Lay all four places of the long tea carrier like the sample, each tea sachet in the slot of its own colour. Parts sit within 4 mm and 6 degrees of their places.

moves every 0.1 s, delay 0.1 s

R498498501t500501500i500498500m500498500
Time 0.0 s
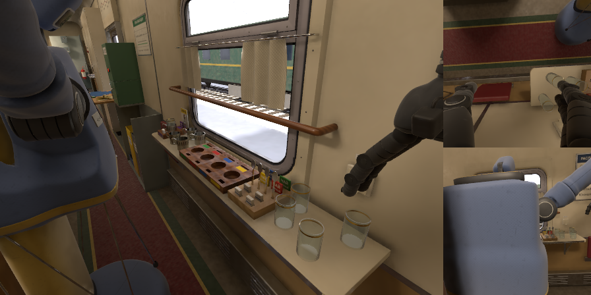C524 R564554310500600500457500590152t500408677i515590678m485590678e456446288

Rt500495497
Rt500498498i500480506m500480506
Rt500499499i500480506m500480506
Rt500503500i500480505m500480505
R499498500t500504501i500479503m500479503
Rt500504501i500479502m500479502
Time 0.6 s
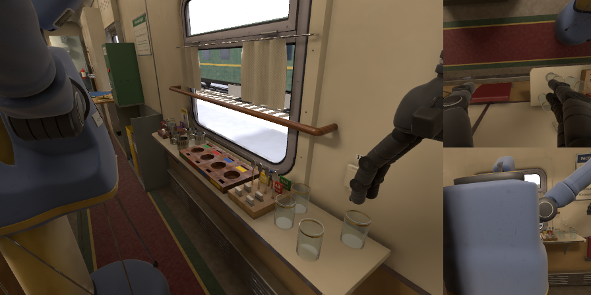C524 R564554310500600500457500590141t500407675i515571684m485571684e456446288

Rt500506501i500479501m500479501
Rt500506501i500479500m500479500
Rt500507502i500480499m500480499
Rt500508502i500480498m500480498
Rt500509501i500480497m500480497
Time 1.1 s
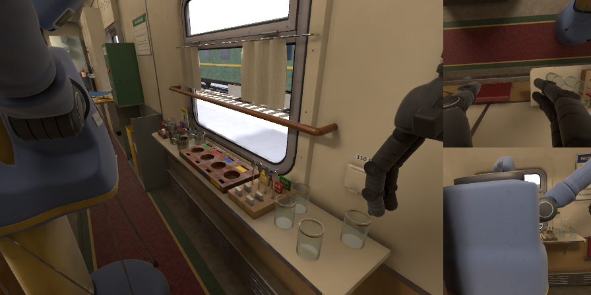C524 R564554310500600500457500590103t500415677i515540685m485540685e456446288

Rt500509501i500480496m500480496
Rt500509500i500481495m500481495
Rt500510500i500481494m500481494
R498498501t500510499i500482493m500482493
R497497501t500510498i500486493m500486493
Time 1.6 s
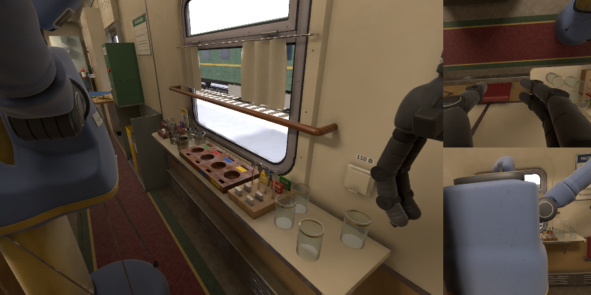C524 R564554310500600500457500590060t500429678i515512679m485512679e456446288

R497497501t500507498i500491494m500491494
Ri500494495m500494495
Rt500502500i500495495m500495495
Ri500495495m500495495
Ri500496495m500496495
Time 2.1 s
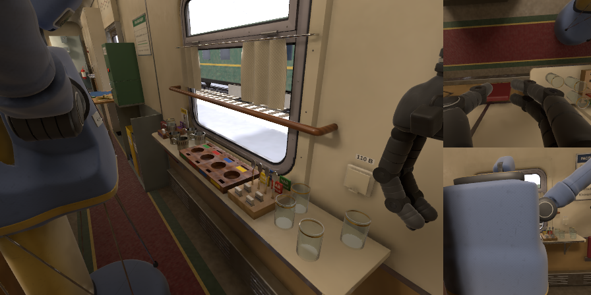C524 R564554310500600500457500590034t500440676i515496670m485496670e456446288

Ri500496495m500496495 B498506500
Ri500497495m500497495 B493518500
Ri500497495m500497495 B487532500
Ri500497495m500497495 B482543499
Ri500497495m500497495 B479551499
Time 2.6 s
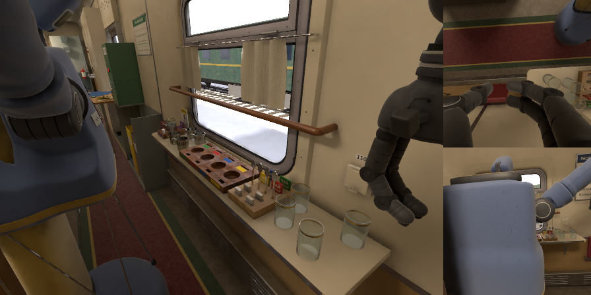C524 R559555314500600500457500590027t500440677i515490663m485490663e450445293

R498498501i500497495m500497495 B478554499
Ri500498496m500498496 B479550500
B483542500
Rt500501500 B488531500
Rt500503499 B493517499
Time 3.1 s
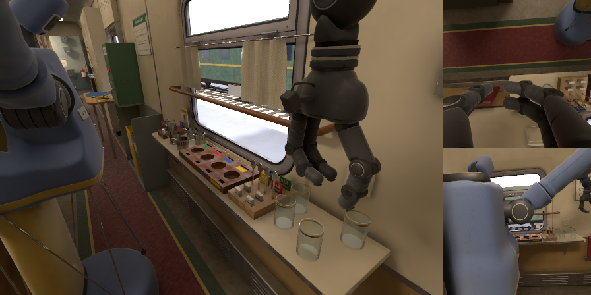C524 R537553334500600500458501591024t500440677i515486656m485486656e430446312

Rt500505499
Rt500505498
Rt500504498 B500501500
Rt500503498 B499503500
Rt500503498 B498504500
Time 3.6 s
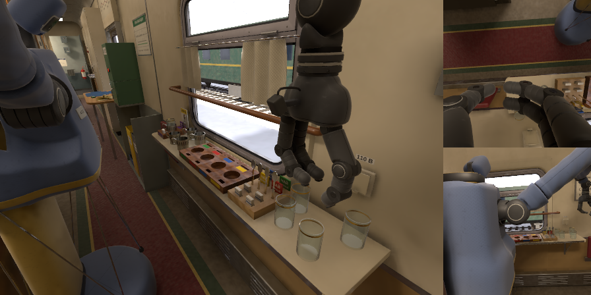C524 R535555335500600500458500591018t500446675i515486656m485486656e427446315

Rt500503498 B498504500
Rt500503498 B498505500
Rt500503499 B498506500
B497506500
B497507500
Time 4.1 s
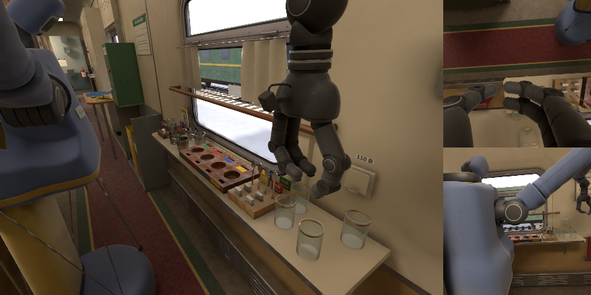C524 R532554338500600500458500591013t500451672i515486656m485486656e424446317

B497508500
B497509500
B496509500
B496510500
B496510500
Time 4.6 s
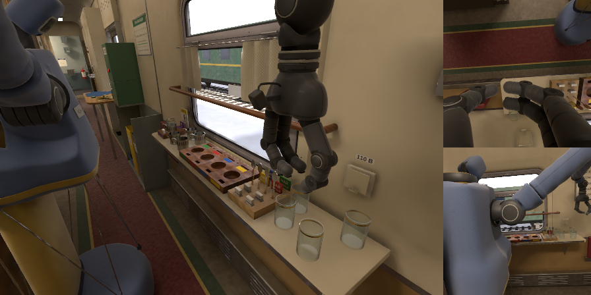C524 R529554341500600500458500591012t500452672i515486656m485486656e421445320

B496510500
B496510500
B496510500
B495510500
B495511500
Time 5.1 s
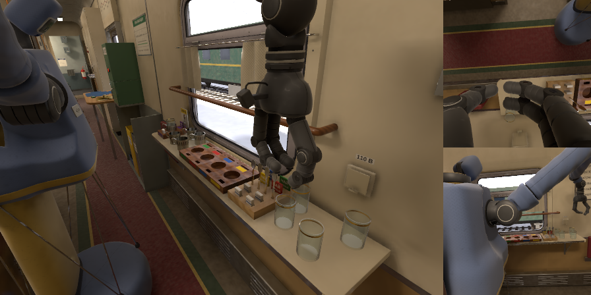C524 R525554345500600500458500591012t500452672i515486656m485486656e417445323

B496511500
B496510500
B496509500
B496509500
B497509500
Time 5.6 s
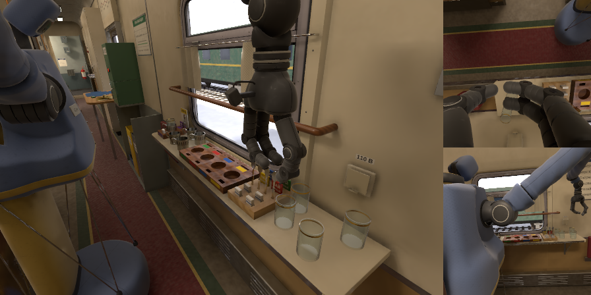C524 R520554349500600500458500591012t500452672i515486656m485486656e413445327

B497509500
B497508499
B497507499
B497506500
B497506500
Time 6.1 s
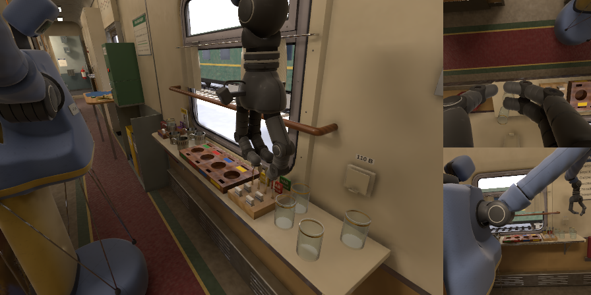C524 R517554352500600500458500591012t500452672i515486656m485486656e409445330

B498505500
B499504500
B499503500
B499502500
hold
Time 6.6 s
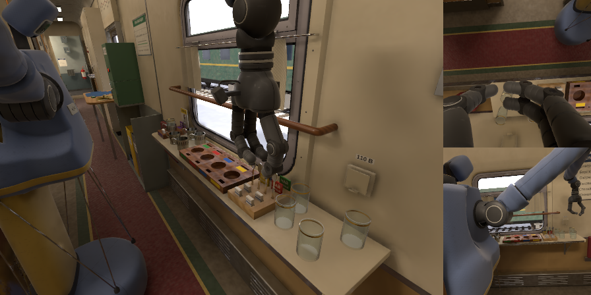C524 R515554354500600500458500591012t500452672i515486656m485486656e407445332

hold
hold
hold
hold
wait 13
B500501500
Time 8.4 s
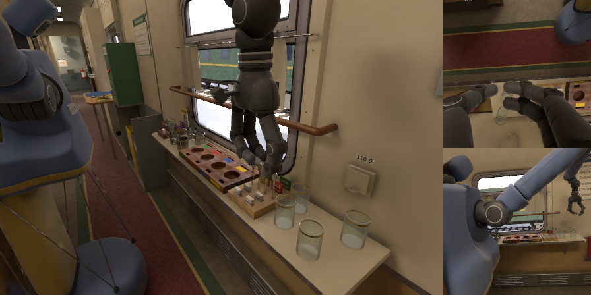C524 R515554354500600500458500591012t500452672i515486656m485486656e407445332

B500509500
B500522500
B500536500
B500548500
B500557500
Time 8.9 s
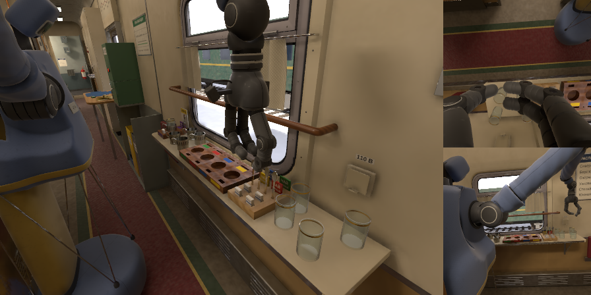C524 R511554363500600500458500591012t500452672i515486656m485486656e403445340

B500561500
B500561500
B500558500
B500550500
B500540500
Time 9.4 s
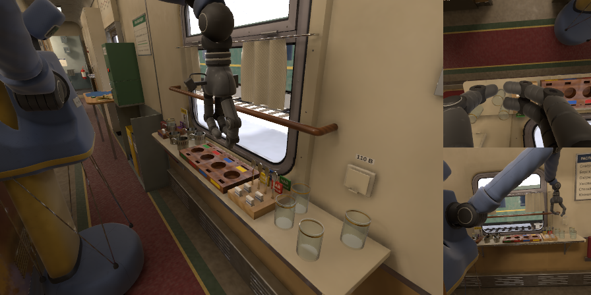C524 R497554392500600500458500591012t500452672i515486656m485486656e391445367

B500525500
B500511500
hold
hold
hold
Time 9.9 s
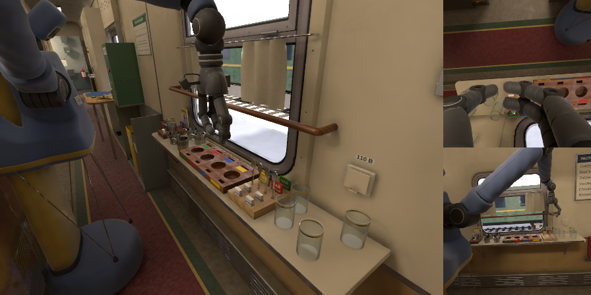C524 R494555399500600500458500591012t500452672i515486656m485486656e386446378

hold
R499500505499496498500t500500499
R503505506499492496500
R506509508499489494500
R507510509499487492500t500501499
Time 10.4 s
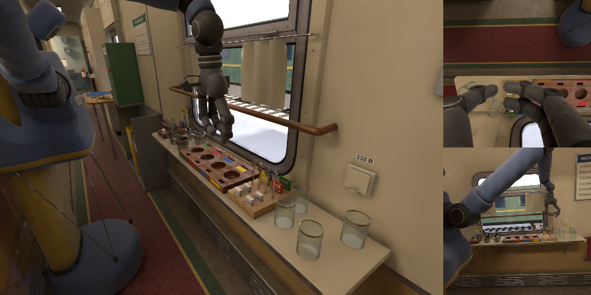C524 R495556401504600499451503587012t500452671i515486656m485486656e385446377

R507512511499485491500
R507511512498483491500
R508512513498483491500t500501500
R508513513498483491500
R508513512499483490500
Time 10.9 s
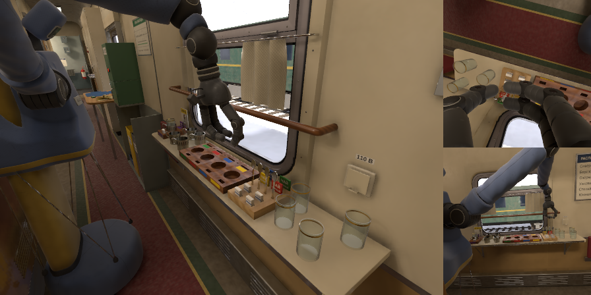C524 R500563407519598499430514570011t500453670i515486656m485486656e383450372

R508512512499483490500
R507513512499483490500
R507513512498483490500
R508512513498483490500
R508513513499483491500
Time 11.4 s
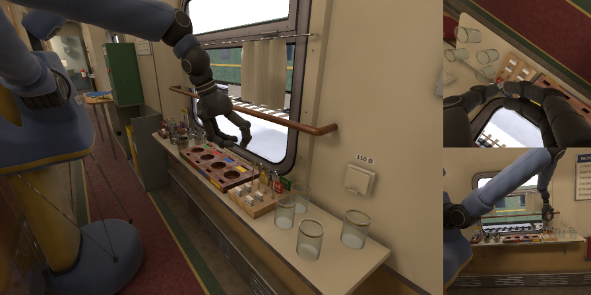C524 R505570413534594505415529545010t500454670i515486656m485486656e380458365

R508513512499483491500
R508513511499483490500
R508513512498483490500
R508513512498483490500
R508512512498483491500
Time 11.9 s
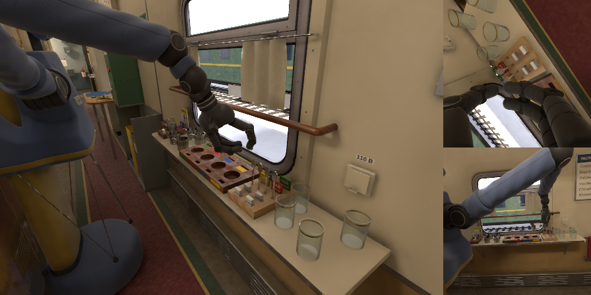C524 R511578419546588515412544516010t500454670i515486656m485486656e378467359

R508512512499483491500e500519490
R509512511499483490500
R509512511499483490500
R508512511499483491500
R508512511499484491500
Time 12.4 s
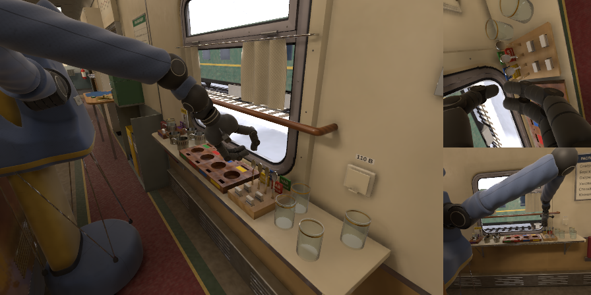C524 R516585425553580528419558488010t500454670i515486656m485486656e379475354

R508511510499485491500
R507511508499486492500
R505508506499489493500
R502506504499492495500
R501502503500495497500
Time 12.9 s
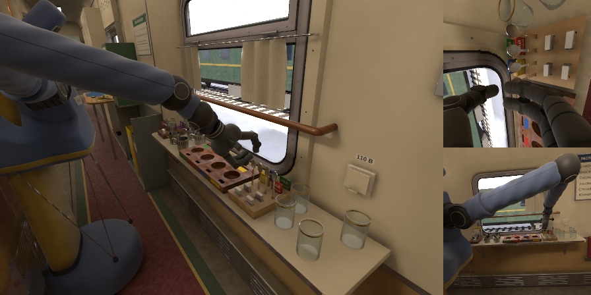C524 R520592430555574539433567468010t500454670i515486656m485486656e381484352

R500500502
R499499501
hold
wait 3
Rt500491502
hold
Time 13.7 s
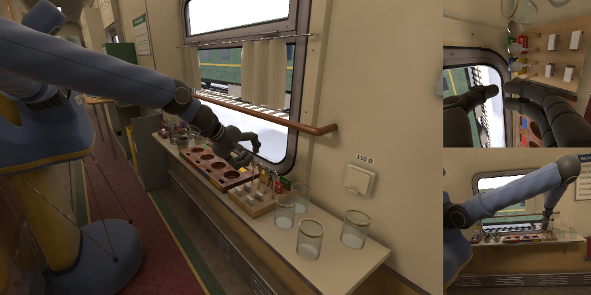C524 R520592430555573541435568466010t500454671i515486656m485486656e381485351

Rt500491502
Rt500495501
hold
Rt500499500
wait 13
R502500500499499500500
R505503500
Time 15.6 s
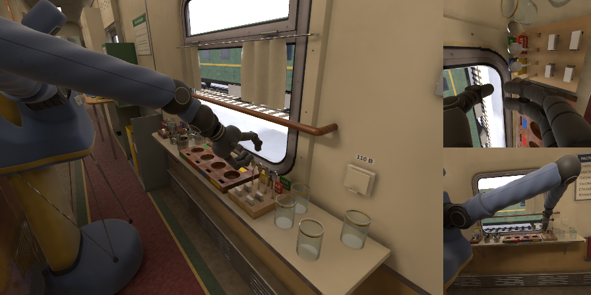C524 R520592430555573541435568466021t500443673i515486656m485486656e381485351

R505509501500499500500
R501515501
R499518500
R498516500
R499511501
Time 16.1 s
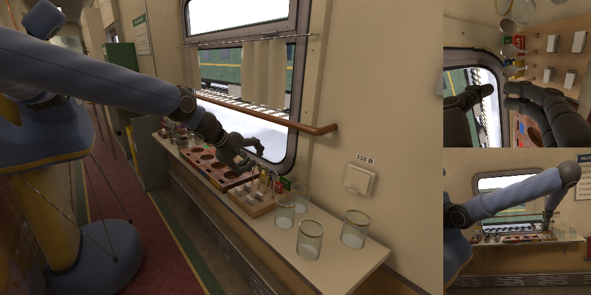C524 R522599430554573542435568465021t500443673i515486656m485486656e384490351

R499505501
R499500501
hold
hold
hold
hold
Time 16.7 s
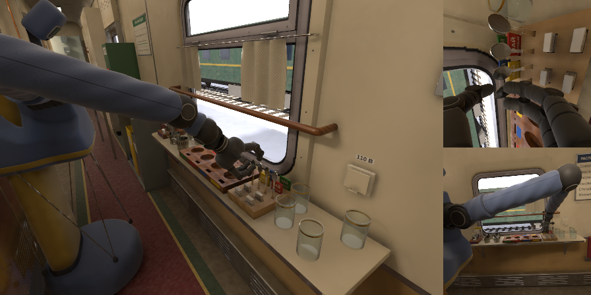C524 R522602430554573542435568465021t500443673i515486656m485486656e385493351

Rt500509501
hold
Rt500509500
Rt500509500
Rt500509500
Rt500509500
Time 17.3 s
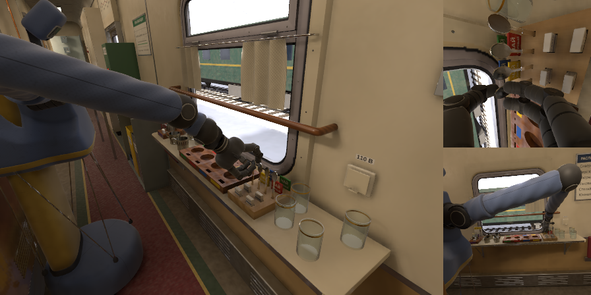C524 R522602430554573542435568465009t500455673i515486656m485486656e385493351

Rt500509499
Rt500509499
Rt500509499
Rt500509499
Rt500509499
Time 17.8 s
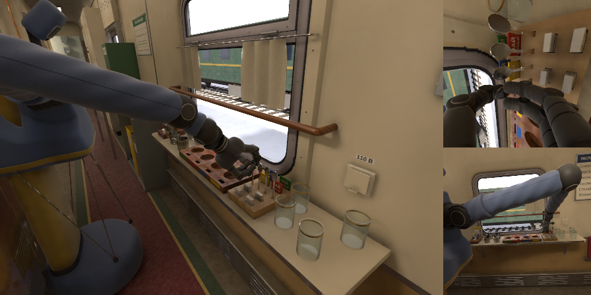C524 R522602430554573542435568465000t500467673i515487656m485487656e385493351

Rt500509499
Rt500505499
Rt500503499
hold
R499496501
R499492501
R499488501
R498485500
R498483500
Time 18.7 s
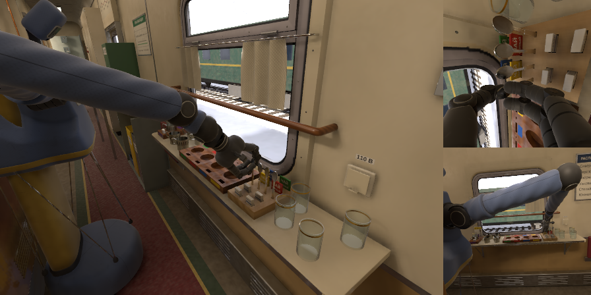C524 R522600430554573542435568465000t500469674i515487656m485487656e385492351

R498483503
R494486513
R489490525
R484492535e504500502
R481492541
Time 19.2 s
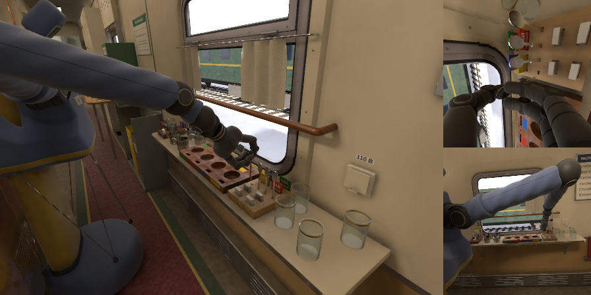C524 R520594435554573542435568465000t500469674i515487656m485487656e383488351

R479493546
R478495549
R478496550500499501500e515513503
R478497550e517513504
R480498545e517519503
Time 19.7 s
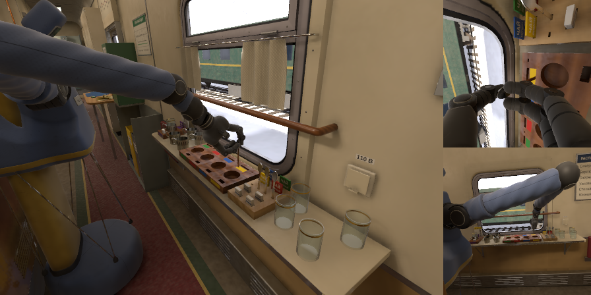C524 R510591459554573541435568465000t500469674i515487656m485487656e388490353

R483498539e515520502
R484498535
R484498536
R484498536
R482499539
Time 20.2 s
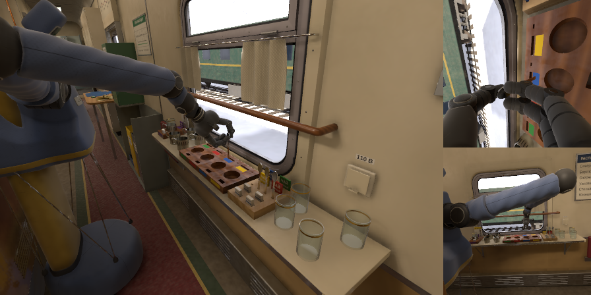C524 R501591479554574541435567465000t500469674i515487656m485487656e397493357

R478499543
R476499547
R474499547501500501500
R476499544e526477534
R480499538e524486530
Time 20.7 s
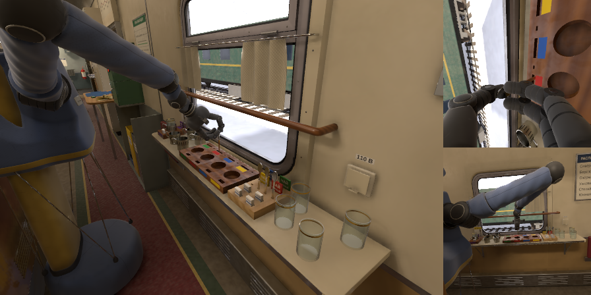C524 R489592502553574542435567465000t500469674i515487656m485487656e411477375

R485499532e520491525
R491499523e515495521
R495499515e509497513
R498498508e505500506
R499498504e502503501
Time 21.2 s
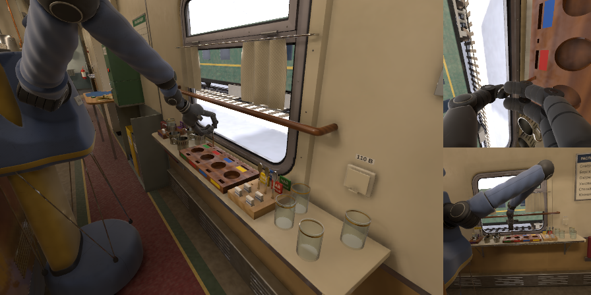C524 R483592517553574542434567465000t500469674i515487656m485487656e421469390

Re502505498
R499499501
hold
hold
hold
hold
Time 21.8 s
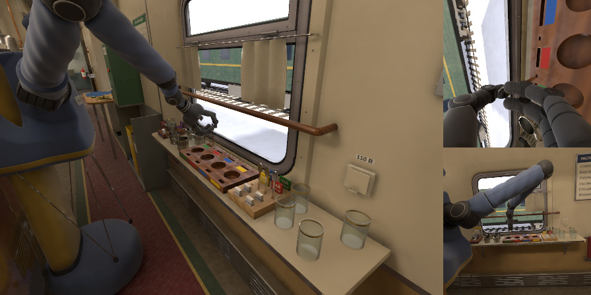C524 R483592518553574542434567465000t500469674i515487656m485487656e421468391

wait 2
R499498501499500500500
hold
R500501502499500500500
R501505503498500500500
R501506503
R500505502
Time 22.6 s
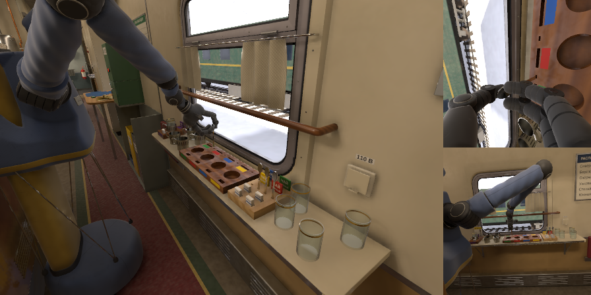C524 R483594518553575541434566464000t500469674i515487656m485487656e423467393

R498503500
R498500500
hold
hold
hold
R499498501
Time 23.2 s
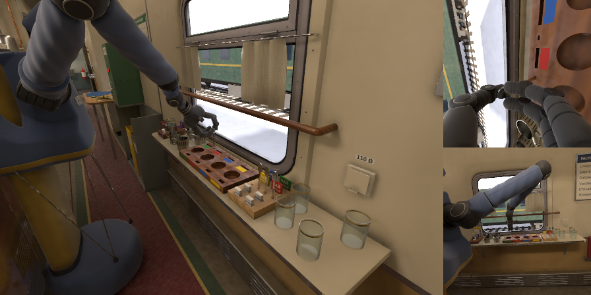C524 R484596519553575540434566464000t500469674i515487656m485487656e424467395

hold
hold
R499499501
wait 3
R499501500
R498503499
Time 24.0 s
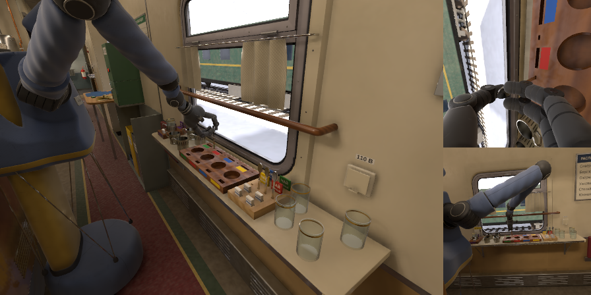C524 R484596519553575540434566464000t500469674i515487656m485487656e424467395

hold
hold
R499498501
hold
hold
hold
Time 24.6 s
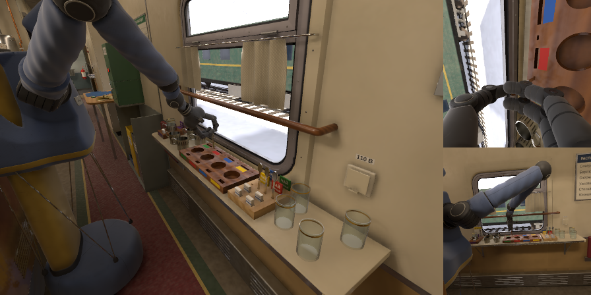C524 R484597519553575540434566464000t500472673i515487656m485487656e425468395

R499503501
R499506501
R499509501
R499511500
R499510500i501503503m499504504
R499508500i501505505m499506506
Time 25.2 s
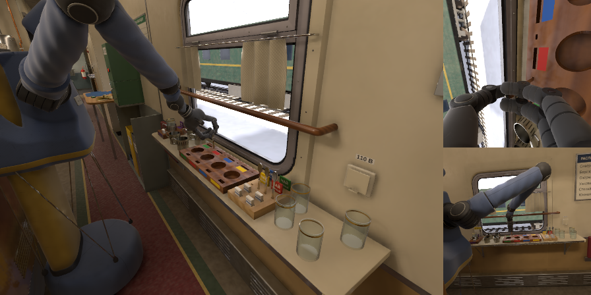C524 R484600519553575541434566464000t500472673i515482651m485481650e426470395

R499506501i502506506m498508508
Ri502506506m498509508
Ri502507507m498506506
R499505500
R499504500
R499501500
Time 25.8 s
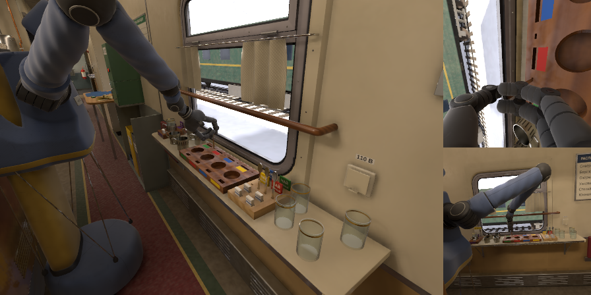C524 R484601519553574541435567464000t500472673i515479648m485478647e427471396

R499497500
R498493500
R498492501
R498494501i500503503m500503503
Ri499501501m501501501
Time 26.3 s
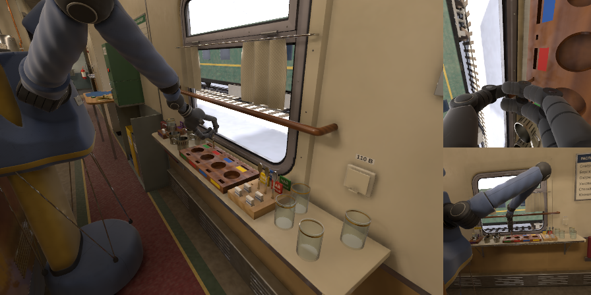C524 R484598519553575540434566464000t500472673i515485654m485483653e426469395

Ri500501501m500501501
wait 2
Rt500494501
Ri500502502
Ri500503502
Rt500495501i500503503
Rt500496501
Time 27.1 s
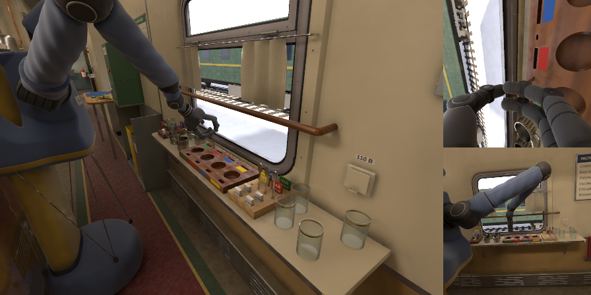C524 R484598519553575540434566464000t500467673i515486655m485484653e425469395

Rt500496501
hold
R499499501
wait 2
R499497501
R499494500
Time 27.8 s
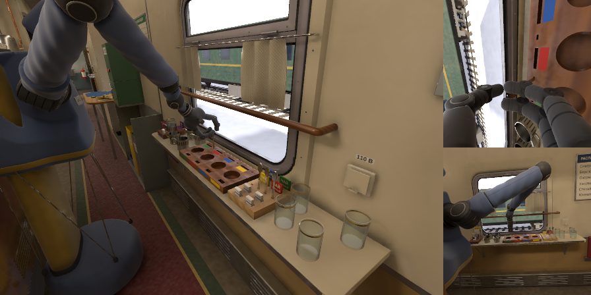C524 R484598519553575540434566464001t500462675i515487657m485484653e425469395

R498490500
R497488500t500498499
R498491500
hold
Rt500497500
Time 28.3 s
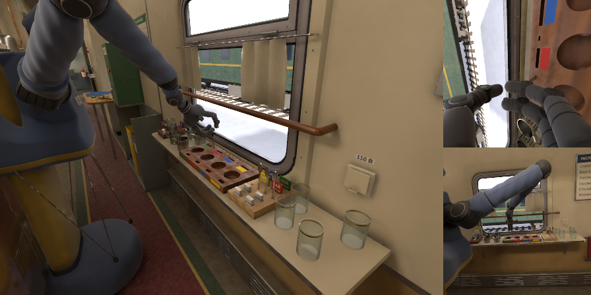C524 R484594518553575540434566464003t500460674i515488658m485484654e423467394

Rt500497500
R498498501t500497500
Rt500497500
Rt500497500
Rt500497500
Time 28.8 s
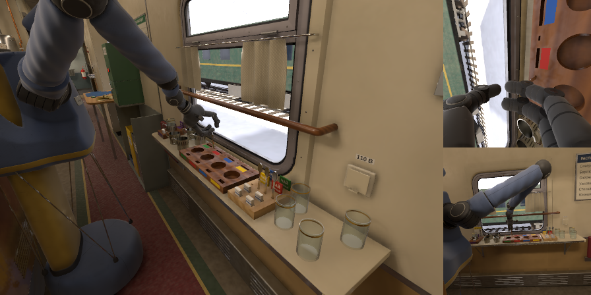C524 R483594519553575540434566464007t500456674i515488658m485484654e423467394

R499498499t500494500
R501498492e494512483
R504497483t500494499
R509497473t500495499
R514497466t500495499
R517499459t500495499
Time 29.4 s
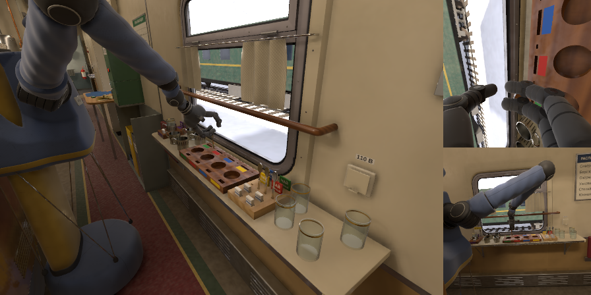C524 R486594512553575541434566464015t500449673i515488658m485484654e419471386

R519499455500500499500
R521498453
R520498453t500499500
R517498460
R513498468
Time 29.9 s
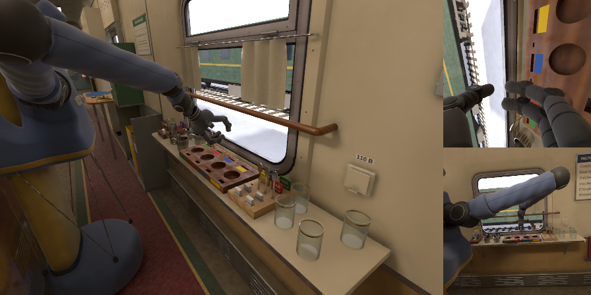C524 R497594488553574541435567464020t500444672i515488658m485484654e404490363

R511498472500500499500
R510498473
R509498474e485510489
R510498474e489480499
R510497474e490467503
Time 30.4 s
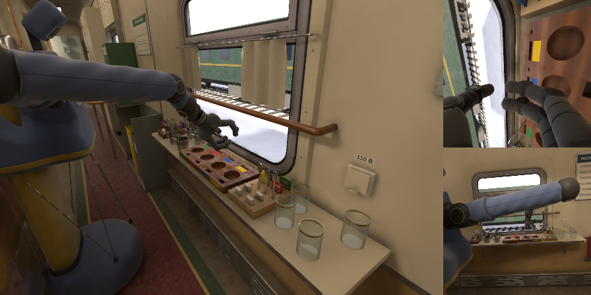C524 R504594472553574542435567464020t500444672i515488658m485484654e394504352

R512497468500501500500e488471502
R516496458e485480498
R520497450e484487496
R521496448500500499500e487490497
R521496450
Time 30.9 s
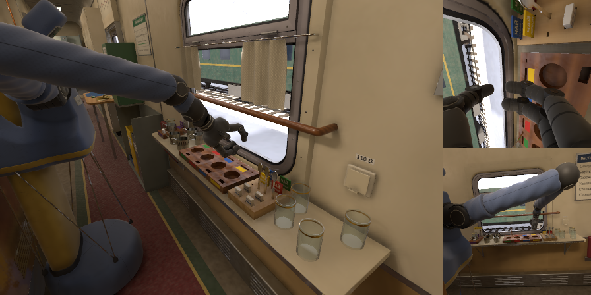C524 R512593453553574542435567465020t500444672i515488658m485484654e387490352

R521496452
R519497457e496507496
R518498462500501499500e496512494
R514500471
R510500479
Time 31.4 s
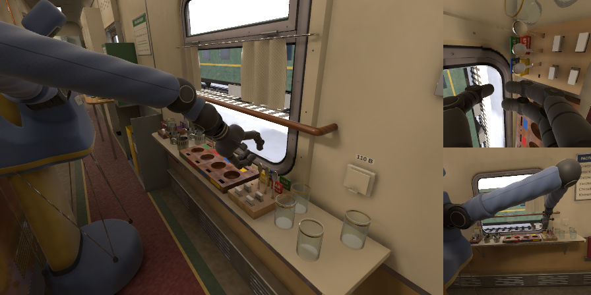C524 R523592429554573542436568465020t500444672i515488658m485484654e382489351

R505500488
R502500495
R500499498
R499498500500500500500
hold
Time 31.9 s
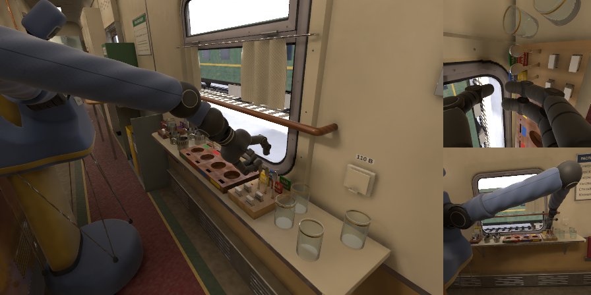C524 R527593422554573542436568465020t500444672i515488658m485484654e383490350

hold
hold
hold
Ri500498498m500502502
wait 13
R499507500
R499516501501500500500
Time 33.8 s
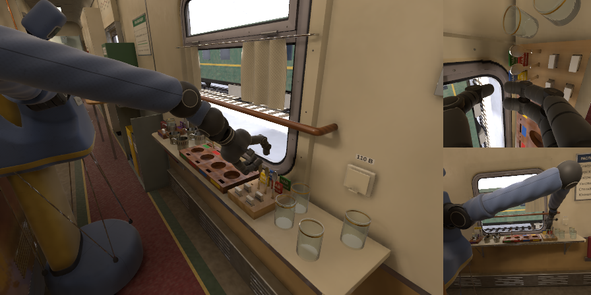C524 R527593422554573542436568465020t500444672i515487656m485486655e383490350

R499520501
R499517500
R499510500
R499505501
hold
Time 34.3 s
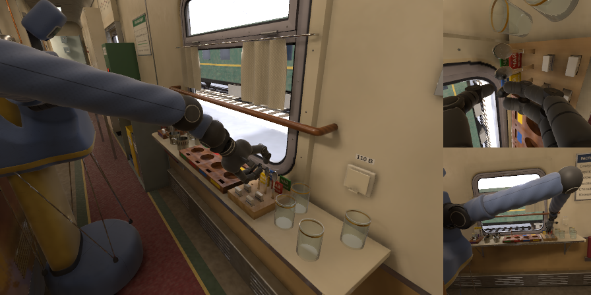C524 R527602422554573543435568466020t500444672i515487656m485486655e385496350

hold
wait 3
Rt500509500
hold
Rt500509500
Rt500509500
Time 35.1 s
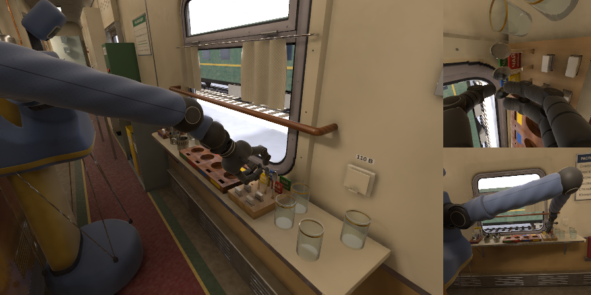C524 R527602423554573542435568466014t500450672i515487656m485486655e385496350

Rt500509500
Rt500509500
Rt500509499
Rt500509499
Rt500509499
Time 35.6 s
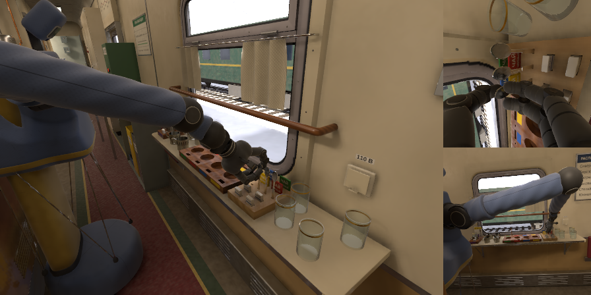C524 R527602423554573542435568466002t500462672i515487656m485486655e385496350

Rt500509499
Rt500509499i500499499
Rm500500501
Rt500505499i500498498
Rt500503499
R498498501i500499499
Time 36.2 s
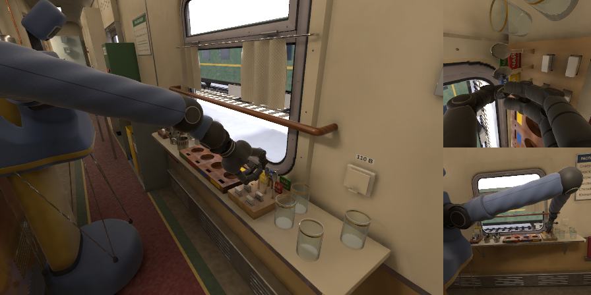C524 R527602423554573542435568466000t500468673i515487656m485487656e385496350

R498496501
R499492500
R499488500
R499485501
R499483501
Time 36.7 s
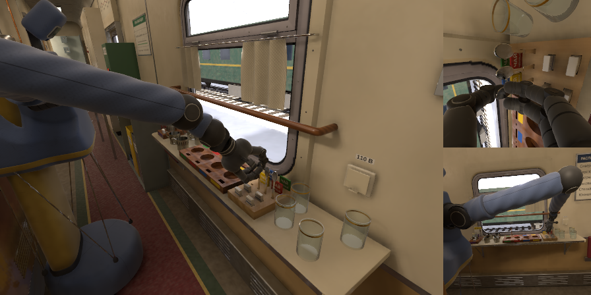C524 R527600422554573542435568466000t500468673i515487656m485487656e384495350

R498483503
R495486512
R491491522
R487494532
R484495539
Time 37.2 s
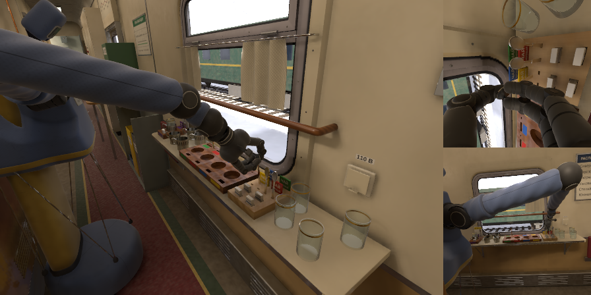C524 R526594427554573542435568466000t500468673i515487656m485487656e383492350

R483494544500500501500
R482495548
R482496550e513515502
R482497550
R484498542
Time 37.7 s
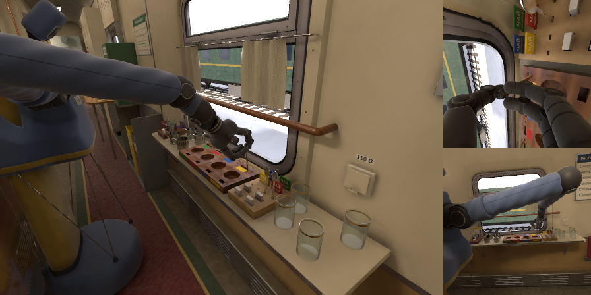C524 R517592450554573542435568466000t500468673i515487656m485487656e387496351

R486498535e511522500
R487498530e511523501
R486498531500499501500
R486498530e515489511
R486497531e516476515
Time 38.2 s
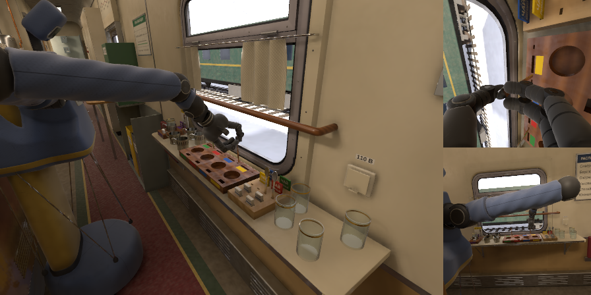C524 R510592468553573542434567465000t500468673i515487656m485487656e394504352

R484497534
R480498539
R481497540
R484498536
R489498529
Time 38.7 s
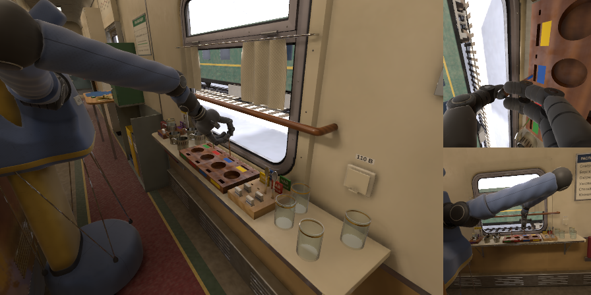C524 R501592487553574542434567465000t500468673i515487656m485487656e404489363

R493499520500500501500
R497498512
R498499507
R499498503
R499498501
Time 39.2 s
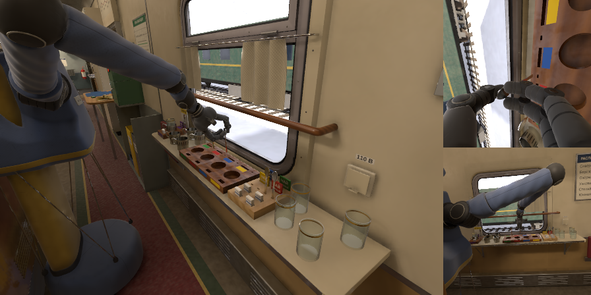C524 R498592497552574542434566465000t500468673i515487656m485487656e410481372

hold
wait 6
R499497500499499502500
R498496499499498504500
R498496499499498504500
R498498499499499504500
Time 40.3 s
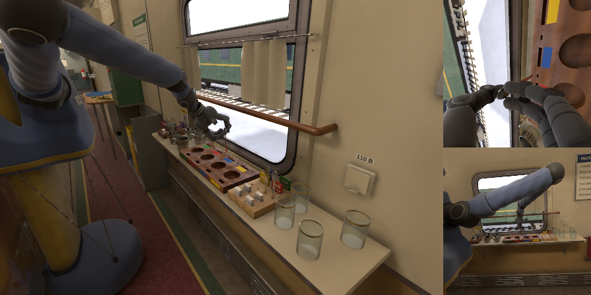C524 R498592497549576542432564463000t500468673i515487656m485487656e410479372

R499498500499499503500
hold
hold
hold
R498499501
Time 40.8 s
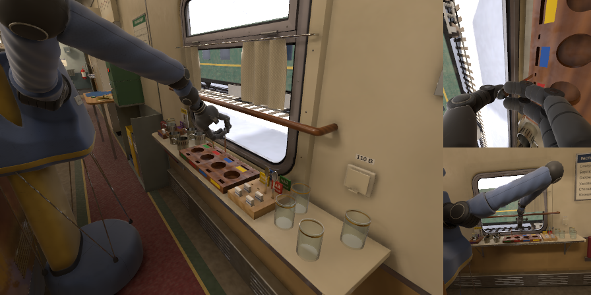C524 R498592496545579542430561462000t500468673i515487656m485487656e410478374

hold
hold
hold
hold
R498503500500499501500
R498507500
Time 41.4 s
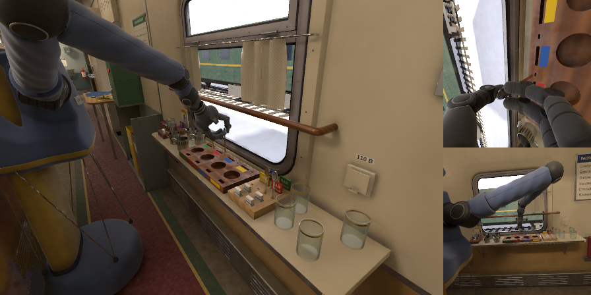C524 R497592497545579542430561462000t500468673i515487656m485487656e411477374

R498508500
R498505500
hold
R499499501500500500500
R499498501
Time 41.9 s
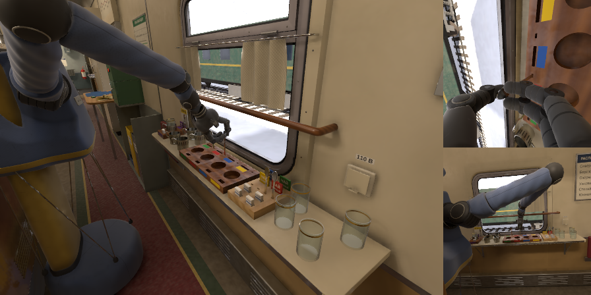C524 R497595496544579542430560461000t500468673i515487656m485487656e412479374

hold
hold
R498501501
R498503502
R499502502
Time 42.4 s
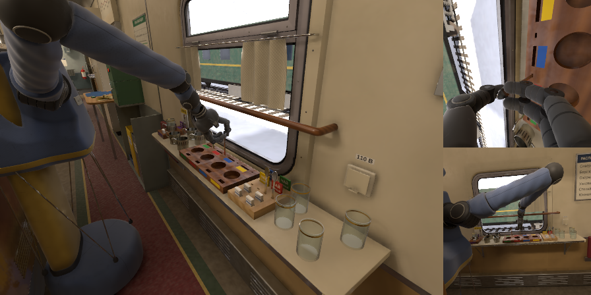C524 R497596496544579542430560461000t500468673i515487656m485487656e412479374

hold
hold
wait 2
R499502500
R499506500
R499509500
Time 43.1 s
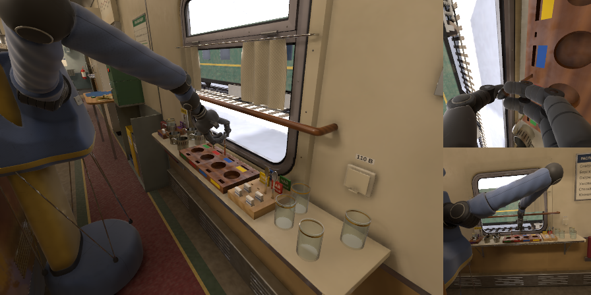C524 R497597497544579542430560461000t500468673i515487656m485487656e413479375

R499509500
R499507500
R499504500
hold
hold
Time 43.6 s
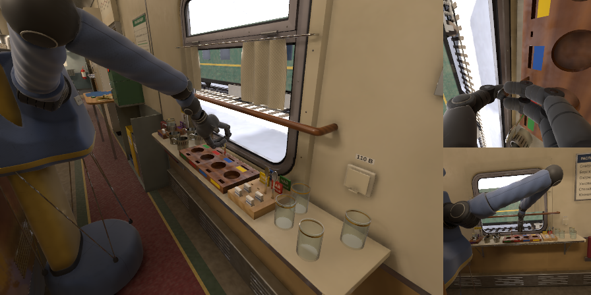C524 R498602496544579542430560461000t500468673i515487655m485487656e414481375

hold
Rt500494502
hold
Rt500494502
Rt500495501
Rt500497500
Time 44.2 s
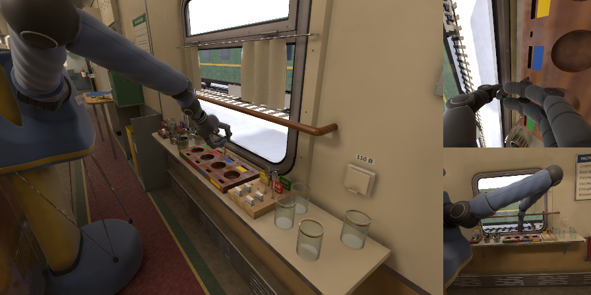C524 R498602496544579542430560461001t500463675i515487655m485487657e414481375

hold
Rt500498499
Rt500498499
hold
Rt500498499
Rt500497500
Rt500497500
Rt500494500
R498498501t500494500
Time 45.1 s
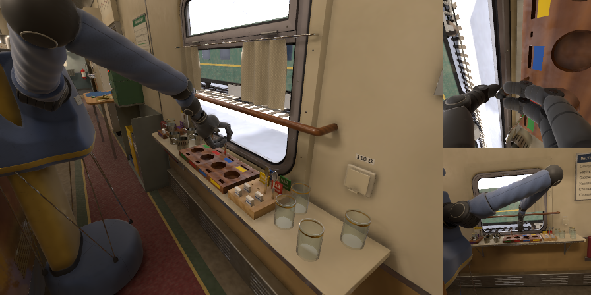C524 R498602496544579542430560461008t500456674i515487655m485487656e414481375

R497498500t500494500
R497497500t500495499
R497495500t500495499
R498491500t500495499
R498486500t500496499
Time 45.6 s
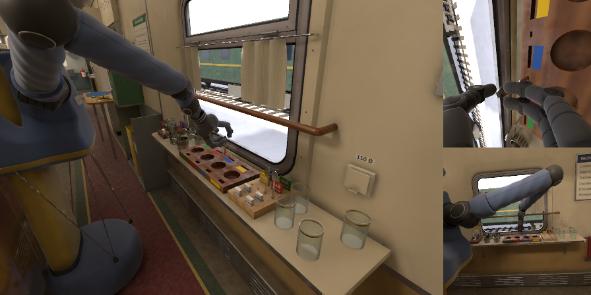C524 R497601496544579542430560461017t500447673i515487655m485487656e414481374

R498482501
R498482498t500498500
R502486487t500499500
R506492474500500499500
R510496463
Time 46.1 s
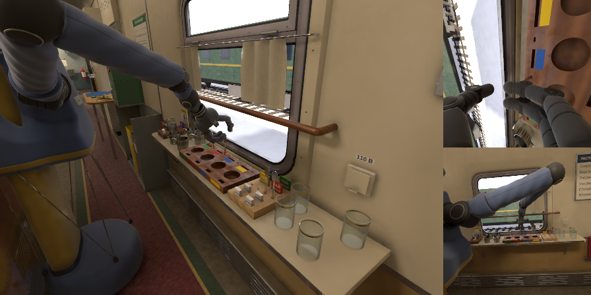C524 R498594492544579542430560461020t500444673i515487655m485487656e409480371

R513496458500501498500
R515496459500501498500
R514497462500501498500
R515498461e481510486
R517498456500501498500e481486494
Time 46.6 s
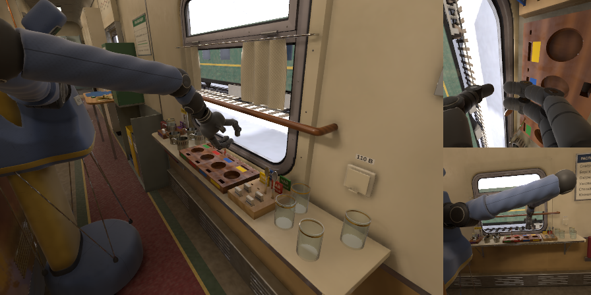C524 R505593471547577543431562462020t500444672i515487655m485487656e397495356

R519496451500501498500e481482495
R520496449500501497500e483494493
R521498448e486499493
R522498447500502498500e489499495
R522497449500502498500e491498496
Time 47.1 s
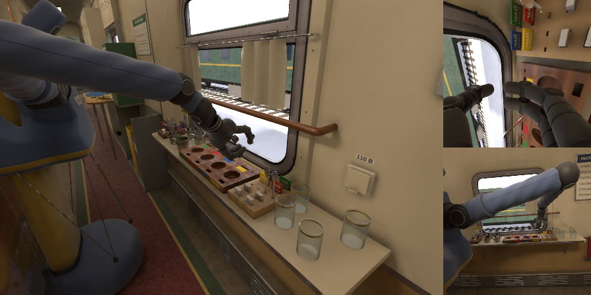C524 R517592445550576543433565463020t500444672i515487655m485487656e387490353

R522497451500501497500e494500497
R521497454500501497500
R518498459
R515499466500501498500
R511500476
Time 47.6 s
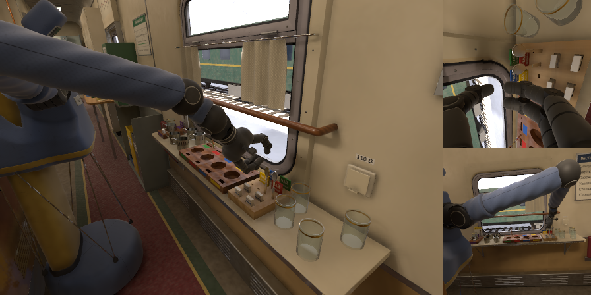C524 R528592421553574543435567465020t500444672i515487655m485487656e384489351

R507500485
R503500492
R500500497
hold
hold
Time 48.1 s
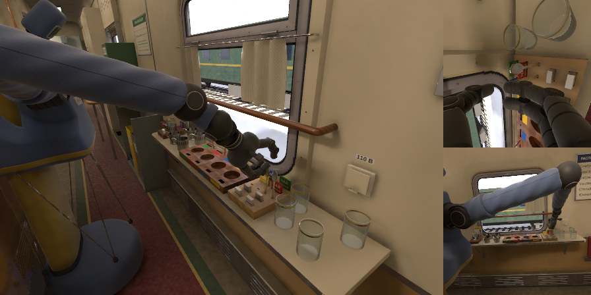C524 R532593415554573542435568465020t500444672i515487655m485487656e384490351

hold
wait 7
R498507500
R498516500500501500500
R498520500
R499516500
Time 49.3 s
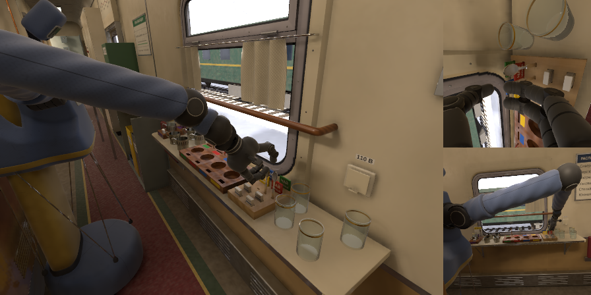C524 R531598415554573542435568466020t500444672i515487655m485487656e385492351

R500510501500500499500
R500504502
R500500502
hold
hold
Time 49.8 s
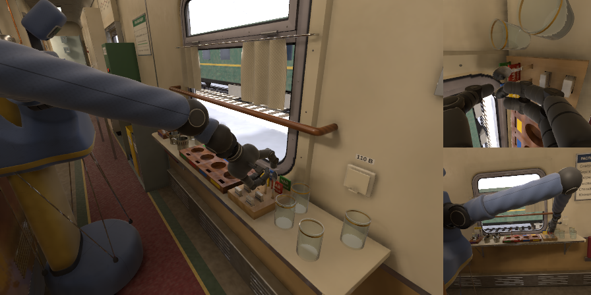C524 R532602415554573542435568466020t500444672i515487655m485487656e386496350

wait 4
Rt500509500
hold
Rt500509500
Rt500509500
Rt500509500
Rt500509500
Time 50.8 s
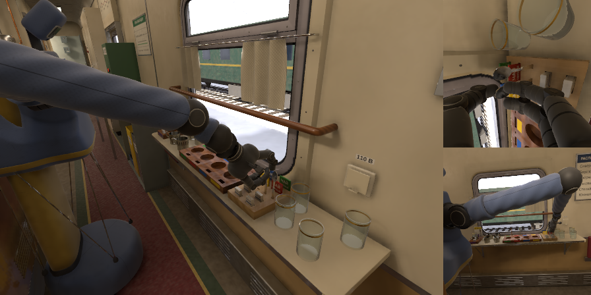C524 R532602415554573542435568466010t500454673i515487655m485487656e386496350

Rt500509499
Rt500509499
Rt500509499
Rt500509499
Rt500509499
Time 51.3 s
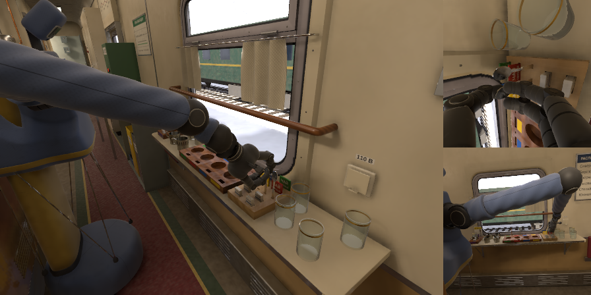C524 R532602415554573542435568466000t500467672i515487655m485487657e386496350

hold
Rt500505499
Rt500503499
R499498501
R499496501
R499492501
R499487501
R499484501
R498483500
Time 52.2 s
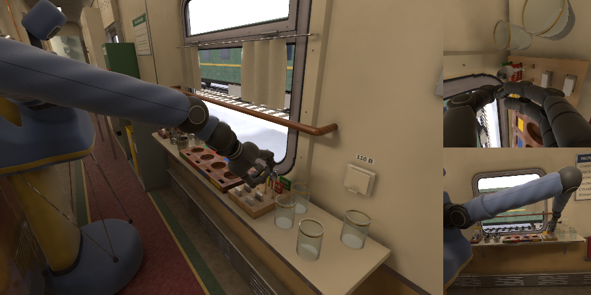C524 R532600415554573542435568466000t500468673i515487655m485487657e386495350

R497484502
R493486513500500501500
R488488525
R484490536499500502500
R483491543499500502500
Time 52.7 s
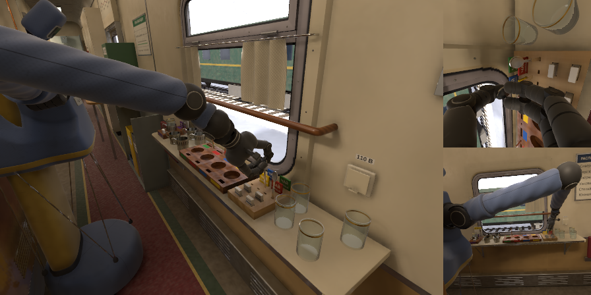C524 R530593420554573542435568466000t500468673i515487656m485488657e384490351

R481494548499499503500
R480496551500499503500e511504504
R480496553500499503500
R480496553499500503500
R481497551
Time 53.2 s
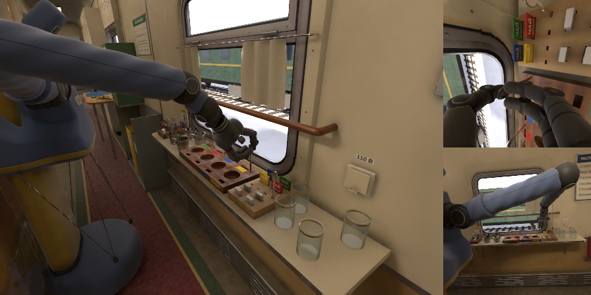C524 R520591445550576541432564465000t500468673i515487656m485488657e389490353

R483498548500500502500e520495513
R486499543500499502500e521490516
R489499538500499502500
R493500529500499502500
R496499520
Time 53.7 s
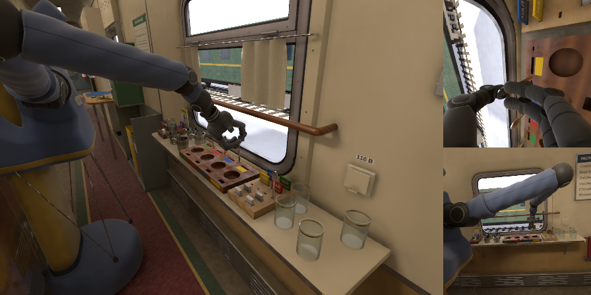C524 R512591469547579540429561464000t500468673i515487656m485488657e399486361

R498499512
R499499506
hold
hold
hold
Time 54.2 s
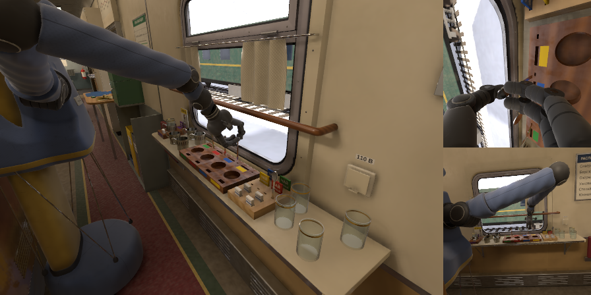C524 R511592475546579540429560463000t500468673i515487656m485488657e403483365

R499498501
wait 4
R498500499498498500500
R497502498497497499500
R498504499498497499500
R498505500
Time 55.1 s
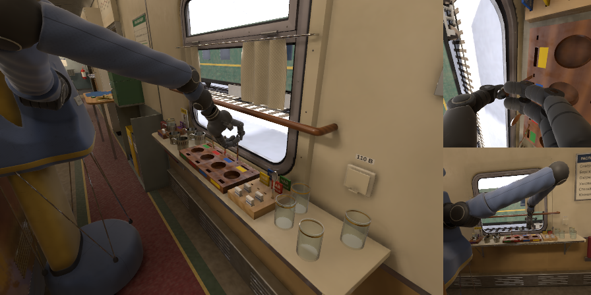C524 R511593474545580540430560460000t500468673i515487656m485488657e403482366

R499505500500500500500
R499503501
R499501501
hold
hold
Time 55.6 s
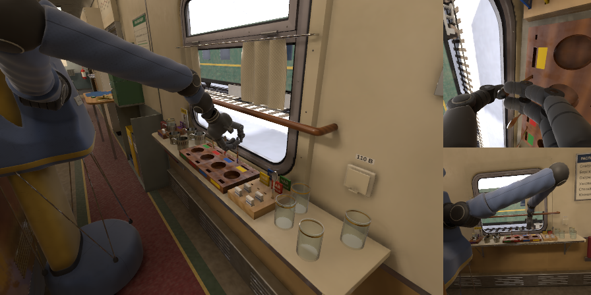C524 R511596474545580540431559459000t500468673i515487656m485488657e404483366

hold
R499501501
R499503501
R499502501
hold
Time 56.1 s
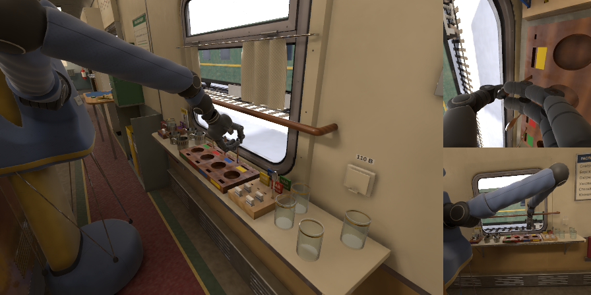C524 R511597474545580540430559459000t500468673i515487656m485488657e404483366

hold
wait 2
R499502500
R499506500
R499509500
R499509500
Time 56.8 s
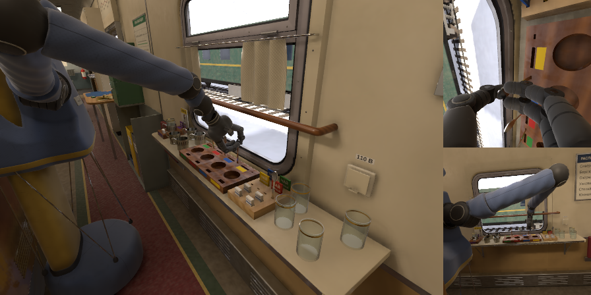C524 R511598474545580540431559460000t500468673i515487656m485488657e405484366

R498507500
R498503501
R499500501
hold
hold
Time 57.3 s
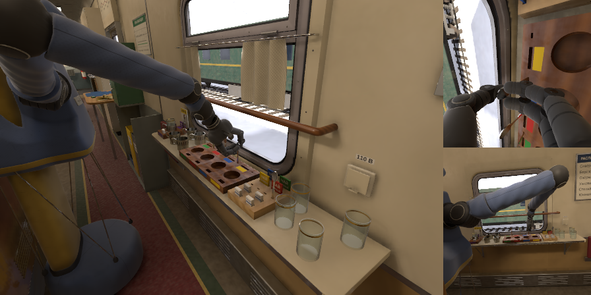C524 R511602474545580540431560459000t500468673i515487655m485487657e406485366

hold
Rt500494502
hold
Rt500494501m500501500
Rt500495500m500501500
Rt500497500
Rt500497500
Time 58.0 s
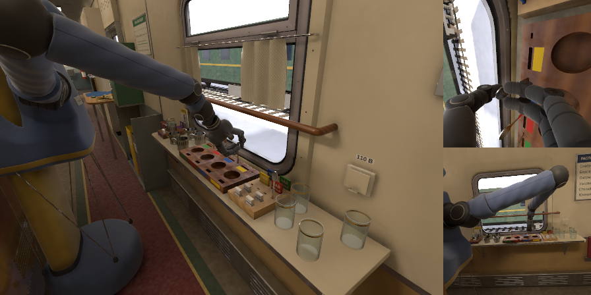C524 R512602474545580540431559460003t500462674i515487655m485487657e406486366

Rt500497499
hold
Rt500497499
Rt500497500
Rt500496500
Rt500496500
Rt500493500
R498498500t500494500
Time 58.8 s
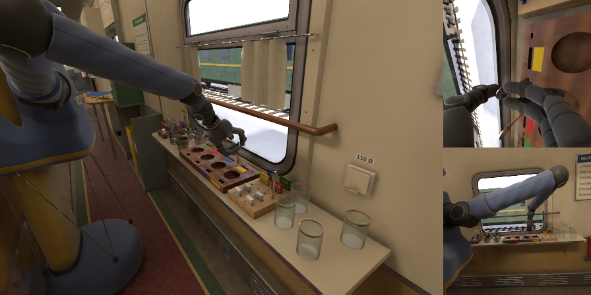C524 R512602474545580540431559460010t500454673i515487655m485488657e406486366

R497498500t500494499
R497497500t500494499
R497495500t500495499
R498490500
R498486500
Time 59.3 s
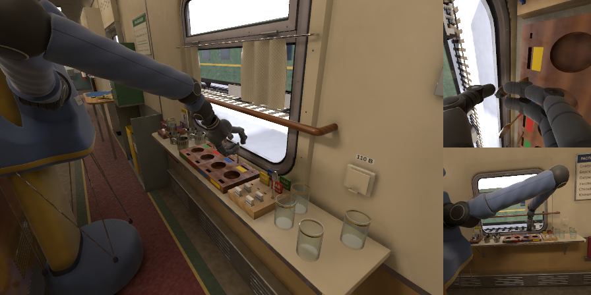C524 R511601474545580540431560460019t500445673i515487655m485488657e405486366

R498482500
R498481498
R500485488
R503491475500500499500
R506494464501501499500e479518479
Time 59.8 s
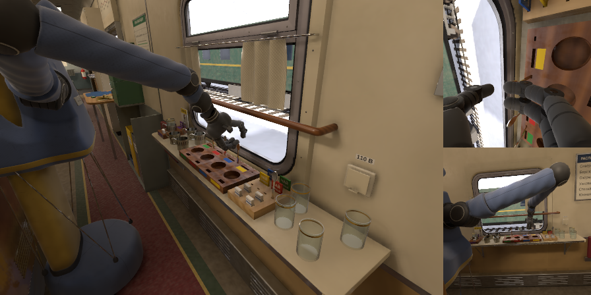C524 R511594472545580540431560460021t500444672i515487655m485488657e402484364

R509494459501501498500e479509484
R511495456501501498500e480504487
R515495453500501498500e481503488
R517496451501501498500e485505490
R519497451501501497500
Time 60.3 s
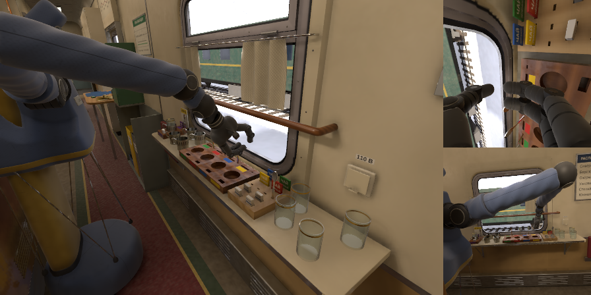C524 R517592450548578541432562462021t500444672i515487655m485488657e391488355

R519498451
R520498451500501498500
R520498453501501497500
R520498456501501497500
R517499461501502498500
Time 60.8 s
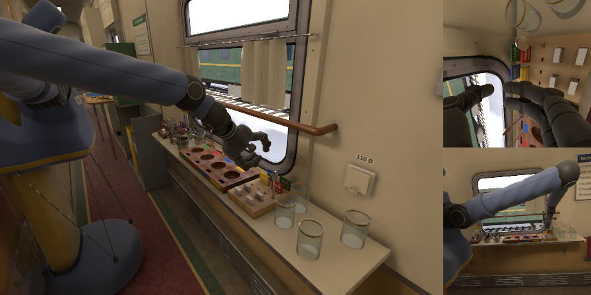C524 R528591424551575542434566464021t500444672i515487655m485488657e385489352

R515500467
R510501476500501498500
R506501484
R503500491
R501500496
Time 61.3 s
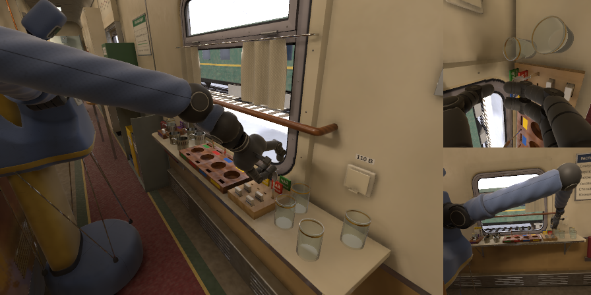C524 R536593408554573543435568465021t500444672i515487655m485488657e385492351

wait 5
Ri500500501m500499499
hold
hold
hold
hold
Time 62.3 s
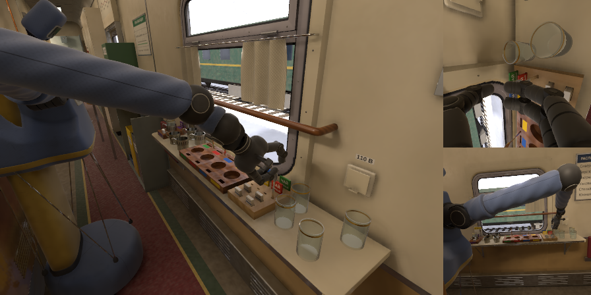C524 R537593407554573542435568466020t500444672i515487656m485487656e386492351

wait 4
R499506500
R499515500
R499519500
R499517501
R498510501
R498504501
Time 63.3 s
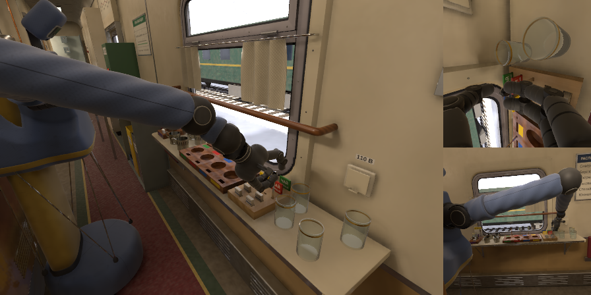C524 R537600407554573542435568466020t500444672i515487656m485487656e387497351

hold
hold
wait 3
Rt500509501
hold
Rt500509501
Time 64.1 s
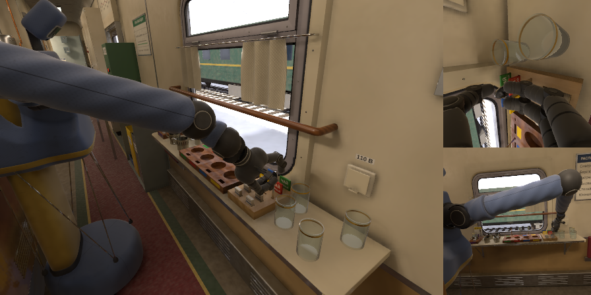C524 R537602407554573542435568466019t500445672i515487656m485487656e388498350

Rt500509500
Rt500509500
Rt500509500
Rt500509500
Rt500509499
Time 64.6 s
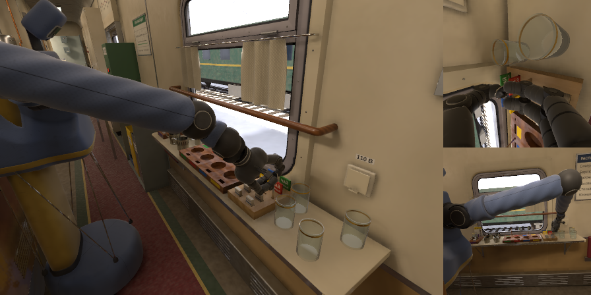C524 R537602407554573542435568466004t500460673i515487656m485487656e388498350

Rt500509499
Rt500509499
Rt500509499m500499500
Ri500499499
Rt500505499m500498499
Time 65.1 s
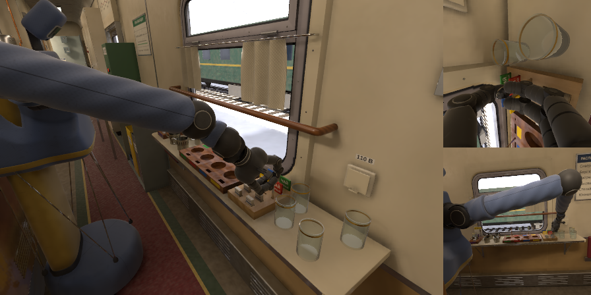C524 R537602407554573542435568466000t500469673i515487656m485487656e388498351

Rt500503499
R499498501
R499495501m500499500
R499492501
R498488500
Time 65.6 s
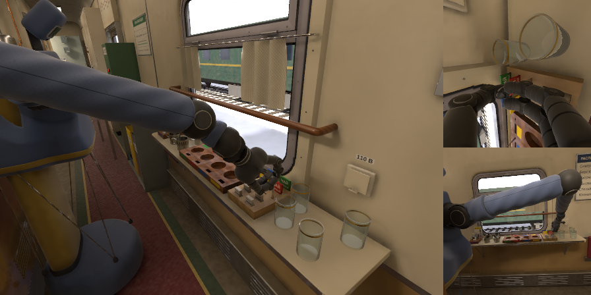C524 R537602407554573542435568466000t500469674i515487656m485487656e388498351

R498485500
R498483501
R498483503
R494487511500500501500
R489491521500500502500
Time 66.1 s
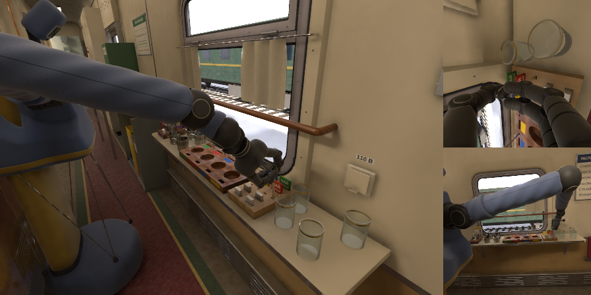C524 R537595408554573542435568466000t500469674i515487656m485487656e386494351

R485492531499500502500
R482492538499500502500
R480493544499500503500
R481495547499500503500e509498505
R484496549499499503500
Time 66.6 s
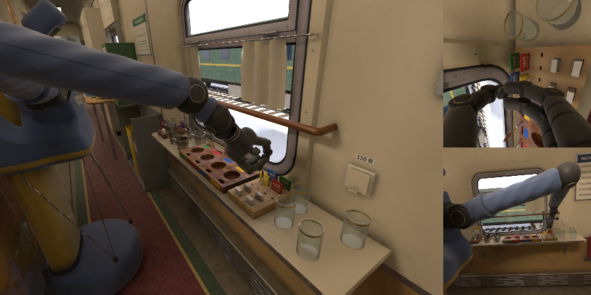C524 R529592424551575541433565465000t500469674i515487656m485487656e386490352

R488497548499499503500
R493498543499500503500
R498498537499500502500
R501498527
R502498518500500501500
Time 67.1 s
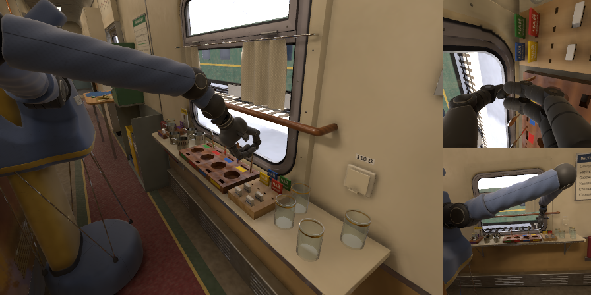C524 R524592447548579539430561463000t500469674i515487656m485487656e395489357

R501498510
R501498505
hold
hold
hold
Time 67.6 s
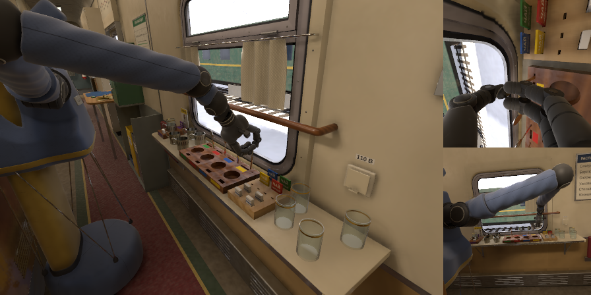C524 R525592452547579539429560463000t500469674i515487656m485487656e398487360

hold
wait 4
R499498501500499499500
R499497501501499497500
R499497501502500496500
R499499501502500496500
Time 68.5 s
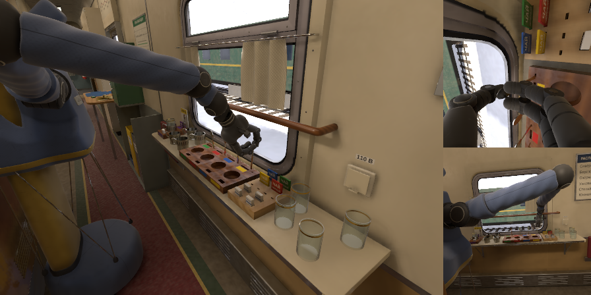C524 R525592452548578540430561463000t500469674i515487656m485487656e398489359

hold
R498500502501500498500
R498499501501500498500
hold
hold
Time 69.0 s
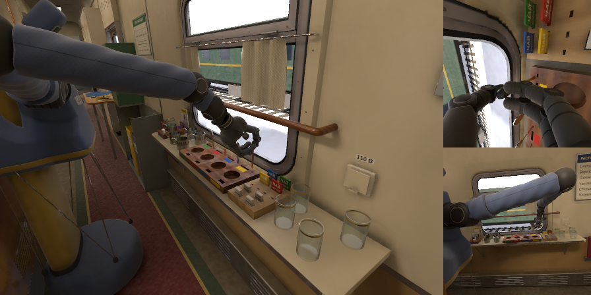C524 R525592453551575542433566465000t500469674i515487656m485487656e395493356

hold
hold
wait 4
R498503501500500499500
R498508501
R498508500500499499500
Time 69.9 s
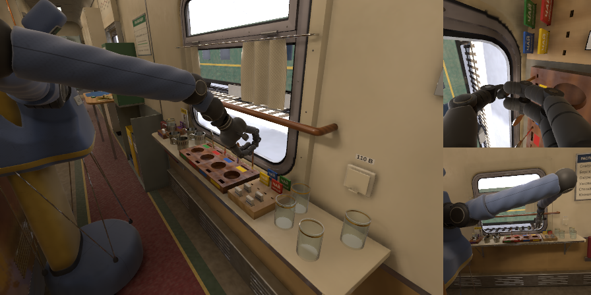C524 R525593453552574542434566465000t500469674i515487656m485487656e395494356

R499504499
R498501500
hold
hold
hold
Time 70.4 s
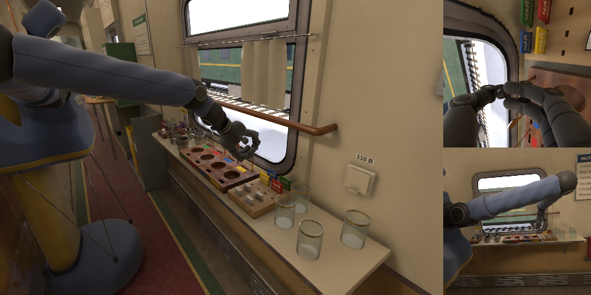C524 R525596452552574542435567464000t500469674i515487656m485487656e395496355

R499501499
R499503499
R499502499
hold
R499498501
hold
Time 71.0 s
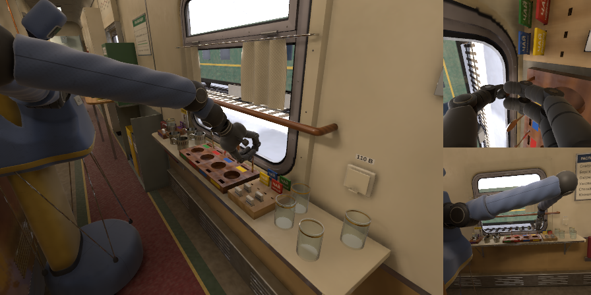C524 R525597452552574542435567464000t500469674i515487656m485487656e396497355

hold
hold
R498502501
R498506501
R499509501
R499508501
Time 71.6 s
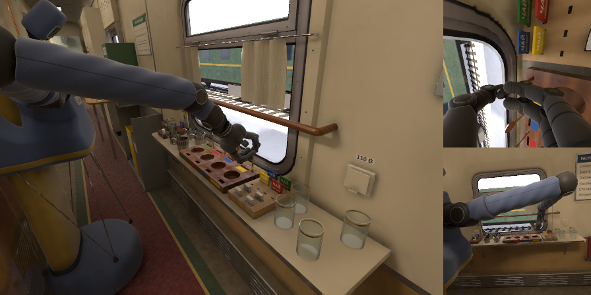C524 R525599452552574542435567464000t500469674i515487656m485487656e396498355

R499507501
R499503501
hold
hold
Rt500496501
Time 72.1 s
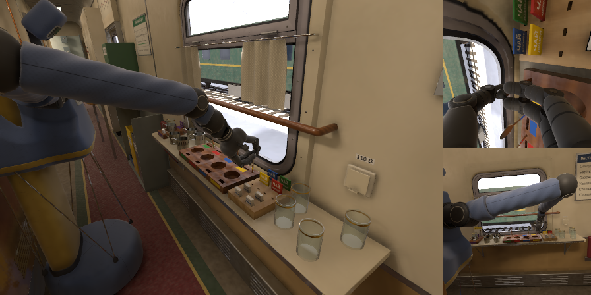C524 R526602452552574542435567464000t500469674i515486655m485487656e397500355

hold
Rt500496501
Rt500497500
hold
Rt500498500
Rt500498500
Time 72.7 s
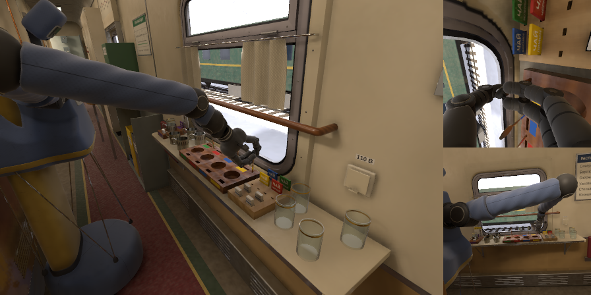C524 R526602452552574542435567464000t500463674i515486655m485486656e397500355

Rt500498500
Rt500498500
Rt500498500
Rt500498500
Rt500498500
Rt500495500
R497498500t500495500
Rt500495500
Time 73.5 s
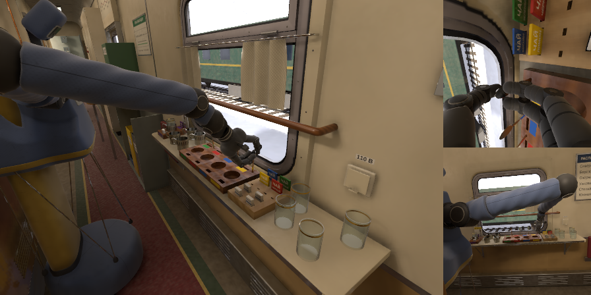C524 R526602452552574542435567464006t500458675i515486655m485486656e397500355

R497497500t500495499
R498494500t500495499
R498490500t500496499
R498486500t500495499
R498483500t500495499e497491501
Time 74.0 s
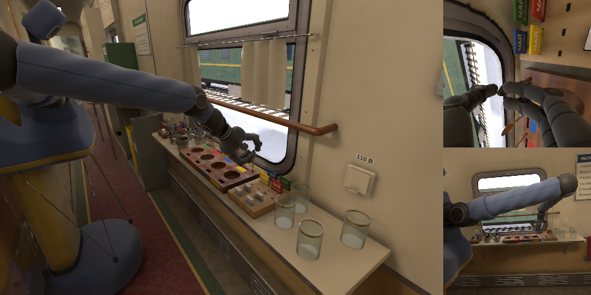C524 R525600452552574542435567464012t500451674i515486655m485486656e396499355

R498481498t500495499
R501486491497500503500t500495499
R504493483494500506500
R508501477492500508500
R510505474491500509500
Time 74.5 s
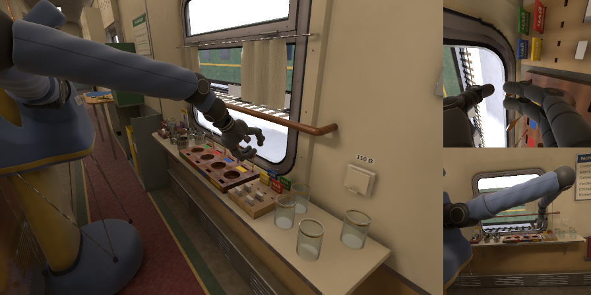C524 R526595447548579538431561461019t500444672i515486655m485486656e396491358

R512510472490500509500
R512513473489500509500
R510514477490500509500
R507513482492500507500
R504511488494500505500
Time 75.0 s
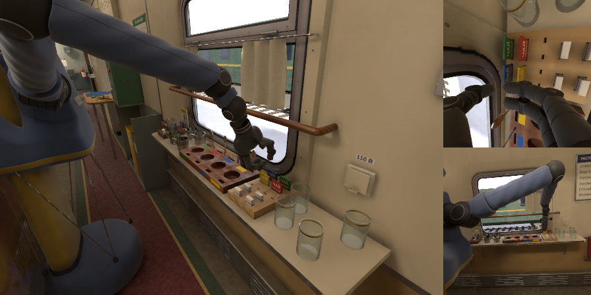C524 R532602433534591524423542452020t500444672i515486655m485486656e408477372

R501507492496500503500
R500502497
R499500498499500501500
hold
R499499500
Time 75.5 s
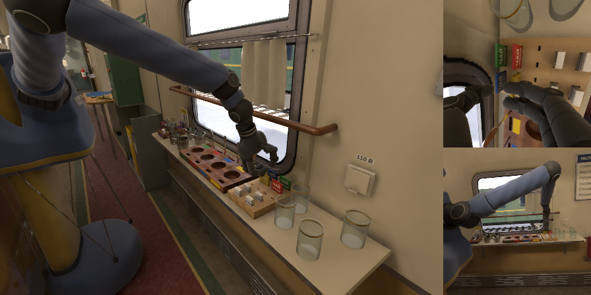C524 R534605430530593520421536450020t500444672i515486655m485486656e413475378

hold
hold
Rt500506500i500505504m500505504
Rt500509500
Rm500505504
Rt500509500i500503503m500503503
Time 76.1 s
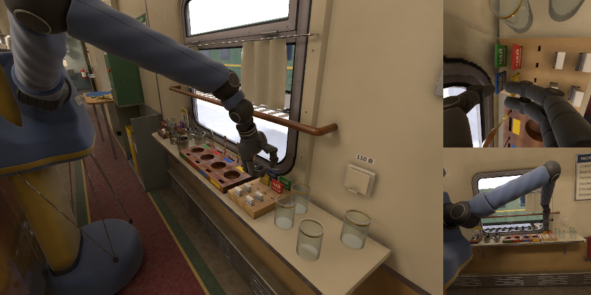C524 R534606430530593519421536450018t500448672i515489658m485489659e414475378

Rt500509500
Rt500509500i500501502m500502502
Rt500509499i500501502m500502502
Rt500509499i500501502
Rt500507499i500501502m500501502
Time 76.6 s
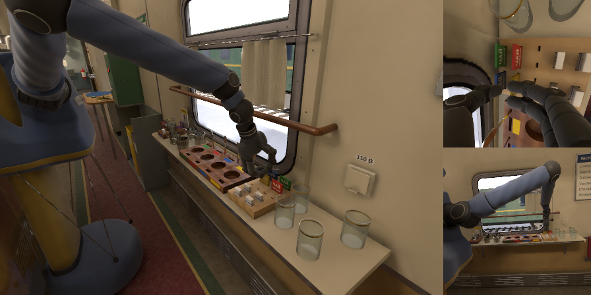C524 R534606430530593519421536450009t500461672i515492661m485493662e414475378

Rt500505499i500501502m500501502
Rt500503499i500501502
Rt500502499i500501502m500501502
Rt500502499i500502502m500501502
Rt500502499i500502502m500501502
Rt500502499i500502502m500501502
Rt500502499
Rt500502499
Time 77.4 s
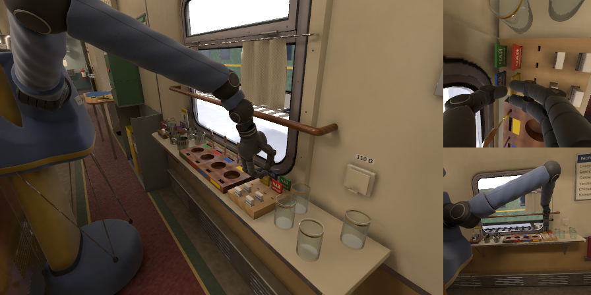C524 R534606430530593519421536450002t500471669i515496666m485496667e414475378

hold
R498504502t500502499
R498510502
R499514502
R500512501
R498508500i500500501
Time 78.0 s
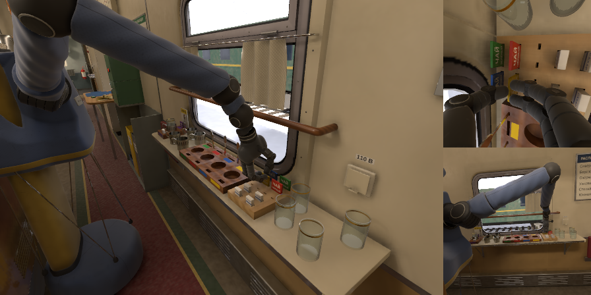C524 R534610431530593520421536449002t500472668i515496667m485496668e415476379

R498505500t500504499m500499499
R499500501i500498500m500498498
R499499501t500505499i500497500
Rt500506499i500496499
Ri500496498m500497498
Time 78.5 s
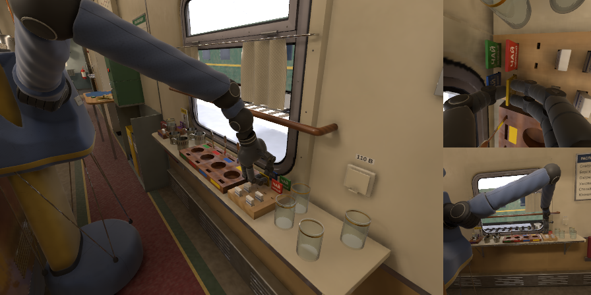C524 R534613431530593519421536450002t500472669i515497668m485497667e416478379

Rt500505500i500496497m500496498
Rt500502503m500495498
Ri500497497
Rm500497499
hold
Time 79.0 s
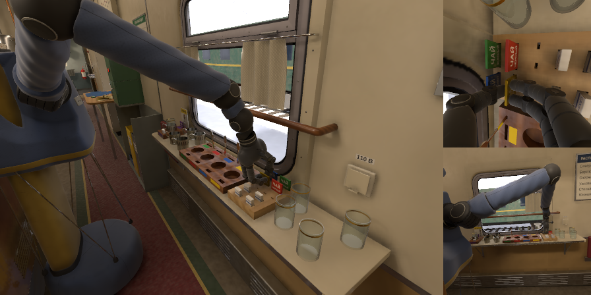C524 R534613431530593519421536450001t500471673i515495667m485495667e416478379

Rt500503500i500500499m500499500
Rt500503500i500501500m500501500
hold
hold
Rt500502500i500499501
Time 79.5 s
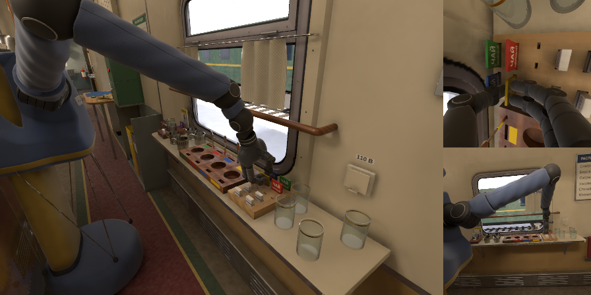C524 R534613431530593519421536450002t500472674i515496666m485496667e416478379

Rt500502501i500498501
Ri500497500
Rt500502501i500497500
Rt500502501m500500501
R498496501i500499499
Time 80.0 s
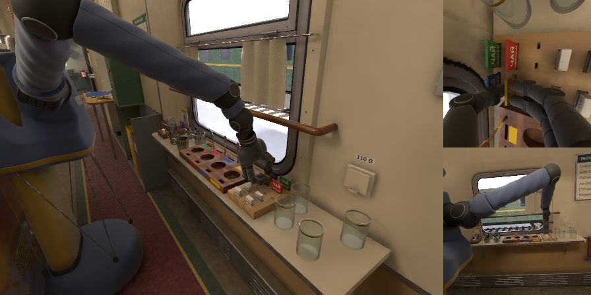C524 R534613431530593519421536450002t500471675i515495668m485496667e416478379

R498492501
R499488500
R499485500i500501500m500499499
R499484500t500502501i500502500m500498498
R498483501i500503500
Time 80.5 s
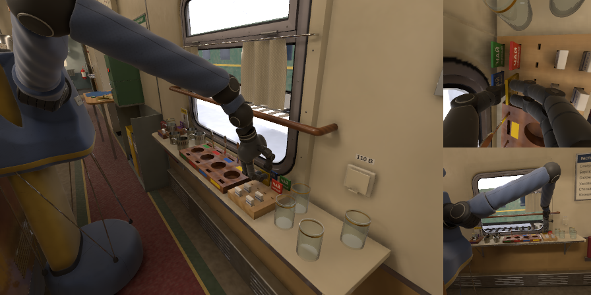C524 R533608431530593520421536450002t500472676i515496667m485497668e415476379

R492486505m500498498
R484490510
R477492515i500499499
R472492519t500502501i500497499
R470493522i500497500m500500501
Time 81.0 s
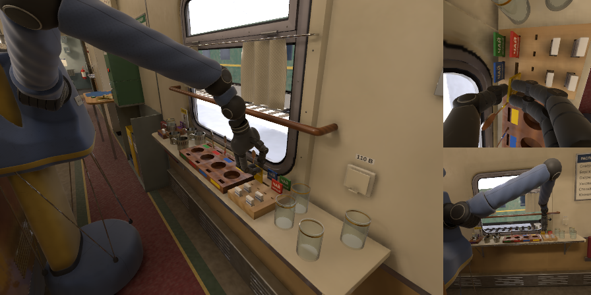C524 R527603435530593519421536450002t500472677i515498667m485495666e411473377

R470494524i500497500m500501502
R474496525i500497500
R480497526
R487499525t500503500i500497499
R492500525
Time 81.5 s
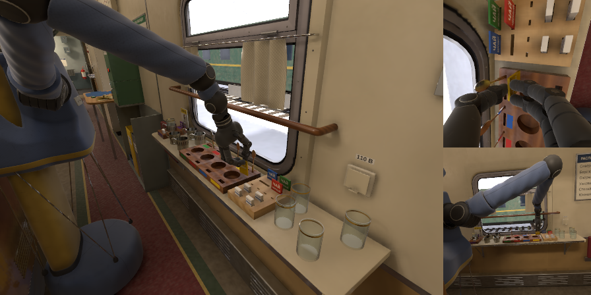C524 R514601447530593519421536450001t500473679i515495668m485497668e407470375

R498502524
R503502522
R505503519
R507503515
R507502511
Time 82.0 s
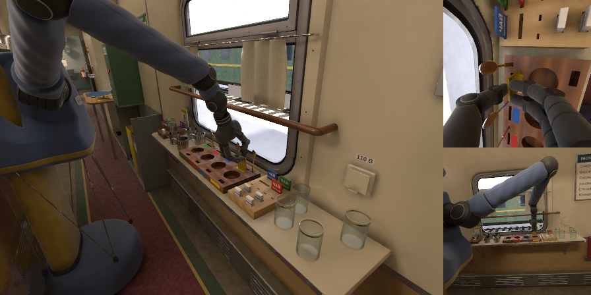C524 R515604459530593519421535450001t500473679i515495668m485497669e413468382

R505501508
R503500505
hold
hold
hold
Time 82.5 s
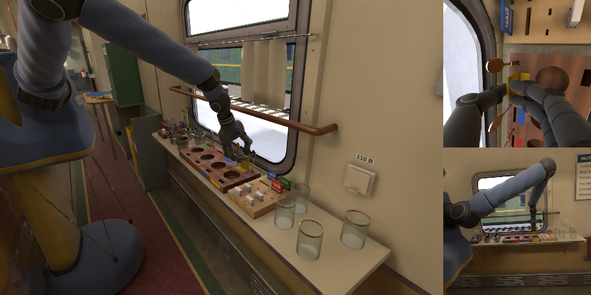C524 R517605461530593519421536450001t500473679i515495667m485497669e417468385

R499498501
hold
hold
hold
R499497504497505500500
R499497507496509500500
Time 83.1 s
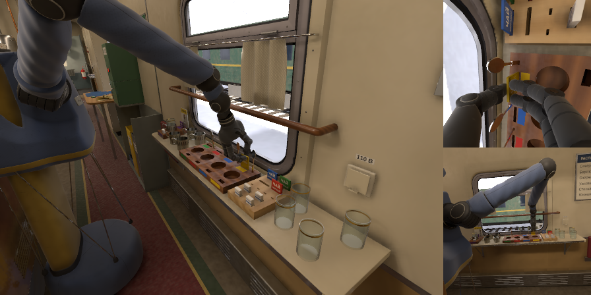C524 R517605462530593519421536450000t500473679i515495667m485497669e417468385

R499498507496507500500
R498501502
R499502500
R499503500
R499506500
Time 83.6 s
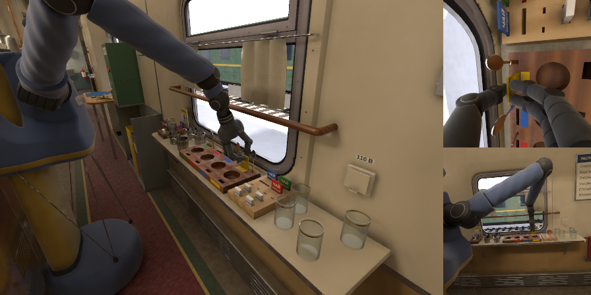C524 R517606463531594513417533455001t500473679i515495667m485497669e420465391

R499509501
R499510501
R499509501
R498506500
R498503500
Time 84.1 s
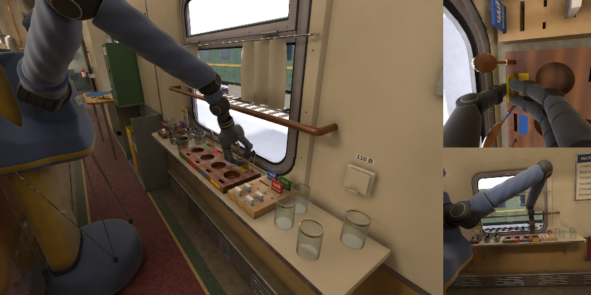C524 R518611463531594512417533455000t500473679i515495667m485497669e422468392

hold
R499499501
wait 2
R499490501
R498483500
R498481500
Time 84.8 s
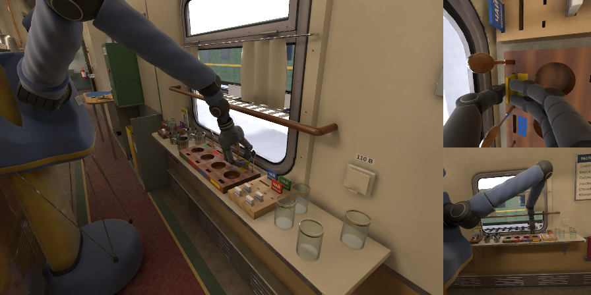C524 R517611463531594513417533455000t500473679i515495667m485497669e422468392

R498484500
R498488500
R498492500
hold
hold
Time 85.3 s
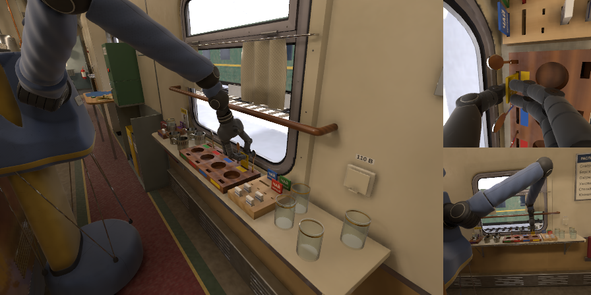C524 R517604463531594513417533455000t500473679i515495667m485497669e419465391

hold
hold
hold
R498498500
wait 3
R499499500502499497500
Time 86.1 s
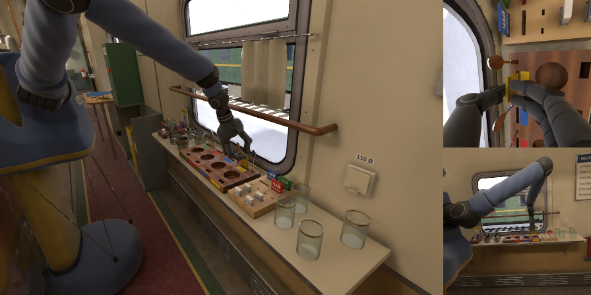C524 R517604463531594513417533455000t500473679i515495667m485497669e419465391

R498501500503498495500
R498502499
R499502501
R499502502
R499503502
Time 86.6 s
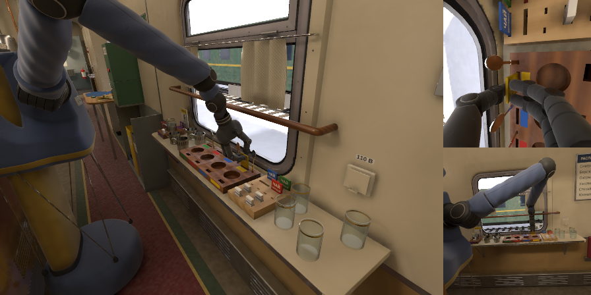C524 R517605463535592516420538455000t500473679i515495667m485497669e417467387

R498505500
R498508500
R499510500
R500509501500500499500
R499506501
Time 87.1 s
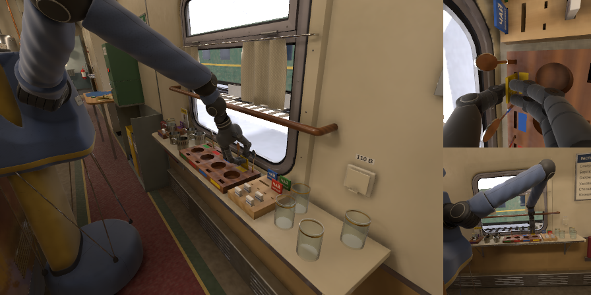C524 R517609463535592516419538454000t500473679i515495667m485497669e419469387

R498503501
hold
hold
R499498500
hold
Rt500495499i500502499m500499498
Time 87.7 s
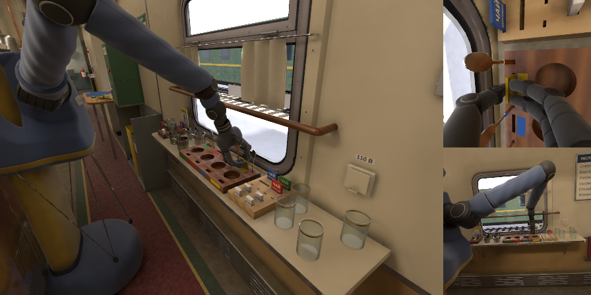C524 R517612463535592516420539454000t500473679i515495667m485497669e420471387

R499498501t500497499i500503500
Rt500497499
Rt500496499m500499499
Rt500496499i500499500m500500501
Rt500496499i500499500
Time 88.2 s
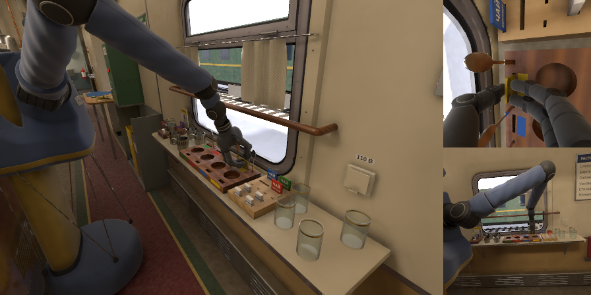C524 R517612463535592516420539454006t500468678i515497667m485496667e420471387

Rt500495499
Rt500495499
hold
Rt500499500
Rm500500499
hold
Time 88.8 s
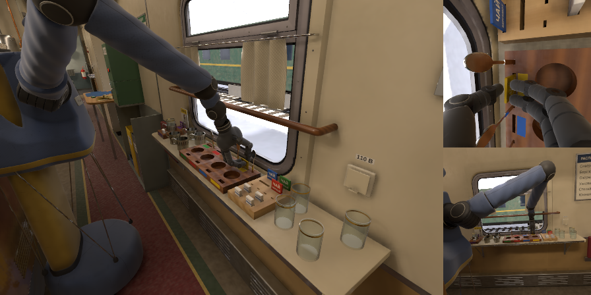C524 R517612463535592516420539454011t500462677i515496667m485496667e420471387

hold
R498497500
R497495499
R497491499
R497487500
R498484500
R497483499
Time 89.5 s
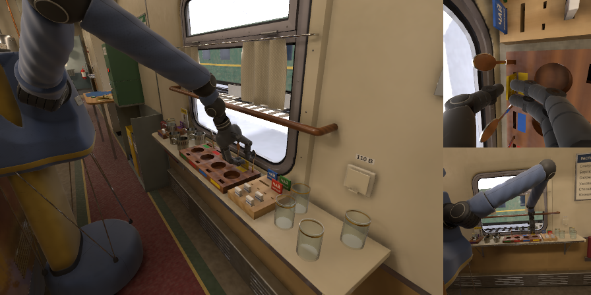C524 R516608463535592516420539455011t500462677i515496667m485496667e418470386

R493486491
R489490483500499501500
R488493478
R489494477501499501500
R494495477
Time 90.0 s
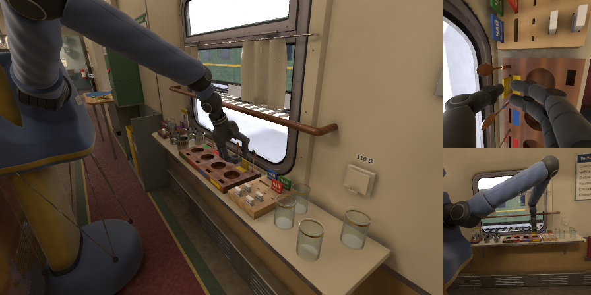C524 R513603455535592517420538454011t500462677i515496667m485496667e411469380

R500496476500499500500
R508497474
R516498470500499501500
R524500467
R530501465500498501500
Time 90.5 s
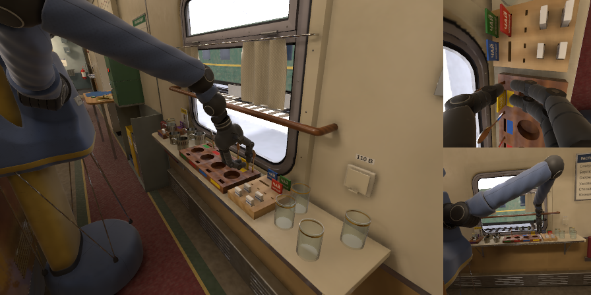C524 R517602441533593518420538453011t500462677i515496667m485496667e405472372

R533501465
R534499465500499500500
R531499470500499500500
R528500474500499500500
R522501480499499500500
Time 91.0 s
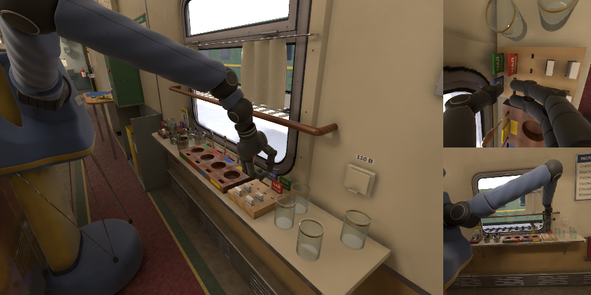C524 R535604424531593520421537451011t500462677i515496667m485496667e410475375

R516501485
R510501490
R506501494500500500500
R502501497
R500500499
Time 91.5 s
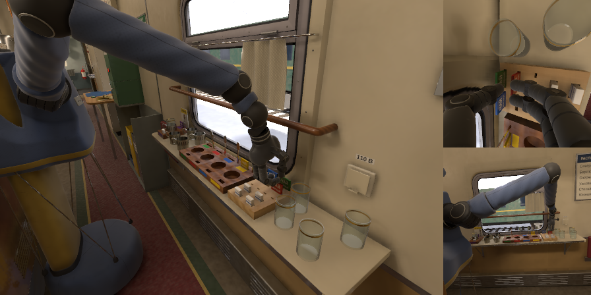C524 R542605417530593520421536450011t500462677i515496667m485496667e416476379

hold
hold
hold
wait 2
R499505501
R499511501
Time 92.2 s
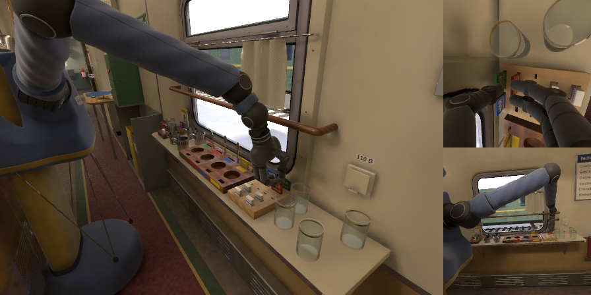C524 R542606417530593519421536450011t500462677i515496667m485496667e416477379

R499513501
R499511501
R498507500
R498503500
hold
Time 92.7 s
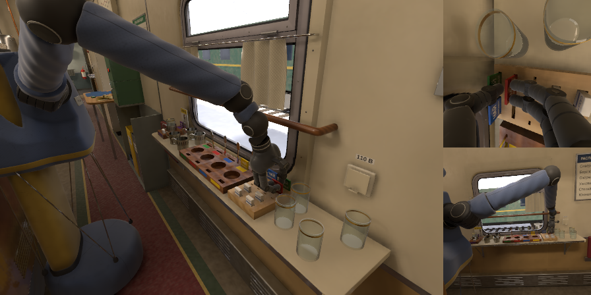C524 R542612417530593519421536450011t500462677i515496667m485496667e418480380

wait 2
Rt500504501
hold
Rt500504501
Rt500505500
Rt500506500
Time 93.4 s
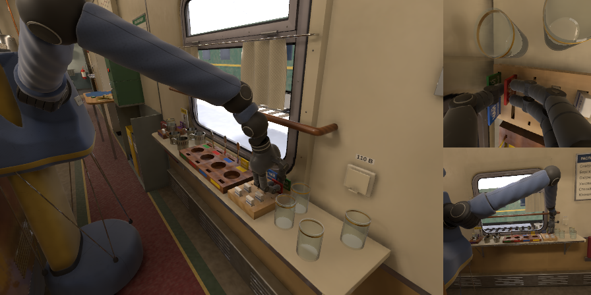C524 R542613417530593519421536450007t500466678i515496667m485496667e418480380

Rt500506500
Rt500506500
Rt500506500
Rt500507499
Rt500508499i500499500m500499501
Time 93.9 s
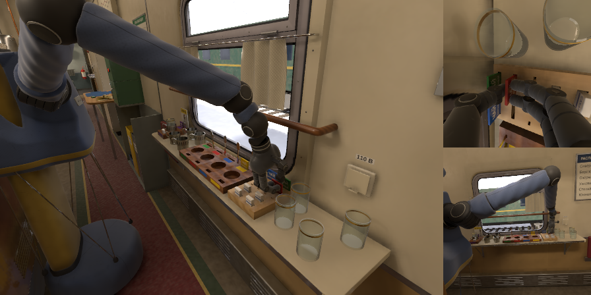C524 R542612417530593519421536450001t500473678i515497667m485497667e418480380

Rt500509498i500498499
Rt500510497m500497500
Ri500496498m500496499
R499496500t500510497i500495497m500496498
R499493501
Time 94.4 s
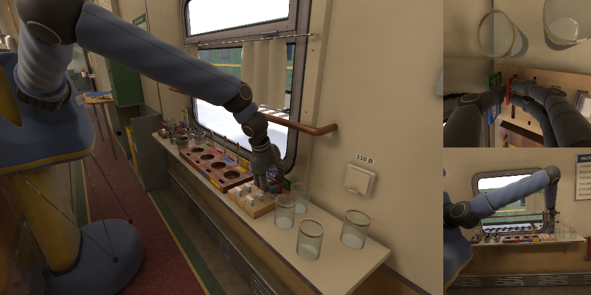C524 R542612417530593520421536450000t500476678i515497668m485497668e418480379

R499488501
R498484501
R499482501
R497483502
R490487509
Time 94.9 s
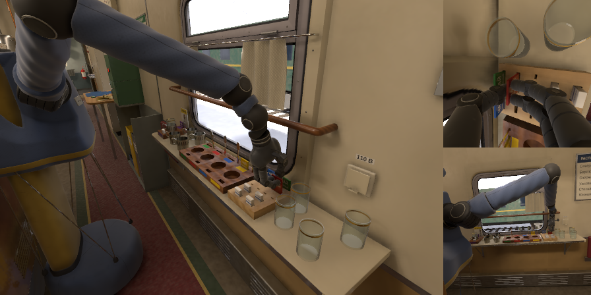C524 R542606417530593519421536450000t500476678i515497668m485497668e416477379

R481490518e492500492
R473493525e490501490
R468493529e489498491
R465493534
R464493538
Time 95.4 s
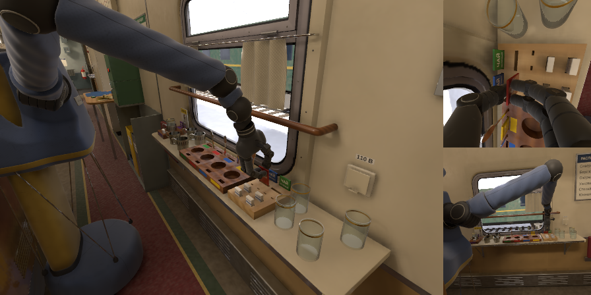C524 R530603428531593519421536450000t500476678i515497668m485497668e410475375

R464494540
R465494541
R465494542
R466495542
R466494543
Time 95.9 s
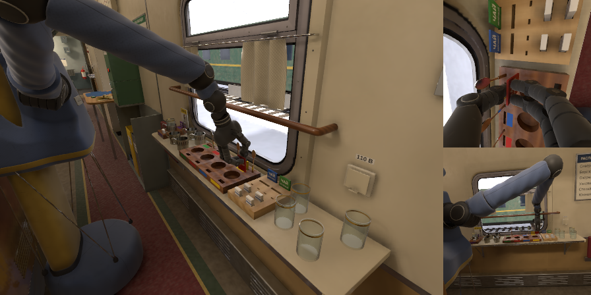C524 R512601449531593519421536450000t500476678i515497668m485497668e406470374

R467494544
R468495544
R469495544
R470496545
R472497545
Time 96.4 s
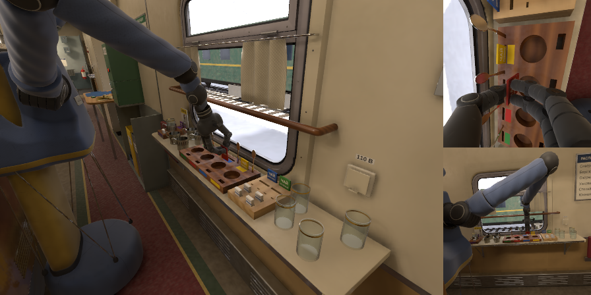C524 R495599471530593519421536450000t500476678i515497668m485497668e409464380

R476500545
R481502544
R488504542
R495507538
R503508532500499500500
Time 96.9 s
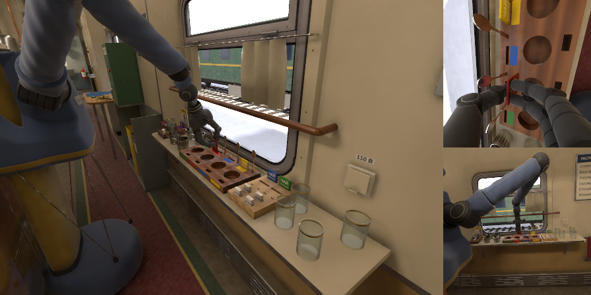C524 R485600494530593519421536450000t500476678i515497668m485497668e418457396

R507508527
R508506519
R506504513
R504501508
R502499504
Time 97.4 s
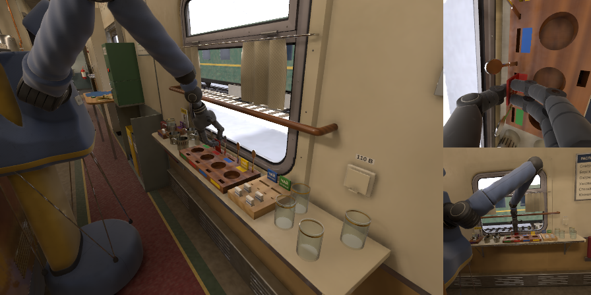C524 R489605505530594519421535449000t500476678i515497668m485497668e427456410

R500499502
hold
hold
hold
hold
R500498501503501499500
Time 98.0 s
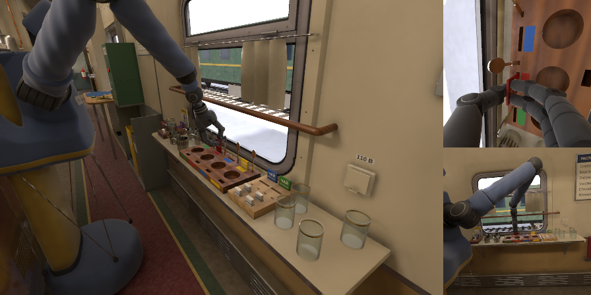C524 R489605506530593519422536449000t500476678i515497668m485497668e428457411

R501498501505501499500
R500500500504501499500
R499501501
R499502502501500500500
R499503501
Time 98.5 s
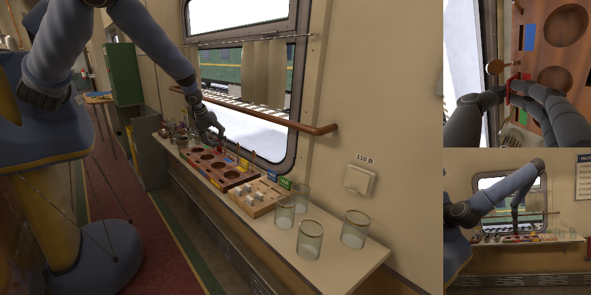C524 R490606506531592524421539452000t500476678i515497668m485497668e427460407

R499506500
R499509500
R499510500
R499509501
R499507501
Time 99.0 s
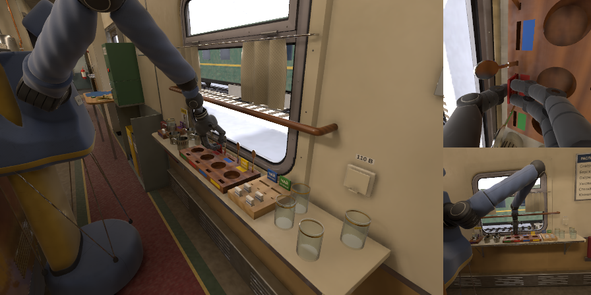C524 R490610506531592524421539452000t500476678i515497667m485497668e429462407

R499503501
R499500500
hold
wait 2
Rt500497499i500498499m500499500
Rm500499500
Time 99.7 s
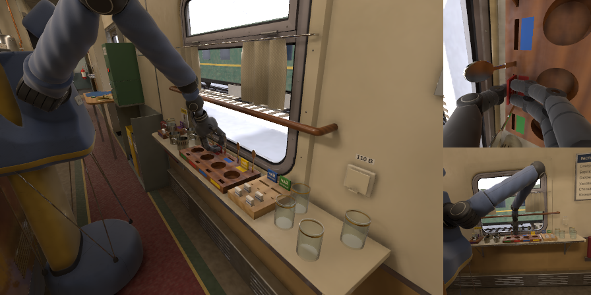C524 R490612506531592524421539452000t500476678i515497667m485497668e431463407

Rt500497499i500497499m500499500
Rt500497499m500500499
Rt500497499
Rt500496499
Rt500496499i500501500
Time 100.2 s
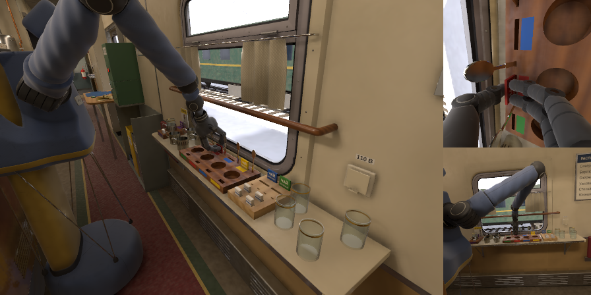C524 R490612506531592524421539452003t500470677i515495667m485497668e431463407

Rt500493500m500500501
Rt500493501
hold
Rt500498500
hold
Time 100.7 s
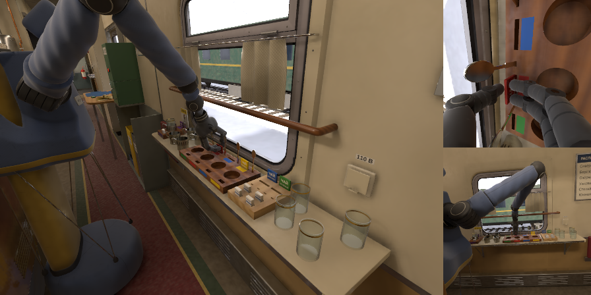C524 R490612506531592524421539452012t500462677i515495667m485497669e431463407

R498498501
R498497500
R497496500
R497491499
R497487500
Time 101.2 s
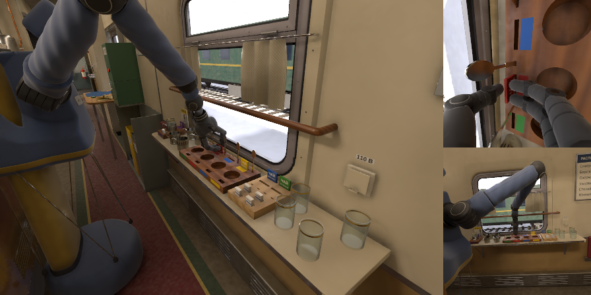C524 R490611506531592524421539452012t500462677i515495667m485497669e430463407

R498484500
R497484499
R492487494
R486492489499500500500
R485495486
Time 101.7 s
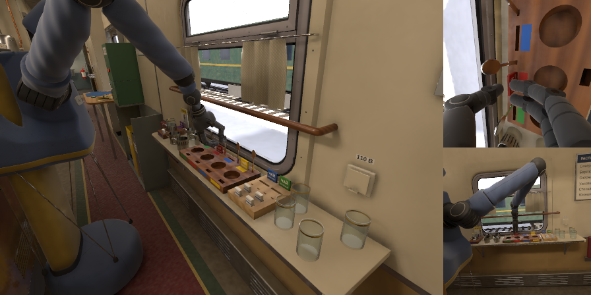C524 R488605504531592524421539452012t500462677i515495667m485497669e426460404

R487496484
R491497480
R495499474
R501499466
R507499458499500500500
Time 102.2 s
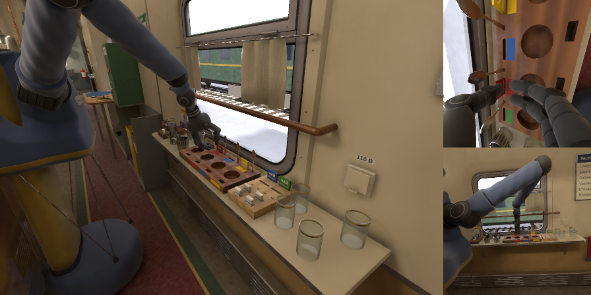C524 R484604493531592524421539452012t500462677i515495667m485497669e419462393

R511500452
R515500450
R519500448498500500500
R522500449
R526500451
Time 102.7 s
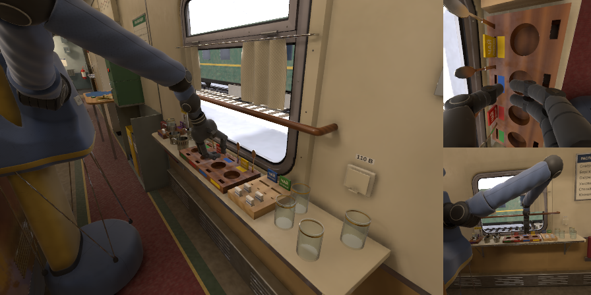C524 R492605467531592523422538451012t500462677i515495667m485497669e407471374

R528500454
R531499458
R534498464498500500500
R537498471
R540497477
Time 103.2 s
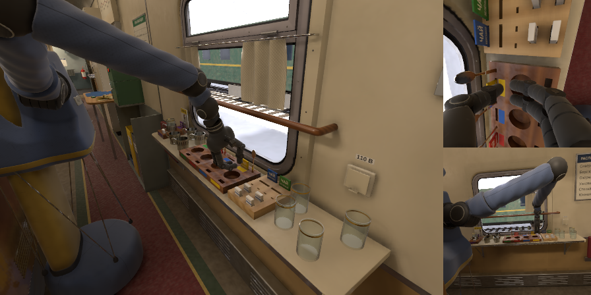C524 R509605445530593522421537450012t500462677i515495667m485497669e402476368

R540497483
R541496488
R540497492499500499500
R536498494
R531498496
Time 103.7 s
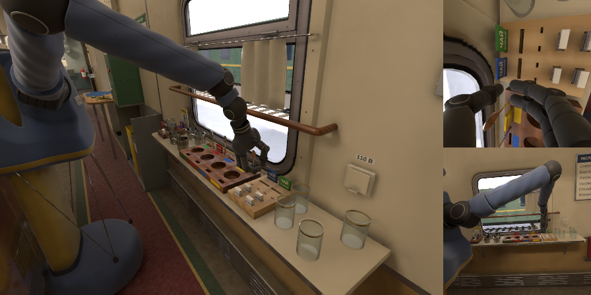C524 R531605437529593521421536450012t500462677i515495667m485497669e413475377

R524499497499501499500
R516500498
R510500499
R505499499
R502498500
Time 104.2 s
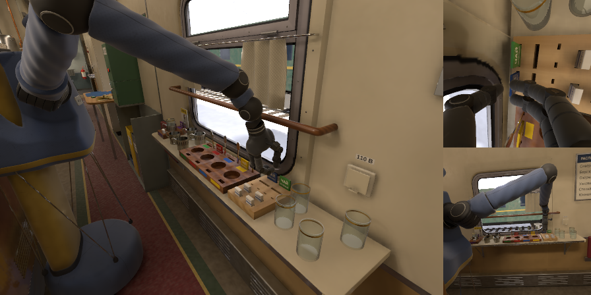C524 R541606436530593520421536450012t500462677i515495667m485497669e421475385

hold
hold
hold
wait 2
R498505500500499500500
R498511500
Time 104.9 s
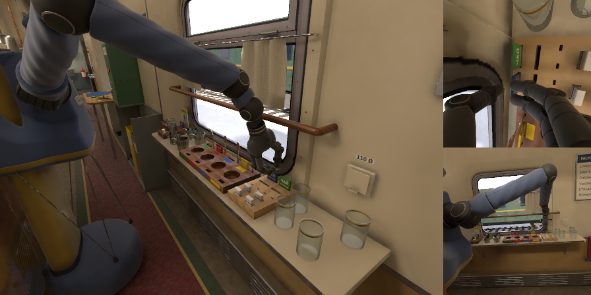C524 R542606436530593520421536450012t500462677i515495667m485497669e421475385

R499514500
R499511501
R499506501
R498502501
R498500500
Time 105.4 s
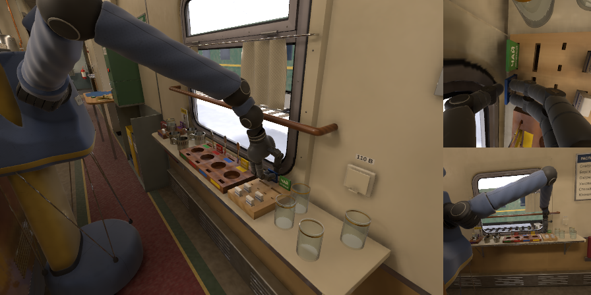C524 R542612436530593520422536449012t500462677i515495667m485497669e423478386

hold
hold
R499498501
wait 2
Rt500504501m500499498
hold
Rt500504501
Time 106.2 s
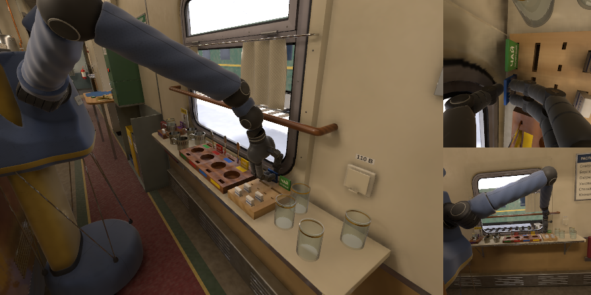C524 R542613436530593520422536449010t500463677i515495667m485496668e423478386

Rt500505500
Rt500506500
Rt500506500
Rt500506500
Rt500506500
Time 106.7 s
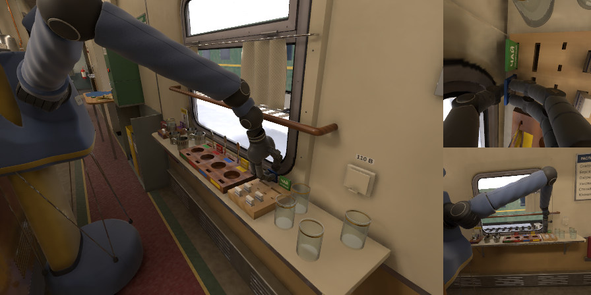C524 R542613436530593520422536449002t500471678i515496667m485496667e423478386

Rt500506500i500501501m500500501
Rt500507499m500500501
Rt500509498
Rt500510497
Ri500499500m500498499
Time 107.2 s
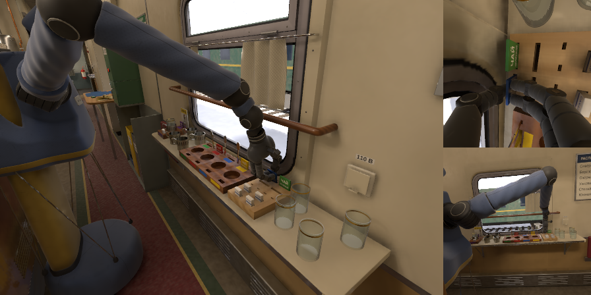C524 R542612436530593520422536449000t500475678i515497668m485497668e423478386

R499496500t500510497i500498499
R499493500i500497499m500496498
R499488501
R498485501
R498483501
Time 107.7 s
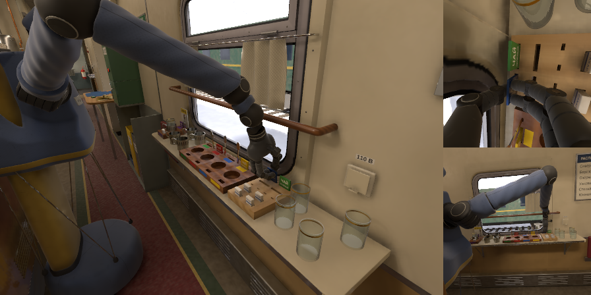C524 R542610436530593520422536449000t500476678i515497668m485497668e422477386

R497482501
R489486500
R479489500
R469490501
R464490505
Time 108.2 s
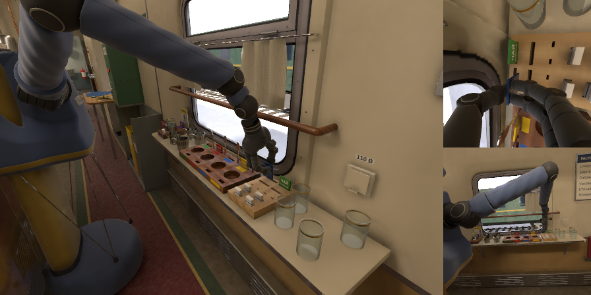C524 R536603436530593520422536449000t500476678i515497668m485497668e418474383

R460492513
R457494521
R457496528
R459496534
R462497539
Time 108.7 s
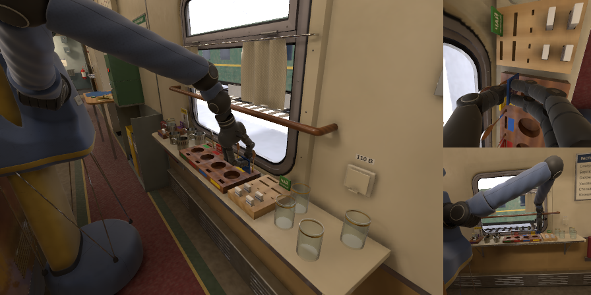C524 R515601445531593520422537450000t500476678i515497668m485497668e407472374

R465498541
R470500543
R476502544500500501500
R485503543
R493504541
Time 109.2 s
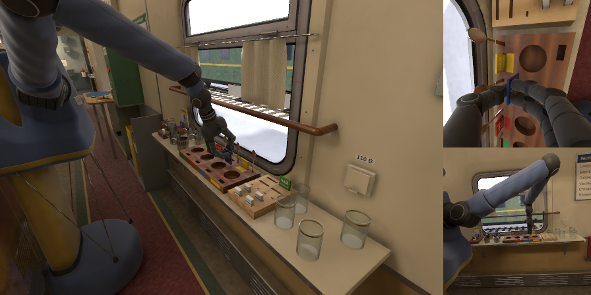C524 R500601467530593519421536450000t500476678i515497668m485497668e409467378

R502504535
R508504529
R509503522
R508502515
R505500508
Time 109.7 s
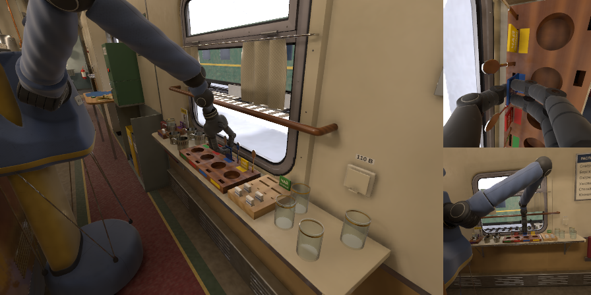C524 R502604482530594519421535449000t500476678i515497668m485497668e420464392

R502499504
hold
hold
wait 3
R501500501
R502501502
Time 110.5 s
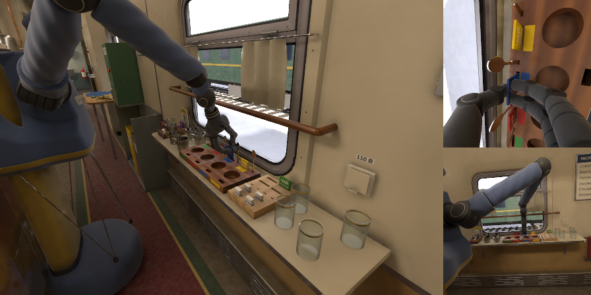C524 R503605484530593520421536450000t500476678i515497668m485497668e422464394

R501502502
R499503502
R499506501
R499509500
R499510500
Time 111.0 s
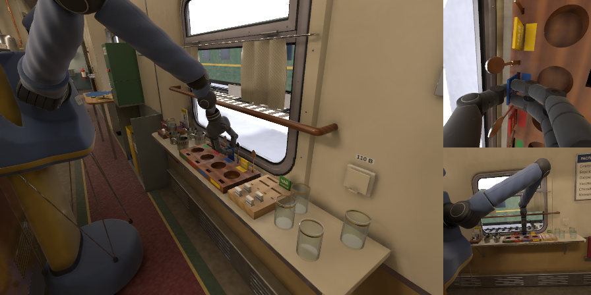C524 R504607485530593520421536450000t500476678i515497668m485497668e423465396

R499509501
R499506501
R499503501
hold
R498499500
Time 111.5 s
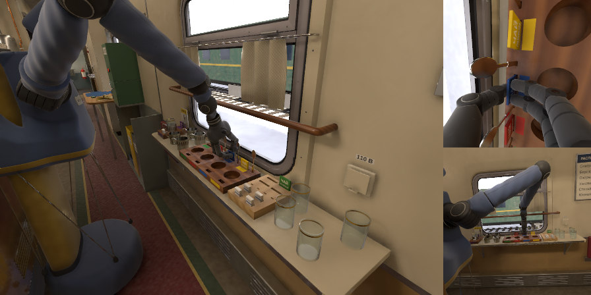C524 R504612485530593520421535449000t500476678i515497668m485497668e425467397

hold
hold
R499498501t500496499i500498498m500498498
Rt500497499i500497498m500497498
Rt500497499i500496497m500496497
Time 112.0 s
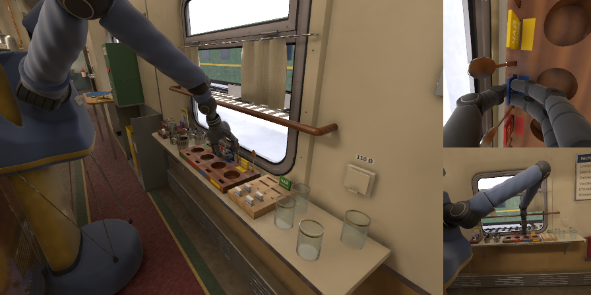C524 R504612484530593520421536450000t500476678i515497668m485497668e425467396

Rt500497499
Rt500497499
Rt500496499i500499500m500499500
Rt500496499i500501502m500501502
Rt500494500m500502502
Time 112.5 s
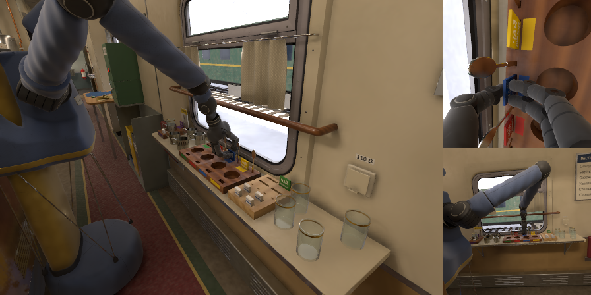C524 R504612484530593520421536450003t500469677i515494665m485494665e425467396

Rt500492500i500502501
hold
Rt500497500
Rt500501500
hold
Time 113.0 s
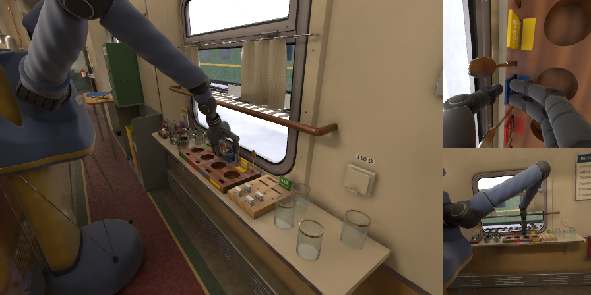C524 R504612484530593520421536450013t500460677i515496667m485496667e425467396

hold
R498497500
R497496500
R497492500
R498487500
R498484500
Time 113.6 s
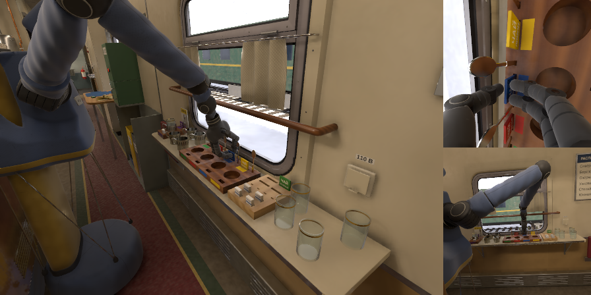C524 R504611484530593520421536450011t500462677i515496667m485496667e424466396

R497484499
R493487494
R488491487
R486494483
R485496482
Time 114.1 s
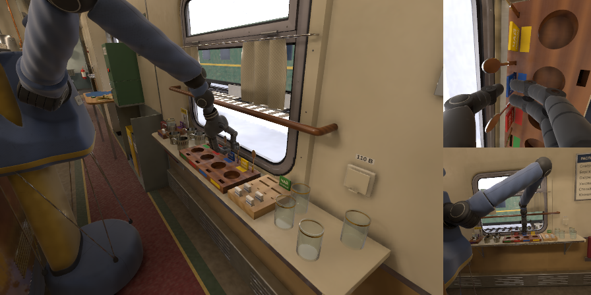C524 R501605481530593520421536450011t500462677i515496667m485496667e419464391

R489497481
R493499479
R499500474
R505501468
R513501462
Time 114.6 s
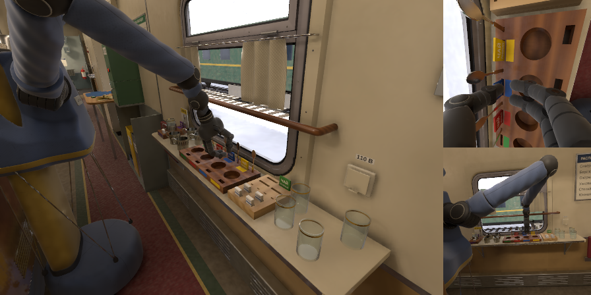C524 R498604470530593520421536450011t500462677i515496667m485496667e411467381

R519502459
R524502457
R527502457
R532501458
R535500461
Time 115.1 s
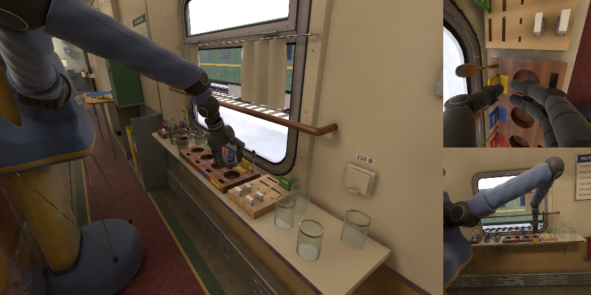C524 R509606448529593520421536449011t500462677i515496667m485496667e406474372

R539498465
R541497469
R542495474
R542495478
R539494483
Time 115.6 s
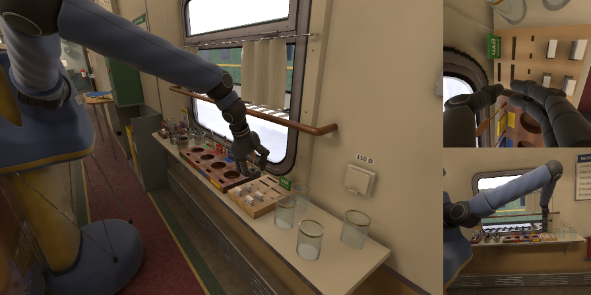C524 R530606431529594520421535449011t500462677i515496667m485496667e412476376

R534496486
R528497489500500498500
R522497491
R514499494
R508500497
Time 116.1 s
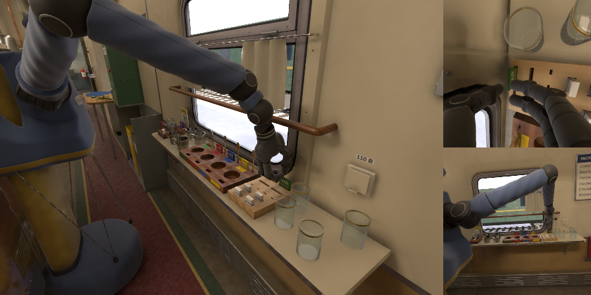C524 R548605424530593520422536449011t500462677i515496667m485496667e421477385

R504499499
R501498500
R500498500
hold
hold
hold
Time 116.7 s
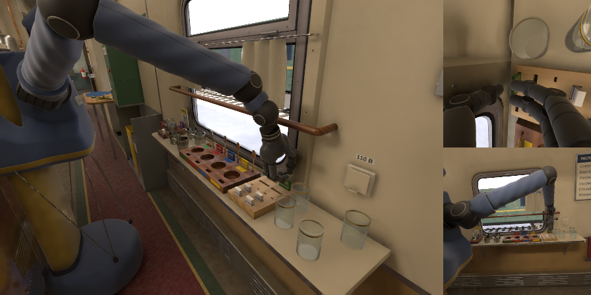C524 R551606423530593520422536449011t500462677i515496667m485496667e423478386

hold
R498505500
R498511500499501501500
R498514500
R499510501
R498507500
R499502501
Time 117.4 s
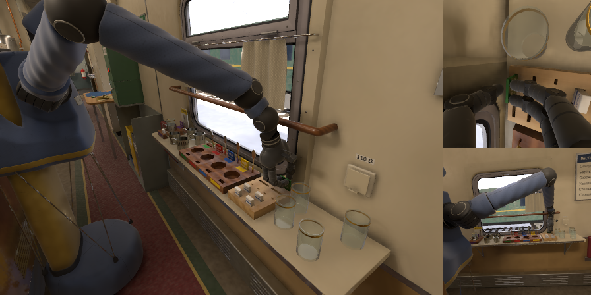C524 R550612423529594519421535450011t500462677i515496667m485496667e425480387

R499500501
hold
hold
hold
Rt500503502
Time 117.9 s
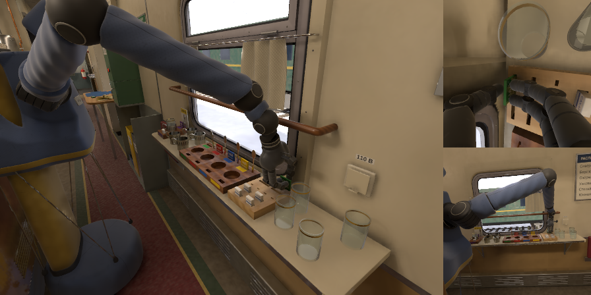C524 R551613423529594519421535450011t500462677i515496667m485496667e426480387

hold
Rt500504501
Rt500506500
Rt500507500
Rt500507500
Rt500507499
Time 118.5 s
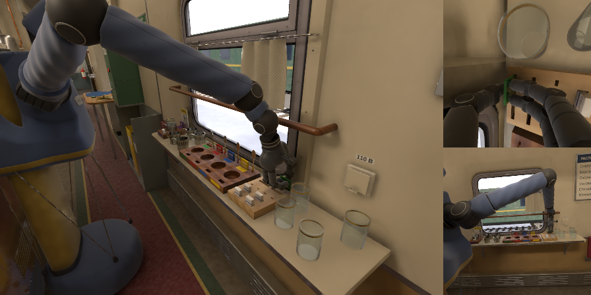C524 R551613423529594519421535450005t500469678i515496667m485496667e426480387

Rt500507499
Rt500508499
Rt500508498i500499500
Rt500509498m500500499
Rt500510497i500497499m500499498
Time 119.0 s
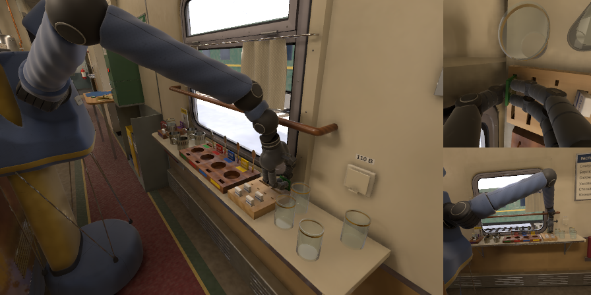C524 R551613423530594519421535450000t500475678i515497668m485497668e426480387

R498498500i500496498m500498498
R498496500t500510497i500495498m500496498
R499492500
R499487501
R499484501
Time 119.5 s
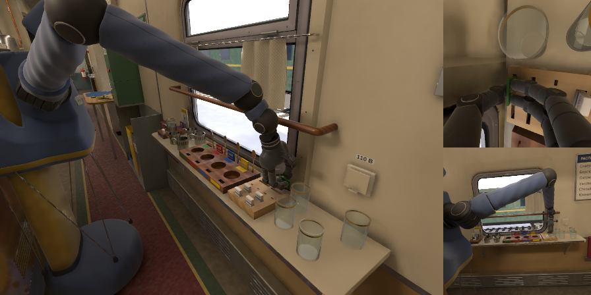C524 R550612423529594519421535450000t500477678i515497668m485498667e425480387

R499482501e499500499
R497483501e498501498
R489487505e495500495
R479492509e491498492
R471495512e486497487
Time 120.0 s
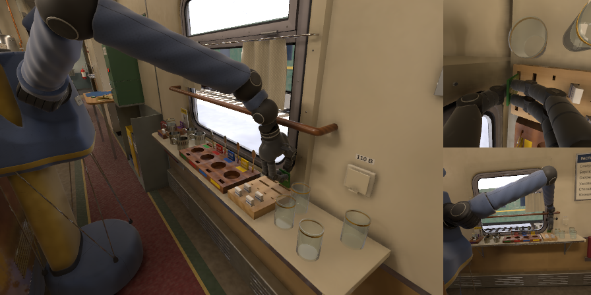C524 R549605423530594519421535450000t500476678i515497668m485498667e422477385

R466495514
R462495517
R461495520
R461496525
R461496530
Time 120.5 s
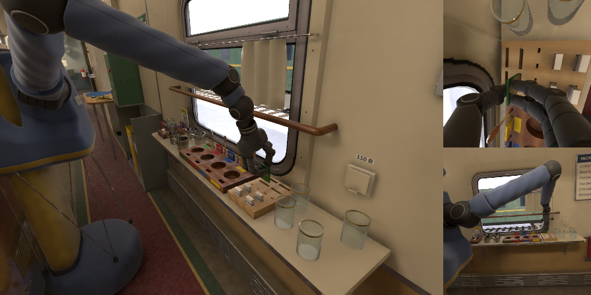C524 R532603431530593519421536450000t500476678i515497668m485498667e412475377

R462496536
R462496540
R463496542
R464496544
R466496545
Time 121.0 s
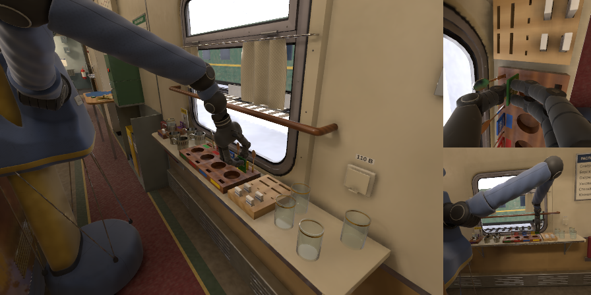C524 R512602449530593519421536450000t500476678i515497668m485498667e407471374

R467496547501499500500
R467497547
R468496547
R469496547
R470496548
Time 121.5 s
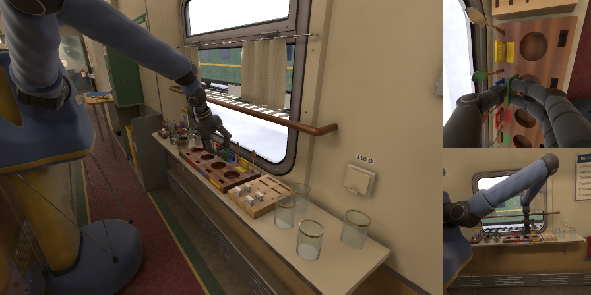C524 R495601473530593519421536450000t500476678i515497668m485498667e411466381

R470497548
R471498549
R473498548
R475499546
R478499542
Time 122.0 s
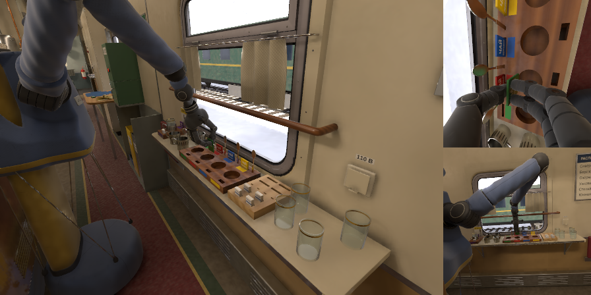C524 R479600498530593519421536450000t500476678i515497668m485498667e420456399

R481500539e519501528
R487501534e520512518
R493503529e519514516
R499504525e518516513
R502504523500500500500e519520509
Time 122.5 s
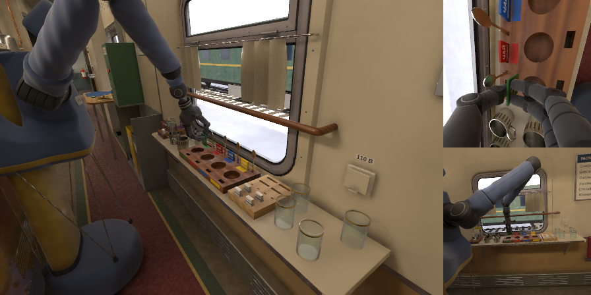C524 R471602517530593519421536449000t500476678i515497668m485498667e429455415

R505505519e516517509
R507505516
R507503513
R505501509
R503500505
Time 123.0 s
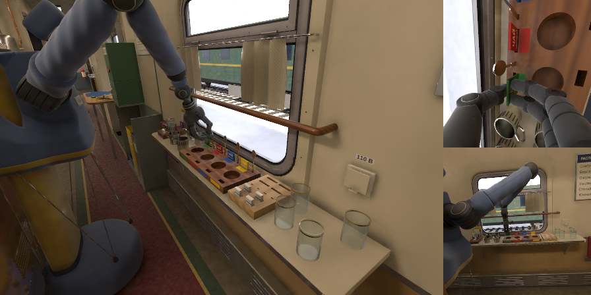C524 R474605527530594519421535449000t500476678i515497668m485498667e436460423

hold
R500499501
hold
hold
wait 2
R499498501498502499500e504504503
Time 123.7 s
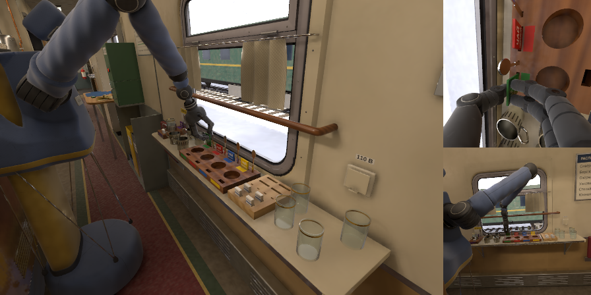C524 R476605528530593519421536449000t500476678i515497668m485498667e437460424

R500498503497504499500e507505508
R500499503e507509504
R500501501499501500500e506512497
R499503500e505512495
R498504500e504509498
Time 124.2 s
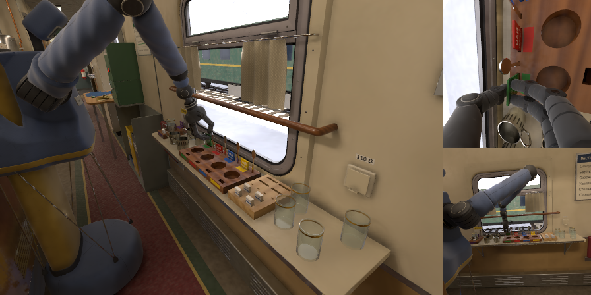C524 R476606528531594516420535451000t500476678i515497668m485498667e439462426

R498506501e504507500
R498508501e505507501
R499511501e507511502
R500511500
R500508500
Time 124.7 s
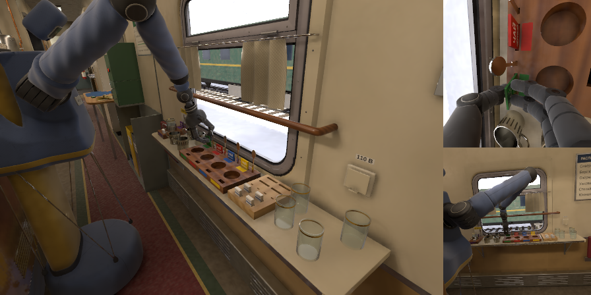C524 R476610529531594516420535451000t500476678i515497668m485498667e442465427

R499503500
hold
hold
hold
Rt500497499i500499500m500497499
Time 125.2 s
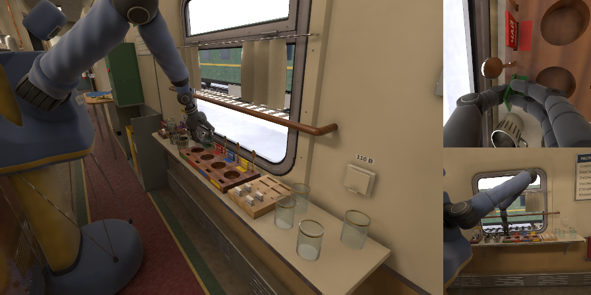C524 R476612528531594516420535451000t500476678i515497668m485498667e442467427

Ri500499500m500496499
Rt500497499i500501500
Rt500497499i500501500m500497500
Rt500497499
Rt500497499m500500501
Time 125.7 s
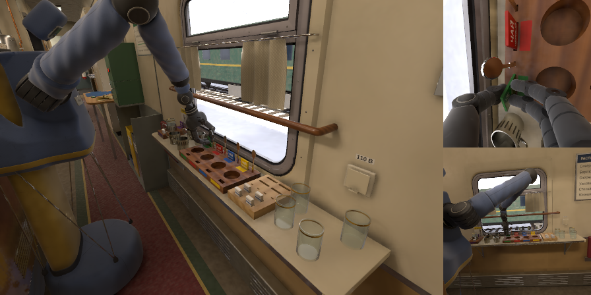C524 R476612528531594516420535451003t500471677i515498668m485494667e442467427

hold
Rt500492501m500503500
Rt500492501m500503500
Rt500492501
Rt500496500m500501500
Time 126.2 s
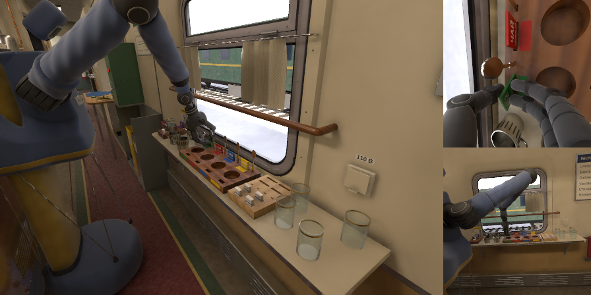C524 R476612528531594516420535451012t500462677i515498668m485496667e442467427

Rt500499499m500499500
Rt500501499
R497498501498500499500
R496497501496500497500t500501500
R496497503493499495500t500501500e507498523
R496497505489499493500e513504532
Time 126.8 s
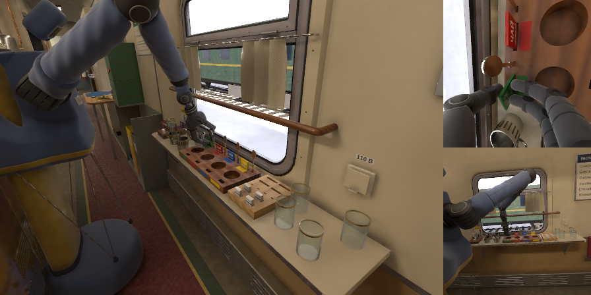C524 R476612528533594513420535450013t500461677i515498668m485496667e443465431

R495498506486499492500e516506543
R496498507485499491500e517508549
R497498507486498491500e521523539
R497498507488499492500e525543526
R498499505490499493500e524549517
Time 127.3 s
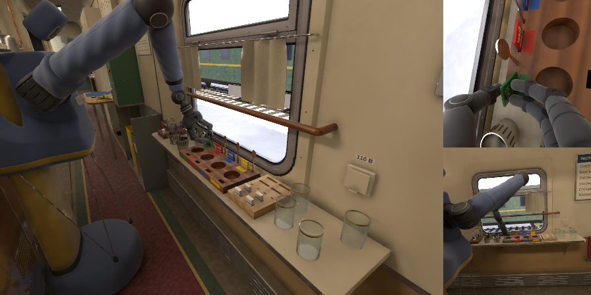C524 R474611531545589495427534441012t500462677i515498668m485496667e450469450

R500500503492499495500e519544511
R500500502495500497500e512528507
hold
hold
hold
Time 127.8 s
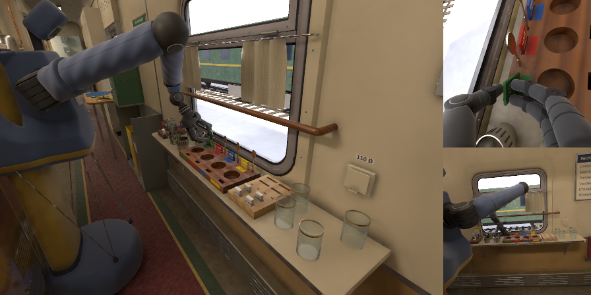C524 R475612532551585486430532437012t500462677i515498668m485496667e458486456

hold
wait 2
Rt500505501i500498499
Rt500503502
Rt500504501
Rt500505501
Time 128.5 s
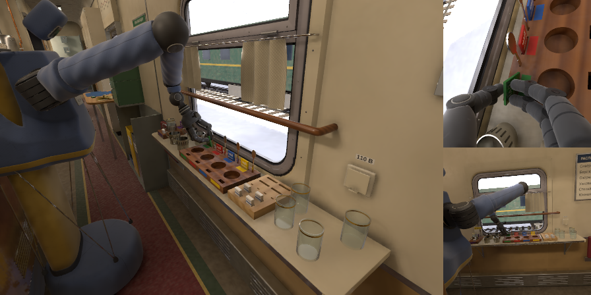C524 R474611532551584485430532436009t500465677i515497668m485496667e458486456

Rt500507500
Rt500506500
Rt500507499
Rt500507499
Rt500508498i500500499m500500499
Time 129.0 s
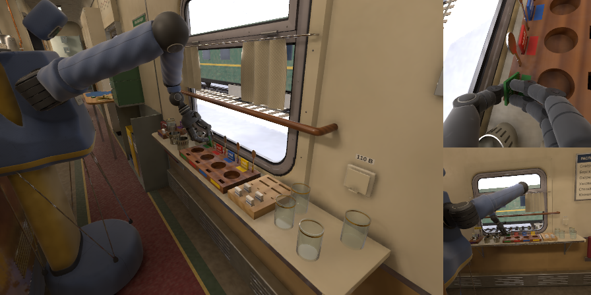C524 R474611532551584485430532436002t500471678i515496667m485496667e458486456

Rt500508498
Rt500509497i500499498
Rt500509498i500497498m500498498
Ri500496498m500497498
Rt500508498m500495498
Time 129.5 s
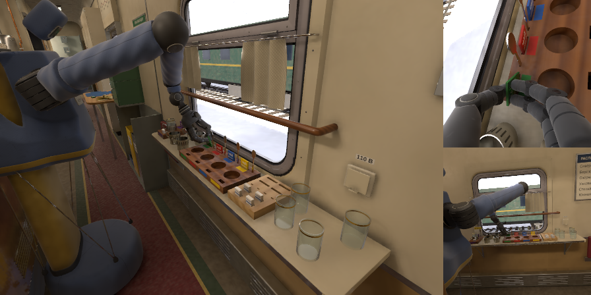C524 R474611532551584485430532436000t500476677i515498667m485498667e458486456

R499498501
R499496501
R499493501
R498489501501500500500e496492493
R499487499505500502500e491486479
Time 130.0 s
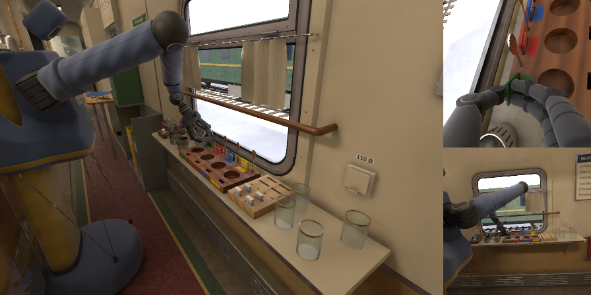C524 R475610532551584485430532436000t500476678i515498668m485498668e457485456

R500486497510500505500e486484457
R500488495512500506500e484486447
R500492496512499506500e483489452
R500495498511499506500e484492459
R500496498510500506500e486498459
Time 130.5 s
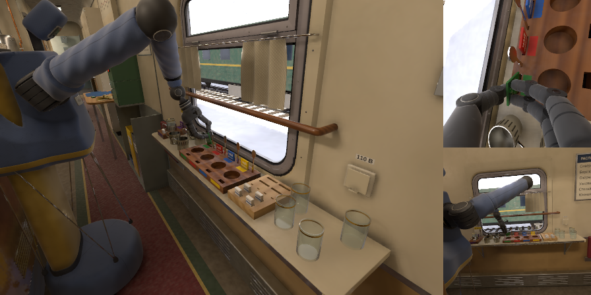C524 R475605531545589499427536441000t500476678i515498668m485498668e451476440

R500497498510500505500
R500498497510500505500e489513457
R500498497510500505500e487507462
R499498497510500505500e486506464
R499499497510499505500e486510463
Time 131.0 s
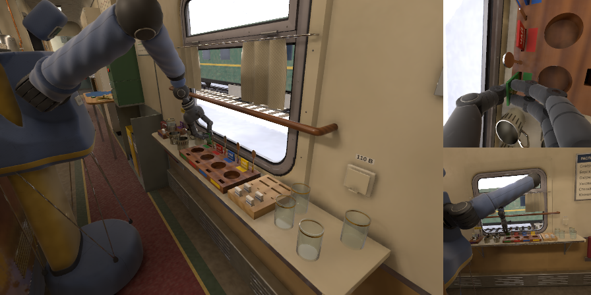C524 R475605530536592514424538448000t500476678i515498668m485498668e445477421

R500500497511499505500e485511462
R500500497510500505500e486510466
R500499498508500503500
R499499500504500502500
R499499500
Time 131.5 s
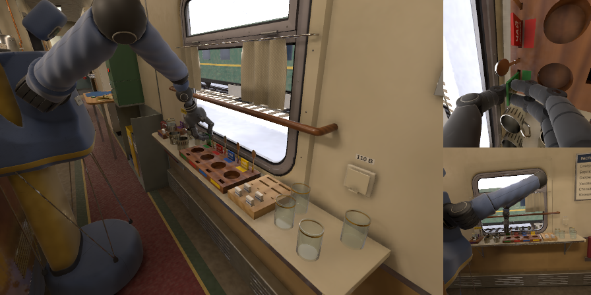C524 R475605528528591530421540454000t500476678i515498668m485498668e438480406

hold
hold
hold
hold
R500500500501499500500
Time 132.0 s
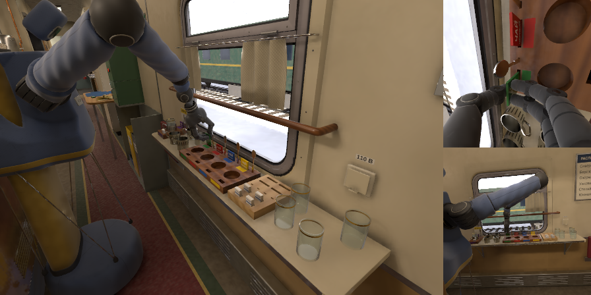C524 R475605528528591531420539454000t500476678i515498668m485498668e438481404

R501502500501499501500
R501503499501499501500
R500503500
R498503500e500500500
R498502501e500496503
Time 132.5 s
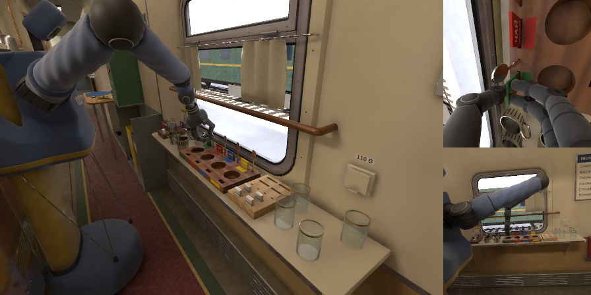C524 R476607528526591532420539454000t500476678i515498668m485498668e438483403

Re500497502
hold
R499499500
hold
hold
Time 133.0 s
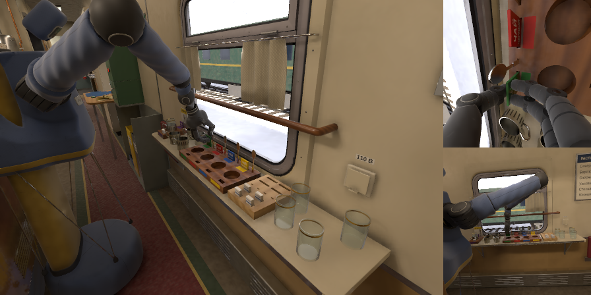C524 R476608528526591532420539454000t500476678i515498668m485498668e438481404

hold
R499502501
R499506501
R499509500
R499508500
R499506501e502502502
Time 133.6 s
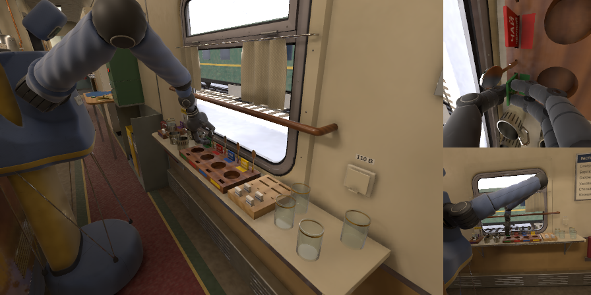C524 R476611528526591532420539454000t500476678i515498668m485498668e439482405

R499503501e501497504
hold
hold
hold
Rt500495500i500497500m500498499
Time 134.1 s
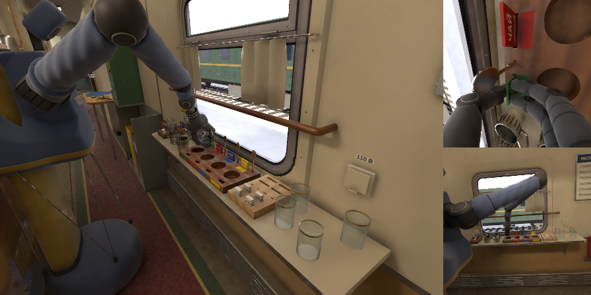C524 R476613528526591532420539454000t500476678i515498668m485498668e439481406

Rt500496499i500496499m500496498
Rm500495498
Rt500497499i500497499m500496498
Rt500496499i500498499
Rt500496499i500499499m500500499
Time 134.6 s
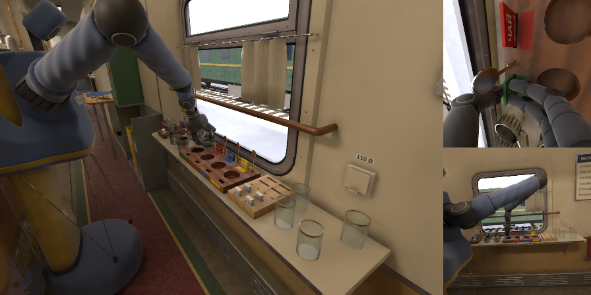C524 R476613528526591532420539454002t500470677i515494667m485494666e439481406

Rt500495499i500502499m500502500
Rt500493500i500502500m500503501
Rt500492501i500502501
Rm500501501
Rt500498500
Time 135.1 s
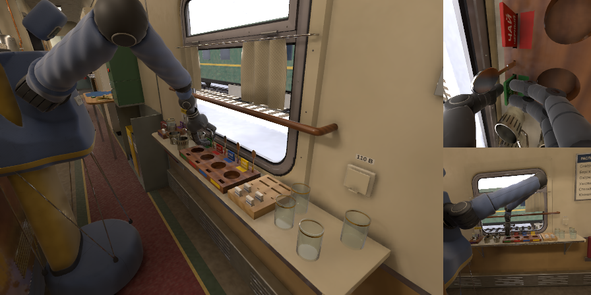C524 R476613528526591532420539454012t500461677i515496667m485496666e439481406

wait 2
R498497500
R497496500
R497491499
R497487500
R498484500
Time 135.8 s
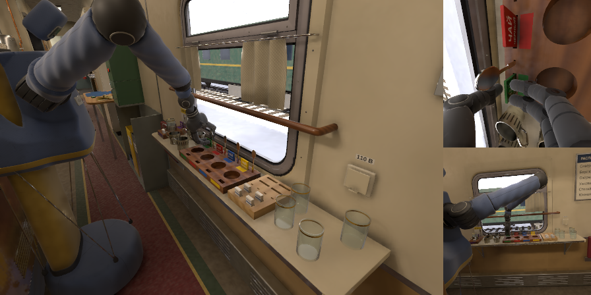C524 R476611528526591532420539454013t500460677i515496667m485496667e439480406

R497484500
R491488496
R484493491499500500500
R482496489
R482498489499500500500
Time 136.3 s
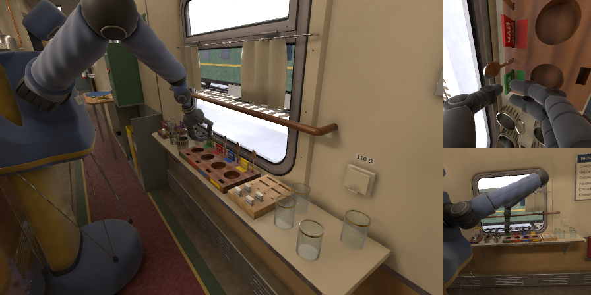C524 R472605525526591532421539454013t500460677i515496667m485496667e435477402

R485499488
R488499485499500500500e491510481
R493500477
R498500470499500500500
R505500461498500500500
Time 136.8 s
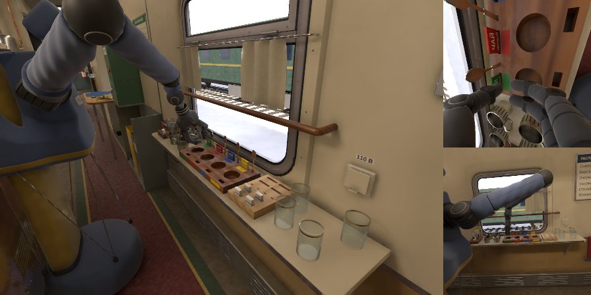C524 R466606515526591531420539453013t500460677i515496667m485496667e430480393

R509500455
R513500451498500500500e470531456
R516501449497500500500e470534458
R518501449e469535461
R519501448497501500500e470537465
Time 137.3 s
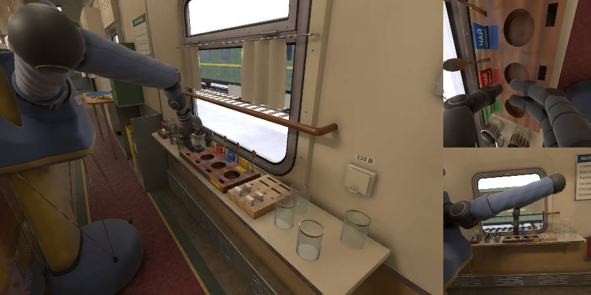C524 R473607490526592528421537452013t500460677i515496667m485496667e416493371

R520500448497501499500
R521500448497501499500
R522499448497500499500
R522499449497500499500
R522499449497501499500
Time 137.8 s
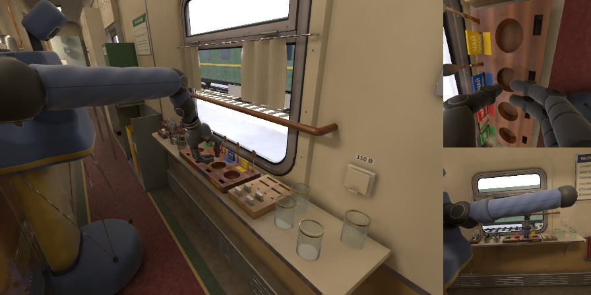C524 R485607463527593526421537451013t500460677i515496667m485496667e401513355

R522500448496501500500
R522500448
R522499449497500499500
R521498451497501499500
R520497453496501499500e494513497
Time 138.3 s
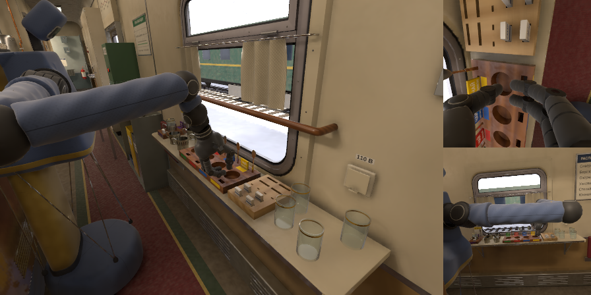C524 R497608436527593523421535450013t500460677i515496667m485496667e392532348

R518497459e496505498
R515498464
R513498471498500499500
R510499478
R506500486498501499500
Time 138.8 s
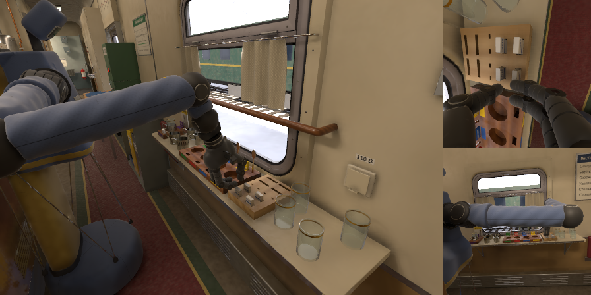C524 R506608417528594520421534449013t500460677i515496667m485496667e389538347

R503500492498501500500
R501499496
R500499499
hold
hold
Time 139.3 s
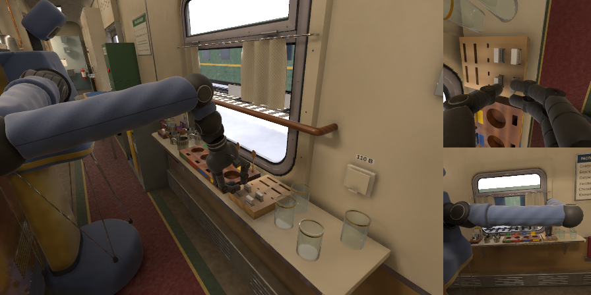C524 R508609414528594518421533449013t500460677i515496667m485496667e389537347

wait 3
R498504500
R497510500
R497513500
R498511500
R498510500i500504503m500504503
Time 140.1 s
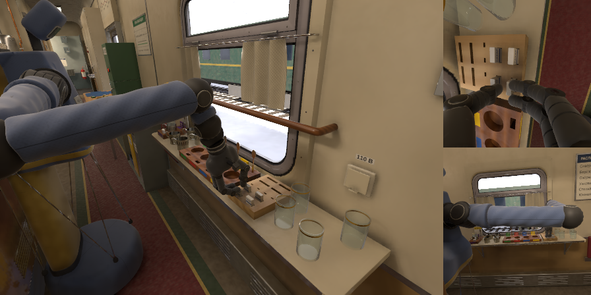C524 R507612414528594518421533449011t500460677i515493665m485493665e389539347

R499509501500500500500i500506504m500506504
Ri500506504m500506504
Rt500502499i500506504m500506504
Rt500501499i500506504m500506504
Rt500500499
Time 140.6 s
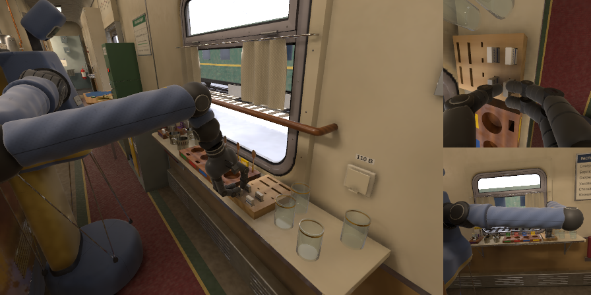C524 R507614414529594519421535449007t500460676i515489660m485490661e388541347

Rt500496499i500503503m500503503
Ri500505504m500505504
hold
hold
hold
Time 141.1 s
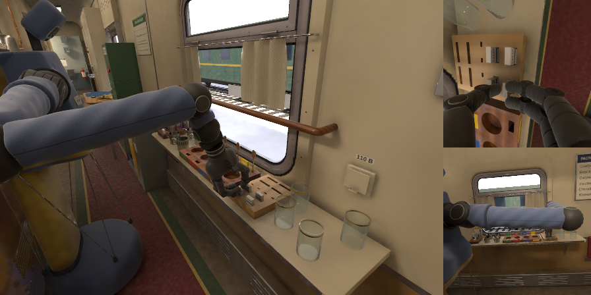C524 R507614414529594519421535449010t500457675i515489659m485489659e388541347

Rm500506504
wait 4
Rt500497499i500503503m500502503
Rt500509500i500504504m500503503
Ri500505504
Rt500509500m500505504
Rt500509499
Rt500509499m500505504
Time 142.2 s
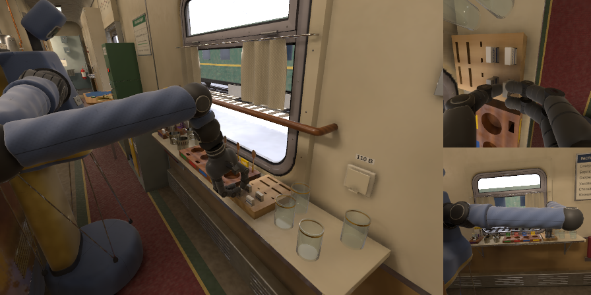C524 R507614414529594519421534449005t500462675i515490659m485490659e388541347

hold
R498504500
hold
hold
hold
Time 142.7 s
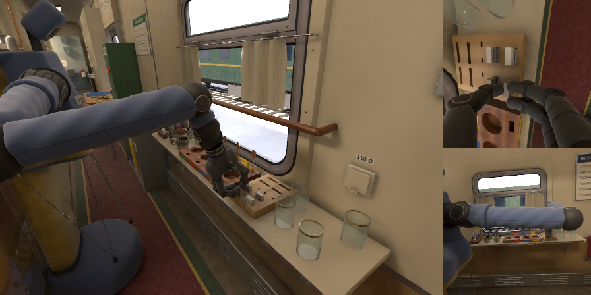C524 R507614414529594519421535449005t500464676i515491659m485492660e388541347

R499502501
R499498501
R499493501
R498488500
R498484500t500505499i500498500m500497500
R497483503i500498500m500497500
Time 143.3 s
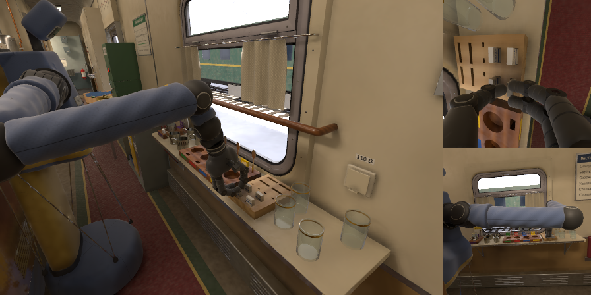C524 R507612414528594518421534449002t500469675i515494662m485494662e388540347

R492487512i500499501m500499501
R486492523i500501502m500501502
R480495532i500502503m500502503
R477495537m500502503
R474496541500500501500i500502502m500502502
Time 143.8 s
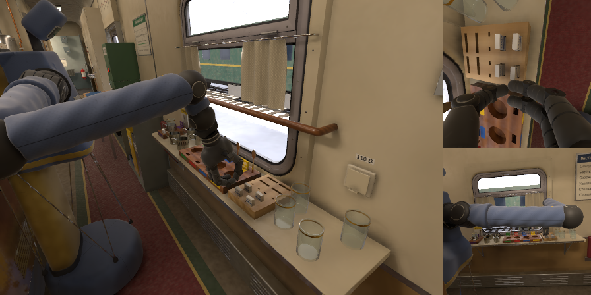C524 R502607422528594518421534449000t500472674i515493664m485493664e389538347

R473497544i500502502m500502502
R472498546500499501500i500502502
R471498546
R470498547
R470498546500500501500e515468510
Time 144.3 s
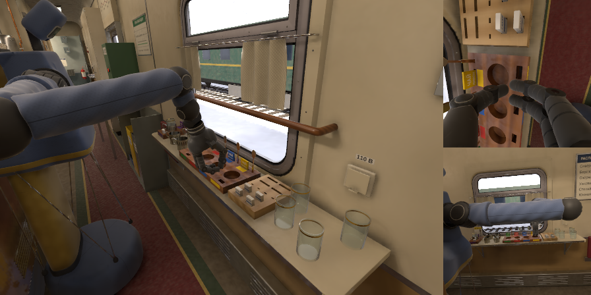C524 R488606444528595517421533449001t500472675i515495667m485495667e393527349

R471498546e519468514
R471499547e520466516
R471499547e521464519
R470498546501499501500e523463524
R470499546e525463528
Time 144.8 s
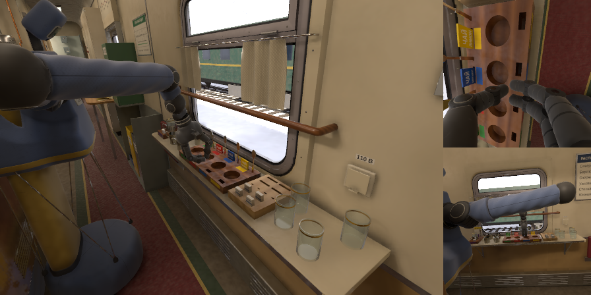C524 R473607468527595516420532449001t500472674i515496667m485496667e404506359

R471498545501500501500e526466531
R471498544e526469533
R472499542501500501500e526473535
R475500538e524478534
R480501531e520484530
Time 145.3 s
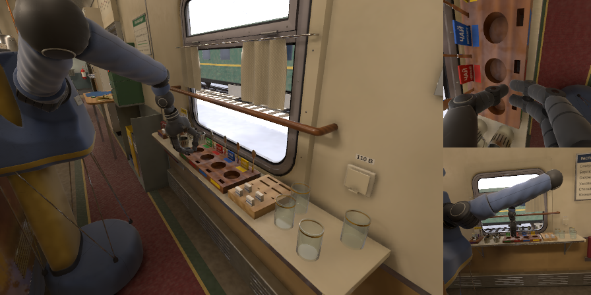C524 R458607491526595516420531449001t500472674i515496667m485496667e419485378

R485502523e515493522
R489502515
R493501508
R497499504
R498499502
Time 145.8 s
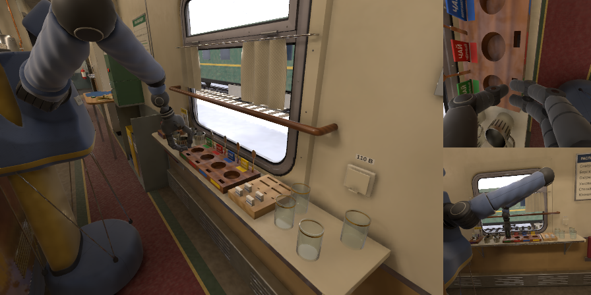C524 R451609501526595517420531449001t500472674i515496667m485496667e427478391

hold
hold
hold
R499498501499500500500
hold
R499499501
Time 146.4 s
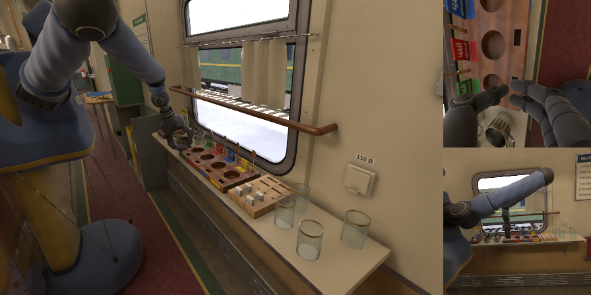C524 R450608502526595516420530448001t500472674i515496667m485496667e427478391

hold
hold
hold
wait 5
Rt500493502
Rt500489502
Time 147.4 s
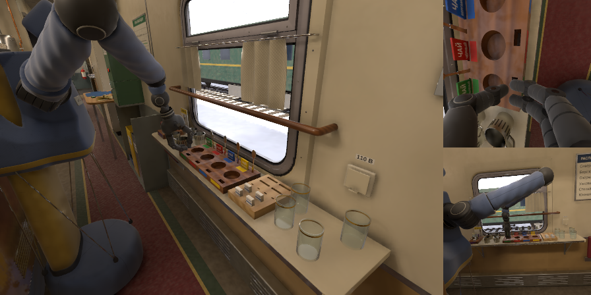C524 R450609502526595516420530448001t500472674i515496667m485496667e428478392

hold
Rt500493501
hold
hold
hold
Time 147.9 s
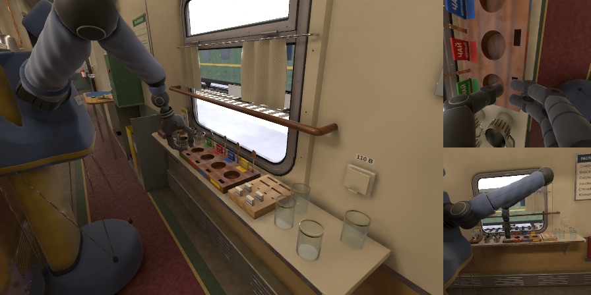C524 R450609502526595516420530448013t500460677i515496667m485496667e428478392

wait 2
R504498493
R509497484
R514497475
R518499469501500500500
R523500463e470538453
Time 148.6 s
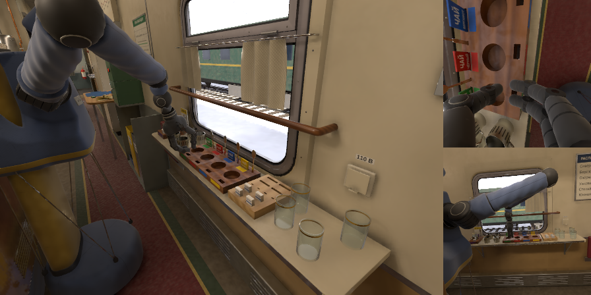C524 R455608494525595517420530449013t500460677i515496667m485496667e423482384

R526500458500500499500e468543454
R527500456e468545458
R527500454
R527499454
R527498454
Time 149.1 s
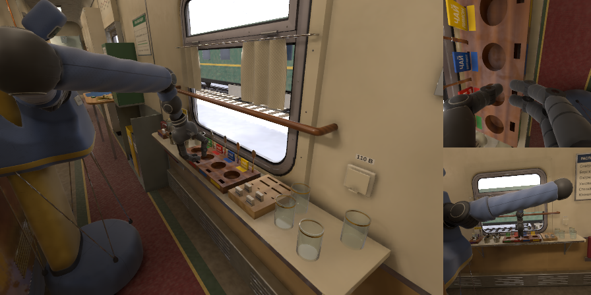C524 R470609471525595518420531449013t500460677i515496667m485496667e407503361

R528498453499500498500
R529498453
R528498453
R528497453499501499500
R529497453
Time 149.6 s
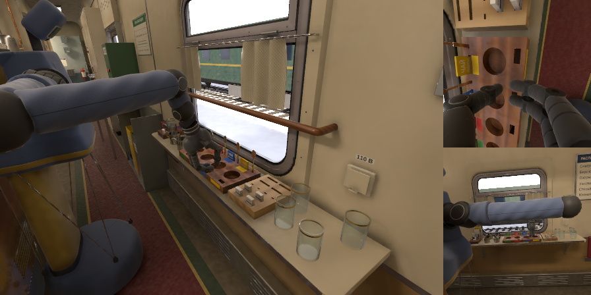C524 R485609447526595519421532448013t500460677i515496667m485496667e394526350

R528497454
R527496455499501499500e493517497
R526496456e493511497
R523498461499500498500
R520498468
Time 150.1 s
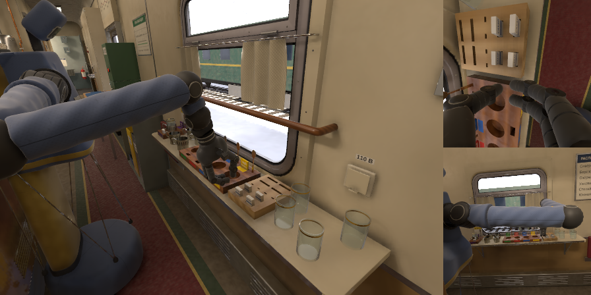C524 R500608423527594519420533449013t500460677i515496667m485496667e389539347

R514499476
R509500484
R504500491
R502499496
hold
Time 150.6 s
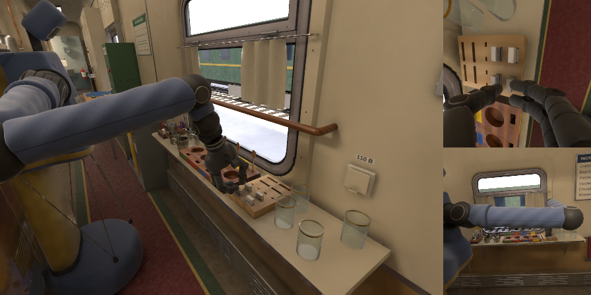C524 R506609414528594518421533449013t500460677i515496667m485496667e388540347

hold
hold
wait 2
R499505501500501500500
R500511502
R500512501
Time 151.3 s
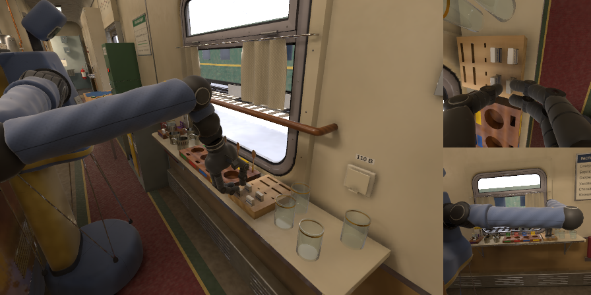C524 R507611414528594518420533449013t500460677i515496667m485496667e388540347

R499509501
R499506501
R500503502
hold
R500499501
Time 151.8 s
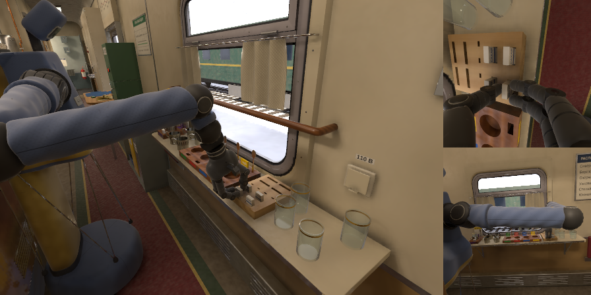C524 R507616414528594518420533450013t500460677i515496667m485496667e389540347

hold
hold
hold
Rt500505500
hold
Rt500505500
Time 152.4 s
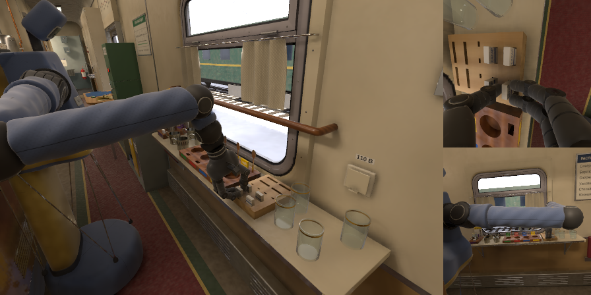C524 R508616414528594518420533450011t500462677i515496667m485496667e389539347

Rt500505500
Rt500504501
Rm500501500
hold
Rt500503500
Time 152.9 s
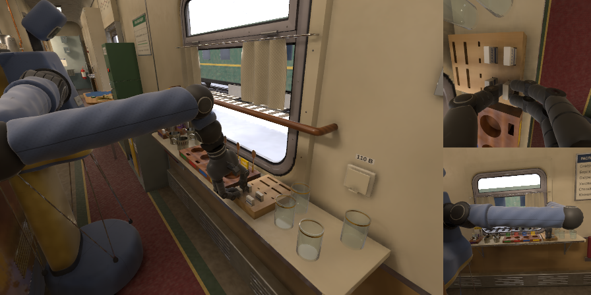C524 R508616414528594518420533450008t500466678i515496667m485497667e389539347

Rm500499500
Rm500498500
Ri500499499
hold
R499498501
R499495501
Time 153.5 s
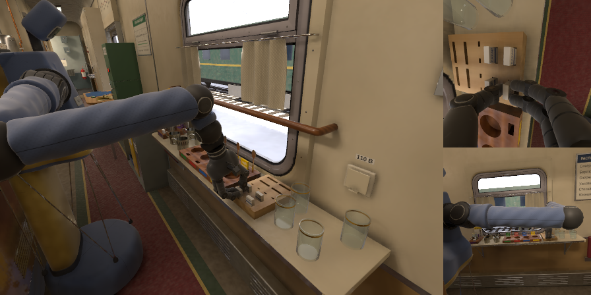C524 R508616414528594518420533450007t500466678i515496667m485496668e389540347

R498492501
R498488501
R499485500
R499483500
R498483502
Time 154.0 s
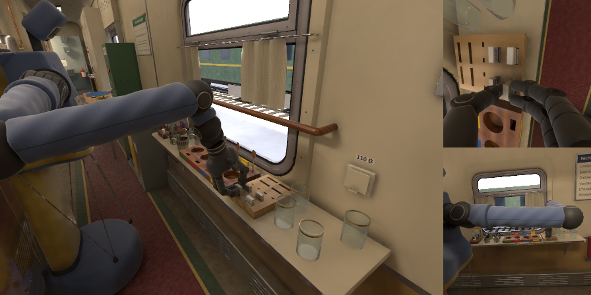C524 R507612414528594518420533450007t500466678i515496667m485496668e389539347

R492487512
R486491523
R480494533500500501500
R477494538
R475494542
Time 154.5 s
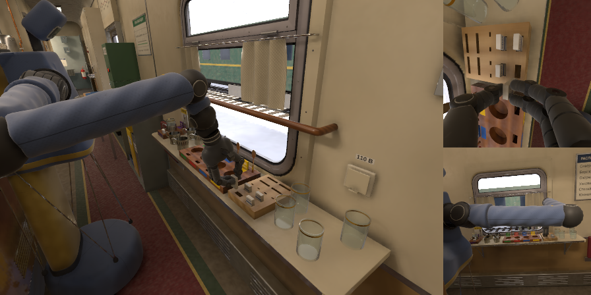C524 R503607422528594518420533450007t500466678i515496667m485496668e390537348

R473494545
R471496546500499501500
R471498546
R471498546
R470498547e513472509
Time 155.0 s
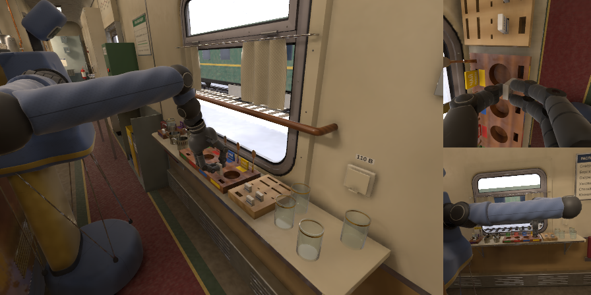C524 R489606445527595517420532449007t500466678i515496667m485496668e394525350

R471498546501500501500e516471512
R470500546e518468515
R471500546e521466520
R470499546501499501500e522465523
R470498546e524467527
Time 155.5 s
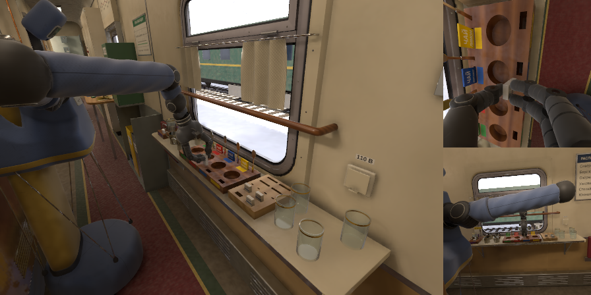C524 R473606469527595517420532449007t500466678i515496667m485496668e405505359

R470498546500499501500e527467531
R471499544
R472499542
R475499537501500501500
R479500531
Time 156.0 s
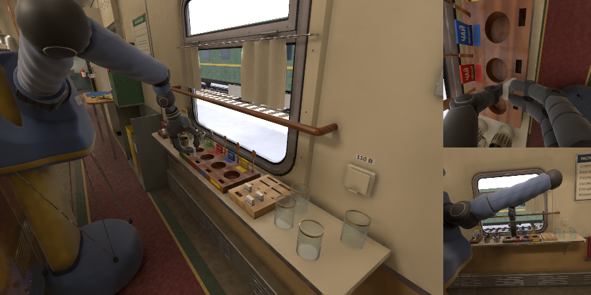C524 R458606491526595516420531448007t500466678i515496667m485496668e420484379

R485501522
R489502515
R493501508e504505501
R496500504
hold
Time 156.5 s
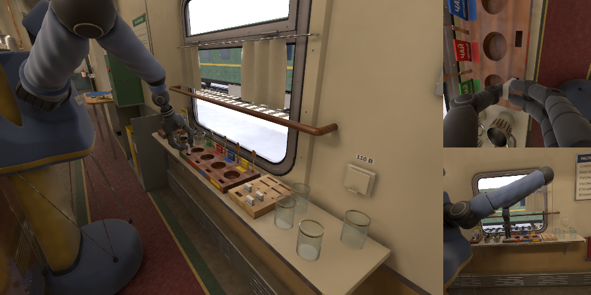C524 R451608502525595517420530449007t500466678i515496667m485496668e427477391

R499499502
hold
hold
hold
R499501500
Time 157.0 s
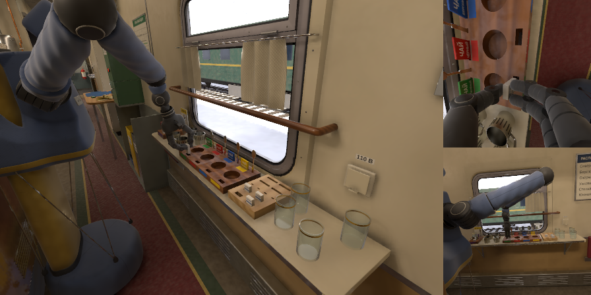C524 R451608502525595517420530449007t500466678i515497667m485496668e427477391

R499503500
R499504501
R499504501
R498506501
R498509500
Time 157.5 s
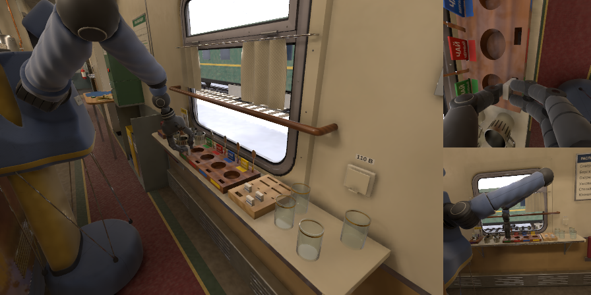C524 R451610502525595517420530449007t500466678i515496667m485496668e428478392

R499510500
R499510500
R498507500
R498503501
R499500501
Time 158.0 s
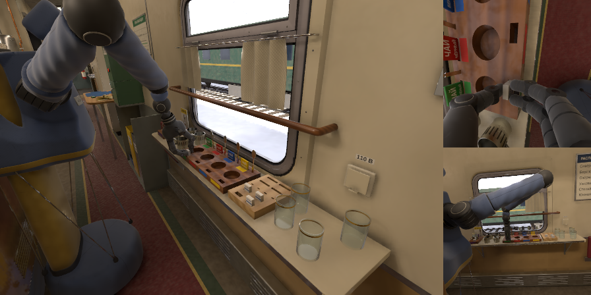C524 R451616502525595517420530449007t500466678i515496667m485496668e430481393

hold
hold
hold
Rt500494500i500499500m500500499
hold
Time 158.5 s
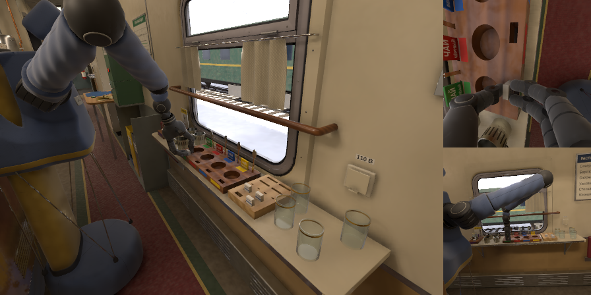C524 R451616502525595517420530449007t500466678i515496667m485496668e431481393

hold
Rt500494499
Rt500494499
Rt500496500
hold
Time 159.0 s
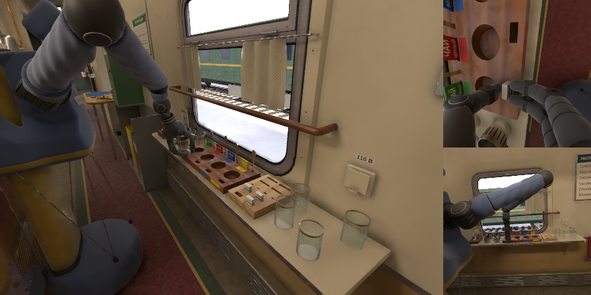C524 R451616502525595517420530449017t500457677i515496667m485496667e431481393

hold
hold
hold
hold
hold
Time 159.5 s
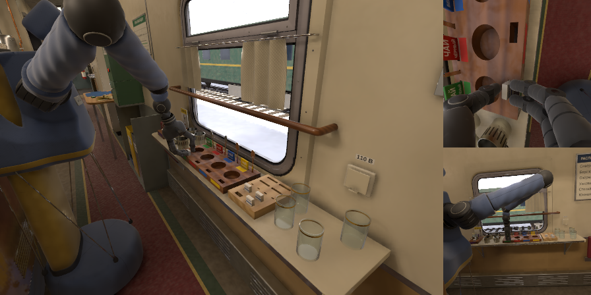C524 R451616502525595517420530449017t500456678i515496667m485496667e431481393

hold
hold
hold
hold
R498498500
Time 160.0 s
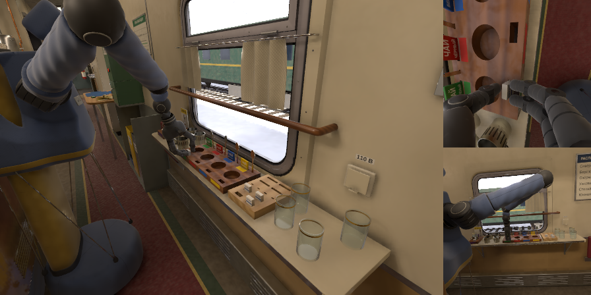C524 R451616502525595517420530449017t500456678i515496667m485496667e431481393

R497496500
R497491500t500501499
R498487500t500502499
R499485500t500503499
R500486499
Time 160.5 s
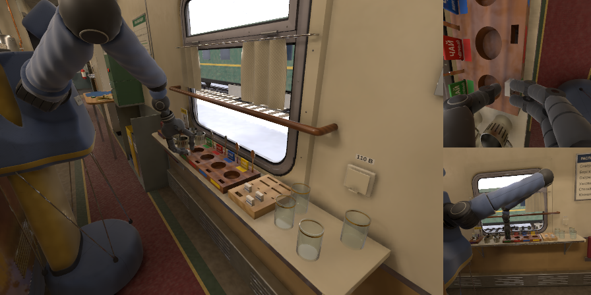C524 R450612502525595517420530449016t500457677i515496667m485496667e429479392

R506489490e487510479
R513494478
R519497468
R522498463
R525498458500500499500
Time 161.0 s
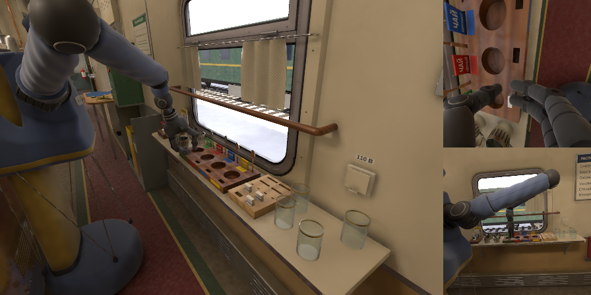C524 R457609492525595517420530449014t500459677i515496667m485496667e421484381

R526499456e467544456
R527500455t500501499e468548459
R528500454
R528499453499501499500t500501500
R528498453
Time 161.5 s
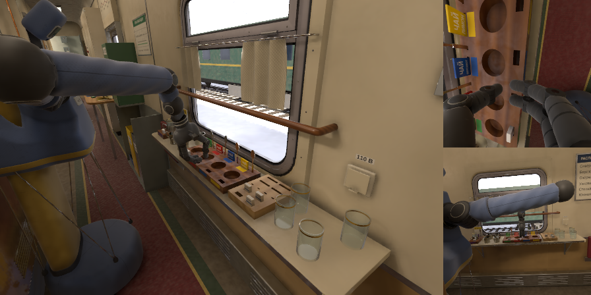C524 R472609468525595518420531449013t500460676i515496667m485496667e405506359

R528498453
R528499453499500498500
R528498453
R528498453
R529497453
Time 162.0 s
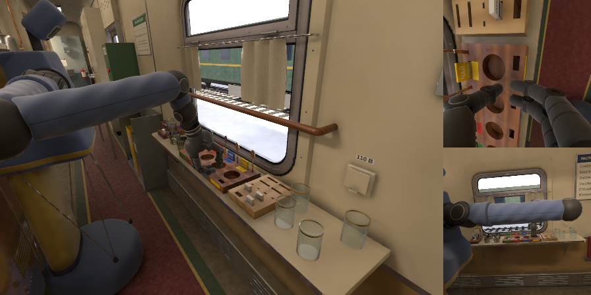C524 R487609443526595519420532449013t500460677i515496667m485496667e393530349

R529497453499501499500
R529496453e495512498
R529496453e495505498
R528495454e500499500
R527496456e500495500
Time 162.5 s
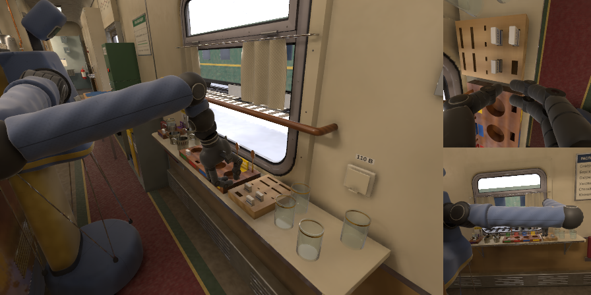C524 R503609419526594519420533449013t500460677i515496667m485496667e389539347

R524497461499501498500
R521498467
R515499476
R510499484
R504500492
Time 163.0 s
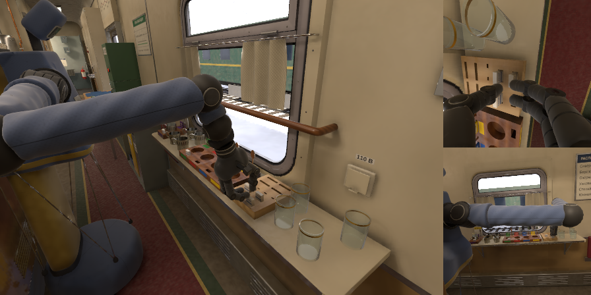C524 R514609402527594519420533450013t500460677i515496667m485496667e390537348

R502499496
R500498499
hold
hold
hold
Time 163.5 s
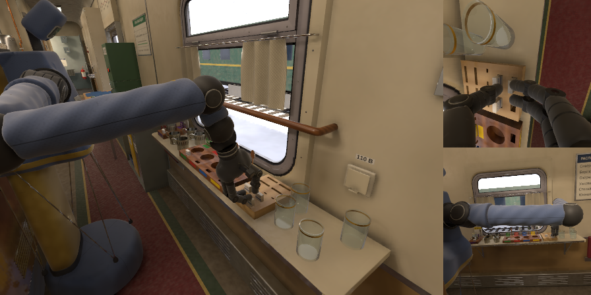C524 R515609400528594518420533450013t500460677i515496667m485496667e390536348

hold
R498504501
R498510501499499500500
R498513500
R498510500
R499507501
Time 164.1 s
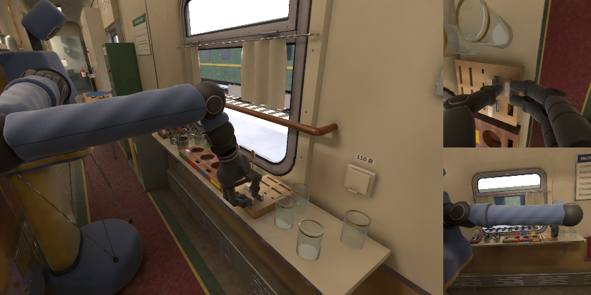C524 R515614400528594518421533449013t500460677i515496667m485496667e390536348

R500503502
hold
R499498501
hold
hold
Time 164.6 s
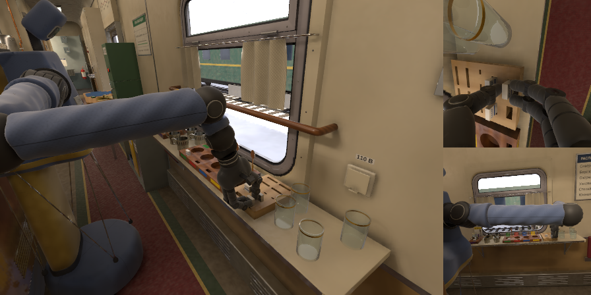C524 R516616401528594518421533449013t500460677i515496667m485496667e390536348

hold
Rt500505500
hold
Rt500505500
Rt500505500
Rt500505501
Ri500501500
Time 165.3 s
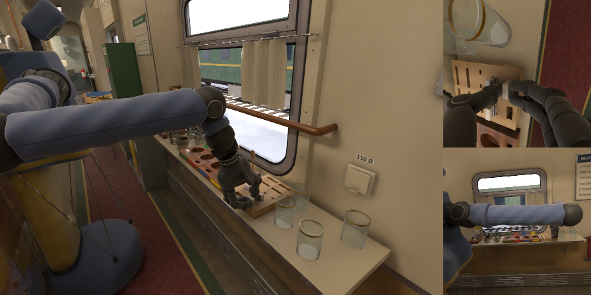C524 R516616401528594518421533449009t500465677i515496667m485496667e390536348

Rm500499500
hold
Rm500497500
Ri500499500
Ri500498499
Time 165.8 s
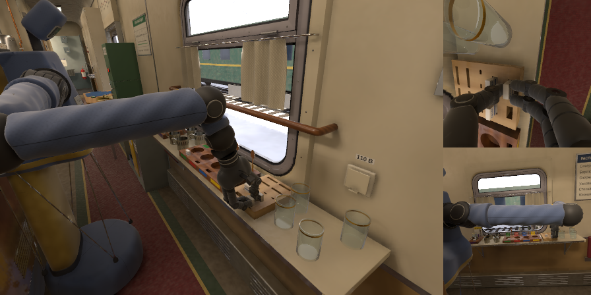C524 R516616401528594518421533449007t500467678i515497667m485497667e390536348

hold
hold
R499496501
R499492501
R499488501
R498485500
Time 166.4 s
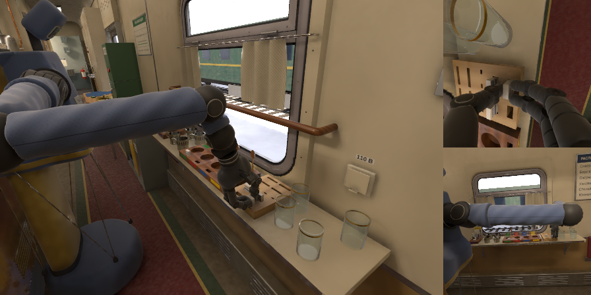C524 R516615401528594518421533449007t500466678i515496667m485496668e390535348

R498483500
R498483502
R492487512
R486491523
R480494532
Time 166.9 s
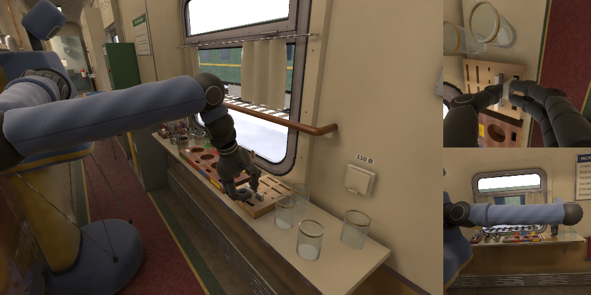C524 R515608402528594518421533449007t500466678i515496667m485496668e391535348

R476495537
R473496543500500501500
R472496545
R471496547
R471497547
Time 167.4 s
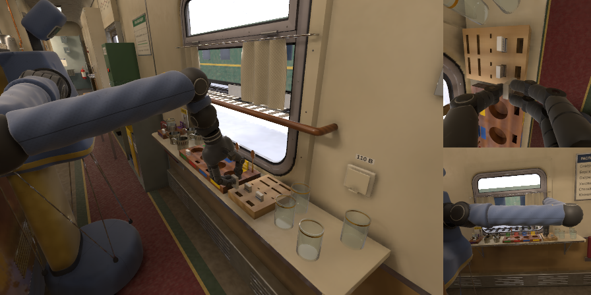C524 R503606422528595517420532449007t500466678i515496667m485496668e390536348

R470497547
R470498546501500502500
R470498546e511473506
R470498547e513471509
R470499547500499501500e515471510
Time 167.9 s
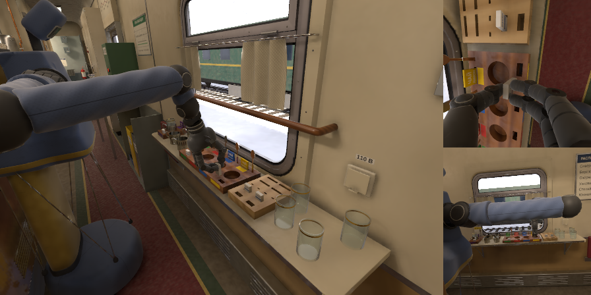C524 R487606446527595516420532449007t500466678i515496667m485496668e395524350

R470498546e517469513
R471499545e519466517
R472499543e520467520
R476500538501500501500
R480501531
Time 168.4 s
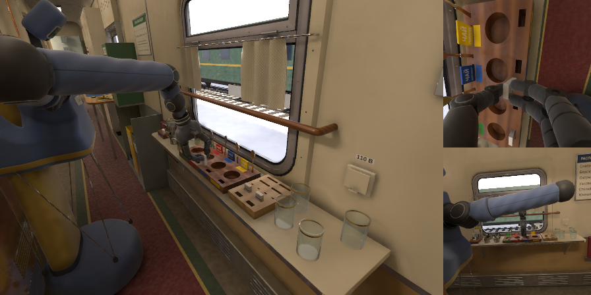C524 R472606469526595516420531448007t500466678i515496667m485496668e405504360

R485501523
R489502516
R494501509
R497500504
R498499502
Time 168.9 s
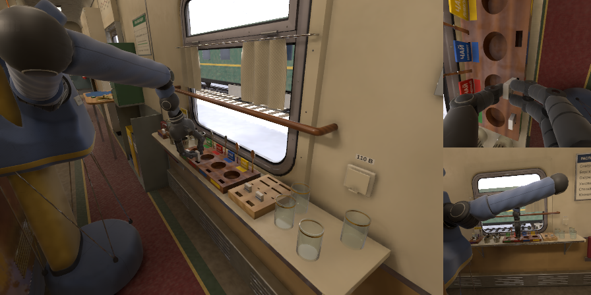C524 R465608480526595516420530449007t500466678i515496667m485496668e412494368

hold
hold
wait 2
R499500500
R498502500
R498503500
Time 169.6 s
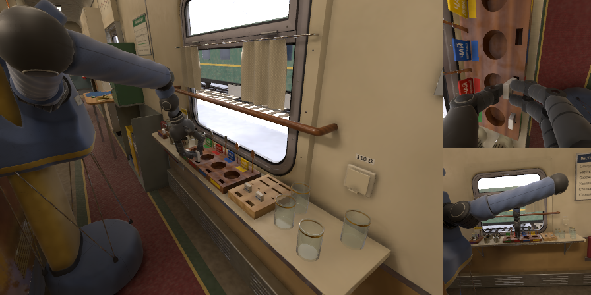C524 R465608480525595517420530449007t500466678i515496667m485496668e412494368

R498504501
R498506501
R498509500
R499510500
R499510500
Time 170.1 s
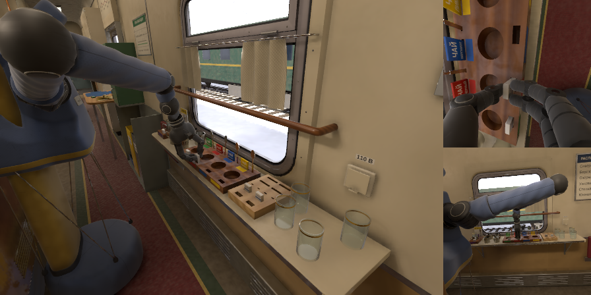C524 R464612480525595517420530449007t500466678i515496667m485496668e413495368

R499506501
R499503501
hold
hold
hold
Rt500494500i500499500m500501499
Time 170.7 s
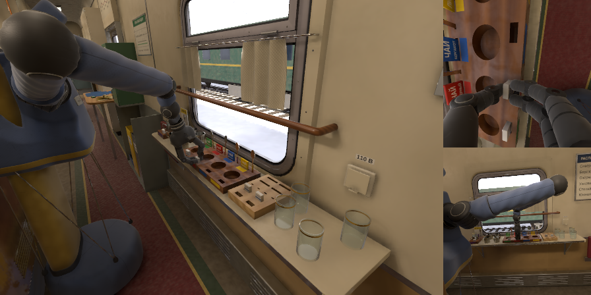C524 R465615480525595517420530449007t500466678i515496667m485496668e414496369

Rm500503500
hold
Rt500494500m500501500
Rt500494499m500499499
Rt500496500m500498499
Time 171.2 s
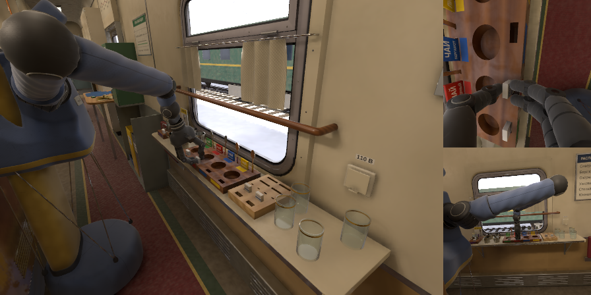C524 R465615480525595517420530449014t500460678i515496667m485498668e414496369

hold
hold
hold
R498498500
R497496500
R497491500t500501499
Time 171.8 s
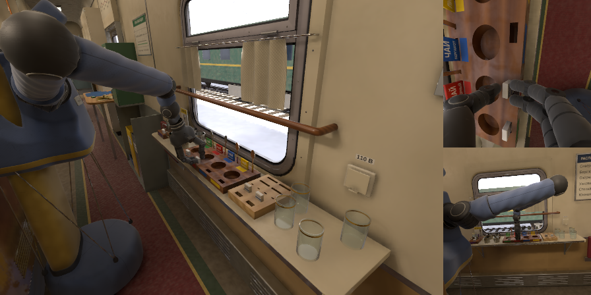C524 R464615480525595517420530449017t500456678i515496667m485496667e414496368

R498487500t500502499
R499485501t500503499e495503495
R500486499e495504495
R506489492e491510490
R514492482e486518484
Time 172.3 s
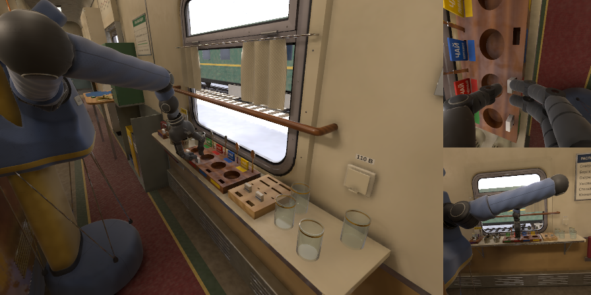C524 R464609479525595517420531449015t500459677i515496667m485496667e412496367

R521496474e482526479
R525497469t500501499
R528498465500500499500
R530499463
R531500461
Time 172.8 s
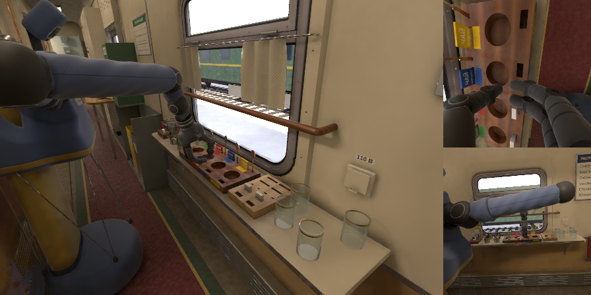C524 R478608464525595518420531449013t500460676i515496667m485496667e403507358

R532499460
R533499461
R533499460500501498500
R532498460
R531498460
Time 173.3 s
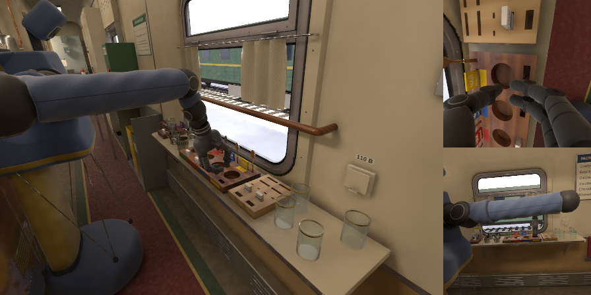C524 R495609443526595519420532449013t500460676i515496667m485496667e397519352

R531497462
R529497464499500498500
R525498468e501505500
R520499473
R514501480
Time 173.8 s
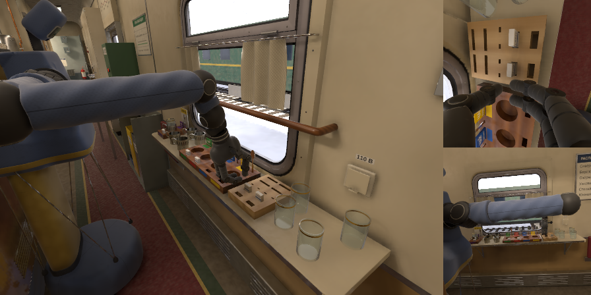C524 R511608424527594519421533449013t500460676i515496667m485496667e396523351

R510500487
R505500494
R501499498
R499499499
hold
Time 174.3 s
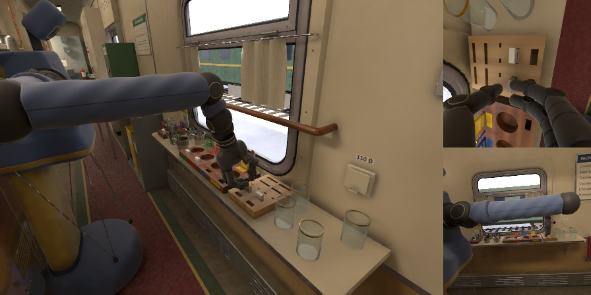C524 R515609419528594518421533449013t500460676i515496667m485496667e396522351

hold
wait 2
R499504501
R499510501
R499512500
R499510500
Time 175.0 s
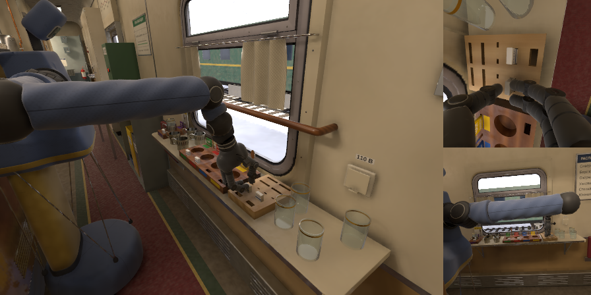C524 R515613419528594518421533449013t500460676i515496667m485496667e397522351

R499506501
R500503502
hold
hold
hold
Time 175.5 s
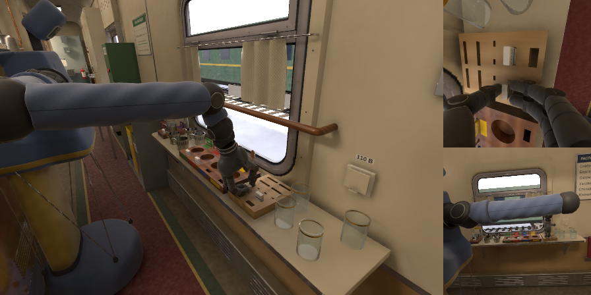C524 R516616419528594518421533449013t500460676i515496667m485496667e397521352

R499498501
Rt500504501
hold
Rt500505501
Rt500506500
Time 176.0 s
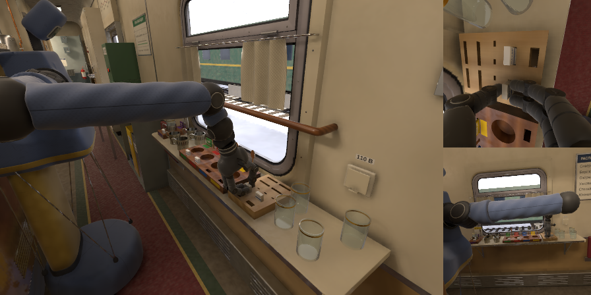C524 R516616420528594518421533449010t500463677i515496667m485496667e397521352

Rt500506500i500501500
Rt500507500
Rt500507499
Rt500508498m500499500
Rt500510498i500499499m500497500
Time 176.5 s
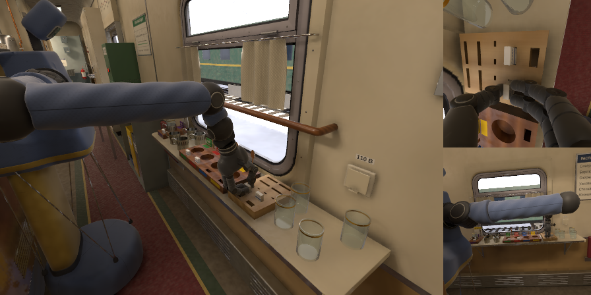C524 R516616420528594518421533449007t500468678i515497668m485497667e397521352

Ri500497499
Ri500496498
hold
hold
R498496500
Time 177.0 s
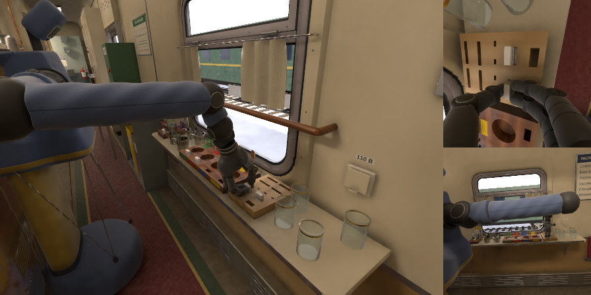C524 R516616420528594518421533449006t500469678i515498668m485497668e397521352

R498493500
R499488500
R499485501
R499483501
R498483502
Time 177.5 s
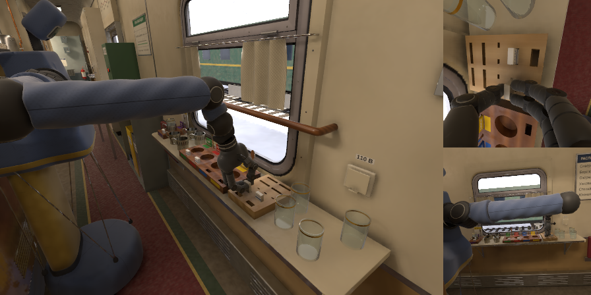C524 R516611420528594518421533449006t500469678i515498668m485498669e397521352

R492486508
R484491516
R477494523
R474494528500500501500
R470495533
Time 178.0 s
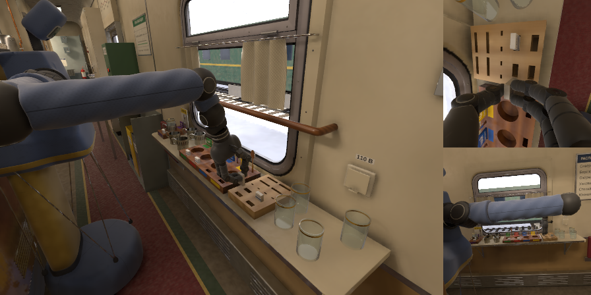C524 R509607426528594518421533449006t500469678i515498668m485498669e396523351

R467496536
R465497537500500501500
R465498536499500502500
R466499535
R467500534e504496502
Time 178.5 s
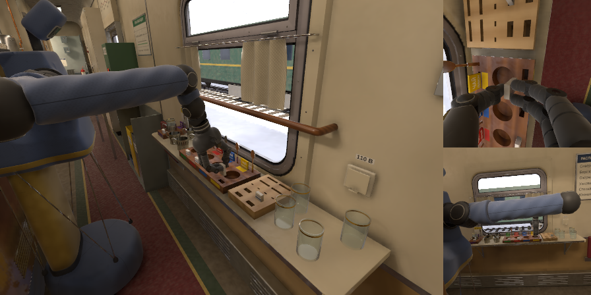C524 R492606445527595516420531449006t500469678i515498668m485498669e396521351

R472500529e504496503
R477501523501499501500e504493504
R483501517e502496502
R488502512e501499501
R493501507500500501500e502501501
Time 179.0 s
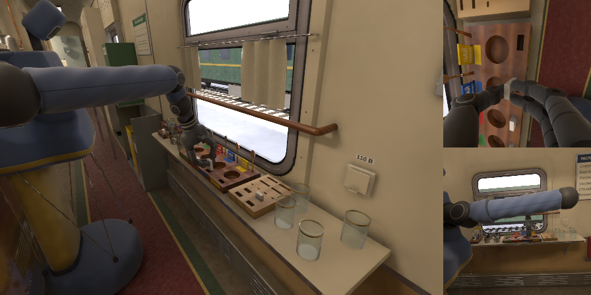C524 R480607457526595517420531448006t500469678i515498668m485498669e399515353

R496500503e501504500
hold
hold
hold
R499498501
hold
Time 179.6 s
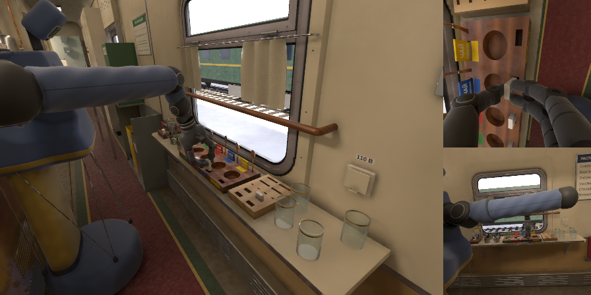C524 R479608458525595516420530448006t500469678i515498668m485498669e399515354

hold
hold
R498501501501500500500
R498502501502500501500
R499503501
R499503501
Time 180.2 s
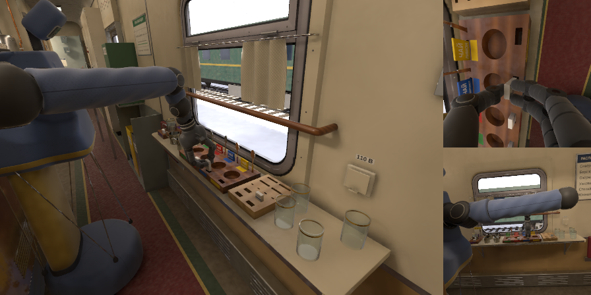C524 R479609458524595518420530449006t500469678i515498668m485498669e399516353

R499506501
R499509501
R499510500
R498509500
R498506501
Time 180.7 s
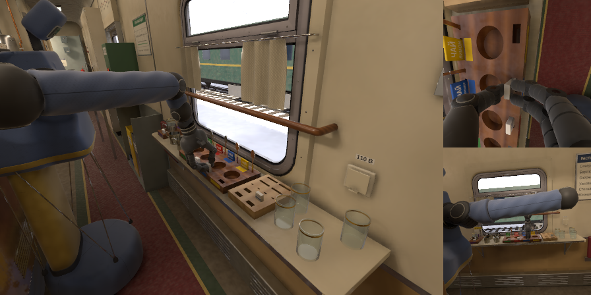C524 R479613458524595518419530449006t500469678i515498668m485498669e400516354

R499503501
hold
R499499500
hold
hold
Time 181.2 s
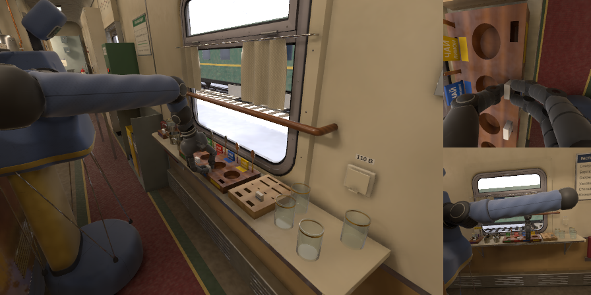C524 R479615458524595518419530449006t500469678i515498668m485498669e400516354

Rt500494500i500497499m500499500
Rt500495499i500496498m500499500
Ri500495498m500499500
Rt500496499m500501500
Rt500494500
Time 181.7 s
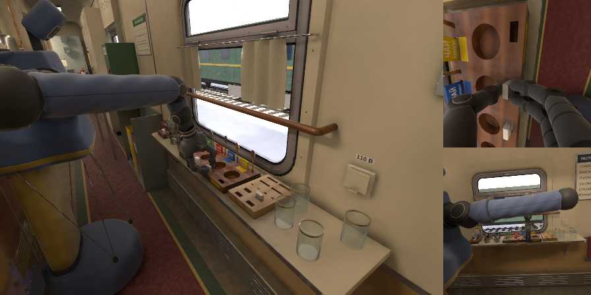C524 R479615458524595518419530449010t500464677i515496667m485497669e400517354

Rt500493500i500498499
Rt500493500i500499499
Rt500497500i500500499
Ri500501499
Rt500501501i500502500
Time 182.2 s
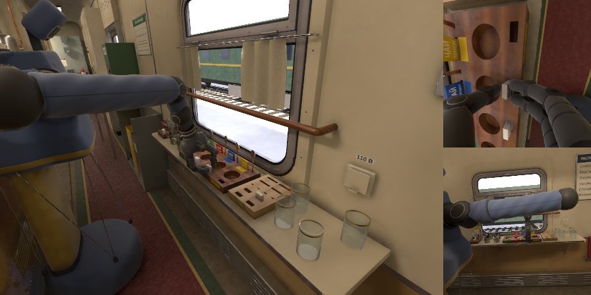C524 R479615458524595518419530449018t500456677i515495667m485498669e400517354

hold
Rt500501500i500501501
Rt500502500i500500501
Rt500502499
Rt500502499i500499500
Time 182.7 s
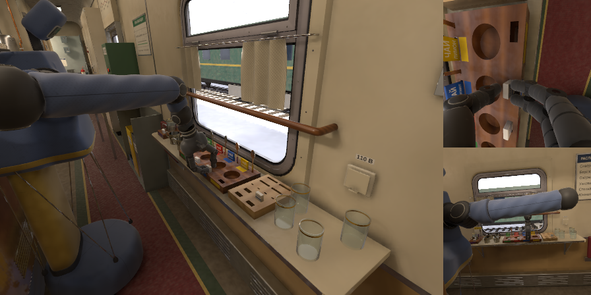C524 R479615458524595518419530449018t500457678i515497667m485498669e400517354

hold
R498497500
R498496500
R498491500
R498487500
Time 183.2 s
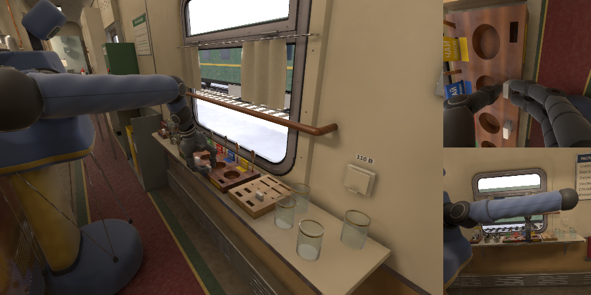C524 R478615458524595518419530449015t500459677i515496667m485498669e399517353

R498485501t500501500
R500486500
R507488492
R514491483
R521495474500501499500
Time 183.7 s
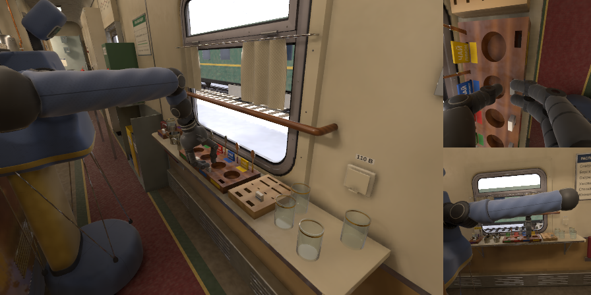C524 R480608456524595518420530449015t500460677i515496667m485498669e398517353

R525497469
R530497465
R532498463499500499500
R533499462
R533499460499500498500
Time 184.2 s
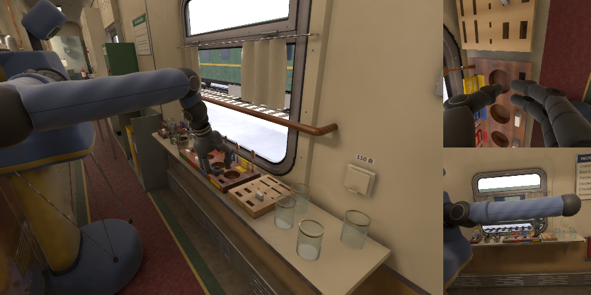C524 R496608438525595518419531449015t500460677i515496667m485498669e395524350

R533499460
R533499460499500498500
R532499461499500498500
R529498463e504495502
R526498467
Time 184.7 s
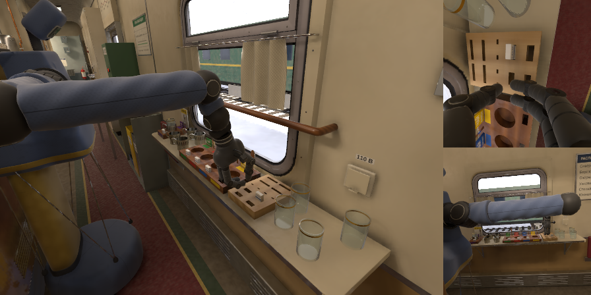C524 R514608418526595518420532449015t500460677i515496667m485498669e395523351

R521500473
R516499480499500498500
R509500487
R504500493
R502500497
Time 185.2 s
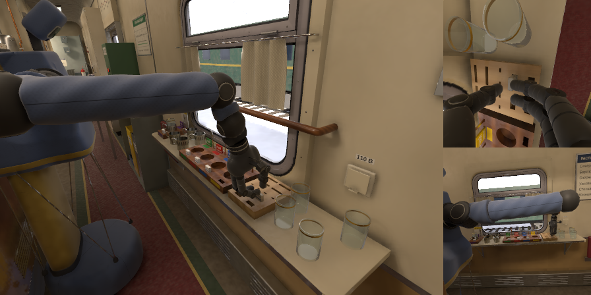C524 R523609406527594518421533449015t500460677i515496667m485498669e398519352

hold
hold
hold
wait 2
R498504500
R497509500501501500500
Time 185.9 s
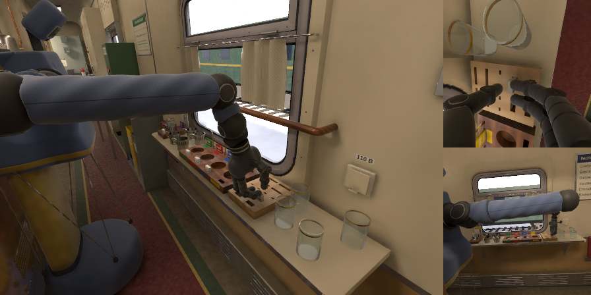C524 R524609406528594518421533449015t500460677i515496667m485498669e398519353

R498511500
R499509501
R499506502
R500503502
hold
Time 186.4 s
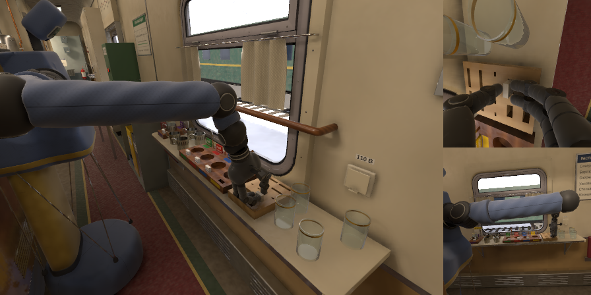C524 R524615406528594518420533450015t500460677i515496667m485498669e398519353

hold
hold
Rt500505501m500498499
hold
Rt500506500m500498498
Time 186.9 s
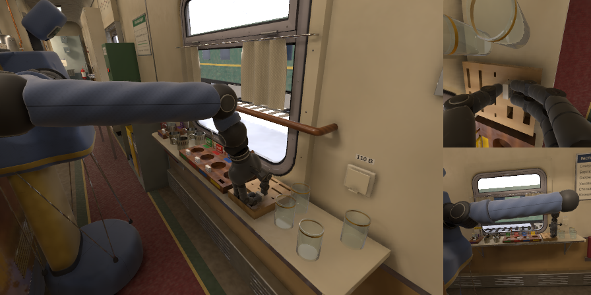C524 R524615406528594518420533450012t500462677i515496667m485497669e399519353

Rt500507500
Rt500507499
Rt500507499
Rt500508499
Rt500509498i500498499m500497498
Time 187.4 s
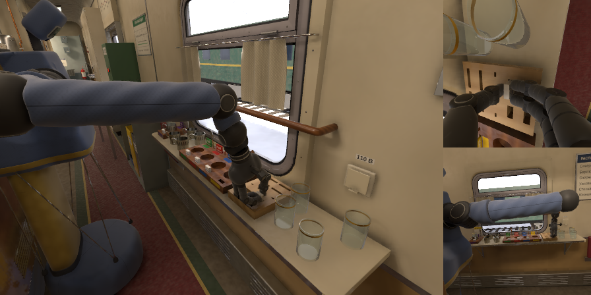C524 R524615406528594518420533450007t500468677i515497668m485497668e399519353

Rt500509498i500497499m500496498
Rt500510498i500496498m500495497
Ri500495498
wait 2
R499496501
R499493501
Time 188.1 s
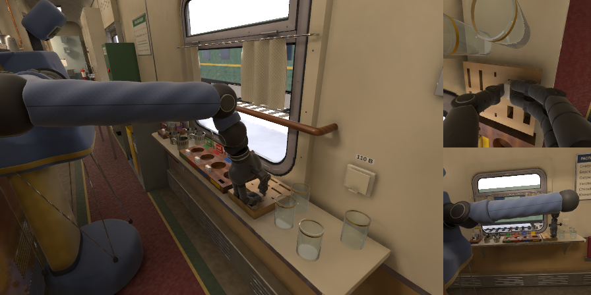C524 R524615406528594518420533450006t500469678i515497668m485498668e399519353

R499488501
R498484501
R498482501
R497484502
R492487508
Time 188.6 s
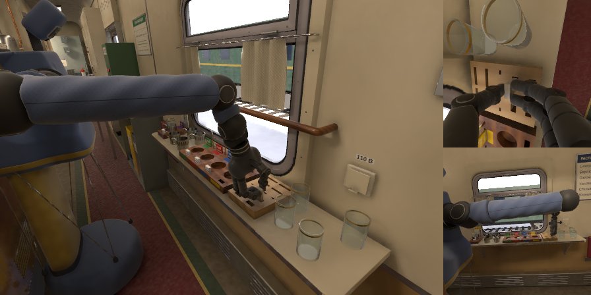C524 R524609406528594518420534450006t500469678i515497668m485498668e398518353

R484492515499500500500
R477495522
R472495528
R468495532500499501500
R465497534
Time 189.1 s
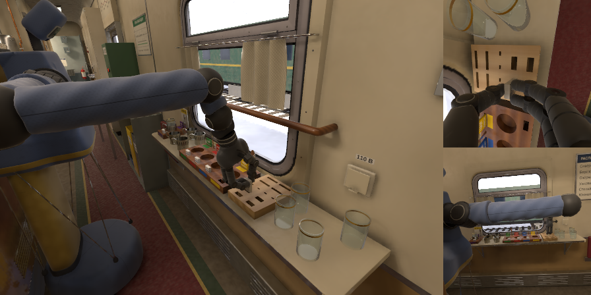C524 R514606416528594518420533450006t500469678i515497668m485498668e395524350

R464498534499500502500
R465499533
R469499529
R473501523500499502500
R481502516
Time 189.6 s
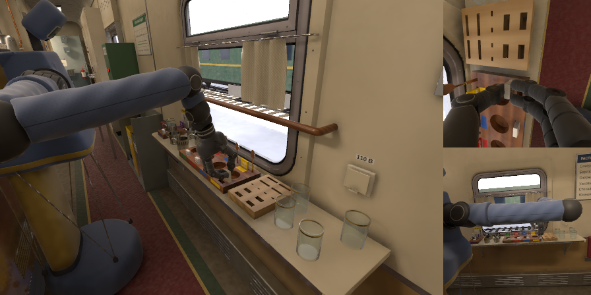C524 R497606432527595516420532449006t500469678i515497668m485498668e392530349

R488501511
R493501506
R496500503
R498500501
hold
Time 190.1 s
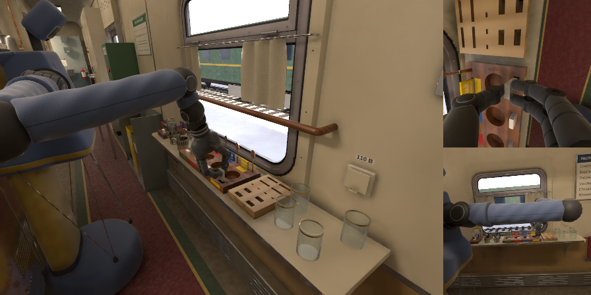C524 R493607436526595516420530448006t500469678i515497668m485498668e392531349

hold
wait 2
R498499501500501500500
R498501501499501499500
R498502501
R498503501
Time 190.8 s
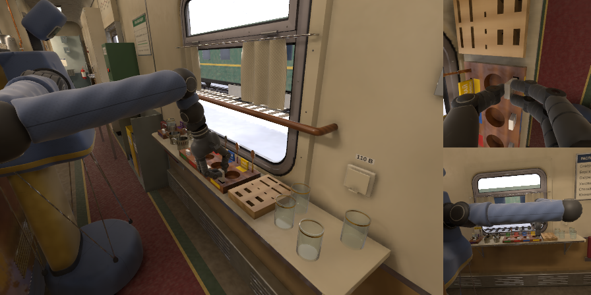C524 R492608436526595516420530449006t500469678i515497668m485498668e392531349

R499506500
R499509500
R499510500
R498509500
R499506501
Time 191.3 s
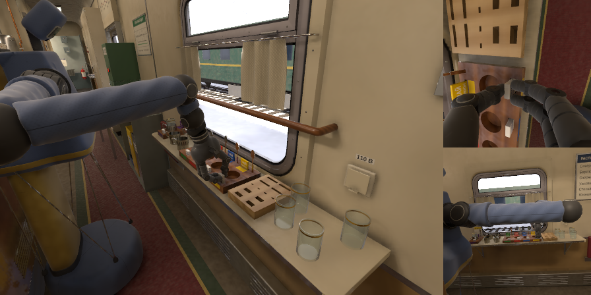C524 R492613436526595515420530449006t500469678i515497668m485498668e392532349

R499503501
hold
hold
hold
Rt500494500i500499500m500497499
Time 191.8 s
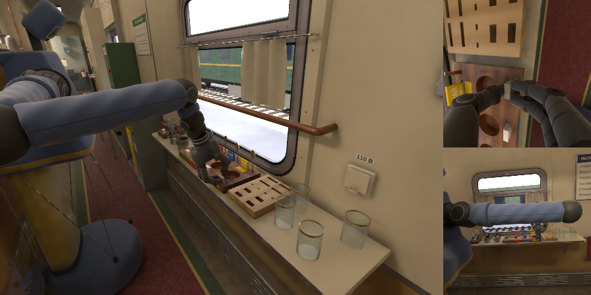C524 R492615436526595516420531449006t500469678i515497668m485498668e392532349

Rt500495499i500499500m500496498
Ri500501500m500495498
Rt500495499i500501500
Rt500494500
Rt500493500m500499499
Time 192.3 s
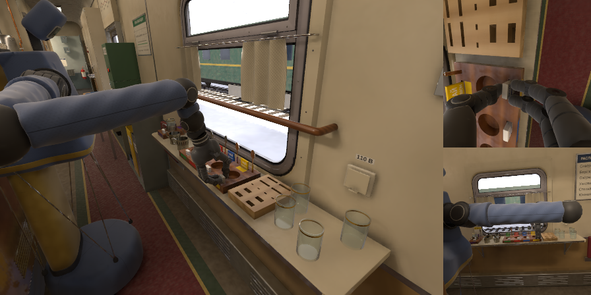C524 R492615436526595515420531449011t500462677i515498668m485494666e392532349

Rt500493500m500502500
Rt500497500m500504501
hold
Rt500502500m500502501
Rt500503500m500499500
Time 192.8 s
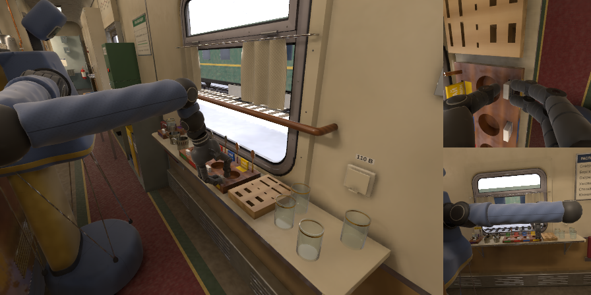C524 R492615436526595516420531449019t500456677i515498668m485497667e392532349

Rt500503500m500499500
Rt500503500
hold
hold
R498498500
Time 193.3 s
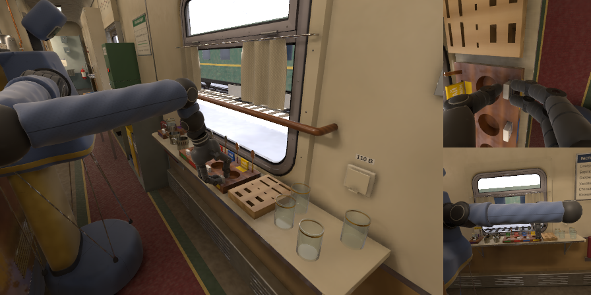C524 R492615436526595516420531449015t500459677i515498668m485497667e392532349

R498496500
R498491500t500500499
R498486500
R498485501
R498486501
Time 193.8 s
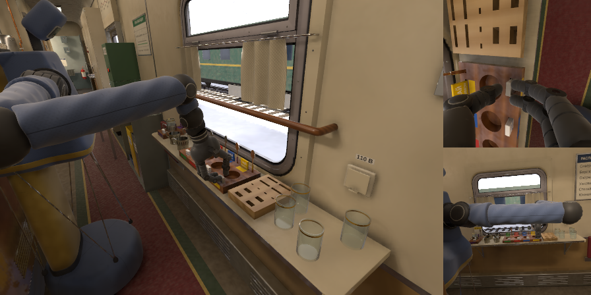C524 R492611436527595516420531449015t500460676i515498668m485496667e392533348

R499490501
R499495500
hold
hold
R496494511500500499500t500507500i500526508m500526509
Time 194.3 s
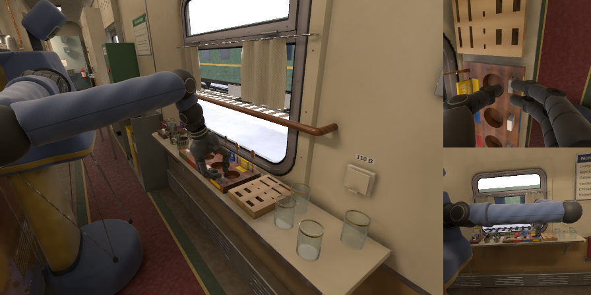C524 R492609436526595516420531449015t500460676i515498668m485496667e392532348

R492490523501500498500t500499500i500535510m500536511
R489487534502500497500t500495500i500541508m500542509
R488488539502500497500t500493500i500528503m500529504e509482504
R487488543503500497500e510477507
R485489551503500496500i500506500e514471510
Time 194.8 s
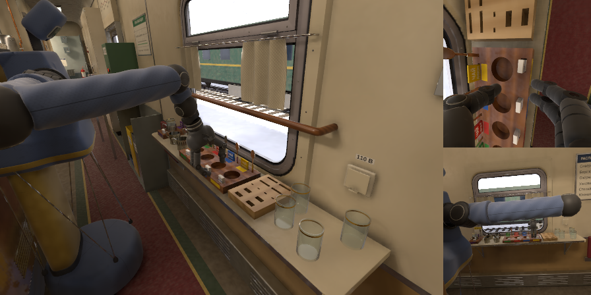C524 R488605449530594517421534450060t500457676i515539678m485539678e394524350

R485489553503499496500m500502500
R485491551504499496500
R485492550504499496500
R485493550504499496500e521471522
R485493551503499496500e524471525
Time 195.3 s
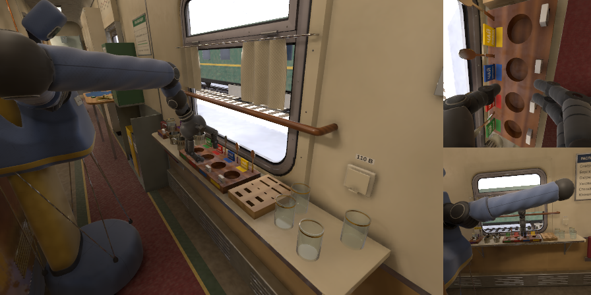C524 R480601476536590522424543451064t500456676i515542678m485543678e404504359

R484493550503499496500
R484494549504500496500
R485495545504500497500
R488496539503499497500
R492498532502499497500
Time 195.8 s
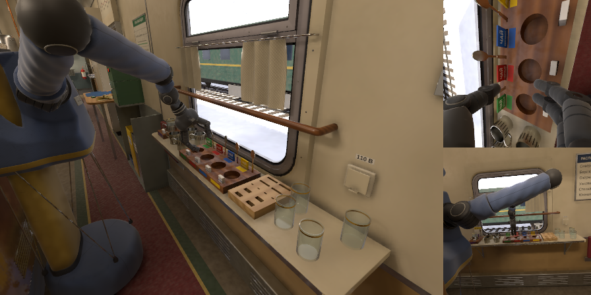C524 R473599501542587526427550453064t500456676i515542678m485543678e418485377

R494500524502500498500
R497501516502500499500e509503508
R499501509
R499501504
hold
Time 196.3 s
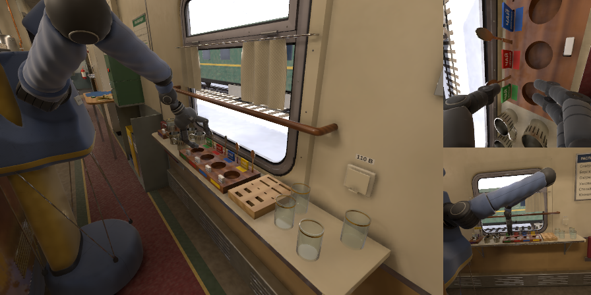C524 R471600510544585528428552454064t500456676i515542678m485543678e425480388

hold
hold
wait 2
R501498501
R503498502
R504498503
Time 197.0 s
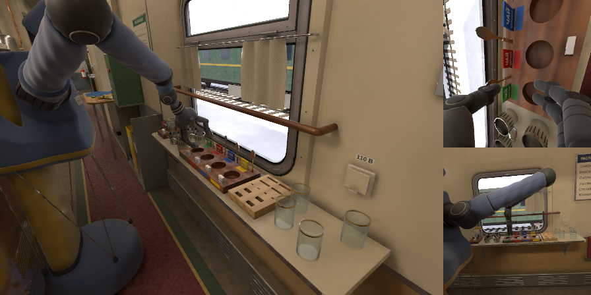C524 R472600511544585529428552454064t500456676i515542678m485543678e426480388

R503498503
R502498503
R502498503500500499500
R503498504
R503498504
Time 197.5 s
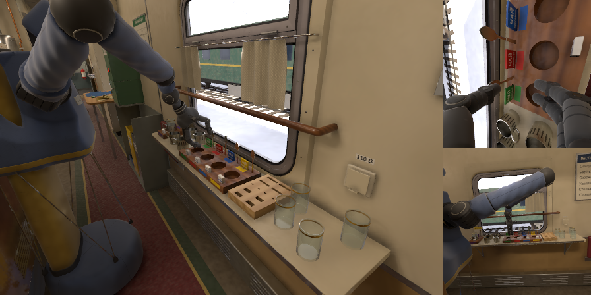C524 R474599512544585529429553454064t500456676i515542678m485543678e427479390

R502499503
R501499502
hold
hold
R498498500
R496498499
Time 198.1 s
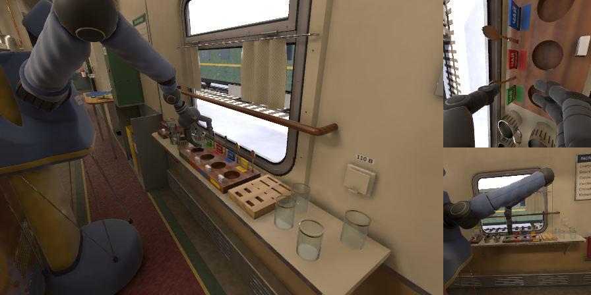C524 R475600513544585529429553454064t500456676i515542678m485543678e428478391

R492498496
R489499495
R491499496
hold
hold
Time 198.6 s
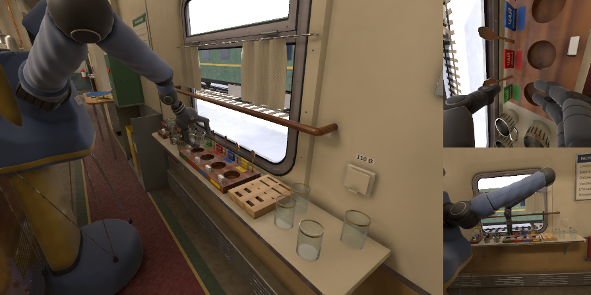C524 R472600511545585529429553454064t500456676i515542678m485543678e426479388

hold
hold
hold
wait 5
R496495500501503501500t500494500i500506500m500506500
R493491500502507502500
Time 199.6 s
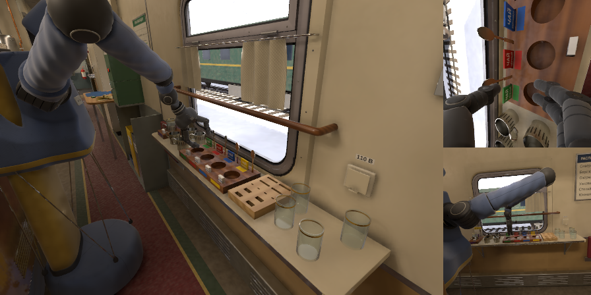C524 R472600511544585529429553454064t500456676i515542678m485543678e426479388

R490489502502511503500
R488489504502514504500
R486488506503515504500
R485487507503516504500e504483518
R484488507503517505500
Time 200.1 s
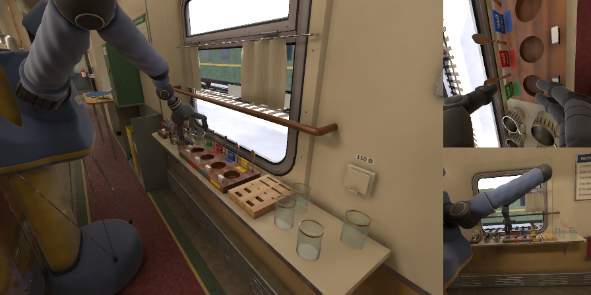C524 R467595512545586524418550472075t500450676i515548678m485548678e427471395

R484489508503517505500
R484488508503517505500
R484487508503517505500
R484487508504517505500
R484487508504517505500
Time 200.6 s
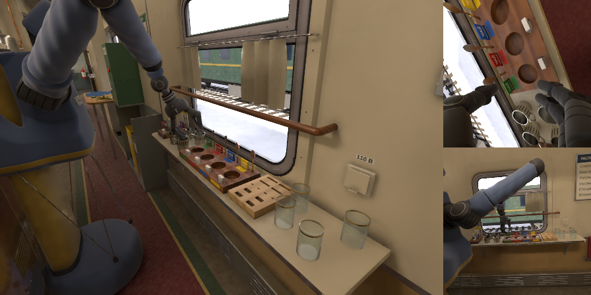C524 R459589515543589516410543502075t500450676i515548678m485548678e428459408

R484488507503517505500
R484489507503517505500
R485489507503515504500e500491513
R487490506503513504500e503502505
R490492504502511503500e506508500
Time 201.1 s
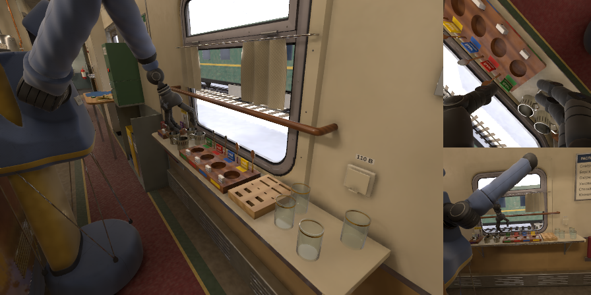C524 R451584518539591509412535532075t500450676i515548678m485548678e426448419

R493494503501508502500e506509498
R495496503501505501500
hold
R498498502
hold
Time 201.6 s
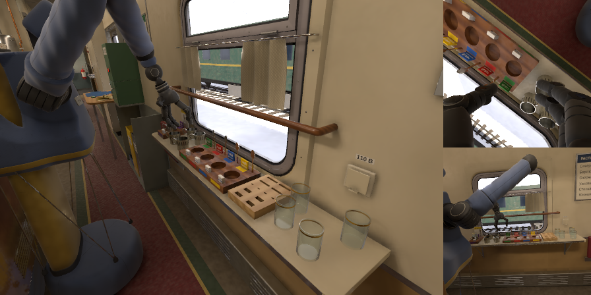C524 R448582519537593507416531544075t500450676i515548678m485548678e428450420

hold
hold
B500504500
B498515500
B496531499
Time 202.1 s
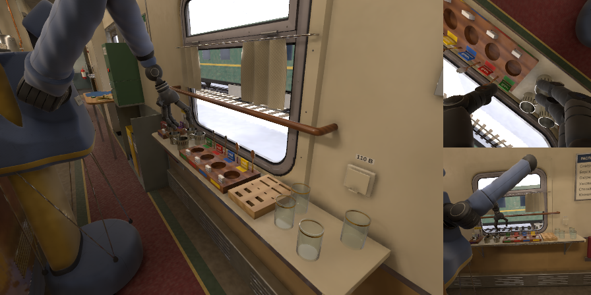C524 R448582520537593507415531544075t500450676i515548678m485548678e428450421

B495544498
B494554498
B494557499
B494555499
B495547499
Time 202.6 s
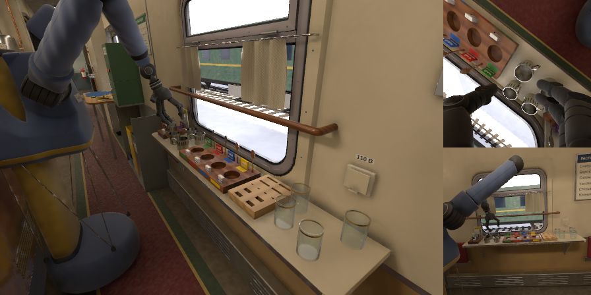C524 R434581542537592506416531544075t500450676i515548678m485548678e416449441

B496534499
B497518500
hold
hold
hold
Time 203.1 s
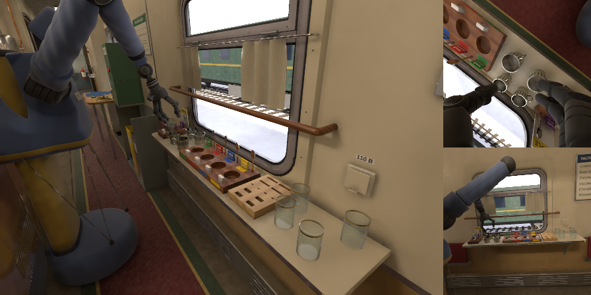C524 R429582551537593507416531544075t500450676i515548678m485548678e407450451

hold
hold
hold
hold
R498502502501504501500
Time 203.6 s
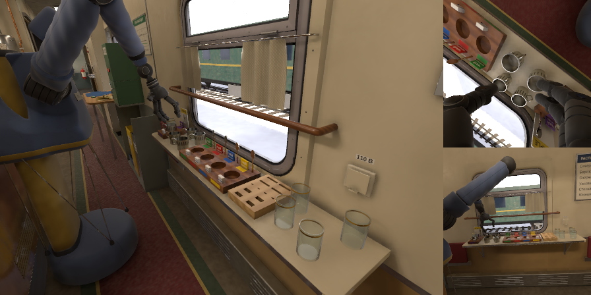C524 R428582551537593507416531544075t500450676i515548678m485548678e408450453

R498504505502508502500
R497507508502511503500
R497508508503513504500
R496510508503515504500e515516507
R496511508503516504500e521525504
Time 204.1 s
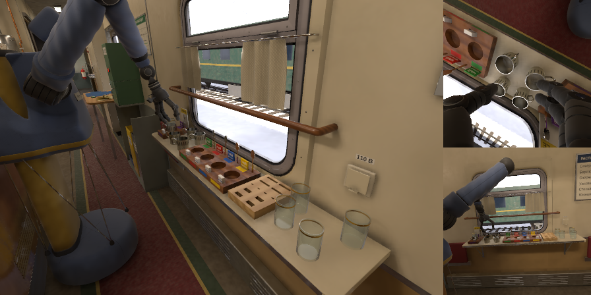C524 R428585554533594504423525559075t500450676i515548678m485548678e410449458

R497512509504517505500e518522506
R498512509504517505500e513514508
R497511509504517504500e510510508
R497511509504517504500
R497511508504516505500
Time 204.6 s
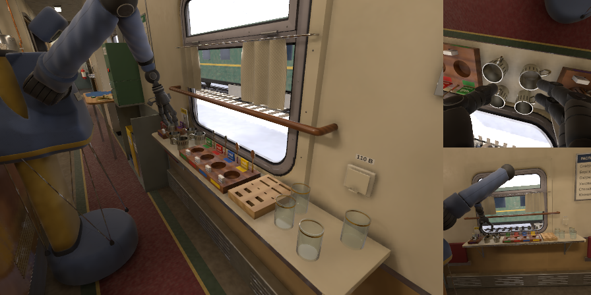C524 R427592558526596501444514582075t500450676i515548678m485548678e418457464

R497512508504516505500
R497512508504517505500
R497511508504516505500
R497510507504515504500e508516498
R498509505503514504500
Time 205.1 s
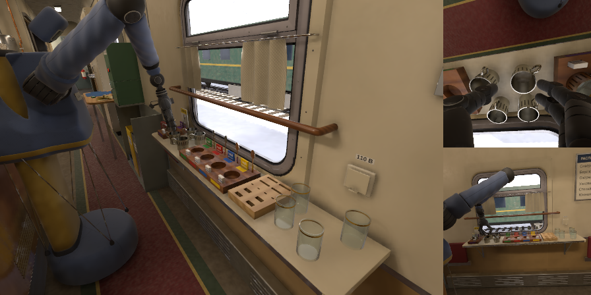C524 R425599562518598501470504595075t500450676i515548678m485548678e422461468

R498508503502511503500
R499505503502507502500
R499503502502504501500
hold
R499500500500501500500
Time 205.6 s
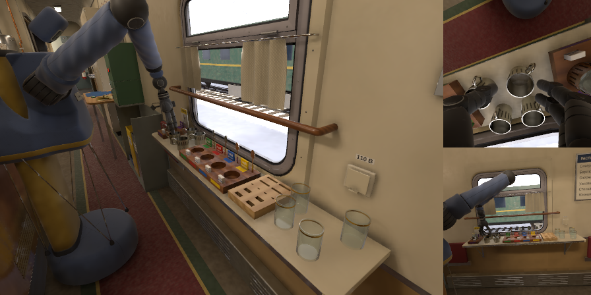C524 R425603564514599503484500599075t500450676i515548678m485548678e424466467

hold
hold
hold
hold
R498499504t500502500i500499500m500499500
R499501507t500506500i500496500m500496500
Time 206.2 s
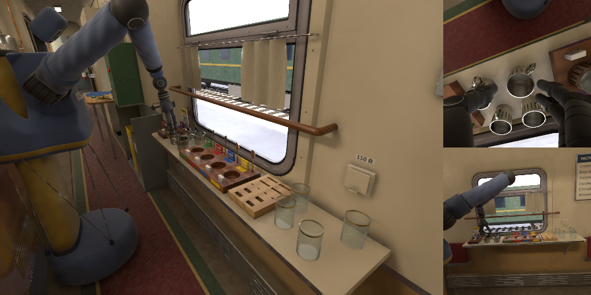C524 R425603564514599502485500599075t500450676i515548678m485548678e424466467

R500506506t500502500i500498500m500498500
R500511503t500506500i500495500m500495500
R501515501t500499500i500500501m500499500
R501516500
R500512500i500501500m500501500e506512498
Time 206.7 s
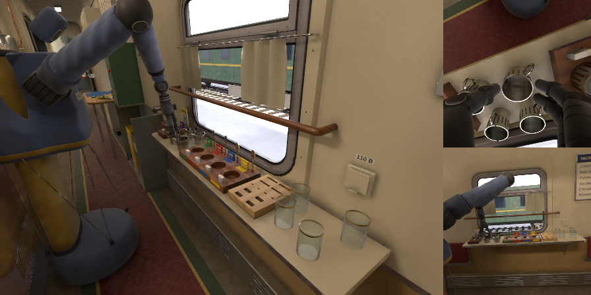C524 R426609566513599502485500599067t500455677i515545678m485544678e426468471

R499505501e504510497
R499501501
hold
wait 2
Rt500505500i500495500m500495500
hold
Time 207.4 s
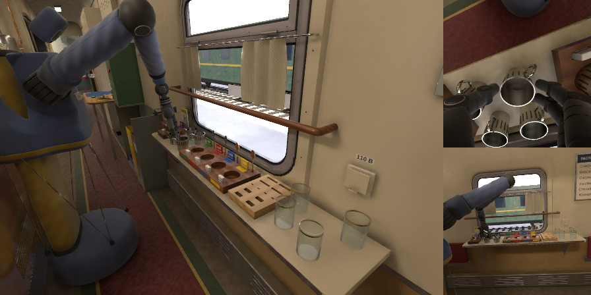C524 R426612566514599502485500599069t500453676i515545678m485545678e428471472

Rt500505500i500495500m500495500
Rt500505500i500495500m500495500
Rt500505500i500495500m500495500
Rt500499500i500499500m500495500
Rt500502500i500498500m500498500
Rt500507499i500495499m500496499
Rt500513497i500492498m500493498
Rm500492498
R498498500t500512497i500491498m500491498
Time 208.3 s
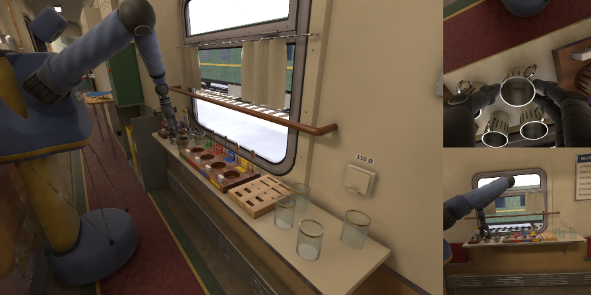C524 R426612566514599502485500599057t500459677i515539678m485538678e428471472

R498496501t500511498
R499493501
R499490501
R501486498
R505480494500499500500
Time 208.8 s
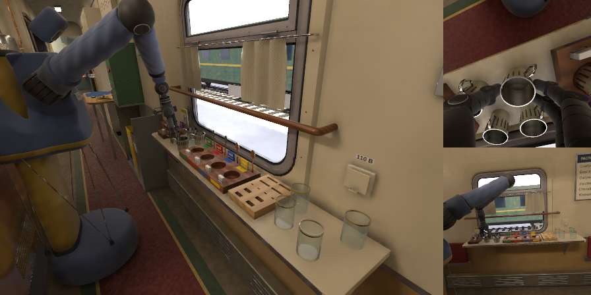C524 R426610566514599502485500599056t500460676i515539678m485538678e427470471

R509475490
R510473489500499500500
R511474489500498500500e489496476
R511476488
R513479484499499500500
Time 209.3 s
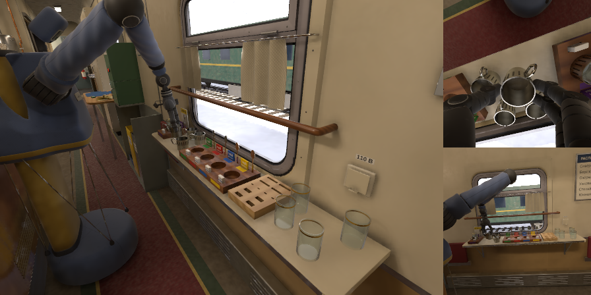C524 R431598561513599503482499598056t500460676i515539678m485538678e422465461

R516482480499498500500
R518486474500498500500
R522489468500498500500e487512461
R525492461500498500500e486516459
R527494457499497499500e485517459
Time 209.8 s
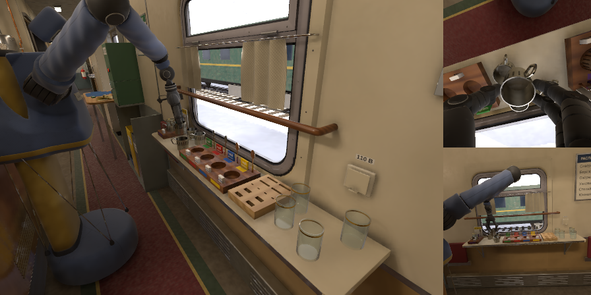C524 R441590549513599504479499598056t500460676i515539678m485538678e415465446

R528497455499497499500
R528499455
R527501455500498500500
R527503454499497499500e485523466
R527504453499497499500e485521470
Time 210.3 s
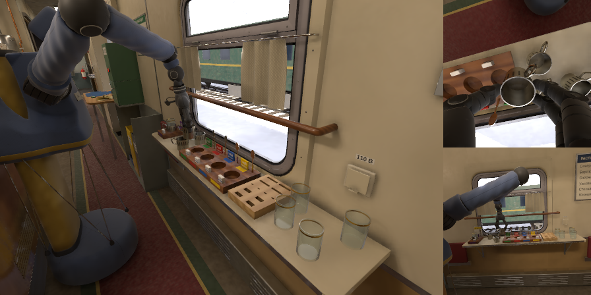C524 R456589526512599504475499597056t500460676i515539678m485538678e406474425

R528505454499497499500e484508478
R528504455e485505481
R527503455499498499500
R527504453499497500500
R528504453499497499500
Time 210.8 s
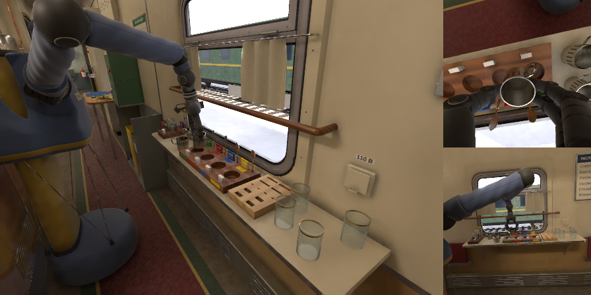C524 R472593501512599505470499595056t500460676i515539678m485538678e398480412

R528505454499497499500
R528504455e495516488
R528503455499498499500
R527503455499497499500
R527502457499497499500
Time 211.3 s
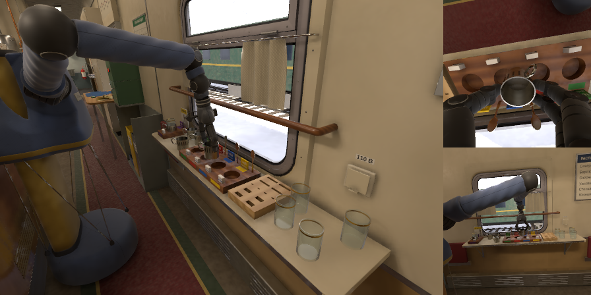C524 R487596477512599506465499594056t500460676i515539678m485538678e394488405

R527502459499498499500
R525502463499498499500
R522501468e506505503
R518501474499499499500
R513503481499499500500
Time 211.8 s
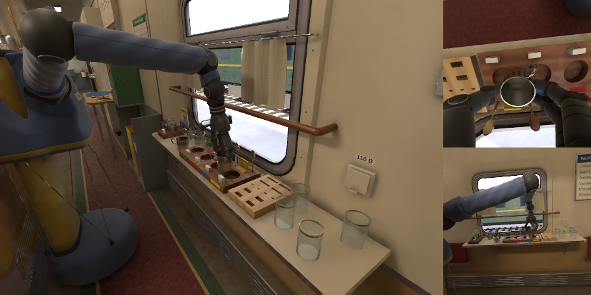C524 R502598456512599506461499592056t500460676i515539678m485538678e395489404

R509503487
R505503492499499499500
R502502496
R500500499
R499499500
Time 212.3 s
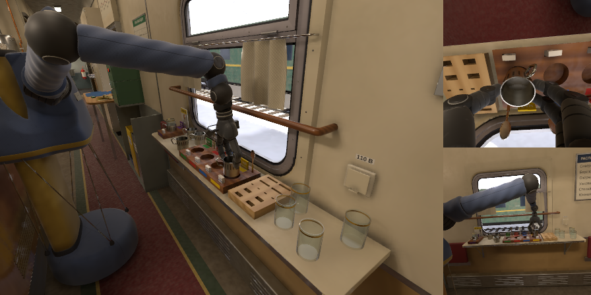C524 R507601449511599505459500591056t500460676i515539678m485538678e397490406

hold
hold
hold
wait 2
R498497502501501499500
R498498504501502499500
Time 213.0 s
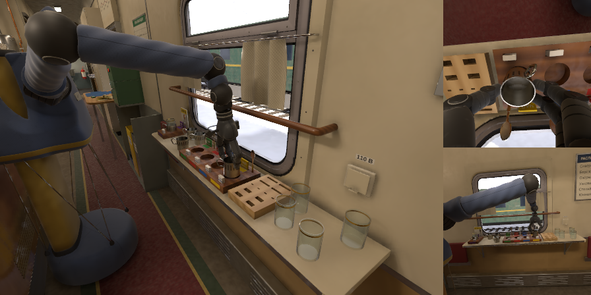C524 R507601449512599505459500591056t500460676i515539678m485538678e397490406

R498500503
R498502502
R499502501
R499502500
R499502500
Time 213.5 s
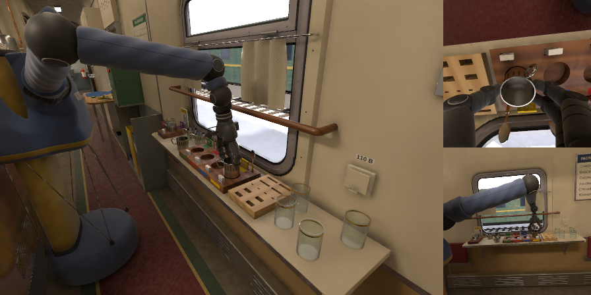C524 R507603450512599506461499592056t500460676i515539678m485538678e396491405

R498502500
R498500501
hold
hold
hold
R499503500
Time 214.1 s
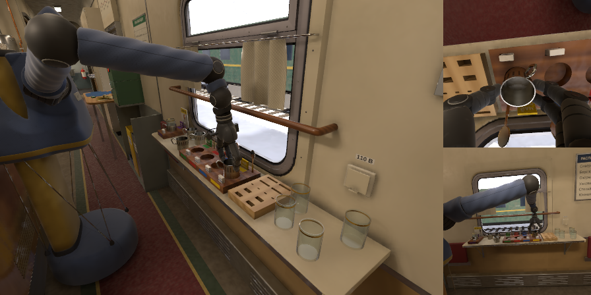C524 R507604450513599506461499592056t500460676i515539678m485538678e397491405

R499508500
R498509500
R498507501
R498504501
R499502501
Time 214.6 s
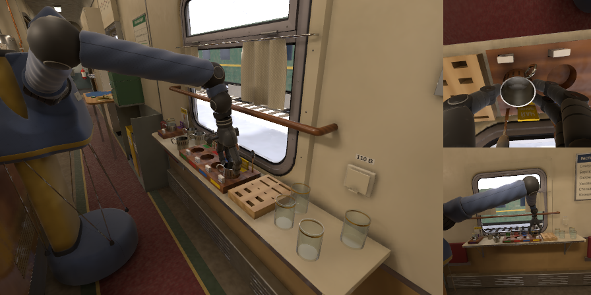C524 R507609450512599506461499592056t500460676i515539678m485538678e397493405

hold
hold
hold
R498498500t500506499i500495499m500495499
Rt500501500i500499500m500499500
Rt500498500i500502500m500502500
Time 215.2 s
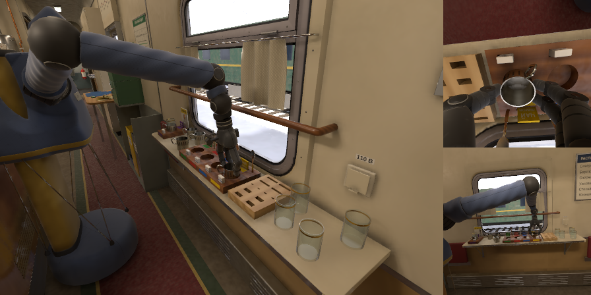C524 R507609450513599506461499592056t500460676i515539678m485538678e397493405

Rt500497500i500503500m500503500
Rt500496500i500504500m500504500
Rt500492500i500508500m500509500
hold
Rm500506500
hold
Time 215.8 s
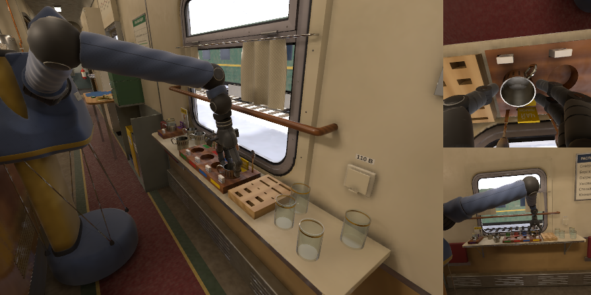C524 R507609450513599506461499592074t500451676i515547678m485547678e397493405

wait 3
R499495501
R499491501
R499486501
R498481500
R494479507e498499499
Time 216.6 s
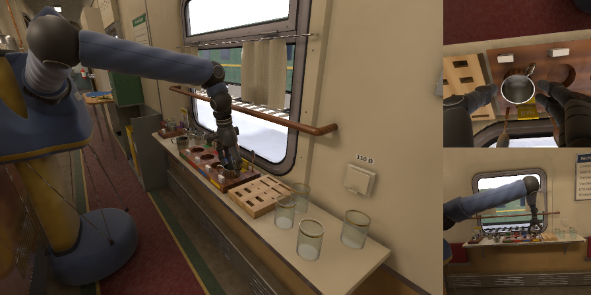C524 R507607450513599506461499592076t500450676i515548678m485549678e397492405

R487482520500501499500
R480488532500502498500
R476491539500503498500
R475492544501503498500
R474494548501502498500
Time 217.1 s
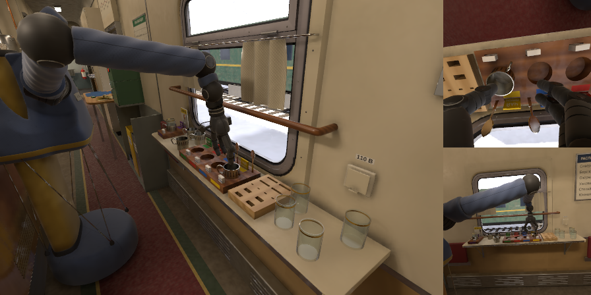C524 R500599461515599506463500593076t500450676i515548678m485549678e394491403

R474496550501502498500
R475496551501503498500e507497507
R475497551502503498500
R476498551502503498500
R477497551501502498500
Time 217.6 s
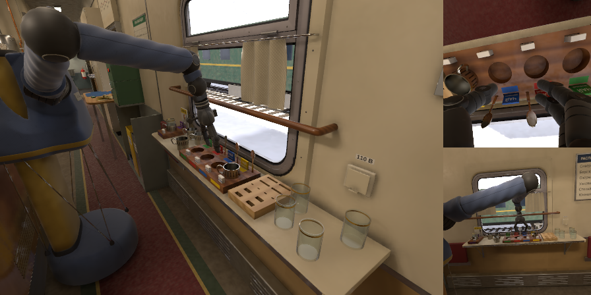C524 R487598487520598506468501595076t500450676i515548678m485549678e396488406

R476497553501502498500
R476498553501503498500e517489523
R477498551502503498500e517490524
R477498551502502498500e518488528
R477498552501502498500e520486532
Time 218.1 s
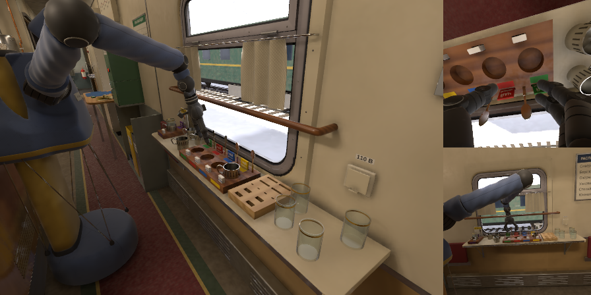C524 R475598514525597506473501596076t500450676i515548678m485549678e404479419

R477499552501502498500
R478498552501502498500
R477498551501502498500
R477498552501503498500e520489543
R477499551502503498500
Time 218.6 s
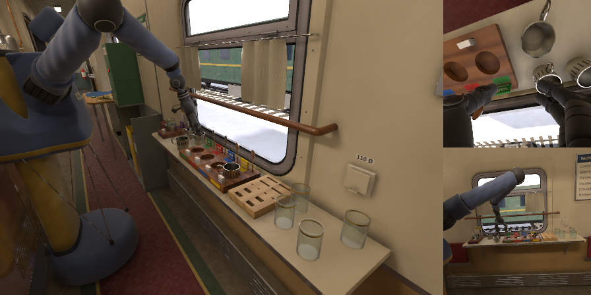C524 R463598541529596505478501597076t500450676i515548678m485549678e414469441

R477500551502502499500
R478500550501502498500
R479502549501502498500
R481504544501502498500e514498546
R485506536e512503538
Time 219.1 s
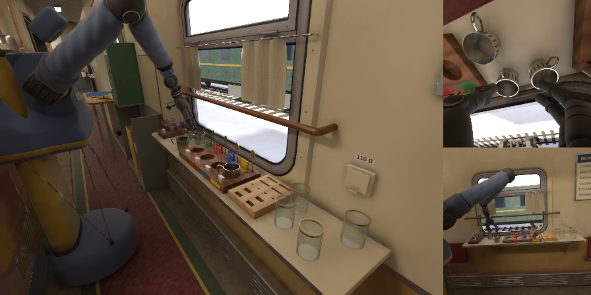C524 R452598567533594506483500598076t500450676i515548678m485549678e422461469

R490508526501501499500e512511526
R494508518e512517513
R496506511e511519504
R498503505e507515501
R499501502500500499500e504508499
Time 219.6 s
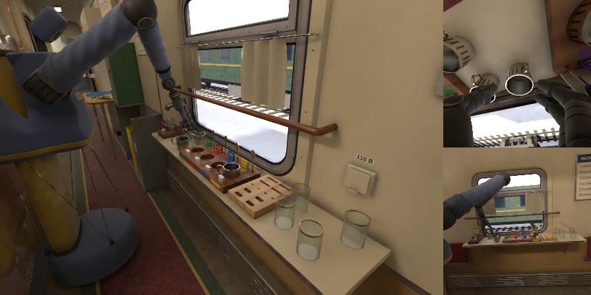C524 R447603580534594506484500599076t500450676i515548678m485549678e428466483

Re503506498
hold
hold
hold
hold
R501506501t500502500i500499500m500499500
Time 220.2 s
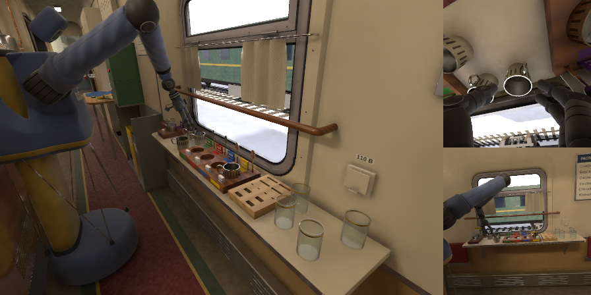C524 R447604580535594506484500599076t500450676i515548678m485549678e429467483

R504514502t500505500i500496500m500496500e507514501
R505518502t500502500i500499500m500499500e509519501
R505516501t500506500i500495500m500495500e508518500
R503511501t500499500i500499500m500499500e506513499
R501505501t500499500e504509499
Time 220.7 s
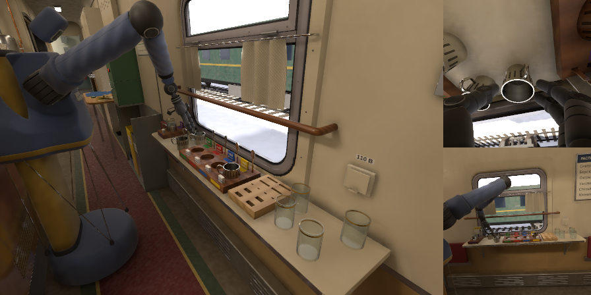C524 R449610581534594506484500599070t500453676i515546678m485546678e432473485

Rt500498500
hold
hold
Rt500505500i500495500m500495500
hold
Rt500505500i500495500m500495500
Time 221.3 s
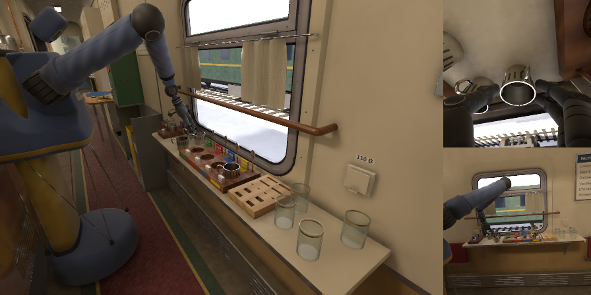C524 R450612581535594506484500599066t500455676i515543678m485544678e433474485

Rt500505500i500495500m500495500
Rt500505500i500495500m500495500
Rt500501500i500499500m500499500
Rt500505499i500497499m500497499
Rt500509498i500494499m500493498
Rt500512497i500492498m500491498
Rt500511498i500492499
Rt500511498i500491499m500491499
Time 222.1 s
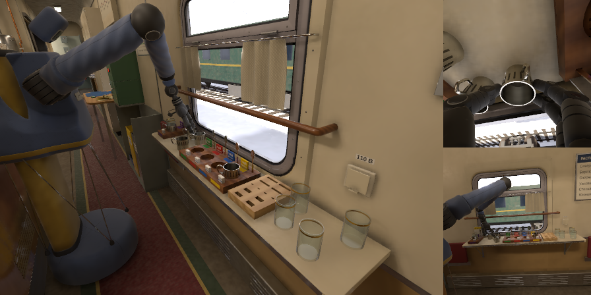C524 R450612581535594506484500599057t500459676i515539678m485539678e433474485

R499496501
R499493501
R499490500
R498487497
R498482491
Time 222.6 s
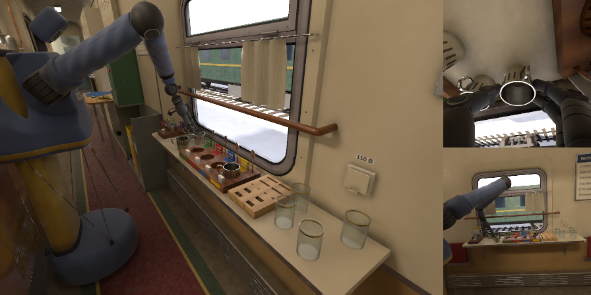C524 R450610581535594506484500599057t500459676i515539678m485539678e432473484

R497478486
R496476484
R495476484e490493475
R496477484e490494475
R497480484e491496476
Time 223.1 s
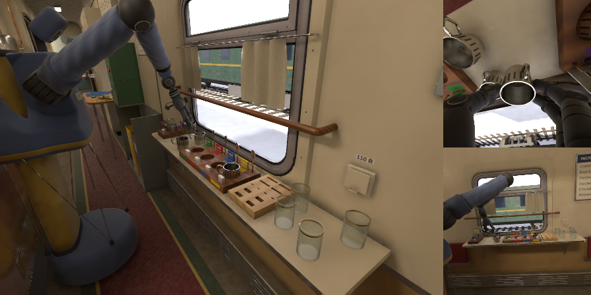C524 R449599573535594506484499599057t500459676i515539678m485539678e427467474

R498483485
R499485484
R501486481
R503488478
R505489474
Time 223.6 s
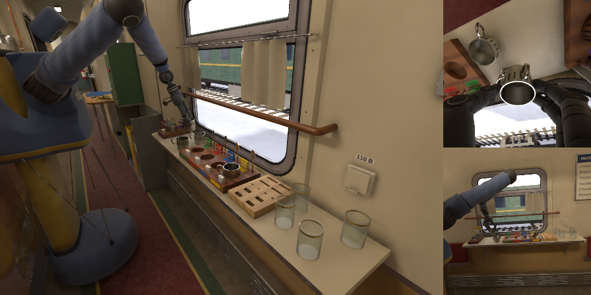C524 R449591564535594506484499599057t500459676i515539678m485539678e422465462

R508492469e489511462
R512494465500501500500e488516457
R516496460e485519454
R518498456e482520452
R520500453e481524452
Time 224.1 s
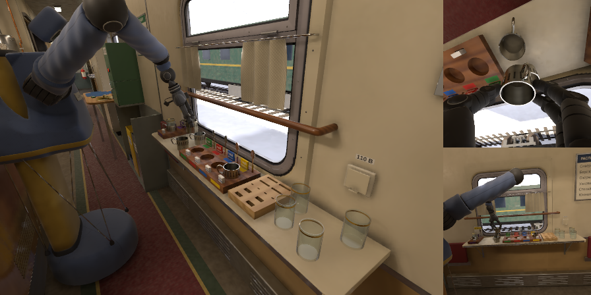C524 R456588545534594506485499599057t500459676i515539678m485539678e415469442

R521502452e481527453
R522503452e480528455
R523505451e479529458
R524505452e480530462
R524505452
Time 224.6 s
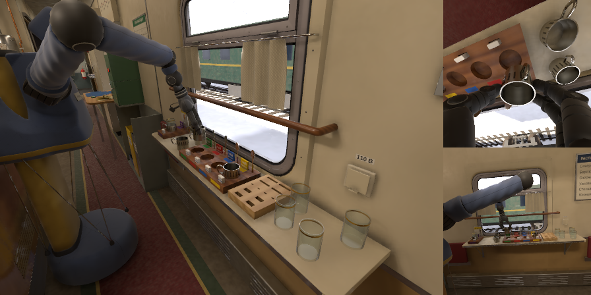C524 R469591520534594506485499599057t500459676i515539678m485539678e405482418

R523505453
R522506454
R521505456
R519505458e483526477
R517503463e486525481
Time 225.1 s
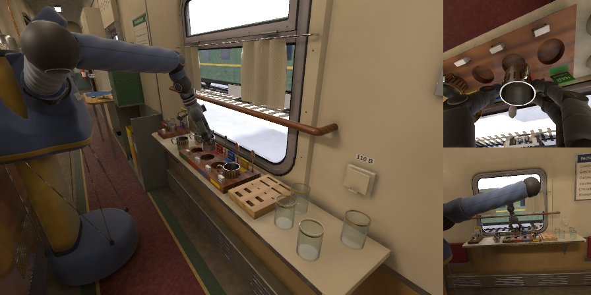C524 R482595495534594506485499599057t500459676i515539678m485539678e395495402

R515503466
R513502470
R510502473
R508503477
R506504481
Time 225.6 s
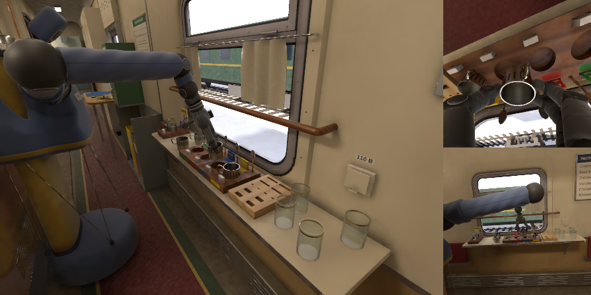C524 R490597478534594506485499599057t500459676i515539678m485539678e388505394

R504503486
R502503490
R501503494
R500502497
R499501499
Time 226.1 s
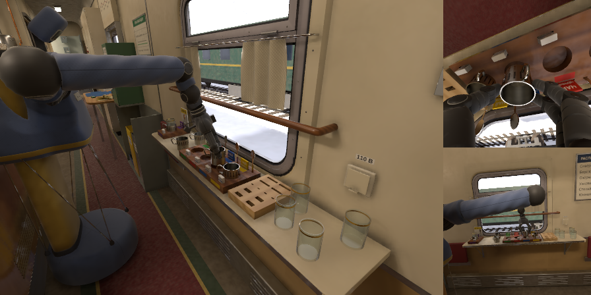C524 R492600472534594506485500599057t500459676i515539678m485539678e386509392

R499500500
hold
hold
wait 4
R499501500501499501500
R499504500
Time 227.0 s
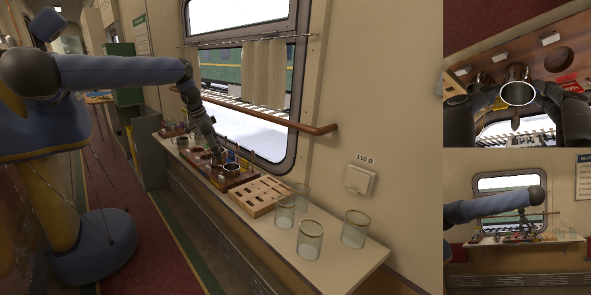C524 R492601472534594506485500599057t500459676i515539678m485539678e386509392

R499505500500499501500
R498503500
R498502501
R498502501
R499501500
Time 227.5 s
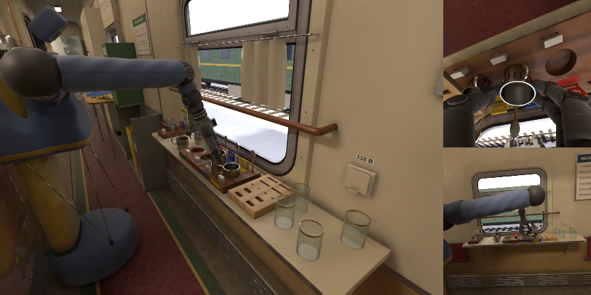C524 R492604472533594506484499599057t500459676i515539678m485539678e386509392

R499499500
hold
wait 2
R499503501
R499507501
R499509500
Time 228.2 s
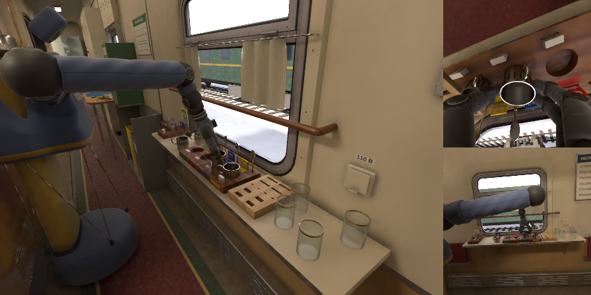C524 R492605472533594506484499599057t500459676i515539678m485539678e387509392

R498507500
R498505500
R498502501
hold
hold
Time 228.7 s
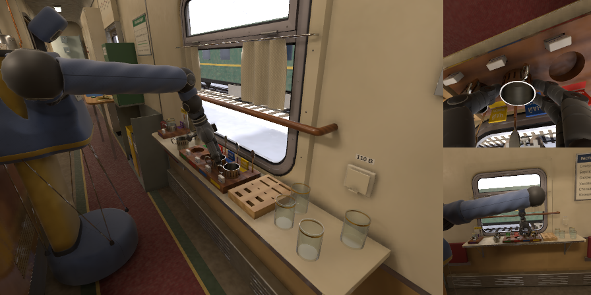C524 R492610472533594506484499599057t500459676i515539678m485539678e387510392

hold
Rt500505499i500495499m500496499
Rt500499500i500499500m500499500
Rt500498500i500502500m500502500
Rt500498500i500503500m500503500
Rt500497500i500504500m500504500
Rt500493500i500508500m500508500
hold
Rm500505500
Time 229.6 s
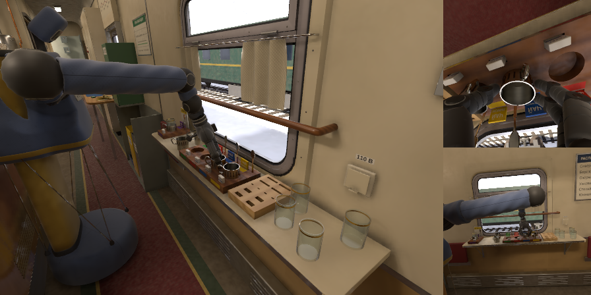C524 R492610472533594506484499599069t500453676i515545678m485545678e387510392

hold
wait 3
R499496500
R499492500
R499486501
R499480501e499501499
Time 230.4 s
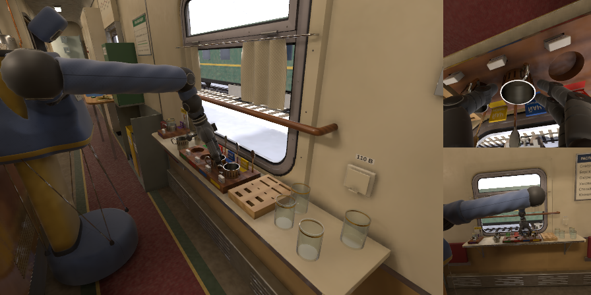C524 R492609472533594506484499599075t500450676i515548678m485548678e387510392

R494478507500500501500
R487481518500500502500
R480485529499499502500
R475488536499499503500
R471491540499499503500
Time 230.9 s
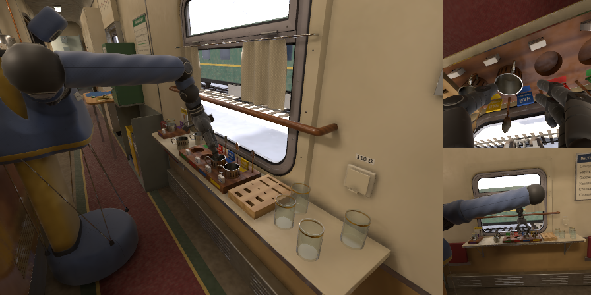C524 R488600478532595506483499599076t500450676i515548678m485548678e388506394

R469494543499499504500e516482517
R467497546499499504500
R466500547500498504500
R466501547500498504500
R466501546500499504500e521482527
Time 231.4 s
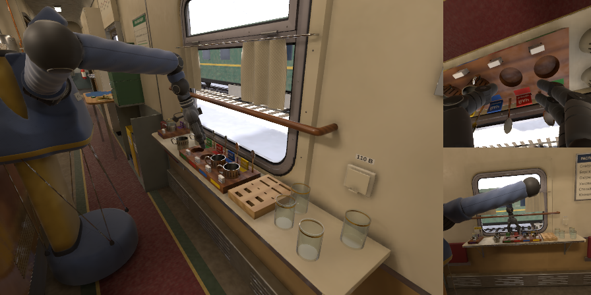C524 R472598500526596505482500598076t500450676i515548678m485548678e397494404

R465500546500499504500e522484530
R465501546500498505500e520475534
R466500545500498505500e518467539
R467499544500499504500
R469500540500499503500
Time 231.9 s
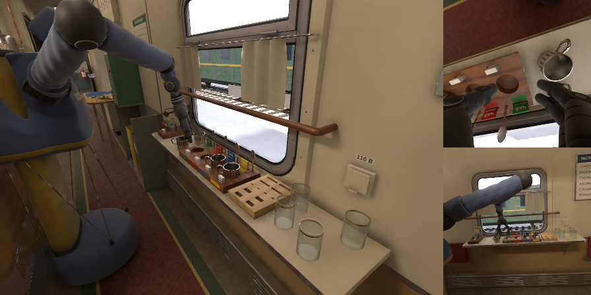C524 R454600524519598504479500598076t500450676i515548678m485548678e408479423

R474502535500499503500
R480503527500499503500
R486503519
R491503512e506504505
R494502506501500501500e504507500
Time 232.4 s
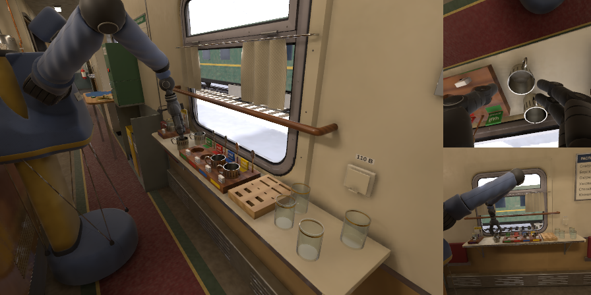C524 R441601540515599503478501598076t500450676i515548678m485548678e415471440

Re501505498
R499499501
hold
hold
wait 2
R501506500t500502500i500499500m500499500
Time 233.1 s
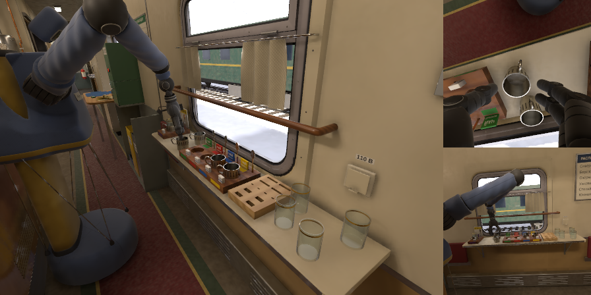C524 R440603541514599504478499598076t500450676i515548678m485548678e416472441

R502513500t500505500i500496500m500496500
R503518500t500502500i500499500m500499500
R502517500t500506500i500495500m500495500
R501512501t500499500i500499500m500499500e506512500
R499505501t500499500
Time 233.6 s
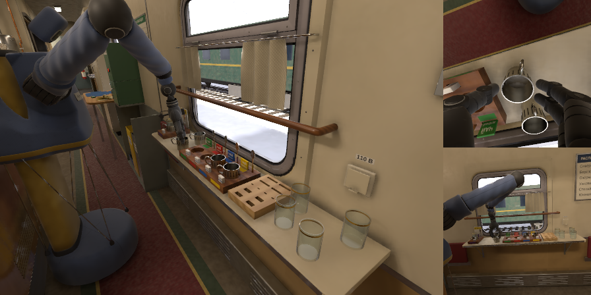C524 R442610541514599504478500598070t500453676i515546678m485546678e418475443

R499501501t500498500m500501500
R499499500
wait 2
Rt500504500i500496500m500496500
Rt500505500i500495500m500495500
Ri500495500m500495500
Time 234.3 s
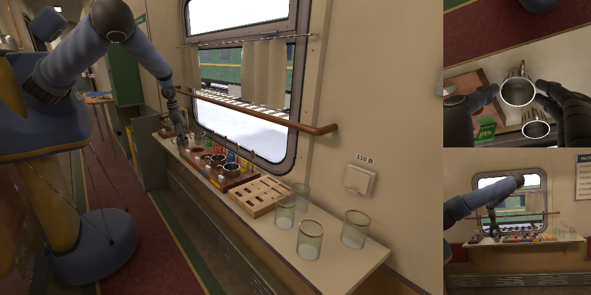C524 R442611541514599504478499598069t500454676i515545678m485545678e419476443

Rt500505500i500495500m500495500
Rt500505500i500495500m500495500
Rt500500501i500495500m500495500
Rt500501500i500498500m500499500
Rt500506499i500496499m500496499
Rt500512497i500494498m500494498
Rt500513497i500492498m500492498
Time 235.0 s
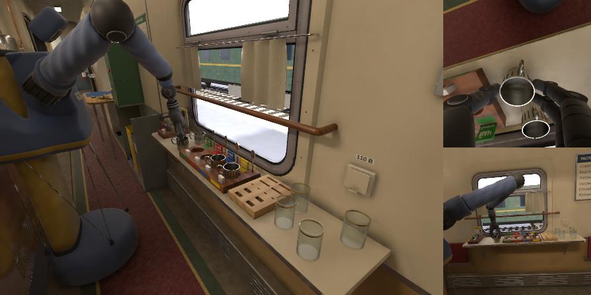C524 R442611541514599504478499598058t500458677i515539678m485538678e419476443

Ri500491498m500492498
R499497501m500491499
R499495501
R499491501
R498488499
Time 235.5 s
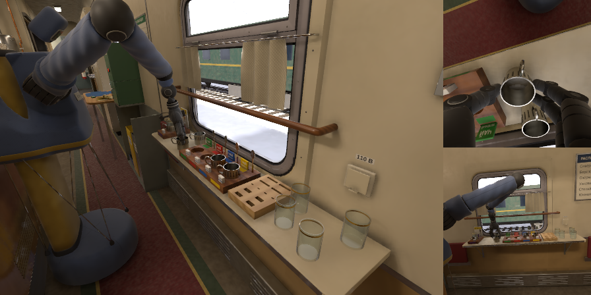C524 R442611541514599504478499598056t500460676i515539678m485538678e419476443

R499485494500501500500
R502482489500502500500
R507480484500503500500
R512481481499504500500e488503479
R520484477499505500500
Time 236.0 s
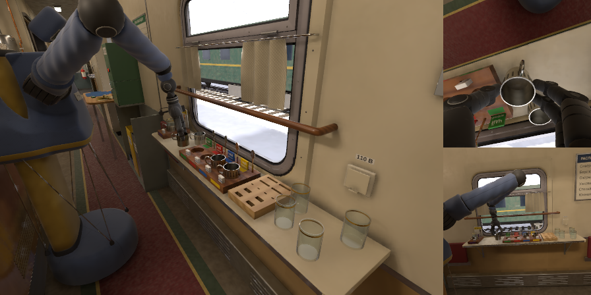C524 R444602536514599504481499598056t500460676i515539678m485538678e414474437

R527487475500506500500
R531490473500506500500
R531493473499506500500
R526498476499505500500
R520501480499504499500e497511489
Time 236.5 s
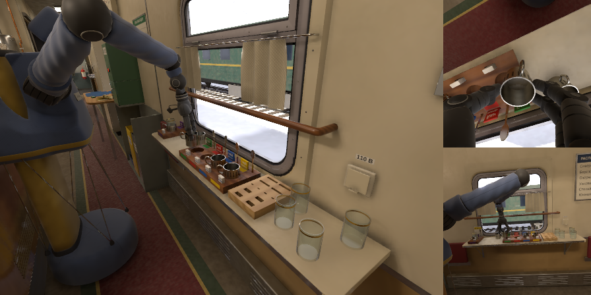C524 R459598522514599502491499600056t500460676i515539678m485538678e409476427

R512504485499503499500
R507504490500502499500
R503502496
R500501499500501499500
hold
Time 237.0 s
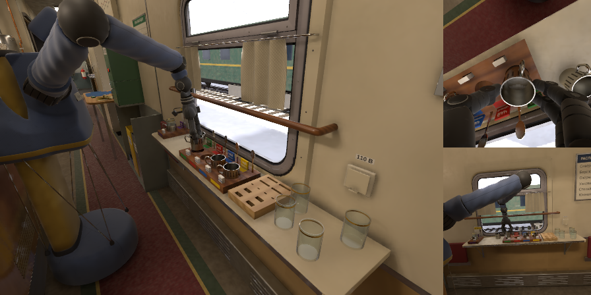C524 R465600516514599502495499600056t500460676i515539678m485538678e407480423

hold
hold
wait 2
R499501500
R499504500
R499505500
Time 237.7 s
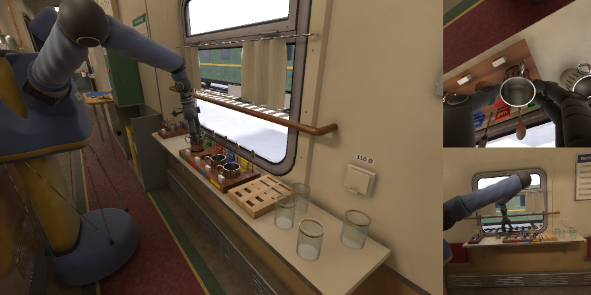C524 R465601516515599501496499600056t500460676i515539678m485538678e408480423

R499504500
R499503501
R498502501
hold
R499499500
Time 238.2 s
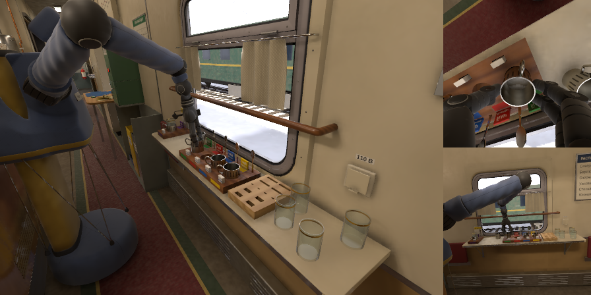C524 R465604516515599501496499600056t500460676i515539678m485538678e409481424

hold
hold
hold
R498503501
R498508501
R499509500
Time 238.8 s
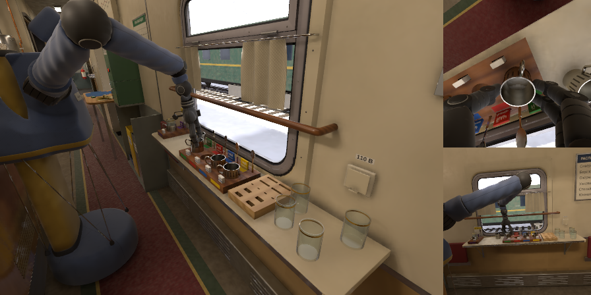C524 R465605516515599501496499600056t500460676i515539678m485538678e409481424

R499507500
R499504500
R498503501
hold
hold
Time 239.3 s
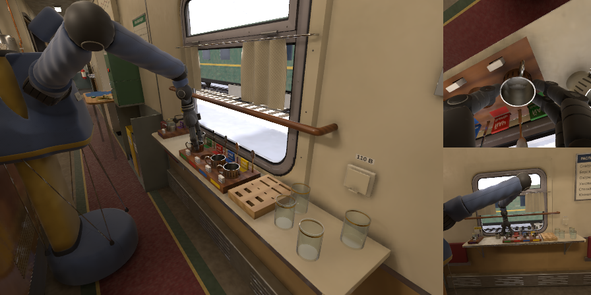C524 R465609516515599501496499600056t500460676i515539678m485538678e410482424

hold
R499498500t500506499i500496499m500496499
Rt500499500i500499500m500499500
Rt500498500i500502500m500502500
Rt500497500i500503500m500503500
Rt500497500i500504500m500504500
Rt500493500i500508500m500509500
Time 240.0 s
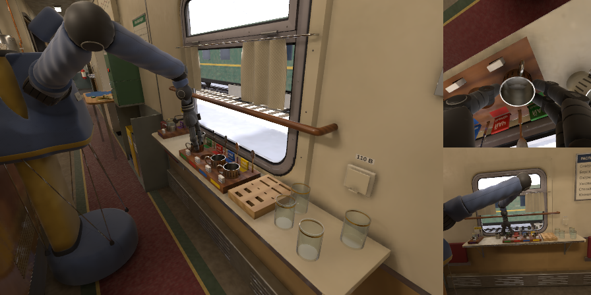C524 R465609516515599501496499600060t500457676i515540678m485540678e410483424

hold
hold
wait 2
Ri500501500
hold
R499496501
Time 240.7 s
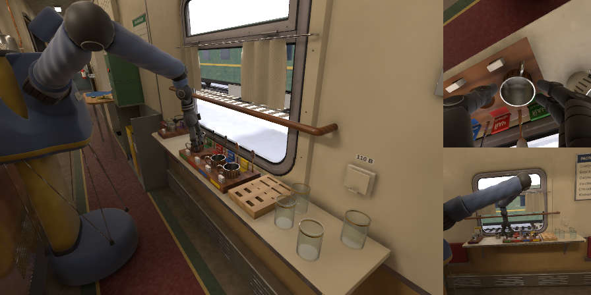C524 R465609516515599501496499600075t500450676i515548678m485548678e410483424

R499492501
R499486501
R498480500
R498479506500499499500e498496500
R497483517500498498500e504495508
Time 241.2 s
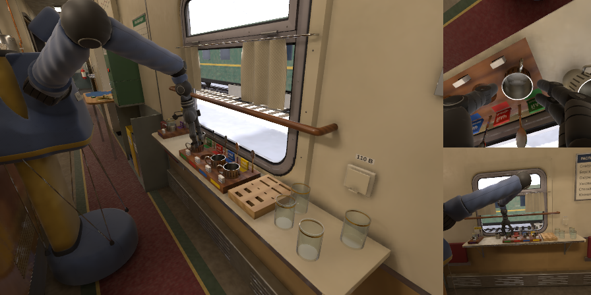C524 R465603516515599501496499600075t500450676i515548678m485548678e408481424

R497488529500497496500e509492517
R497491537500496495500e512489523
R496494542500495494500e515491527
R494496546501494494500e516490531
R493499547501494494500e516492532
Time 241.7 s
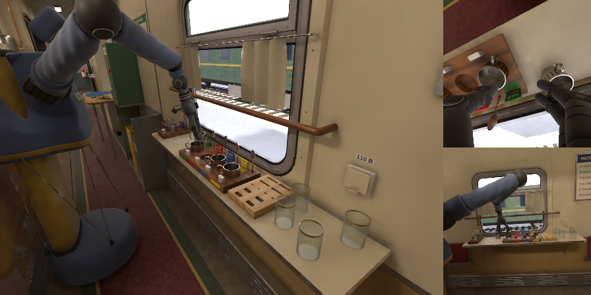C524 R464599534523597503489500599075t500450676i515548678m485548678e413475434

R493501546501495494500
R493504541501495494500
R493506535502496495500
R495506525502497496500
R496506516501497497500
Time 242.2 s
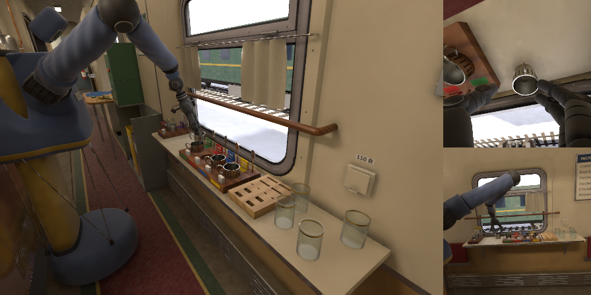C524 R461601555531595506481500598075t500450676i515548678m485548678e421470453

R498504509
R499502505
hold
hold
hold
hold
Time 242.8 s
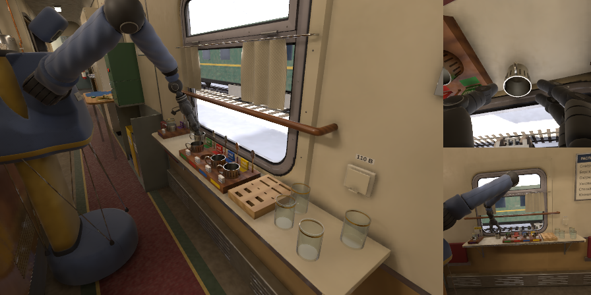C524 R460603558533594508478500598075t500450676i515548678m485548678e423470457

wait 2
R502506501t500502500i500499500m500499500
R505514502t500505500i500496500m500496500e508514501
R507518502t500502500i500499500m500499500e509517502
R506516502t500506500i500495500m500495500
R503511501t500499500i500499500m500499500
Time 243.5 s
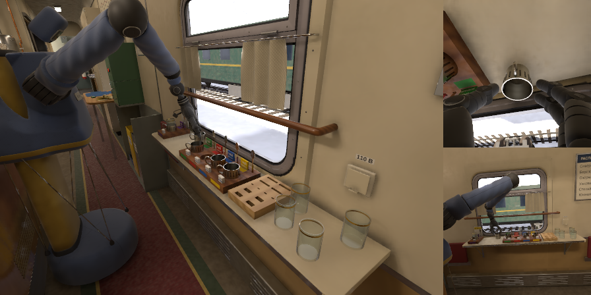C524 R463608559533594508478500598070t500453676i515546678m485546678e425474459

R501504501t500499500
hold
hold
hold
Rt500505500i500495500m500495500
hold
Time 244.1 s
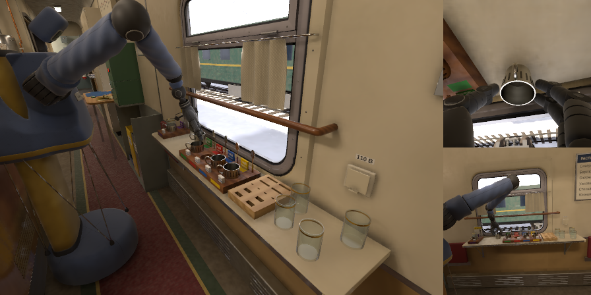C524 R464612559533594508478500598069t500453676i515545678m485545678e426476460

Ri500495500m500495500
Rt500505500i500495500m500495500
Rt500505500i500495500m500495500
Rt500499500i500501500m500499500
Rt500504499i500497499m500497499
Rt500508499i500494499m500494499
Rt500512498i500491499m500492499
Rm500492499
Rt500512498i500491499m500491499
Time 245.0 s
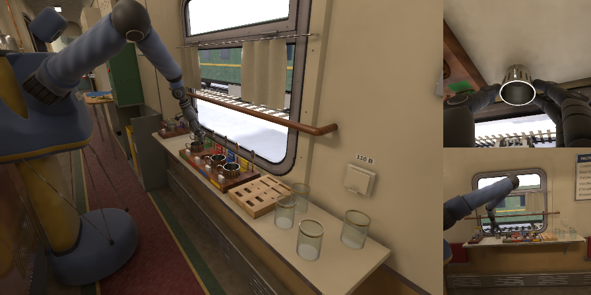C524 R464612559533594508478500598057t500459676i515540678m485539678e426476460

R498497500m500491498
R499494500
R499490501t500511498
R499485498
R498480492500502499500
R497477485500504499500
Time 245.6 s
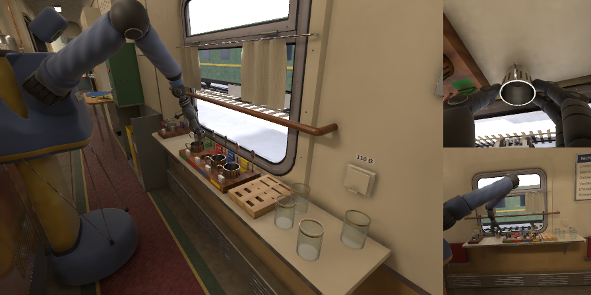C524 R464609559533594508478500598057t500459676i515540678m485539678e425474458

R497476482500504500500
R498476478500504501500e487498476
R501476474499505500500e486499472
R503478469499506500500
R505479463500507500500
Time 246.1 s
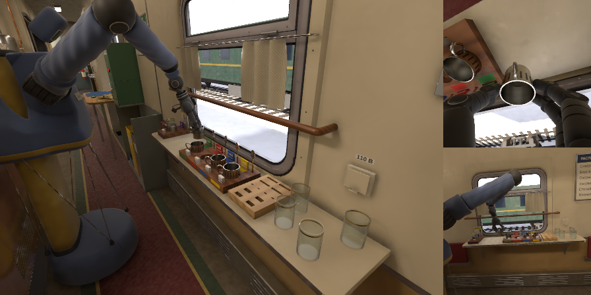C524 R464597548534594506485499599057t500459676i515539678m485539678e418470447

R507482458500507500500
R509485454499507500500
R511487454499508500500e481513463
R513491453499508500500e482518464
R513495455499508500500e484519468
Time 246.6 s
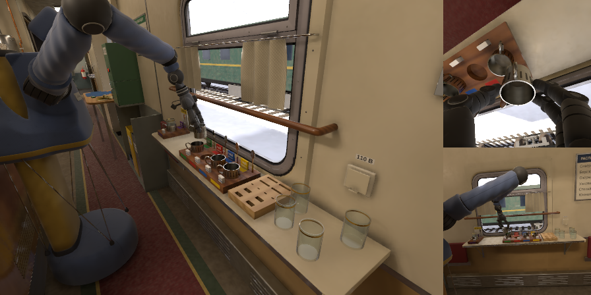C524 R469589526534594502498499600057t500459676i515539678m485539678e407473428

R511500459499507500500
R509504464499506500500
R508508469499506500500
R506512473499506499500
R505515478499505499500
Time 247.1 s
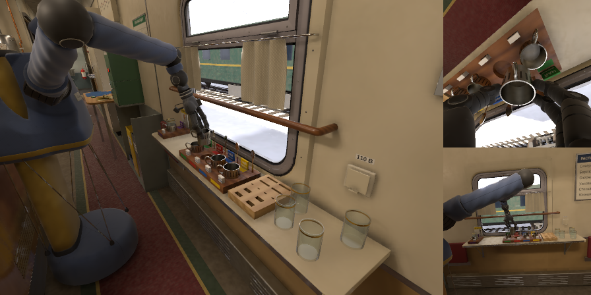C524 R475591504533594497510499599057t500459676i515539678m485539678e400481414

R504516481500504500500
R503515485500503500500
R501512490500503499500
R500509495
R500505498499501500500
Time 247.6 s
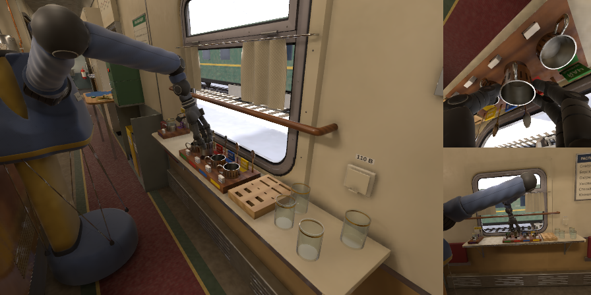C524 R478599495533594495517499598057t500459676i515539678m485539678e399487409

R499502499499501500500
hold
hold
hold
hold
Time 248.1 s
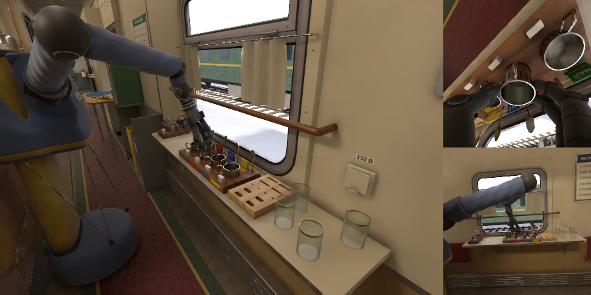C524 R478601494534594494519500598057t500459676i515539678m485539678e399487410

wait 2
R499501501501500501500
R499503501501500502500e502508498
R499504501
R499503501
R499503501
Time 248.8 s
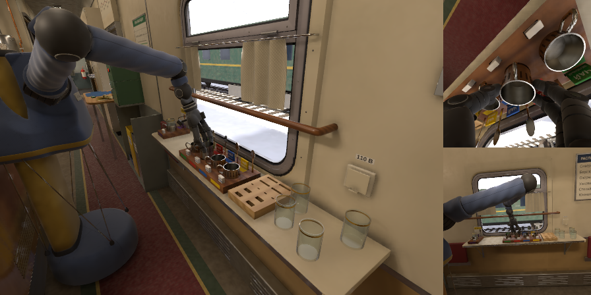C524 R479603494532595495519499598057t500459676i515539678m485539678e400488410

R498502500
hold
hold
R499498501
hold
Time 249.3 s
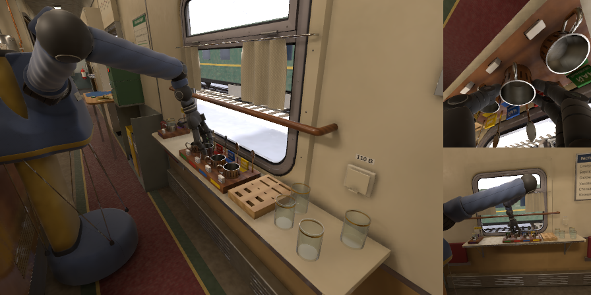C524 R478604494532595495519499598057t500459676i515539678m485539678e400489410

hold
hold
R499503501
R499507501
R499509500
R498507500
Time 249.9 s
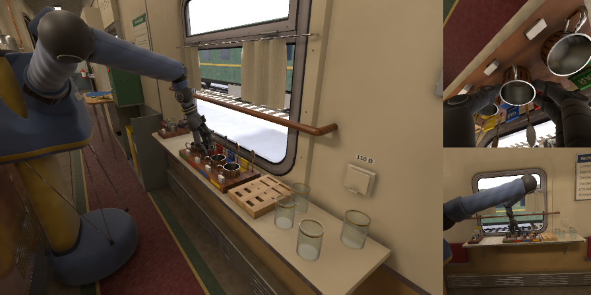C524 R479607494532595494519500598057t500459676i515539678m485539678e401489411

R498505500
R498503501
hold
hold
hold
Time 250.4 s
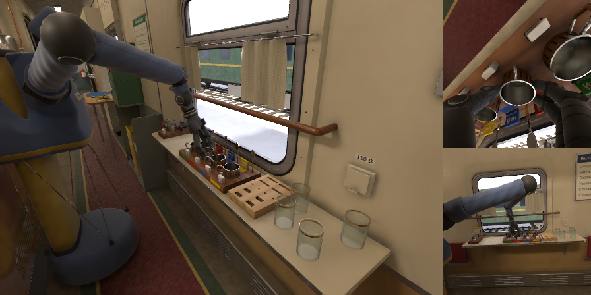C524 R478610494532595494519499598057t500459676i515539678m485539678e402490411

Rt500506499i500495499m500496499
Rt500501500i500499500m500499500
Rt500498500i500502500m500501500
Rt500497500i500503500m500503500
Rt500496500i500504500m500504500
Rt500496500i500504500m500504500
Rm500504500
Rt500499500
hold
R499498500
R499496500
R499492501
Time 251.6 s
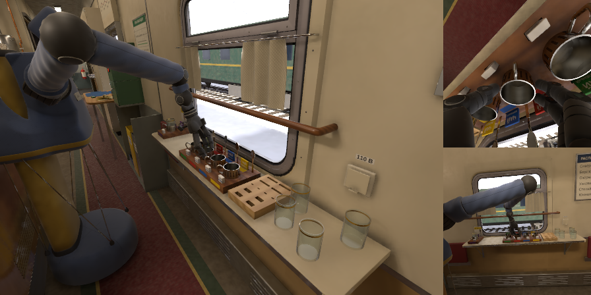C524 R479610494532595495519499598069t500454677i515545678m485545678e402490411

R499486501
R499480501
R499475494500498501500
R499471483500495502500e482508480
R500469472500493503500e477514474
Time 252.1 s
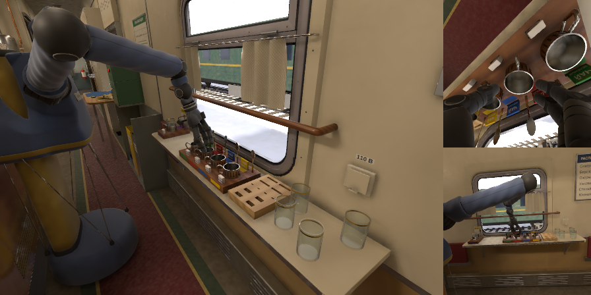C524 R479601493531595495517500599069t500454677i515545678m485545678e399488409

R500468466500492504500e476515474
R500469467499492504500e480514479
R500471469499492504500e483512483
R501475474499493503500e486503489
R500481481499495502500e490494495
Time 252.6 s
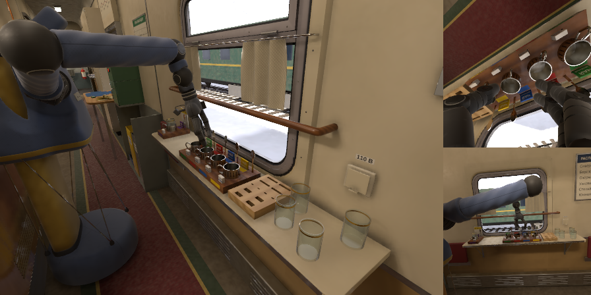C524 R479586476525597500502500600069t500454677i515545678m485545678e388495396

R500488489e494491499
R499493495499499501500e497491501
R499496498e499494501
R499497499e499497500
hold
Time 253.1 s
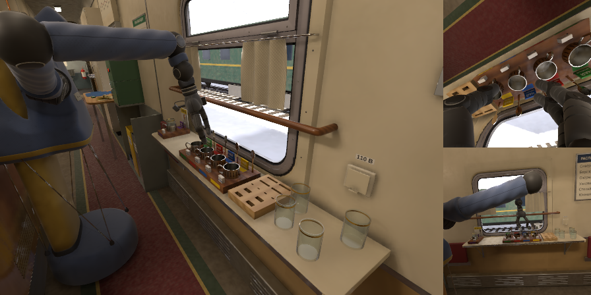C524 R480582471523597500498501600069t500454677i515545678m485545678e384491395

hold
hold
B500499500
B501493500
B502486500
B503478500
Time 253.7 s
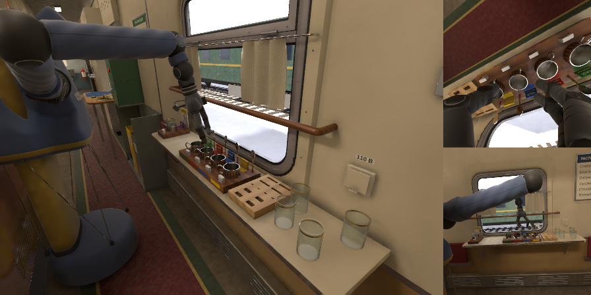C524 R480581470524597500498501600069t500454677i515545678m485545678e384491394

B504471500
B505465501
B506461501
B506459500
B506456500
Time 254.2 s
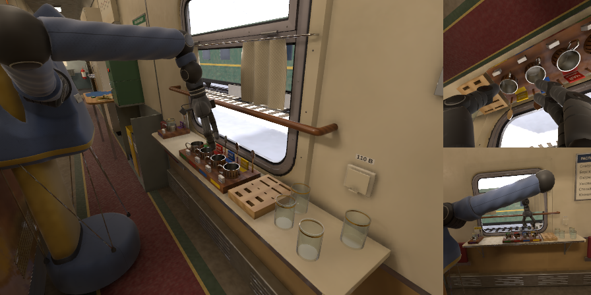C524 R490582455523597500498501600069t500454677i515545678m485545678e393491381

B506456500
B506457500
B506461500
B505465500
B505470500
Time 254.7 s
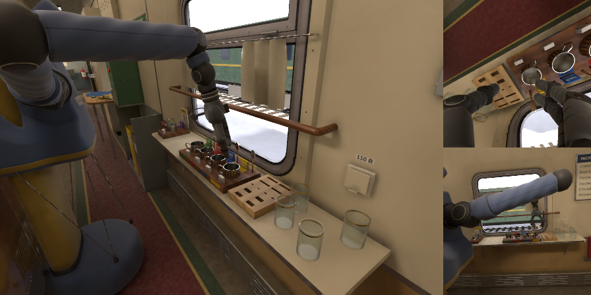C524 R502582437523597500498500600069t500454677i515545678m485545678e405491362

B504477500
B502484500
B501492500
hold
hold
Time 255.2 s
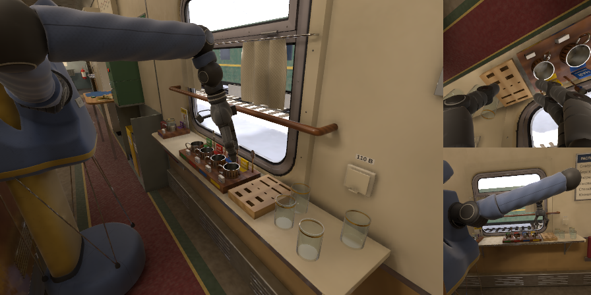C524 R507582429523597500498500600069t500454677i515545678m485545678e411490353

hold
hold
R505501492500499500500e499498500
R511503485500498501500e498491502
R518505477500497501500e498484505
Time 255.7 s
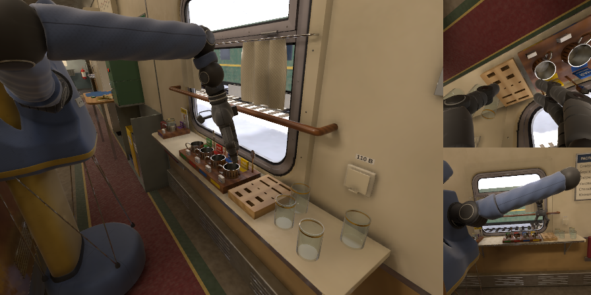C524 R508582427523597500497501600069t500454677i515545678m485545678e411490353

R522507472500496501500e499478509
R527508465500496502500e502480510
R531509460500495502500e508492509
R533510457500495502500e512501508
R533509457500495501500e515502510
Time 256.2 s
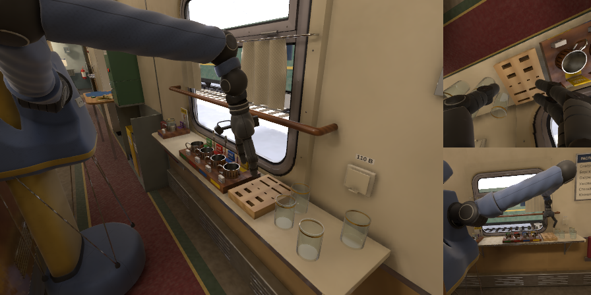C524 R523587411518598502489500599069t500454677i515545678m485545678e411481358

R532508458500495501500e518501514
R530508460499495501500e520501516
R527508465499496501500
R523507472499496501500
R516507480
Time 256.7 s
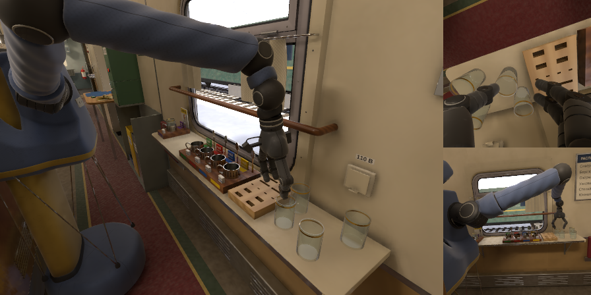C524 R539593390514599504481499598069t500454677i515545678m485545678e420480365

R510505487500498500500
R504503493
R502501497
R499500501499500499500
hold
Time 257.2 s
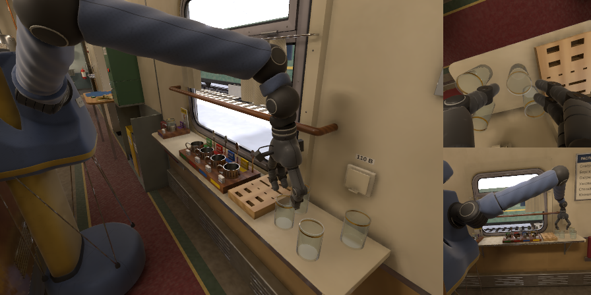C524 R544596385513599504478499598069t500454677i515545678m485545678e425481369

hold
hold
R499498500
hold
hold
hold
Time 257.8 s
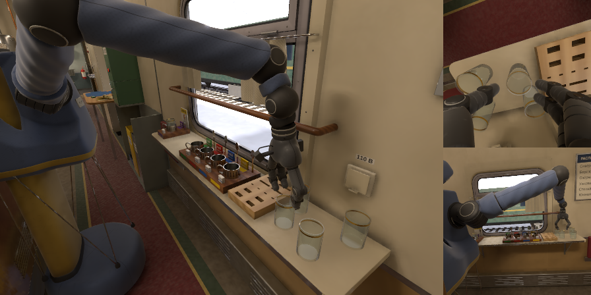C524 R544596385514599504478500598069t500454677i515545678m485545678e425481369

R496498502500508500500t500502500i500499500m500499500
R494499503500514500500t500505499i500496499m500496499
R495504503500511500500t500502500i500499500m500499500
R498511501t500506499i500495499m500495499
R500516501500501500500t500500501i500499500m500499500
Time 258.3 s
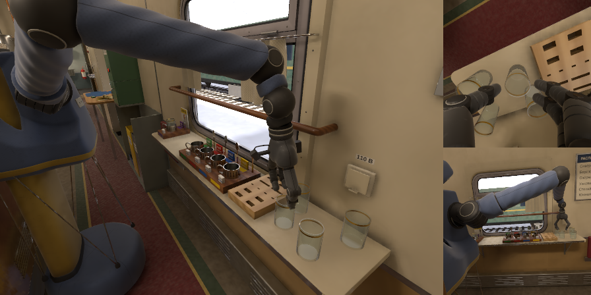C524 R543597386514599502491500600064t500457676i515543678m485543678e424482368

R501516501
R501511500
R500504500t500499500
hold
R498498501
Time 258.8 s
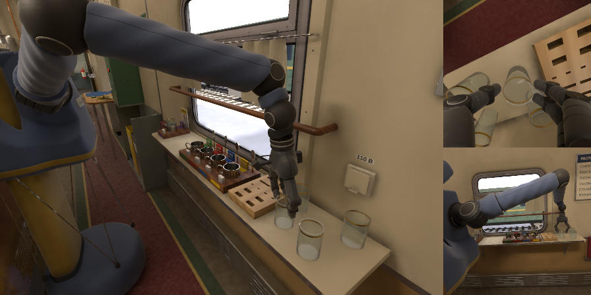C524 R544604385514599502492499600062t500457677i515542678m485542678e426485369

hold
hold
Rt500504500i500496501m500496501
Rt500505500
Rt500505500i500495500m500495500
Rt500505500i500495500m500495500
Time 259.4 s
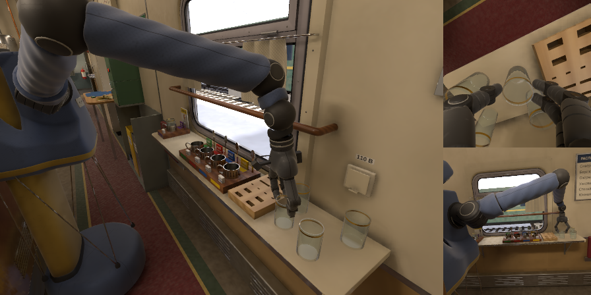C524 R544604386514599502492499600056t500460677i515539678m485539678e426485369

Rt500505500i500494500m500494500
Rt500501500i500499500
Rt500503499i500498499m500499499
Rt500507498i500495499m500496499
Rt500512497i500492498m500494498
Rt500512497i500491498m500492498
Rm500491498
R498496501i500491498
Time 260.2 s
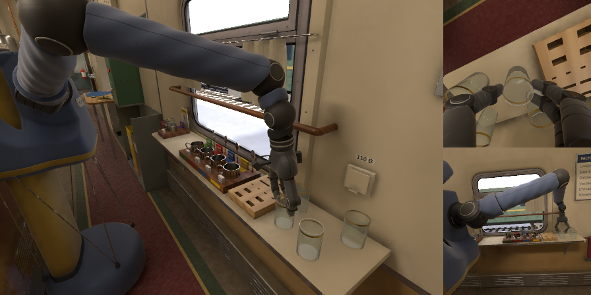C524 R544604386514599502492499600050t500464676i515536678m485535678e426485369

R498494501
R499491501
R498488502
R493482508
R486476515
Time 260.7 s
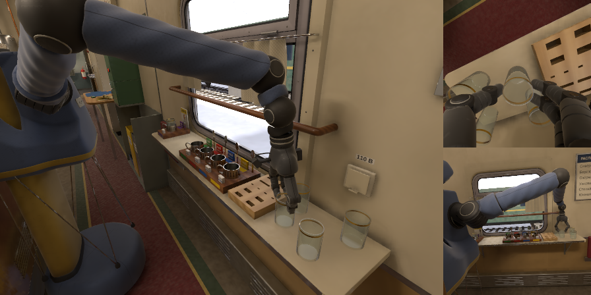C524 R544602386514599502492499600049t500464676i515536678m485535678e426484369

R481472523
R477471528
R474472535
R472475539e492494496
R471480543
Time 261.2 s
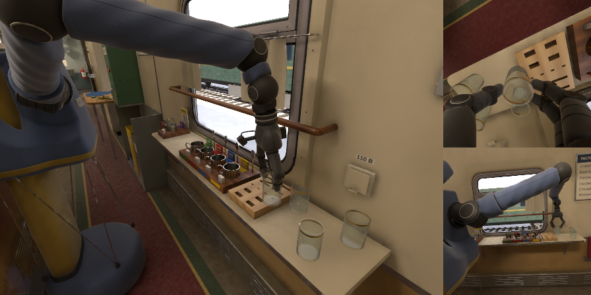C524 R534589398515599502492500600049t500464676i515536678m485535678e418478365

R470484546
R469488548
R470491549
R470493549
R470494550
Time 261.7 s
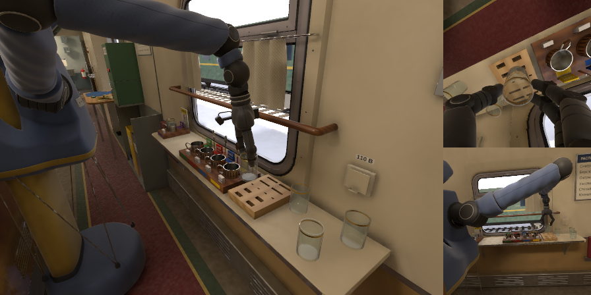C524 R519582421515599501492500600049t500464676i515536678m485535678e415474364

R470495550
R469496551e509495511
R470497550
R470498550
R471498550
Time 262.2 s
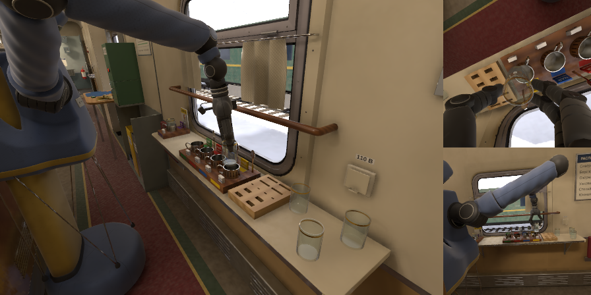C524 R503580447515599501492500600049t500464676i515536678m485535678e417469370

R471497551
R471498550
R471498550
R471498550e515488528
R471498551e516488531
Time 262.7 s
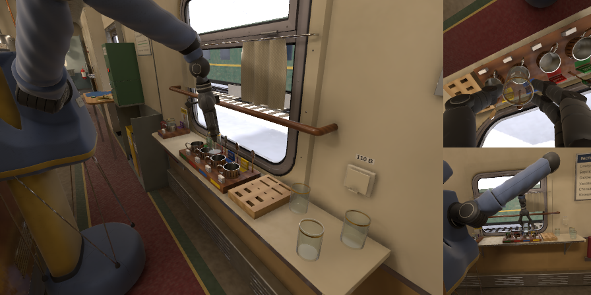C524 R488580472515599501492500600049t500464676i515536678m485535678e423459383

R472498552e517488534
R473498551e516488536
R474500550e516489537
R475501548e516493537
R479502542e521507529
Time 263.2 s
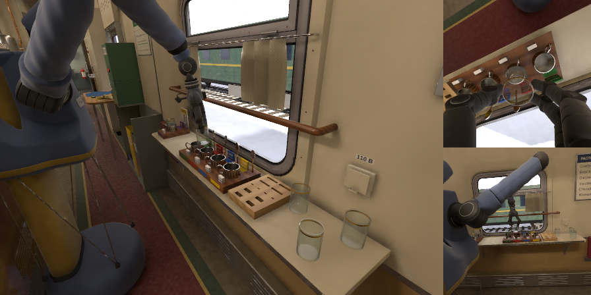C524 R474580498515599501492500600049t500464676i515536678m485535678e431450403

R483504536e521513522
R488505526e516510518
R492505518500500500500e511505514
R495502510
R496501505
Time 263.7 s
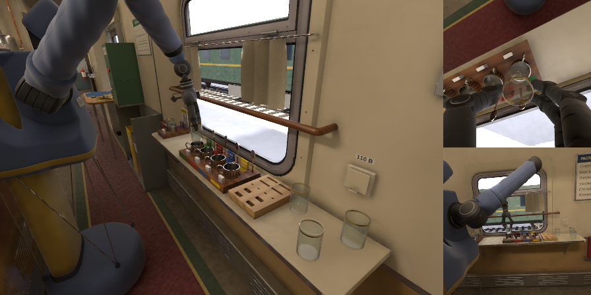C524 R466583515515599501492500600049t500464676i515536678m485535678e439451417

hold
hold
hold
hold
R499499501
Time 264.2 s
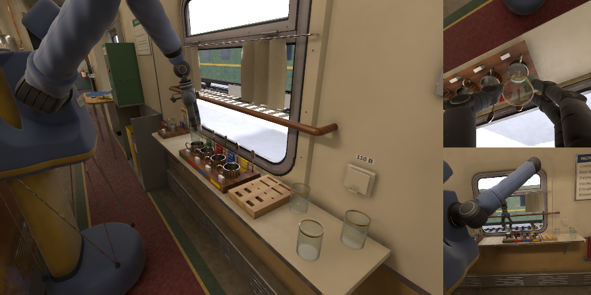C524 R465584516514599501492500600049t500464676i515536678m485535678e439452418

hold
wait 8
R498502501
R497505501
R497505501
R498504500
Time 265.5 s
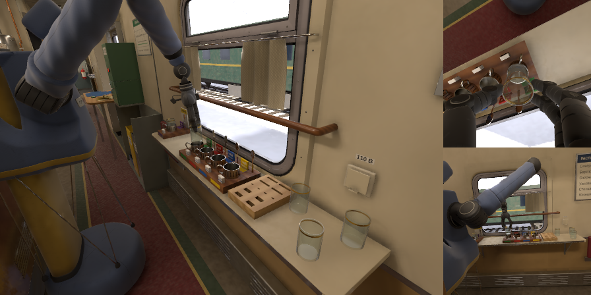C524 R465586516514599501492500600049t500464676i515536678m485535678e440452418

R498503500
R498503500
hold
hold
hold
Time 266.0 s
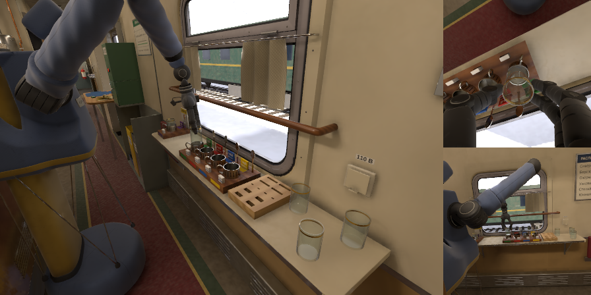C524 R465588516514599501492500600049t500464676i515536678m485535678e441453419

R499506501
R499514501
R499521501
R499521501
R498518500
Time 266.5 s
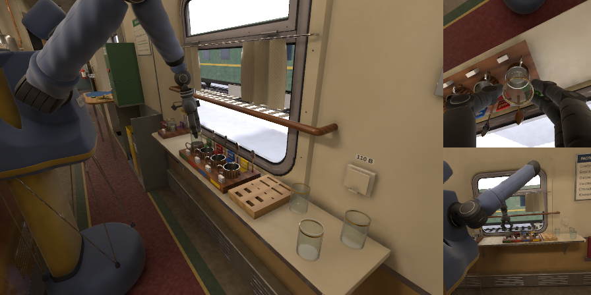C524 R465595516514599501492500600049t500464676i515536678m485535678e443455421

R498513500
R498508500
R499504500
hold
R499499501
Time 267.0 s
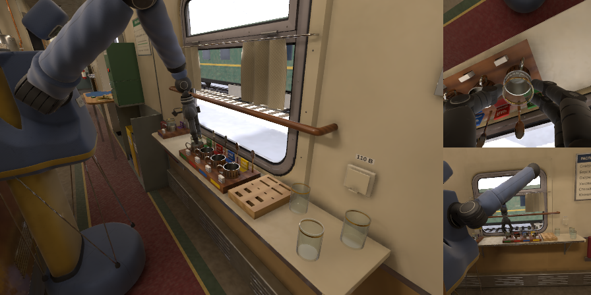C524 R465601516514599501492500600049t500464676i515536678m485535678e446459422

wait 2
Rt500508499i500493499m500494499
Rt500503500i500498500m500498500
Rt500499500i500501500m500501500
Rt500498500i500502500m500502500
Rt500497500i500503500m500503500
Rt500496500i500504500m500504500
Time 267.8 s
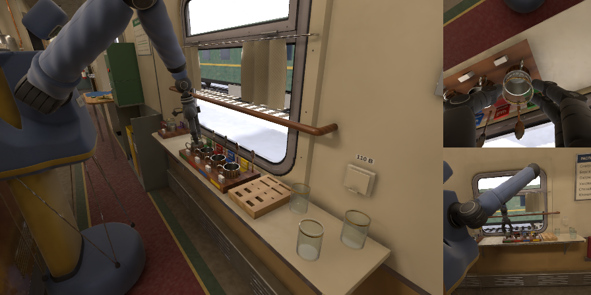C524 R465601516514599501492500600053t500462677i515538678m485536678e446459423

Rt500493500i500507500m500508500
hold
hold
Rt500498500
hold
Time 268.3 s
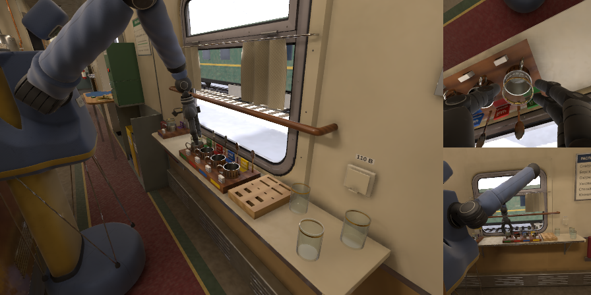C524 R465601516514599501492500600068t500454677i515545678m485544678e446459423

hold
R499497500e501506495
R499494500e500504494
R498490500
R498483501
R499480499
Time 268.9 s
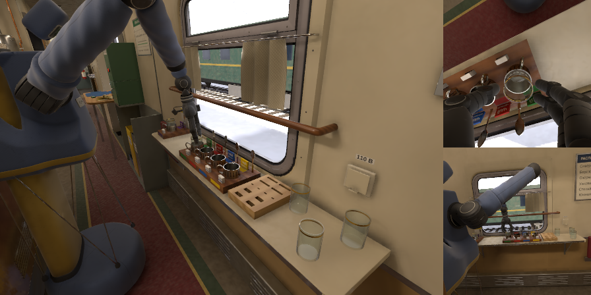C524 R465598516514599501492500600068t500454677i515545678m485545678e446459421

R506482488
R513488475500501500500
R519492464500502500500
R521494459500502500500e488514458
R523495456500503500500e487517457
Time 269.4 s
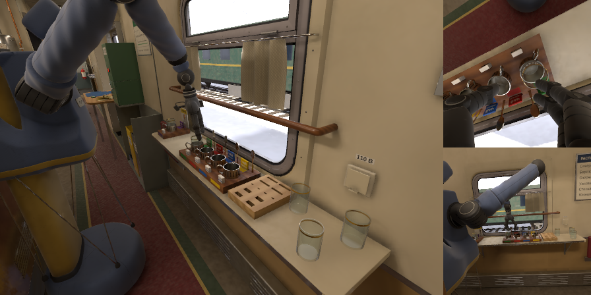C524 R471591505514599501493500600068t500454677i515545678m485545678e440457410

R524497453e486518458
R524498452499503500500e485518460
R525499452
R525500452499503499500
R525500452499503499500
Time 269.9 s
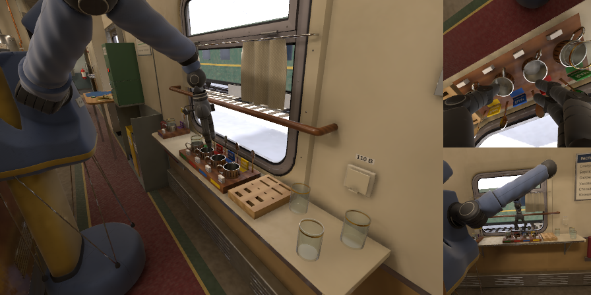C524 R485591480514599501498499600068t500454677i515545678m485545678e432466388

R524500452499503499500
R524500452499502499500e487521472
R525500452499502499500e488523473
R525501451499503500500
R525501451499503500500
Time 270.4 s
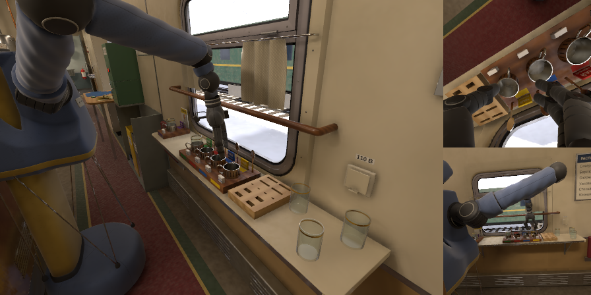C524 R499592454514599501502499600068t500454677i515545678m485545678e424476372

R525501452499503499500
R524501452499503499500
R524500452499503499500e492501493
R525500452499503499500e493497496
R526498452e496502496
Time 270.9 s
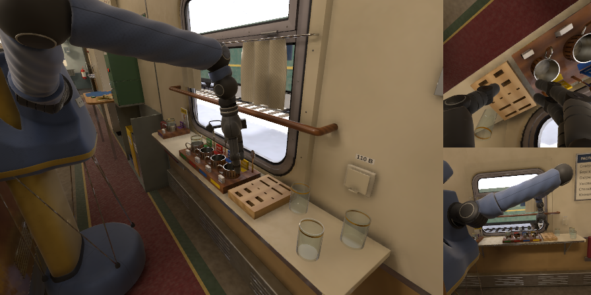C524 R513593429513599500507499600068t500454677i515545678m485545678e419482363

R524499451499503499500
R525499451499503499500
R524499451499503499500
R524498452499503499500
R524498452
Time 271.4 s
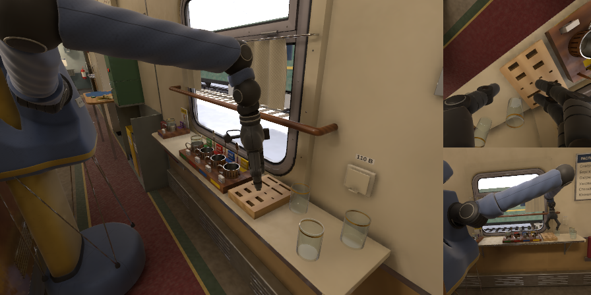C524 R527594403514599500512499599068t500454677i515545678m485545678e417483361

R525497452499502499500
R525497451499503499500
R524497452499503499500
R523497453499503499500
R522497456
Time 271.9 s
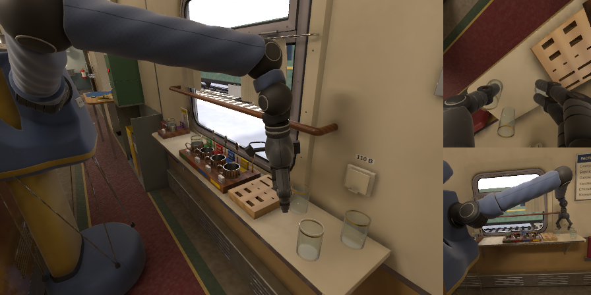C524 R541594377514599499516499599068t500454677i515545678m485545678e421484364

R520499461499502499500
R517500467499502499500
R512501477
R507502484499501500500
R503501492
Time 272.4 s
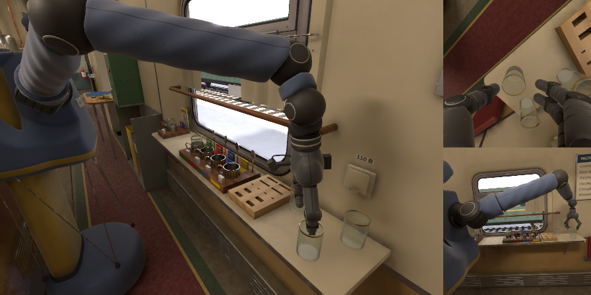C524 R551595360514599499519499598068t500454677i515545678m485545678e428485371

R501500497499501499500
hold
hold
hold
hold
hold
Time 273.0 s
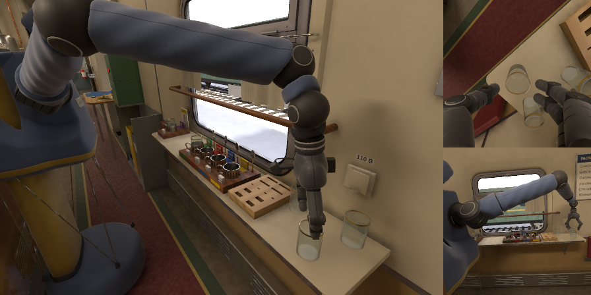C524 R552595358514599498520499598068t500454677i515545678m485545678e430486372

R499505500t500503500i500497500m500497500
R499513500
R499518500
R500516501t500504500i500497500m500497500
R500510501t500501500i500499500m500499500
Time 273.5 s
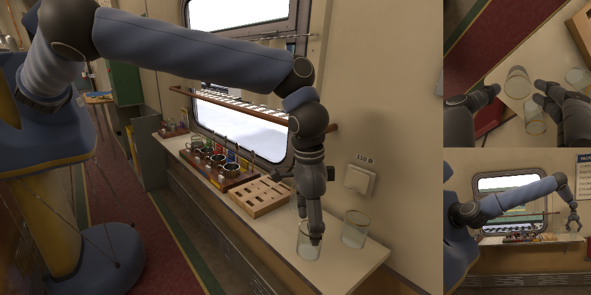C524 R552602358514599498520499598063t500456677i515542678m485542678e431488372

R499504501t500499500
R499500501t500499500m500501500
Rt500499500
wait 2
Rt500505500i500495500m500495500
hold
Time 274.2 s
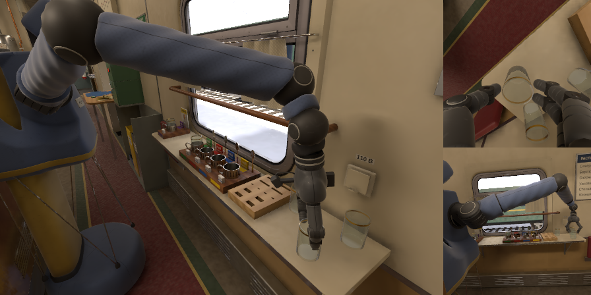C524 R553604358514599498520499598062t500457677i515541678m485542678e432490372

Rt500505500i500495500m500495500
Rt500505500i500495500m500495500
Rt500506500i500495500m500495500
Rt500500499i500499500m500495500
Rt500502500i500499500m500499500
Rt500506499i500495499m500497499
Rt500511497i500492498m500495498
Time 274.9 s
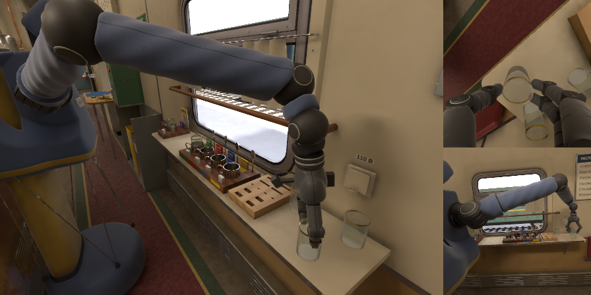C524 R553604358514599498520499598051t500462677i515537679m485535678e432490372

Rt500513497i500490498m500492498
R498497501
R498495501i500490498
R498493500
R498489500
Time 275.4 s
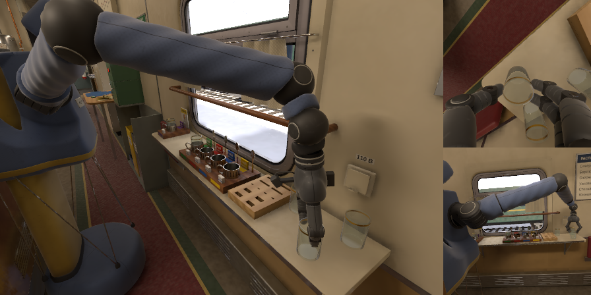C524 R552604358514599498520499598049t500464676i515536678m485535678e431490372

R495487507e502501501
R491486518e497499497
R485487529e493497494
R482487537e492495494
R479486543e492495494
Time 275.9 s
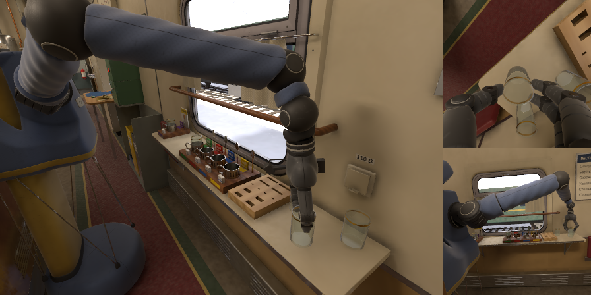C524 R548598366515599498520499598049t500464676i515536678m485535678e428487369

R477486547
R476486549
R475486550
R475486550
R474487550
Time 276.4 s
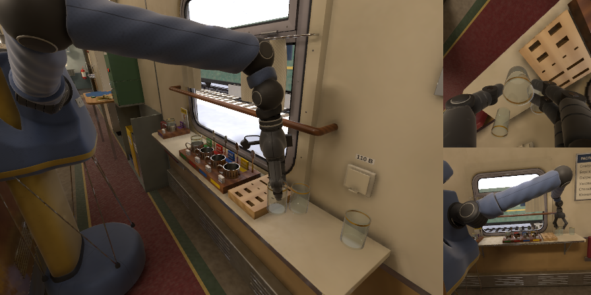C524 R536592391515599497520500598049t500464676i515536678m485535678e420483364

R473487550
R473487550
R473487549e501496503
R473487549e502493505
R472488549e502480512
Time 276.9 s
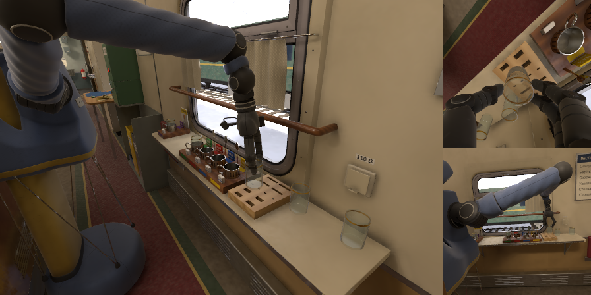C524 R523586416515599497520500598049t500464676i515536678m485535678e418479364

R472488550e502475516
R472489549
R472490550
R472491549
R472492550
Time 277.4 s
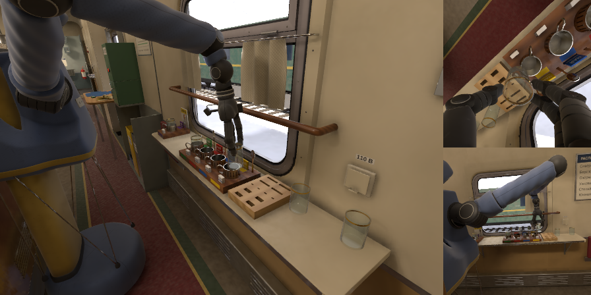C524 R508582442515599497520500598049t500464676i515536678m485535678e418468371

R473494549
R473495550
R473497550
R473498550e514491523
R473500550e515492524
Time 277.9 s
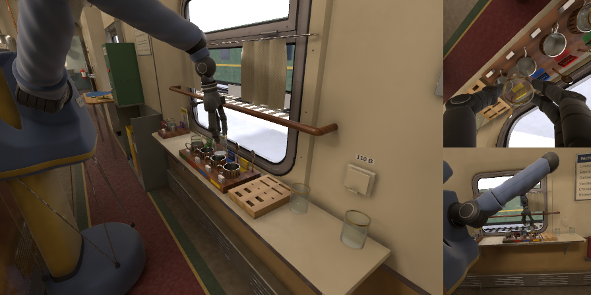C524 R494580467515599497520500598049t500464676i515536678m485535678e423459383

R474501548e516495524
R476502544e518501522
R479504538
R484505530
R488504521
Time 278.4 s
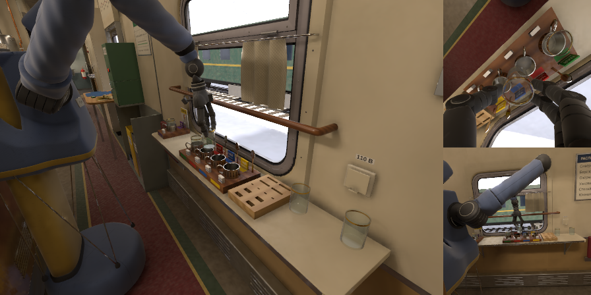C524 R482582489515599497520500598049t500464676i515536678m485535678e431455397

R492503513
R495501507
R497500503
hold
R499498501
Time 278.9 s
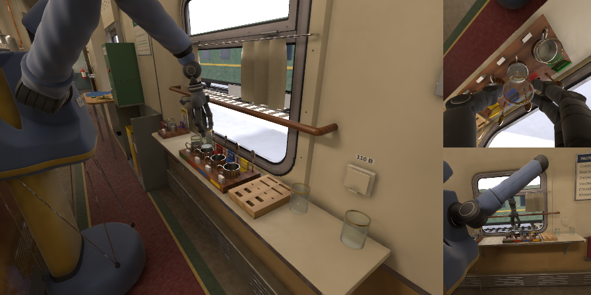C524 R479584494514599498520499598049t500464676i515536678m485535678e433454402

R499498501
hold
hold
hold
hold
hold
R499498500
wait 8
R498503501
R498506501
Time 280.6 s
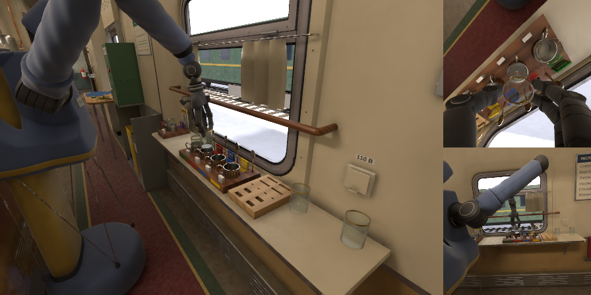C524 R479584494514599498520499598049t500464676i515536678m485535678e433455402

R498507501
R499504501
R499503501
R498502500
R498501500
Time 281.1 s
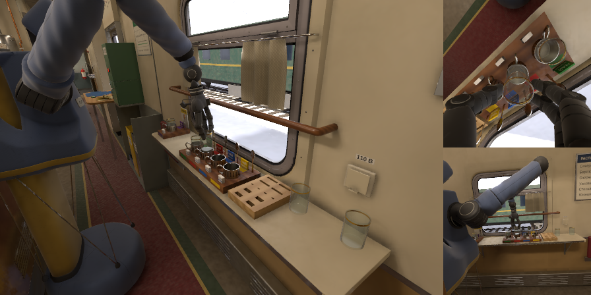C524 R479587494514599498520499598049t500464676i515536678m485535678e435456403

hold
hold
R499506501
R499514501
R499520500
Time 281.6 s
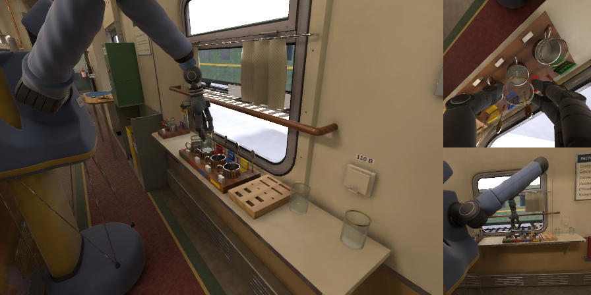C524 R479590494514599498520499598049t500464676i515536678m485535678e436457403

R498521500e510516499
R498518500
R498514501
R498508501
R498503501
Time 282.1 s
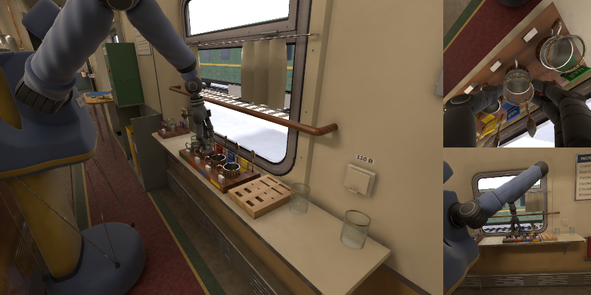C524 R479600494514599498520499598049t500464676i515536678m485535678e440462405

R499500500
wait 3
Rt500505499i500495499m500496499
Rt500501500i500499500m500499500
Rt500498500i500502500m500502500
Rt500497500i500503500m500503500
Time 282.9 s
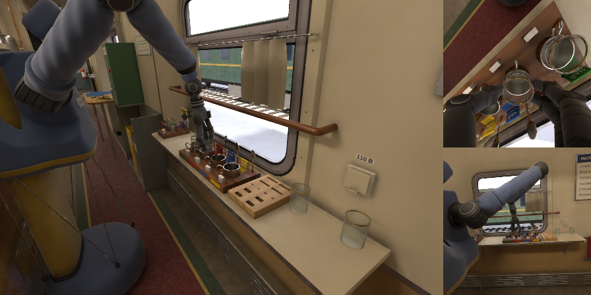C524 R479601494514599498520499598052t500462677i515537678m485536678e440463404

Rt500496500i500504500m500504500
Rt500492500i500508500m500508500
hold
Ri500505500m500506500
hold
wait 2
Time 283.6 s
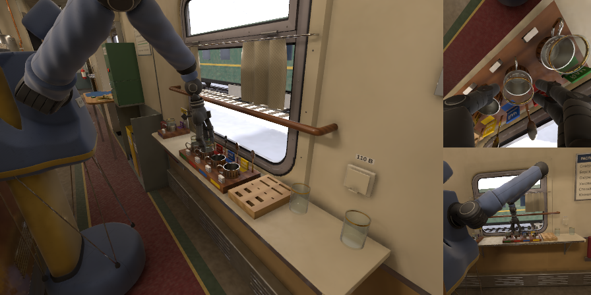C524 R479601494514599498520499598068t500454677i515545678m485545678e440463405

hold
R499496501
R499492501
R498486501
R498480501
R503480495500499499500
R510486484500498499500
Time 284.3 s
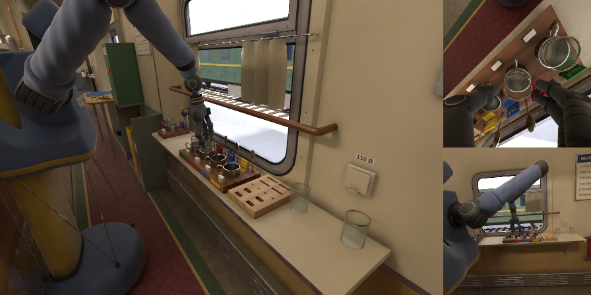C524 R479596494514599498520499598068t500454677i515545678m485545678e438460404

R517492472500497499500
R522494464500497498500e488514467
R525494460500496497500e486516465
R526495458499496497500e486517466
R528497455499496497500
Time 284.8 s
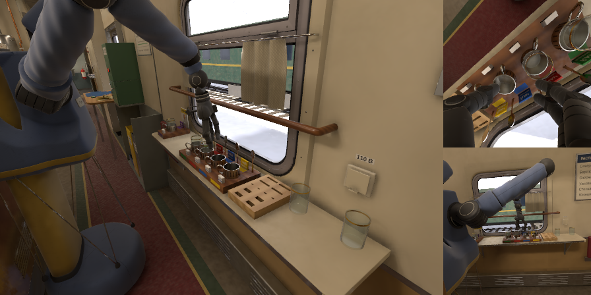C524 R489591480517599500514498599069t500454677i515545678m485545678e432463390

R529499454499495496500
R530500454499495496500
R531500454499496496500
R532500455499496496500
R531502455499496497500
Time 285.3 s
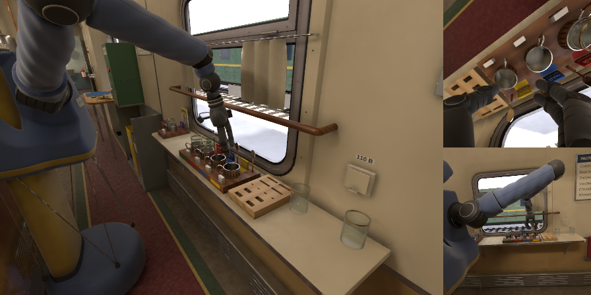C524 R505591456522598501506498600069t500454677i515545678m485545678e424472373

R532502456499496497500e491521480
R532502456499496496500
R533502456499496496500
R534501457499495496500
R535500459499495496500
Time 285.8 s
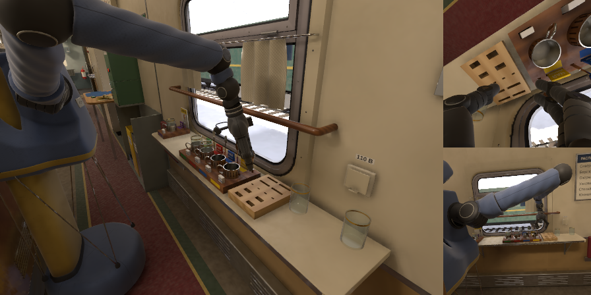C524 R523593432526596503498498600069t500454677i515545678m485545678e419481364

R536499459499496496500
R537499461499496496500
R537499463499496496500
R535499468499497496500
R531500473499497497500
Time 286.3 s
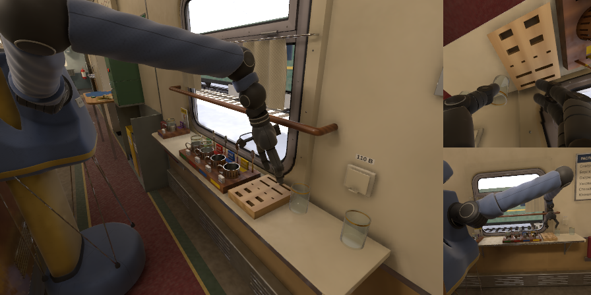C524 R543594411531595505489499599069t500454677i515545678m485545678e420485363

R524500480499497497500
R517501487
R510502493500499498500
R505500497
R501499499
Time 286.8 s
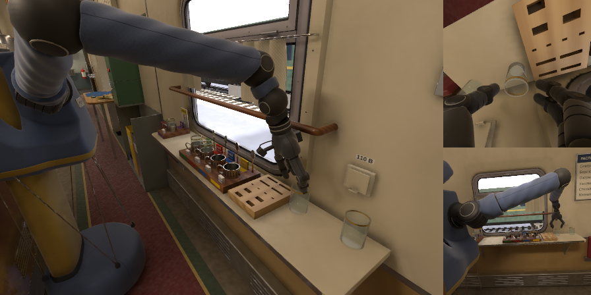C524 R556596402534594506485500599069t500454677i515545678m485545678e424485367

hold
hold
hold
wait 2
R502506501t500502500i500499500m500499500
R505513502t500505499i500496499m500496500
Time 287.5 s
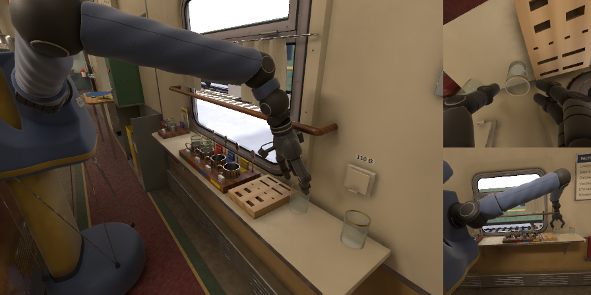C524 R556596401534594506485500599069t500454677i515545678m485545678e424485367

R506517502t500502500i500498500m500499500
R505515502t500506499i500495499m500495499
R503510501t500499500i500499500m500499500
R501504501t500499500
hold
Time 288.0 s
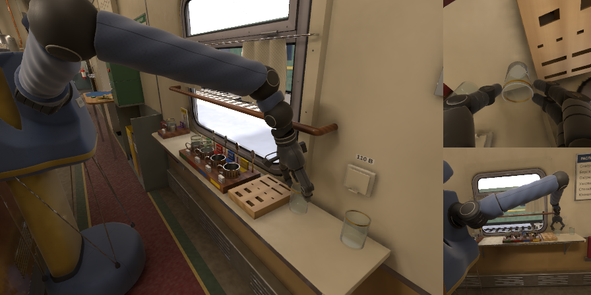C524 R560605402534594506485500599060t500458676i515541678m485541678e428488370

hold
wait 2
Rt500505500i500495500m500495500
hold
R498498500
Rt500505500i500495500m500495500
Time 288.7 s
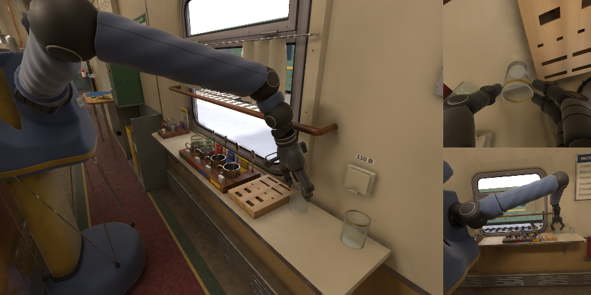C524 R560605402534594506485500599055t500460676i515538678m485538678e428488370

Ri500495500m500495500
Rt500499500i500501500m500495500
Rt500501500i500499500m500499500
Rt500505499i500496499m500498499
Rt500511498i500493499m500495499
Rt500512497i500491498m500493498
R499497501
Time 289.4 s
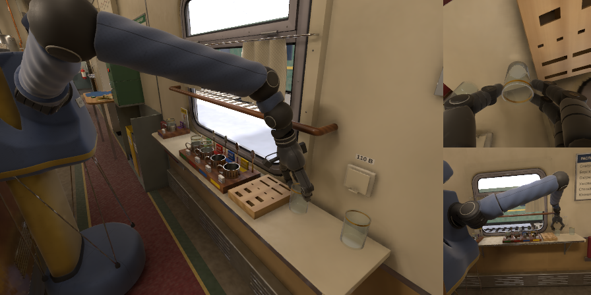C524 R560605402534594506485500599050t500463676i515536678m485535678e428488370

R499496501i500491498m500492498
R499493501t500511498
R498489501e502503500
R496485500
R493482499500501500500
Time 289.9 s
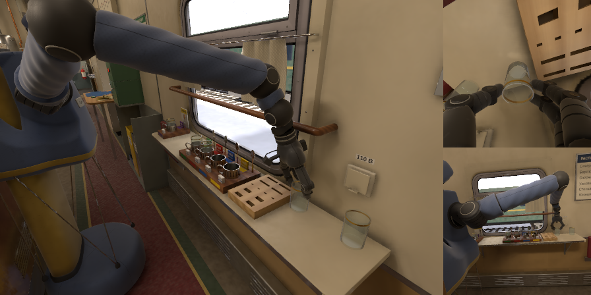C524 R560602402534594506485500599049t500463676i515536678m485534678e428488369

R489481500500502500500
R486481503500502500500
R483482509500502500500
R479483517500503500500
R473484526500503500500
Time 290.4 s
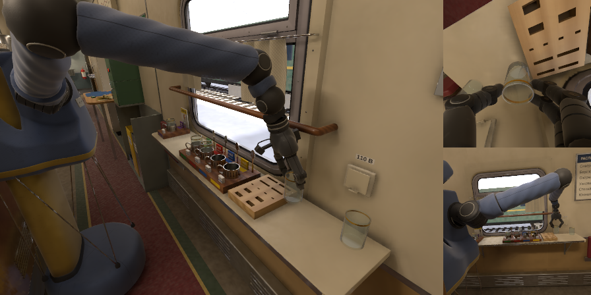C524 R553594404535594505488499599049t500463676i515536678m485534678e423486365

R468484533500504501500
R466485537500504501500
R465485541500504501500
R464486543500505501500
R465487543500505501500
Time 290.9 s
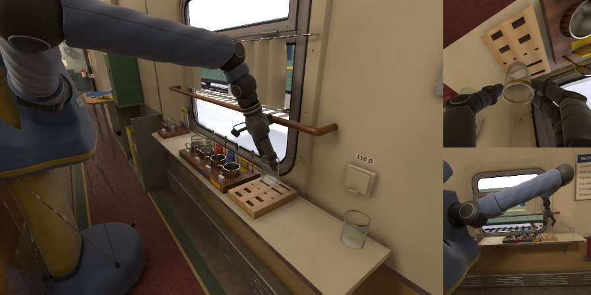C524 R537587421535594502495500600049t500463676i515536678m485534678e417482362

R465488544500505500500e502493505
R464489543500505500500
R464490543501505501500
R464490544501505501500
R464491543501505501500
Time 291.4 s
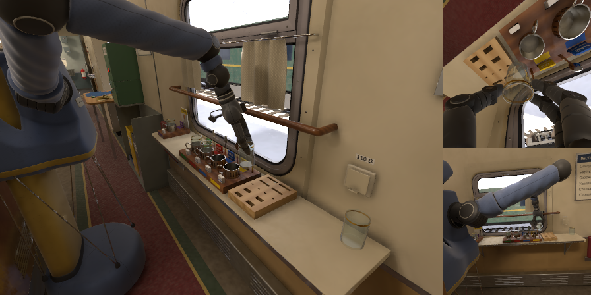C524 R518582443536593499505499600049t500463676i515536678m485534678e417476365

R463494542500505501500
R465496541500505501500
R466500539501505501500
R470502534501505501500e512491519
R474505527501504501500
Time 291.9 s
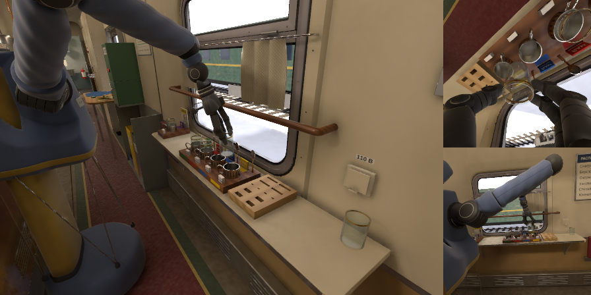C524 R500581464535594495515499599049t500463676i515536678m485534678e422464377

R481506521501503500500
R487506513500502500500
R492504508500501501500
R495502504
R497500502
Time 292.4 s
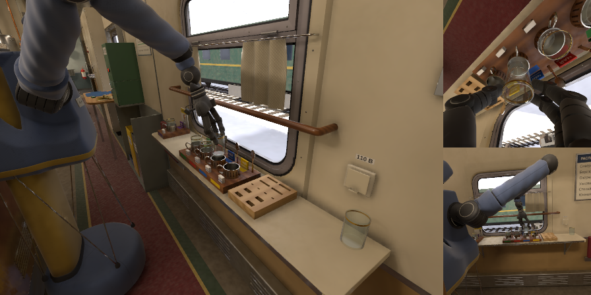C524 R493584472534594494519499598049t500463676i515536678m485534678e426461385

hold
R499498501
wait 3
R498502500
R498505500
R498505501
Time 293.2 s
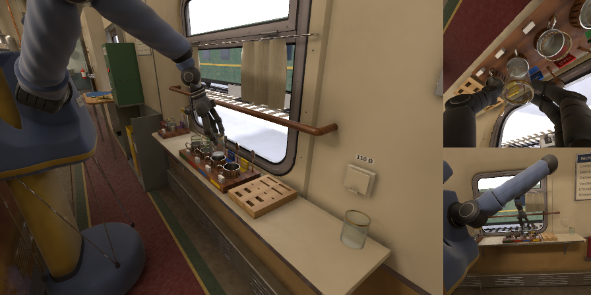C524 R492585472534594494519499598049t500463676i515536678m485534678e427461385

R498504501
R498503501
R499502500
R499500500
hold
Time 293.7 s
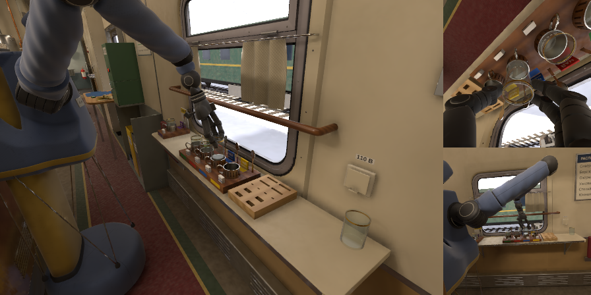C524 R492588472534594494519499598049t500463676i515536678m485534678e428462386

hold
R498506501
R498514501
R499521501
R499521500
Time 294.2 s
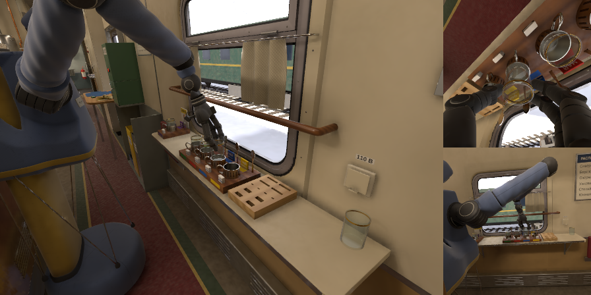C524 R492593472534594494519499598049t500463676i515536678m485534678e429463386

R498518500
R498513500
R498508501
R498504501
R499500501
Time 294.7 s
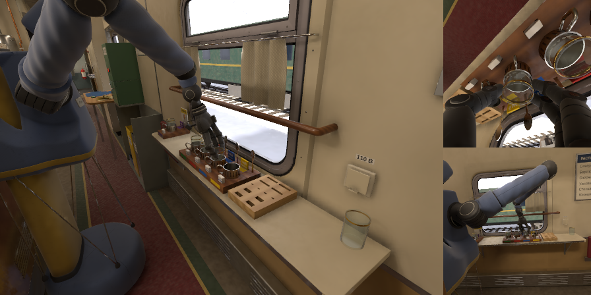C524 R492601472534594494519499598049t500463676i515536678m485534678e433467388

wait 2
Rt500505499i500495500m500496500
Rt500499500i500499500m500499500
Rt500498500i500502500m500502500
Rt500497500i500503500m500503500
Rt500497500i500504500m500504500
Rt500493500i500508500m500508500
Ri500506500
Rt500495500m500506500
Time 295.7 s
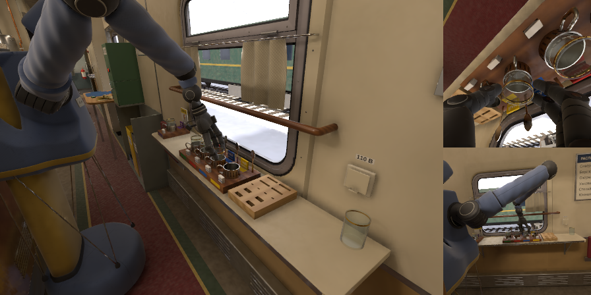C524 R492601472534594494519499598062t500457676i515542678m485541678e433467388

hold
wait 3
R499496500
R499492500
R498486501
R498480501e494499494
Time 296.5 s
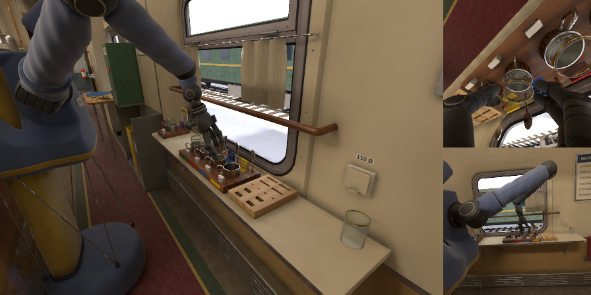C524 R492600472534594494519499598068t500454676i515544678m485545678e432467387

R501481497
R506487491500499500500
R513492483500497500500
R518493475500496500500
R523493468500495499500
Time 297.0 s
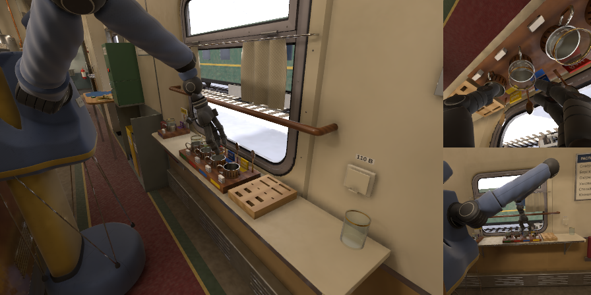C524 R495593468534594495517499599068t500454676i515544678m485545678e428467382

R527494462500494499500
R530495458499493500500
R532495456499493500500
R533496456499493499500e487526475
R534497456499493499500
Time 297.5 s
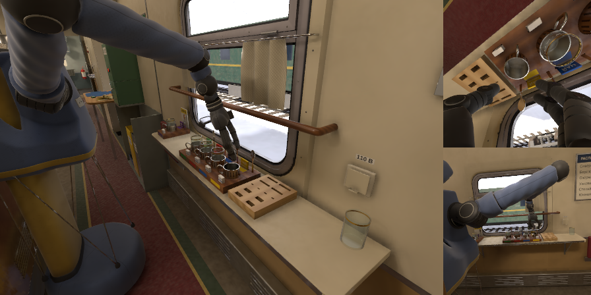C524 R511591449534594499506499600068t500454676i515545678m485545678e419476367

R534499456499493499500
R535499456499493499500
R535501456500493499500
R535502456500493499500
R535503457499493499500
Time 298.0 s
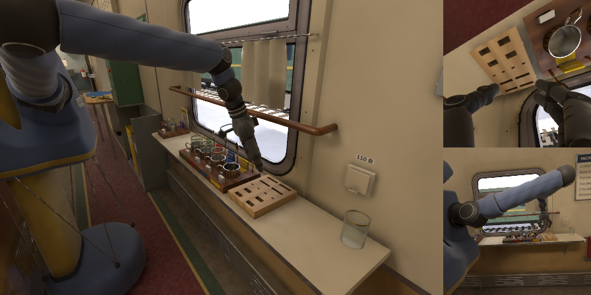C524 R530591425534594504492499600068t500454676i515545678m485545678e415485359

R536503457499493499500
R536503458499493499500e511506506
R536502456499493499500
R536501457499494499500
R534500458499494499500
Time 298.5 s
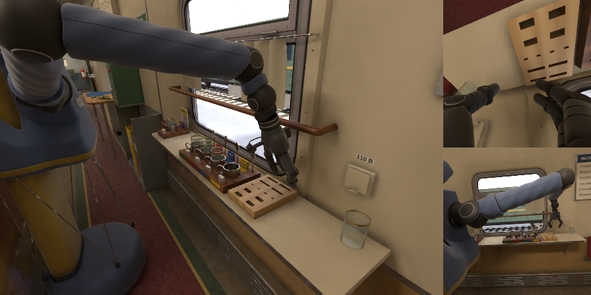C524 R550594403533594508479499598068t500454676i515545678m485545678e419487361

R533499459500494498500
R531498462500494498500
R528497464499494499500
R526497467499494499500
R523497471499496499500
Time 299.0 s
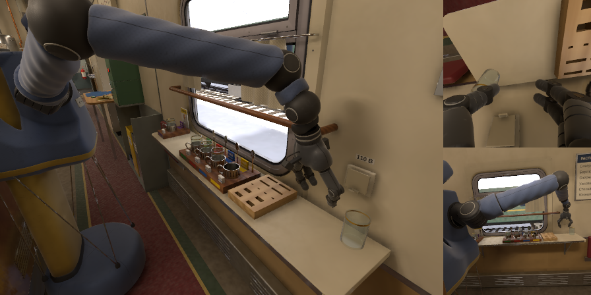C524 R567595381532594512467499595068t500454676i515545678m485545678e430487371

R520498474499497499500
R517498479499497499500
R514499482499497499500
R511500486500497499500
R509501489
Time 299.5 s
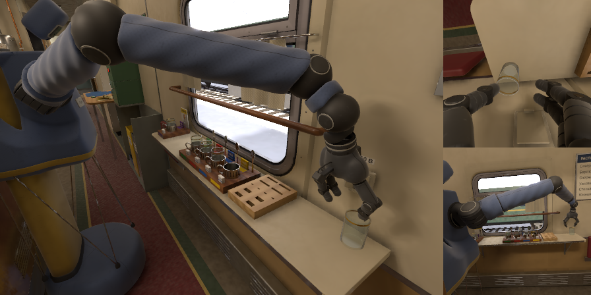C524 R579595369531594514461500592068t500454676i515545678m485545678e440491381

R506501492499499499500
R504500496
R501500498
R499499500500500500500
hold
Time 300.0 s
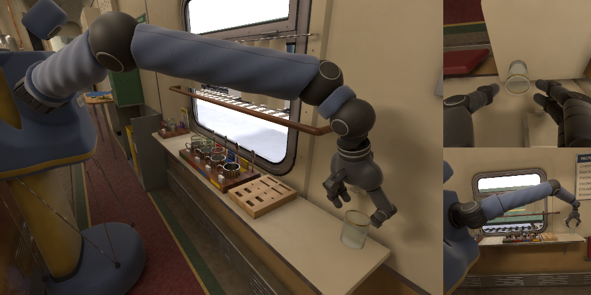C524 R583596365531594514458500591068t500454676i515545678m485545678e444495385

R498498501
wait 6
R498497501
hold
R497497501
hold
hold
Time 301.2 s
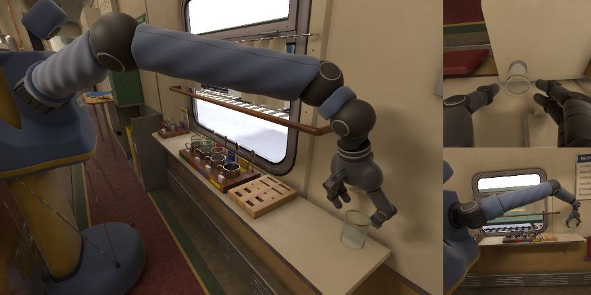C524 R583596365531594514458500591068t500454676i515545678m485545678e444495385

R500505502t500503500i500497500m500497500
R502512504
R504516504
R504515504t500504500i500497500m500497500
R502510503t500501500i500499500m500499500
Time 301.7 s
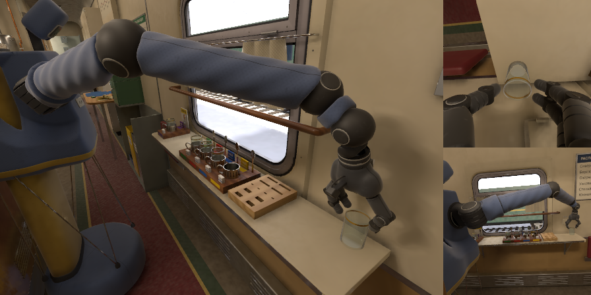C524 R584602366531594514458500591063t500456676i515543678m485542678e446498387

R500504502
Rt500499500m500501500
Rt500499500
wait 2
Rt500505500i500495500m500495500
hold
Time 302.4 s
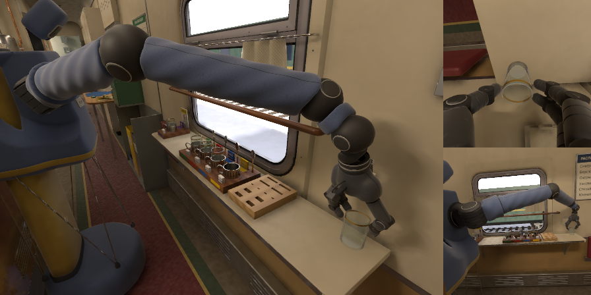C524 R585605366531594514458500591062t500457676i515542678m485542678e447500387

Rt500505500i500495500
Rt500505500i500495500m500495500
Rt500501500i500495500m500495500
Ri500499500m500495500
Rt500503499i500498499m500499499
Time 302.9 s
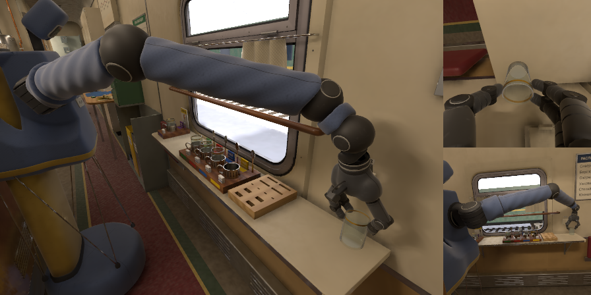C524 R585605366531594514458500591052t500462677i515537678m485536678e447500387

Rt500508498i500496499m500497499
Rt500513497i500492498m500494498
Ri500491498m500493498
Rm500492499
R498495501
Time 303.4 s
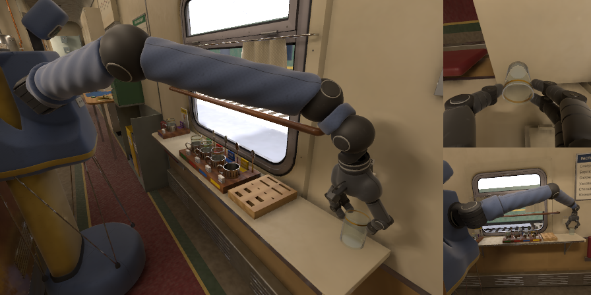C524 R585605366531594514458500591050t500463676i515536678m485535678e447500387

R498492501
R498489501
R494488506
R486488514500499500500
R478488523
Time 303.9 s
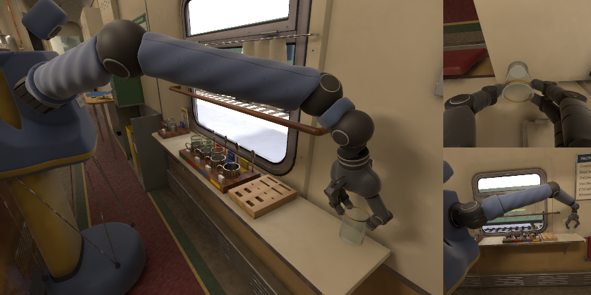C524 R584602368531594514458500591050t500463676i515536678m485535678e446498387

R472488529500499500500e480488479
R468488535500498500500
R465490538
R464490540501498501500
R463490540501498501500
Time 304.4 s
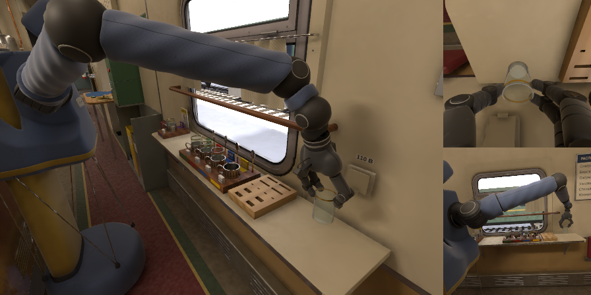C524 R569597384532594514456501590050t500463676i515536678m485535678e432489373

R463489540501498501500
R463488541501498501500
R463488540501497501500
R463487540
R463488540501498501500
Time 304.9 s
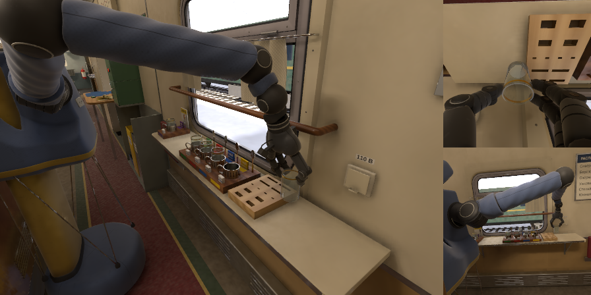C524 R550592405531594516452501588050t500463676i515536678m485535678e419486362

R463488540500498501500e488504489
R463488540500498501500
R463489540501498501500
R463489540501498501500
R463490540501497501500
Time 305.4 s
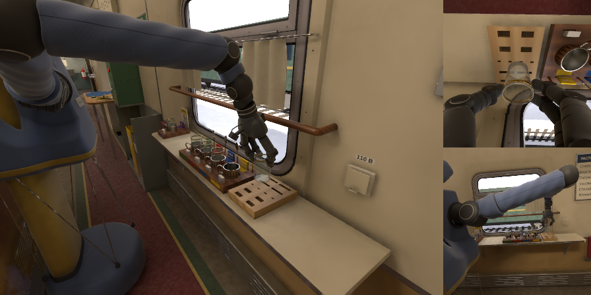C524 R530587425531594517450500587050t500463676i515536678m485535678e411487355

R463491539
R464492538500498501500
R467494534500498501500
R472496530
R478499523501499501500
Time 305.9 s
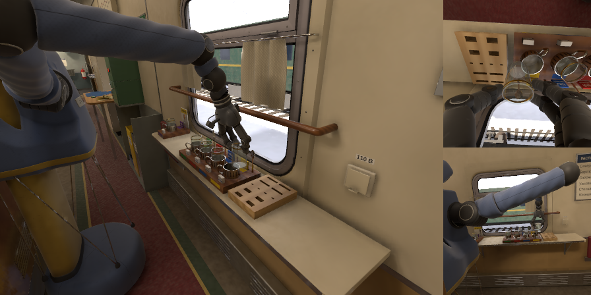C524 R512583444530594518447501585050t500463676i515536678m485535678e409484354

R484500516501499500500
R489501510
R494500506
R497499503500499501500
hold
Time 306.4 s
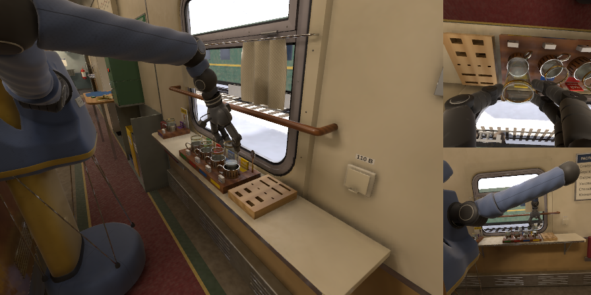C524 R506584450530594519446500584050t500463676i515536678m485535678e409484355

hold
hold
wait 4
R499499500
hold
hold
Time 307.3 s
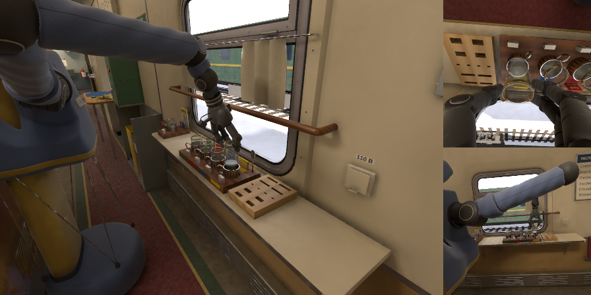C524 R506585450529594519446500584050t500463676i515536678m485535678e409483355

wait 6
R499501501
R499504501
R499505501
R499503501
R498502500
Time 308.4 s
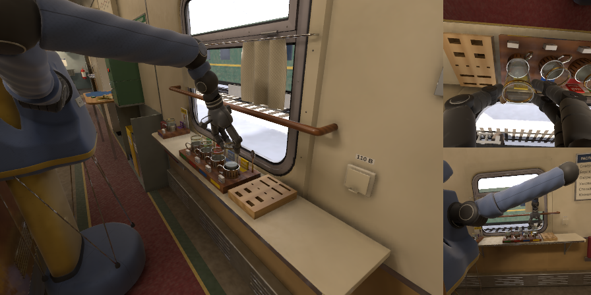C524 R507586450529594519446500584050t500463676i515536678m485535678e410484355

R498502500
hold
R499499501
hold
hold
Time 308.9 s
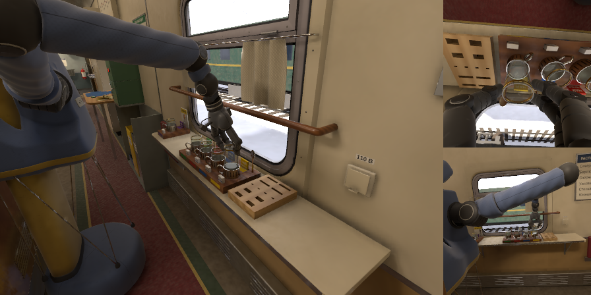C524 R507588450529594519446500584050t500463676i515536678m485535678e410484355

hold
R499506500e502511497
R499514500e503513497
R499521500
R498521501
R498518501
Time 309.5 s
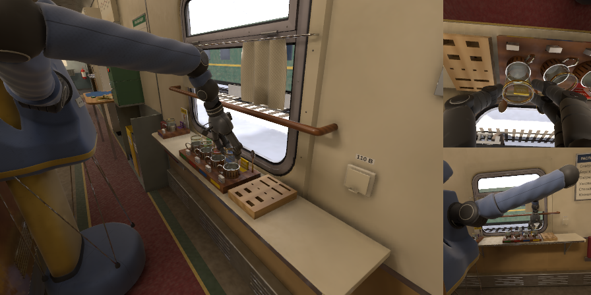C524 R507594450529594519446500584050t500463676i515536678m485535678e411487355

R498512501
R498508500
R498504500
hold
R499498501
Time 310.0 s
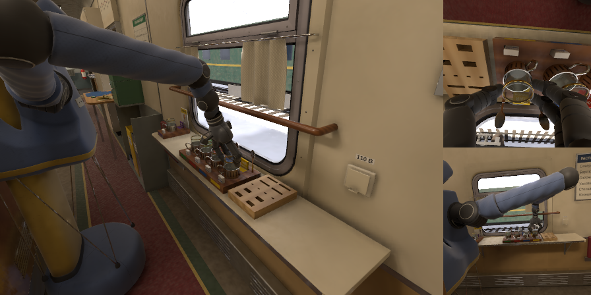C524 R506601450529594519446500584050t500463676i515536678m485535678e413490355

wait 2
Rt500508499i500493499m500494499
Rt500503500i500498500m500498500
Rt500499500i500501500m500501500
Rt500498500i500502500m500502500
Rt500497500i500503500m500503500
Rt500496500i500504500m500504500
Rt500493500i500507500m500508500
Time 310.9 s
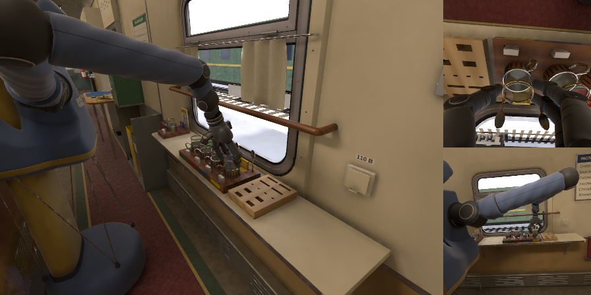C524 R507601450529594519446500584054t500461677i515538678m485537678e413489355

hold
Ri500504500
hold
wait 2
R499497500
R499494500
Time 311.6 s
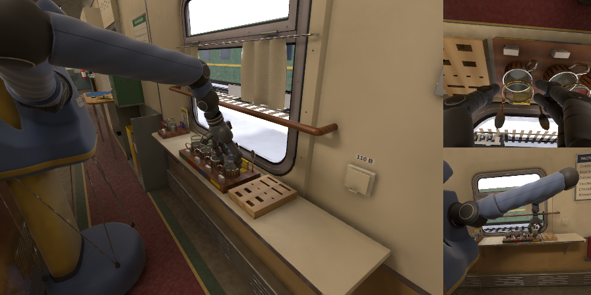C524 R507601450529594519446500584068t500454677i515545678m485545678e413489355

R499489501
R498483501
R496479501500501500500
R488477504499504501500
R478476508499508503500
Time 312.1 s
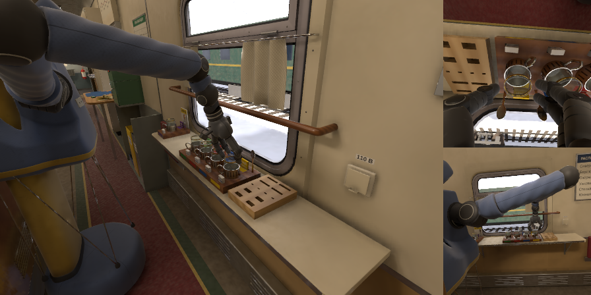C524 R506595450529594519446499584068t500454677i515545678m485545678e411488355

R468476511498511504500
R463476511498512505500
R460476512497512505500
R461477512498512506500
R465479511498511505500e499482509
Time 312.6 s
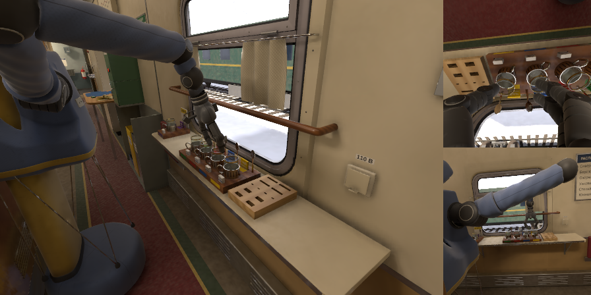C524 R491584454526596511463499593068t500454677i515545678m485545678e408478357

R470482509498509504500
R477487507499507504500
R484491505499505503500
R491495503
R495496502
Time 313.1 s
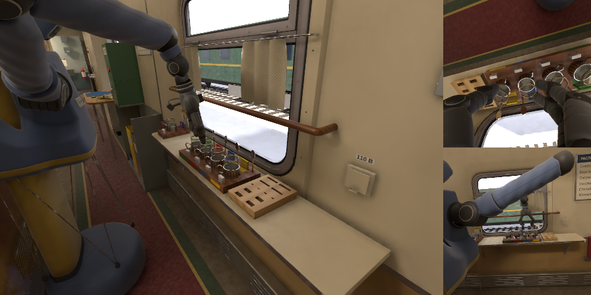C524 R477576458522597505477500597068t500454677i515545678m485545678e407469361

hold
R498498501
hold
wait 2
R501500506501499499500t500508500i500492500m500491500
R503501513502497497500t500512500i500488500m500488500
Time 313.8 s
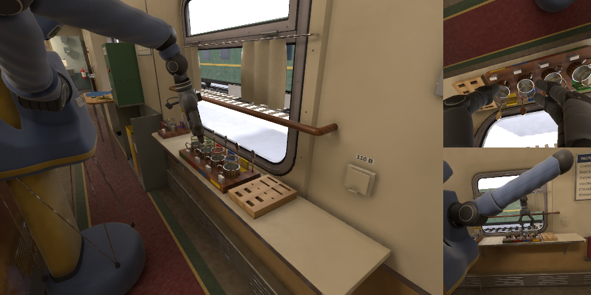C524 R476575458521598505478500597068t500454677i515545678m485545678e407468361

R506503520502495495500t500512500i500488500m500488500
R508504525502493493500t500512500i500488500m500487500
R511505531503492492500t500512500i500488500m500488500
R514507535504491491500t500503499i500497499m500497499
R519508539504491491500t500502500i500497500m500497500
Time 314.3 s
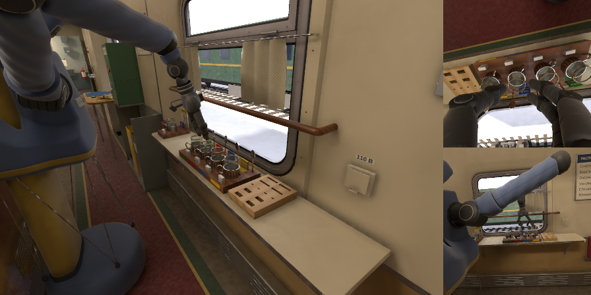C524 R480578469529595511468499595036t500470677i515529678m485528678e412467366

R522508540504491491500t500502500i500498500m500498500
R525507541504491492500t500506499i500495499m500495499
R526508541504492492500t500501500i500499500m500499500
R526509540504493493500t500503499i500497499m500497499e525507521
R523510537503494493500t500500501i500499501m500500501e524509519
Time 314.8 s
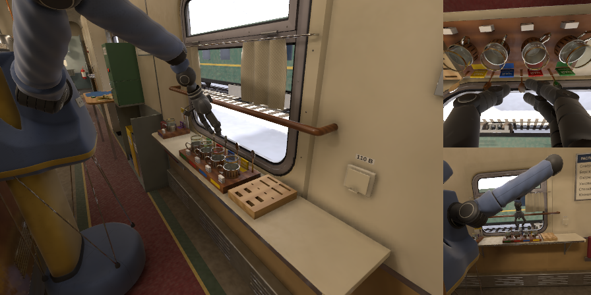C524 R492583490539590521454499589026t500476676i515524678m485523678e423464379

R520510531503495494500t500502500i500499500m500498500
R516510525502496495500t500505499i500496499m500496499
R511509517502497497500t500499500i500499500m500499500
R506507511502498498500m500501500
R502504505t500497501
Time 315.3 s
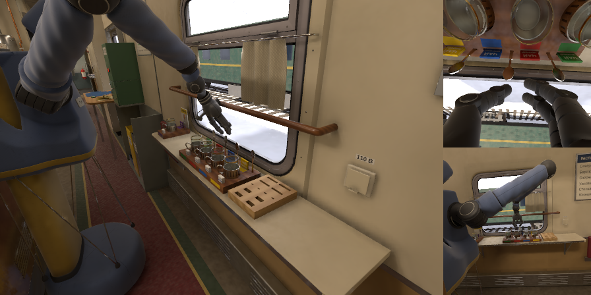C524 R502589506544586527447500585020t500478676i515522677m485521677e434466390

R500502502501499499500i500501500
hold
hold
hold
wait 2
R497499500
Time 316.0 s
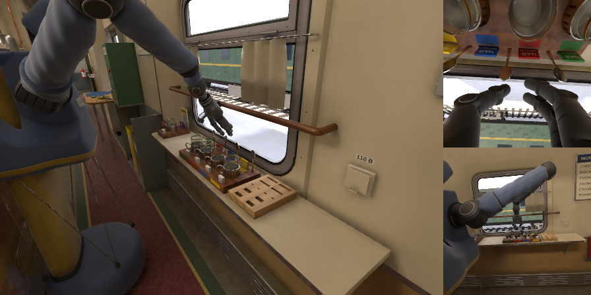C524 R503591507545585529446499584025t500475677i515523678m485523678e435468390

R495499499
R494499499
R494499498
R494499498
R495498498
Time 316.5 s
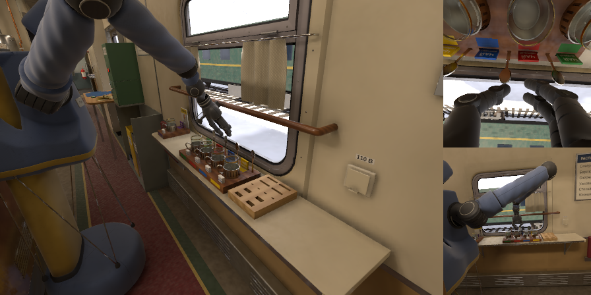C524 R501591506545585529446500584025t500475677i515523678m485523678e434468389

R495498498
R495499498
R495499498
R495498498
R495498499
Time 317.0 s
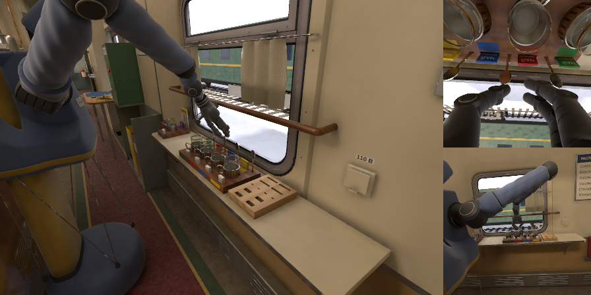C524 R499591505545585529446499584025t500475677i515523678m485523678e433468387

hold
R497498500
R498498500
R500498501
R503498503
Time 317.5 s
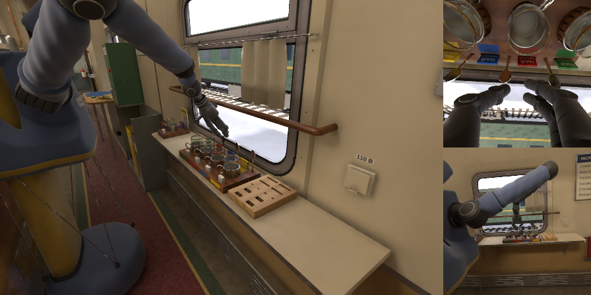C524 R499591504545585529446499584025t500475677i515523678m485523678e432468386

R507497506
R511496508
R508497506
R502498503
hold
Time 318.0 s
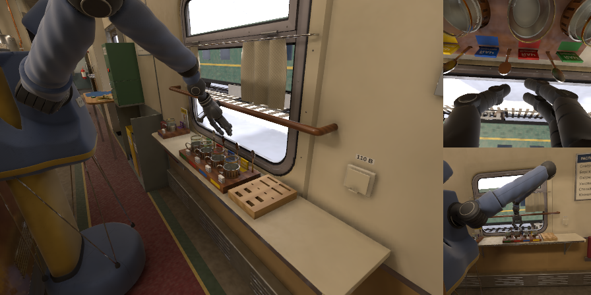C524 R503590507544585529446499584025t500475677i515523678m485523678e434467389

hold
hold
hold
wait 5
R493493496499501501500t500491500i500509500m500509500
R487489490499502502500t500483500i500517500m500517500
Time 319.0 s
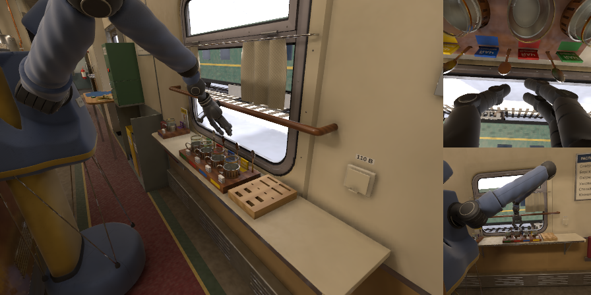C524 R503590507545585529446499584025t500475677i515523678m485523678e434467389

R478487483499504503500t500479500i500521500m500521500
R472490477498505504500
R465492472497507506500e482500479
R461494469496508508500e481501478
R460493469496509509500
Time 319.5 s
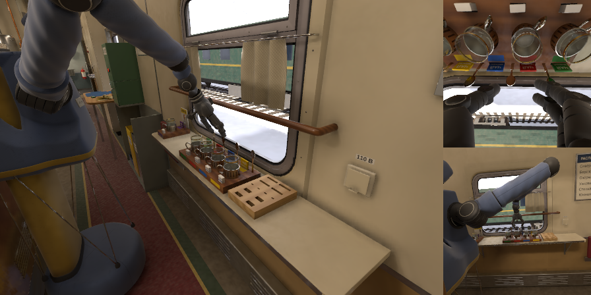C524 R491586496541588524452499588067t500454677i515544678m485544678e426465381

R461490470496509510500
R465486474496510510500
R469483478495510510500
R474482482495509509500
R479483487496508508500
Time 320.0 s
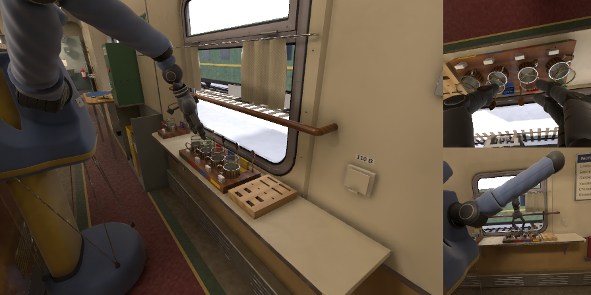C524 R473581481530595513468498595069t500453677i515545678m485545678e416462374

R484487490497507507500
R488491493497505506500
R492494496
R495496498499501502500
hold
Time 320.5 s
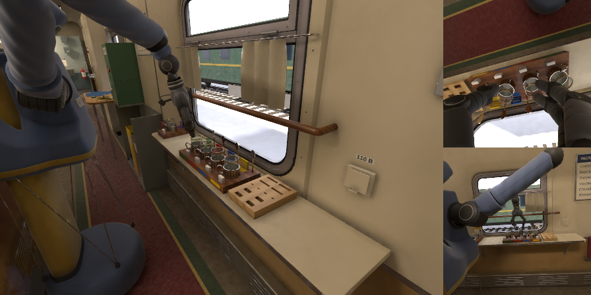C524 R465576475521598505477499597069t500453677i515545678m485545678e412456374

hold
hold
hold
hold
hold
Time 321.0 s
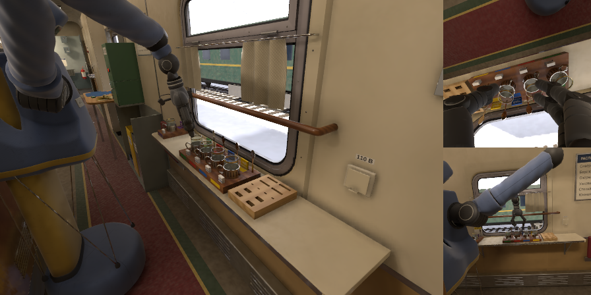C524 R465575475520598505478499598069t500453677i515545678m485545678e412456374

hold
hold
hold
hold
hold
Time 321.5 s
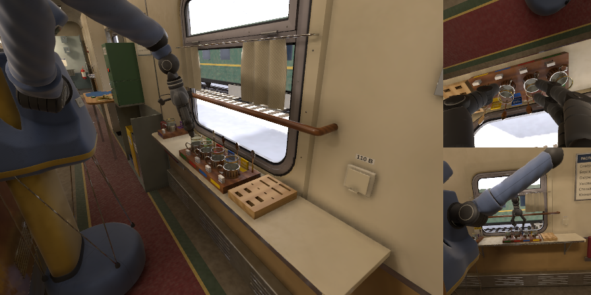C524 R465575475520598505478499598069t500453677i515545678m485545678e412456374

hold
hold
hold
hold
hold
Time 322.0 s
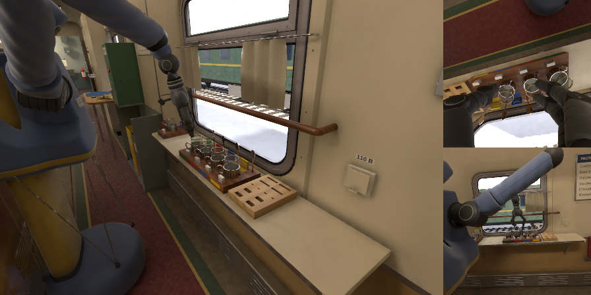C524 R465575475520598505478499598069t500453677i515545678m485545678e412456374

done
